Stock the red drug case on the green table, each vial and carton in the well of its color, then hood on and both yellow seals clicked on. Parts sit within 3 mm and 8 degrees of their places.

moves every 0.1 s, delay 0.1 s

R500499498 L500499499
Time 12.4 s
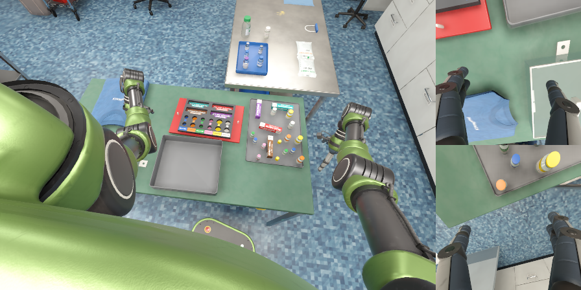C563 R622705343500600500540500592126t500425646i512574647m488574647e591619287 L406705388500600500460500408126t500575645i512426647m488426647e438633322

B502496498
B508487492
L502498498 B515474484
B522463476
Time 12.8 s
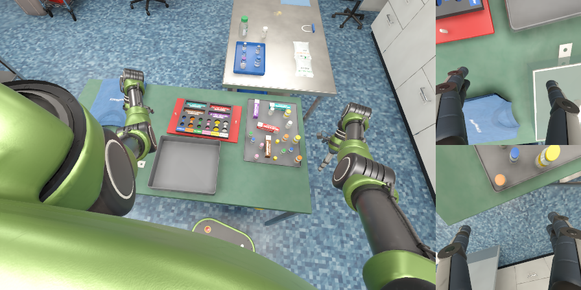C563 R628704342501600500541500591126t500425646i512574647m488574647e598618287 L412706390501600500459500409126t500575645i512426647m488426647e445633324

B526454471
B529449468
B530448468
B528452470
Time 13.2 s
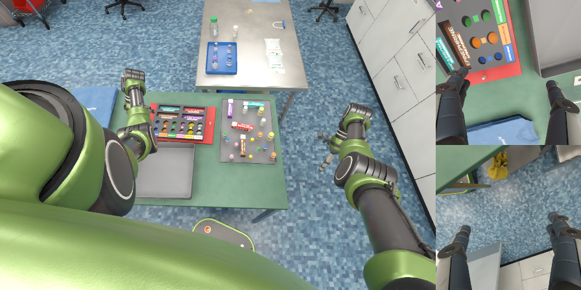C564 R627711339500600500542501591126t500425646i512574647m488574647e594623284 L412710388500600500458500409126t500575645i512426647m488426647e442639322

R494496497 B523459475
B517469481
B510481488
hold
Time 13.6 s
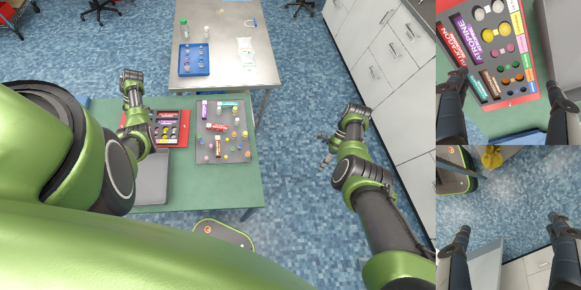C562 R618705343499600500541500591126t500425646i512574647m488574647e583619287 L402704390499600500459500409126t500575645i512426647m488426647e430633323

hold
hold
hold
hold
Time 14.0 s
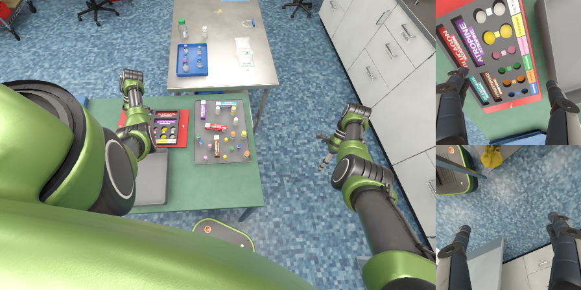C562 R617704344500600500541500591126t500425646i512574647m488574647e586618289 L401705390500600500459500409126t500575645i512426647m488426647e434633325

hold
hold
hold
hold
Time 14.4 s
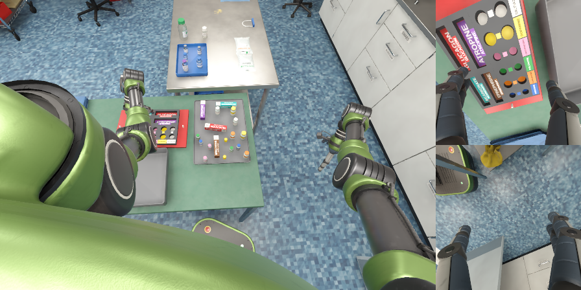C562 R618705344500600500541500591126t500425646i512574647m488574647e586618288 L402705390500600500459500409126t500575645i512426647m488426647e433633324

hold
hold
hold
hold
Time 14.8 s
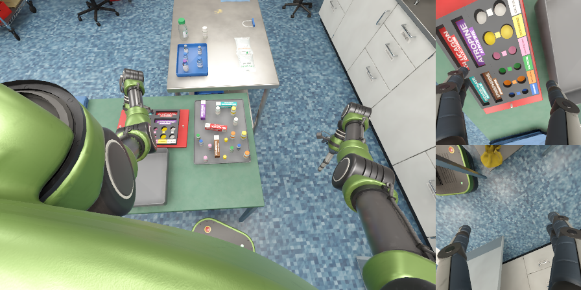C562 R618704344500600500541500591126t500425646i512574647m488574647e586618288 L402705390500600500459500409126t500575645i512426647m488426647e434633324

L511497510504496501500t500498500i500502500m500502500
L521494522509492502500t500490500i500510500m500510500
L535491537514487503500t500488500i500512500m500512500
L547488546518482503500t500489500i500511500m500511500
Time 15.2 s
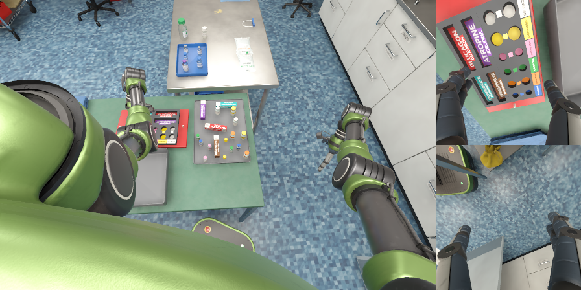C562 R617704344500600500541500591126t500425646i512574647m488574647e586618288 L406704396498600507465506406114t500567646i512435647m488435647e435632326

L558484551519478503500t500489500i500511500m500511500
L566481551519475501500t500489500i500511500m500511500
L571478547518473499500t500489500i500511500m500511500
L575477541517472497500t500489500i500511500m500511500
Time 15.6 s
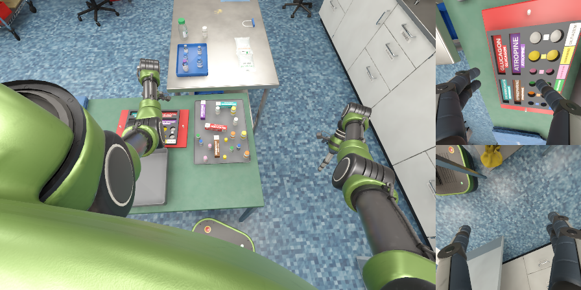C562 R618704344500600500541500591126t500425646i512574647m488574647e586618288 L423700411492597524485522404091t500555646i512447647m488447647e441631329

L578476533514471495500t500489500i500511500m500511500
L581475526511471493500t500489500i500511500m500511500
L583475519508470492500t500489500i500512500m500512500
L585475511505470491500t500489500i500512500m500512500
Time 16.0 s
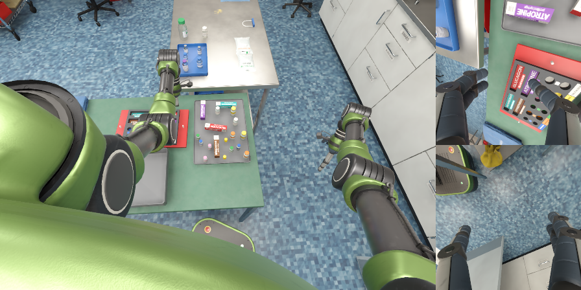C562 R617704344500600500541500591126t500425646i512574647m488574647e586618288 L447692422487593535517536408065t500542646i512459647m488459647e449629332

L586476503502471490500t500488500i500512500m500512500
L586476496499472489500t500496499i500503499m500503499
L585476488496473489500t500488497i500509498m500509498
L584476482493474489500t500497499i500502499m500502499
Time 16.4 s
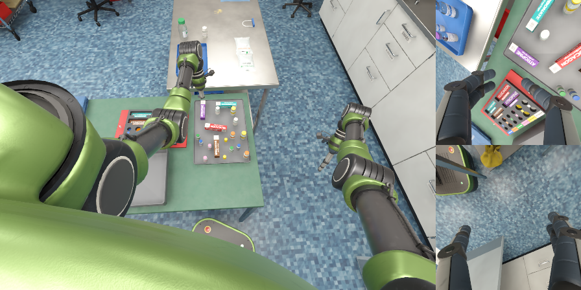C562 R617704344500600500541500591126t500425646i512574647m488574647e586618288 L477684423486594531551534421041t500529645i512471646m488471646e461626334

L582476476491476489500t500489498i500509499m500509499
L578476473489478490500t500501501i500501501m500501501
L570478471489480491500t500495500i500504500m500504500
L562480471488483492500t500504502i500498501m500498501
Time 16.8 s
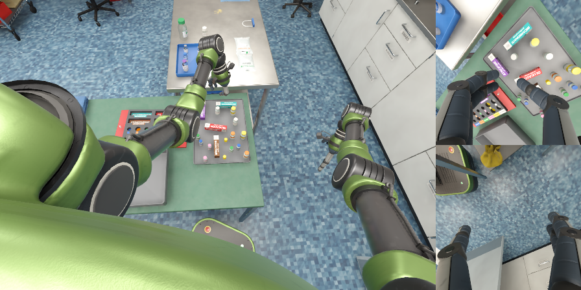C562 R617704344500600500541500591126t500425646i512574647m488574647e585618288 L499678417489597520570522432030t500524644i512476646m488476646e467625334

L551483472489486494500t500503501
L542485475490490495500
L532488480492492496500
L523490484494494497500
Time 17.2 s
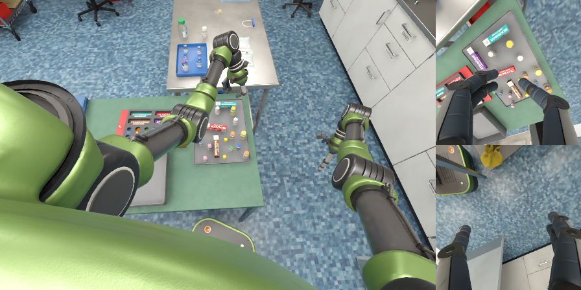C562 R617704344500600500541500591126t500425646i512574647m488574647e585618288 L516673408493600507581510442034t500526646i512475647m488475647e473623333

L514493490
L507496494
hold
hold
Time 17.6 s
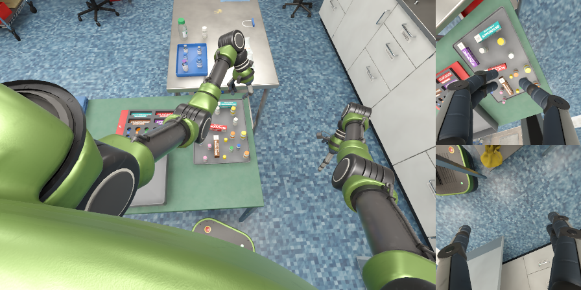C562 R617704344500600500541500591126t500425646i512574647m488574647e585618288 L521671405495600503583506445034t500526646i512475647m488475647e476623333

hold
hold
hold
L498499498
L498499497
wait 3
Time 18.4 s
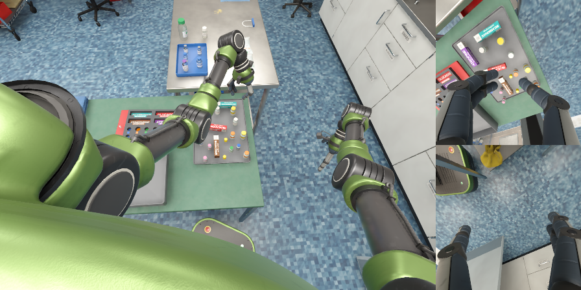C562 R617704344500600500541500591126t500425646i512574647m488574647e585618288 L520671405495600503583506445034t500526646i512475647m488475647e476623333

hold
R499501498e502498504 L499501499e501500503
R499507498e502503504 L499507499e501505503
R499514498e502511503 L499514499e501512503
R499521498e502517503 L499522499e501519503
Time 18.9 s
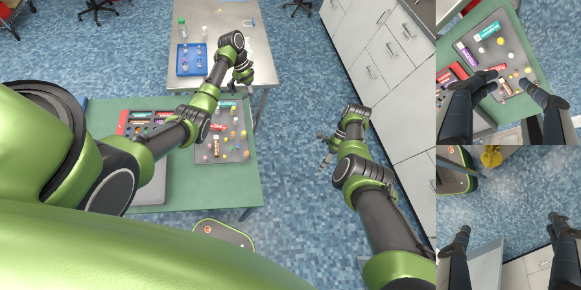C562 R617706344500600500541500591126t500425646i512574647m488574647e585619288 L520672405495600503583506445034t500526646i512475647m488475647e476624333

R499528498e503519505 L500528499e501524502
R499532498e504518508 L500533499e501526502
R499533498e504518508 L500533498e501527502
R499530498e503520506 L499531498e501527502
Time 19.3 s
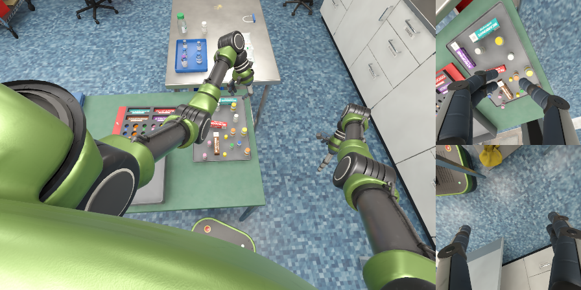C563 R621711344500600500540500592126t500425646i512574647m488574647e590621289 L524677404495600503584506446034t500526646i512475647m488475647e479628332

R499528498e502522505 L499529498e501526502
R498526497e501525503 L499527499e501526503
R498526497e501525503 L499527499e501525503
R498527497e502524503 L499528499e501525503
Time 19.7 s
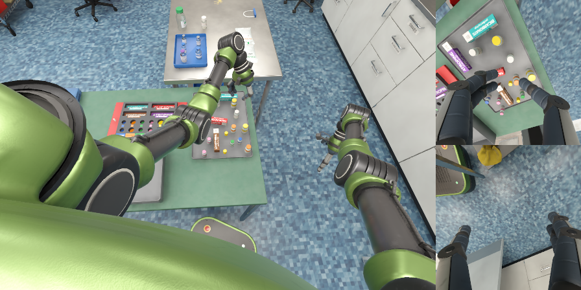C563 R621711344500600500540500592126t500425646i512574647m488574647e591621289 L524677404495600503584506446034t500526646i512475647m488475647e480628331

R499526498e501524503 L499527499e501525503
R499526498e501524503 L499527499e501526503
R499526498e501525503 L500527499e501526503
R499527498e501525503 L500528498e501526503
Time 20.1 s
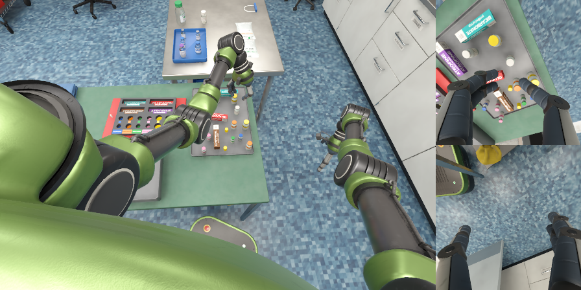C563 R619711343500600500539500592126t500425646i512574647m488574647e588621289 L521677403495600503584506446034t500526646i512475647m488475647e477628330

R499527498e501525503 L500528498e501527502
R499528498e502525503 L499529498e501527502
R499528497e501525503 L499529499e501527503
R498527497e501526502 L499527499e501526503
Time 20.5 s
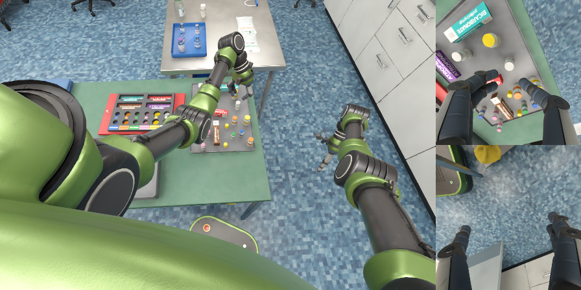C564 R619713347500600500540500592126t500425646i512574647m488574647e588623292 L521679406495600503584506446034t500526646i512475647m488475647e477630334

R498523498e500529500 L499524499e501525503
R498517498e498529498 L499518499e501522503
R499509498e499520499 Le501514503
L500504499
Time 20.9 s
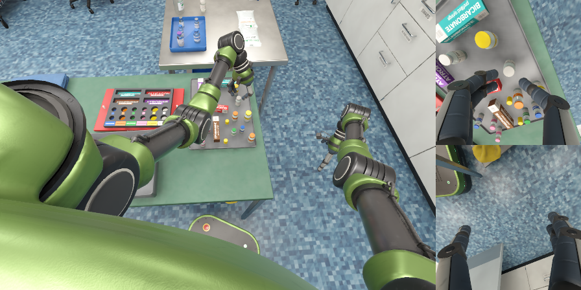C563 R619709340500600500541500591126t500425646i512574647m488574647e588620286 L522675401495600503584506445034t500526646i512475647m488475647e478626329

hold
hold
hold
hold
hold
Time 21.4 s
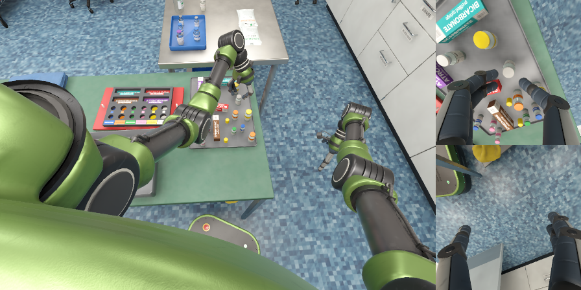C563 R624704341500600500540500592126t500425646i512574647m488574647e593618285 L527671401495600503584506446034t500526646i512475647m488475647e483623329

L501509502500500499500
L503518504
L503524504
L502524502
L501521500
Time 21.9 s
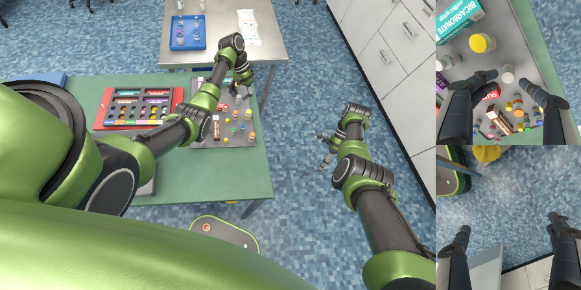C563 R624704341500600500540500592126t500425646i512574647m488574647e593618285 L528676403496600503584505446034t500526646i512475647m488475647e483621330

R499499498 L500516499
hold
hold
hold
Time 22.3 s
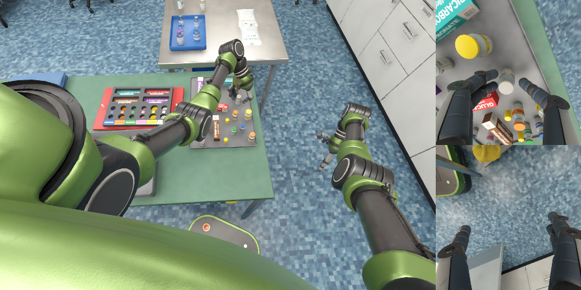C563 R624704341500600500540500592126t500425646i512574647m488574647e593618285 L528681403496600503584505446034t500526646i512475647m488475647e483621330

hold
hold
Lt500495500i500505500m500505500
hold
Lt500495500i500505500m500505500
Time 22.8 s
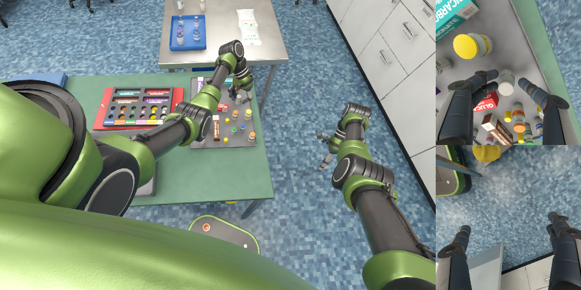C563 R624704341500600500540500592126t500425646i512574647m488574647e593618285 L528681403496600503584505446030t500524646i512477647m488477647e483621330

Lt500495500i500505500m500505500
Lt500495500i500505500m500505500
Lt500495500i500505500m500505500
Lt500498499i500502499m500502499
Lt500494497i500505498m500505498
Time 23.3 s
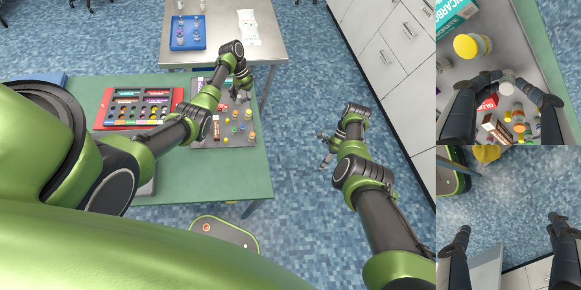C563 R624704341500600500540500592126t500425646i512574647m488574647e593618285 L528681403496600503584505446020t500519646i512482647m488482647e483621330

Lt500489496i500508497m500508497
Lt500488495i500509497m500509497
L498492499
L497480498t500489496m500510497
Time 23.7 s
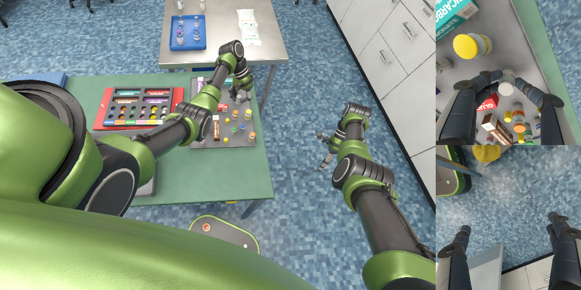C563 R624704341500600500540500592126t500425646i512574647m488574647e593618285 L528681403496600503584505446018t500518645i512482647m488482647e483621330

L485470497500496500500i500510497
L468465495500490500500
L448469492500483500500
L432475491500479500500
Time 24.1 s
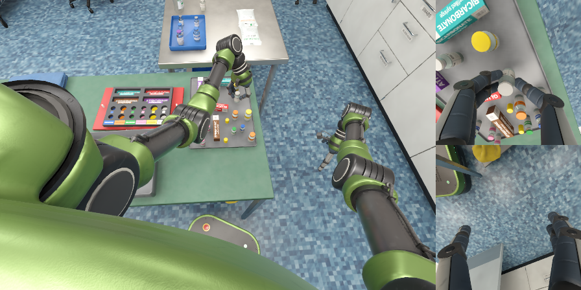C563 R624704341500600500540500592126t500425646i512574647m488574647e593618285 L525674402496600503586505449018t500518645i512482647m488482647e481624329

L423484489500476500500
L419490489500474500500
L418495488500474501500
L417497488499474501500
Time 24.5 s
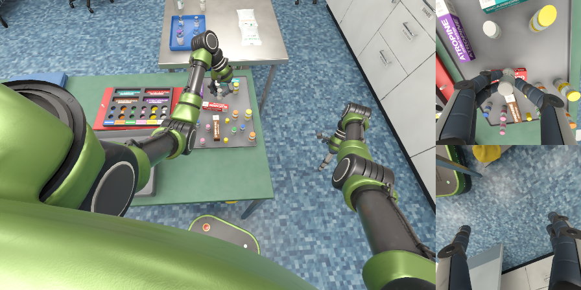C563 R624704341500600500540500592126t500425646i512574647m488574647e593618285 L503668400496600502596505471018t500518645i512482647m488482647e470633322

L417499488499474501500
L418499488500473501500
L420500488500474501500
L423500489500475501500
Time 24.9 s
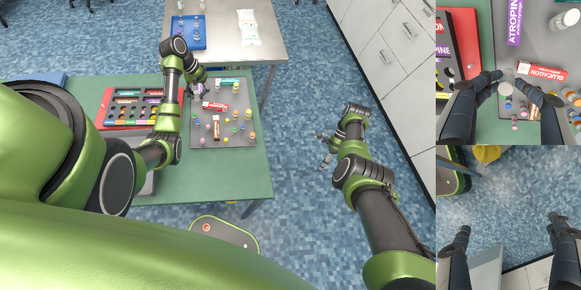C563 R624704341500600500540500592126t500425646i512574647m488574647e593618285 L477667397495600500600505500018t500518645i512482647m488482647e459638314

L429501490500477501500
L436502491500480501500
L447504492500483501500
L458507493500487501500
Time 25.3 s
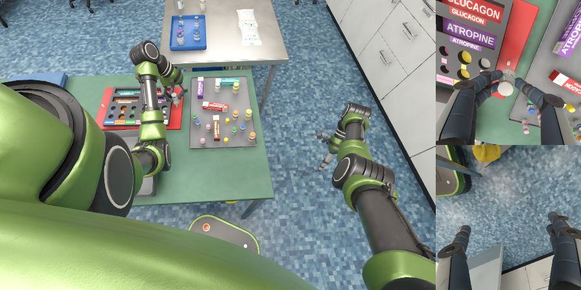C563 R625704341500600500540500592126t500425646i512574647m488574647e593618286 L452668393495600499596506527018t500518645i512482647m488482647e450641309

L471511495500491500500
L484513496500495500500
L493511498
hold
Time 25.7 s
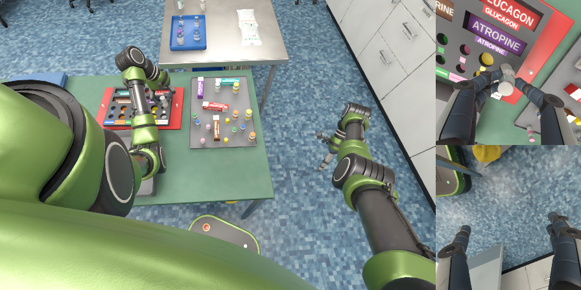C563 R625704341500600500540500592126t500425646i512574647m488574647e593618286 L442671392495600498593506537018t500518645i512482647m488482647e448642307

hold
L500500499
hold
hold
hold
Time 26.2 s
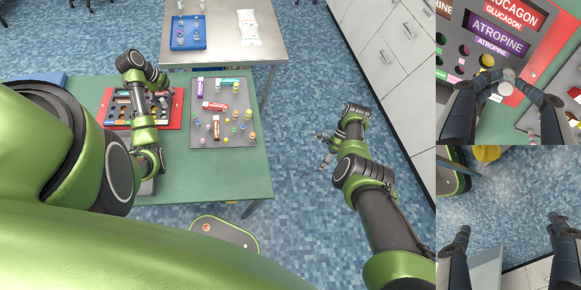C563 R624704341500600500540500592126t500425646i512574647m488574647e593618286 L442673392495600498593506537018t500518645i512482647m488482647e448642306

hold
L501499499
L502499499
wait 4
L499499499t500490497m500510496
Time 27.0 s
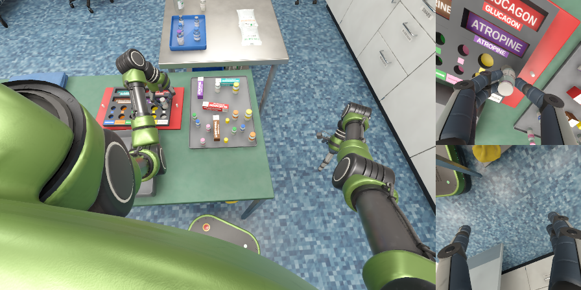C563 R624704341500600500540500592126t500425646i512574647m488574647e593618286 L442673392495600498593506537018t500518645i512482647m488482647e448642306

L498500499
L497500499500500501500
L497501499
L497502499
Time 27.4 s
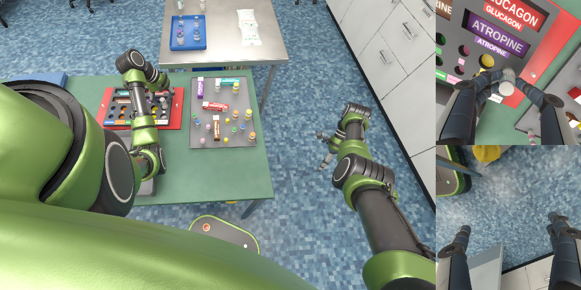C563 R624704341500600500540500592126t500425646i512574647m488574647e593618286 L442673392494600498593506537018t500518645i512483646m488483646e448642306

L498504499
L499505499
L500506499
L500506499
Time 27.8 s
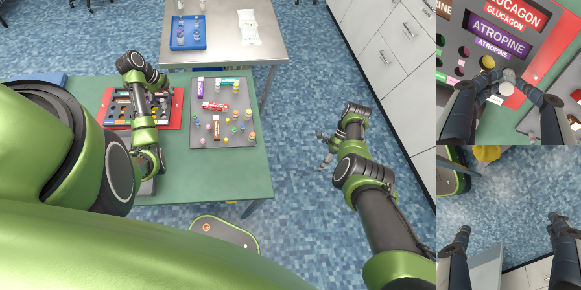C563 R625704341500600500540500592126t500425646i512574647m488574647e593618286 L441674392494600498593507537018t500518645i512483646m488483646e448642306

L500507499
L500507499
L500507499
L500505499501500500500
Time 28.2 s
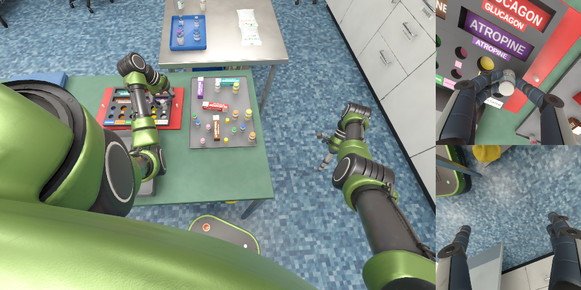C563 R625704341500600500540500592126t500425646i512574647m488574647e593618286 L441677392494600498593507537018t500518645i512483646m488483646e448643306

hold
hold
hold
Lt500492498i500507498m500507498
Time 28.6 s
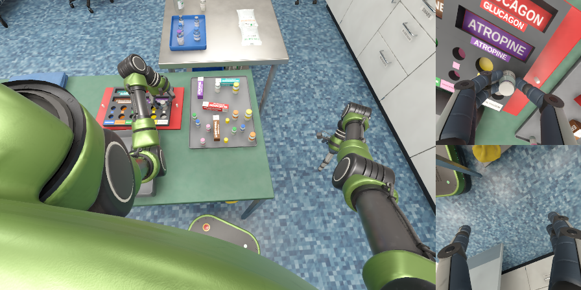C563 R625704341500600500540500592126t500425646i512574647m488574647e593618286 L441678392494600498593506537018t500518645i512483646m488483646e448643305

Lt500497499i500502499m500502499
L501497498t500501500i500499500m500499500
L501495498t500502500i500498500m500498500
L500483499t500503500i500497500m500497500
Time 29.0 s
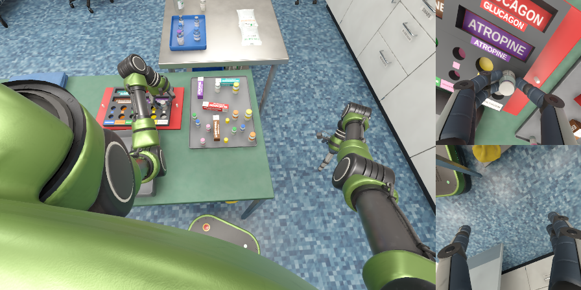C563 R624704341500600500540500592126t500425646i512574647m488574647e593618286 L441678392494600498593506537021t500520646i512482647m488481646e448643305

L502470500t500504500i500496500m500496500
L510456508500503500500t500507500i500492500m500493500
L523450516500506500500i500494500
L539456529500510500500
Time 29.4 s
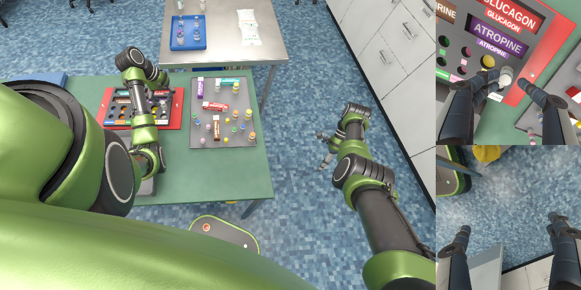C563 R625704341500600500540500592126t500425646i512574647m488574647e593618286 L444667394494600499593506535034t500526646i512475647m488475646e448641310

L552468539500513500500
L561481546500516499500
L564492549500517499500
L563502547500516499500
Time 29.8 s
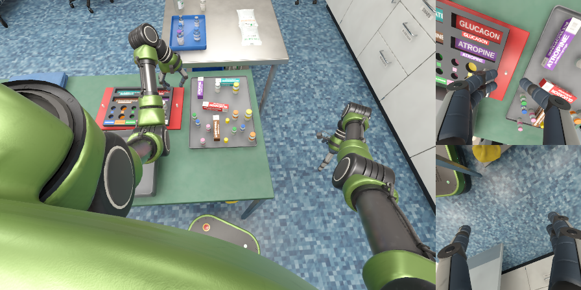C563 R625704341500600500540500592126t500425646i512574647m488574647e593618286 L458659406494600499597506522037t500528646i512474647m488474646e451635320

L559510543500515499500
L550519536500513499500
L540527529501511499500
L527531519501507499500
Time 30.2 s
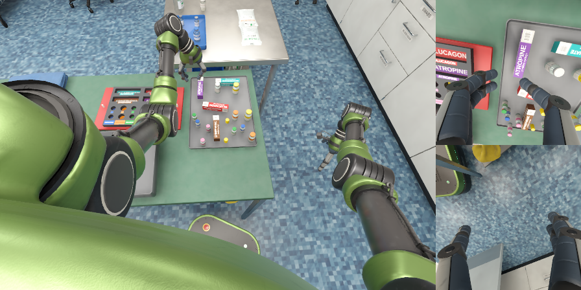C563 R624704341500600500540500592126t500425646i512574647m488574647e593618285 L477664421494600499600506505037t500528646i512474647m488474646e460622335

L517532511501505499500
L508527505
L504521502
L502512500501500500500
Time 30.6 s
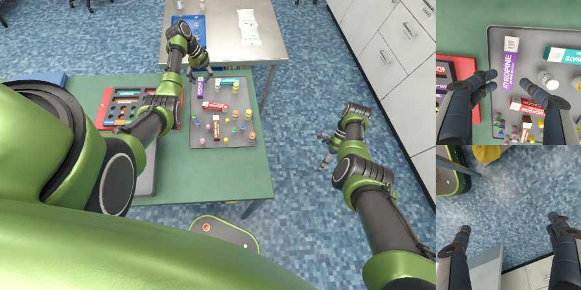C563 R624704341500600500540500592126t500425646i512574647m488574647e593618285 L482673424495600499600505501037t500528646i512474647m488474646e461619337

hold
hold
hold
hold
L498510499
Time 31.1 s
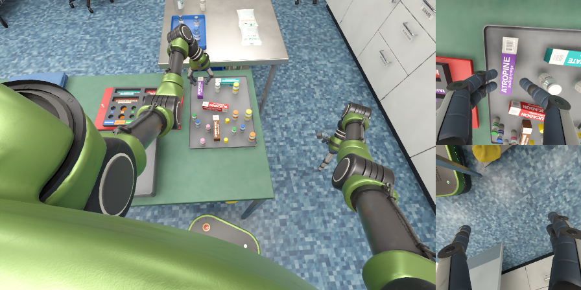C563 R624704341500600500540500592126t500425646i512574647m488574647e593618285 L482675424495600500600505501037t500528646i512474647m488474646e462619337

L497519499500501500500
L496524499
L498520499
L499513499
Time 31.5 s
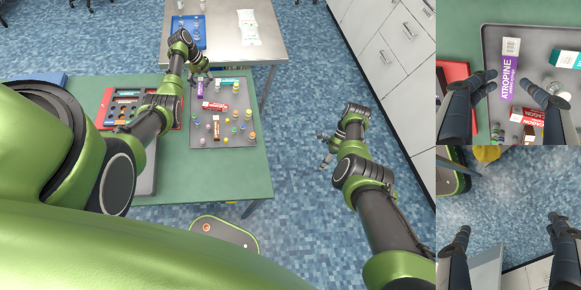C563 R624704341500600500540500592126t500425646i512574647m488574647e593618285 L481681424495600500600505500037t500528646i512474647m488474646e462618337

hold
hold
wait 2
Lt500496500i500504500m500504500
Lt500495500i500505500m500505500
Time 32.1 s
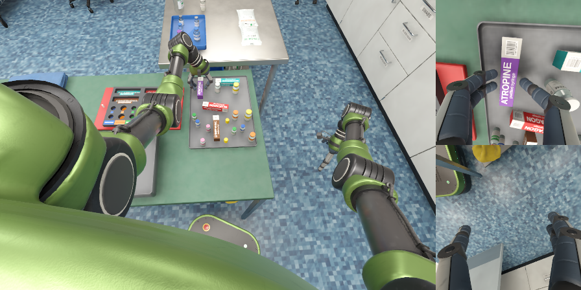C563 R624704341500600500540500592126t500425646i512574647m488574647e593618285 L481683424495600500600505500037t500528646i512474647m488474646e461618338

L500499498t500495500i500505500
Lt500495500i500505500m500505500
Lt500495500i500505500m500505500
Lt500495500i500505500
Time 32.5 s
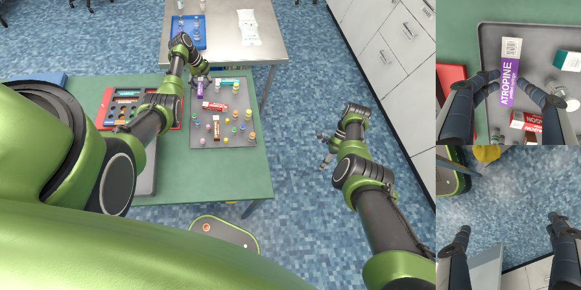C563 R624704341500600500540500592126t500425646i512574647m488574647e593618285 L481683424495600500600505500025t500522646i512479647m488479646e461618338

Lt500498499i500501499m500501499
Lt500495498i500504499m500503499
Lt500492497i500506498m500505498
Lt500491497i500507498m500507498
L500496498i500508497
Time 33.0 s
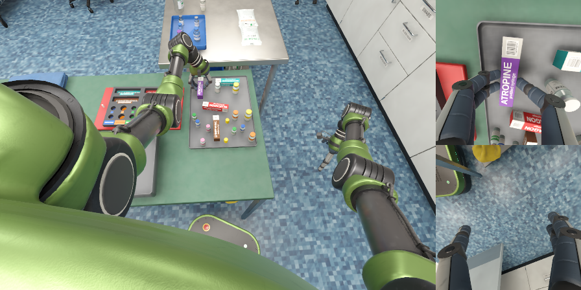C563 R624704341500600500540500592126t500425646i512574647m488574647e593618285 L481683424495600500600505500023t500520645i512480647m488480646e461618338

L498485498500499500500
L495473497500496500500
L488467495500489500500i500507498
L480469491500482500500
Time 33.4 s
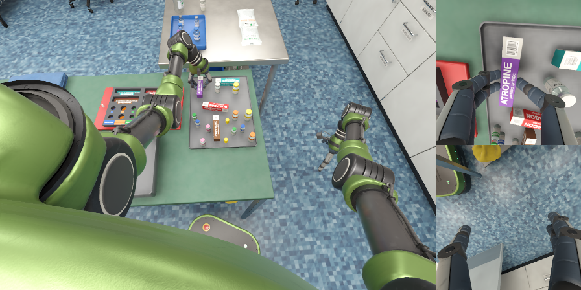C563 R624704341500600500540500592126t500425646i512574647m488574647e593618285 L480679424495600500600505502022t500520645i512481646m488480646e461620336

L470475487500473500500
L462481484500466500500
L455486482500460500500
L450490480500456501500
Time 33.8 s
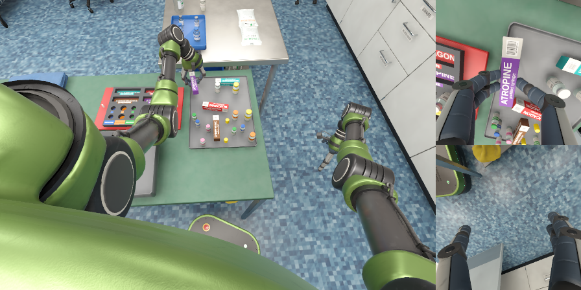C563 R624704341500600500540500592126t500425646i512574647m488574647e593618285 L473672421495600499597505526022t500520645i512481646m488480646e458625331

L447493479500453501500
L446496478500452501500
L447498479500452500500
L449499480500454500500
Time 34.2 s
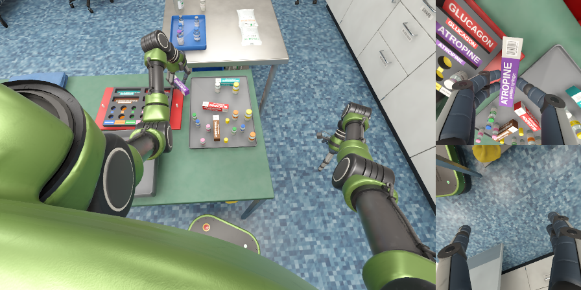C563 R624704341500600500540500592126t500425646i512574647m488574647e593618285 L457669415496600496573506568022t500520645i512481646m488480646e453634321

L453500482500458500500
L456500483500461500500
L462501484500466501500
L467502487500470501500
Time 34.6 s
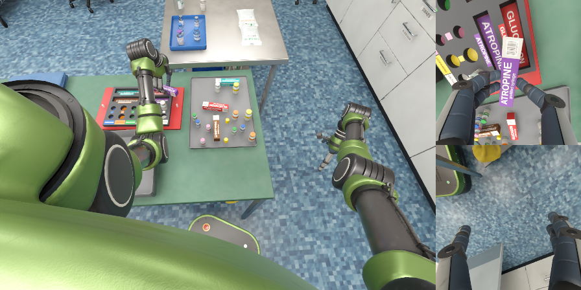C563 R625704341500600500540500592126t500425646i512574647m488574647e593618286 L441670410499600494533506594022t500520645i512481646m488480646e450638314

L473505489500476501500
L479508491500482500500
L487511494500488500500
L493512496
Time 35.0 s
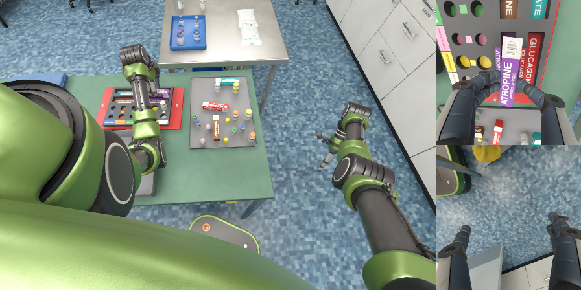C563 R625704341500600500540500592126t500425646i512574647m488574647e593618286 L432671406500600494505506600022t500520645i512481646m488480646e448640311

L498510497
hold
L501502498500500501500
hold
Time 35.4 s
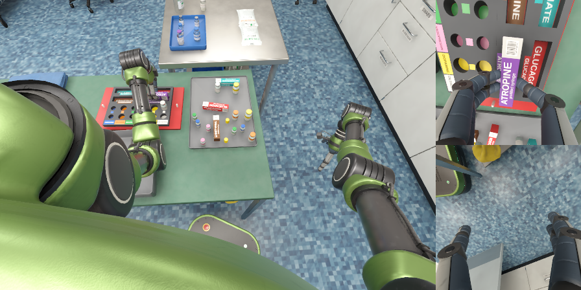C563 R625704341500600500540500592126t500425646i512574647m488574647e593618286 L430675405500600494499506600022t500520645i512481646m488480646e448641309

L500499499
hold
hold
L500499500
L500501500500499500500
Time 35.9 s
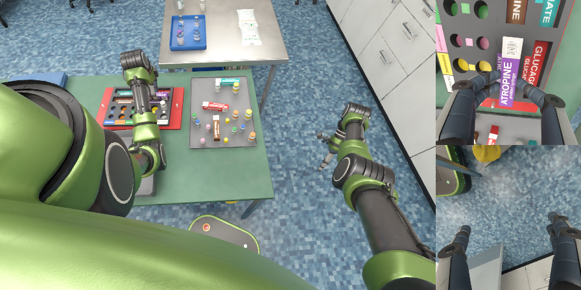C563 R624704341500600500540500592126t500425646i512574647m488574647e593618286 L430675405500600494499506600022t500520645i512481646m488480646e448641309

L500502500
L500504500
L500504499
L500505499
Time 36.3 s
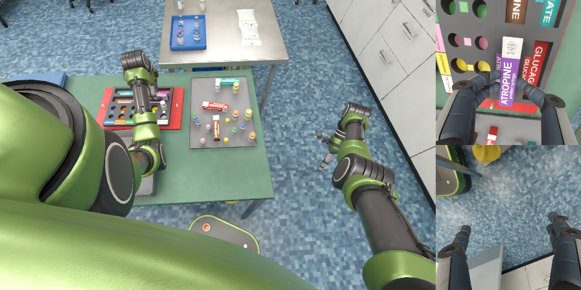C563 R625704341500600500540500592126t500425646i512574647m488574647e593618286 L430676406500600494498506600022t500520645i512481646m488480646e448641309

L500505498
L501505499
L501505499
L501505499
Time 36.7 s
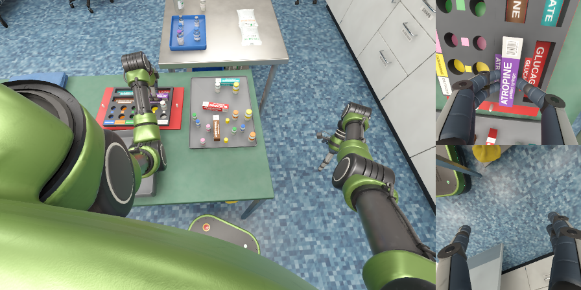C563 R625704341500600500540500592126t500425646i512574647m488574647e593618286 L430678406500600494498506600022t500520645i512481646m488480646e448641309

hold
hold
hold
hold
Lt500496499i500504499m500503499
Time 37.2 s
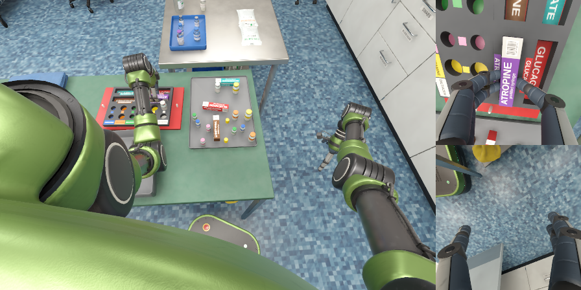C563 R625704341500600500540500592126t500425646i512574647m488574647e593618286 L430679406500600494498506600022t500520645i512481646m488480646e448641309

L500498499t500501500i500501500m500501500
L500497499t500502500i500498500m500498500
L500494499t500502500i500497500m500497500
L504483500500502500500t500503500i500496500m500496500
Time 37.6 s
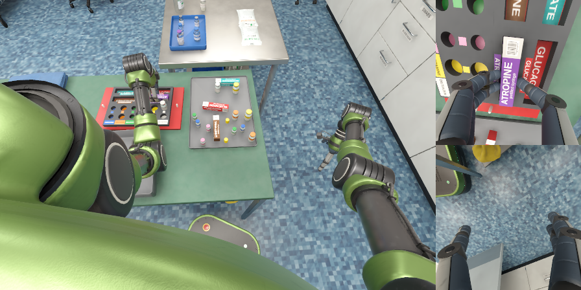C563 R625704341500600500540500592126t500425646i512574647m488574647e593618286 L430679406500600494498506600026t500522645i512479647m488479646e448641309

L512472501500504500500t500503500i500496500m500496500
L533467506500510500500t500503500
L555470511500516500500t500502500
L574478516500522499500
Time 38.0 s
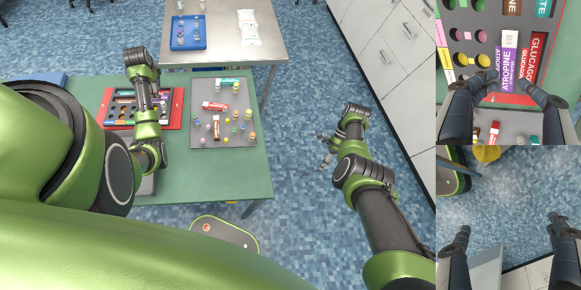C563 R625704341500600500540500592126t500425646i512574647m488574647e593618286 L438670408499600494507506600033t500526646i512475647m488475646e450640312

L583485518500525499500
L588491519501526499500
L589495519501527499500
L588497518501526500500
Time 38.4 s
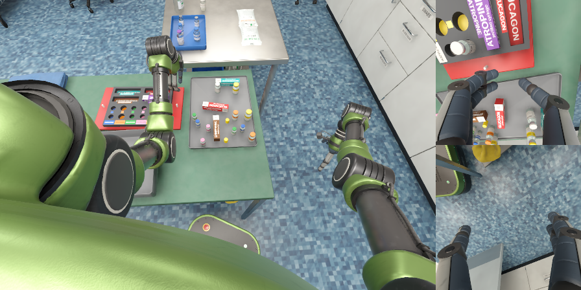C563 R624704341500600500540500592126t500425646i512574647m488574647e593618286 L464667414498600494534506594034t500526646i512475647m488475646e458636318

L585499518501525499500
L577500516500523499500
L569501514500521499500
L558501511501518499500
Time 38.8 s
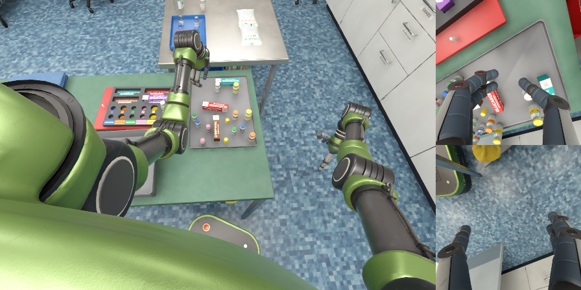C563 R624704341500600500540500592126t500425646i512574647m488574647e593618285 L489667420496600495557506582034t500526646i512475647m488475646e467631325

L547503509501514499500
L533505506501510499500
L520506503
L510505501500503500500
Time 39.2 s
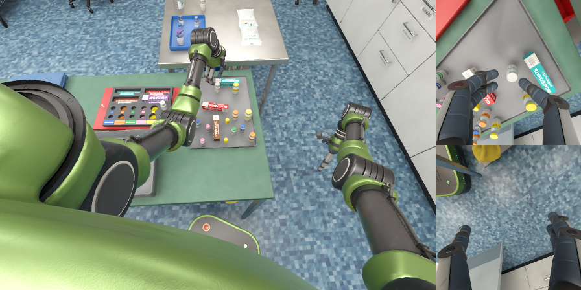C563 R624704341500600500540500592126t500425646i512574647m488574647e593618285 L502669422496600496567505574034t500526646i512475647m488475646e472627328

hold
L501501499500501500500
hold
hold
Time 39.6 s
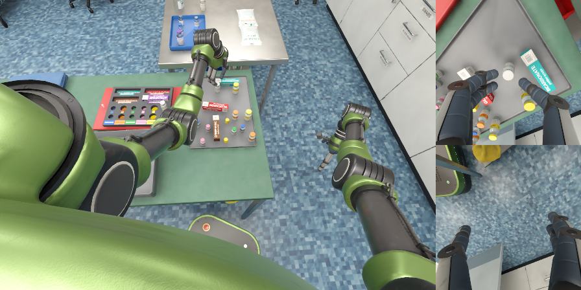C563 R624704341500600500540500592126t500425646i512574647m488574647e593618285 L503670423496600496568506573034t500526646i512475647m488475646e473626329

hold
L500510499
L500520499
L500526499
L500525499
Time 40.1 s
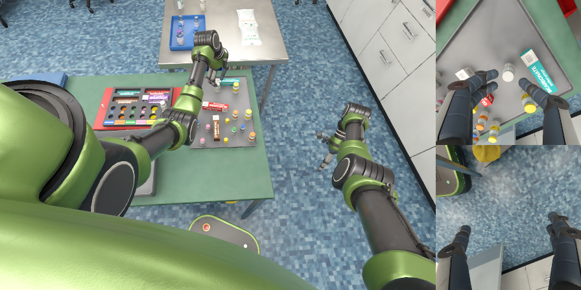C563 R624704341500600500540500592126t500425646i512574647m488574647e593618285 L503672423496600496568506573034t500526646i512475647m488475646e473626328

L499521499
L499516498
L499509499
hold
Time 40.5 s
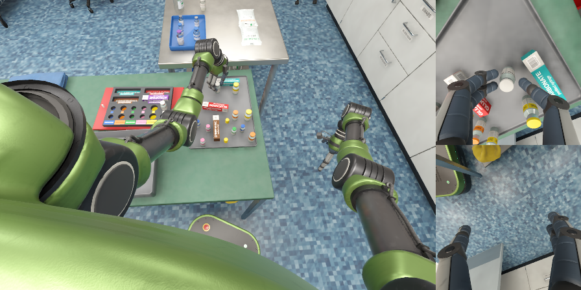C563 R624704341500600500540500592126t500425646i512574647m488574647e593618285 L503680423496600496568506573034t500526646i512475647m488475646e472627328

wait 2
L500499499
hold
Lt500496500i500505500m500504500
Lt500495500m500505500
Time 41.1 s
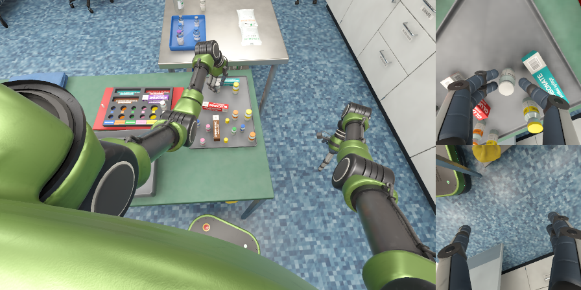C563 R624704341500600500540500592126t500425646i512574647m488574647e593618285 L503681423496600496568506573033t500526646i512476647m488475646e472627328

Lt500495500i500506500
Lt500495500i500506500m500505500
Lt500495500i500506500m500505500
Lt500495500i500506500m500505500
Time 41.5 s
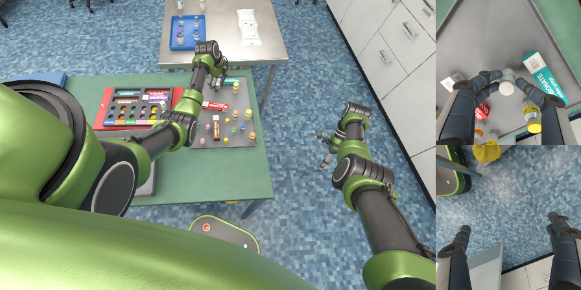C563 R624704341500600500540500592126t500425646i512574647m488574647e593618285 L503681423496600496568506573022t500520646i512482647m488481647e472627328

Lt500500499i500500499m500502500
Lt500495498i500505498m500503499
Lt500490496i500508497m500506498
Lt500487495i500511496m500509496
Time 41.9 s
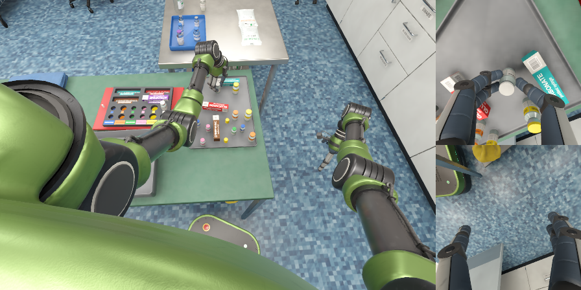C563 R624704341500600500540500592126t500425646i512574647m488574647e593618285 L503681423496600496568506573019t500519645i512483647m488482647e472627328

L499497498
L498486497m500508497
L494474495t500489496
L480466485500501500500
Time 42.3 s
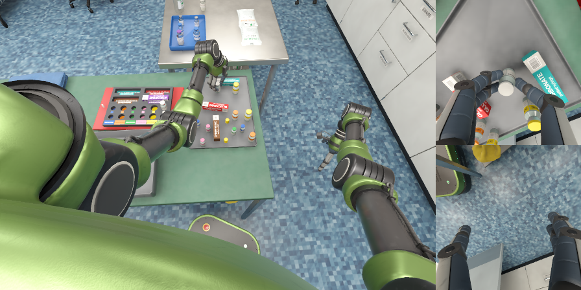C563 R624704341500600500540500592126t500425646i512574647m488574647e593618285 L502678422496600496568505573018t500518645i512483647m488483646e472628327

L463465474500503500500
L447472463500504500500
L438479457500505500500
L433488453499505500500
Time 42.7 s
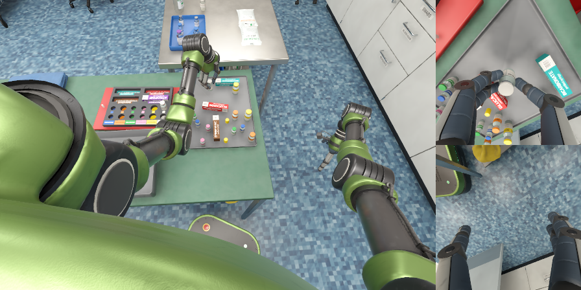C563 R624704341500600500540500592126t500425646i512574647m488574647e593618285 L491669415496600497570505571018t500518645i512483647m488483646e468632322

L431493451499506501500
L430497451499506501500
L431499451499506501500
L433500452499506500500
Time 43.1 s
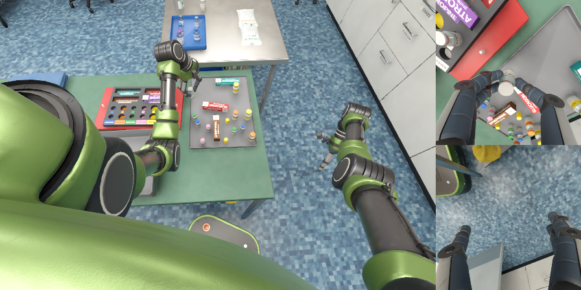C563 R624704341500600500540500592126t500425646i512574647m488574647e593618285 L470667401496600497574505567018t500518645i512483647m488483646e459641311

L436501454499505500500
L443502459499505501500
L450503464499504501500
L460506471499503501500
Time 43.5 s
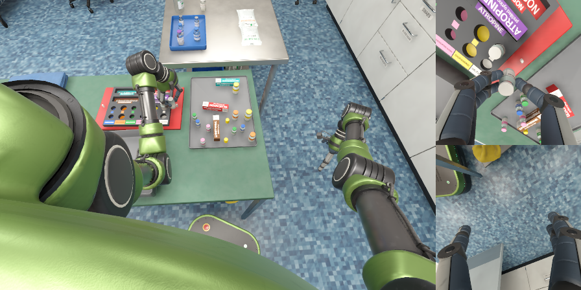C563 R624704341500600500540500592126t500425646i512574647m488574647e593618286 L449668386495600497578506562018t500518645i512483647m488483646e452646299

L470509478499502500500
L481512486
L490513493
hold
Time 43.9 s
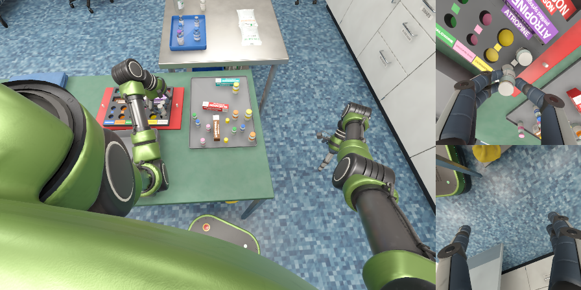C563 R625704341500600500540500592126t500425646i512574647m488574647e593618286 L442671381495600496579506561018t500518645i512483647m488483646e450647295

L499505498
L500502499500500501500
hold
hold
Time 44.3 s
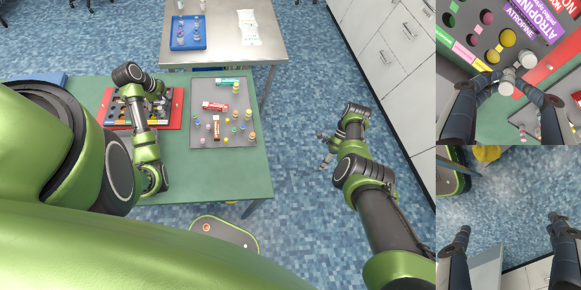C563 R625704341500600500540500592126t500425646i512574647m488574647e593618286 L441673380495600496579507560018t500518645i512483647m488483646e450648294

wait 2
L501500499
L501501499501500501500
L501503499
L500505499
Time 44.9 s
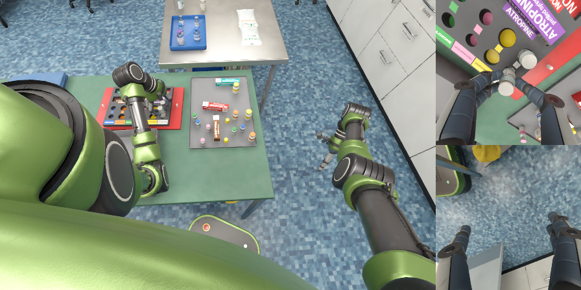C563 R625704341500600500540500592126t500425646i512574647m488574647e593618286 L441673380494600496579507560018t500518645i512483647m488483646e450648294

L500506499
L500507499
L500507499
L500507499
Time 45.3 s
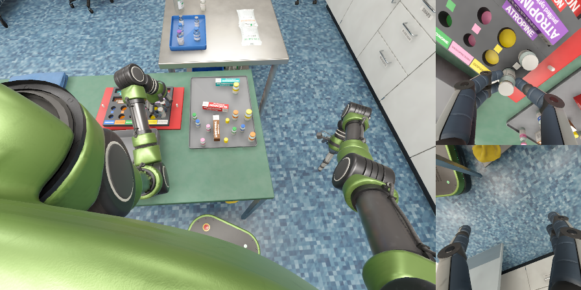C563 R624704341500600500540500592126t500425646i512574647m488574647e593618286 L441675380494600496579507560018t500518645i512483647m488483646e451648293

L500507499
L500506499
L500504499
hold
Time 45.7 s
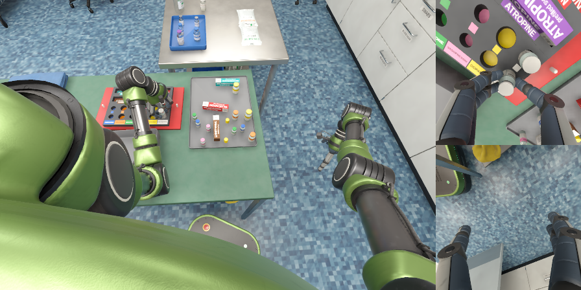C563 R625704341500600500540500592126t500425646i512574647m488574647e593618286 L441677380494600497579507560018t500518645i512483647m488483646e451648292

hold
hold
Lt500492498i500508498m500507498
L500498499t500497499i500503499m500502499
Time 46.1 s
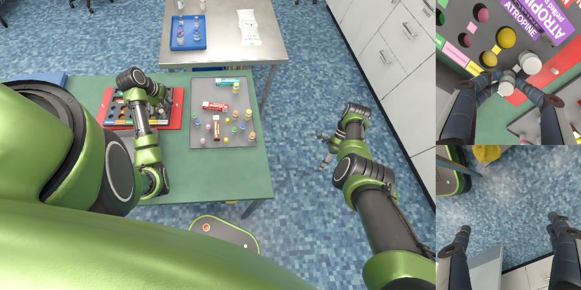C563 R625704341500600500540500592126t500425646i512574647m488574647e593618286 L441678380494600497579507560018t500518645i512483647m488483646e451648292

Lt500501500i500499500m500499500
L500495499t500502500i500498500m500498500
L500483499t500503500i500497500m500497500
L502471498500501500500i500497500m500497500
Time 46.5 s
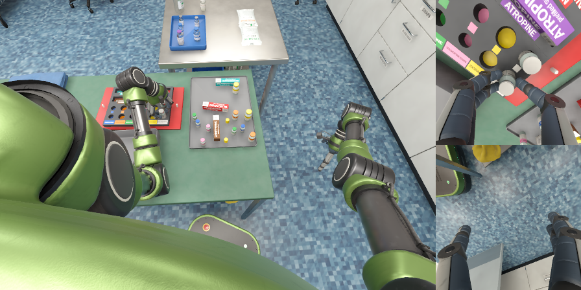C563 R624704341500600500540500592126t500425646i512574647m488574647e593618286 L441677380494600497579507560022t500521645i512481647m488481646e451648292

L510465496500504500500i500497500
L522468494500508500500t500501500
L540478489500515500500t500501500m500499500
L557487484500521499500t500501500
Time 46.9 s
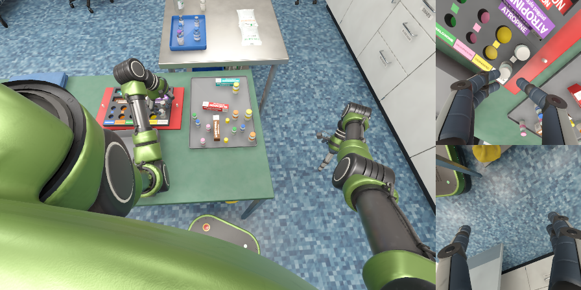C563 R625704341500600500540500592126t500425646i512574647m488574647e593618286 L445668380493600497582507556027t500522645i512478647m488478646e451648294

L571494481499526499500
L578497479499529499500t500501500
L581498478500530499500
L582499478500531499500
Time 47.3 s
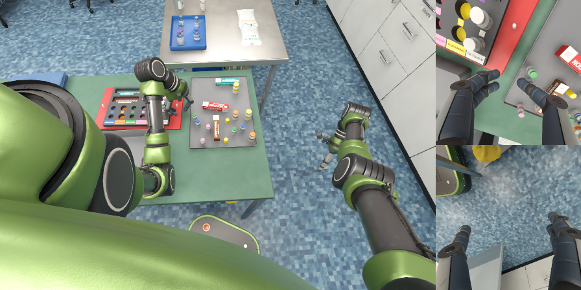C563 R625704341500600500540500592126t500425646i512574647m488574647e593618286 L470666374493600499596507528029t500524645i512478647m488478646e457648292

L582500478500531499500
L581500478499531499500
L579501478499530498500
L575502479499528498500
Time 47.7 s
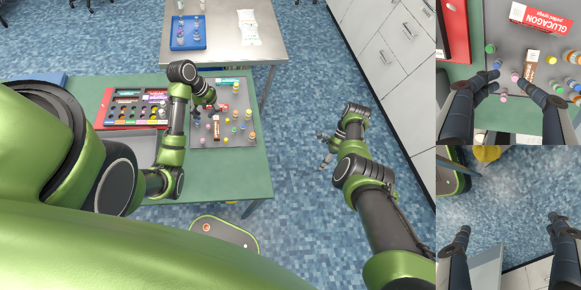C563 R624704341500600500540500592126t500425646i512574647m488574647e593618286 L495666367493600501600507495029t500524645i512478647m488478646e464648293

L568504481499525498500
L559505484500522499500
L549508487500518499500
L538510489500515499500
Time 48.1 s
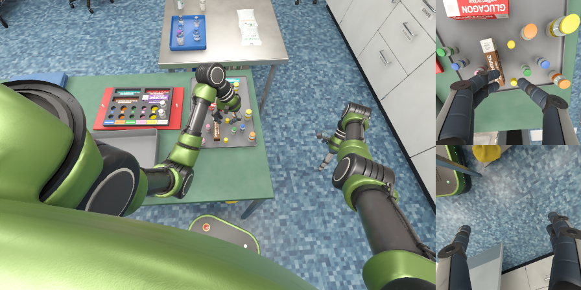C563 R624704341500600500540500592126t500425646i512574647m488574647e593618286 L513667363494600502596506472029t500524645i512478647m488478646e469647294

L526511493500510499500
L514511495
L506509497
hold
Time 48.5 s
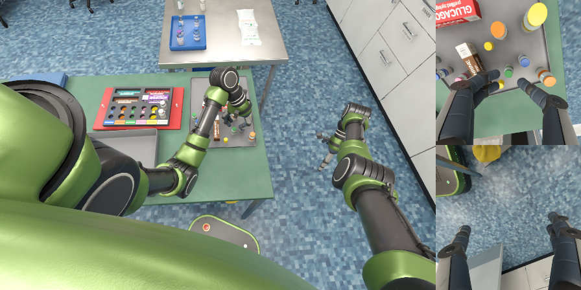C563 R624704341500600500540500592126t500425646i512574647m488574647e593618286 L522671360495600502592506461029t500524645i512478647m488478646e472647294

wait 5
L499499500
hold
hold
L498513500t500499500
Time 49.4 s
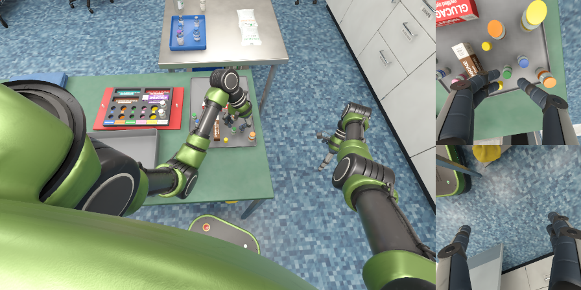C563 R624704341500600500540500592126t500425646i512574647m488574647e593618286 L522672360495600502592505461029t500524645i512478647m488478646e472647294

L498526500
L498531499
L499527499
L499517499500501500500
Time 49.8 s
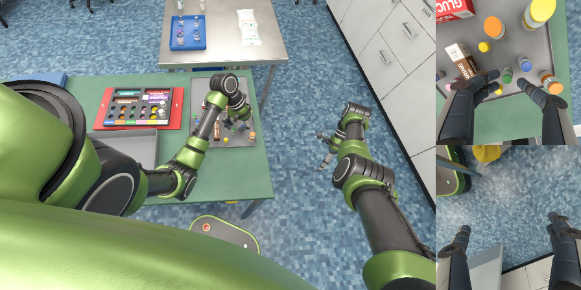C563 R624704341500600500540500592126t500425646i512574647m488574647e593618286 L522678361495600502592505461028t500523645i512478647m488478646e471647293

L499509499
hold
hold
hold
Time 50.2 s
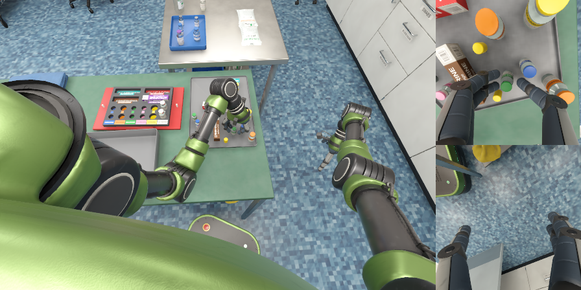C563 R624704341500600500540500592126t500425646i512574647m488574647e593618286 L521682361495600502592505461028t500523645i512478647m488478646e470648292

Lt500496500i500505499m500504500
Li500506499
Lt500496500i500505500m500505500
Lt500496500i500504500m500505500
Lt500496500i500504500m500505500
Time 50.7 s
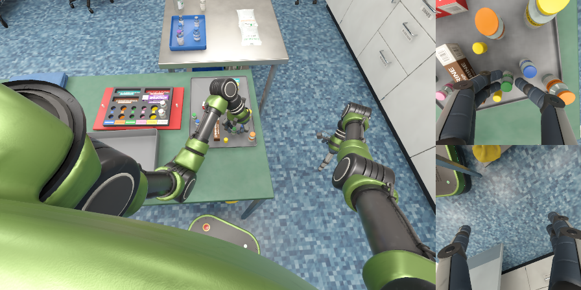C563 R624704341500600500540500592126t500425646i512574647m488574647e593618286 L521682361495600502592505461019t500519645i512483646m488482646e470648292

Lt500496500i500505500m500505500
Lt500501500i500505500m500505500
Lt500498499i500501499m500501499
Lt500493497i500503498m500503498
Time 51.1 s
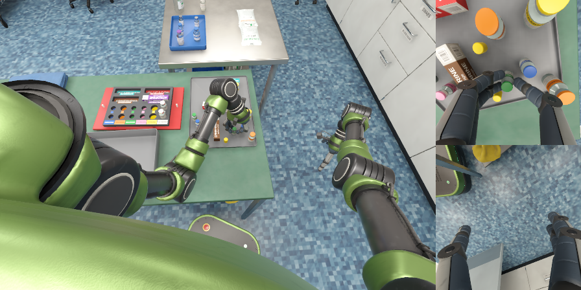C563 R624704341500600500540500592126t500425646i512574647m488574647e593618286 L521682361495600502592505461014t500518646i512486647m488486647e470648292

Lt500488495i500505497m500505497
L500498499t500489496i500507497m500507497
L499488499502500499500t500491497
L498475499506501498500m500508497
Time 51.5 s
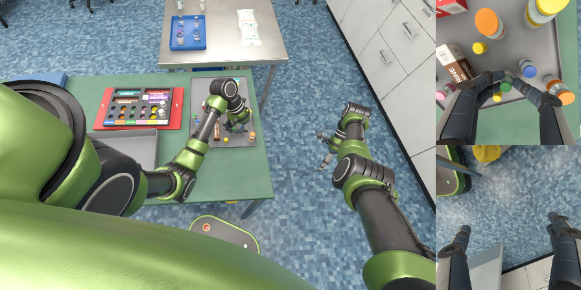C563 R624704341500600500540500592126t500425646i512574647m488574647e593618286 L521682361495600502592505461011t500514644i512486646m488486646e470648292

L492466500513503496500
L485462500520506496500
L474464502527511498500
L463467505533516501500
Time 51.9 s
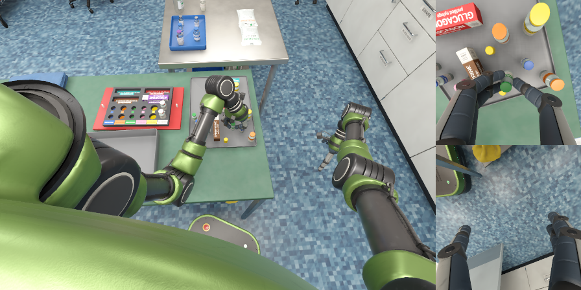C563 R624704341500600500540500592126t500425646i512574647m488574647e593618286 L519672361499599516590508458011t500515644i512486646m488486646e469649289

L452474508536521507500
L443479510538525513500
L437486512536528519500
L433491514532529524500
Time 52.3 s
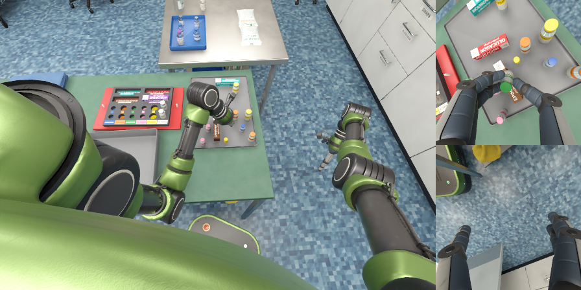C563 R624704341500600500540500592126t500425646i512574647m488574647e593618286 L504664365501585553578533446011t500515644i512486646m488486646e462652277

L431496515527530528500
L429498515523530531500
L429500516518530533500
L428501516514530535500
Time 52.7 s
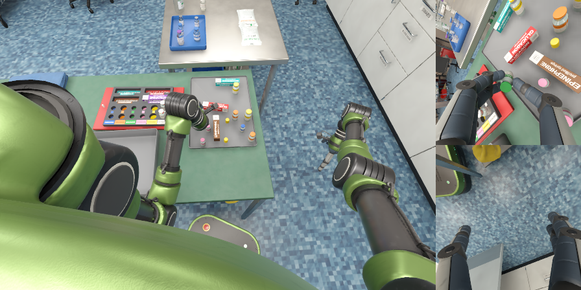C563 R624704341500600500540500592126t500425646i512574647m488574647e593617286 L480662372500563577539571441011t500514644i512486646m488486646e457652263

L429501517509530536500
L428501517504530537500
L428500518500530537500
L428500518495531537500
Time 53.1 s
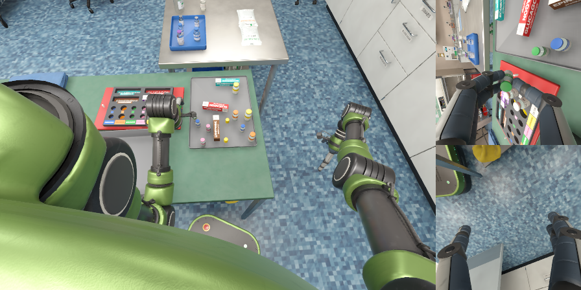C563 R624704341500600500540500592126t500425646i512574647m488574647e593617286 L461662377503557582495582443011t500514644i512486646m488487646e457652263

L428500518490531536500
L428499519486532535500
L428499519481532533500
L430500520476532530500
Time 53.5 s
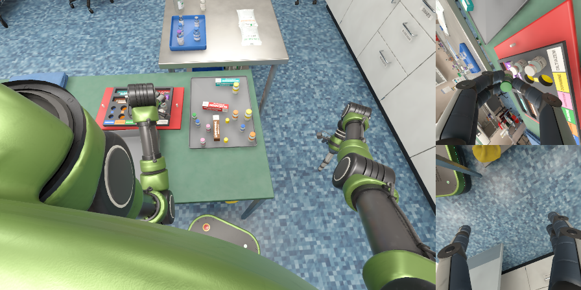C563 R624704341500600500540500592126t500425646i512574647m488574647e593617286 L439662382507567574447565446011t500514644i512486646m488487646e457652272

L433501519472530527500
L438503519469529523500
L446505517467526518500
L454506515467523513500
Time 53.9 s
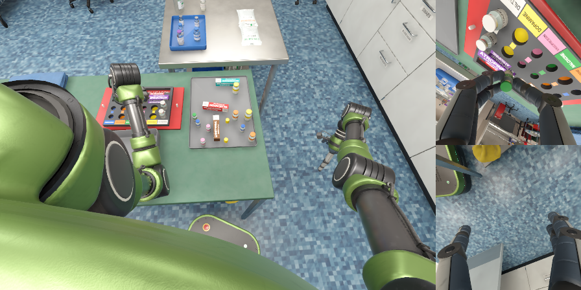C563 R625704341500600500540500592126t500425646i512574647m488574647e593617286 L416664388506590544414527457011t500514644i512486646m488487646e449647296

L463508512469518508500
L471510509472515504500
L479514506477511501500
L486517504481507500500t500492497i500508497m500506498
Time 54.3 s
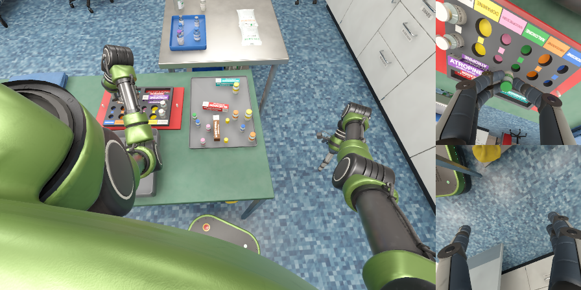C563 R625704341500600500540500592126t500425646i512574647m488574647e593618286 L407667391505599516406510467011t500514644i512486646m488487646e445641308

L492518502488504500500
L497517500
L499512499
L500506499500500500500
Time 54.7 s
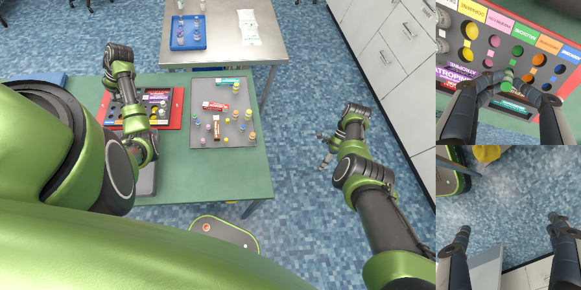C563 R625704341500600500540500592126t500425646i512574647m488574647e593618285 L404673391506600502405506471011t500514644i512486646m488487646e442637315

hold
hold
hold
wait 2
L501498498
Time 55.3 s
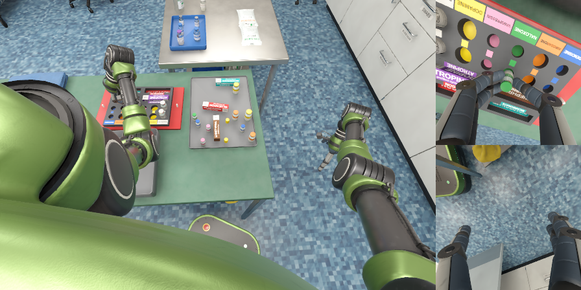C563 R625704341500600500540500592126t500425646i512574647m488574647e593618286 L404674392506600502405506471011t500514644i512486646m488487646e442637315

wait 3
L501499499
L501500499
L501501499
L500503499
L500504499
L500506499
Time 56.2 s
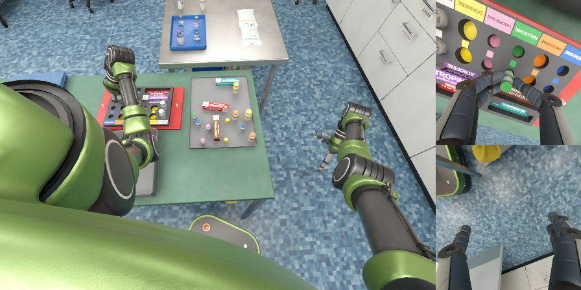C563 R625704341500600500540500592126t500425646i512574647m488574647e593618286 L404675392506600502405506471011t500514644i512486646m488487646e442637315

L500506499
L500506499
L500506499
L501507498
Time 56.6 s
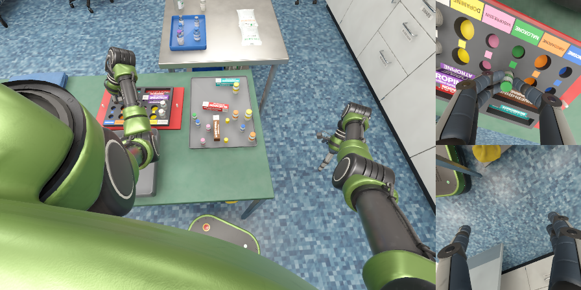C563 R625704341500600500540500592126t500425646i512574647m488574647e593618286 L404677392506600502405506471011t500514644i512486646m488487646e442637314

L501507498
hold
hold
hold
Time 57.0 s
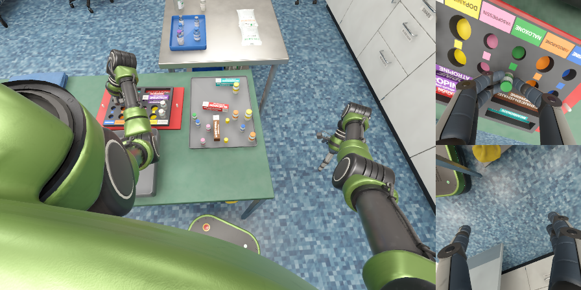C563 R625704341500600500540500592126t500425646i512574647m488574647e593618286 L404679391506600502405506471011t500514644i512486646m488487646e443637314

L500499499
hold
hold
Lt500496499i500505499m500503500
Lt500499500i500501500m500501500
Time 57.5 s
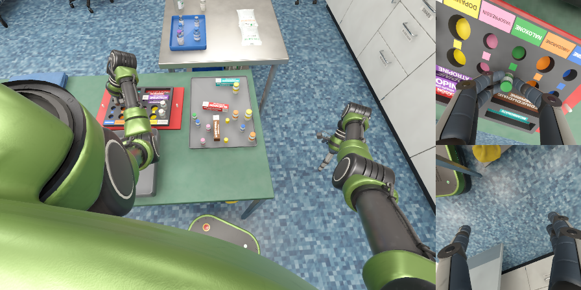C563 R625704341500600500540500592126t500425646i512574647m488574647e593618286 L404679392506600502405506471011t500515644i512486646m488487646e443637314

L500498499t500502500i500499500m500499500
Lt500503500i500497500m500497500
Lt500504500i500496500m500496500
Lt500505500i500495500m500494500
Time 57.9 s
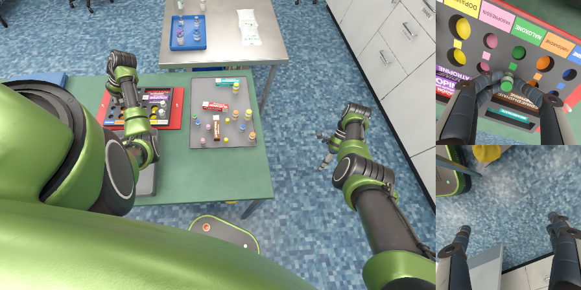C563 R625704341500600500540500592126t500425646i512574647m488574647e593618286 L404679392506600502405506471017t500518645i512483646m488484646e443637314

Li500496500m500495500
Lt500503500i500497500m500496500
hold
hold
hold
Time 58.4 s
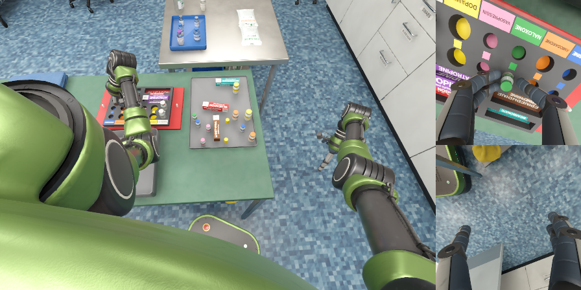C563 R625704341500600500540500592126t500425646i512574647m488574647e593618286 L404679392506600502405506471027t500522645i512479647m488479646e443637314

L501498498
L501490498
L502476498
L511467494500504500500
L526466486500511500500
L545473475500519500500
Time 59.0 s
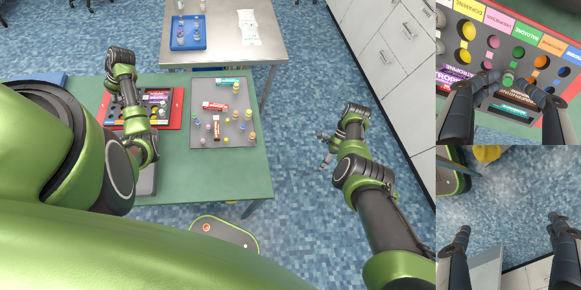C563 R625704341500600500540500592126t500425646i512574647m488574647e593618286 L405674391506600502404506471027t500522645i512479647m488478646e443637314

L561481467500526500500
L571488461500530500500
L576493458499532500500
L578496457499533500500
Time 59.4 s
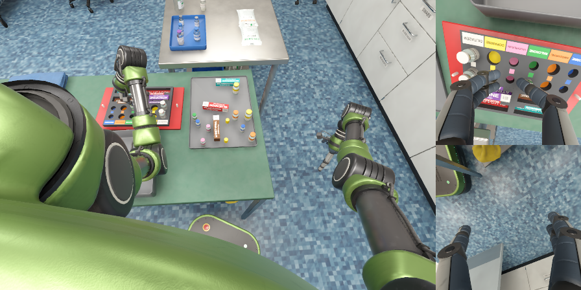C563 R625704341500600500540500592126t500425646i512574647m488574647e593618285 L424667381506600501400506499027t500522645i512479647m488478646e453645301

L579498457499533500500
L579499457500533500500
L579500457500533500500
L578500457500533499500
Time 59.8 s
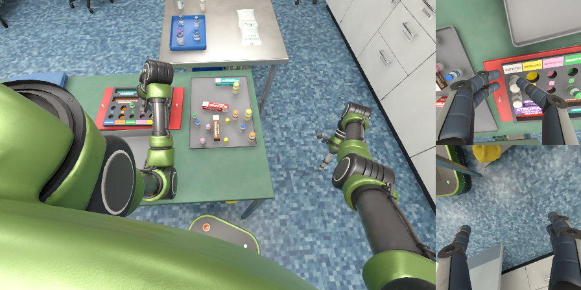C563 R624704341500600500540500592126t500425646i512574647m488574647e593618286 L449666369504600498406505534027t500522645i512479647m488478646e459650285

L576501458500532499500
L570503461500530499500
L563505465499527499500
L554507471499523499500
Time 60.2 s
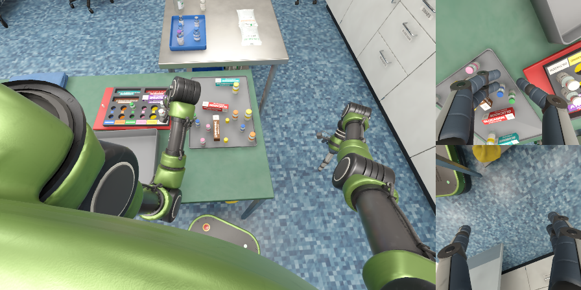C563 R624704341500600500540500592126t500425646i512574647m488574647e593617286 L469666357503600497421504561027t500522645i512478647m488478646e460652276

L545510476500519499500
L533512482500514499500
L521513488500509499500
L511511494
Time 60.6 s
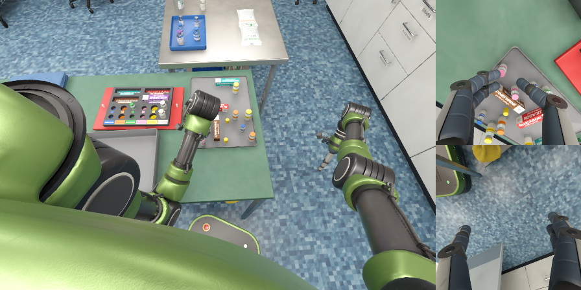C563 R624704341500600500540500592126t500425646i512574647m488574647e593617286 L485669349503600496437505577027t500522645i512479647m488478646e459652269

hold
hold
L500501499
hold
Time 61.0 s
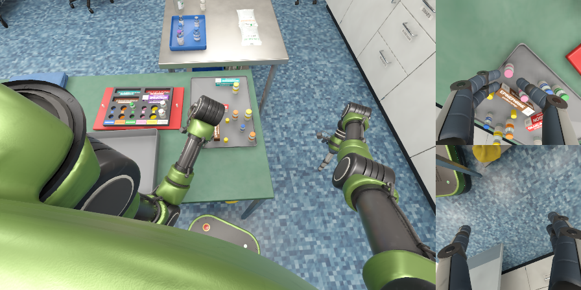C563 R624704341500600500540500592126t500425646i512574647m488574647e593617286 L488672348503600496440505580027t500522645i512479647m488478646e459652268

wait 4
L499500500
hold
hold
hold
L497513498
L496524497
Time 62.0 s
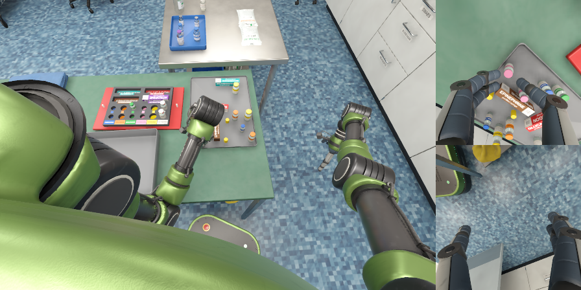C563 R624704341500600500540500592126t500425646i512574647m488574647e593617286 L487672348503600496440505580027t500522645i512479647m488478646e459652268

L496530497
L498526498
L499517499
hold
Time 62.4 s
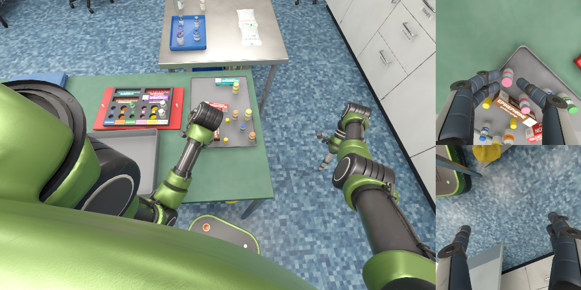C563 R624704341500600500540500592126t500425646i512574647m488574647e593617286 L487681348503600496440505580027t500522645i512479647m488478646e457652264

hold
hold
hold
hold
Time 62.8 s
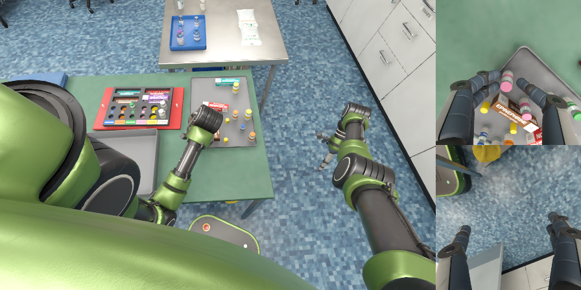C563 R624704341500600500540500592126t500425646i512574647m488574647e593617286 L487682348503600496440505580027t500522645i512479647m488478646e456652263

Lt500496500i500505500m500504500
hold
Li500505500m500504500
Lt500496500i500505500m500504500
Li500505500m500504500
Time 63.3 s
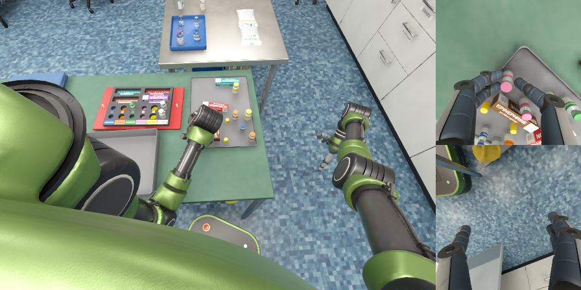C563 R624704341500600500540500592126t500425646i512574647m488574647e593617286 L487682348503600496440505580017t500518645i512484647m488483646e456652263

Lt500496500i500505500m500504500
Lt500501501i500501500m500504501
Lt500499500i500502499m500501500
Lt500495498i500505498m500503498
Lt500491496i500507497m500505497
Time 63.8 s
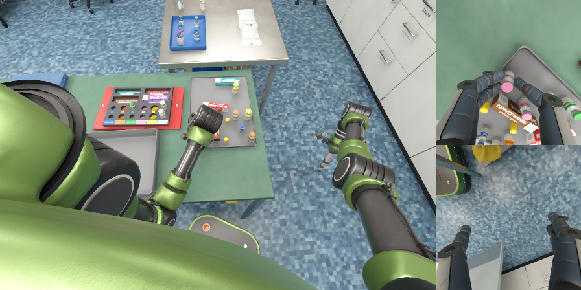C563 R624704341500600500540500592126t500425646i512574647m488574647e593617286 L487682348503600496440505580014t500517646i512486647m488485647e456652263

L499493499t500493497i500505498m500504498
L498479500t500493498i500506499m500505499
L491464505t500494498i500506498
L479453513m500505498
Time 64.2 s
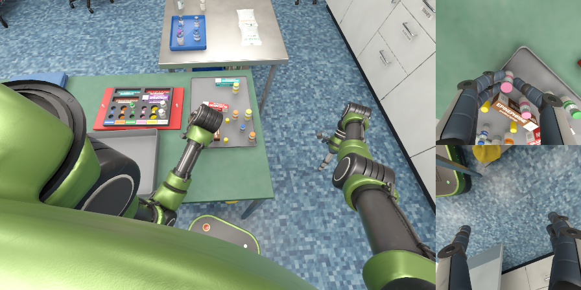C563 R624704341500600500540500592126t500425646i512574647m488574647e593617286 L486679348503600496440505580012t500515645i512487647m488486646e457652265

L463452522m500506498
L448459531
L438470538t500493498
L431481542
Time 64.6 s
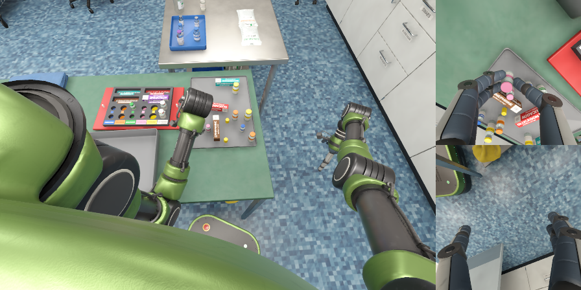C563 R624704341500600500540500592126t500425646i512574647m488574647e593617286 L477667354504600496440506580012t500515645i512487647m488486646e459652271

L428489544t500492497i500507498m500507498
L427495545t500491496i500508497m500507497
L427498545500500500500
L427500545
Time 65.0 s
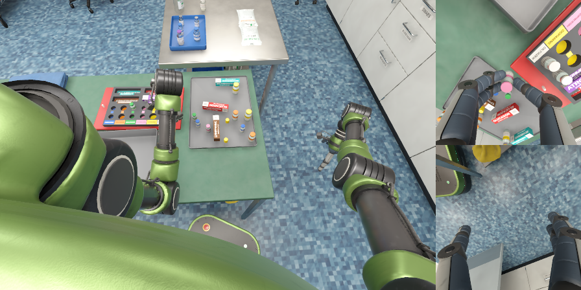C563 R624704341500600500540500592126t500425646i512574647m488574647e593617286 L456662367504600495440506580011t500515645i512487647m488486646e459651283

L428502544
L431505542
L437509538
L445513534
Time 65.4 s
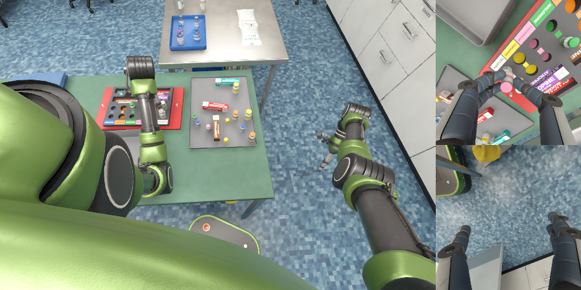C563 R624704341500600500540500592126t500425646i512574647m488574647e593618286 L434662381504600495440507580011t500515644i512487647m488486646e453647295

L457518526
L470523518
L482525511
L491523505
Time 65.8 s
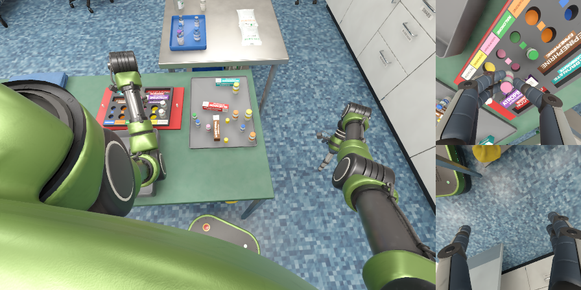C563 R625704341500600500540500592126t500425646i512574647m488574647e593618286 L418667391504600495440507580011t500515644i512487647m488486646e448644302

L497516501
L500509499
hold
hold
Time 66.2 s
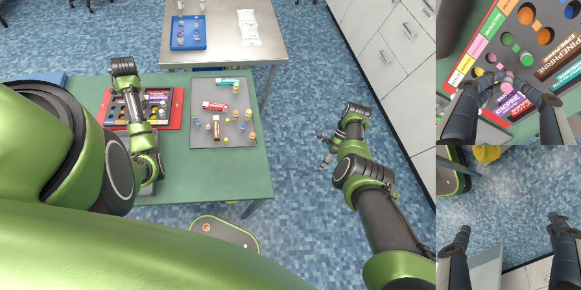C563 R625704341500600500540500592126t500425646i512574647m488574647e593618286 L416674392504600495440506580011t500515644i512487647m488486646e447644302

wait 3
L500499499
L500500499
L500501500499500501500
L500502500
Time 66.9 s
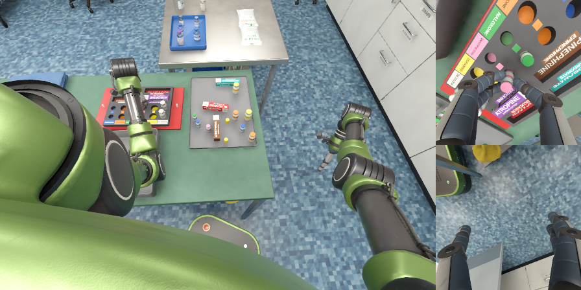C563 R625704341500600500540500592126t500425646i512574647m488574647e593618286 L416674392504600495440506580011t500515644i512487647m488486646e447645302

L500504500
L500505499
L500506499
L500507498
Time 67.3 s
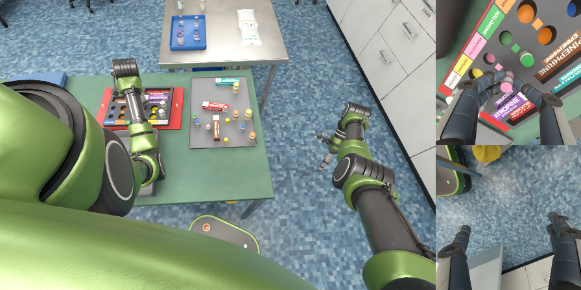C563 R625704341500600500540500592126t500425646i512574647m488574647e593618286 L416676392503600494440507580011t500515644i512487647m488486646e447644302

L500507499
L500507499
L500507499
L500506499
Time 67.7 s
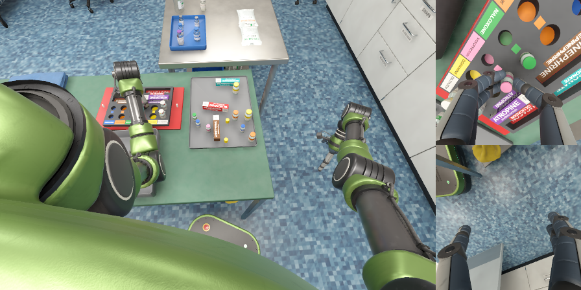C563 R625704341500600500540500592126t500425646i512574647m488574647e593618286 L416678392503600494440506579011t500515644i512487646m488486646e447645301

L500503499
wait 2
Lt500496499i500504499m500504499
L500499499t500499500i500501500m500501500
Lt500501500i500498500m500498500
L500499499t500503500i500497500m500497500
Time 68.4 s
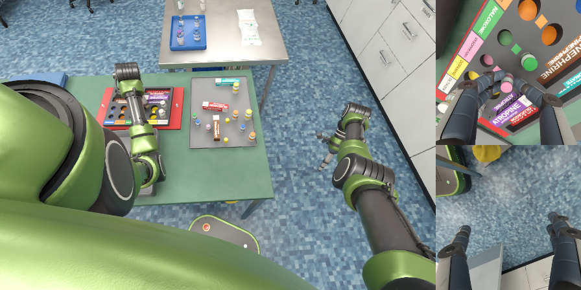C563 R624704341500600500540500592126t500425646i512574647m488574647e593618286 L416679392503600494440506579013t500516645i512487647m488485646e447645301

Lt500504500i500496500m500496500
Lt500506500i500492500m500495500
Lt500504500
Lm500497500
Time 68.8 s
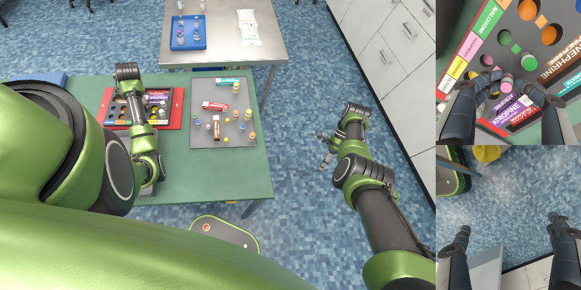C563 R625704341500600500540500592126t500425646i512574647m488574647e593618286 L416679392503600494440506579023t500521645i512481647m488481646e448645301

Lt500501501i500498500
hold
Lm500499500
L500498499
L500489499
L500475499
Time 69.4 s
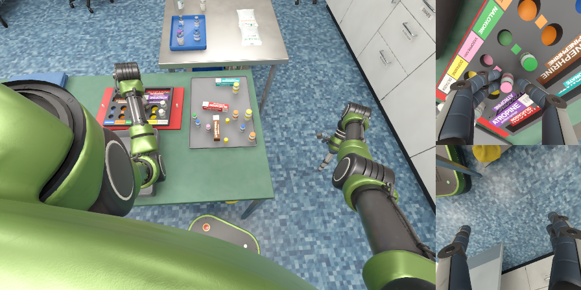C563 R625704341500600500540500592126t500425646i512574647m488574647e593618286 L416679392503600494440506579027t500523646i512478647m488478646e448645301

L510465495500503500500
L527465489500508500500
L548472481500514500500
L565482475500519500500
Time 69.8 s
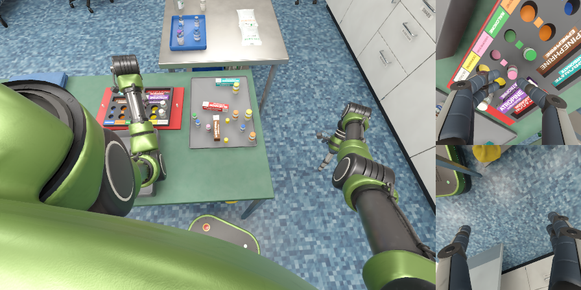C563 R625704341500600500540500592126t500425646i512574647m488574647e594618286 L420670391503600494443506582028t500523646i512478647m488478646e448644302

L577489471500523500500
L582495468500524499500
L585497467500525499500
L585499467500525499500
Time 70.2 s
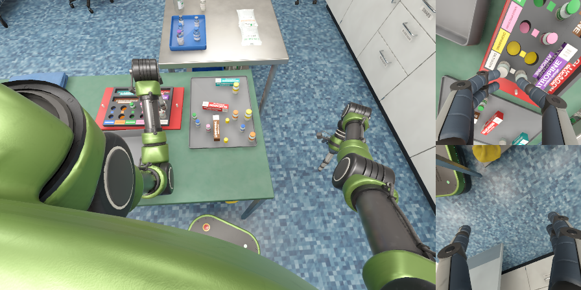C563 R624704341500600500540500592126t500425646i512574647m488574647e593618286 L447666381501600494467506594028t500523646i512478647m488478646e456649291

L584500468500525499500
L582501469500525499500
L577503470500523499500
L570504473500521499500
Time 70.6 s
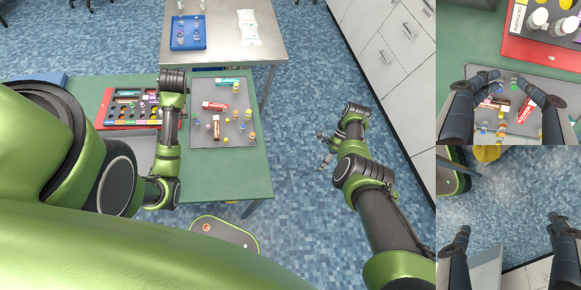C563 R624704341500600500540500592126t500425646i512574647m488574647e593618286 L473667372499600495494505600028t500523646i512478647m488478646e461651282

L559507477500518499500
L548509481500514499500
L535512486500510499500
L523513491500507499500
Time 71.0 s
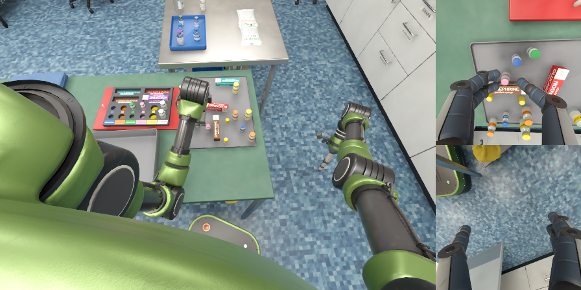C563 R624704341500600500540500592126t500425646i512574647m488574647e593618286 L488669366498600495510505599028t500523646i512478647m488478646e462651279

L512511495
L505507497
hold
hold
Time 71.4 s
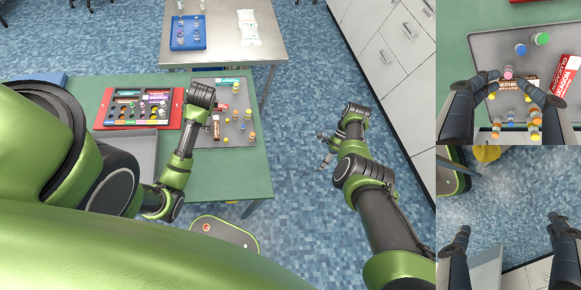C563 R624704341500600500540500592126t500425646i512574647m488574647e593618286 L493672365499600495514505599028t500523646i512478647m488478646e462652277

hold
hold
L499513500
L499525500
L499530500
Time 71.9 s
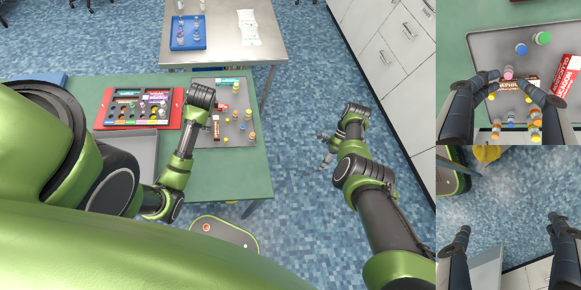C563 R624704341500600500540500592126t500425646i512574647m488574647e593618286 L493675365499600495514505599028t500523646i512478647m488478646e461652276

L500526500
L500517499
hold
hold
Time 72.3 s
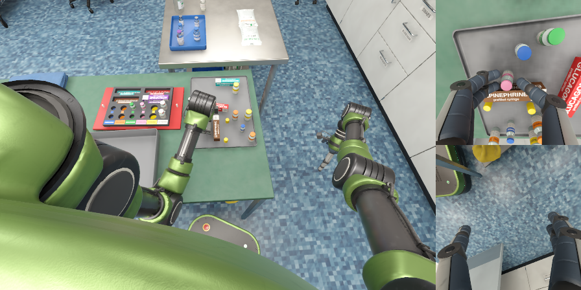C563 R624704341500600500540500592126t500425646i512574647m488574647e593618286 L493682365499600495514505599028t500523646i512478647m488478646e461652274

hold
hold
Lt500495500i500505500m500504500
hold
Lt500495500i500505500m500505500
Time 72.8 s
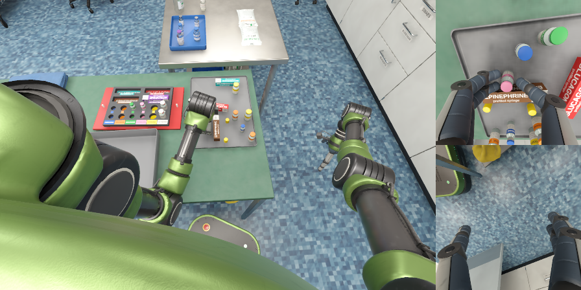C563 R624704341500600500540500592126t500425646i512574647m488574647e593618286 L493682365499600495514505599023t500520646i512480647m488480646e461652273

Lt500495500i500505500m500505500
Lt500495500i500505500m500505500
Lt500494500i500506500m500505500
Lt500500499i500501499m500505500
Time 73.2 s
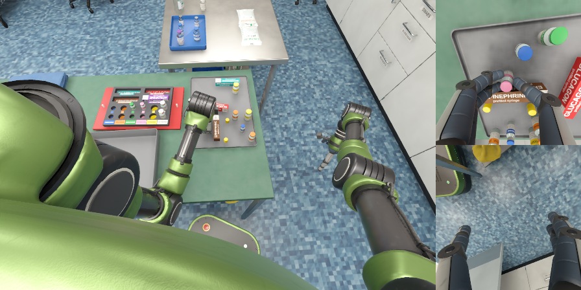C563 R624704341500600500540500592126t500425646i512574647m488574647e593617286 L493682365499600495514505599014t500516646i512484647m488485647e461652273

Lt500495498i500504498m500502499
Lt500491496i500507497m500505498
Lt500489495i500508497m500505497
L499497500t500492497i500507498m500505498
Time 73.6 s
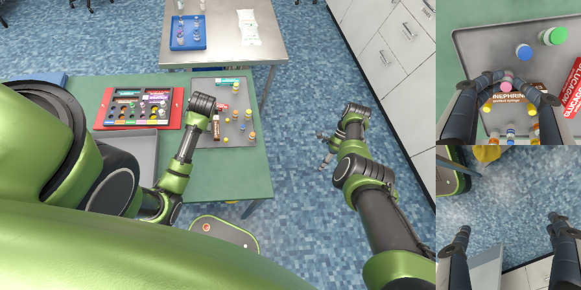C563 R624704341500600500540500592126t500425646i512574647m488574647e593617286 L493682365499600495514505599012t500514645i512485647m488486647e461652273

L498484500500499500500
L494469501500498500500
L479455503500494500500
L461449507500489500500
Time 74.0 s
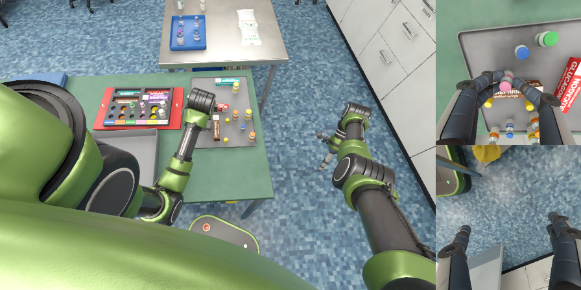C563 R624704341500600500540500592126t500425646i512574647m488574647e593617286 L491675365499600495512505599012t500514645i512485647m488486646e461652276

L441455511500483500500
L426466514499478500500t500492497i500508497m500506498
L417479516499476500500t500491497i500509497m500507498
L413487517499474500500t500490496i500510496m500508497
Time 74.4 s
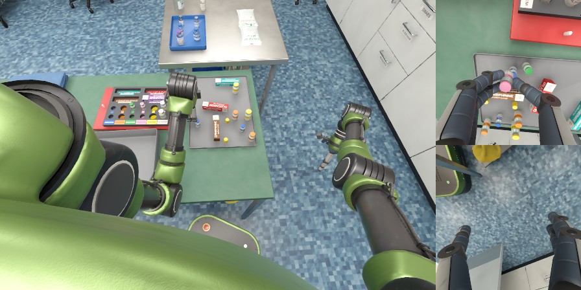C563 R624704341500600500540500592126t500425646i512574647m488574647e593618286 L471663370501600494492506599011t500514645i512485647m488486646e460651282

L411494517499474501500
L410498517500474501500
L411502516500474501500
L415506515500475501500
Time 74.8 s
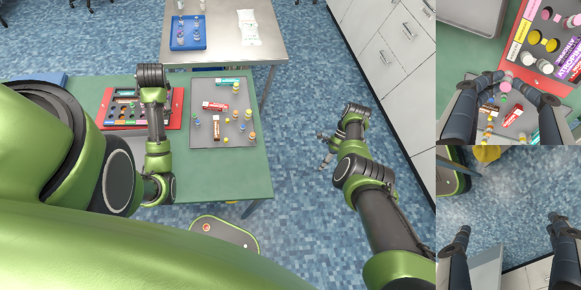C563 R624704341500600500540500592126t500425646i512574647m488574647e593618286 L443662375503600494464507593011t500514645i512485647m488486646e455650288

L423510514500477501500
L433515512500480501500
L449521509500485501500
L464526506500490501500
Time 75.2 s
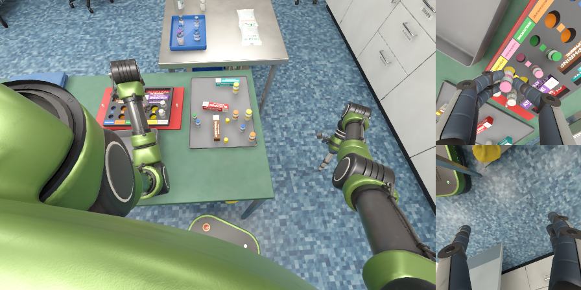C563 R625704341500600500540500592126t500425646i512574647m488574647e593618286 L421666380504600494444507583011t500514645i512485647m488486646e450648293

L480525503500494501500
L491521501
L497514499
hold
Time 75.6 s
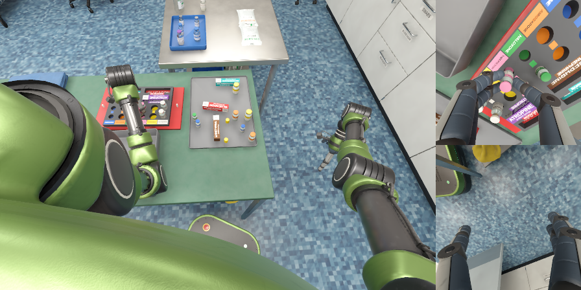C563 R625704341500600500540500592126t500425646i512574647m488574647e593618286 L416673381504600494440507580011t500514645i512485647m488486646e449648293

hold
hold
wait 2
L500500500
L500501500
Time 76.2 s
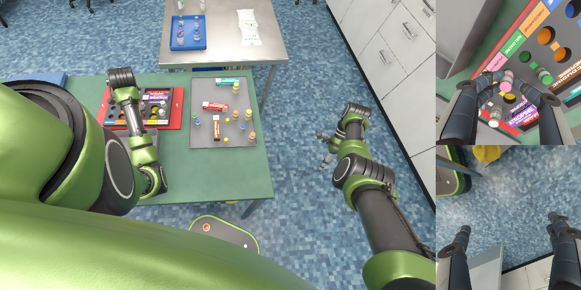C563 R625704341500600500540500592126t500425646i512574647m488574647e593618286 L416674381504600494440507580011t500514645i512485647m488486646e449648292

L500503500
L500505500
L500506499
L500507499
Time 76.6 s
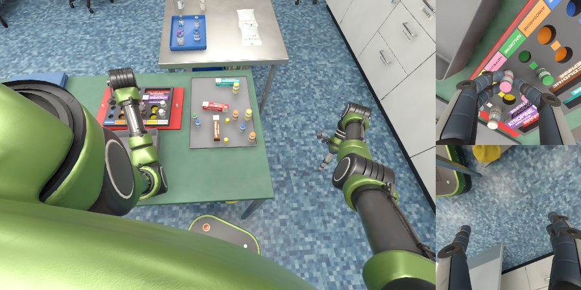C563 R625704341500600500540500592126t500425646i512574647m488574647e593618286 L416676381504600494440507580011t500514645i512485647m488486646e449648292

L500507498
L500507499
L500507499
L501507499
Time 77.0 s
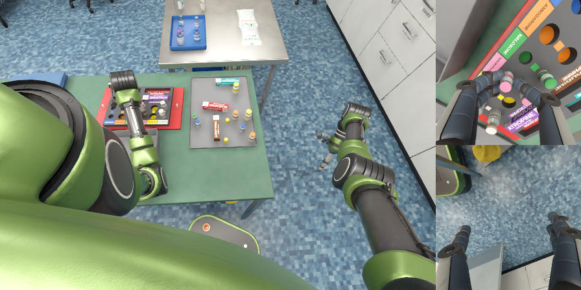C563 R625704341500600500540500592126t500425646i512574647m488574647e593618286 L416678381504600494440507580011t500514645i512485647m488486646e449648291

hold
hold
L500500499
hold
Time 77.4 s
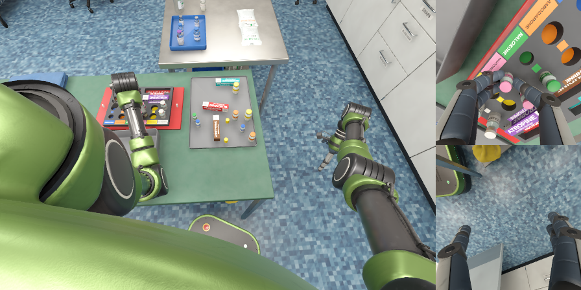C563 R625704341500600500540500592126t500425646i512574647m488574647e593618286 L416680381504600494440507580011t500514645i512485647m488486646e450648291

hold
Lt500495499i500505499m500504499
L500499499t500499500i500501500m500500501
Lt500501500i500498500m500498500
L500499499t500503500i500497500m500497500
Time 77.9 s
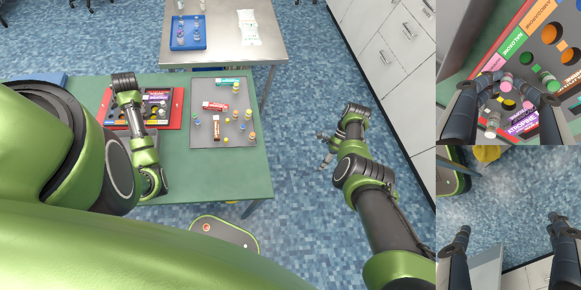C563 R625704341500600500540500592126t500425646i512574647m488574647e593618286 L416679381504600494440507580013t500515646i512485647m488485647e450648291

Lt500504499i500496499m500496499
Lt500509500i500492500m500492500
Lt500511500i500491500m500490500
hold
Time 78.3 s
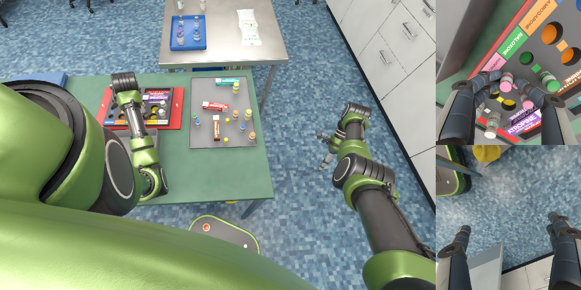C563 R625704341500600500540500592126t500425646i512574647m488574647e593617286 L416679381504600494440507580029t500523645i512477647m488478646e450648291

Lt500506500
Lt500504500
L500499499
L500498499
L500490499
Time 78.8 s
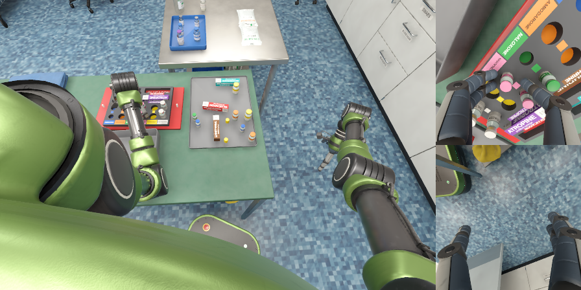C563 R625704341500600500540500592126t500425646i512574647m488574647e593618286 L416679381503600494440507580039t500529645i512473647m488473646e450648291

L500477499t500499500
L512467501500503500500
L531463504500508500500t500498500
L553467508500513500500
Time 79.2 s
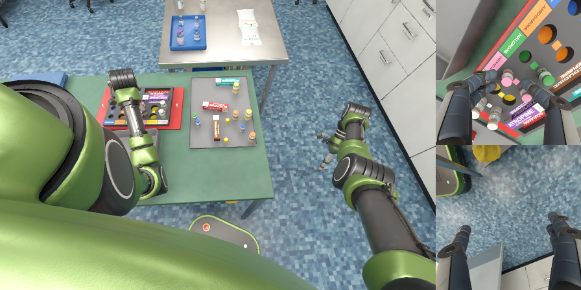C563 R624704341500600500540500592126t500425646i512574647m488574647e593618286 L418673381503600494441506580038t500529645i512473647m488473646e450648293

L569476511500517500500
L578485513500520500500
L582492513500521500500
L584495513501521499500
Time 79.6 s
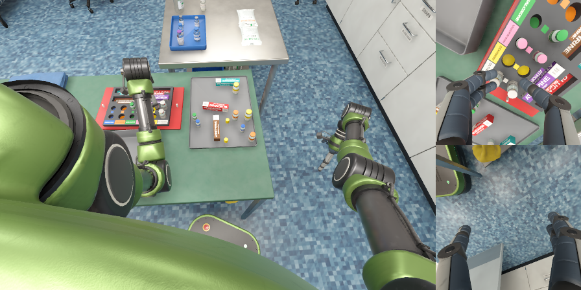C563 R625704341500600500540500592126t500425646i512574647m488574647e593618286 L439666385502600494456506590037t500528645i512473647m488473646e455647296

L584497513501521499500
L584499514501521499500
L584500514501521499500
L582502513500521499500
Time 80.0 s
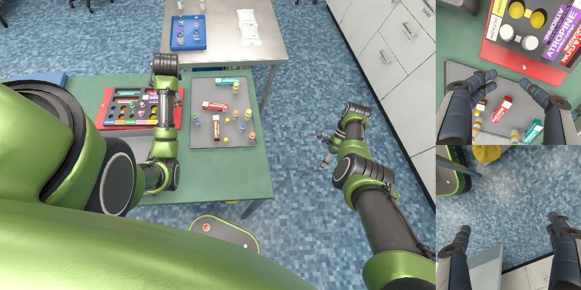C563 R624704341500600500540500592126t500425646i512574647m488574647e593618286 L465665390500600494478506597037t500528645i512473647m488473646e462646299

L579504512500520499500
L572506511501519499500
L564510510501516499500
L552514508501513499500
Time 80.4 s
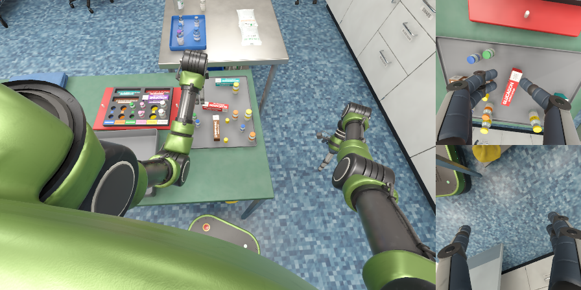C563 R624704341500600500540500592126t500425646i512574647m488574647e593618286 L489667394499600494500506600037t500528645i512473647m488473646e469644303

L540518506500510499500
L527519504500507499500
L515518502
L507513500
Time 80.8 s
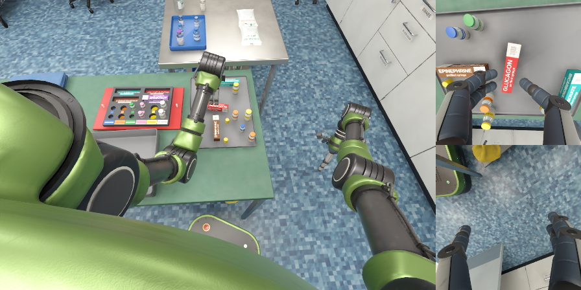C563 R624704341500600500540500592126t500425646i512574647m488574647e593618286 L501672396499600494510506599037t500528645i512473647m488473646e472643305

hold
hold
L500501499
hold
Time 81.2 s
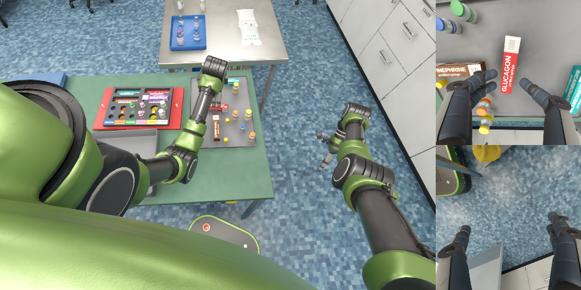C563 R624704341500600500540500592126t500425646i512574647m488574647e593618285 L503675396500600494511506599037t500528645i512473647m488473646e472643304

hold
hold
L498510498501502500500
L497519497501504500500
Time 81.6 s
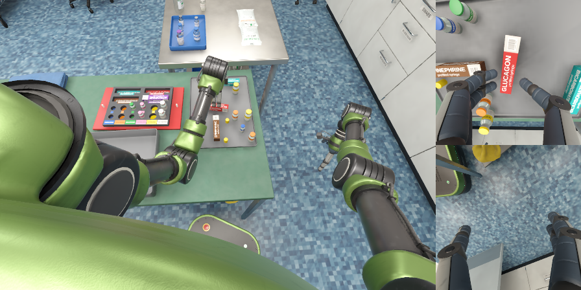C563 R624704341500600500540500592126t500425646i512574647m488574647e593618286 L503676397500600495512505599037t500528645i512473647m488473646e472643304

L496524497
L497521498
L498513499
L499507499
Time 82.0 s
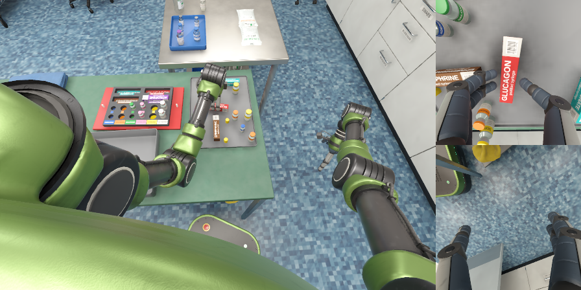C563 R624704341500600500540500592126t500425646i512574647m488574647e593618286 L502682396499600495515505599037t500528645i512473647m488473646e471644302

hold
hold
hold
Lt500497500i500505500m500504500
Lt500496500m500505500
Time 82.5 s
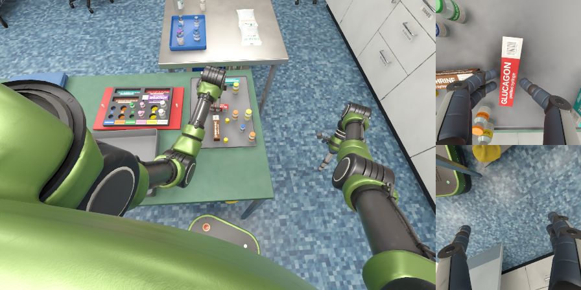C563 R624704341500600500540500592126t500425646i512574647m488574647e593618286 L502683396499600495515505599037t500528645i512473647m488473646e470644301

Lt500496500i500505500
Lt500496500i500506500m500505500
Lt500496500i500506500m500505500
Lt500496500i500506500m500505500
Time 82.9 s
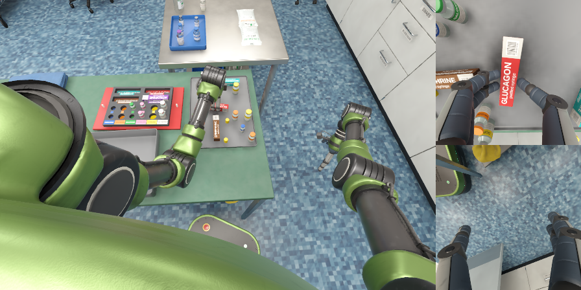C563 R624704341500600500540500592126t500425646i512574647m488574647e593618286 L502683396499600495515505599026t500523645i512480647m488479646e470644301

Lt500501500i500500499m500505500
Lt500498499i500503498m500501499
Lt500494498i500505498m500503499
Lt500490497i500507498m500505498
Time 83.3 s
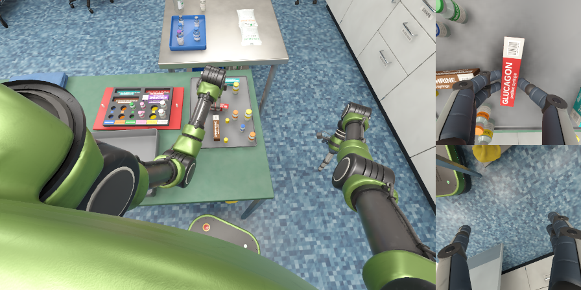C563 R624704341500600500540500592126t500425646i512574647m488574647e593618286 L502683396499600495515505599024t500522645i512482646m488481646e470644301

L500497499
L499487499501499499500i500507498
L498476499503497497500m500506498
L495470500505491492500
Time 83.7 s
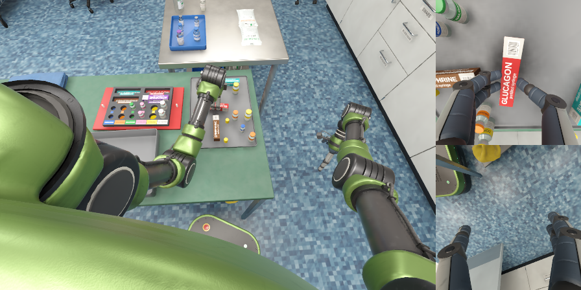C563 R624704341500600500540500592126t500425646i512574647m488574647e593618286 L502680396500600496514504599022t500521645i512482646m488481646e470644301

L492470500505484487500
L488474501505476482500
L484477502504470477500
L481481503502466473500
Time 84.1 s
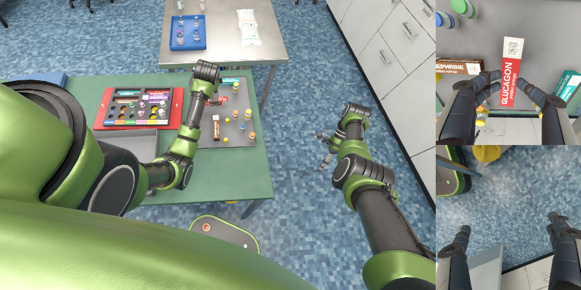C563 R624704341500600500540500592126t500425646i512574647m488574647e593618286 L500673397514599502496498600022t500521645i512482646m488481646e468645300

L480484503501463471500
L479486504500461470500
L479489504499460469500
L479491504498460468500
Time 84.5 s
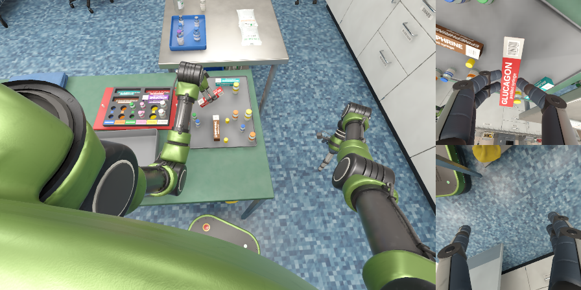C563 R624704341500600500540500592126t500425646i512574647m488574647e593618286 L494667398544588517453506588022t500521645i512482646m488481646e463648294

L479493503498460468500
L479494503498461468500
L480495503498461468500
L480496503497461468500
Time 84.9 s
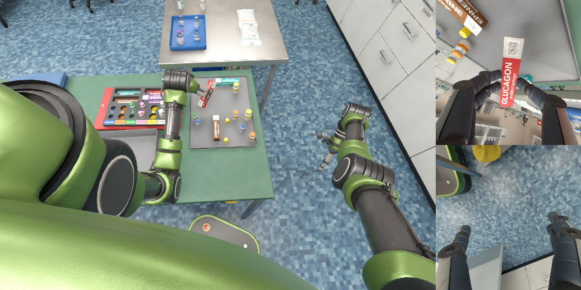C563 R624704341500600500540500592126t500425646i512574647m488574647e593618286 L488665400560570538427530561022t500521645i512482646m488481646e459650287

L480496503497461468500
L479497503497461467500
L480498503497461467500
L480498503497461467500
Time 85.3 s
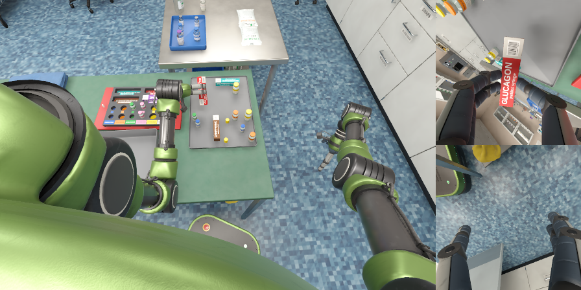C563 R624704341500600500540500592126t500425646i512574647m488574647e593618286 L482664402560550562424559527022t500521645i512482646m488481646e458651280

L480499503497461467500
L480499504497461467500
L480499504497461467500
L480499504498461467500
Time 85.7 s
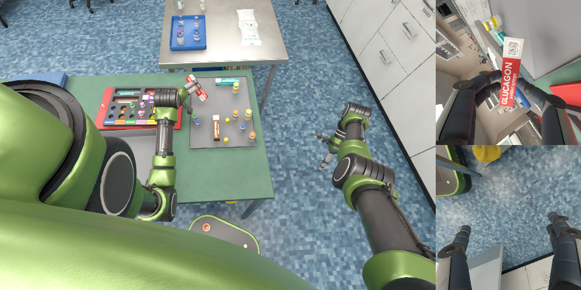C563 R624704341500600500540500592126t500425646i512574647m488574647e593618286 L475663404544533583445583496022t500521645i512482646m488481646e458652275

L480500504498461467500
L480499505498461466500
L480500505498461466500
L480500505498461466500
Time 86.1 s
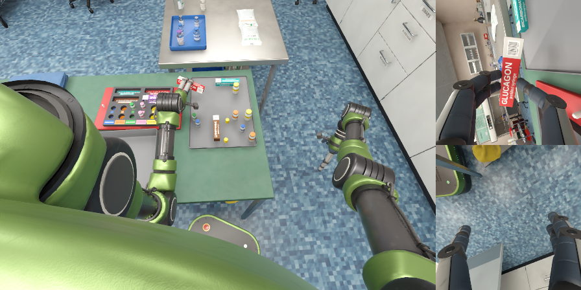C563 R624704341500600500540500592126t500425646i512574647m488574647e593617286 L469663406520525595478595480022t500521645i512482646m488481646e458652272

L480500505498461467500
L480499506498461467500
L480499506498461467500
L480499507499461466500
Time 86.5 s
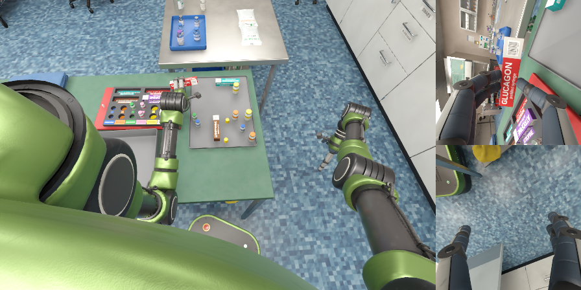C563 R624704341500600500540500592126t500425646i512574647m488574647e593617286 L461663409484526595528594479022t500521645i512482646m488481646e458652275

L481499507499461466500
L481499507499461467500
L481498507499461467500
L481498507499461467500
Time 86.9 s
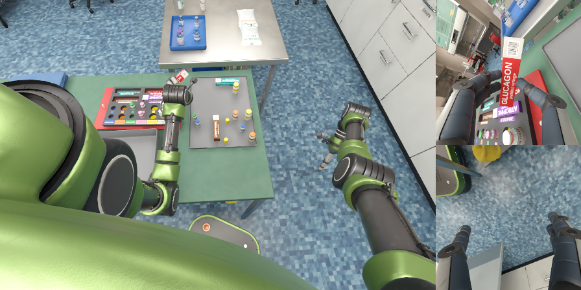C563 R624704341500600500540500592126t500425646i512574647m488574647e593618286 L455663411457538582564576498022t500521645i512482646m488481646e459651282

L480499507499461467500
L480499507499461467500
L480499507499461467500
L481499507499461467500
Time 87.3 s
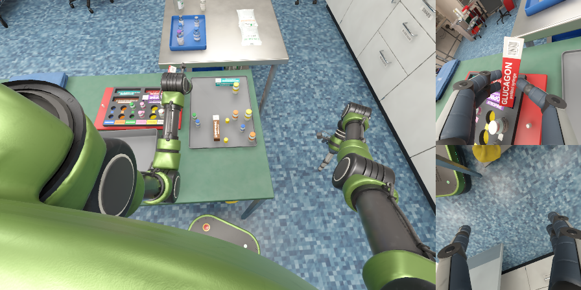C563 R624704341500600500540500592126t500425646i512574647m488574647e593618286 L449664413445554563581553525022t500521645i512482646m488481646e459649289

L481500507499460467500
L481500507498460467500
L480500507498460468500
L480501507498460468500
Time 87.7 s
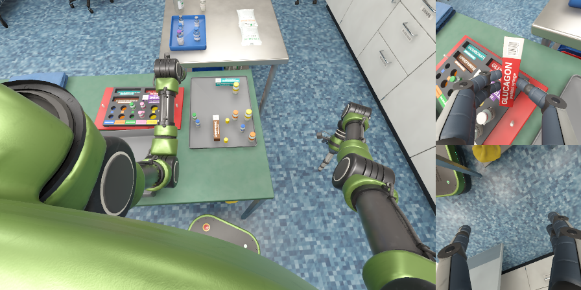C563 R624704341500600500540500592126t500425646i512574647m488574647e593618286 L443664414446575538576525559022t500521645i512482646m488481646e458646299

L479501506497460469500
L480502506497461469500
L481503506497462470500
L482504506496464473500
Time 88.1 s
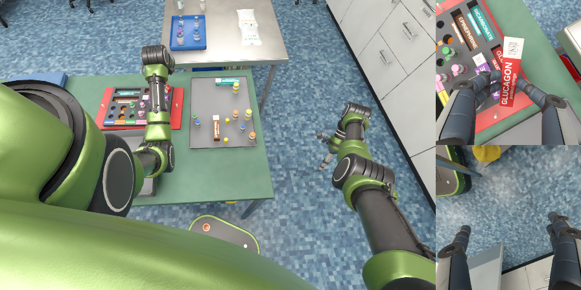C563 R624704341500600500540500592126t500425646i512574647m488574647e593618285 L436666416467593513545504589022t500521645i512482646m488481646e454640312

L483505505496467475500
L485506504496471478500
L487507503495474481500
L490511502495479485500
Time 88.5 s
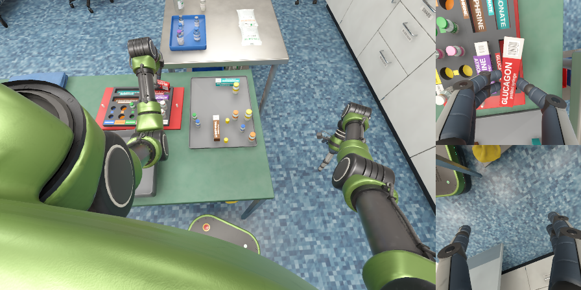C563 R624704341500600500540500592126t500425646i512574647m488574647e593618285 L432668418489599500514501599022t500521645i512482646m488481646e449636318

L493514501494484489500
L496516500496490493500
L498515500i500506499m500506498
L500511499
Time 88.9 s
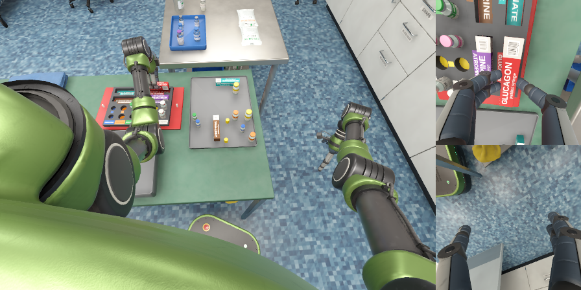C563 R625704341500600500540500592126t500425646i512574647m488574647e593618285 L430673418500600494500506600022t500521645i512482647m488481646e447634320

hold
L500502498
hold
hold
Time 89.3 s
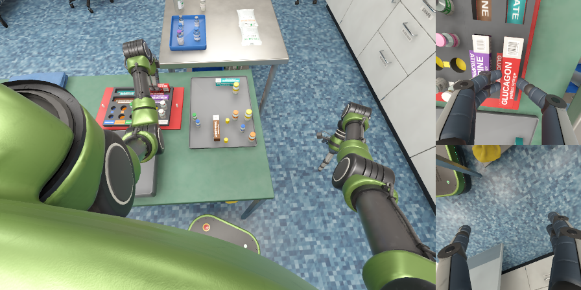C563 R625704341500600500540500592126t500425646i512574647m488574647e593618285 L430675418500600494499506600022t500521645i512482647m488481646e447634320

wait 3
L501498499
L501498498
hold
L501498498
hold
hold
L501499499499500501500
L501500499499500502500
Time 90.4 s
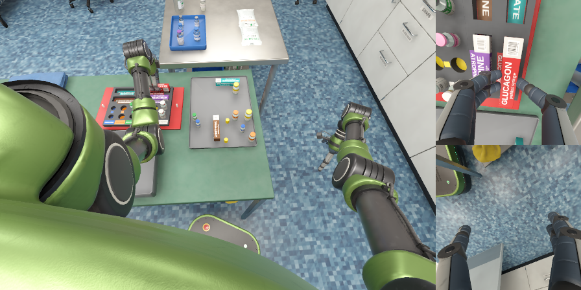C563 R625704341500600500540500592126t500425646i512574647m488574647e593618285 L430675418500600494499506600022t500521645i512482647m488481646e447634320

L501501499500499503500
L501503498
L501504498
L500505499
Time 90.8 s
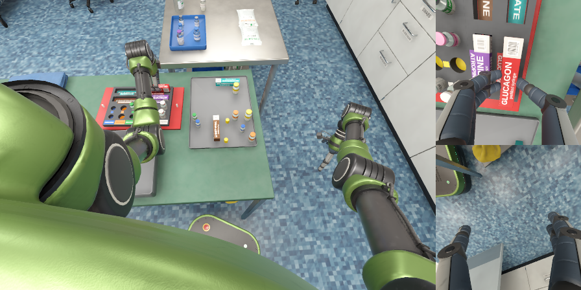C563 R625704341500600500540500592126t500425646i512574647m488574647e593618285 L430676418498600494498506600022t500521645i512482647m488481646e447634320

L500505499
L500505499
L500505499
L500505499
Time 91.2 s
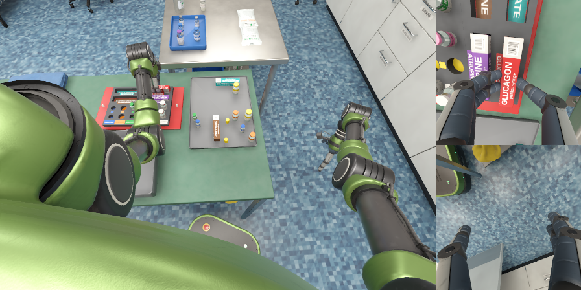C563 R625704341500600500540500592126t500425646i512574647m488574647e593618285 L430678418498600494498506600022t500521645i512482647m488481646e448634320

hold
hold
L500500498
hold
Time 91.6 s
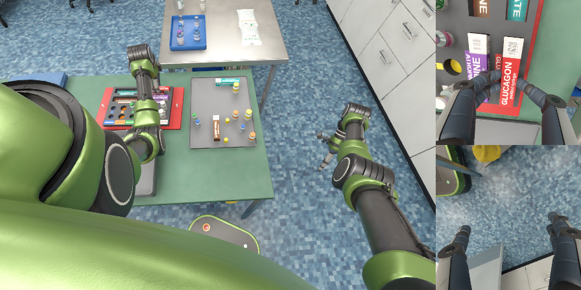C563 R624704341500600500540500592126t500425646i512574647m488574647e593618285 L430679418497600494498506600022t500521645i512482647m488481646e448635319

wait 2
Lt500495498i500505498m500505498
Lt500498500i500502500m500502500
L501498499t500501500i500499500m500499500
Lt500502500i500498500m500498500
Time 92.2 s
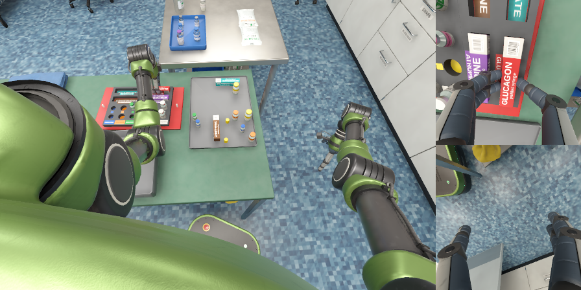C563 R624704341500600500540500592126t500425646i512574647m488574647e593618285 L430679418497600494498506600023t500522645i512482647m488481646e448635319

Lt500503500i500496500m500496500
L500498499
Li500495500m500497500
Li500497499m500498500
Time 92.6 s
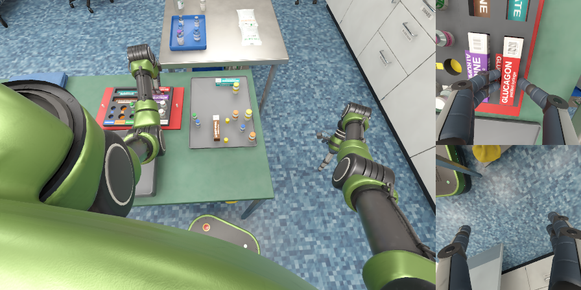C563 R625704341500600500540500592126t500425646i512574647m488574647e593618285 L430679418497600494498506600030t500525645i512478647m488477647e448635319

hold
L500498499
L501496499
L502486498502501501500
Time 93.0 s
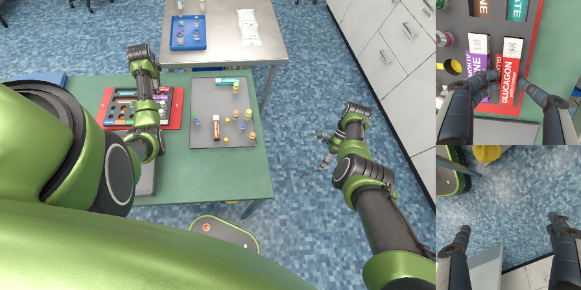C563 R625704341500600500540500592126t500425646i512574647m488574647e593618285 L430679418497600494498506600032t500525645i512475646m488476647e448635319

L507475498505502501500
L525467498509505501500
L546465498512509501500
L566472499511514501500
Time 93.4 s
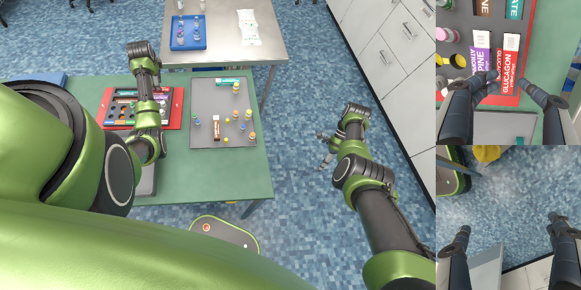C563 R625704341500600500540500592126t500425646i512574647m488574647e593618285 L434672418496600500501500600032t500525645i512475646m488476647e449636318

L578479500509517501500
L584488500505518500500
L587493500503518499500
L587497500501518499500
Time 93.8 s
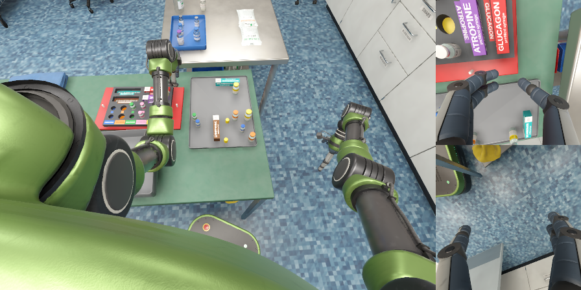C563 R624704341500600500540500592126t500425646i512574647m488574647e593618286 L461665419497599510521491597032t500525645i512475646m488476647e458639314

L588498501500519499500
L588499501498519499500
L588499501497518500500
L585499501496517500500
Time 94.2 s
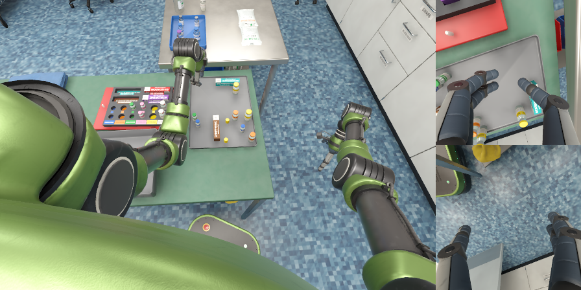C563 R624704341500600500540500592126t500425646i512574647m488574647e593618285 L489665420499600509540492591032t500525645i512475646m488476647e467636317

L581499501496516500500
L574500500495515500500
L565501500494513501500
L555502500493510501500
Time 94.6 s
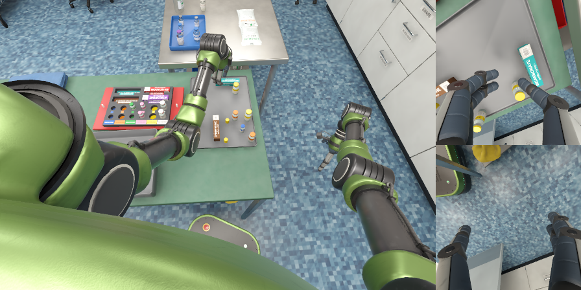C563 R624704341500600500540500592126t500425646i512574647m488574647e593618285 L513666420499600504555497584032t500525645i512475646m488476647e477630323

L544502500493508502500
L531504500494506502500
L519506500495504501500
L509505499
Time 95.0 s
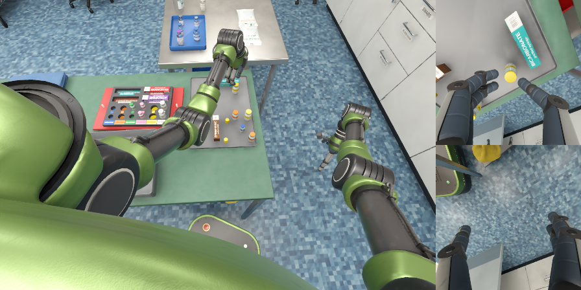C563 R624704341500600500540500592126t500425646i512574647m488574647e593618285 L524667421497600497561504579032t500525645i512475646m488476647e482624328

hold
L500501499500500500500
hold
hold
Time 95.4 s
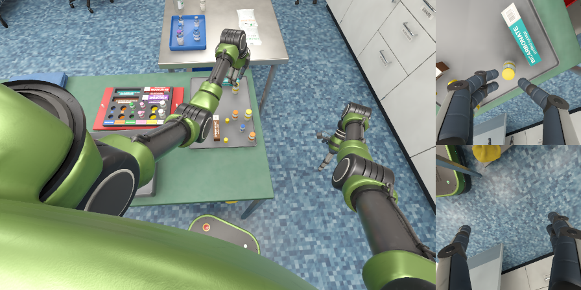C563 R624704341500600500540500592126t500425646i512574647m488574647e593618285 L526668421497600496562505579032t500525645i512475646m488476647e484622329

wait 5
L499499499
hold
hold
L498510499t500504500i500497500m500496500
L497521499
L497528499
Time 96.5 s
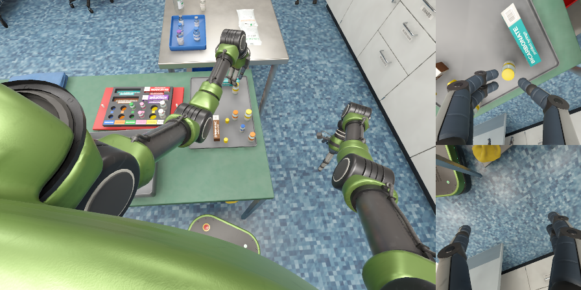C563 R624704341500600500540500592126t500425646i512574647m488574647e593618285 L525670421497600496561505579036t500527645i512474646m488474647e483622329

L498527500
L499522499
L499516499
L499510498
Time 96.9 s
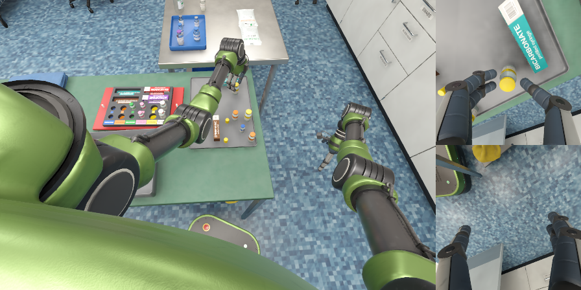C563 R624704341500600500540500592126t500425646i512574647m488574647e593618285 L525678421497600496561506579039t500529645i512472646m488472647e483623329

hold
hold
hold
L500499499
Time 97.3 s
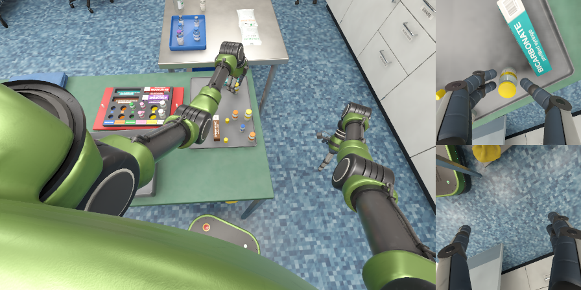C563 R624704341500600500540500592126t500425646i512574647m488574647e593618285 L525680421497600496561505579039t500529645i512472646m488472647e483623329

hold
Lt500496500i500504500m500504500
Lm500505500
Lt500496500i500504500m500505500
Lt500496500i500504500m500505500
Lt500496500i500504500m500505500
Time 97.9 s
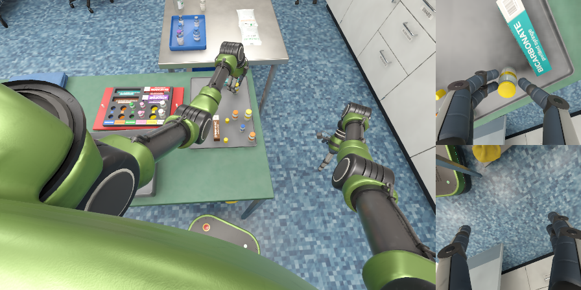C563 R624704341500600500540500592126t500425646i512574647m488574647e593618285 L525680421497600496561505579030t500524645i512477646m488477647e483623329

Lt500496500i500504500m500505500
Lt500496500i500504500m500505500
Lt500501500i500504500m500500499
Lt500498499i500501500m500502499
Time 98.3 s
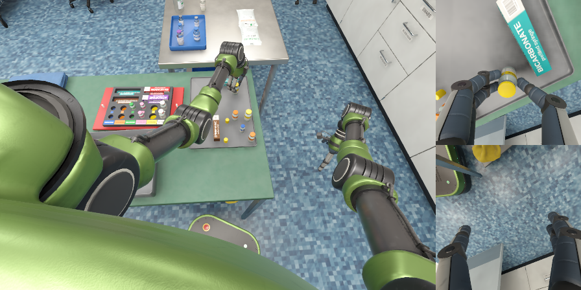C563 R624704341500600500540500592126t500425646i512574647m488574647e593618285 L525680421497600496561505579025t500522646i512480647m488480647e483623329

Lt500493498i500504499m500506498
Lt500487496i500507498m500509498
Lt500490497i500506498m500508498
L499496499
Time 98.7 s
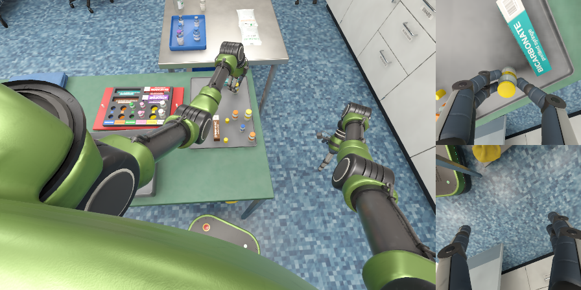C563 R624704341500600500540500592126t500425646i512574647m488574647e593618285 L525680421497600496561505579023t500520645i512481647m488481647e483623329

L498484499i500507498
L495468498
L484451495
L469442490
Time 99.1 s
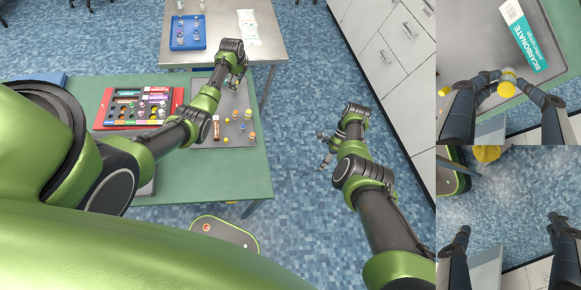C563 R624704341500600500540500592126t500425646i512574647m488574647e593618285 L524675421497600496561505579023t500520645i512481647m488481647e483623329

L450446484t500491497i500508497m500509497
L434456479t500489497i500509497m500510497
L422470475t500488496m500511497
L415482474i500509497
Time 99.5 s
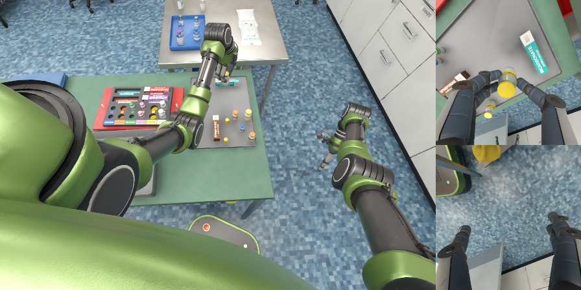C563 R624704341500600500540500592126t500425646i512574647m488574647e593618285 L509659417497600496561505579022t500520645i512481646m488481647e477627326

L413491473
L412496472499500501500
L412499472
L412500472
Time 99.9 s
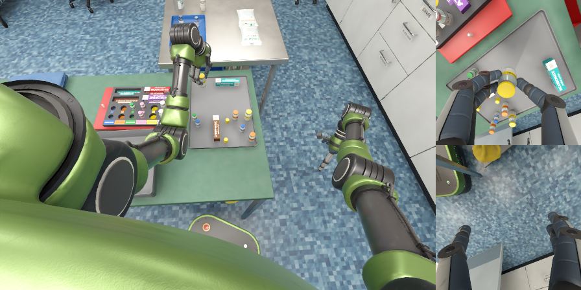C563 R624704341500600500540500592126t500425646i512574647m488574647e593618285 L483656409497600496561505579022t500520645i512481646m488481647e465635319

L412500472
L413501473
L415503473499500501500
L418507474
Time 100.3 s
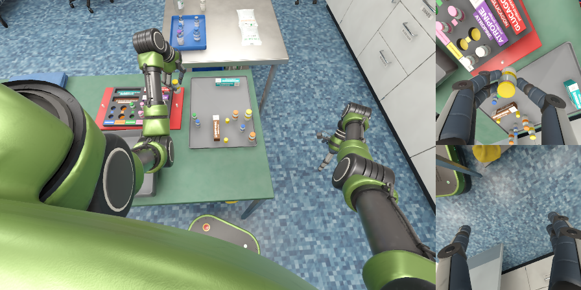C563 R624704341500600500540500592126t500425646i512574647m488574647e593618285 L452656399497600496561505579022t500520645i512481646m488481647e452640312

L427514477
L438521480
L458528486
L476533491
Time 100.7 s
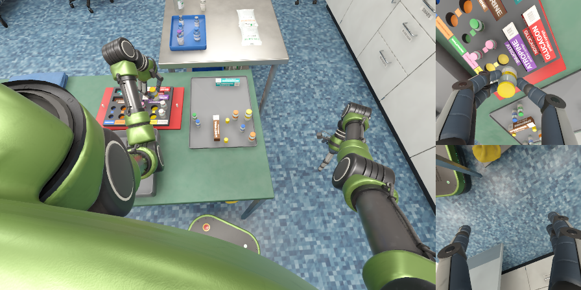C563 R625704341500600500540500592126t500425646i512574647m488574647e593618286 L431662393496600495561506579022t500520645i512481646m488481647e445642307

L491531495
L497525498
L500516499
hold
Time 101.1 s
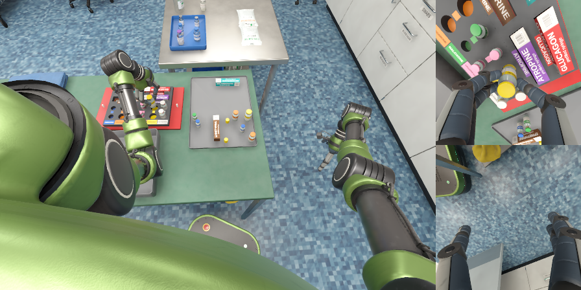C563 R625704341500600500540500592126t500425646i512574647m488574647e593618286 L429671392496600495561507579022t500520645i512481646m488481647e445643304

hold
hold
hold
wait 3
L501498499
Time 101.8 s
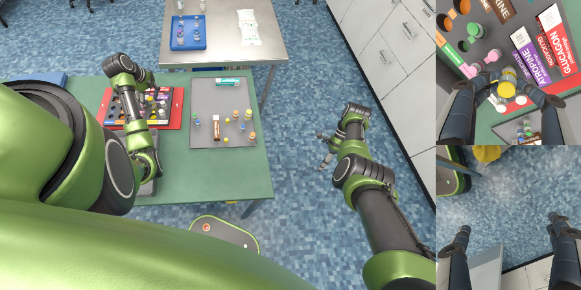C563 R625704341500600500540500592126t500425646i512574647m488574647e593618286 L429672392496600495561507579022t500520645i512481646m488481647e445643303

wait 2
L501499498
L501500498499500500500
L501502498
L501504499
L501506499
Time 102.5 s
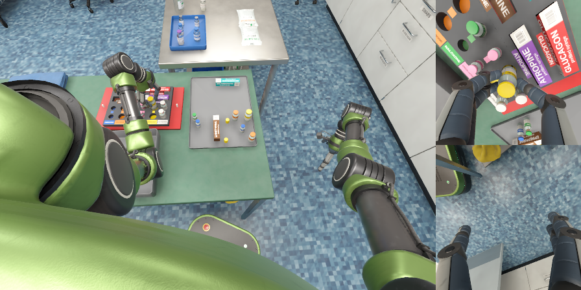C563 R625704341500600500540500592126t500425646i512574647m488574647e593618286 L429672392496600494561507579022t500520645i512481646m488481647e445643304

L501507499
L500507498
L500506499
L500506499
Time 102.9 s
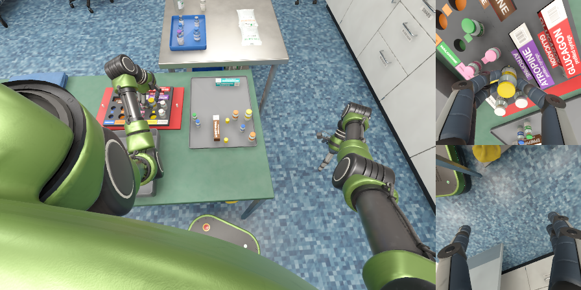C563 R625704341500600500540500592126t500425646i512574647m488574647e593618286 L429675392496600494561507579022t500520645i512481646m488481647e446644303

L500506499
L500506499
hold
hold
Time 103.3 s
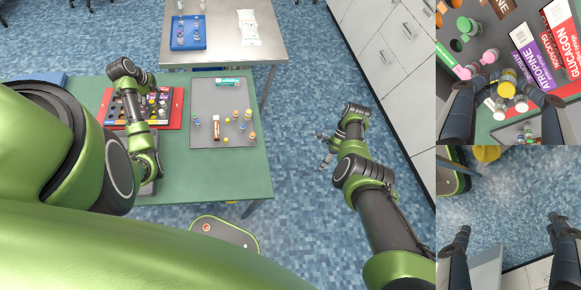C563 R625704341500600500540500592126t500425646i512574647m488574647e593618286 L429677392496600494561507579022t500520645i512481646m488481647e446644302

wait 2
Lt500494498i500505498m500506498
L501498498t500501500i500501500m500501500
L501497498t500502500i500498500m500498500
L500494499t500502500i500497500m500497500
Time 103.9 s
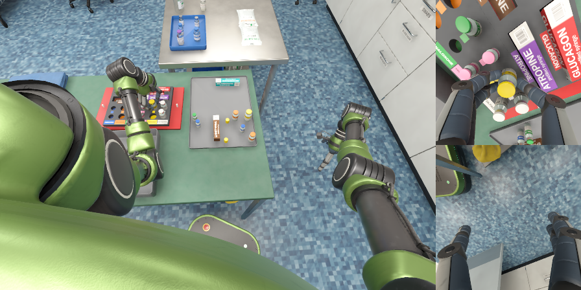C563 R625704341500600500540500592126t500425646i512574647m488574647e593618286 L429677392496600494561507579024t500522645i512480646m488480647e446644302

L500481499t500503500i500496500m500496500
L503467498
L517457494500503500500t500501500i500498500m500497500
L536456490500506500500t500501500
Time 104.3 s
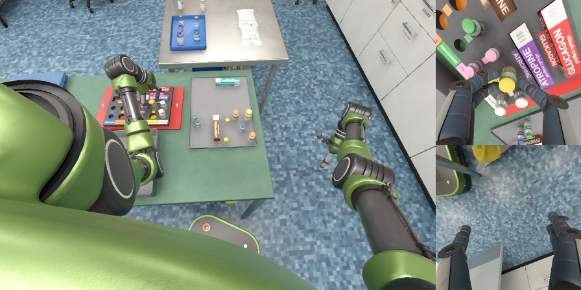C563 R625704341500600500540500592126t500425646i512574647m488574647e593618286 L430671392496600494561507579031t500525645i512477647m488477647e446643304

L558466484500509499500i500499500
L574479479500511499500
L581492476501513499500
L582499476501513499500
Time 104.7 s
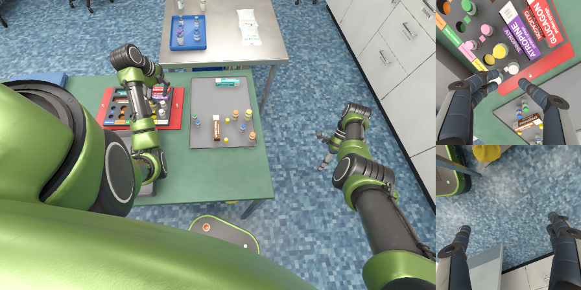C563 R625704341500600500540500592126t500425646i512574647m488574647e594618286 L444662389496600495567507574033t500525645i512476647m488475647e450644303

L575507478501512499500
L565514481500510499500
L550521485500508499500
L535525489500506499500
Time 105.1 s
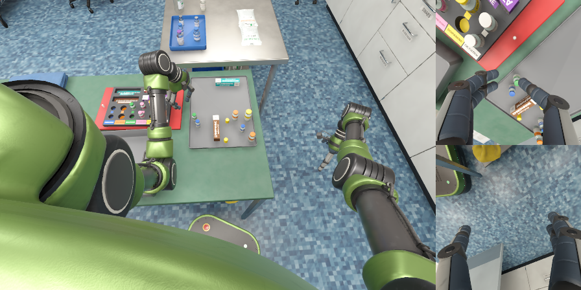C563 R624704341500600500540500592126t500425646i512574647m488574647e593618286 L470664382495600496577506563033t500526645i512476647m488475647e458648295

L521524493
L510520496
L504513498
hold
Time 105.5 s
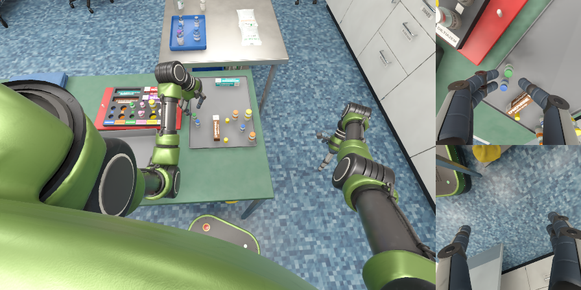C563 R624704341500600500540500592126t500425646i512574647m488574647e593618286 L477671380496600496580506560033t500526645i512476647m488475647e459649292

hold
hold
hold
hold
hold
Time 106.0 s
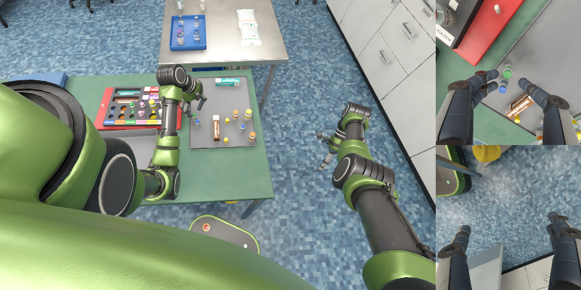C563 R624704341500600500540500592126t500425646i512574647m488574647e593618286 L477672380496600497580505560033t500526645i512476647m488475647e459649291

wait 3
L499513499t500499500i500501500m500502499
L498525499t500495499i500504499m500506499
L498530499t500499500i500501500m500502500
L499526499t500494499i500505499m500505499
L500517499t500499500i500501500m500501500
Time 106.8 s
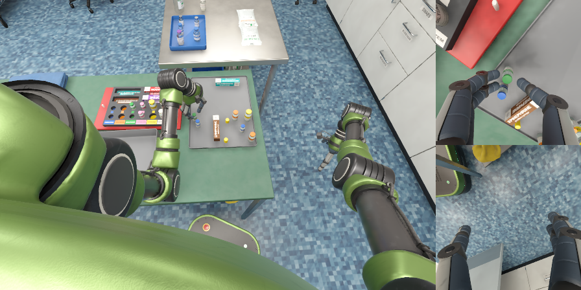C563 R624704341500600500540500592126t500425646i512574647m488574647e593618286 L477678380496600496580505560028t500523645i512478646m488479646e459649289

L500509499t500501500m500499500
Lt500502501i500499501
hold
hold
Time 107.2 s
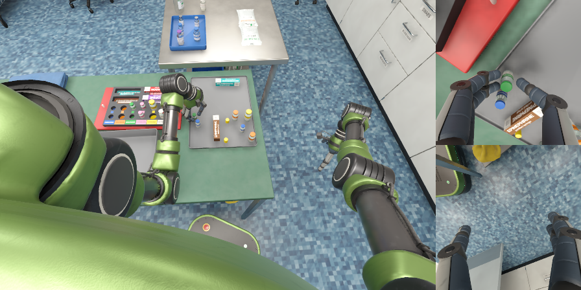C563 R624704341500600500540500592126t500425646i512574647m488574647e593618286 L477682380496600497580505560026t500523645i512479646m488479646e459650288

hold
Lt500496500i500505500m500504500
Lt500495500i500506500
Lt500495500i500506500m500504500
Lt500495500i500506500m500504500
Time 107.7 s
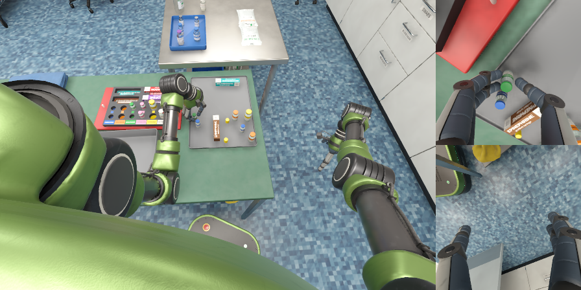C563 R624704341500600500540500592126t500425646i512574647m488574647e593618286 L477682380496600497580505560020t500519646i512482647m488481646e459650288

Lt500495500i500506500m500504500
Lt500495500i500506500m500504501
Lt500500499i500501499m500504500
Lt500498499i500503499m500501500
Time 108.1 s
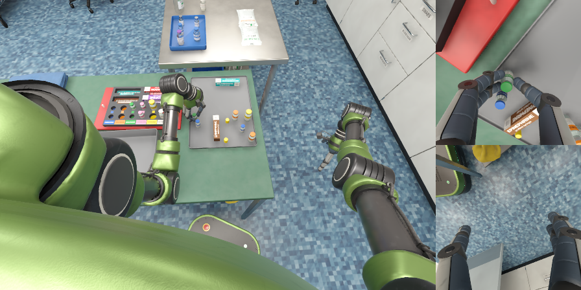C563 R624704341500600500540500592126t500425646i512574647m488574647e593618286 L477682380496600497580505560014t500516646i512486648m488485647e459650288

Lt500493497i500506497m500503498
Lt500489496i500509497m500505497
L499497499t500490497m500505498
L499485499t500492497
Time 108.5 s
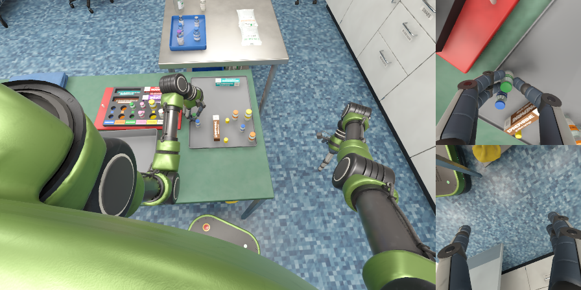C563 R624704341500600500540500592126t500425646i512574647m488574647e593618286 L477682380496600497580505560012t500515645i512486647m488485646e459650288

L495471499
L482457499
L465450499
L446455499
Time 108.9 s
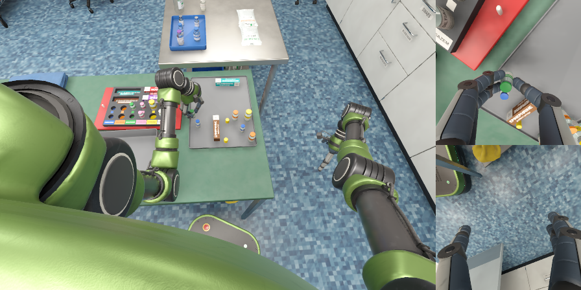C563 R624704341500600500540500592126t500425646i512574647m488574647e593618286 L473672380496600497580505560012t500515645i512486647m488485646e458649291

L430464500
L421477500499500501500t500491497i500510497m500507498
L416486500t500490496i500511496m500508497
L414494499t500489496
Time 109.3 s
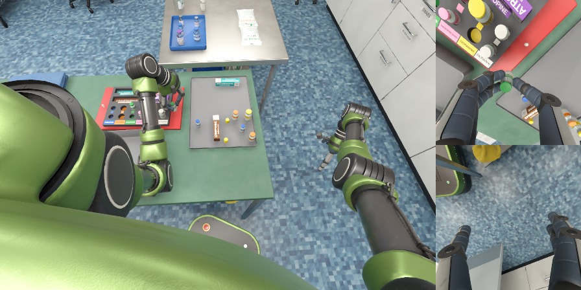C563 R624704341500600500540500592126t500425646i512574647m488574647e593618286 L450662380496600497580505560011t500515645i512487647m488486646e452647297

L414498499t500491497i500510497m500506498
L417502499t500492497i500508497m500505498
L421505499
L429510499
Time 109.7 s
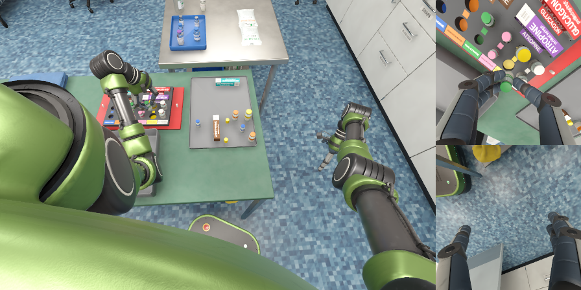C563 R625704341500600500540500592126t500425646i512574647m488574647e593618286 L427663380496600496580506560011t500515645i512487647m488486646e445645300

L439515499500500501500t500491497i500509496m500506498
L455520499t500492498i500509497
L470524498t500491497
L484523498i500510497
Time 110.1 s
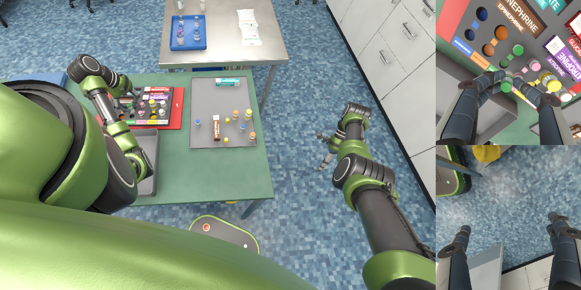C563 R625704341500600500540500592126t500425646i512574647m488574647e594618286 L408668380496600496580506560012t500515646i512487647m488486646e437642302

L493519498
L498512499t500492497i500508497m500505498
L500506499
hold
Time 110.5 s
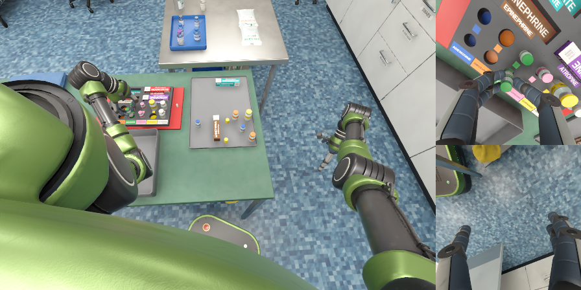C563 R625704341500600500540500592126t500425646i512574647m488574647e594618286 L405674380495600496580506560012t500515646i512487647m488486646e436643301

hold
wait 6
L501499498
L501500498501500501500
L501502498
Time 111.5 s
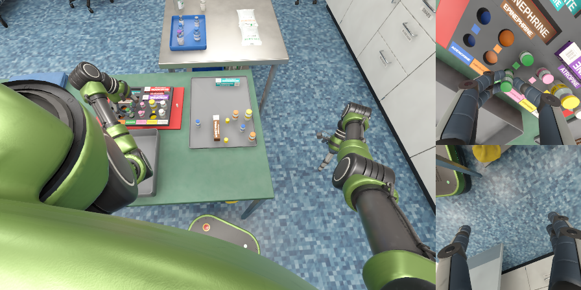C563 R625704341500600500540500592126t500425646i512574647m488574647e594618286 L405674380495600496580506560012t500515646i512487647m488486646e436643301

L501504498
L501506498
L501506499
L501507499
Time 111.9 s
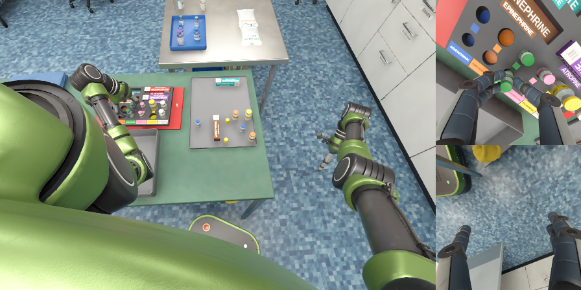C563 R625704341500600500540500592126t500425646i512574647m488574647e594618286 L406675380494600497580507560012t500515646i512487647m488486646e437643300

L500507499
L501509498t500491497i500510496m500506498
L501510498t500491497i500512496m500507498
L501498498t500490496i500512495
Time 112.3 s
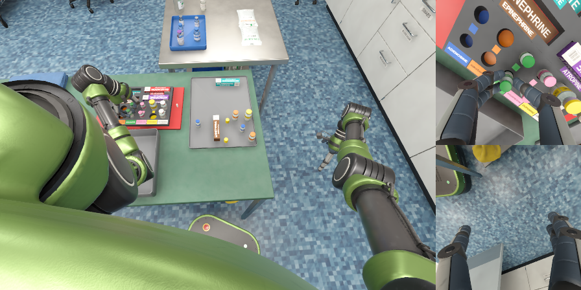C563 R625704341500600500540500592126t500425646i512574647m488574647e593617286 L405677381494600498580506560011t500514645i512486647m488486646e437644300

L501497498
hold
hold
hold
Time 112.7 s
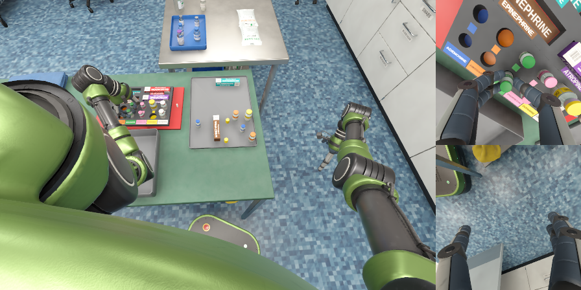C563 R625704341500600500540500592126t500425646i512574647m488574647e594617286 L406677380494600497580507560011t500514645i512486647m488486646e437643299

hold
L501497498
L501495498t500491497i500510496m500505498
L501493498t500493498i500509497m500504499
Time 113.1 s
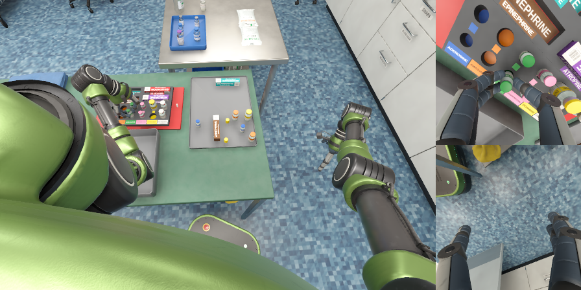C563 R625704341500600500540500592126t500425646i512574647m488574647e593618286 L406676380494600497580507560011t500514645i512486647m488486646e437643300

L500492499
L500494499
hold
hold
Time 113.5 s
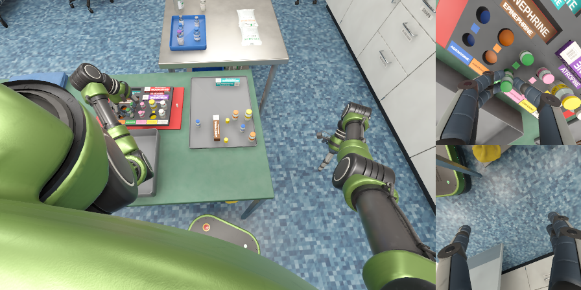C563 R625704341500600500540500592126t500425646i512574647m488574647e594618286 L406674380494600497580507560011t500515646i512486647m488486646e437643300

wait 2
L500500499500500499500
L500502499
L499504499
L500505499500500499500
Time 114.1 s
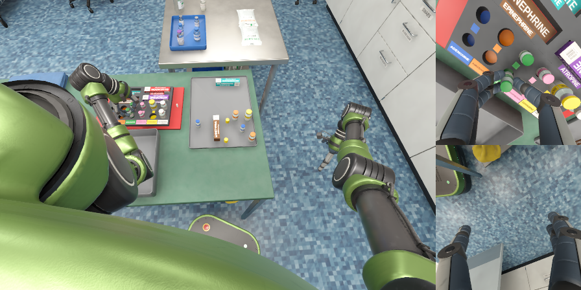C563 R625704341500600500540500592126t500425646i512574647m488574647e593618286 L405675380495600497580506560011t500515646i512486647m488486646e437643300

L500506499
L500506499
L500506499
L501507498
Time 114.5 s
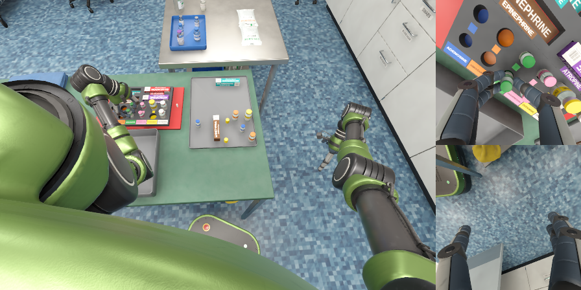C563 R625704341500600500540500592126t500425646i512574647m488574647e594618286 L405677380496600497580506560011t500515646i512486647m488486646e437643300

L501509498t500491496i500510496m500505498
L501506498t500492497i500509497m500504498
hold
hold
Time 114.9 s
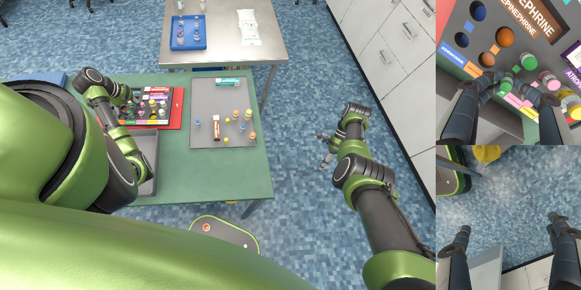C563 R625704341500600500540500592126t500425646i512574647m488574647e594617286 L405679380496600497580506560011t500515645i512486647m488486646e437644299

hold
L500499499
hold
hold
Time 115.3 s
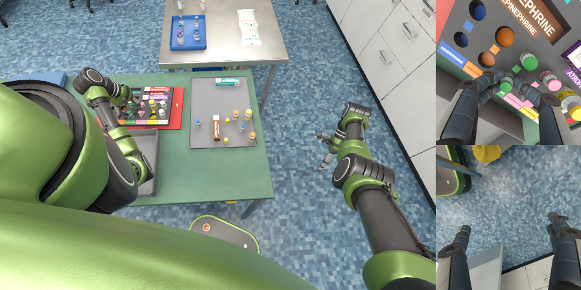C563 R625704341500600500540500592126t500425646i512574647m488574647e594618286 L405679380496600497580506560011t500515645i512486647m488486646e437644299

Lt500496498i500505498m500502499
L500498498t500501500i500501500m500500501
L501497498t500501500i500498500m500498500
L501494499t500502500i500497500m500497500
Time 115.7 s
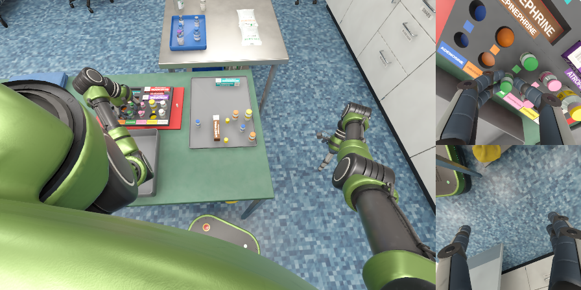C563 R625704341500600500540500592126t500425646i512574647m488574647e594618286 L405679380496600497580506560014t500516646i512485647m488485647e437644299

L501483499t500503500i500496500m500496500
L503471499t500508500i500491500m500492500
L516463496500503500500t500511500i500489499m500490500
L534462493500506500500t500508500i500492499
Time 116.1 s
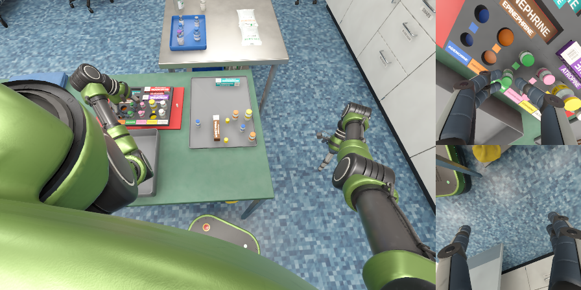C563 R625704341500600500540500592126t500425646i512574647m488574647e594618286 L407672380496600497580505560029t500523646i512477647m488478647e437643301

L555470490500509500500
L569480488500512500500
L578489486500513500500
L582494485500514500500
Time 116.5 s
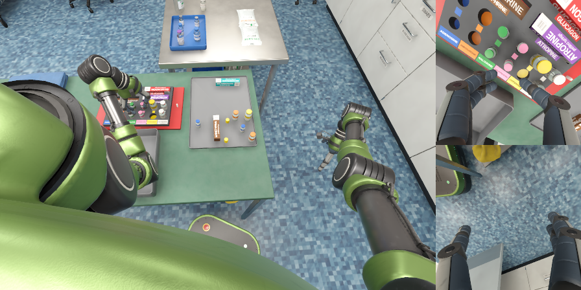C563 R625704341500600500540500592126t500425646i512574647m488574647e594617286 L426665377495600498586506550037t500527646i512473646m488473647e444645298

L583497485500514499500
L583498485500514499500
L583499485500514499500
L583500485500515499500
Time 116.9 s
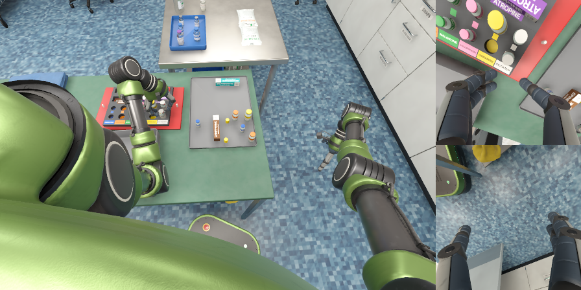C563 R624704341500600500540500592126t500425646i512574647m488574647e593618286 L448664374494600498592506538037t500528646i512473646m488473647e450648294

L583500486500515499500
L582501485499514499500
L579503486500514499500
L574505486500513499500
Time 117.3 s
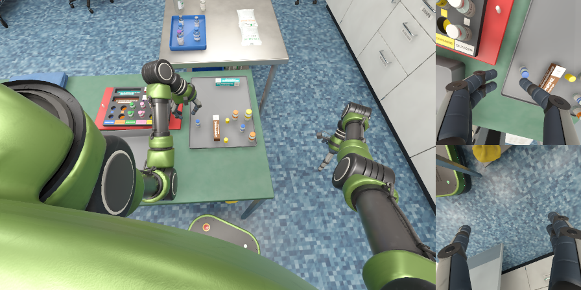C563 R624704341500600500540500592126t500425646i512574647m488574647e593618286 L477665369494600499598506521037t500528646i512473646m488473647e459649290

L566509488500512499500
L557512489500510499500
L545516492500508499500
L533518493500506499500
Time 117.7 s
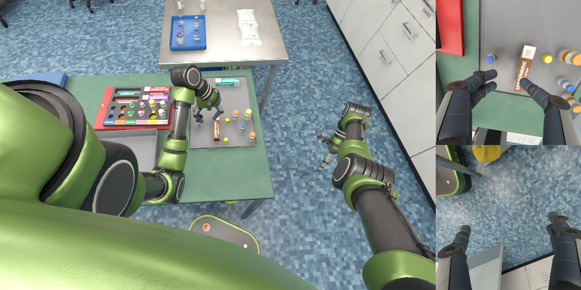C563 R624704341500600500540500592126t500425646i512574647m488574647e593618286 L496668366494600499599506510037t500528646i512473646m488473647e463649289

L520518495
L511516497
hold
L501505499
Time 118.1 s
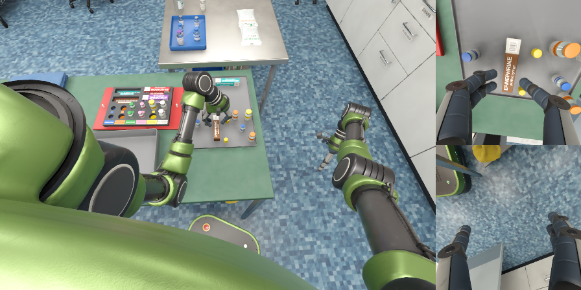C563 R624704341500600500540500592126t500425646i512574647m488574647e593618286 L502673365495600499600505507037t500528646i512473646m488473647e464650287

hold
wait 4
L499500500
hold
hold
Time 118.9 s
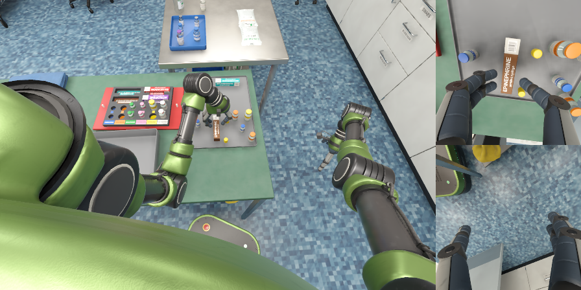C563 R624704341500600500540500592126t500425646i512574647m488574647e593618286 L502674365495600500600505507037t500528646i512473646m488473647e464650287

hold
L499511499500501500500
L500522498500502500500
L500527498500502500500
L500524498
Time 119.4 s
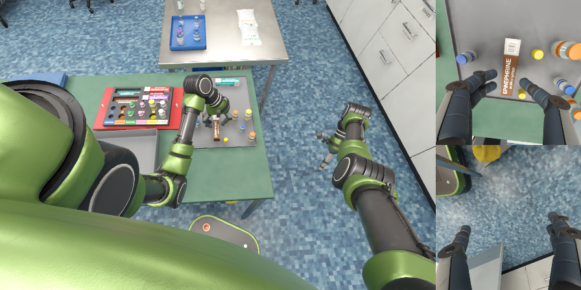C563 R624704341500600500540500592126t500425646i512574647m488574647e593618286 L502678365495600499600505505037t500528646i512473646m488473647e463650286

L500515499
hold
hold
hold
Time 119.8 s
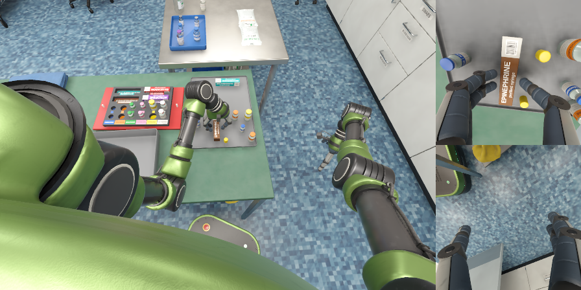C563 R624704341500600500540500592126t500425646i512574647m488574647e593618286 L502683365495600500600505505037t500528646i512473646m488473647e463650285

hold
Lt500495500i500504500m500504500
Li500505500m500505500
Lt500495500
Lt500495500i500505500m500505500
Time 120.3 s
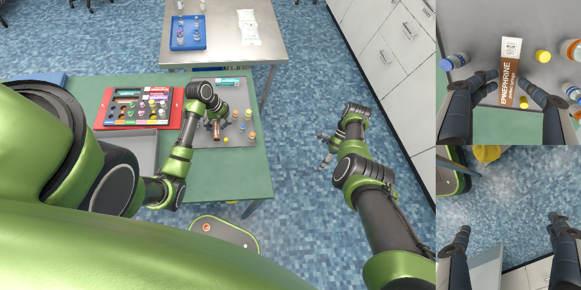C563 R624704341500600500540500592126t500425646i512574647m488574647e593618286 L502683365495600500600505505031t500524646i512476646m488476647e463650285

Lt500495500i500505500m500505500
Lt500495500i500505500m500505500
Lt500498499i500501500m500501500
Lt500495498i500503499m500503499
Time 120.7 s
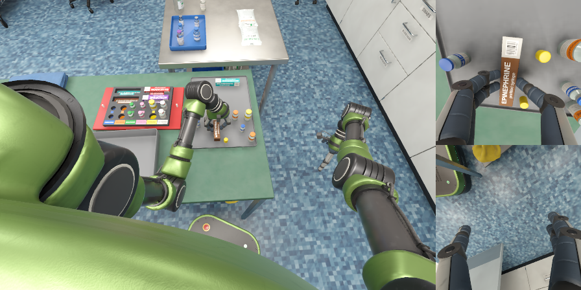C563 R624704341500600500540500592126t500425646i512574647m488574647e593618286 L502683365495600500600505505024t500521646i512479647m488480647e463650285

L499500499t500491497i500506498m500506498
Lt500491497
L499497499t500491497i500507498m500508498
L499484499
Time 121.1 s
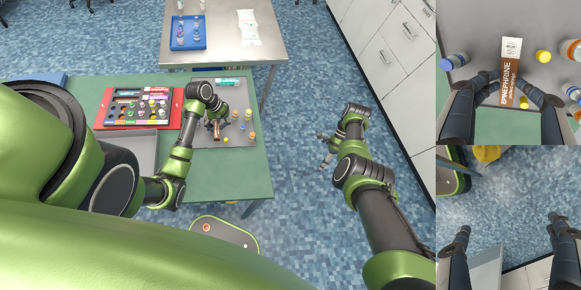C563 R624704341500600500540500592126t500425646i512574647m488574647e593618286 L502683365495600500600505505022t500519645i512480647m488480647e463650284

L496468501500499500500i500508498
L485452505500494500500
L470443510500488500500
L451446517500480500500
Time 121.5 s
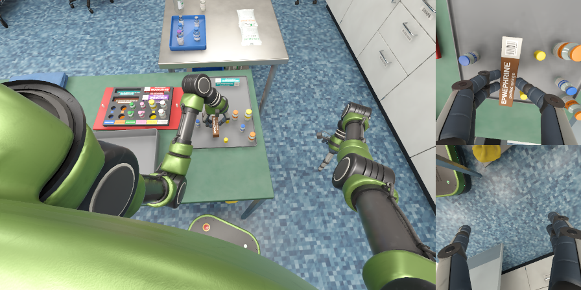C563 R624704341500600500540500592126t500425646i512574647m488574647e593618286 L498671366495600499599505510022t500519645i512480647m488480647e463649288

L436456523500474500500
L424470527500470500500
L419482529500467501500
L416490530500466501500
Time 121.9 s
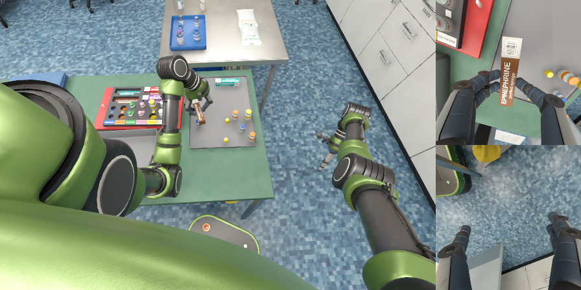C563 R624704341500600500540500592126t500425646i512574647m488574647e593618286 L477660374496600498592505539022t500519645i512480647m488480647e459648295

L415495531500465501500
L414498531500465501500
L414499531500465501500
L414500531500466501500
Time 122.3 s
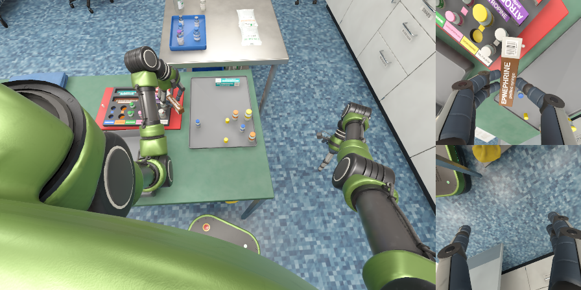C563 R624704341500600500540500592126t500425646i512574647m488574647e593618286 L454659383497600496574505567022t500519645i512480647m488480647e454646299

L414500531500466501500
L414500531500465501500
L414502531500465501500
L417505530500466501500
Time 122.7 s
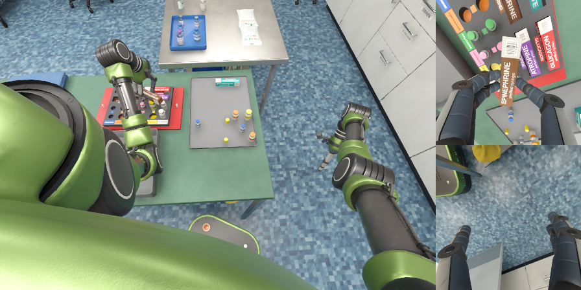C563 R625704341500600500540500592126t500425646i512574647m488574647e593618286 L427659393499600494545506589022t500519645i512480647m488480647e445642306

L421510529501468502500
L430516525501472502500
L441523521501476502500
L458529515500483501500
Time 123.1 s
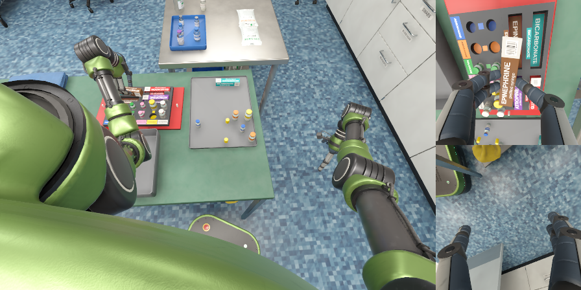C563 R625704341500600500540500592126t500425646i512574647m488574647e594618286 L401663403500600493509507599022t500519645i512480647m488480647e434635315

L474532509500489501500
L487530504
L495523501
L499514500501499501500
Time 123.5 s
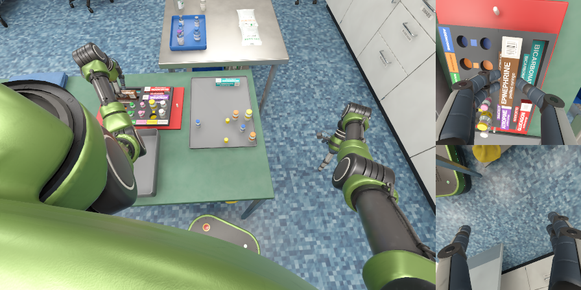C563 R625704341500600500540500592126t500425646i512574647m488574647e594618285 L394672405501600493500507600022t500519645i512480647m488480647e432633316

L501507499
hold
hold
hold
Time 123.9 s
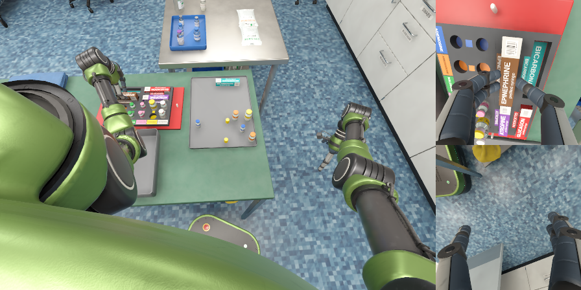C563 R625704341500600500540500592126t500425646i512574647m488574647e594618286 L394675405500600494499506600022t500519645i512480647m488480647e432634315

hold
hold
hold
L501498498
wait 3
L501499499
L501500499
L502501499
L501503499
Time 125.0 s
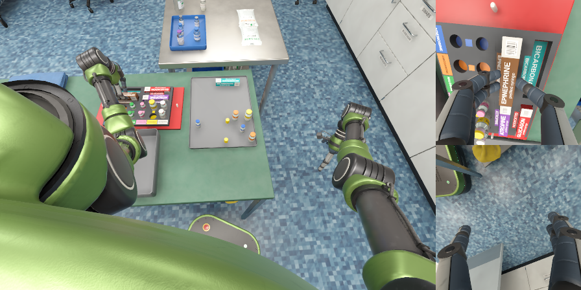C563 R625704341500600500540500592126t500425646i512574647m488574647e594618286 L394675405500600494499506600022t500519645i512480647m488480647e432634315

L501504499
L500505499
L500504499
L501505498
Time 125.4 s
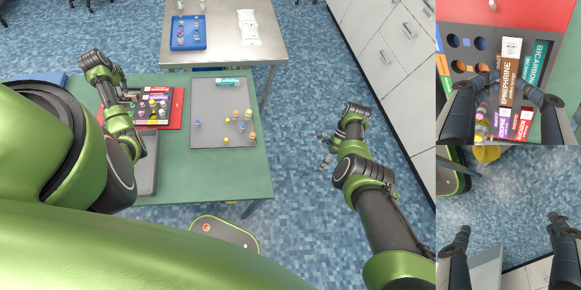C563 R625704341500600500540500592126t500425646i512574647m488574647e594618286 L394677405500600494499506600022t500519645i512480647m488480647e433634315

L501505498
L501505498
L501503499
L500502499
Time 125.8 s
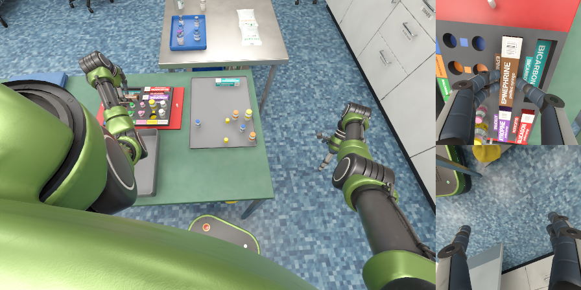C563 R625704341500600500540500592126t500425646i512574647m488574647e594618286 L394679405500600494499506600022t500519645i512480647m488480647e433634315

L500500499
hold
hold
Lt500494498i500506498m500506498
Lt500498499i500502499m500502499
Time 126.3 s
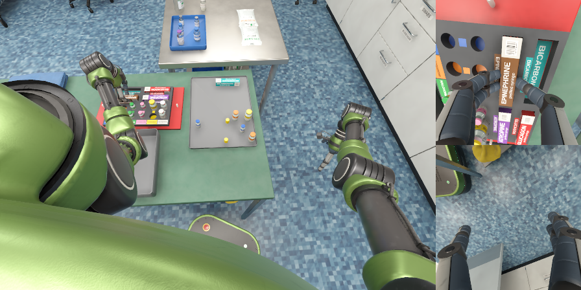C563 R625704341500600500540500592126t500425646i512574647m488574647e594618286 L394679405500600494499506600022t500519645i512480647m488480647e433635314

Lt500501500i500499500m500499500
L501498499t500502500i500498500m500498500
Lt500503500i500497500m500497500
Lt500503500i500497500m500497500
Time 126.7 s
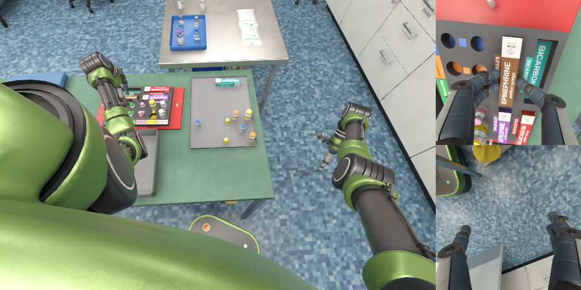C563 R625704341500600500540500592126t500425646i512574647m488574647e594618286 L394679405500600494499506600027t500522646i512478647m488478647e433634314

hold
Li500499500
Lt500501500
L500498499
L501495498
L503483497500502501500
L510470496500504501500
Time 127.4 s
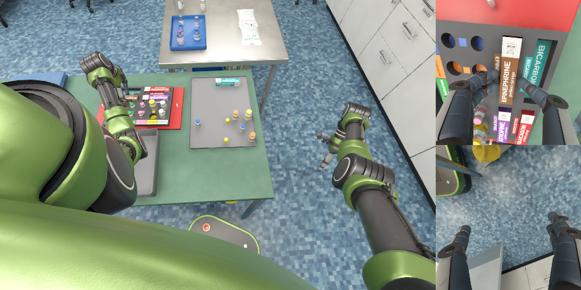C563 R625704341500600500540500592126t500425646i512574647m488574647e594618286 L394679405500600494499506600032t500525646i512476647m488476647e433634315

L527463491500510500500
L546463485500517500500
L564471479500525500500
L577480475500530500500
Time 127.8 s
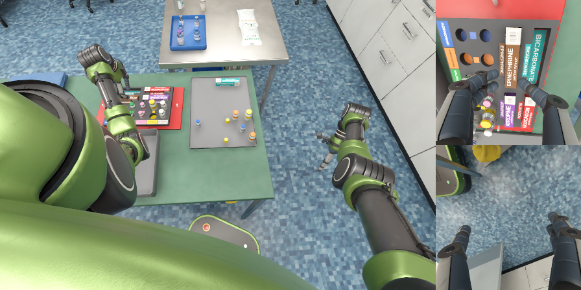C563 R625704341500600500540500592126t500425646i512574647m488574647e594618286 L401669404499600494508506600032t500525646i512476647m488476647e435636314

L584488473500533499500
L588493472500535499500
L589497471500535499500
L589498471500536499500
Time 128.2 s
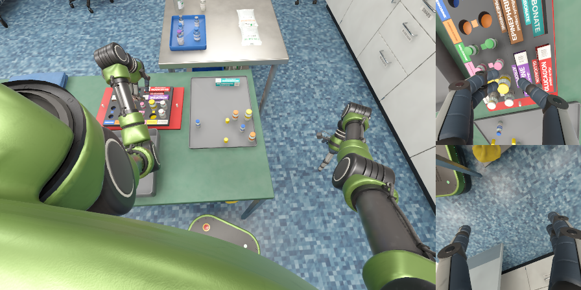C563 R625704341500600500540500592126t500425646i512574647m488574647e593618286 L428664395496600496544506589032t500525646i512476647m488476647e447643305

L589499471499535499500
L589499471499535499500
L589500471499535499500
L589500471500536499500
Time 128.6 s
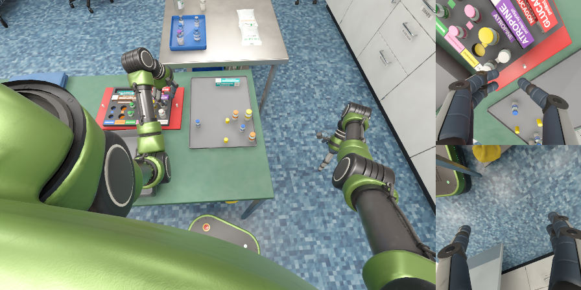C563 R625704341500600500540500592126t500425646i512574647m488574647e593618286 L456664387495600497574506567032t500525646i512476647m488476647e455646299

L589500471500536499500
L589500471500535499500
L589500471499535499500
L589500472499535499500
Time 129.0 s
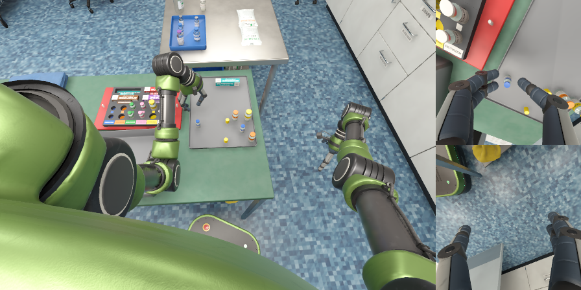C563 R624704341500600500540500592126t500425646i512574647m488574647e593618286 L480664380494600499592506538032t500525646i512476647m488476647e460647297

L587501472499534499500
L584502473499533499500
L576504475499530499500
L568505478500527499500
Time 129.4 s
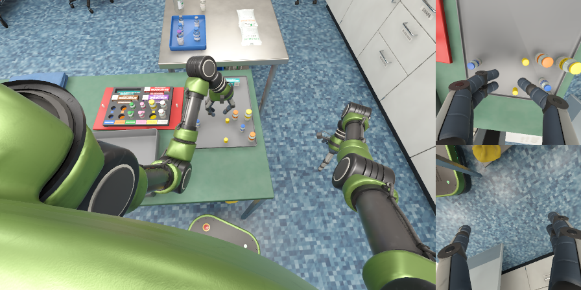C563 R624704341500600500540500592126t500425646i512574647m488574647e593618286 L508664371494600500600506502032t500525646i512476647m488476647e468646297

L556507481500523499500
L545510484500518499500
L530511489500512499500
L517512494500507499500
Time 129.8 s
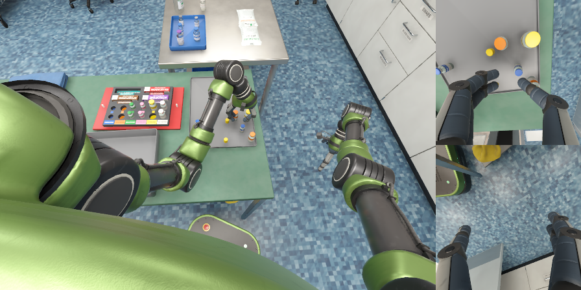C563 R624704341500600500540500592126t500425646i512574647m488574647e593618286 L528667365494600502596506473032t500525646i512476647m488476647e476644299

L507509497
hold
hold
hold
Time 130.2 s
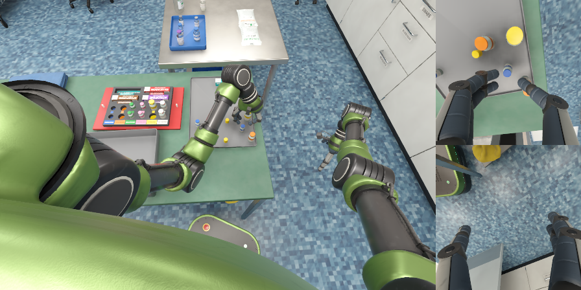C563 R624704341500600500540500592126t500425646i512574647m488574647e593618286 L531670364495600502595505469032t500525646i512476647m488476647e477644299

hold
hold
hold
L499500499
L498500500
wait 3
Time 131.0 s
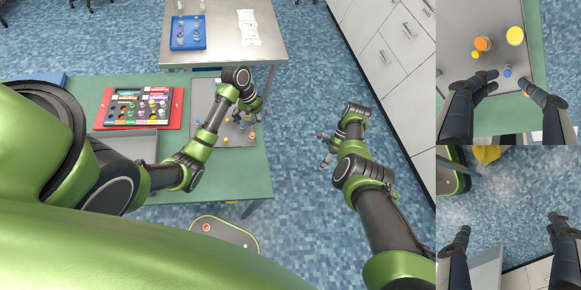C563 R624704341500600500540500592126t500425646i512574647m488574647e593618286 L531670364495600502595505469032t500525646i512476647m488476647e477644298

L499511499t500499500i500501500m500501500
L499522499t500496499i500504499m500504499
L499528499t500499500i500501500m500501500
L499527499i500501500m500501500
L500522499
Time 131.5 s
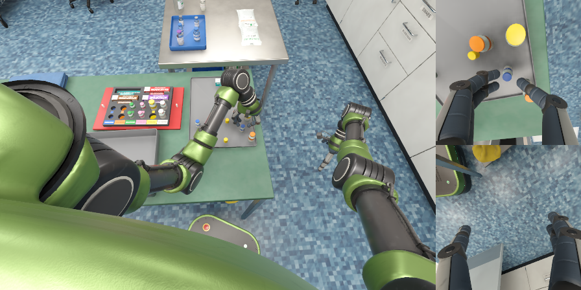C563 R624704341500600500540500592126t500425646i512574647m488574647e593618286 L531675364495600501595505469027t500523645i512478646m488478646e476645297

L499518499
hold
hold
hold
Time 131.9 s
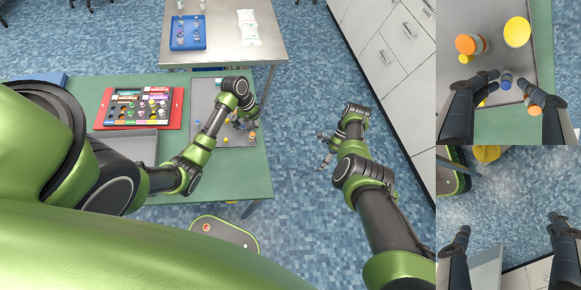C563 R624704341500600500540500592126t500425646i512574647m488574647e593618286 L531682364495600501595505469028t500523646i512478647m488478647e475646296

L500500499
hold
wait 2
Lt500496500i500504500m500504500
Lt500495500i500505500m500505500
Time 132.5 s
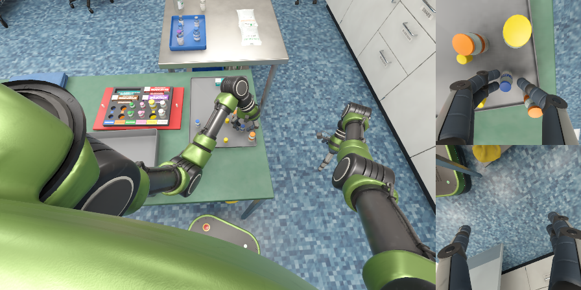C563 R624704341500600500540500592126t500425646i512574647m488574647e593618286 L531682364495600502595505469027t500523646i512479647m488478647e475646296

Lt500495500i500505500m500505500
Lt500495500i500505500m500505500
Lt500495500i500505500m500505500
Lt500495500i500505500m500505500
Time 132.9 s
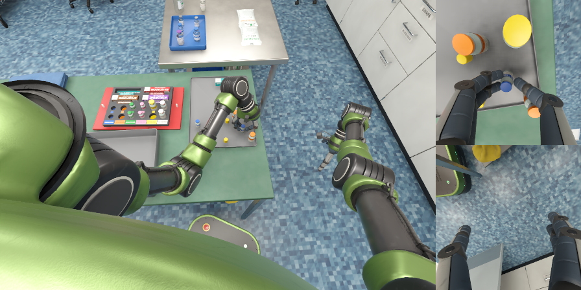C563 R624704341500600500540500592126t500425646i512574647m488574647e593618286 L531682364495600502595505469015t500517646i512484647m488484647e475646295

Lt500499500i500502500m500503500
Lt500496498i500503498m500503498
Lt500492496i500506497m500506497
Lt500488495i500508497m500508497
L499497499t500490496m500508497
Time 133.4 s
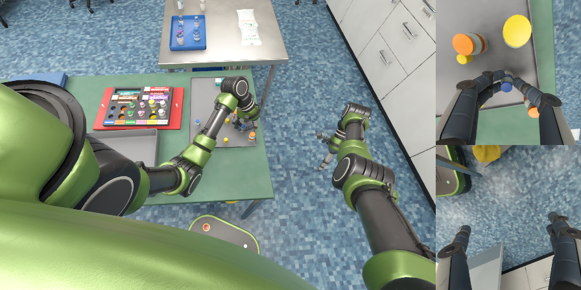C563 R624704341500600500540500592126t500425646i512574647m488574647e593618286 L531682364495600502595505469012t500515645i512486646m488486646e475646296

L499487499502500499500
L497476499505501498500i500508497
L492466499512503496500
L484462500519505495500
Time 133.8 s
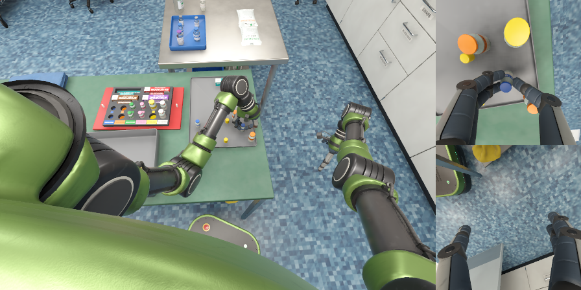C563 R624704341500600500540500592126t500425646i512574647m488574647e593618286 L531678364496600505595505469011t500514645i512486646m488486646e474646294

L471463501526510497500
L459466503532514500500
L445473505536518506500
L434479507538521512500
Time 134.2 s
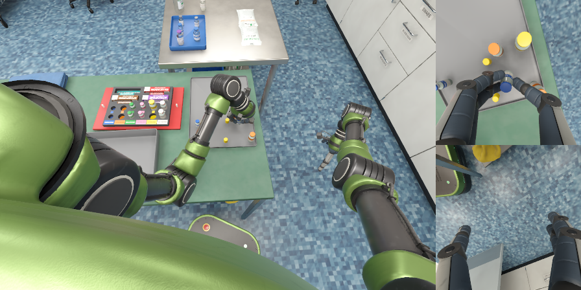C563 R624704341500600500540500592126t500425646i512574647m488574647e593618286 L522667366501595532591512461011t500514645i512486646m488486646e467650284

L425486509537524518500
L420492510534525524500
L417496511530526529500
L415499512525525533500
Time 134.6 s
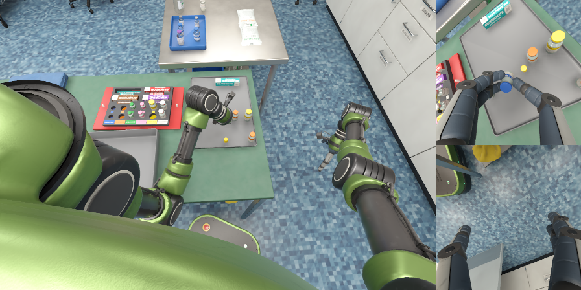C563 R624704341500600500540500592126t500425646i512574647m488574647e593617286 L499662370499575567574545451011t500514645i512486646m488486646e458652268

L414501513520525536500
L414501513515525537500
L413501514511525539500
L413501514506524539500
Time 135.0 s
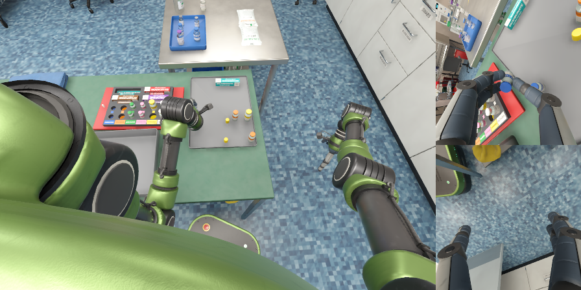C563 R624704341500600500540500592126t500425646i512574647m488574647e593617286 L476662374495558581542575449011t500514645i512486646m488486646e457652260

L412501514501524539500
L412501514497524539500
L411500515492525539500
L411500515487526538500
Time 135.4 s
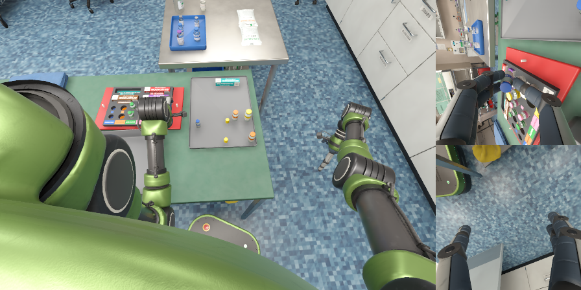C563 R624704341500600500540500592126t500425646i512574647m488574647e593617286 L446662379496552585488584448011t500514645i512486646m488486646e458652264

L411499516482527536500
L412499516477527534500
L414499517473528530500
L417499517469527527500
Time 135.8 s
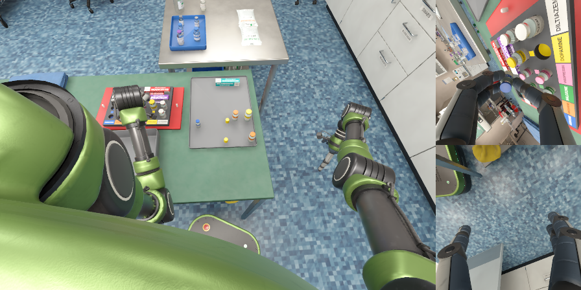C563 R624704341500600500540500592126t500425646i512574647m488574647e593617286 L419662384498566575443561445011t500514645i512486646m488486646e452651280

L423501516466527522500
L429502515464525517500
L439504513464522511500
L448506512466519506500
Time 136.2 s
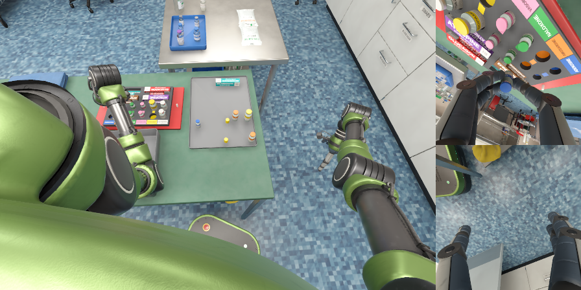C563 R625704341500600500540500592126t500425646i512574647m488574647e593617286 L395664389498588547417525451011t500514645i512486646m488486646e441644301

L460508509469515502500
L470511507472512499500
L480514504477509497500
L487516502482506496500
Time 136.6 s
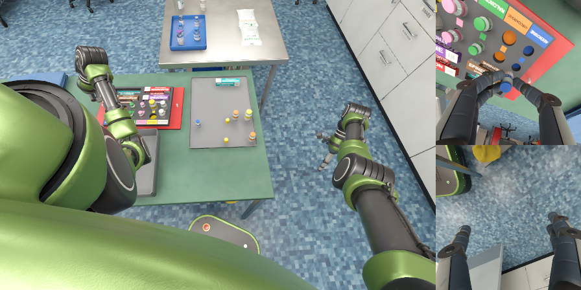C563 R625704341500600500540500592126t500425646i512574647m488574647e594618286 L382667391502599515409508460011t500514645i512486646m488486646e433634316

L493517501489503497500
L497515500
L499511499
hold
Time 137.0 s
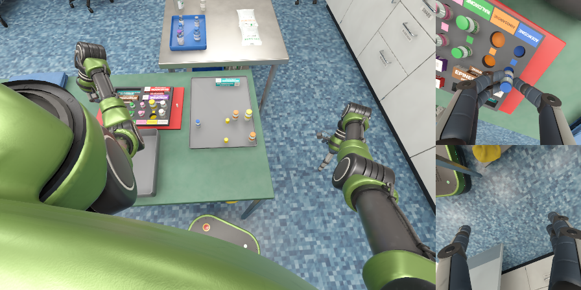C563 R625704341500600500540500592126t500425646i512574647m488574647e594618285 L380673391506600502407506463011t500514645i512486646m488486646e431630320

hold
hold
hold
hold
hold
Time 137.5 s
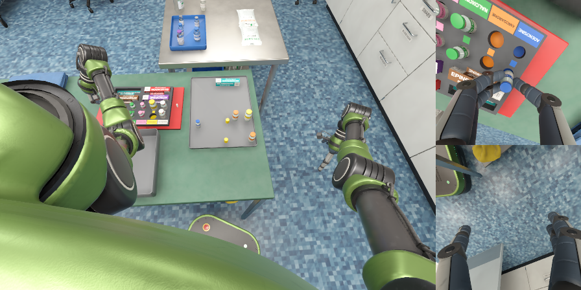C563 R625704341500600500540500592126t500425646i512574647m488574647e594618286 L380674391506600502407506463011t500514645i512486646m488486646e431630320

L501498498
hold
hold
L501498499
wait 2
L501499498
L501500498
L501502498500500499500
L501504499
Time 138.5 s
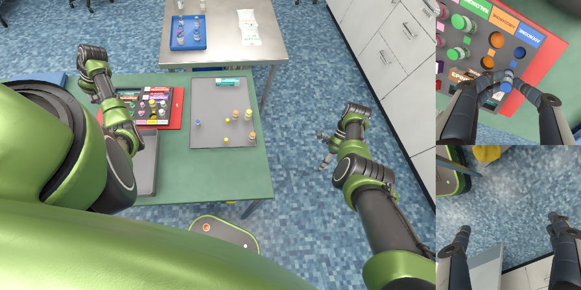C563 R625704341500600500540500592126t500425646i512574647m488574647e594618286 L380674391506600502407506463011t500514645i512486646m488486646e431630319

L501506499
L500506499
L500506498
L500506498
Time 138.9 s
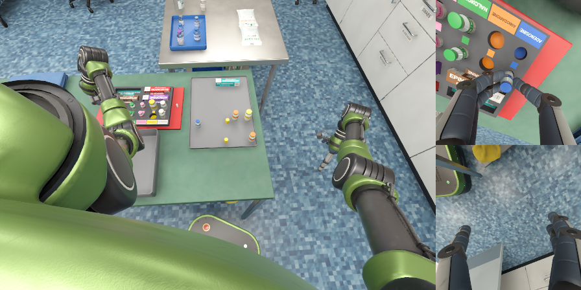C563 R625704341500600500540500592126t500425646i512574647m488574647e594618286 L380677391507600502408507463011t500514645i512486646m488486646e431630319

L501507498
L501507499
L501505499
hold
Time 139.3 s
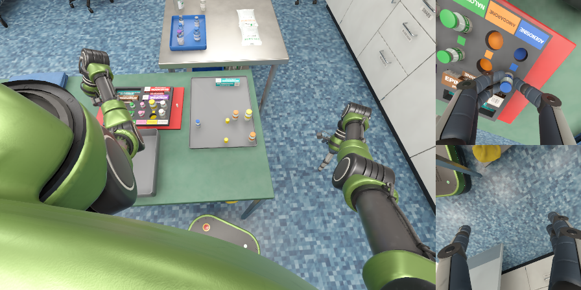C563 R625704341500600500540500592126t500425646i512574647m488574647e594618286 L380679391507600502408507463011t500514645i512486646m488486646e431631319

hold
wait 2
Lt500496499i500504499m500505499
L500498499t500501500i500501500m500501500
L500497499t500501500i500498500m500498500
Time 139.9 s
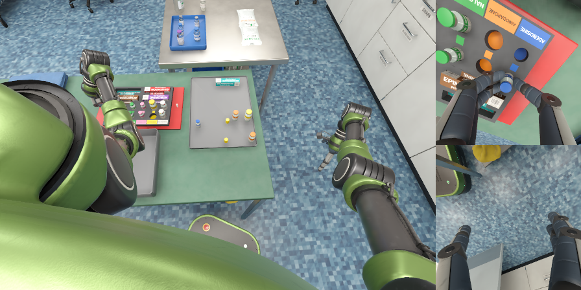C563 R625704341500600500540500592126t500425646i512574647m488574647e594618286 L380679391507600502408507463012t500515645i512486646m488485647e431631319

L500494499t500502500i500497500m500497500
L501482498t500503500i500496500m500496500
L503469499t500508500i500491500m500492500
L512462502501505501500t500510500i500490500m500491500
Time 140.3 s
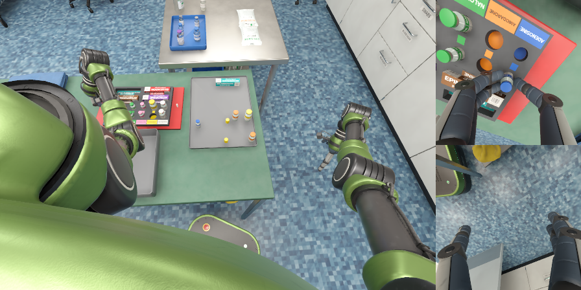C563 R625704341500600500540500592126t500425646i512574647m488574647e594618286 L380677391507600502408507463019t500518645i512482647m488482647e431630319

L525464507501510501500
L545473513501518501500
L561482518501525500500t500502500m500498500
L573489522502530500500
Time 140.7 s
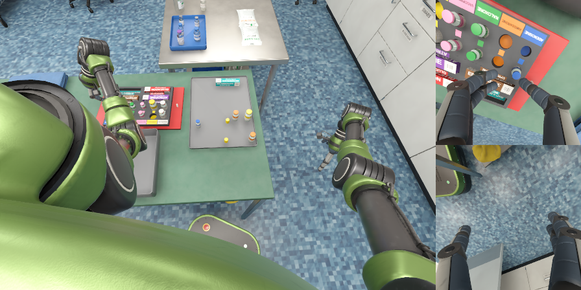C563 R625704341500600500540500592126t500425646i512574647m488574647e594618286 L389667394506600503404506474036t500527645i512474647m488474647e436632320

L580494524502533500500
L584496525503534500500
L585498526503535500500
L585499525503535499500
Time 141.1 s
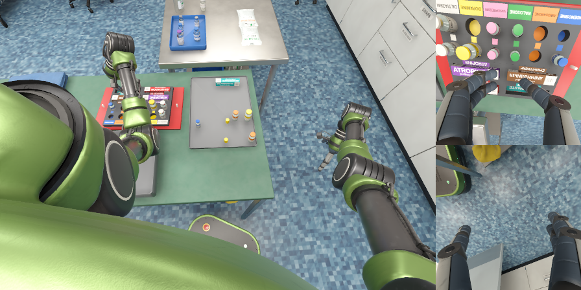C563 R625704341500600500540500592126t500425646i512574647m488574647e593618286 L410665401506600502400506504037t500528645i512473647m488473647e444634319

L585499526503535499500
L584499526503535499500
L585499526503535499500
L584499526503535498500
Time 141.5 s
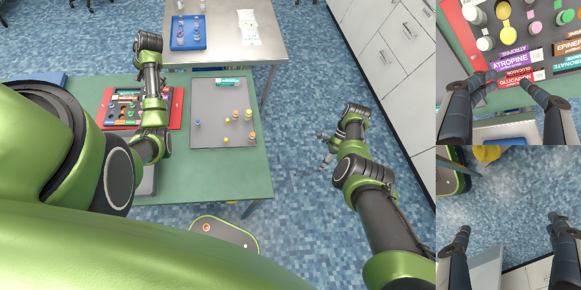C563 R624704341500600500540500592126t500425646i512574647m488574647e593618286 L440665411508600502411506546037t500528645i512473647m488473647e456635319

L585499526502535498500
L584498526502535498500
L585498526502535498500
L584499526502535497500
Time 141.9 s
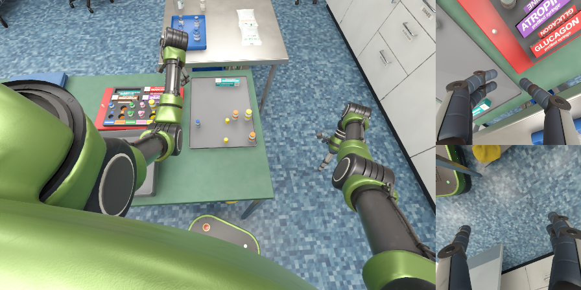C563 R624704341500600500540500592126t500425646i512574647m488574647e593618285 L466665420510600501435506576037t500528645i512473647m488473647e465632324

L584500526502535497500
L581502525502534497500
L578504524502532497500
L570507522502529497500
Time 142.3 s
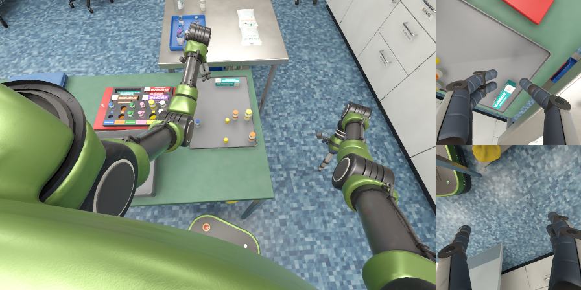C563 R624704341500600500540500592126t500425646i512574647m488574647e593618285 L489665427512599498464506593037t500528645i512473647m488473647e471627328

L561511519501525497500
L548516514501520497500
L535519510501515498500
L521520506
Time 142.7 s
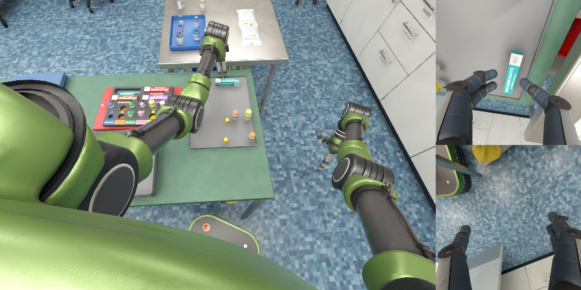C563 R624704341500600500540500592126t500425646i512574647m488574647e593618285 L511669434513599495495506600037t500528645i512473647m488473647e480615337

L511517503
L504511500
hold
hold
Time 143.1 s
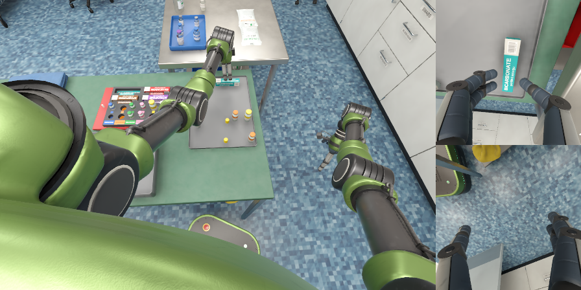C563 R624704341500600500540500592126t500425646i512574647m488574647e593618285 L515674435514599495500505600037t500528645i512473647m488473647e481613338

hold
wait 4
L498499499
hold
hold
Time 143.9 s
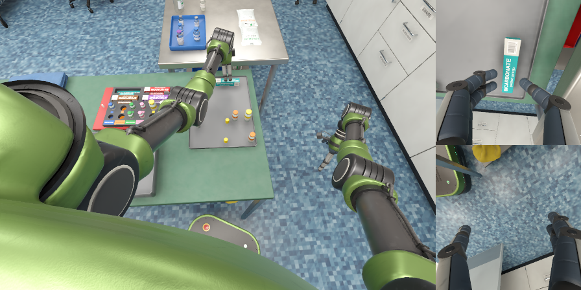C563 R624704341500600500540500592126t500425646i512574647m488574647e593618285 L515675435514599495500505600037t500528645i512473647m488473647e481613338

L499499498500501500500
hold
hold
hold
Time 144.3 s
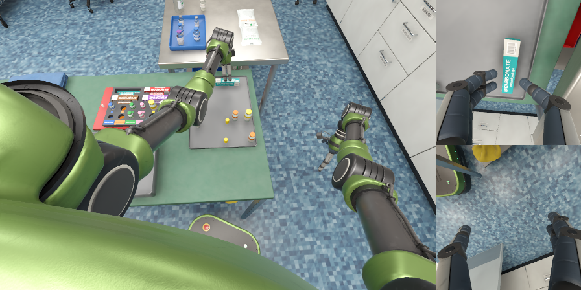C563 R624704341500600500540500592126t500425646i512574647m488574647e593618285 L515675436514599495501505600037t500528645i512473647m488473647e481613338

L499509498
L499519498
L499523498
L500520498
L500513498
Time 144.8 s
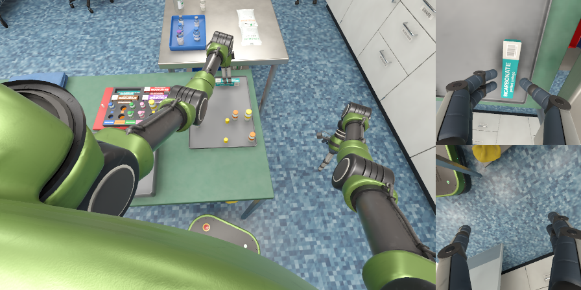C563 R624704341500600500540500592126t500425646i512574647m488574647e593618285 L515680435514599494501506600037t500528645i512473647m488473647e481612339

hold
hold
L499499498
hold
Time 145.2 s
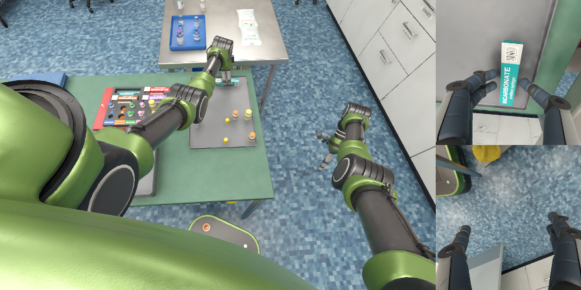C563 R624704341500600500540500592126t500425646i512574647m488574647e593618285 L515683435514599495501505600037t500528645i512473647m488473647e481612339

hold
Lt500495500i500505500m500505500
hold
Lt500495500i500505500m500505500
Lt500495500i500505500m500506500
Lt500495500i500505500m500505500
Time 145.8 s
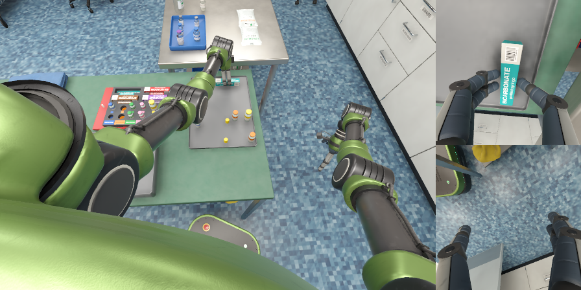C563 R624704341500600500540500592126t500425646i512574647m488574647e593618285 L515683435514599495501505600027t500523645i512478647m488478647e481612339

Lt500498500i500505500m500506500
Lt500498499i500502499m500502499
Lt500495498i500503498m500504498
Lt500491497i500505498m500506498
Lt500491497i500506498m500506498
L499493499502500499500m500507498
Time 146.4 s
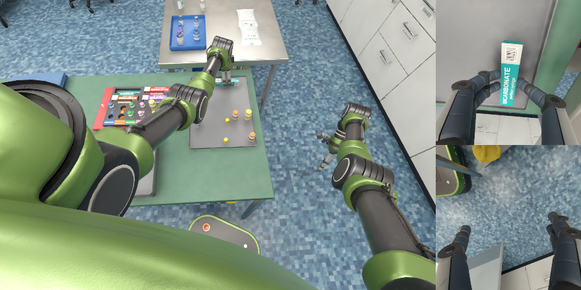C563 R624704341500600500540500592126t500425646i512574647m488574647e593618285 L515683435514599495501505600023t500521645i512480646m488481647e481612339

L499484498504499498500
L498476497508498496500
L496471496513496492500
L490467495516490487500
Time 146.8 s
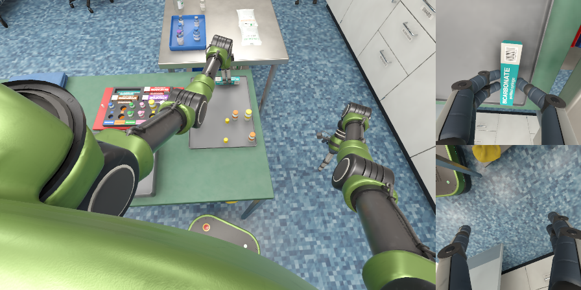C563 R624704341500600500540500592126t500425646i512574647m488574647e593618285 L515680436515599498500502600022t500520645i512480646m488481647e480616336

L483464494515483480500
L475464493511476474500
L470468493507472469500
L467475492502469466500
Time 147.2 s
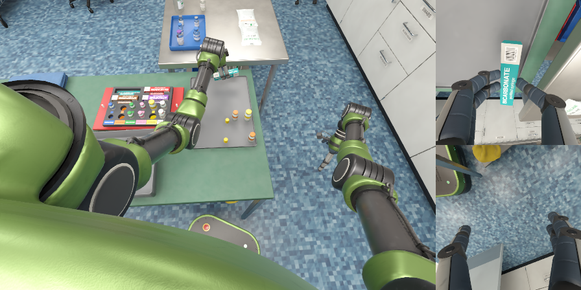C563 R624704341500600500540500592126t500425646i512574647m488574647e593618285 L510668435535592519480487597022t500520645i512480646m488481647e471632322

L466481492499468464500
L465486493497468463500
L466489493496468463500
L465492493495468463500
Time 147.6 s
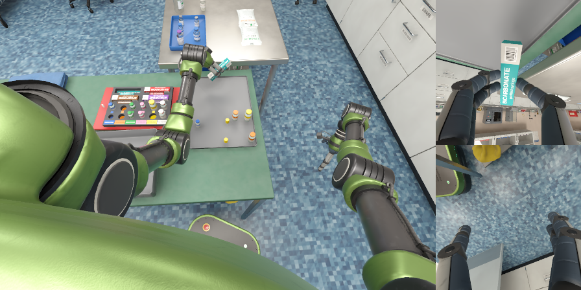C563 R624704341500600500540500592126t500425646i512574647m488574647e593618285 L500662433558574535445502584022t500520645i512480646m488481647e464639313

L466494493494468463500
L466496492493468463500
L466497492493468463500
L466498492493468463500
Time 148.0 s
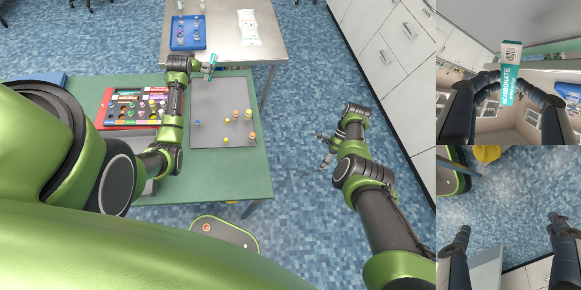C563 R624704341500600500540500592126t500425646i512574647m488574647e593618285 L491660432567554551428529563022t500520645i512480646m488481647e460642307

L466499493493468463500
L466500493493468463500
L466500493493468463500
L467501492494468463500
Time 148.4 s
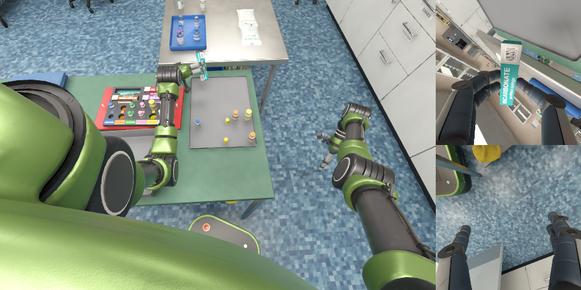C563 R624704341500600500540500592126t500425646i512574647m488574647e593618286 L481659430563532571430562534022t500520645i512480646m488481647e458646299

L467501492494468463500
L466501492494468463500
L466500493494468462500
L466500493494467463500
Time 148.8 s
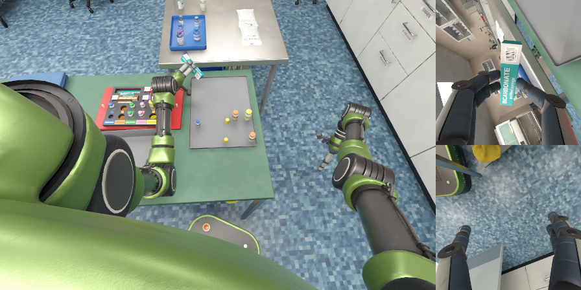C563 R624704341500600500540500592126t500425646i512574647m488574647e593618286 L469659428541514590458590506022t500520645i512480646m488481647e456649291

L466499493495467463500
L466499493495467463500
L466500493495467463500
L466499493496467463500
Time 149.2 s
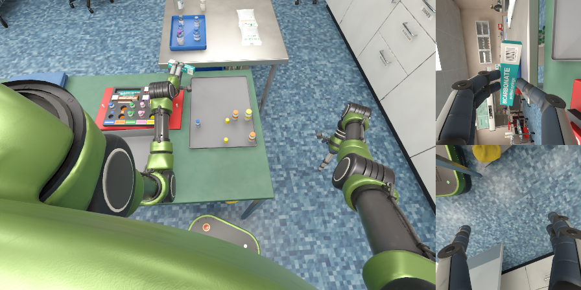C563 R624704341500600500540500592126t500425646i512574647m488574647e593618286 L457659427511509599497600492022t500520645i512480646m488481647e456650287

L466499494496467463500
L466498494496467463500
L466498494496467463500
L466498494497467463500
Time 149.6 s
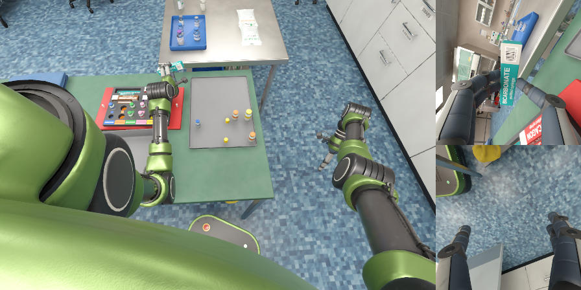C563 R624704341500600500540500592126t500425646i512574647m488574647e593618286 L447659426484514598535594493022t500520645i512480646m488481647e456650287

L466498495497467463500
L466497495497467463500
L466497495497467464500
L466498495497467464500
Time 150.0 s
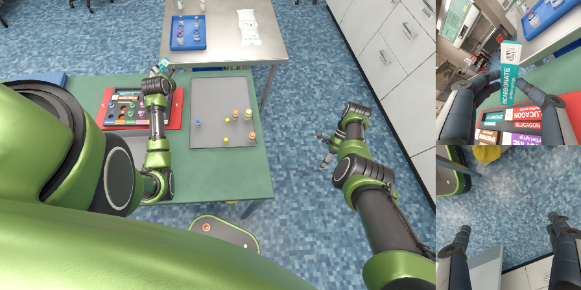C563 R624704341500600500540500592126t500425646i512574647m488574647e593618286 L436659424459529586569572509022t500520645i512480646m488481647e455649290

L465497496497466464500
L465498496497466464500
L466497496497466464500
L466498495497466464500
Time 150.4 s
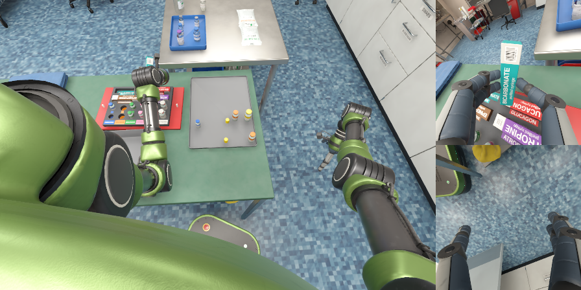C563 R624704341500600500540500592126t500425646i512574647m488574647e593618286 L425659423446551567584542535022t500520645i512480646m488481647e453647296

L466499495497466464500
L466499496497466464500
L465500496496466464500
L466501496495466465500
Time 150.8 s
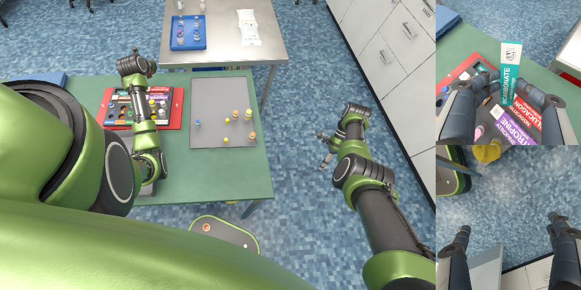C563 R624704341500600500540500592126t500425646i512574647m488574647e593618286 L414660421450573546576512564022t500520645i512480646m488481647e448644304

L466503496494466465500
L467505496493466466500
L469507496492467467500
L471508496491469469500
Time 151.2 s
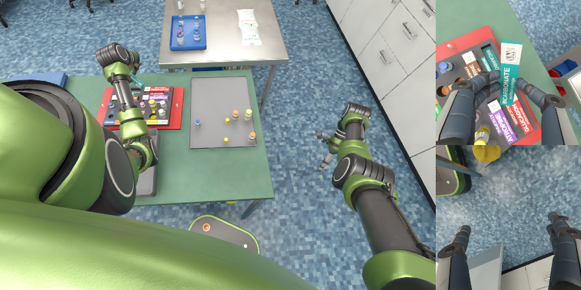C563 R625704341500600500540500592126t500425646i512574647m488574647e593618286 L403661420469592525548493587022t500520645i512480646m488481647e440638312

L474510497490472472500
L478511497489475475500
L482514498488480478500
L486516498488484482500
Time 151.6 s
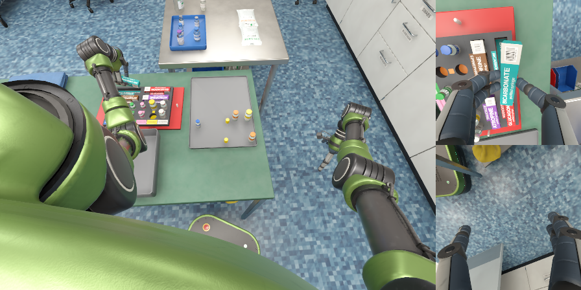C563 R625704341500600500540500592126t500425646i512574647m488574647e594618285 L395666418498600507512494599022t500520645i512480646m488481647e430628322

L490518498488489486500
L495518498490493491500
L498517498494497495500
L500513498
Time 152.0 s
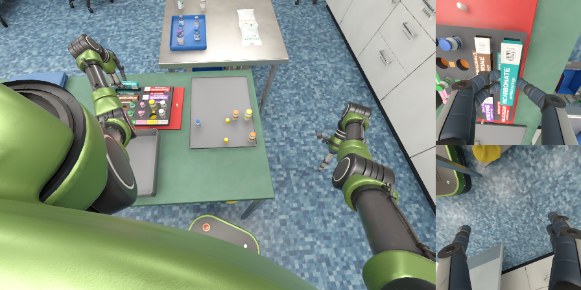C563 R625704341500600500540500592126t500425646i512574647m488574647e594618285 L392672418513599495500505600022t500520645i512480646m488481647e425621327

hold
L500502499
hold
hold
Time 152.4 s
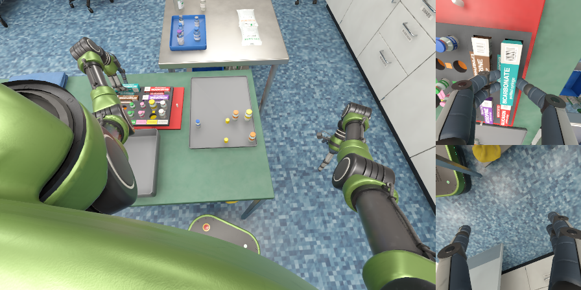C563 R625704341500600500540500592126t500425646i512574647m488574647e594618285 L392675418514599493499507600022t500520645i512480646m488481647e425621327

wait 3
L502498498
hold
hold
L501498499
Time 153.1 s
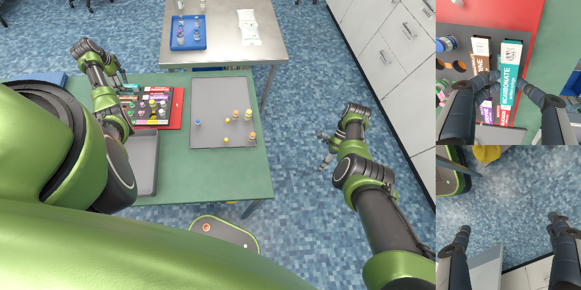C563 R625704341500600500540500592126t500425646i512574647m488574647e594618285 L392675418514599493499507600022t500520645i512480646m488481647e425621327

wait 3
L500500499500501500500
L500501500
L500503500501502499500
L500504499
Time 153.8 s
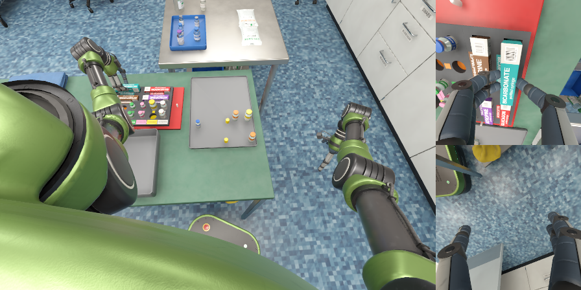C563 R625704341500600500540500592126t500425646i512574647m488574647e594618285 L392675418514599493500507600022t500520645i512480646m488481647e425620328

L500504499
L500504498500500500500
L500505498
L501505498
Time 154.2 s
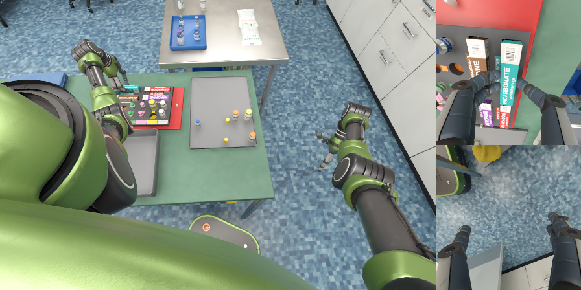C563 R625704341500600500540500592126t500425646i512574647m488574647e594618285 L392677418515599494501506600022t500520645i512480646m488481647e424620327

L501505499t500493498m500508497
L501504499
hold
hold
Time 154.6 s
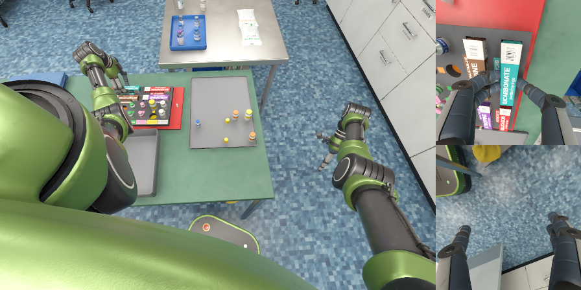C563 R625704341500600500540500592126t500425646i512574647m488574647e594618285 L392679418515599493501507600022t500520645i512481646m488481646e424620328

L500500498
hold
hold
hold
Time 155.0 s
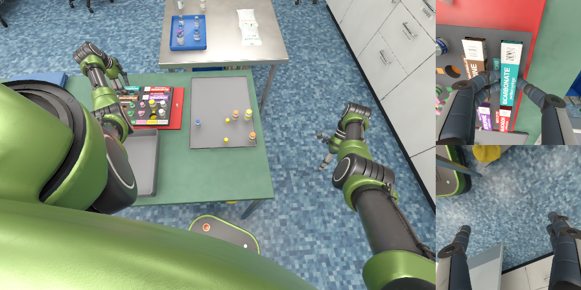C563 R625704341500600500540500592126t500425646i512574647m488574647e594618285 L392679418515599493501507600022t500520645i512481646m488481646e424620328

Lt500494498i500504499m500505498
L501498499t500498500i500502500m500502500
Lt500501500i500499500m500499500
Lt500502500i500498500m500498500
Lt500503500i500497500m500497500
Lt500503500i500497500m500497500
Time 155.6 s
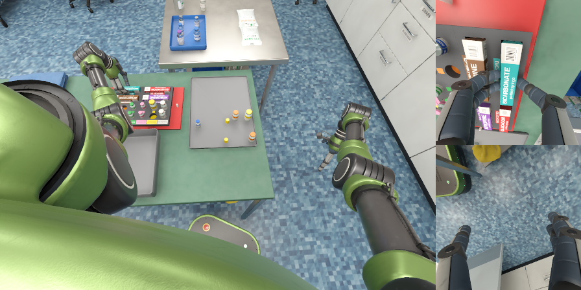C563 R625704341500600500540500592126t500425646i512574647m488574647e594618285 L392679418515599493501507600026t500522645i512479647m488479647e424620328

Lm500497500
hold
Lt500501500i500499500
L500498498i500499500m500499500
L501495498t500501500
L504484497500501500500
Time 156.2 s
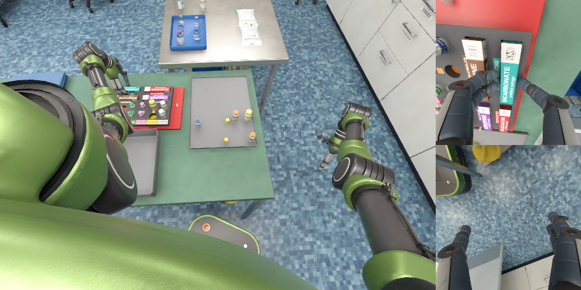C563 R625704341500600500540500592126t500425646i512574647m488574647e594618285 L392679418515599493501507600032t500525645i512476647m488476647e424620328

L511473496500502501500
L530467491500506501500
L550469485500511502500
L568476479500515502500
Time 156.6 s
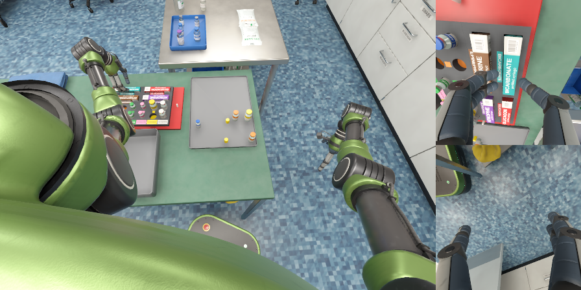C563 R625704341500600500540500592126t500425646i512574647m488574647e594618285 L397672417513599493504506600033t500526645i512475647m488475647e428624325

L578483476501517502500
L583490475501518502500
L584495475501518502500
L584497475500518502500
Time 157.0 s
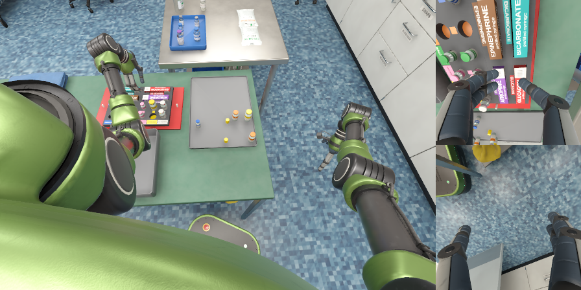C563 R625704341500600500540500592126t500425646i512574647m488574647e593618285 L417667411510599492520506598033t500526645i512475647m488475647e437632320

L584499474500518502500
L585499474500519502500
L585499474501519501500
L584499474501519501500
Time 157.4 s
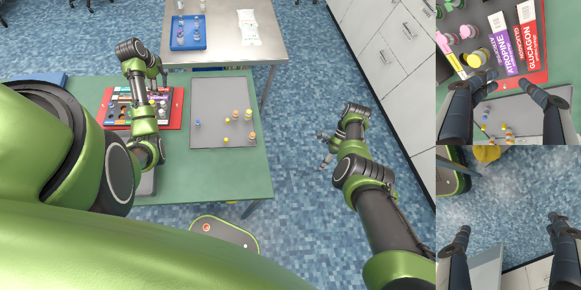C563 R625704341500600500540500592126t500425646i512574647m488574647e593618286 L443667404505599491538506592033t500526645i512475647m488475647e449639312

L584499474501518501500
L584499475501518501500
L584499475502518501500
L584499475502518501500
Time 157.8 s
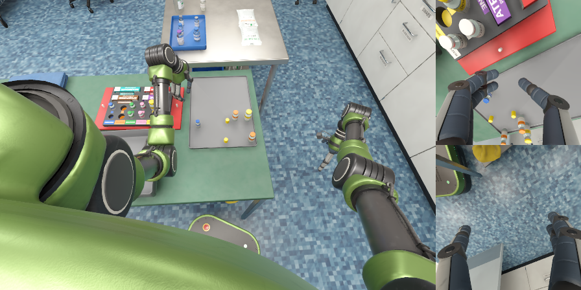C563 R624704341500600500540500592126t500425646i512574647m488574647e593618286 L469667397501600492556506583033t500526645i512475647m488475647e458643306

L583500474502518501500
L580500475502518501500
L577500476502517501500
L569501478501516501500
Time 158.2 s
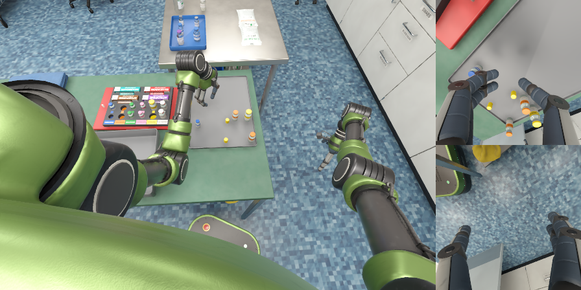C563 R624704341500600500540500592126t500425646i512574647m488574647e593618286 L496667389498600494571505570033t500526645i512475647m488475647e466644303

L561501481501514501500
L551502484501511500500
L541503487501509500500
L529505491
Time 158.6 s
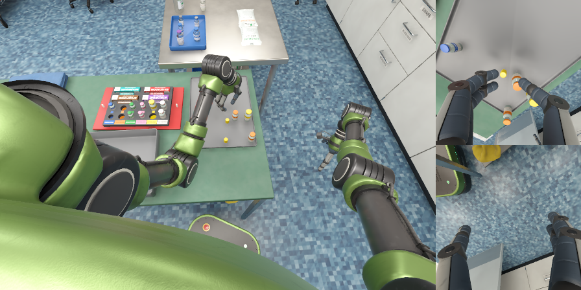C563 R624704341500600500540500592126t500425646i512574647m488574647e593618286 L518667383496600496582506557033t500526645i512475647m488475647e474644301

L518507494501504500500
hold
hold
hold
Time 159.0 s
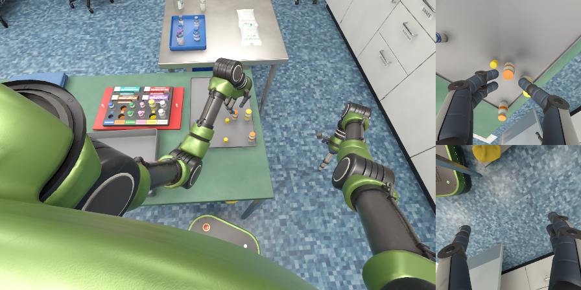C563 R624704341500600500540500592126t500425646i512574647m488574647e593618286 L524669381495600497584506553033t500526645i512475647m488475647e475644301

L500500499
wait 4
L498500499
hold
hold
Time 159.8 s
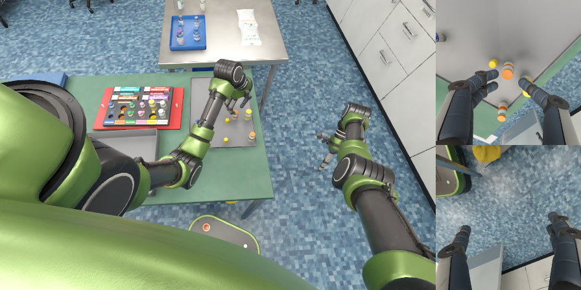C563 R624704341500600500540500592126t500425646i512574647m488574647e593618286 L524670381495600497585505553033t500526645i512475647m488475647e475644301

hold
hold
L499510500t500501500i500499500m500499500
L499520500
L499526500
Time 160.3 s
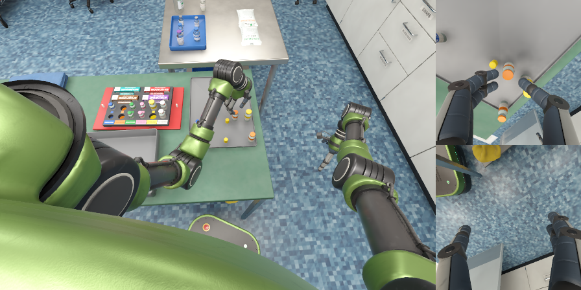C563 R624704341500600500540500592126t500425646i512574647m488574647e593618286 L524670381495600497585505553034t500526645i512475647m488475647e475644300

L499526499500500499500
L499522499
L499516499
L499510499500500500500
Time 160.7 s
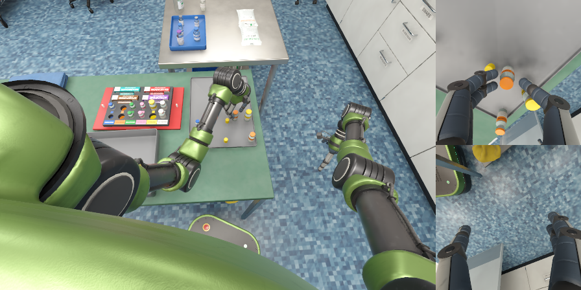C563 R624704341500600500540500592126t500425646i512574647m488574647e593618286 L524678381496600497585505553035t500527645i512475647m488475647e474645298

hold
hold
hold
hold
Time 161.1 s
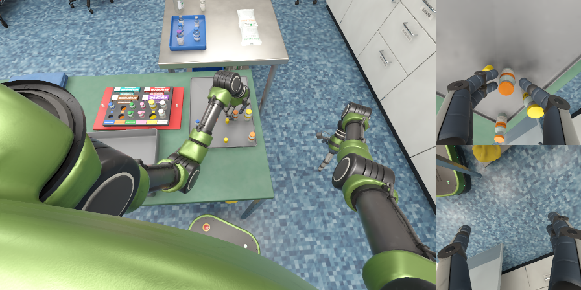C563 R624704341500600500540500592126t500425646i512574647m488574647e593618286 L523681381496600497585505553035t500527645i512475647m488475647e473645298

Lt500496500i500505500m500505500
Lt500495500
Lt500495500i500505500m500505500
Lt500495500i500505500m500505500
Lt500495500i500505500m500505500
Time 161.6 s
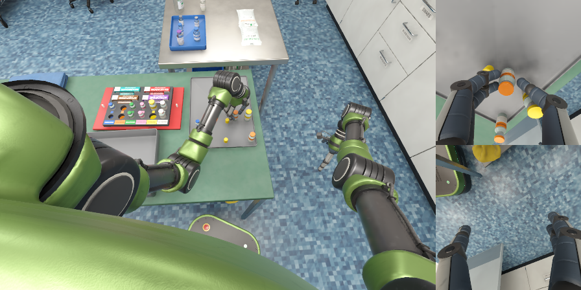C563 R624704341500600500540500592126t500425646i512574647m488574647e593618286 L523681381496600497585505553026t500522645i512479647m488479647e473645298

Lt500495500i500505500m500505500
Lt500499500i500501500m500501500
Lt500496498i500504498m500504498
Lt500491496i500507497m500507497
Lt500488495i500510496m500509496
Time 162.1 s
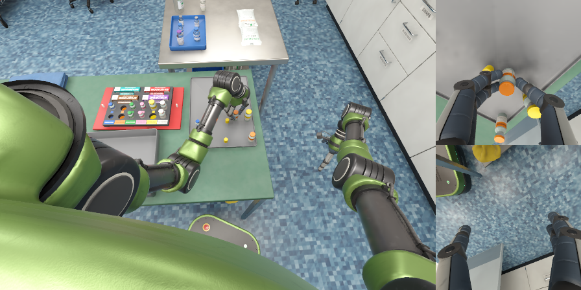C563 R624704341500600500540500592126t500425646i512574647m488574647e593618286 L523681381496600497585505553019t500519645i512483646m488483646e473645298

L499496499i500509497m500509497
L498484499
L495468500
L483451501500499500500
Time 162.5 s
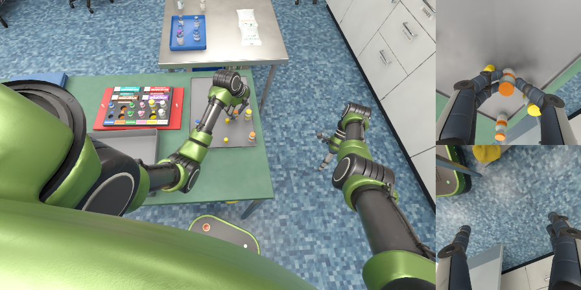C563 R624704341500600500540500592126t500425646i512574647m488574647e593618286 L523677381496600497585505553018t500518645i512483646m488483646e474645299

L468442502500498500500
L447446504500496500500
L430456505500495500500
L418471506499494500500
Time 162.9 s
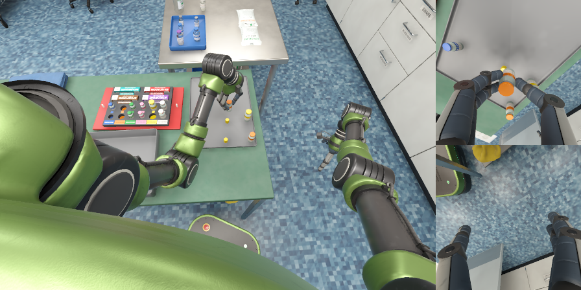C563 R624704341500600500540500592126t500425646i512574647m488574647e593618286 L513663382496600497583505555018t500518645i512483646m488483646e472644301

L412482506499493501500
L410491506499493501500
L409496506500493501500
L409498506500493501500
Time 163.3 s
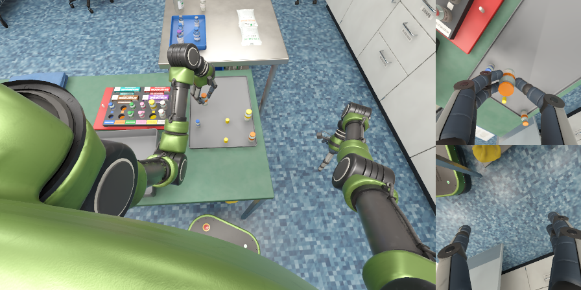C563 R624704341500600500540500592126t500425646i512574647m488574647e593618286 L482657385496600496578505562018t500518645i512483646m488483646e462645302

L409499506500493501500
L409499506500493501500
L409499506500493501500
L409499506500493500500
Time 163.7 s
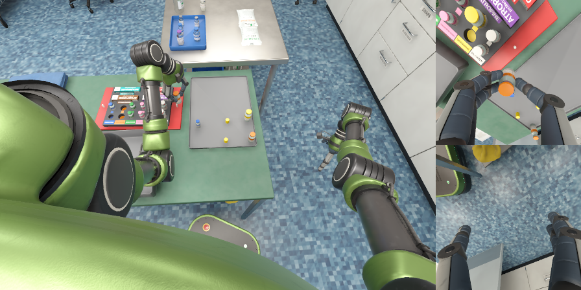C563 R624704341500600500540500592126t500425646i512574647m488574647e593618286 L454657387496600496573505568018t500518645i512483646m488483646e452644304

L409499506500493500500
L408500506500493501500
L409501506500493501500
L411504505500493501500
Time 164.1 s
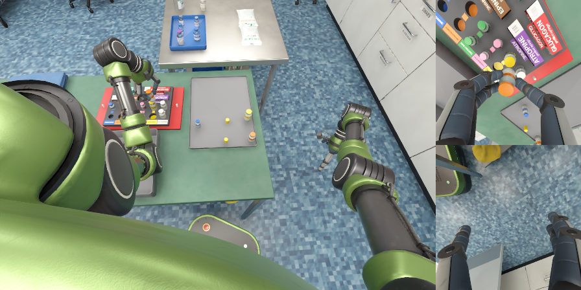C563 R624704341500600500540500592126t500425646i512574647m488574647e593618286 L425657390497600495568505573018t500518645i512483646m488483646e442641308

L415509505500494501500
L424516504500494501500
L436522503500495501500
L454528502
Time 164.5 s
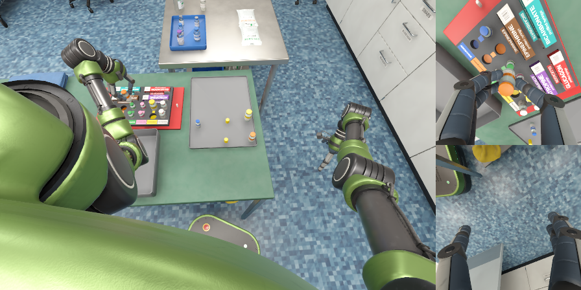C563 R625704341500600500540500592126t500425646i512574647m488574647e594618286 L400662391497600495563506577018t500518645i512483646m488483646e431636311

L471531501500498501500
L486529500
L494523499
L499514499
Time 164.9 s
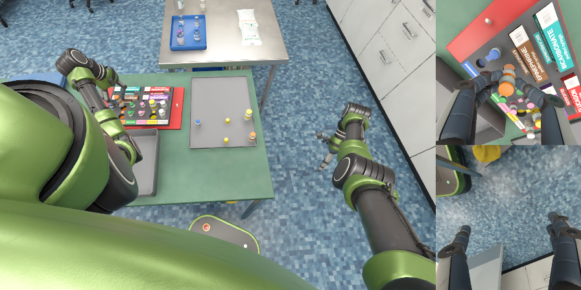C563 R625704341500600500540500592126t500425646i512574647m488574647e594618286 L393671392497600494562506578018t500518645i512483646m488483646e429636311

hold
hold
hold
hold
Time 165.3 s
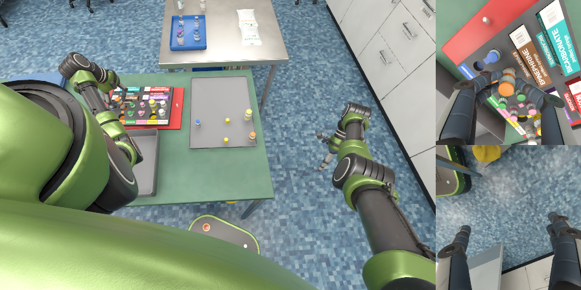C563 R625704341500600500540500592126t500425646i512574647m488574647e594618286 L393673392496600495562506578018t500518645i512483646m488483646e429636310

hold
hold
L501498498
hold
hold
L501498499
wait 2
L501499499
L502501499501500501500
L502503499
L501504499
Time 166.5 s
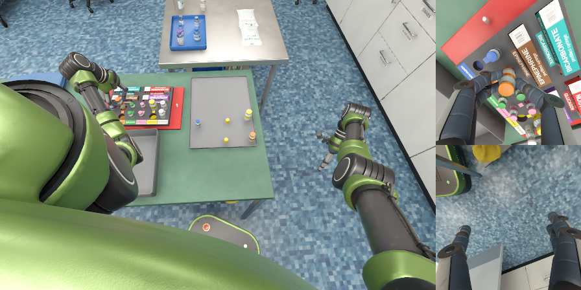C563 R625704341500600500540500592126t500425646i512574647m488574647e594618286 L393673392496600495562506579018t500518645i512483646m488483646e430636310

L501505499
L500506498
L501507498
L500507499
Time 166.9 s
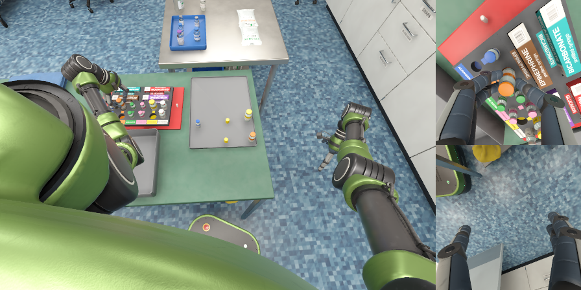C563 R625704341500600500540500592126t500425646i512574647m488574647e594618286 L393675392496600495562506579018t500518645i512483646m488483646e430637309

L500507499
L500506499
L501505498
hold
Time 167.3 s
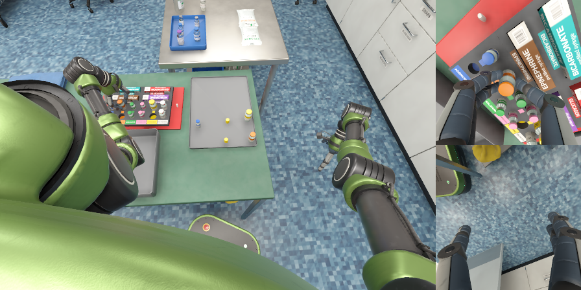C563 R625704341500600500540500592126t500425646i512574647m488574647e594618286 L393678392496600495562506579018t500518645i512483646m488483646e430637309

hold
hold
hold
Lt500495499i500505499m500505499
L500498499t500501500i500501500m500501500
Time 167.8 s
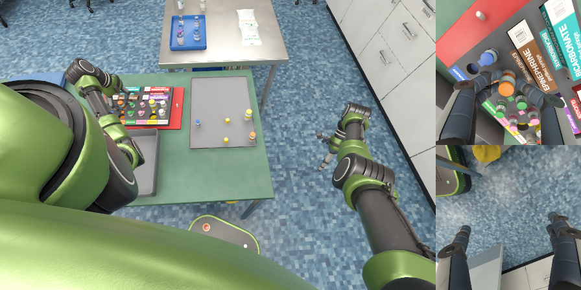C563 R625704341500600500540500592126t500425646i512574647m488574647e594618286 L393678392496600495562506579018t500518645i512483646m488483646e430637309

L500497499t500502500i500499500m500499500
L500494499t500502500i500497500m500497500
L501481499t500503500i500496500m500496500
L504467498t500505500i500493500m500493500
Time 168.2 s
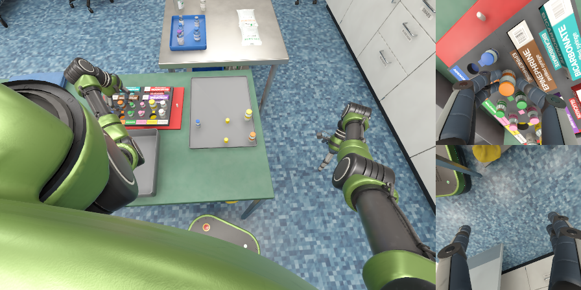C563 R625704341500600500540500592126t500425646i512574647m488574647e594618286 L393677392496600495562506579024t500521645i512480647m488480647e430637309

L520456494500502500500
L540454488500503500500t500503500
L561462482500505500500
L576474478500506499500t500501500
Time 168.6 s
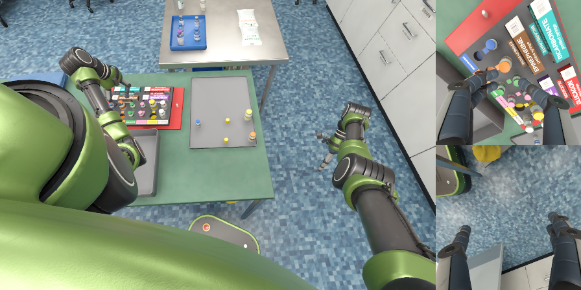C563 R625704341500600500540500592126t500425646i512574647m488574647e594618286 L403664390495600496564506577034t500526645i512475647m488475647e434639308

L584485476500507499500
L587492475500507499500
L588496474500508499500
L588498474500508499500
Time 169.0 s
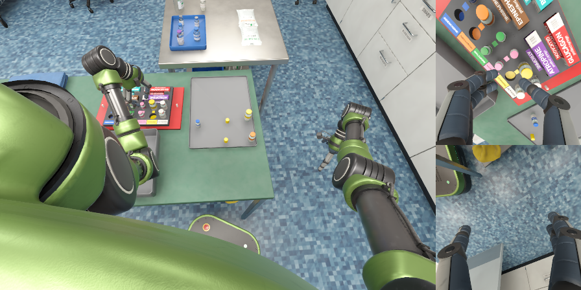C563 R625704341500600500540500592126t500425646i512574647m488574647e593618286 L429660383495600497569506572035t500526645i512474647m488474647e445645301

L588499474499508499500
L588499474499507499500
L588499474500507499500
L588499474500507499500
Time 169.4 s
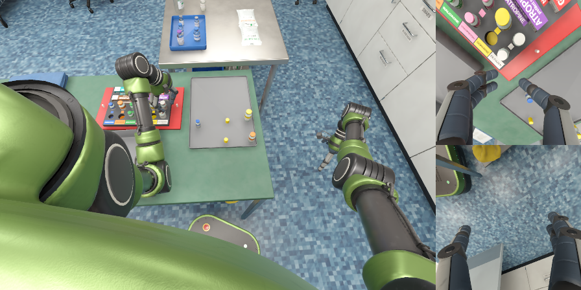C563 R625704341500600500540500592126t500425646i512574647m488574647e593618286 L457660375495600496575506566035t500526645i512474647m488474647e454648292

L588499474500508499500
L588499475500508499500
L588500475500507499500
L588500475500507499500
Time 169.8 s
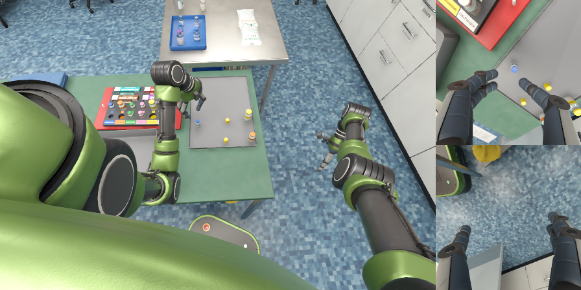C563 R624704341500600500540500592126t500425646i512574647m488574647e593618286 L485660368495600497580506559035t500526645i512474647m488474647e461650287

L588500474500507499500
L587500474500508499500
L585502475500508499500
L583503477500507499500
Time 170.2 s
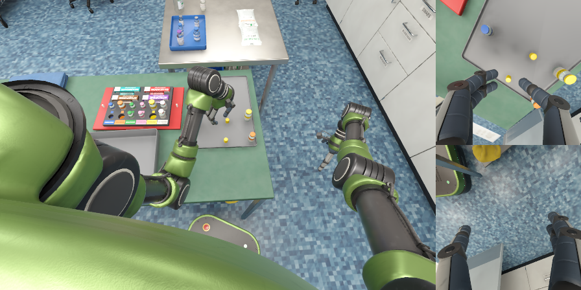C563 R624704341500600500540500592126t500425646i512574647m488574647e593618286 L509660361495600497584506554035t500526645i512474647m488474647e466650286

L575507478500506499500
L566511481500505499500
L552515484500504499500
L539519488500504499500
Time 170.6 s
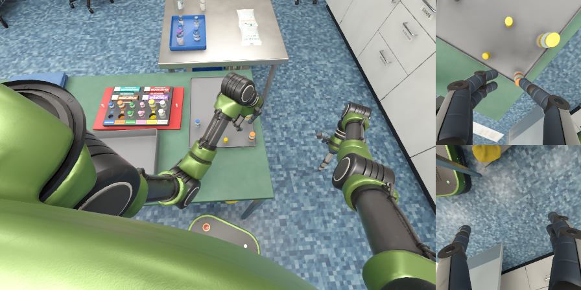C563 R624704341500600500540500592126t500425646i512574647m488574647e593618286 L532663355494600497588506548035t500526645i512474647m488474647e473648288

L524519492
L513517495
L505512497
hold
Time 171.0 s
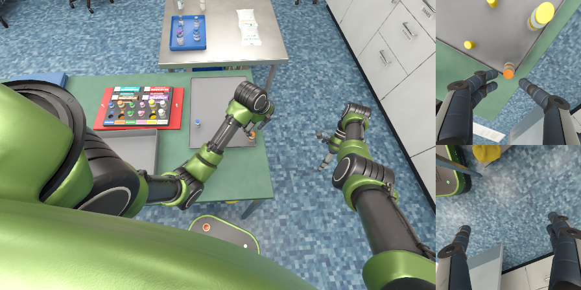C563 R624704341500600500540500592126t500425646i512574647m488574647e593618286 L540668353495600498589506545035t500526645i512474647m488474647e476648287

hold
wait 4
L498500500
hold
L498500500
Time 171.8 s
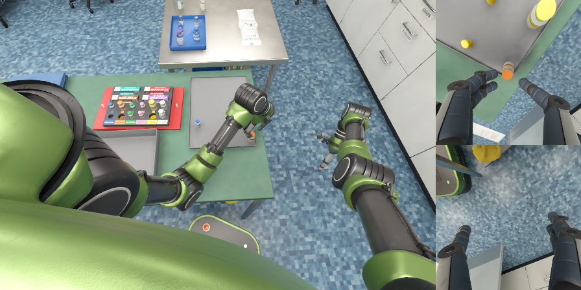C563 R624704341500600500540500592126t500425646i512574647m488574647e593618286 L540670353495600498589505545035t500526645i512474647m488474647e475648286

hold
hold
L498510499
L498520499
L498527499
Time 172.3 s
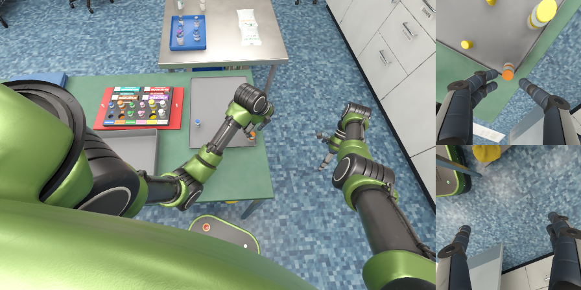C563 R624704341500600500540500592126t500425646i512574647m488574647e593618286 L540670353495600498589505545035t500526645i512474647m488474647e475648286

L499526500
L499521500
L499516499
L499510499
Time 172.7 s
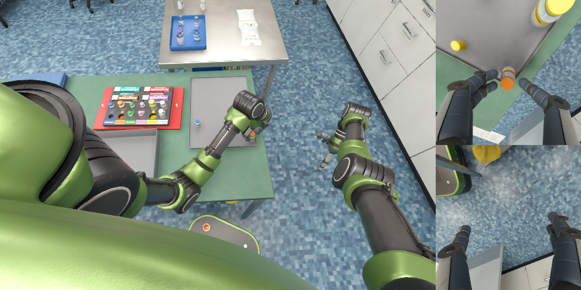C563 R624704341500600500540500592126t500425646i512574647m488574647e593618286 L540678353495600498589505545035t500526645i512474647m488474647e473649284

hold
hold
hold
hold
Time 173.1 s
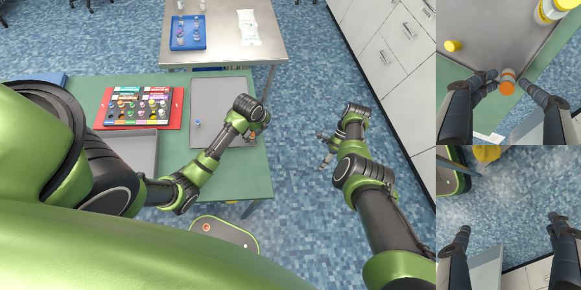C563 R624704341500600500540500592126t500425646i512574647m488574647e593618286 L540681353495600498589505545035t500526645i512474647m488474647e473649283

Lt500496500i500505500m500505500
hold
Lt500496500i500505500m500505500
Lt500496501i500505500m500505500
Lt500496501i500505500m500505500
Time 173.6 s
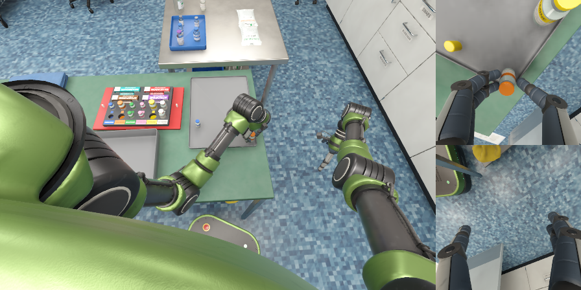C563 R624704341500600500540500592126t500425646i512574647m488574647e593618286 L540681353495600498589505545024t500522645i512480647m488480647e473649283

Lt500495500i500505500m500505500
Lt500499500i500506500m500501500
Lt500496498i500503499m500503499
Lt500491497i500506498m500506498
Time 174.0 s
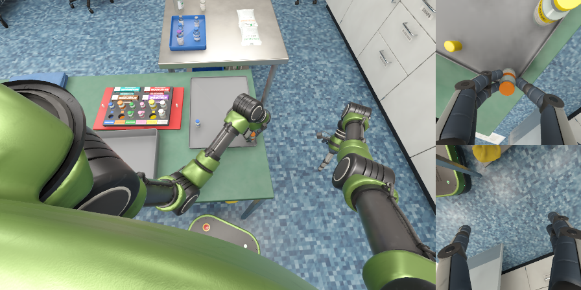C563 R624704341500600500540500592126t500425646i512574647m488574647e593618286 L540681353495600498589505545021t500520646i512483647m488482647e473649283

Lt500488496i500507497m500508497
L499491499t500491497i500506497m500507497
L497477499t500491497i500507497
L487461502500499499500m500507498
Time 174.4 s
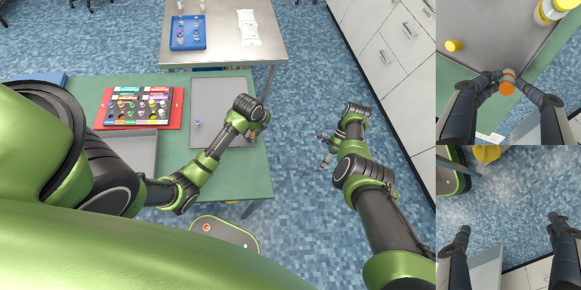C563 R624704341500600500540500592126t500425646i512574647m488574647e593618286 L540680353495600498589505545018t500519645i512483647m488483646e473649283

L470451505500498500500
L449451509500497500500
L431460512500497500500t500490496i500508497m500509497
L419473514499496500500t500489496i500509497
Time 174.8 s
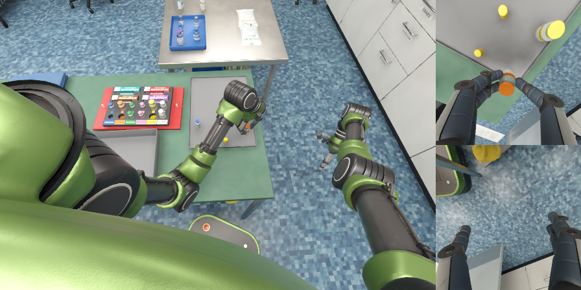C563 R624704341500600500540500592126t500425646i512574647m488574647e593618286 L530666355496600498588505547018t500518645i512483647m488483647e472649285

L413484515499496501500t500488496i500510497m500510497
L410491515499496501500
L409496515500496501500
L409499515500495501500
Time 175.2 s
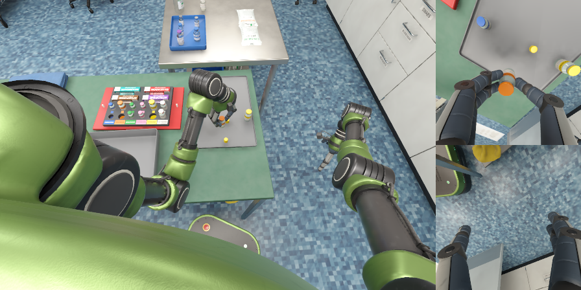C563 R624704341500600500540500592126t500425646i512574647m488574647e593618286 L500660360496600497586505551018t500518645i512483647m488483647e464650284

L409499516500495501500
L409500516500495501500
L409500516500495501500
L409500516500496501500
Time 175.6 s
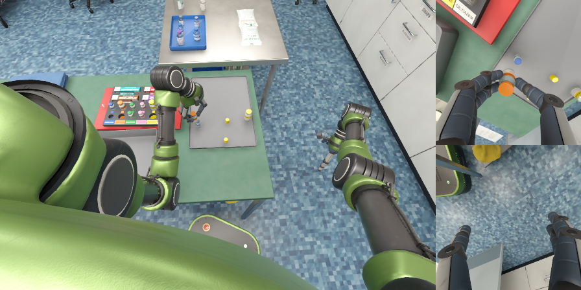C563 R624704341500600500540500592126t500425646i512574647m488574647e593618286 L476660365496600497583505555018t500518645i512483647m488483647e459651284

L409500515500496501500
L409499516500496501500
L409499515500495501500
L409499516500495501500
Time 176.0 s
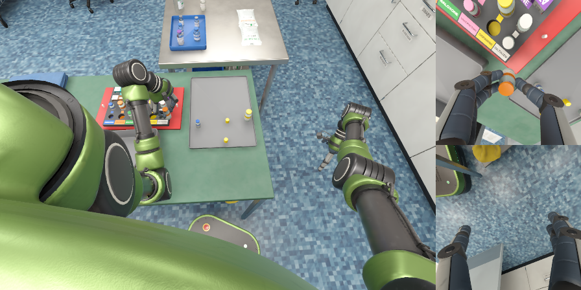C563 R624704341500600500540500592126t500425646i512574647m488574647e593618286 L444661371496600496580505560018t500518645i512483647m488483647e451649291

L409500515500495501500
L410500515500495501500
L412501515500495501500
L417503514500496501500
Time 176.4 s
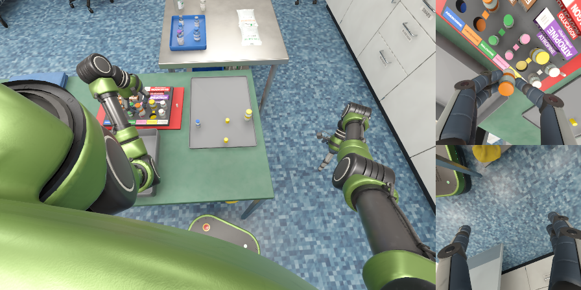C563 R625704341500600500540500592126t500425646i512574647m488574647e593618286 L416661376496600496577505564018t500518645i512483647m488483647e440644299

L425507512500496501500
L441514509
L461523506
L480528503
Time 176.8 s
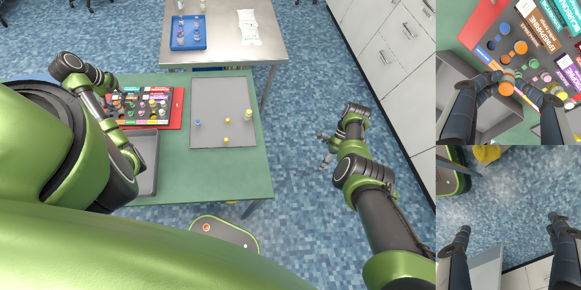C563 R625704341500600500540500592126t500425646i512574647m488574647e594618286 L395665380497600495574506567018t500518645i512483647m488483647e430639304

L492526500
L498520499
hold
hold
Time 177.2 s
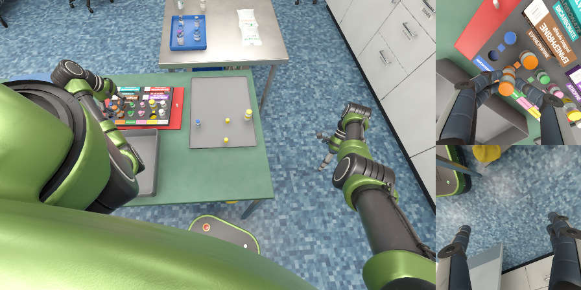C563 R625704341500600500540500592126t500425646i512574647m488574647e594617286 L393672380496600495574506567018t500518645i512483647m488483647e430640304

hold
hold
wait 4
L502498498
hold
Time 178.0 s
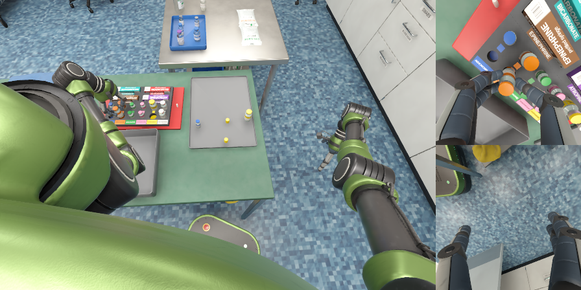C563 R625704341500600500540500592126t500425646i512574647m488574647e594618286 L393673380496600495574506567018t500518645i512483647m488483647e430640303

hold
hold
hold
L500500499
L500501499501500501500
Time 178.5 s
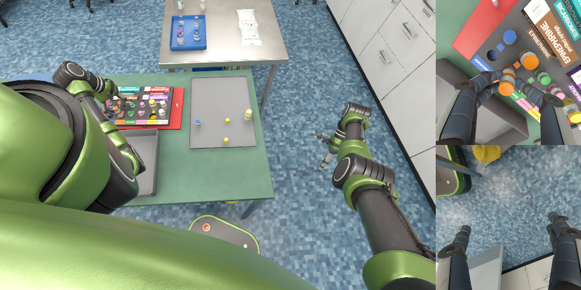C563 R625704341500600500540500592126t500425646i512574647m488574647e594618286 L393673380496600495574506567018t500518645i512483647m488483647e431640303

L500503499
L501504499
L501505499
L501506499
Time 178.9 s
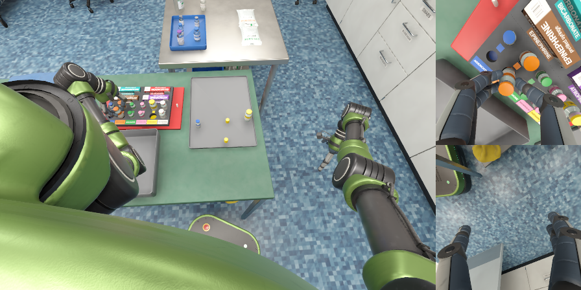C563 R625704341500600500540500592126t500425646i512574647m488574647e594618286 L393674380495600496574506567018t500518645i512483647m488483647e431641303

L500507499
L500507498
L500507498
L501506498t500490497i500511496m500511496
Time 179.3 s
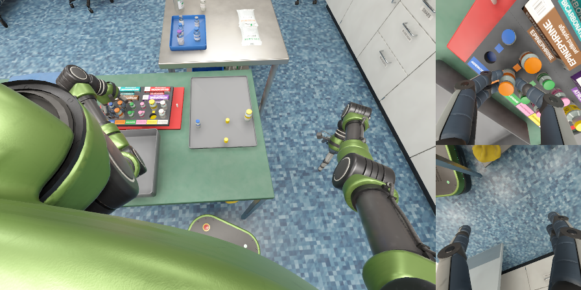C563 R625704341500600500540500592126t500425646i512574647m488574647e594618286 L393677380495600496574506567018t500518645i512483647m488483647e432641302

L501505499
hold
hold
hold
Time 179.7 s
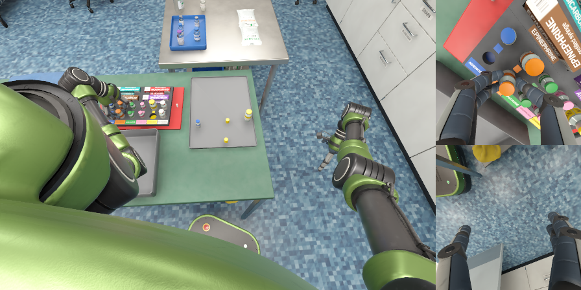C563 R625704341500600500540500592126t500425646i512574647m488574647e594618286 L393678380495600496574506567018t500518646i512484646m488484646e432641302

L500499499t500491497i500507497m500507497
Lt500497499i500503499m500502499
L500498499t500501500i500499500m500499500
L500494499t500502500i500498500m500498500
L500482499t500503500i500497500m500497500
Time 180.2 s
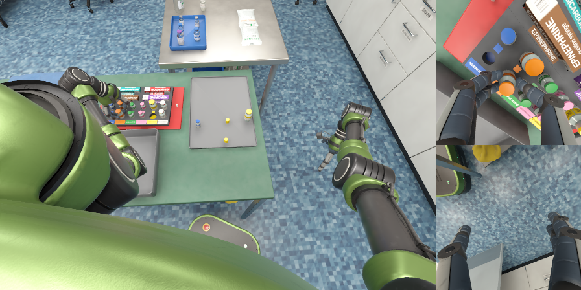C563 R625704341500600500540500592126t500425646i512574647m488574647e594617286 L393678380495600496574506567021t500520646i512482647m488482647e432641302

L502468499t500504500i500496500m500496500
L512457499t500509500i500491500m500491500
L526455498t500507500
L548466498
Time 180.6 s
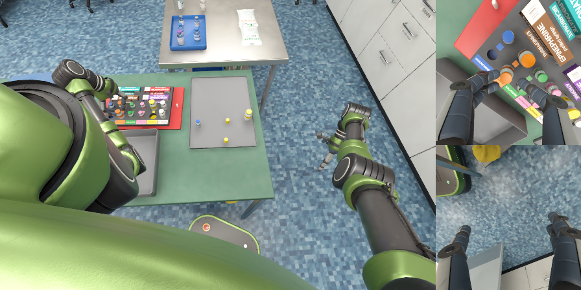C563 R625704341500600500540500592126t500425646i512574647m488574647e594617286 L396667380495600497574506567036t500528646i512475647m488474647e432640303

L567481498500501500500m500498500
L581492499
L587497499500502499500
L589498499
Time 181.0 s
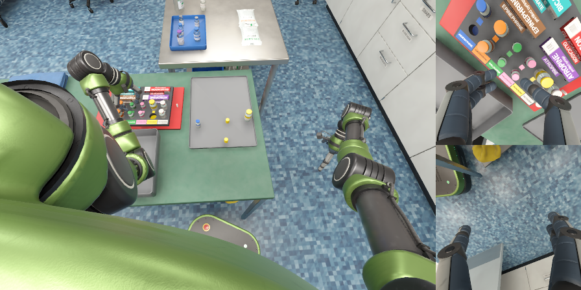C563 R625704341500600500540500592126t500425646i512574647m488574647e594617286 L419662380494600497575507566039t500529646i512472647m488472647e441644301

L589499498500502499500
L589499498
L588499498500502499500
L588499498
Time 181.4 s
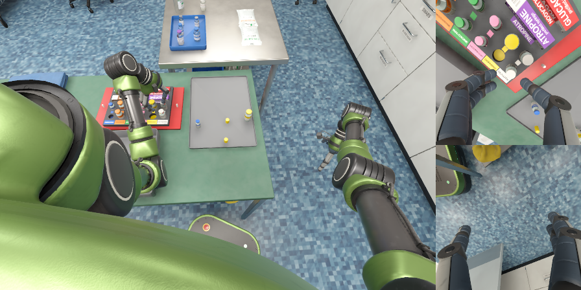C563 R624704341500600500540500592126t500425646i512574647m488574647e593618286 L443662381495600496576507565039t500529646i512472647m488472647e449646297

L589499498
L589499499501501499500
L589499499501502499500
L588500498
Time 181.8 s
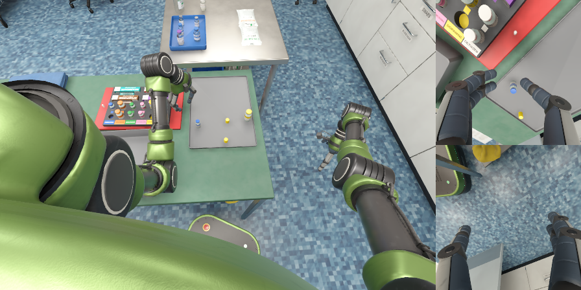C563 R624704341500600500540500592126t500425646i512574647m488574647e593618286 L474662381495600497577506563039t500529646i512472647m488472647e459647296

L588499498500502499500
L589499499
L588499499
L586501499500501499500
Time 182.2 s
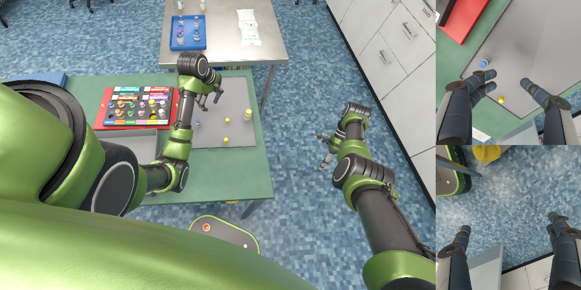C563 R624704341500600500540500592126t500425646i512574647m488574647e593618286 L498662381495600496578506562039t500529646i512472647m488472647e465646298

L582501498500502499500
L575503498
L566505498
L554507499501501499500
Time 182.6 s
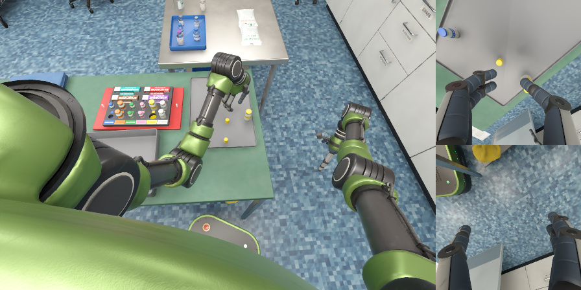C563 R624704341500600500540500592126t500425646i512574647m488574647e593618286 L524663381495600496579506561039t500529646i512472647m488472647e475643302

L543510499
L528511499
L516512499
L507509499
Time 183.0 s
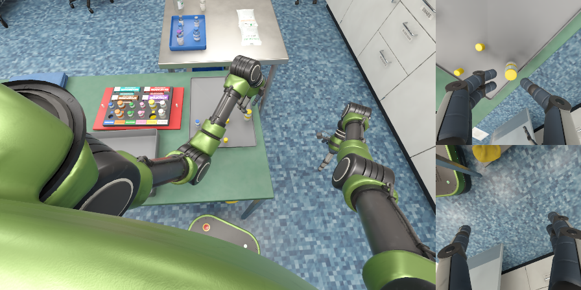C563 R624704341500600500540500592126t500425646i512574647m488574647e593618286 L537667381495600497579506560039t500529646i512472647m488472647e482641304

hold
hold
hold
hold
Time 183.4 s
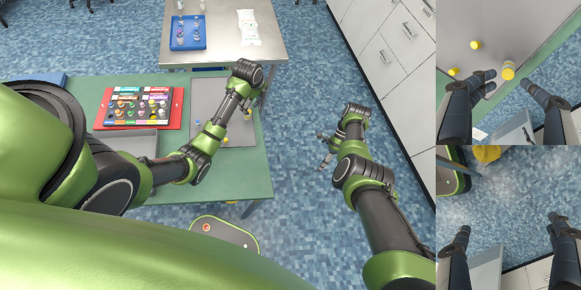C563 R624704341500600500540500592126t500425646i512574647m488574647e593618286 L538668381496600497579505560039t500529646i512472647m488472647e482641303

hold
hold
L498499500
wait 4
L498510499
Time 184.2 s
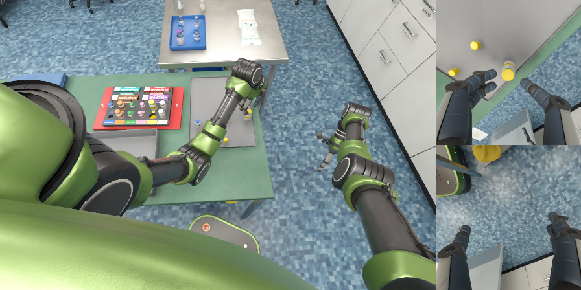C563 R624704341500600500540500592126t500425646i512574647m488574647e593618286 L538668381496600497580505560039t500529646i512472647m488472647e482641303

L498521499
L497528499
L498527499
L499522499
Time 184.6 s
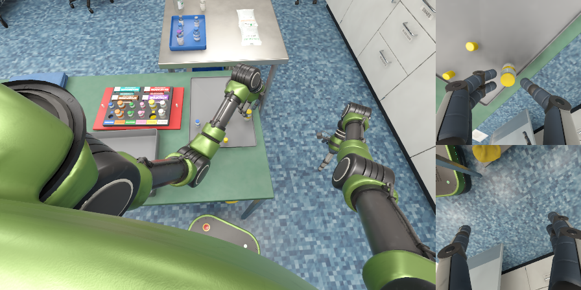C563 R624704341500600500540500592126t500425646i512574647m488574647e593618286 L538674381496600497579505560039t500529646i512472647m488472647e481642302

L499517499
L499510499
hold
hold
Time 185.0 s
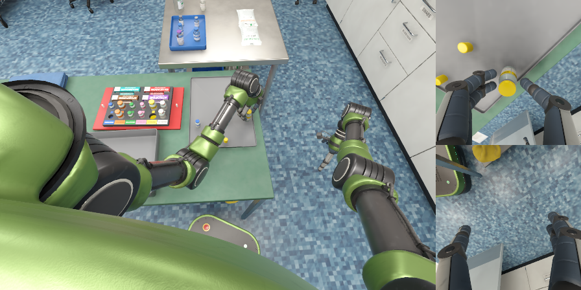C563 R624704341500600500540500592126t500425646i512574647m488574647e593618286 L537680381496600497579505560039t500529646i512472647m488472647e480643301

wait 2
Lt500494500i500505500m500505500
hold
Lt500494500i500505500m500505500
Lt500494500i500505500m500505500
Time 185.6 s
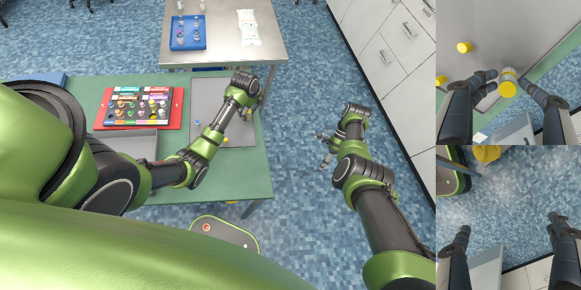C563 R624704341500600500540500592126t500425646i512574647m488574647e593618286 L537680381496600497579505560032t500525646i512475647m488476647e480643301

Lt500494500i500505500m500505500
Lt500494500i500505500m500505500
Lt500497498i500502499m500502499
Lt500492497i500505498m500505498
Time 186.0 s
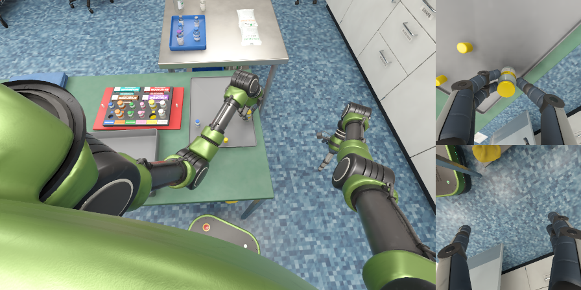C563 R624704341500600500540500592126t500425646i512574647m488574647e593618286 L537680381496600497579505560024t500521646i512479647m488479647e480643301

Lt500488495i500509497m500509497
Lt500487495i500510497m500510497
L499492499i500511497m500511497
L499478499
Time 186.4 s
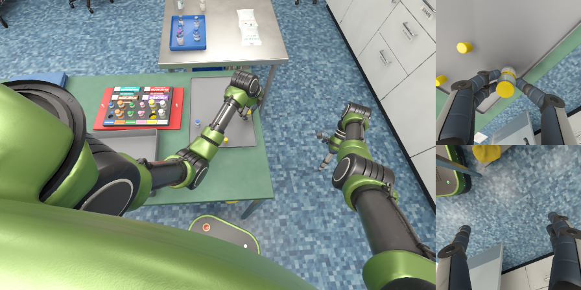C563 R624704341500600500540500592126t500425646i512574647m488574647e593618286 L537680381496600497579505560022t500519645i512479647m488479647e480643301

L491461500
L479447500500499500500
L461443500500498500500
L443450499499496500500
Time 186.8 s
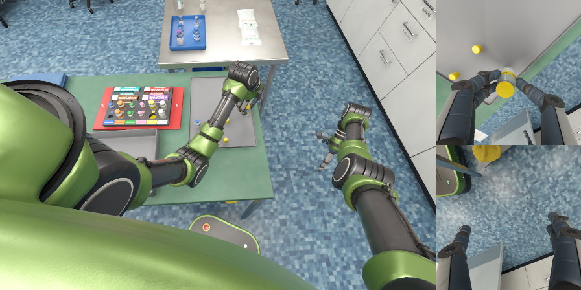C563 R624704341500600500540500592126t500425646i512574647m488574647e593618286 L534668381496600497579505561022t500519645i512480647m488480647e480642302

L428462498499495500500
L419475498499494501500
L414485498500494501500
L412493498500494501500
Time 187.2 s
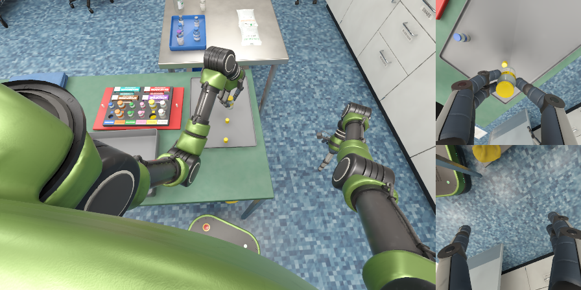C563 R624704341500600500540500592126t500425646i512574647m488574647e593618286 L513657381496600497576505565022t500519645i512480647m488480647e474643302

L412497498500494501500
L412499498499494501500
L412499499499494501500
L412499499499494501500
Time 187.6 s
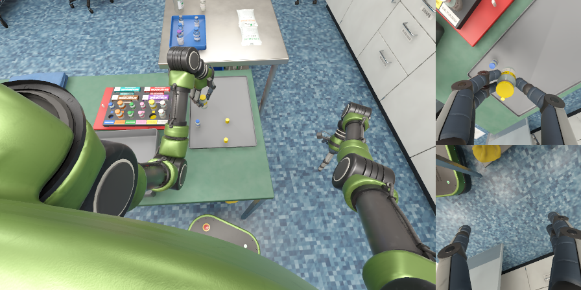C563 R624704341500600500540500592126t500425646i512574647m488574647e593618286 L485656381496600496571505570022t500519645i512480647m488480647e464646299

L412500498500494501500
L412501498500494501500
L414503498500494501500
L416506498500494501500
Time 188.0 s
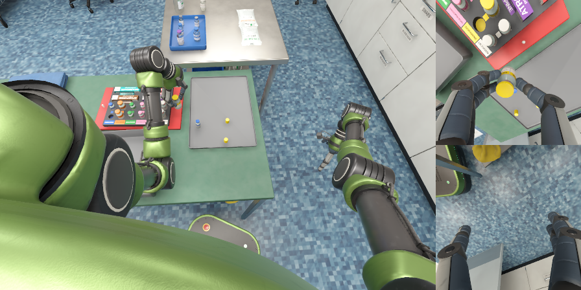C563 R624704341500600500540500592126t500425646i512574647m488574647e593618286 L454656381496600496566506575022t500519645i512480647m488480647e453647298

L423511498500495500500
L433518498500496500500
L451525498500497501500
L471531499500498501500
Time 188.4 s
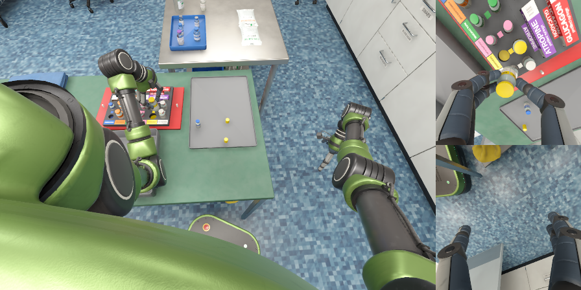C563 R625704341500600500540500592126t500425646i512574647m488574647e593618286 L434660380497600495563506578022t500519645i512480647m488480647e448646298

L487532498
L495528499
L499520498
hold
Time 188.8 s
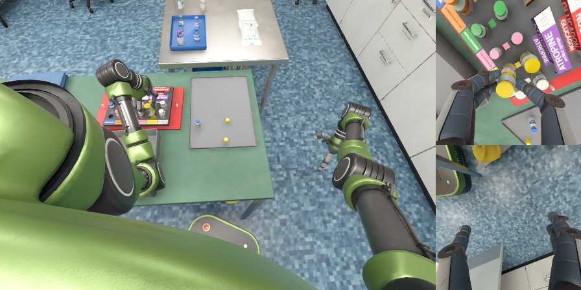C563 R625704341500600500540500592126t500425646i512574647m488574647e593618286 L429670380496600495562506579022t500519645i512480647m488480647e447647294

hold
hold
hold
hold
hold
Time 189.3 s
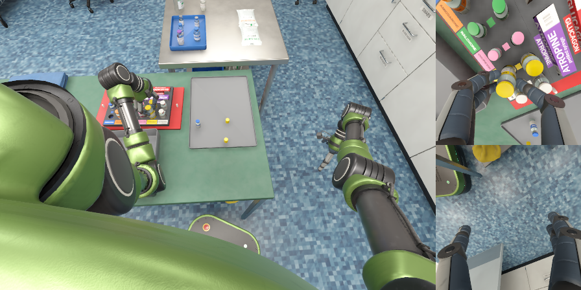C563 R625704341500600500540500592126t500425646i512574647m488574647e593618286 L429672380496600495562506579022t500519645i512480647m488480647e447647294

hold
L501499499
hold
Lt500489497i500511496m500511496
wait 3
L501501500
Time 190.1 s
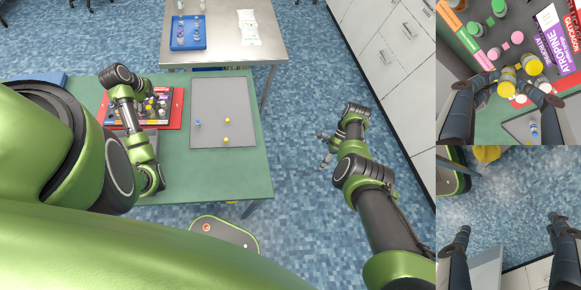C563 R625704341500600500540500592126t500425646i512574647m488574647e593618286 L429672380496600495562506579022t500520646i512480646m488480646e447647294

L501502500499500501500
L501505500
L500506500
L500506499
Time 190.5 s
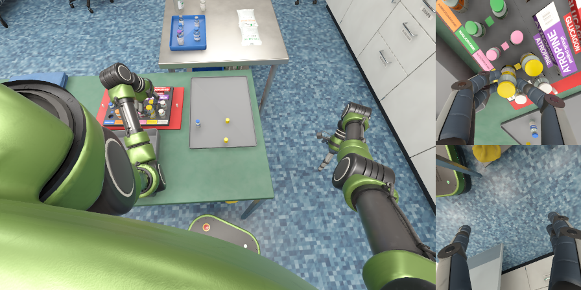C563 R625704341500600500540500592126t500425646i512574647m488574647e593618286 L429673381495600494562507578022t500520646i512480646m488480646e448647294

L500506499
L500506499
L500507499
L500507499
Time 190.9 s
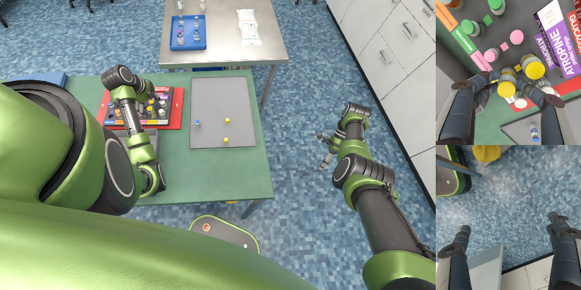C563 R625704341500600500540500592126t500425646i512574647m488574647e593618286 L429675381495600494561508578022t500520646i512480646m488480646e448648293

L500506499
hold
L500501499501500500500
hold
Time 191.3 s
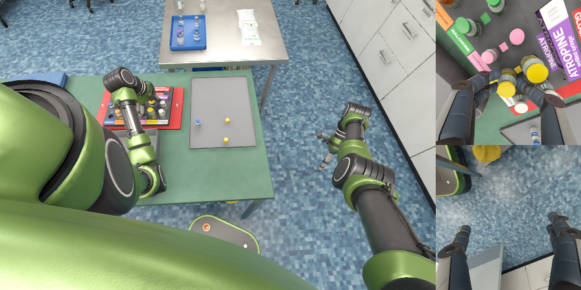C563 R625704341500600500540500592126t500425646i512574647m488574647e593618286 L429677381495600494561508578022t500520646i512480646m488480646e448648293

hold
hold
L500499499t500494498i500505499m500505499
L500498499t500501500i500501500m500501500
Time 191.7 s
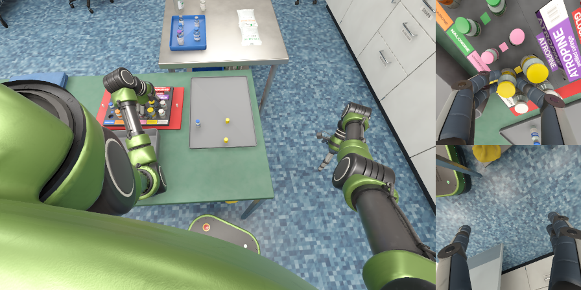C563 R625704341500600500540500592126t500425646i512574647m488574647e593617286 L429677381495600495561507579022t500520646i512480646m488480646e448648293

Lt500502500i500499500m500499500
L500495499t500502500i500497500m500497500
L500484499t500503500i500496500m500496500
L502471499
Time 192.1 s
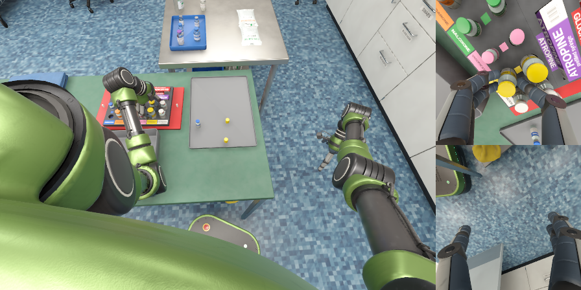C563 R625704341500600500540500592126t500425646i512574647m488574647e593617286 L429676381495600495561507579028t500523646i512477647m488478646e448648293

L512460497t500503500m500499500
L527456494m500499500
L547465490
L563476487500500499500
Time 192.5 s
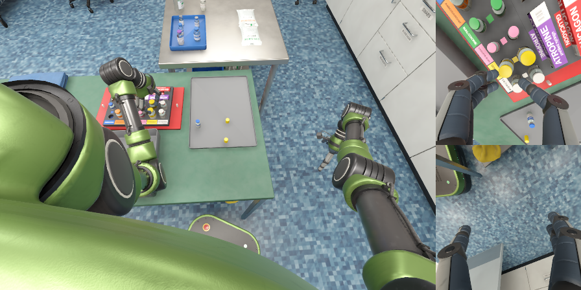C563 R625704341500600500540500592126t500425646i512574647m488574647e594618286 L434665380495600495561507579033t500526646i512476647m488476647e448647295

L574488484
L578495483
L577501483501500499500
L572505484
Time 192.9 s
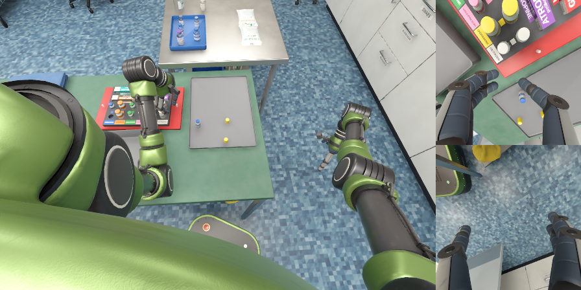C563 R624704341500600500540500592126t500425646i512574647m488574647e593618286 L459661375495600495561507579033t500526646i512476647m488476647e456649290

L563511487
L554516489
L540521491
L528523493500500499500
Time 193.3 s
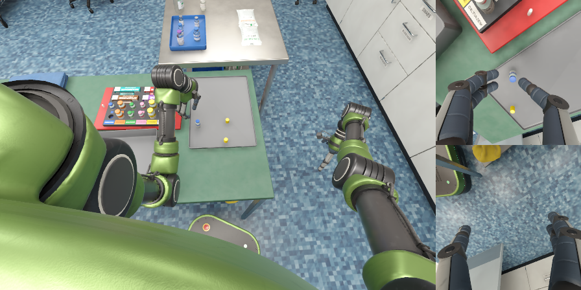C563 R624704341500600500540500592126t500425646i512574647m488574647e593618286 L477666372496600496561506579033t500526646i512476647m488476647e460650285

L516521496
L507518497
L503512498
hold
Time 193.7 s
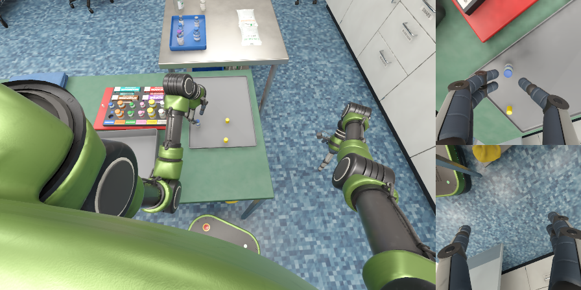C563 R624704341500600500540500592126t500425646i512574647m488574647e593618286 L481671371496600495561506579033t500526646i512476647m488476647e460651282

hold
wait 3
L499499499
L498499499
hold
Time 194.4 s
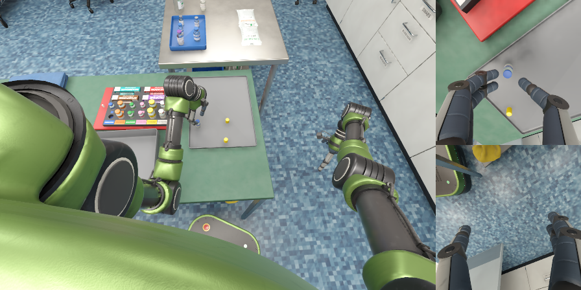C563 R624704341500600500540500592126t500425646i512574647m488574647e593618286 L482672371496600496561506579033t500526646i512476647m488476647e460651281

hold
hold
L499513500t500499500
L498525500t500495498i500503499m500503499
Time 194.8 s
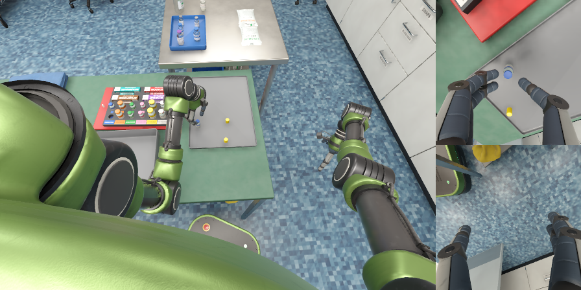C563 R624704341500600500540500592126t500425646i512574647m488574647e593618286 L481672371497600496561506579033t500526646i512476647m488476647e460651281

L498530500t500497500i500502500m500502500
L499526500t500495498i500503499m500503499
L499516500t500492498i500507499m500506499
L500508499t500501500i500500501m500500501
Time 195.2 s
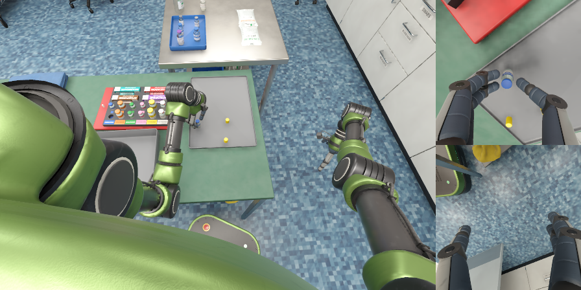C563 R624704341500600500540500592126t500425646i512574647m488574647e593618286 L481681371497600495561506579026t500521644i512478646m488478646e460651279

Li500499501m500499501
Lt500505502
hold
hold
Lt500495500i500505500m500505500
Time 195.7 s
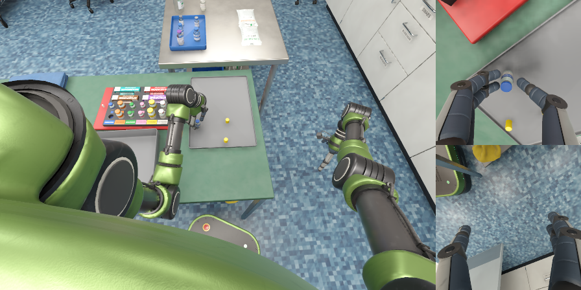C563 R624704341500600500540500592126t500425646i512574647m488574647e593618286 L481682371496600496562506579028t500523646i512479647m488478647e459652278

hold
Lt500495500i500505500m500505500
Lt500495500i500505500m500505500
Lt500495500i500505500m500505500
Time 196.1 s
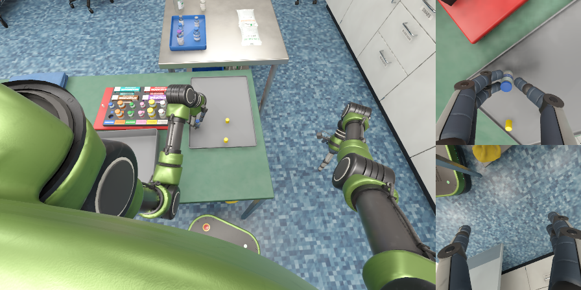C563 R624704341500600500540500592126t500425646i512574647m488574647e593618286 L481682371496600496562506579017t500518646i512483647m488483647e459652278

Lt500495500i500505500m500505500
Lt500498499i500502499m500502499
Lt500494497i500504498m500504498
Lt500490496i500507497m500507497
Lt500489496i500508497m500508497
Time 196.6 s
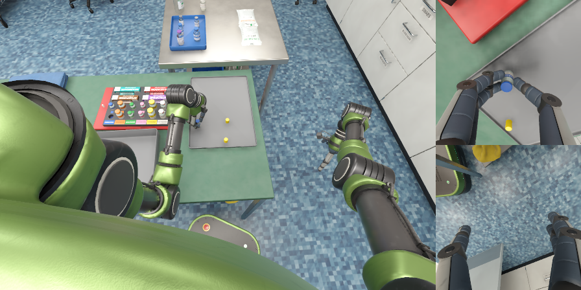C563 R624704341500600500540500592126t500425646i512574647m488574647e593618286 L481682371496600496562506579012t500515645i512486647m488486647e459652278

L499492499i500509497m500509497
L498477499
L490460500
L477446502500499500500
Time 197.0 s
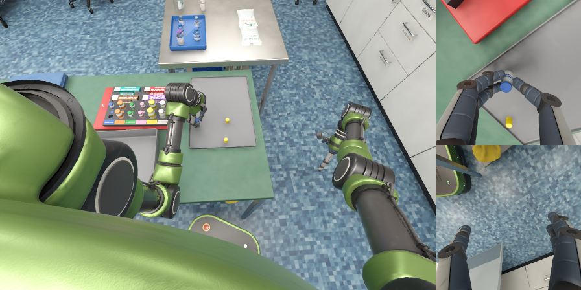C563 R624704341500600500540500592126t500425646i512574647m488574647e593618286 L481679371497600496562506579011t500514645i512486647m488486647e459651279

L458443504
L439450505500498500500
L425463506500498500500
L416476506
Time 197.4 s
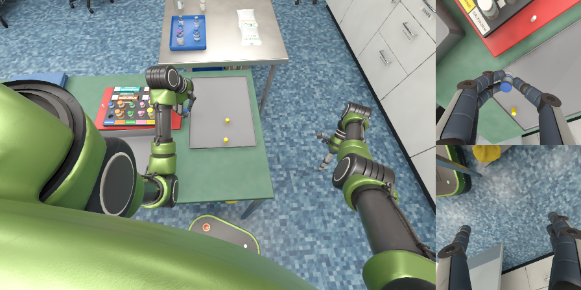C563 R624704341500600500540500592126t500425646i512574647m488574647e593618286 L468662373497600496560505580011t500514645i512486647m488486647e458650286

L412487506499498500500
L410493507
L409497507499498501500
L409498507500497501500
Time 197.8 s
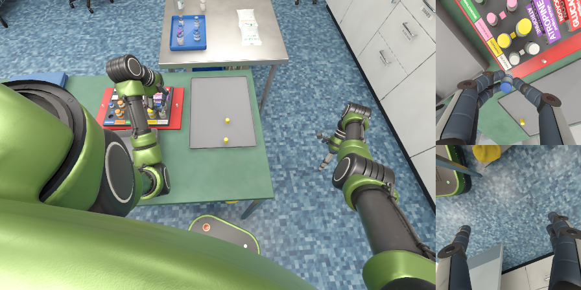C563 R624704341500600500540500592126t500425646i512574647m488574647e593618286 L437658376498600495559505581011t500514645i512486647m488486647e449648294

L409499507500497501500
L410500506
L411502506500498501500
L413505506500498501500
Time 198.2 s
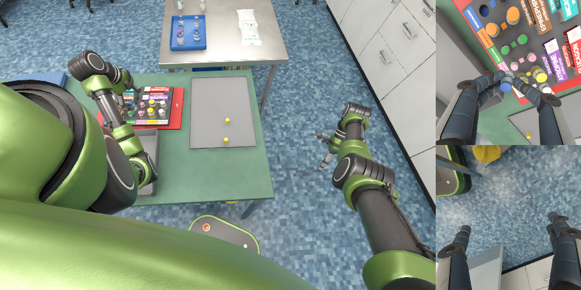C563 R625704341500600500540500592126t500425646i512574647m488574647e593618286 L412658378497600495557506582011t500514645i512486647m488486647e441645299

L419510506500498501500
L429516505500498501500
L446524503
L467531501
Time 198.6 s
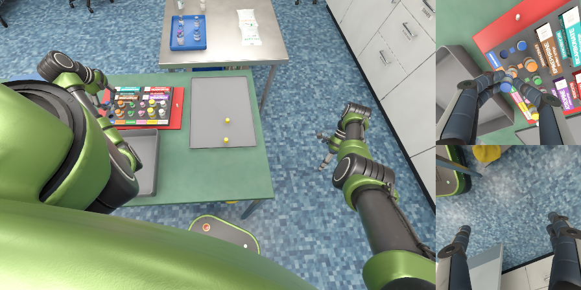C563 R625704341500600500540500592126t500425646i512574647m488574647e594618286 L385663380498600494555506583011t500514645i512486647m488486647e427638305

L485532500
L495529499
L499521499
hold
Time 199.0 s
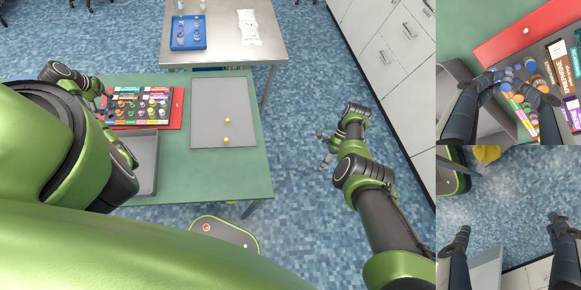C563 R625704341500600500540500592126t500425646i512574647m488574647e594617286 L381673380497600494555507584011t500514645i512486647m488486647e426638304

hold
hold
hold
hold
hold
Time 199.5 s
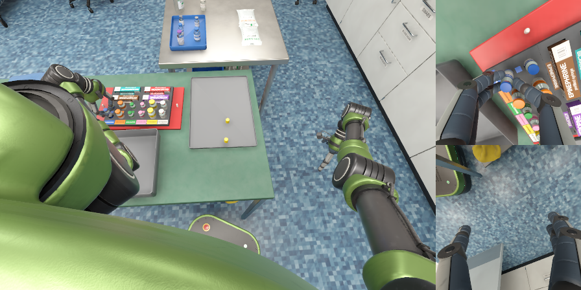C563 R625704341500600500540500592126t500425646i512574647m488574647e594617286 L381674380497600494554506584011t500514645i512486647m488486647e426638304

hold
L502499498
hold
L502498499
hold
L501498499
hold
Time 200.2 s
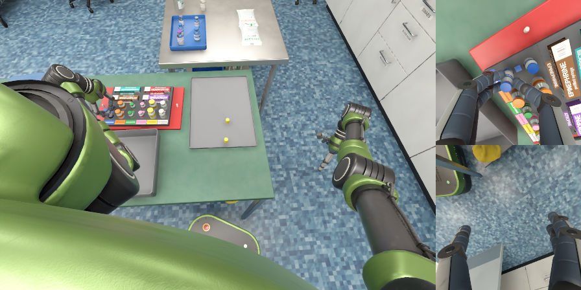C563 R625704341500600500540500592126t500425646i512574647m488574647e594617286 L381674380497600494555506584011t500514645i512486647m488486647e426638304

hold
L501500498
L500501498
L500503498500500501500
L500505498
L501506498
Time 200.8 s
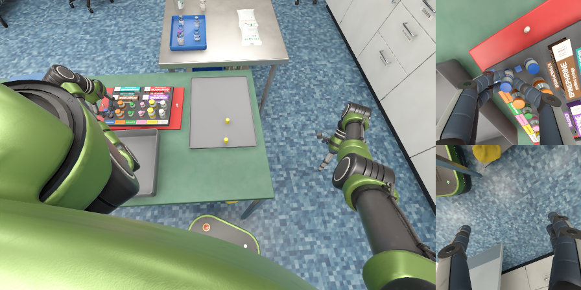C563 R625704341500600500540500592126t500425646i512574647m488574647e594617286 L381675380496600494554507584011t500514645i512486647m488486647e427639303

L501506498
L501506498
L500507499
L500507499
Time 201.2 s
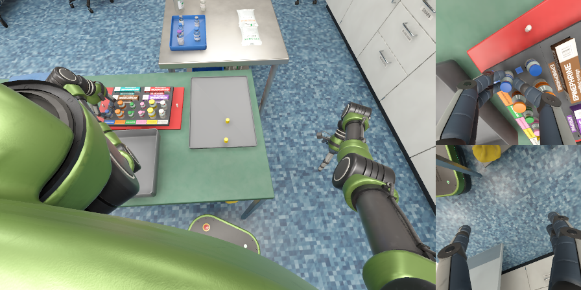C563 R625704341500600500540500592126t500425646i512574647m488574647e594617286 L381677380496600494555507584011t500514645i512486647m488486647e427639303

L500507499
L501505499
L501503498
hold
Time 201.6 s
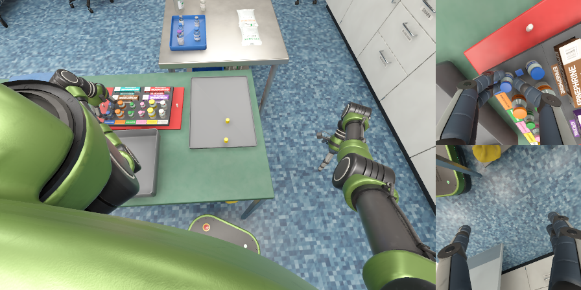C563 R625704341500600500540500592126t500425646i512574647m488574647e594617286 L381679380496600494554507584011t500514645i512486647m488486647e427639303

hold
L500499499t500495498i500504498m500505498
L500498499t500499500i500501500m500500501
Lt500501500i500498500m500498500
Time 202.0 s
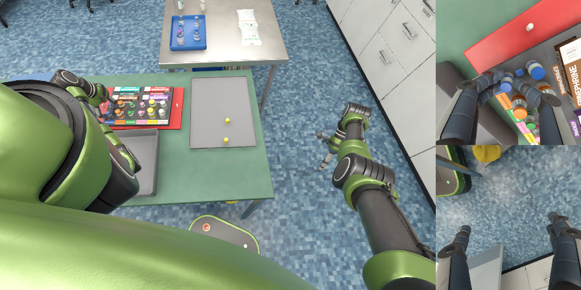C563 R625704341500600500540500592126t500425646i512574647m488574647e594617286 L381679380496600494554507584012t500515645i512486647m488485647e427639303

L501495499t500503500i500497500m500497500
L500483499t500504500i500496500m500496500
L499469497t500506500i500494500m500495500
L489454490501497500500t500504500
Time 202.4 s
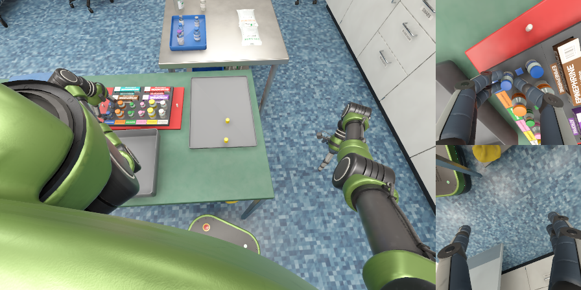C563 R625704341500600500540500592126t500425646i512574647m488574647e594617286 L381677380496600494555507584019t500518645i512483647m488482647e427639303

L477447480501495500500i500497500
L461451468500491500500t500501500
L448461458500489500500
L439475450500487499500
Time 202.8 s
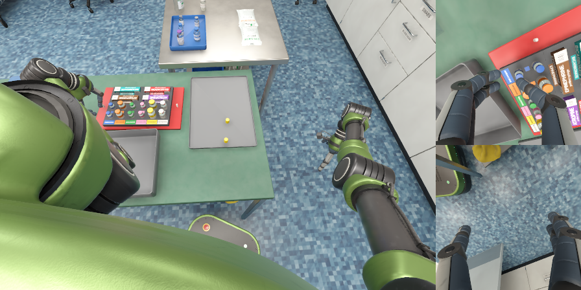C563 R625704341500600500540500592126t500425646i512574647m488574647e593618286 L371661372496600495548506588026t500522645i512479647m488479647e421636302

L435484447500486499500
L433491445500486500500
L433495444500486500500
L433497444500486500500
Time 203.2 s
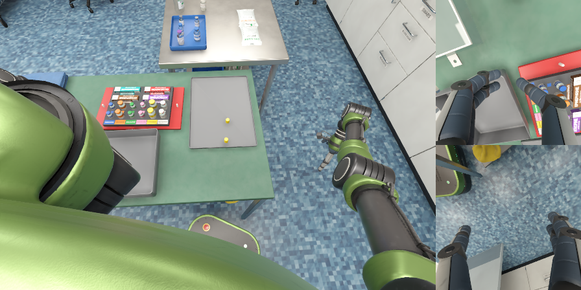C563 R625704341500600500540500592126t500425646i512574647m488574647e594617286 L351657356498600495534506594026t500522645i512479647m488479647e411634297

L433499444500485500500
L432499445500485501500
L433499445500485501500
L435499446500486501500
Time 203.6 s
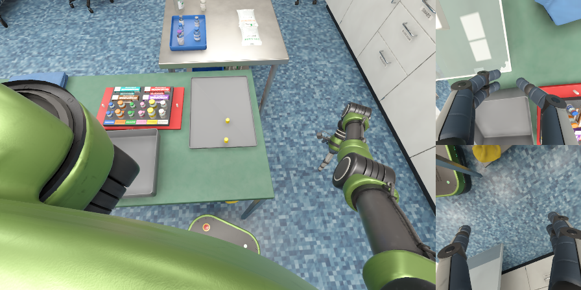C563 R625704341500600500540500592126t500425646i512574647m488574647e594617286 L329657339499600495519505598026t500522645i512479647m488479647e401628291

L438499448500487501500
L444500453500488500500
L451501459500489500500
L459502465501491501500
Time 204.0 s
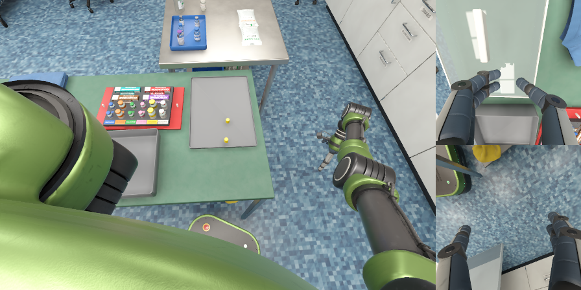C563 R625704341500600500540500592126t500425646i512574647m488574647e594617286 L311658325500600495505505600026t500522645i512479647m488479647e390620286

L467503472501493501500
L477505480500495501500
L486506487
hold
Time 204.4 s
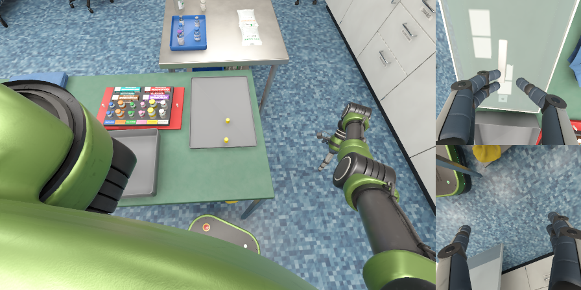C563 R625704341500600500540500592126t500425646i512574647m488574647e594617286 L302659318500600495499505600026t500522645i512479647m488479647e385615283

L497503496
hold
hold
L501499498
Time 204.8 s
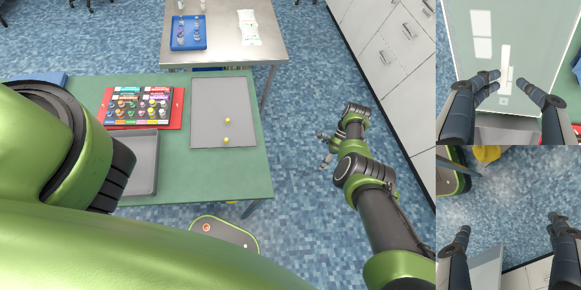C563 R625704341500600500540500592126t500425646i512574647m488574647e594617286 L301660317500600495498505600026t500522645i512479647m488479647e385615282

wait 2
L497494496
L493490493
L490492490
L489498489
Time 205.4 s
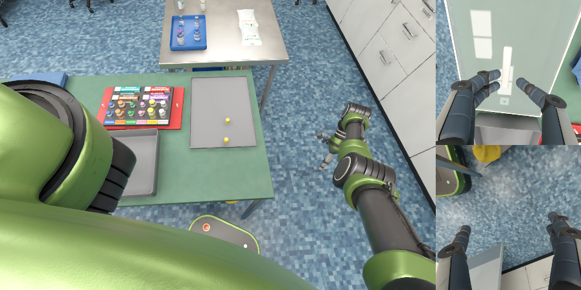C563 R625704341500600500540500592126t500425646i512574647m488574647e594617286 L300659316500600494498506600026t500522645i512479647m488479647e384614282

L492504491
L495506494
L498505497
hold
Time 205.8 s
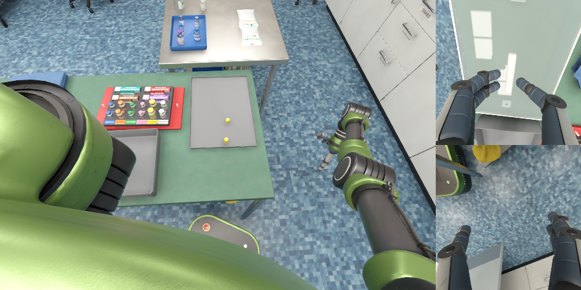C563 R625704341500600500540500592126t500425646i512574647m488574647e594617286 L297660314500600495498505600026t500522645i512479647m488479647e382611281

hold
hold
hold
L503510500
L505520501
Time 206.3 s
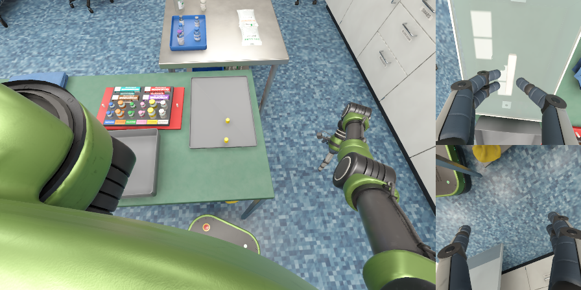C563 R625704341500600500540500592126t500425646i512574647m488574647e594617286 L297660313500600495498505600026t500522645i512479647m488479647e382611281

L505525501501500500500
L503522500
L502515499
hold
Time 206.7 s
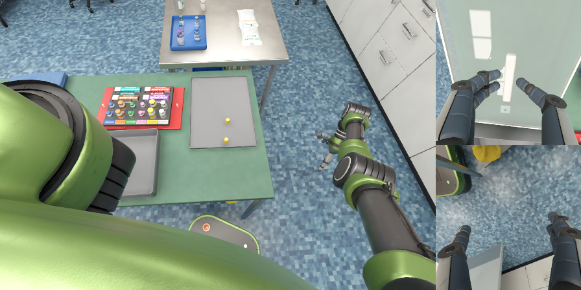C563 R625704341500600500540500592126t500425646i512574647m488574647e594617286 L298668314500600495498505600026t500522645i512479647m488479647e383613281

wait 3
L500499499
hold
hold
Lt500496500i500505500m500505500
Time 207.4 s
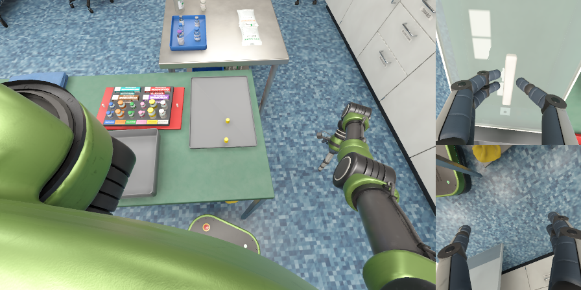C563 R625704341500600500540500592126t500425646i512574647m488574647e594617286 L298669314500600495498505600026t500522645i512479647m488479647e383613281

Lt500495500m500506500
Lt500495500i500506500m500506500
Lt500495500i500506500m500506500
Lt500495500i500506500m500506500
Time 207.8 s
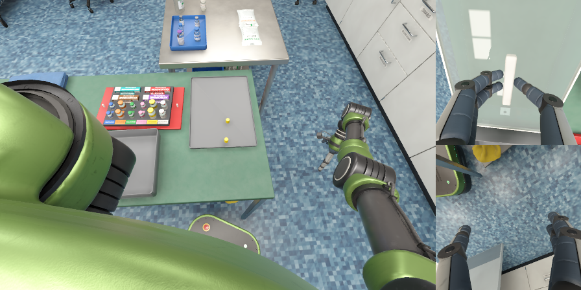C563 R625704341500600500540500592126t500425646i512574647m488574647e594617286 L298669314500600495498505600015t500517646i512485647m488485647e383613281

Lt500499500i500506500m500506500
Lt500495498i500505498m500505498
Lt500485493i500511495m500512494
Lt500476487i500517491m500518490
Lt500475487i500518491m500519491
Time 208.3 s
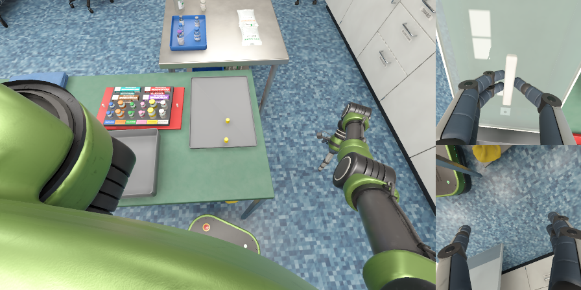C563 R625704341500600500540500592126t500425646i512574647m488574647e594617286 L298669314500600495498505600010t500515645i512488647m488488647e383613281

Li500519491
hold
L501496499
L501486499
L502473500
L508458504
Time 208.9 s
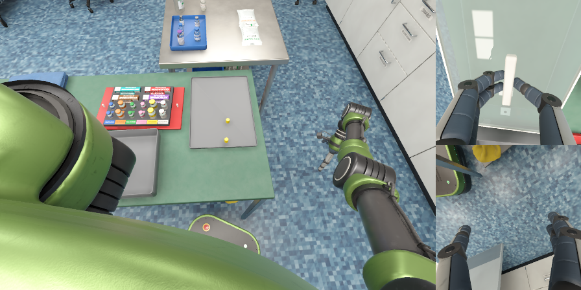C563 R625704341500600500540500592126t500425646i512574647m488574647e594617286 L299667314500600495498505600010t500514644i512487646m488487647e384613281

L517448510
L531448520
L542453529
L552465537499500500500
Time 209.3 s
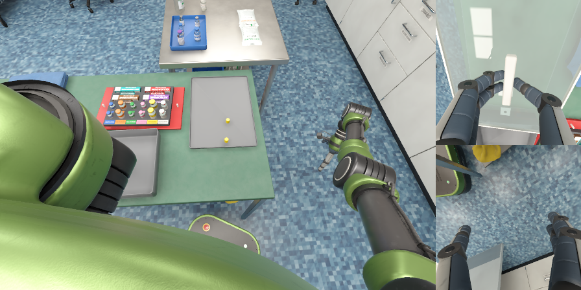C563 R625704341500600500540500592126t500425646i512574647m488574647e595617286 L306652320500600495498505600010t500514644i512487646m488487647e387617284

L558475541
L561485543
L562491543
L563495543
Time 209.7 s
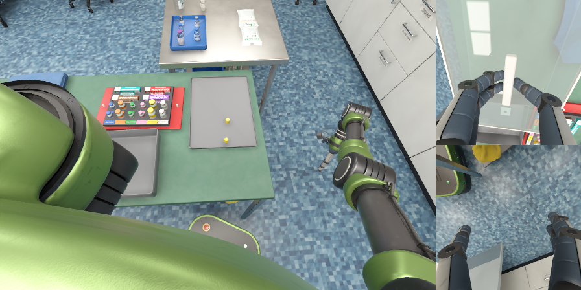C563 R625704341500600500540500592126t500425646i512574647m488574647e594617286 L324646333499600494498506600010t500514644i512487646m488487647e397626289

L563497543500500499500
L563497543
L563498544
L563498544
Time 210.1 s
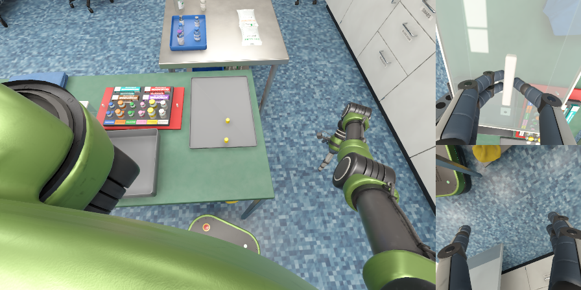C563 R625704341500600500540500592126t500425646i512574647m488574647e594617286 L341646345500600494498506600010t500514644i512487646m488487647e405631293

L563498544
L563497543500500500500m500520490
L563498543
L563497543499501500500
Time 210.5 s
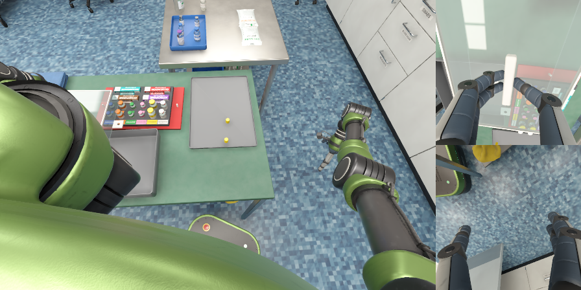C563 R625704341500600500540500592126t500425646i512574647m488574647e594617286 L363646361500600494498506600010t500514645i512487646m488487647e418636300

L563498544
L562497544
L562498544
L563498543
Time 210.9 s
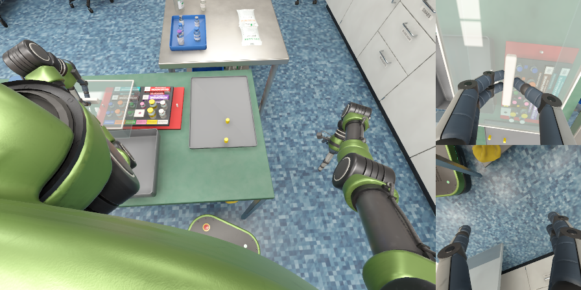C563 R625704341500600500540500592126t500425646i512574647m488574647e594617286 L380646374500600493499507600010t500514645i512487646m488488646e424637304

L563498543
L562498542
L559499541
L550505534500500500500
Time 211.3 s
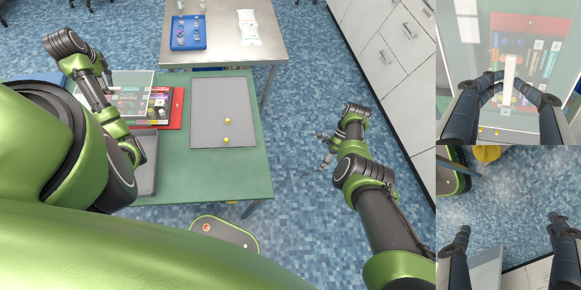C563 R625704341500600500540500592126t500425646i512574647m488574647e594618286 L399646388500600492499508600010t500514644i512487646m488488646e432637310

L538512526
L524521515
L512526507
L505526501
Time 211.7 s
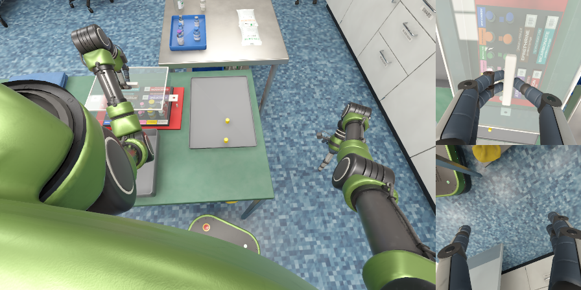C563 R624704341500600500540500592126t500425646i512574647m488574647e593618285 L410652396500600492499508600010t500514645i512487646m488488646e438637313

L502521499
L501513498
hold
hold
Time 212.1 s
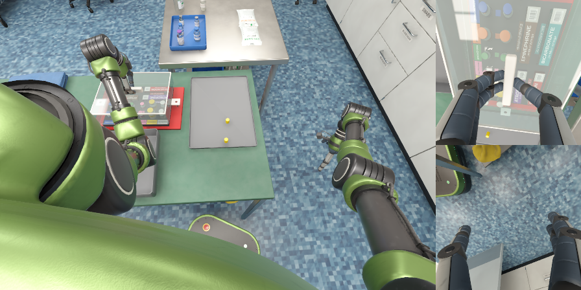C563 R625704341500600500540500592126t500425646i512574647m488574647e594618285 L411658397500600492499508600010t500514644i512487646m488488646e440639311

hold
hold
hold
L500500499
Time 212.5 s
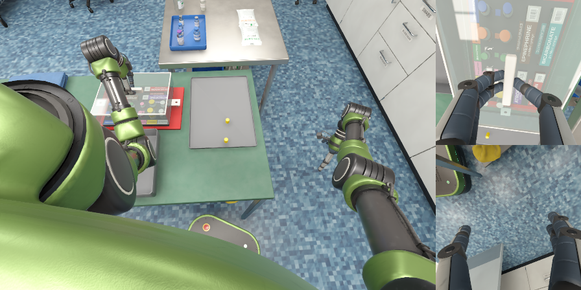C563 R625704341500600500540500592126t500425646i512574647m488574647e593618285 L411658396500600492499508600010t500514645i512487646m488488646e440639310

L500502498501500500500
L500504498
L500505498
L500505499
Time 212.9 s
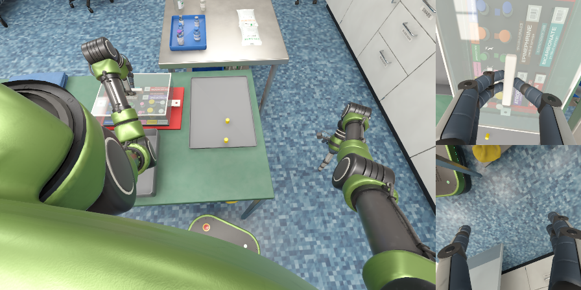C563 R625704341500600500540500592126t500425646i512574647m488574647e594618285 L411660396500600493499507600010t500514645i512487646m488488646e440639310

L500505499
L500505499
L501505499
L501505498
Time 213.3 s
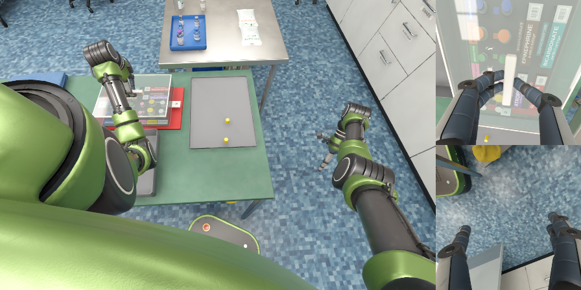C563 R625704341500600500540500592126t500425646i512574647m488574647e594618285 L410662396500600493499507600010t500514645i512487646m488488646e440640309

L501505498
L501505498
L500505498
L500503499t500477489m500520491
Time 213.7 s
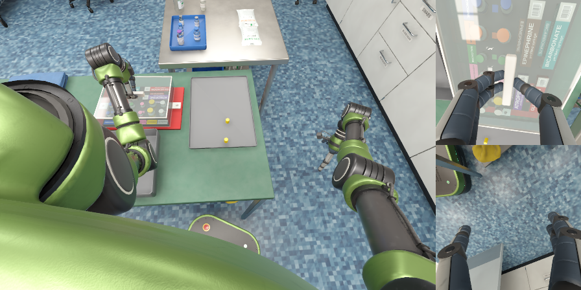C563 R625704341500600500540500592126t500425646i512574647m488574647e594618285 L411665396500600493499507600010t500514645i512487646m488488646e440640308

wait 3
Lt500488495i500510496m500510496
L501498498t500501500i500501500m500501500
Lt500501500i500499500m500499500
L501495498t500502500i500497500m500497500
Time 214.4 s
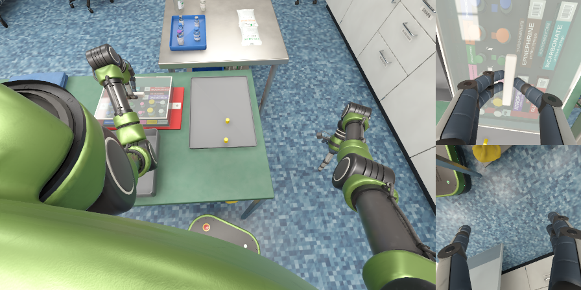C563 R625704341500600500540500592126t500425646i512574647m488574647e593618286 L410665397500600493499507600013t500517645i512486647m488486647e440640308

L504484498500501499500t500503500i500496500m500496500
L509472498500503499500
L526467495500510499500t500502500
L544470492500517498500i500497500m500497500
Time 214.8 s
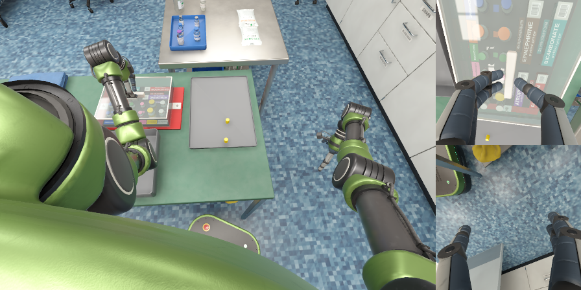C563 R625704341500600500540500592126t500425646i512574647m488574647e594618286 L412660396500600493501507600019t500519645i512483647m488483647e440640309

L563478488500525497500
L576485485499530496500
L583491482499533496500
L586494479499534495500t500501501
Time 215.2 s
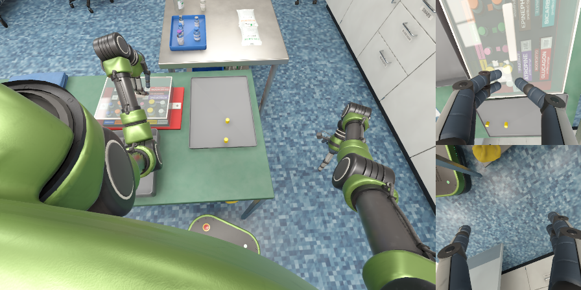C563 R625704341500600500540500592126t500425646i512574647m488574647e593618286 L431654393501600493527507596022t500520645i512481647m488481647e445641309

L586497475498535495500
L586498471498535495500
L584499467497536496500
L583500463497536496500
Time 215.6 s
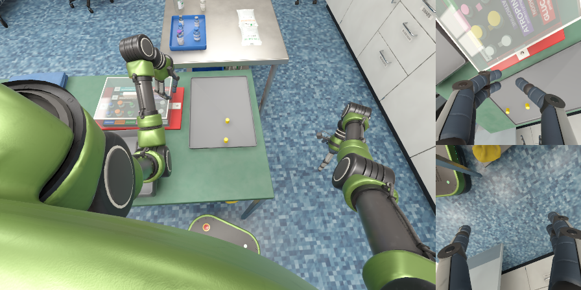C563 R624704341500600500540500592126t500425646i512574647m488574647e593618286 L461653385502599490564506576023t500521646i512480647m488480647e454644305

L581500459496536496500
L579500455496535496500
L576504451496535496500
L573508449496534497500
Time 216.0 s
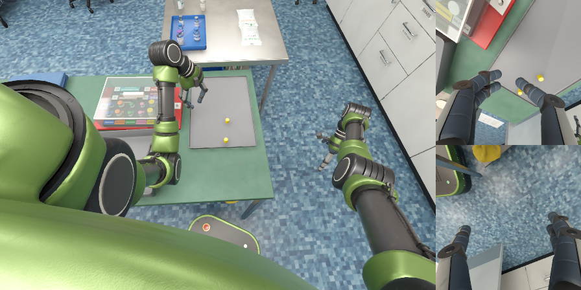C563 R624704341500600500540500592126t500425646i512574647m488574647e593618286 L483653374501599486586506550023t500521646i512480647m488480647e460645302

L567518449495532497500
L561526452496529498500
L549536460496524498500
L537542469497519499500
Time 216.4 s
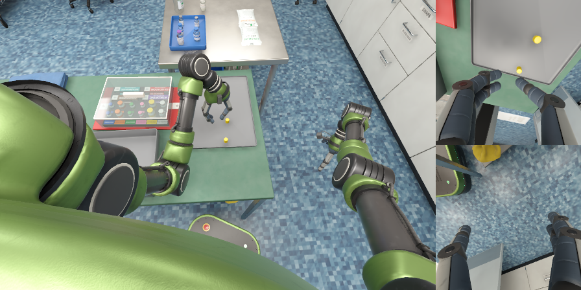C563 R624704341500600500540500592126t500425646i512574647m488574647e593618286 L504659359497598482598506518023t500521646i512480647m488480647e466647295

L524543478498513499500
L515540486
L507533492
L503525496500502499500
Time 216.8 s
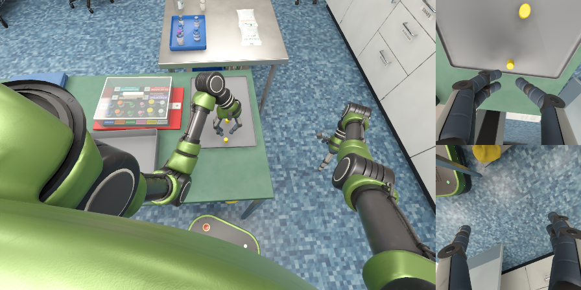C563 R624704341500600500540500592126t500425646i512574647m488574647e593618286 L512673352495598481600506503023t500521646i512480647m488480647e466649288

L501515498
hold
L500502500500500500500
hold
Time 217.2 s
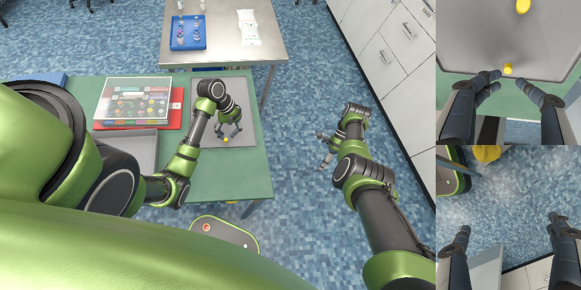C563 R624704341500600500540500592126t500425646i512574647m488574647e593618286 L513677351496598481600505502023t500521646i512480647m488480647e466650286

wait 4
L499500499
L498500499
hold
hold
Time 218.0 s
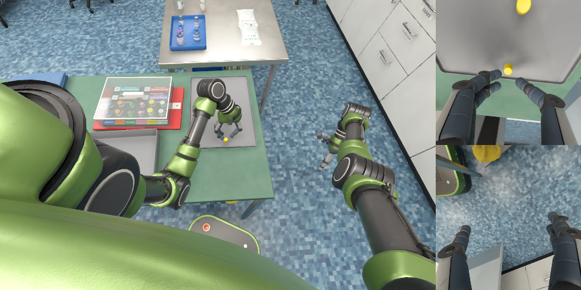C563 R624704341500600500540500592126t500425646i512574647m488574647e593618286 L513677352495598481600505503023t500521646i512480647m488480647e466650286

hold
L500510499
L501520500
L501525499
L500521499
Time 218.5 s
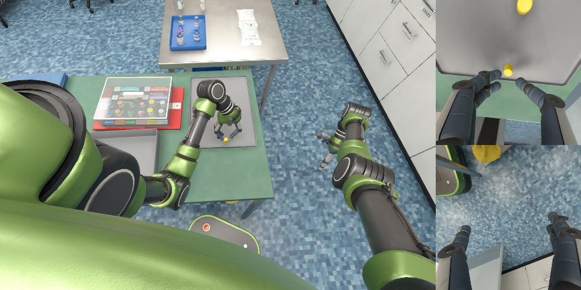C563 R624704341500600500540500592126t500425646i512574647m488574647e593618286 L513679352495598480600505502023t500521646i512480647m488480647e466650286

L500514499
hold
hold
hold
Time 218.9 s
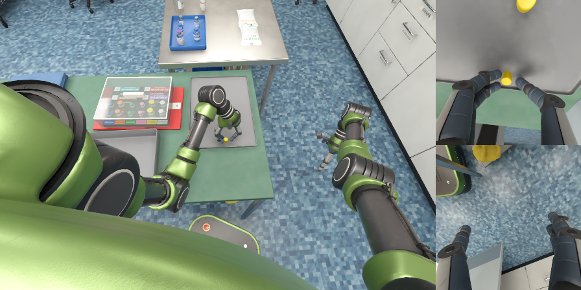C563 R624704341500600500540500592126t500425646i512574647m488574647e593618286 L513685352495598480600505503023t500521646i512480647m488480647e465650284

hold
Lt500495500i500505500m500505500
Lt500494500i500506500m500506500
Lt500494500i500506500m500506500
Lt500494500i500506500m500506500
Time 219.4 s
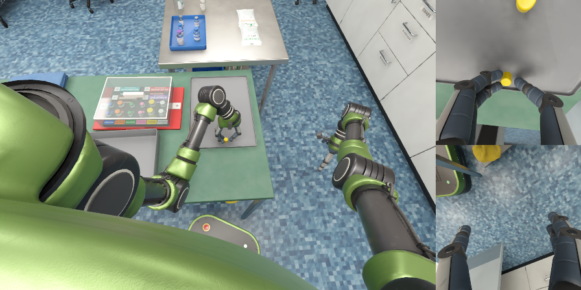C563 R624704341500600500540500592126t500425646i512574647m488574647e593618286 L513685352495598480600505503015t500516646i512485647m488485647e465650284

Lt500494500i500506500m500506500
Lt500499499i500506499m500503499
Lt500495497i500503498m500504498
L499500499t500491496i500505497m500507497
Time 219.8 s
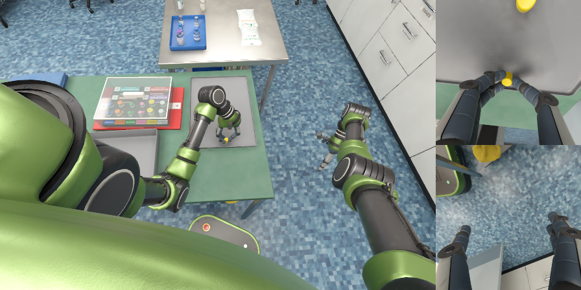C563 R624704341500600500540500592126t500425646i512574647m488574647e593618286 L513685352495598481600505503009t500514647i512488648m488488648e465650284

L499497499t500487494i500507496m500508496
L499484499t500488495i500508497
L496468500501499499500m500508497
L487450503502496499500t500490496
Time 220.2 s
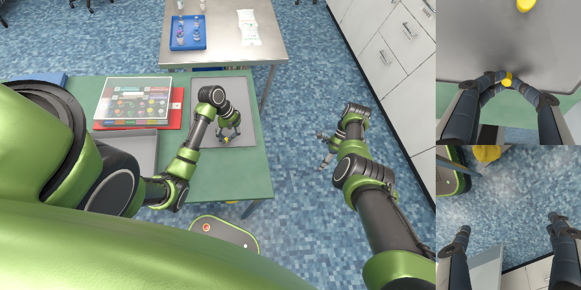C563 R624704341500600500540500592126t500425646i512574647m488574647e593618286 L513684352495598481600505503006t500512645i512488646m488488646e465650285

L473439507504493498500
L454441513505489498500
L438450518506485498500
L425465521506482499500
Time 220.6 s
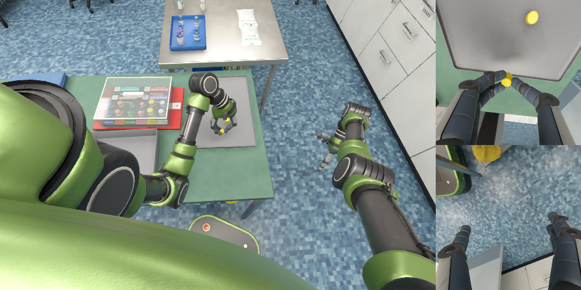C563 R624704341500600500540500592126t500425646i512574647m488574647e593618286 L506668354498599484600503509007t500512645i512488647m488488647e465650287

L418477523506480499500
L414488524505479500500
L413494525505478501500
L412498526504478502500
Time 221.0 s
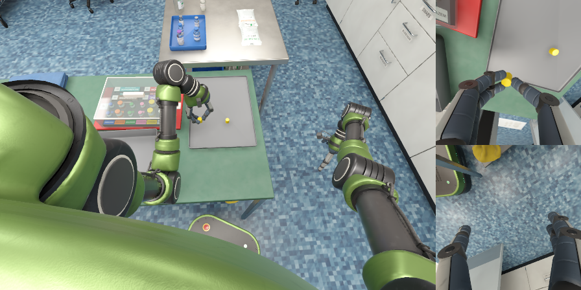C563 R624704341500600500540500592126t500425646i512574647m488574647e593618286 L483659361503599490596500529007t500512645i512488647m488488647e459650289

L412499526504478502500
L412500526503478502500
L412500525502478502500
L412500526501478502500
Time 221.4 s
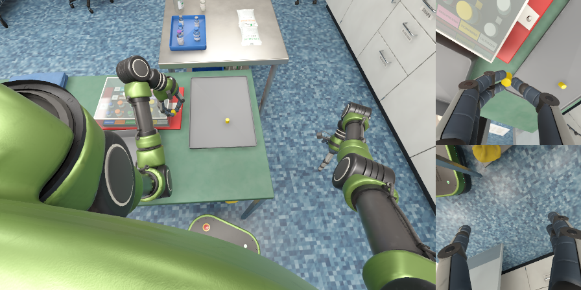C563 R624704341500600500540500592126t500425646i512574647m488574647e593618286 L455658370504600495586499551007t500512645i512488647m488488647e452649292

L412500526500478502500
L412500526500478501500
L412500526499478501500
L412500526498478500500
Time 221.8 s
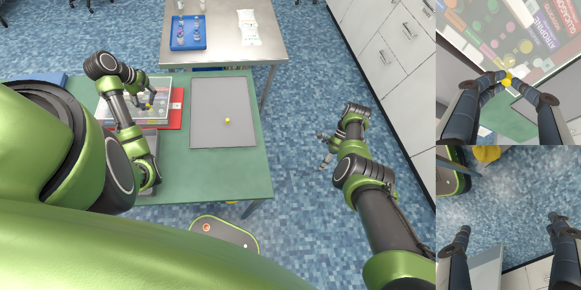C563 R625704341500600500540500592126t500425646i512574647m488574647e593618286 L425658379504600496569500572007t500512645i512488647m488488647e440644301

L412500527498478500500
L412500527497478500500
L412501527496478499500i500509496m500509496
L414501526496478499500
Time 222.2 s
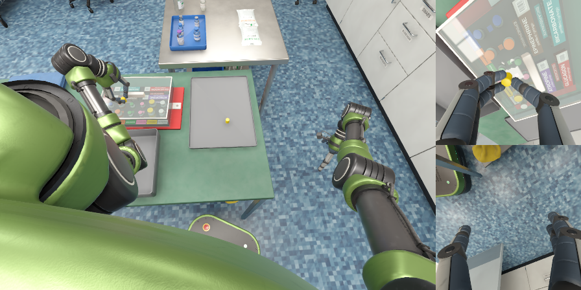C563 R625704341500600500540500592126t500425646i512574647m488574647e594618286 L397658388506600494550502586007t500512645i512488647m488488647e427635310

L417504525495479498500
L430511521495482498500
L446520516495486498500
L467529509
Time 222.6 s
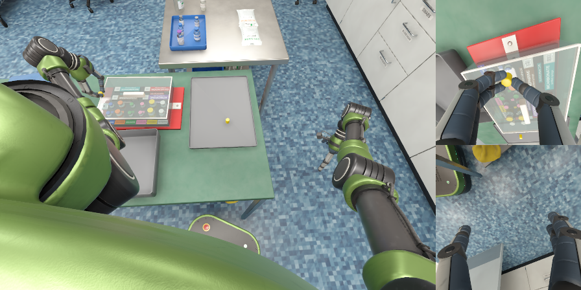C563 R625704341500600500540500592126t500425646i512574647m488574647e594618286 L373660395511599490531506595006t500512645i512489646m488489646e413621319

L484535504
L495534501
L499528500
L501518499
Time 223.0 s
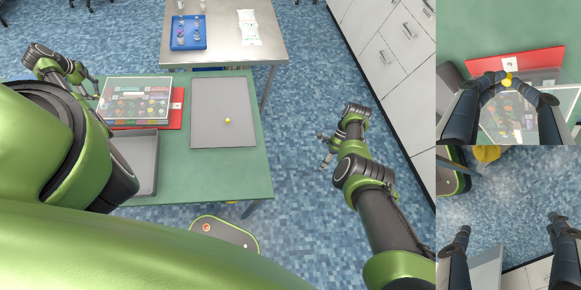C563 R625704341500600500540500592126t500425646i512574647m488574647e594617286 L367669397513599489526508596006t500512645i512489646m488489646e411618320

hold
hold
hold
hold
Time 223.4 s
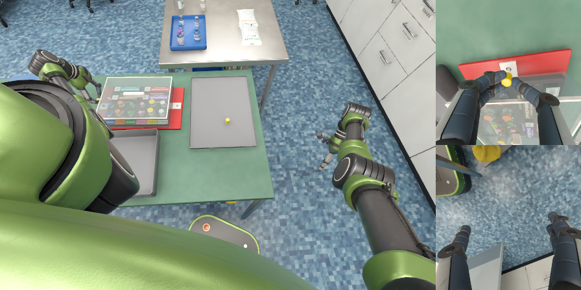C563 R625704341500600500540500592126t500425646i512574647m488574647e594617286 L367674397512599489526508596006t500512645i512489646m488489646e411619320

hold
hold
hold
L501499498
hold
hold
L501498498
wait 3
L501500499
L501501499500500501500
L501503499501500501500
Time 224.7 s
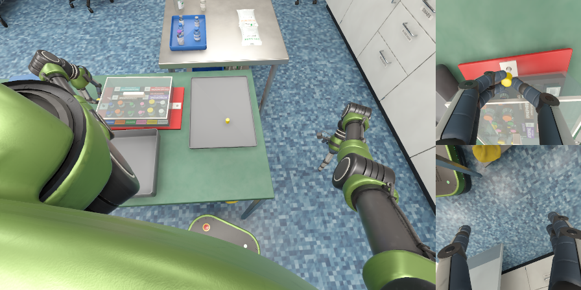C563 R625704341500600500540500592126t500425646i512574647m488574647e594617286 L367674397512599489526508596006t500512645i512489646m488489646e411619320

L501503499501500502500
L501504499
L501504499
L501505498
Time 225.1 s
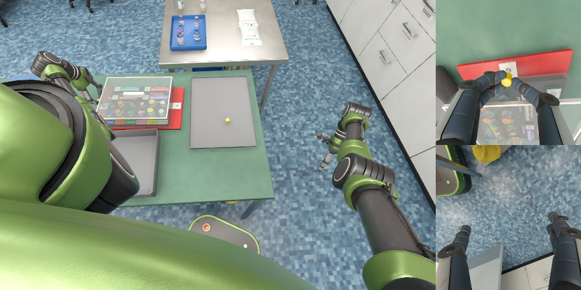C563 R625704341500600500540500592126t500425646i512574647m488574647e594617286 L367676397511599489526507596006t500512645i512489646m488489646e412620319

L501505498
L501506498
L500505499
L500505499
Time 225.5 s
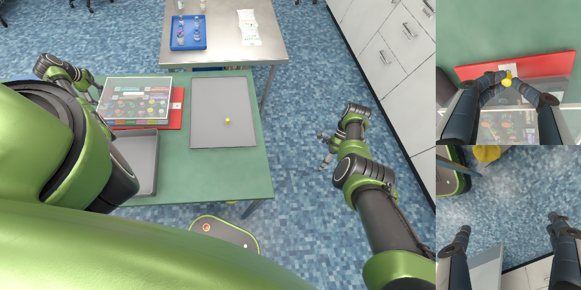C563 R625704341500600500540500592126t500425646i512574647m488574647e594617286 L367678397510599490526507596006t500512645i512489646m488489646e412620319

L500505499
L501505499
L501505499
L501504499
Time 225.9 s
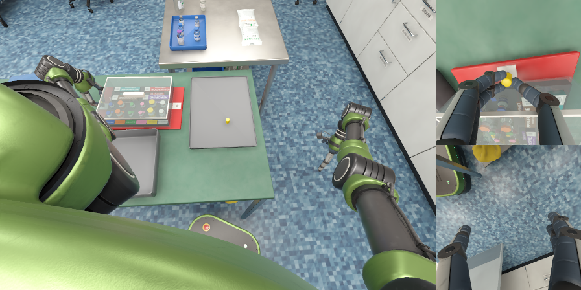C563 R625704341500600500540500592126t500425646i512574647m488574647e594617286 L367680397510599490526507596006t500512645i512489646m488489646e412620319

hold
hold
Lt500491497
hold
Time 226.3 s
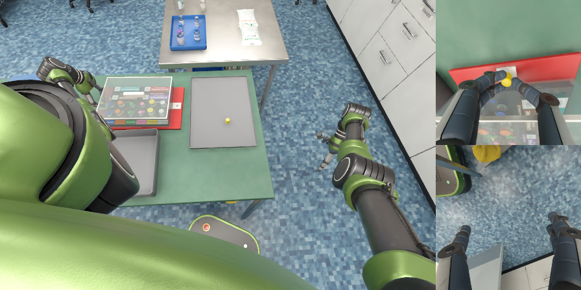C563 R625704341500600500540500592126t500425646i512574647m488574647e594617286 L367681397510599490526507596006t500512645i512489646m488489646e412620320

hold
L501502498t500484493i500513494m500513494
L501505498t500477488i500519491m500519491
L501508498
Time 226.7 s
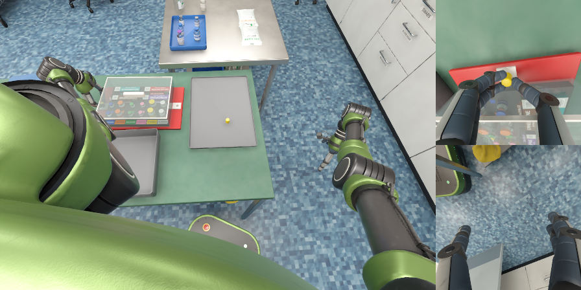C563 R625704341500600500540500592126t500425646i512574647m488574647e594617286 L367681397510599490526507596006t500512645i512489646m488489646e412620320

L501510498m500519491
L501513498i500520490
L501515498
Lt500478488i500519492m500519492
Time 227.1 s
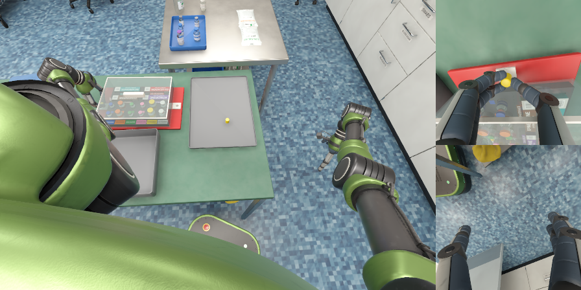C563 R624704341500600500540500592126t500425646i512574647m488574647e593617286 L366681398510599490526507596004t500511644i512489646m488489646e411620321

hold
hold
hold
L500509498
L500505498
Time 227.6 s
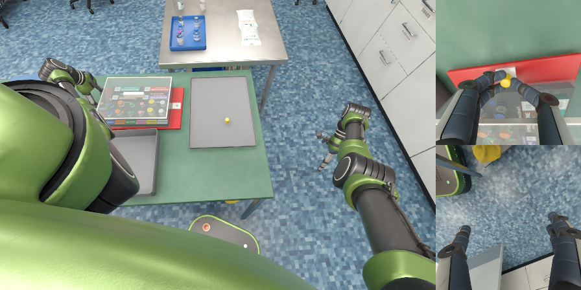C563 R619709340500600500541500591126t500425646i512574647m488574647e587621286 L361686398510599490526507596004t500510644i512488646m488489646e405624321

L500502498
L500499498
L500498498
L500497498
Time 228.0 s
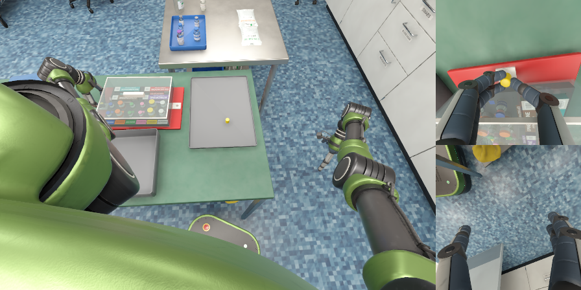C563 R624704341500600500540500592126t500425646i512574647m488574647e593617286 L367681398510599489526508596004t500510644i512488646m488488646e411620320

hold
L500497498
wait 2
Lt500483492i500515494m500515494
Lt500494497i500505498m500505498
L501497498t500501500i500499500m500499500
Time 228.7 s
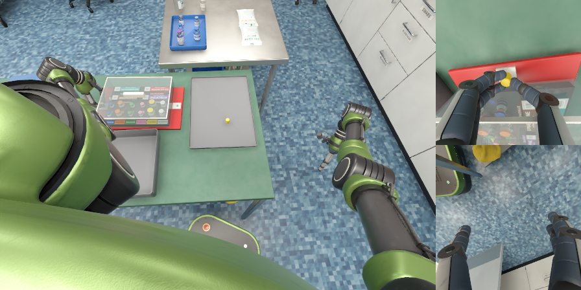C563 R625704341500600500540500592126t500425646i512574647m488574647e594618285 L367681397510599489526508596005t500511644i512488646m488489647e412620319

Lt500502500i500498500m500498500
Lt500502500i500497500m500497500
Li500497500
Lt500501499m500498499
hold
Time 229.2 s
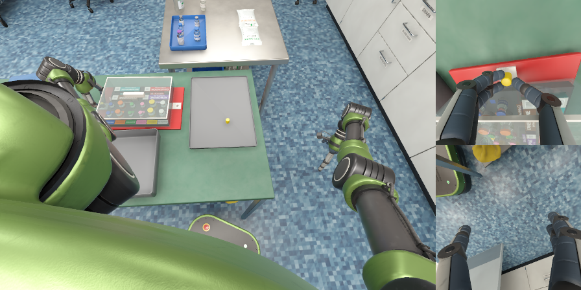C563 R625704341500600500540500592126t500425646i512574647m488574647e594618286 L367681397510599490526507596012t500514645i512485647m488485647e412620319

Lm500499500
L500498499t500501501
L500495499t500502502m500499501
L500482499t500503501m500499500
L501468498501500500500i500499500
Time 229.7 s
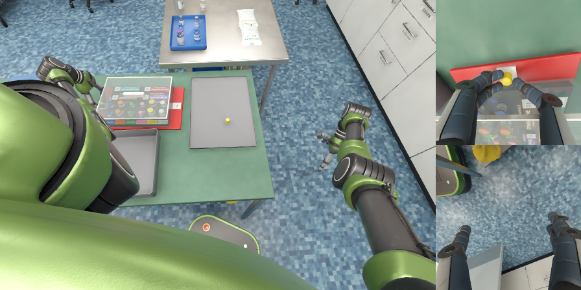C563 R625704341500600500540500592126t500425646i512574647m488574647e594617286 L367680397510599490526507596015t500516645i512484647m488484647e412620319

L501460498504500503500
L503459497508501507500
L508460496512505514500
L514461495515509520500
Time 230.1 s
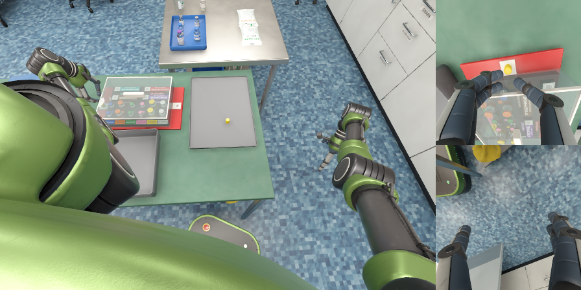C563 R625704341500600500540500592126t500425646i512574647m488574647e594617286 L367669397506600495526504597017t500518645i512483647m488483646e413622318

L523463494515516526500
L531466493514522531500
L538471492511528534500
L543477491508531536500
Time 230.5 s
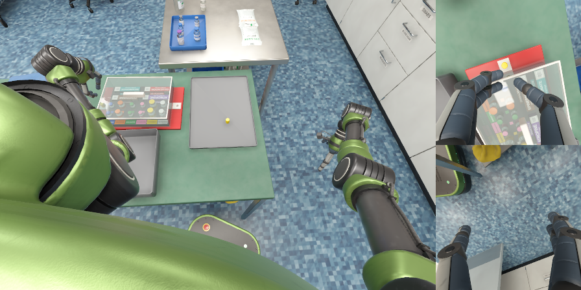C563 R625704341500600500540500592126t500425646i512574647m488574647e594617286 L375657396474596514546499589017t500518645i512483647m488483646e427637307

L546482491504533536500
L547487491502534536500
L548490491499536535500
L548494490497536535500
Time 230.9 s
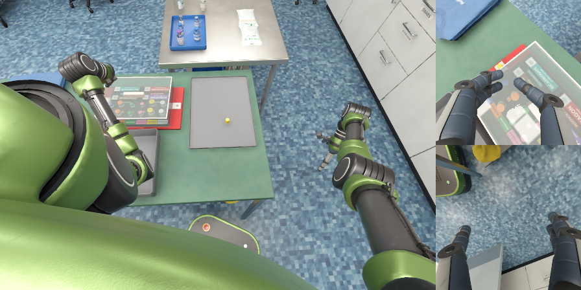C563 R625704341500600500540500592126t500425646i512574647m488574647e593618286 L388652394448579532572520567017t500518645i512483647m488483646e440645297

L549496490495537534500
L549498490494537533500
L549500490493538533500
L549501490493538532500
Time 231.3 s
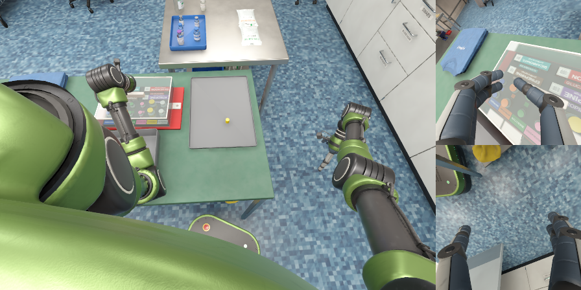C563 R625704341500600500540500592126t500425646i512574647m488574647e593618286 L401651392439563549579548538017t500518645i512483647m488483646e448649289

L548501491493539532500
L548500491492539531500
L548500491492539531500
L548500490491539531500
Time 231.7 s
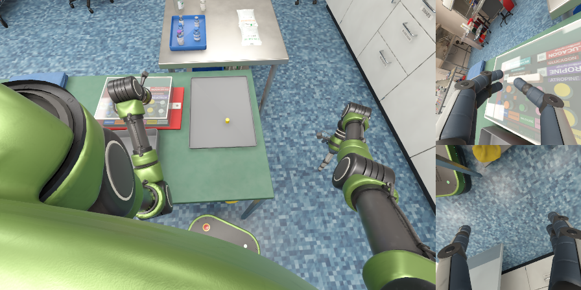C563 R624704341500600500540500592126t500425646i512574647m488574647e593617286 L418651390447545572563578497017t500518645i512483647m488483646e455652276

L549500490491540530500
L549500491491540530500
L548500491491540529500
L548500491491540529500
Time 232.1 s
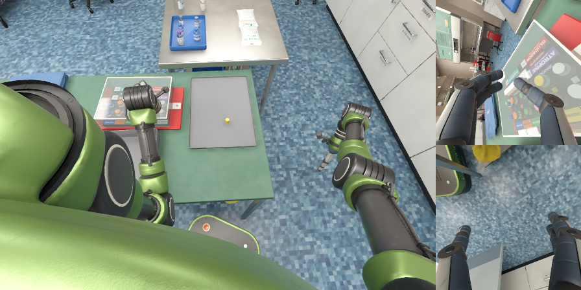C563 R624704341500600500540500592126t500425646i512574647m488574647e593617286 L432651388464539585532591472017t500518645i512483647m488483646e457652270

L548500491491541529500
L548499492491541529500
L548499492492541529500
L548499492492541529500
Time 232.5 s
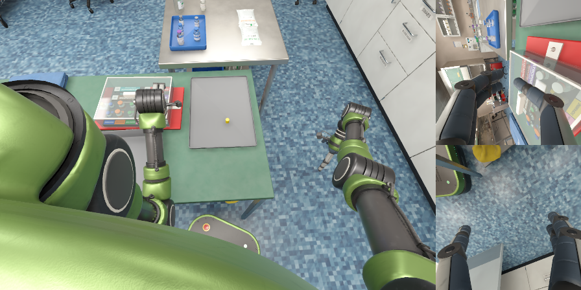C563 R624704341500600500540500592126t500425646i512574647m488574647e593617286 L448651386491540591487590459017t500518645i512483647m488483646e458652266

L549499492492541528500
L549499493491541528500
L549499493491541528500
L549498493491541529500
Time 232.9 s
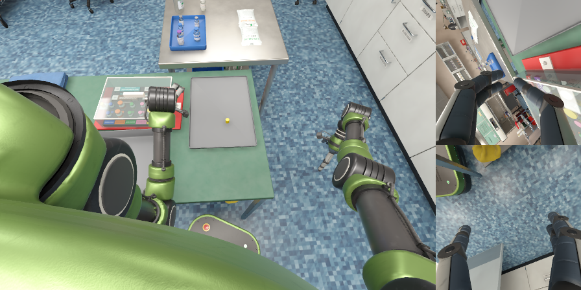C563 R624704341500600500540500592126t500425646i512574647m488574647e593617286 L464651384517550585443575467017t500518645i512483647m488483646e458652267

L549498494491541529500
L549498494491541529500
L550500494490541528500
L550501494489540528500
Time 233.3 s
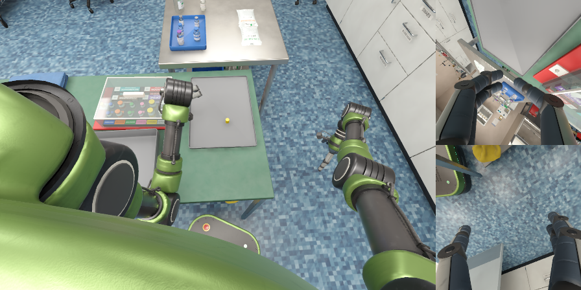C563 R624704341500600500540500592126t500425646i512574647m488574647e593617286 L482651382534568565412547497017t500518645i512483647m488483646e460652276

L550504494487539529500
L549507494486539529500
L548512495484538529500
L546516495482536529500
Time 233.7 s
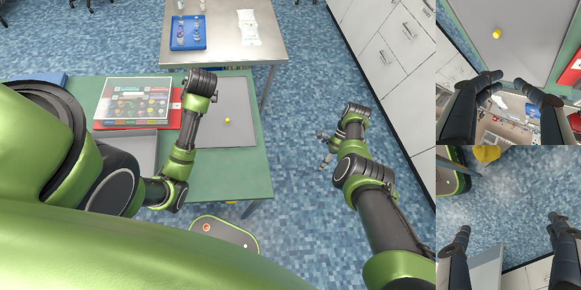C563 R624704341500600500540500592126t500425646i512574647m488574647e593618286 L498653380532587539407520532017t500518645i512483647m488483646e467650287

L542521496480533528500
L537526496478529526500
L530531497477523524500
L523534498478518521500
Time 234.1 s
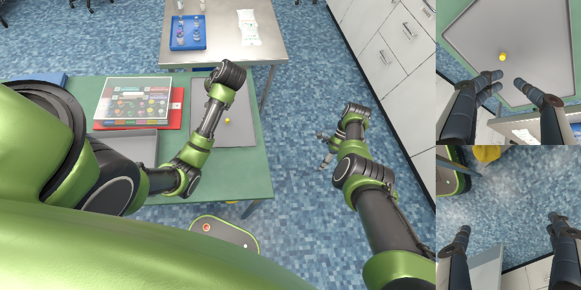C563 R624704341500600500540500592126t500425646i512574647m488574647e593618286 L509662378512599509419504558017t500518645i512483647m488483646e477645297

L516535499480513518500
L511534499482509515500
L506529499486505511500
L503523499490503507500
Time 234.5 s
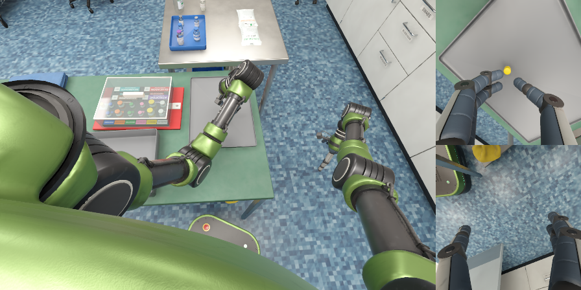C563 R624704341500600500540500592126t500425646i512574647m488574647e593618286 L513672378495599490425503566017t500518645i512483647m488483646e482641302

L501514499
hold
L499502499499500500500
hold
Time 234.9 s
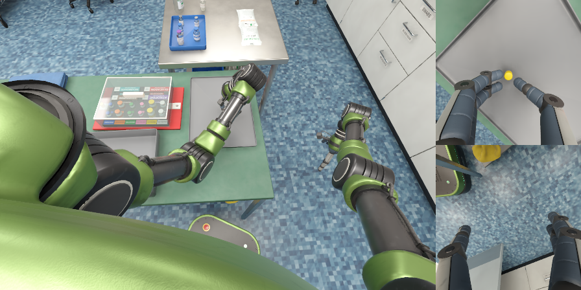C563 R624704341500600500540500592126t500425646i512574647m488574647e593618285 L514676377490598483426504568017t500518645i512483647m488483646e484639305

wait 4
L499500500
hold
hold
hold
L498511499t500503500i500497500m500497500
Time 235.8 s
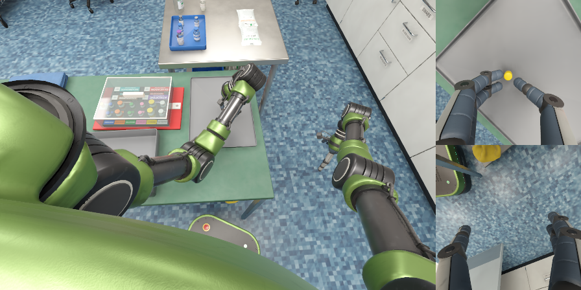C563 R624704341500600500540500592126t500425646i512574647m488574647e593618286 L514677377491598483426505567017t500518645i512483647m488483646e484639305

L497521499
L497526499
L498522499
L499514499
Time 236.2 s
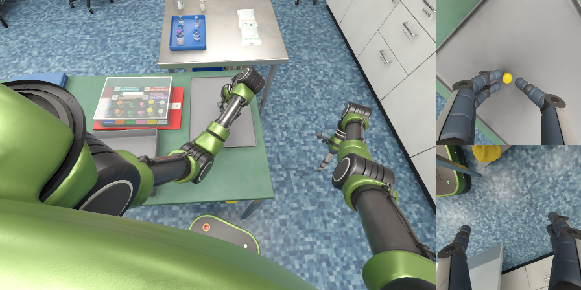C563 R624704341500600500540500592126t500425646i512574647m488574647e593618286 L513682378490598483426505567023t500520645i512480647m488481646e483640304

hold
hold
hold
hold
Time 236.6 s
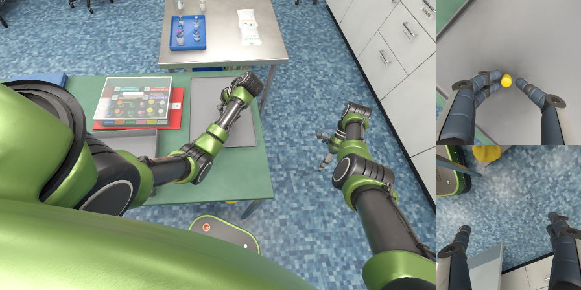C563 R624704341500600500540500592126t500425646i512574647m488574647e593618286 L513685377491598483426505567023t500521645i512480647m488480646e483640304

Lt500497500i500505500m500504500
Lt500496500m500505500
Li500506499
Lt500496500i500506499m500505500
Lt500496500i500505500m500505500
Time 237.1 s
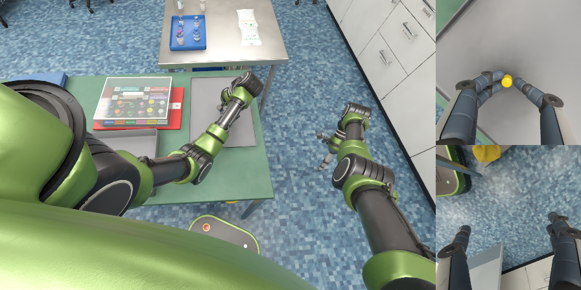C563 R624704341500600500540500592126t500425646i512574647m488574647e593618286 L513685377491598483426505567013t500516645i512486646m488485646e483640304

Lt500496500i500504500m500505500
Lt500501500i500504500m500501500
Li500505500
Lt500497499i500501499m500503499
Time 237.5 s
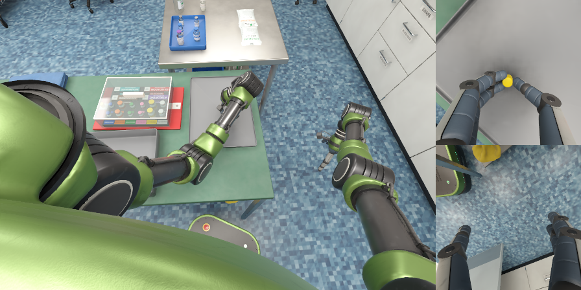C563 R624704341500600500540500592126t500425646i512574647m488574647e593618286 L513685377491598483426505567010t500516645i512490647m488487647e483640304

Lt500492497i500502498m500505498
L499498499m500505498
L498486500t500493498i500504499m500506498
L494473501500501500500i500505499m500507498
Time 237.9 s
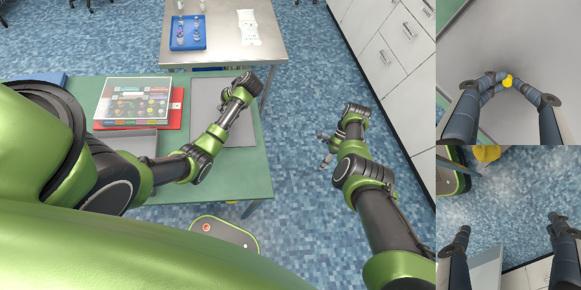C563 R624704341500600500540500592126t500425646i512574647m488574647e593618286 L513684377491598483426505567007t500514645i512490646m488488647e483640304

L479461506500505499500i500505498
L462457512500510499500t500493498m500507497
L443463519500515499500t500493497m500507497
L430473523501519499500
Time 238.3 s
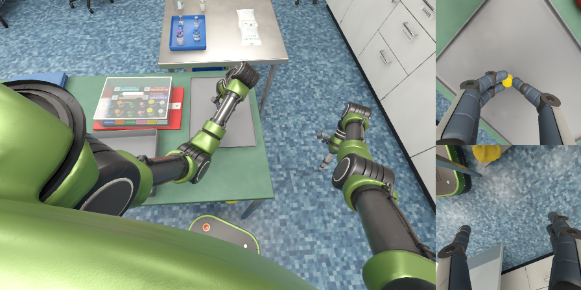C563 R624704341500600500540500592126t500425646i512574647m488574647e593618286 L504672381490598484432506573007t500514645i512491646m488488647e480641305

L422484525501521498500
L419492526501521498500
L420497525501521498500m500508497
L424499524501520499500t500493497i500505498
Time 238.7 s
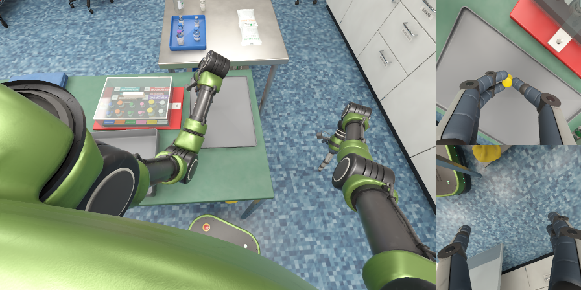C563 R624704341500600500540500592126t500425646i512574647m488574647e593618286 L480669389489598486451507587007t500513645i512490646m488488647e470643304

L431500522501518499500t500492497i500506498m500509497
L440502519501516499500
L452505515500513499500t500491497
L463509511500510499500m500509496
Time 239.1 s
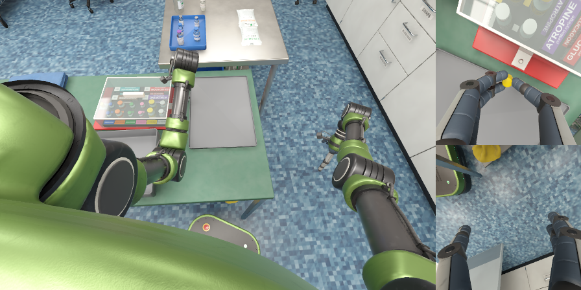C563 R624704341500600500540500592126t500425646i512574647m488574647e593618286 L462669395489599488466507594007t500513645i512491646m488488647e464644305

L477512507
L488513503501503500500
L496510500
L499505499
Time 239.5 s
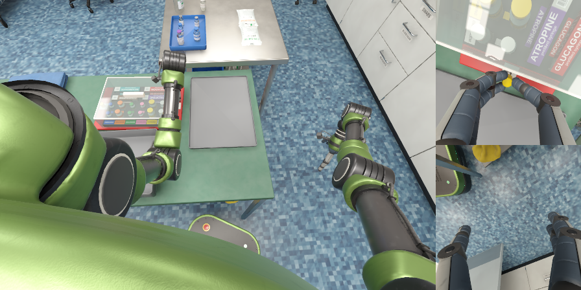C563 R624704341500600500540500592126t500425646i512574647m488574647e593618286 L454673398488599489472508596006t500513645i512491646m488489647e460644305

hold
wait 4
L501499498
hold
hold
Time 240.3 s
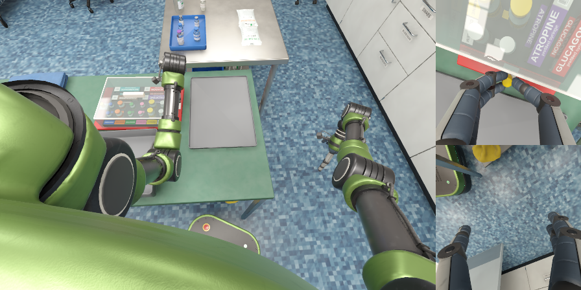C563 R624704341500600500540500592126t500425646i512574647m488574647e593618286 L454674398488599489473507596006t500513645i512491646m488488647e460644304

L500499499
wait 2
L500500499
L500502499
L499503499
L499504498
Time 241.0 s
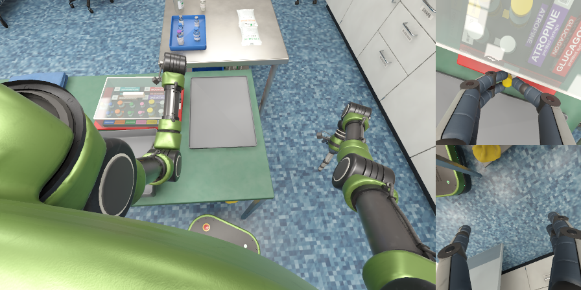C563 R624704341500600500540500592126t500425646i512574647m488574647e593618286 L454674398488599489473507596006t500513645i512491646m488488647e460644304

L499505498
L500505499
L500506499
L500506499
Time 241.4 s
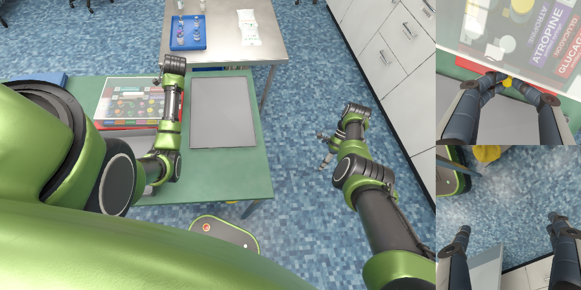C563 R624704341500600500540500592126t500425646i512574647m488574647e593618286 L454676398488599489472507596006t500513645i512491646m488488647e460644303

L500506499
L500505499
L500505499
L500505499
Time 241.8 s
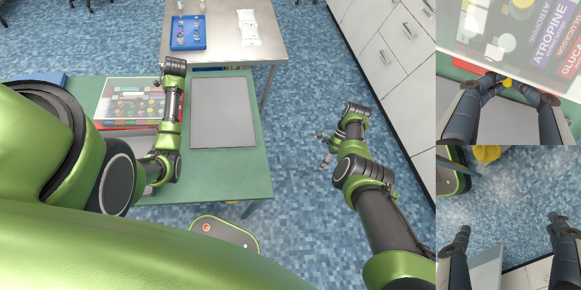C563 R624704341500600500540500592126t500425646i512574647m488574647e593618286 L454678398488599489472507596006t500513645i512491646m488488647e460645303

L500506499
L500506499
L500505499
hold
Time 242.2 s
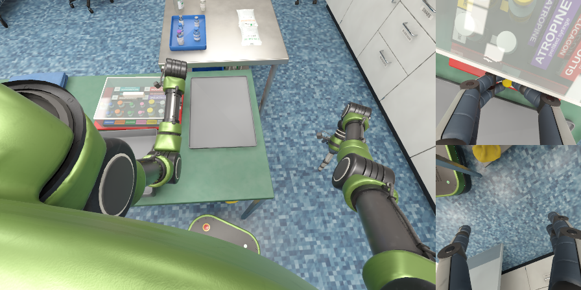C563 R624704341500600500540500592126t500425646i512574647m488574647e593618286 L454680398488599489473507596006t500513645i512491646m488488647e460645302

hold
hold
L500502499t500485493i500511495m500515493
L500505499t500478488i500516492m500520490
L500508499i500517492m500520490
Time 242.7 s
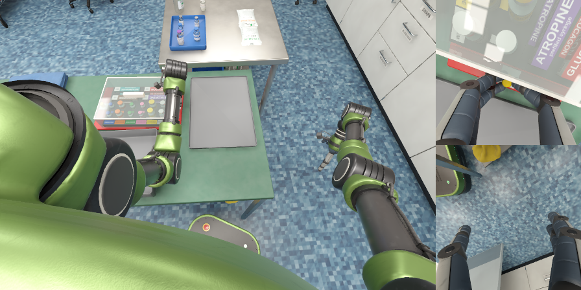C563 R624704341500600500540500592126t500425646i512574647m488574647e593618286 L454681398488599490473507596005t500513644i512491646m488489646e460645302

L500510498t500479489
L500512498i500516493m500520490
L500514498t500480490
L499514498t500479489i500517492m500519492
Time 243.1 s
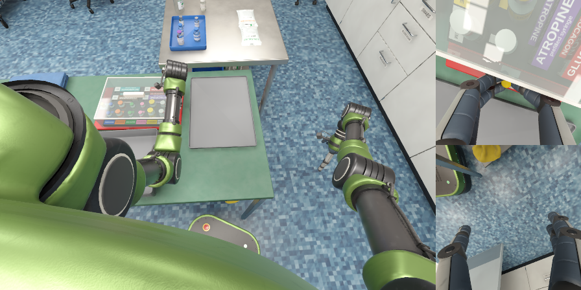C563 R624704341500600500540500592126t500425646i512574647m488574647e593618287 L454682399488599490473506596004t500511643i512492645m488489646e460645303

hold
L500513498
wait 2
L500509498
L500505498
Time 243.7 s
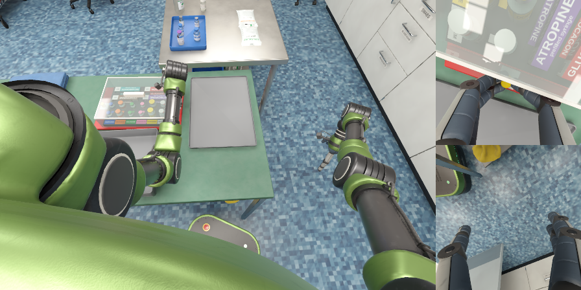C563 R619708340500600500541500591126t500425646i512574647m488574647e588621286 L449686398488599490473506596004t500511643i512492645m488488646e454649303

L500502498
L500499498
L500498498
L500497498
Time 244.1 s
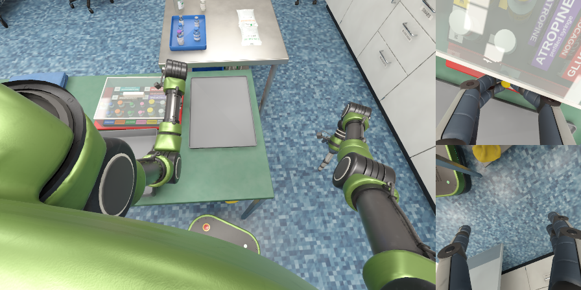C563 R624704342500600500540500592126t500425646i512574647m488574647e593617286 L454681398488599489472507596004t500511643i512492645m488488646e460645303

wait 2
Lt500484493i500512495m500515494
Li500513494m500516493
Lt500481491i500515493m500518492
Lt500478489i500516492m500519491
Lt500483492i500512494m500515494
Lt500494497i500504498m500505498
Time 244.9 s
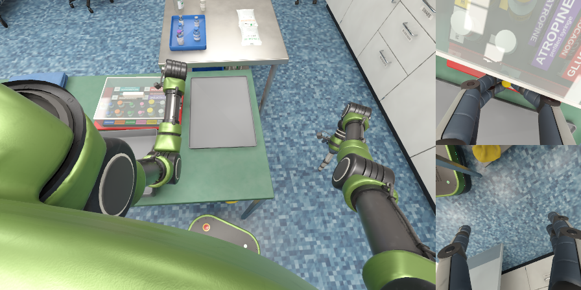C563 R624704341500600500540500592126t500425646i512574647m488574647e593618285 L454681397488599489472507596006t500512644i512491646m488488646e460645302

Lt500501500i500499500m500499500
Lt500502500i500498500m500498500
L500498499t500503500i500497500m500497500
hold
Li500498500m500498500
hold
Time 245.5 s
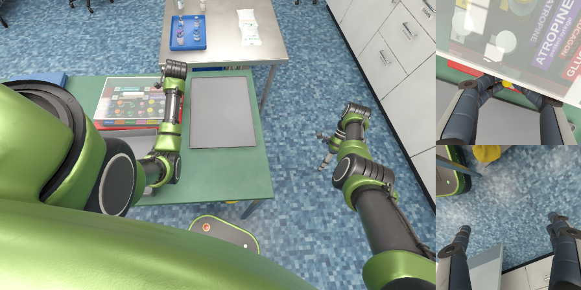C563 R624704341500600500540500592126t500425646i512574647m488574647e593618286 L454681398488599490473507596012t500516644i512488646m488485647e460645302

Lt500499500
L500499499
L500496499
L500486499i500499500
L500473499t500501501i500497500m500499500
L500457499t500502501i500496500
L500445499t500503501
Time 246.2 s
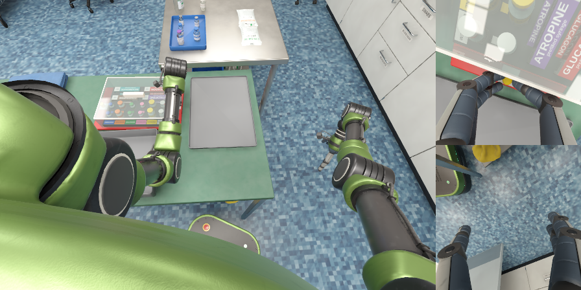C563 R624704341500600500540500592126t500425646i512574647m488574647e593618286 L454678398488599489473507596013t500515644i512486646m488484647e460644303

L500441498
L500443498
L500451498
L500459499
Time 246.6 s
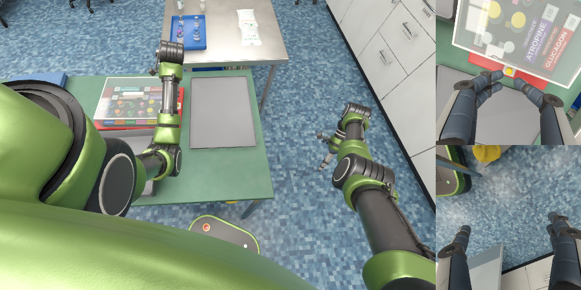C563 R624704341500600500540500592126t500425646i512574647m488574647e593618286 L454661398488599490473507596017t500518645i512483646m488483647e460642308

L500470499
L500478499
L500487499
hold
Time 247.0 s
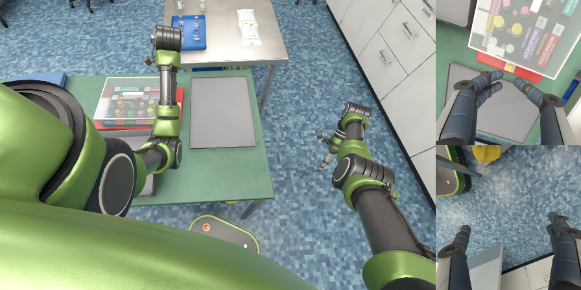C563 R624704341500600500540500592126t500425646i512574647m488574647e593618286 L454650397488599490473507596017t500518645i512483646m488483647e461639313

hold
hold
L499499498
hold
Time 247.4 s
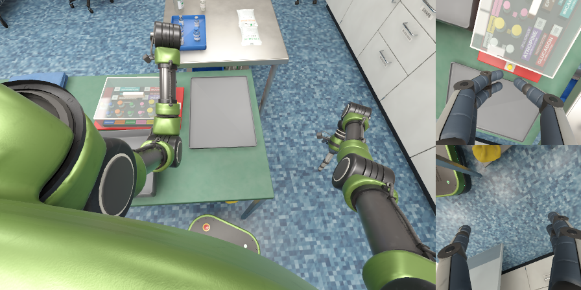C563 R624704341500600500540500592126t500425646i512574647m488574647e593618286 L454648398488599490473507596017t500518645i512483646m488483647e461639314

hold
L500499499
hold
hold
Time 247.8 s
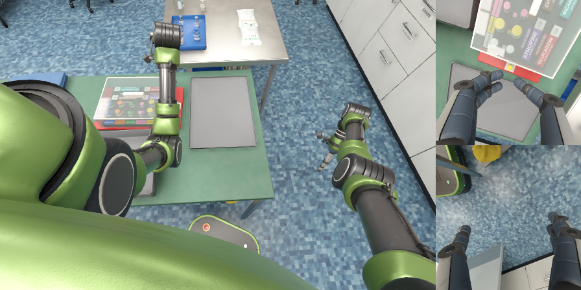C563 R624704341500600500540500592126t500425646i512574647m488574647e593618286 L454648397488599489473507596017t500518645i512483646m488483647e461639314

hold
hold
hold
hold
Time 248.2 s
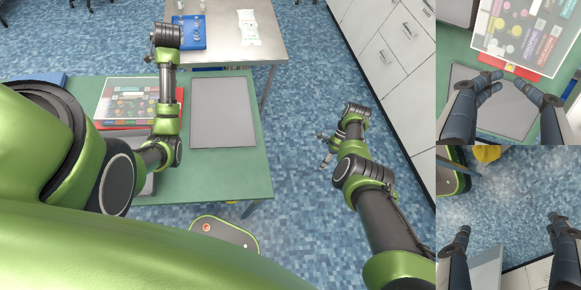C563 R624704341500600500540500592126t500425646i512574647m488574647e593618286 L454648397488599489473507596017t500518645i512483646m488483647e461639314

done
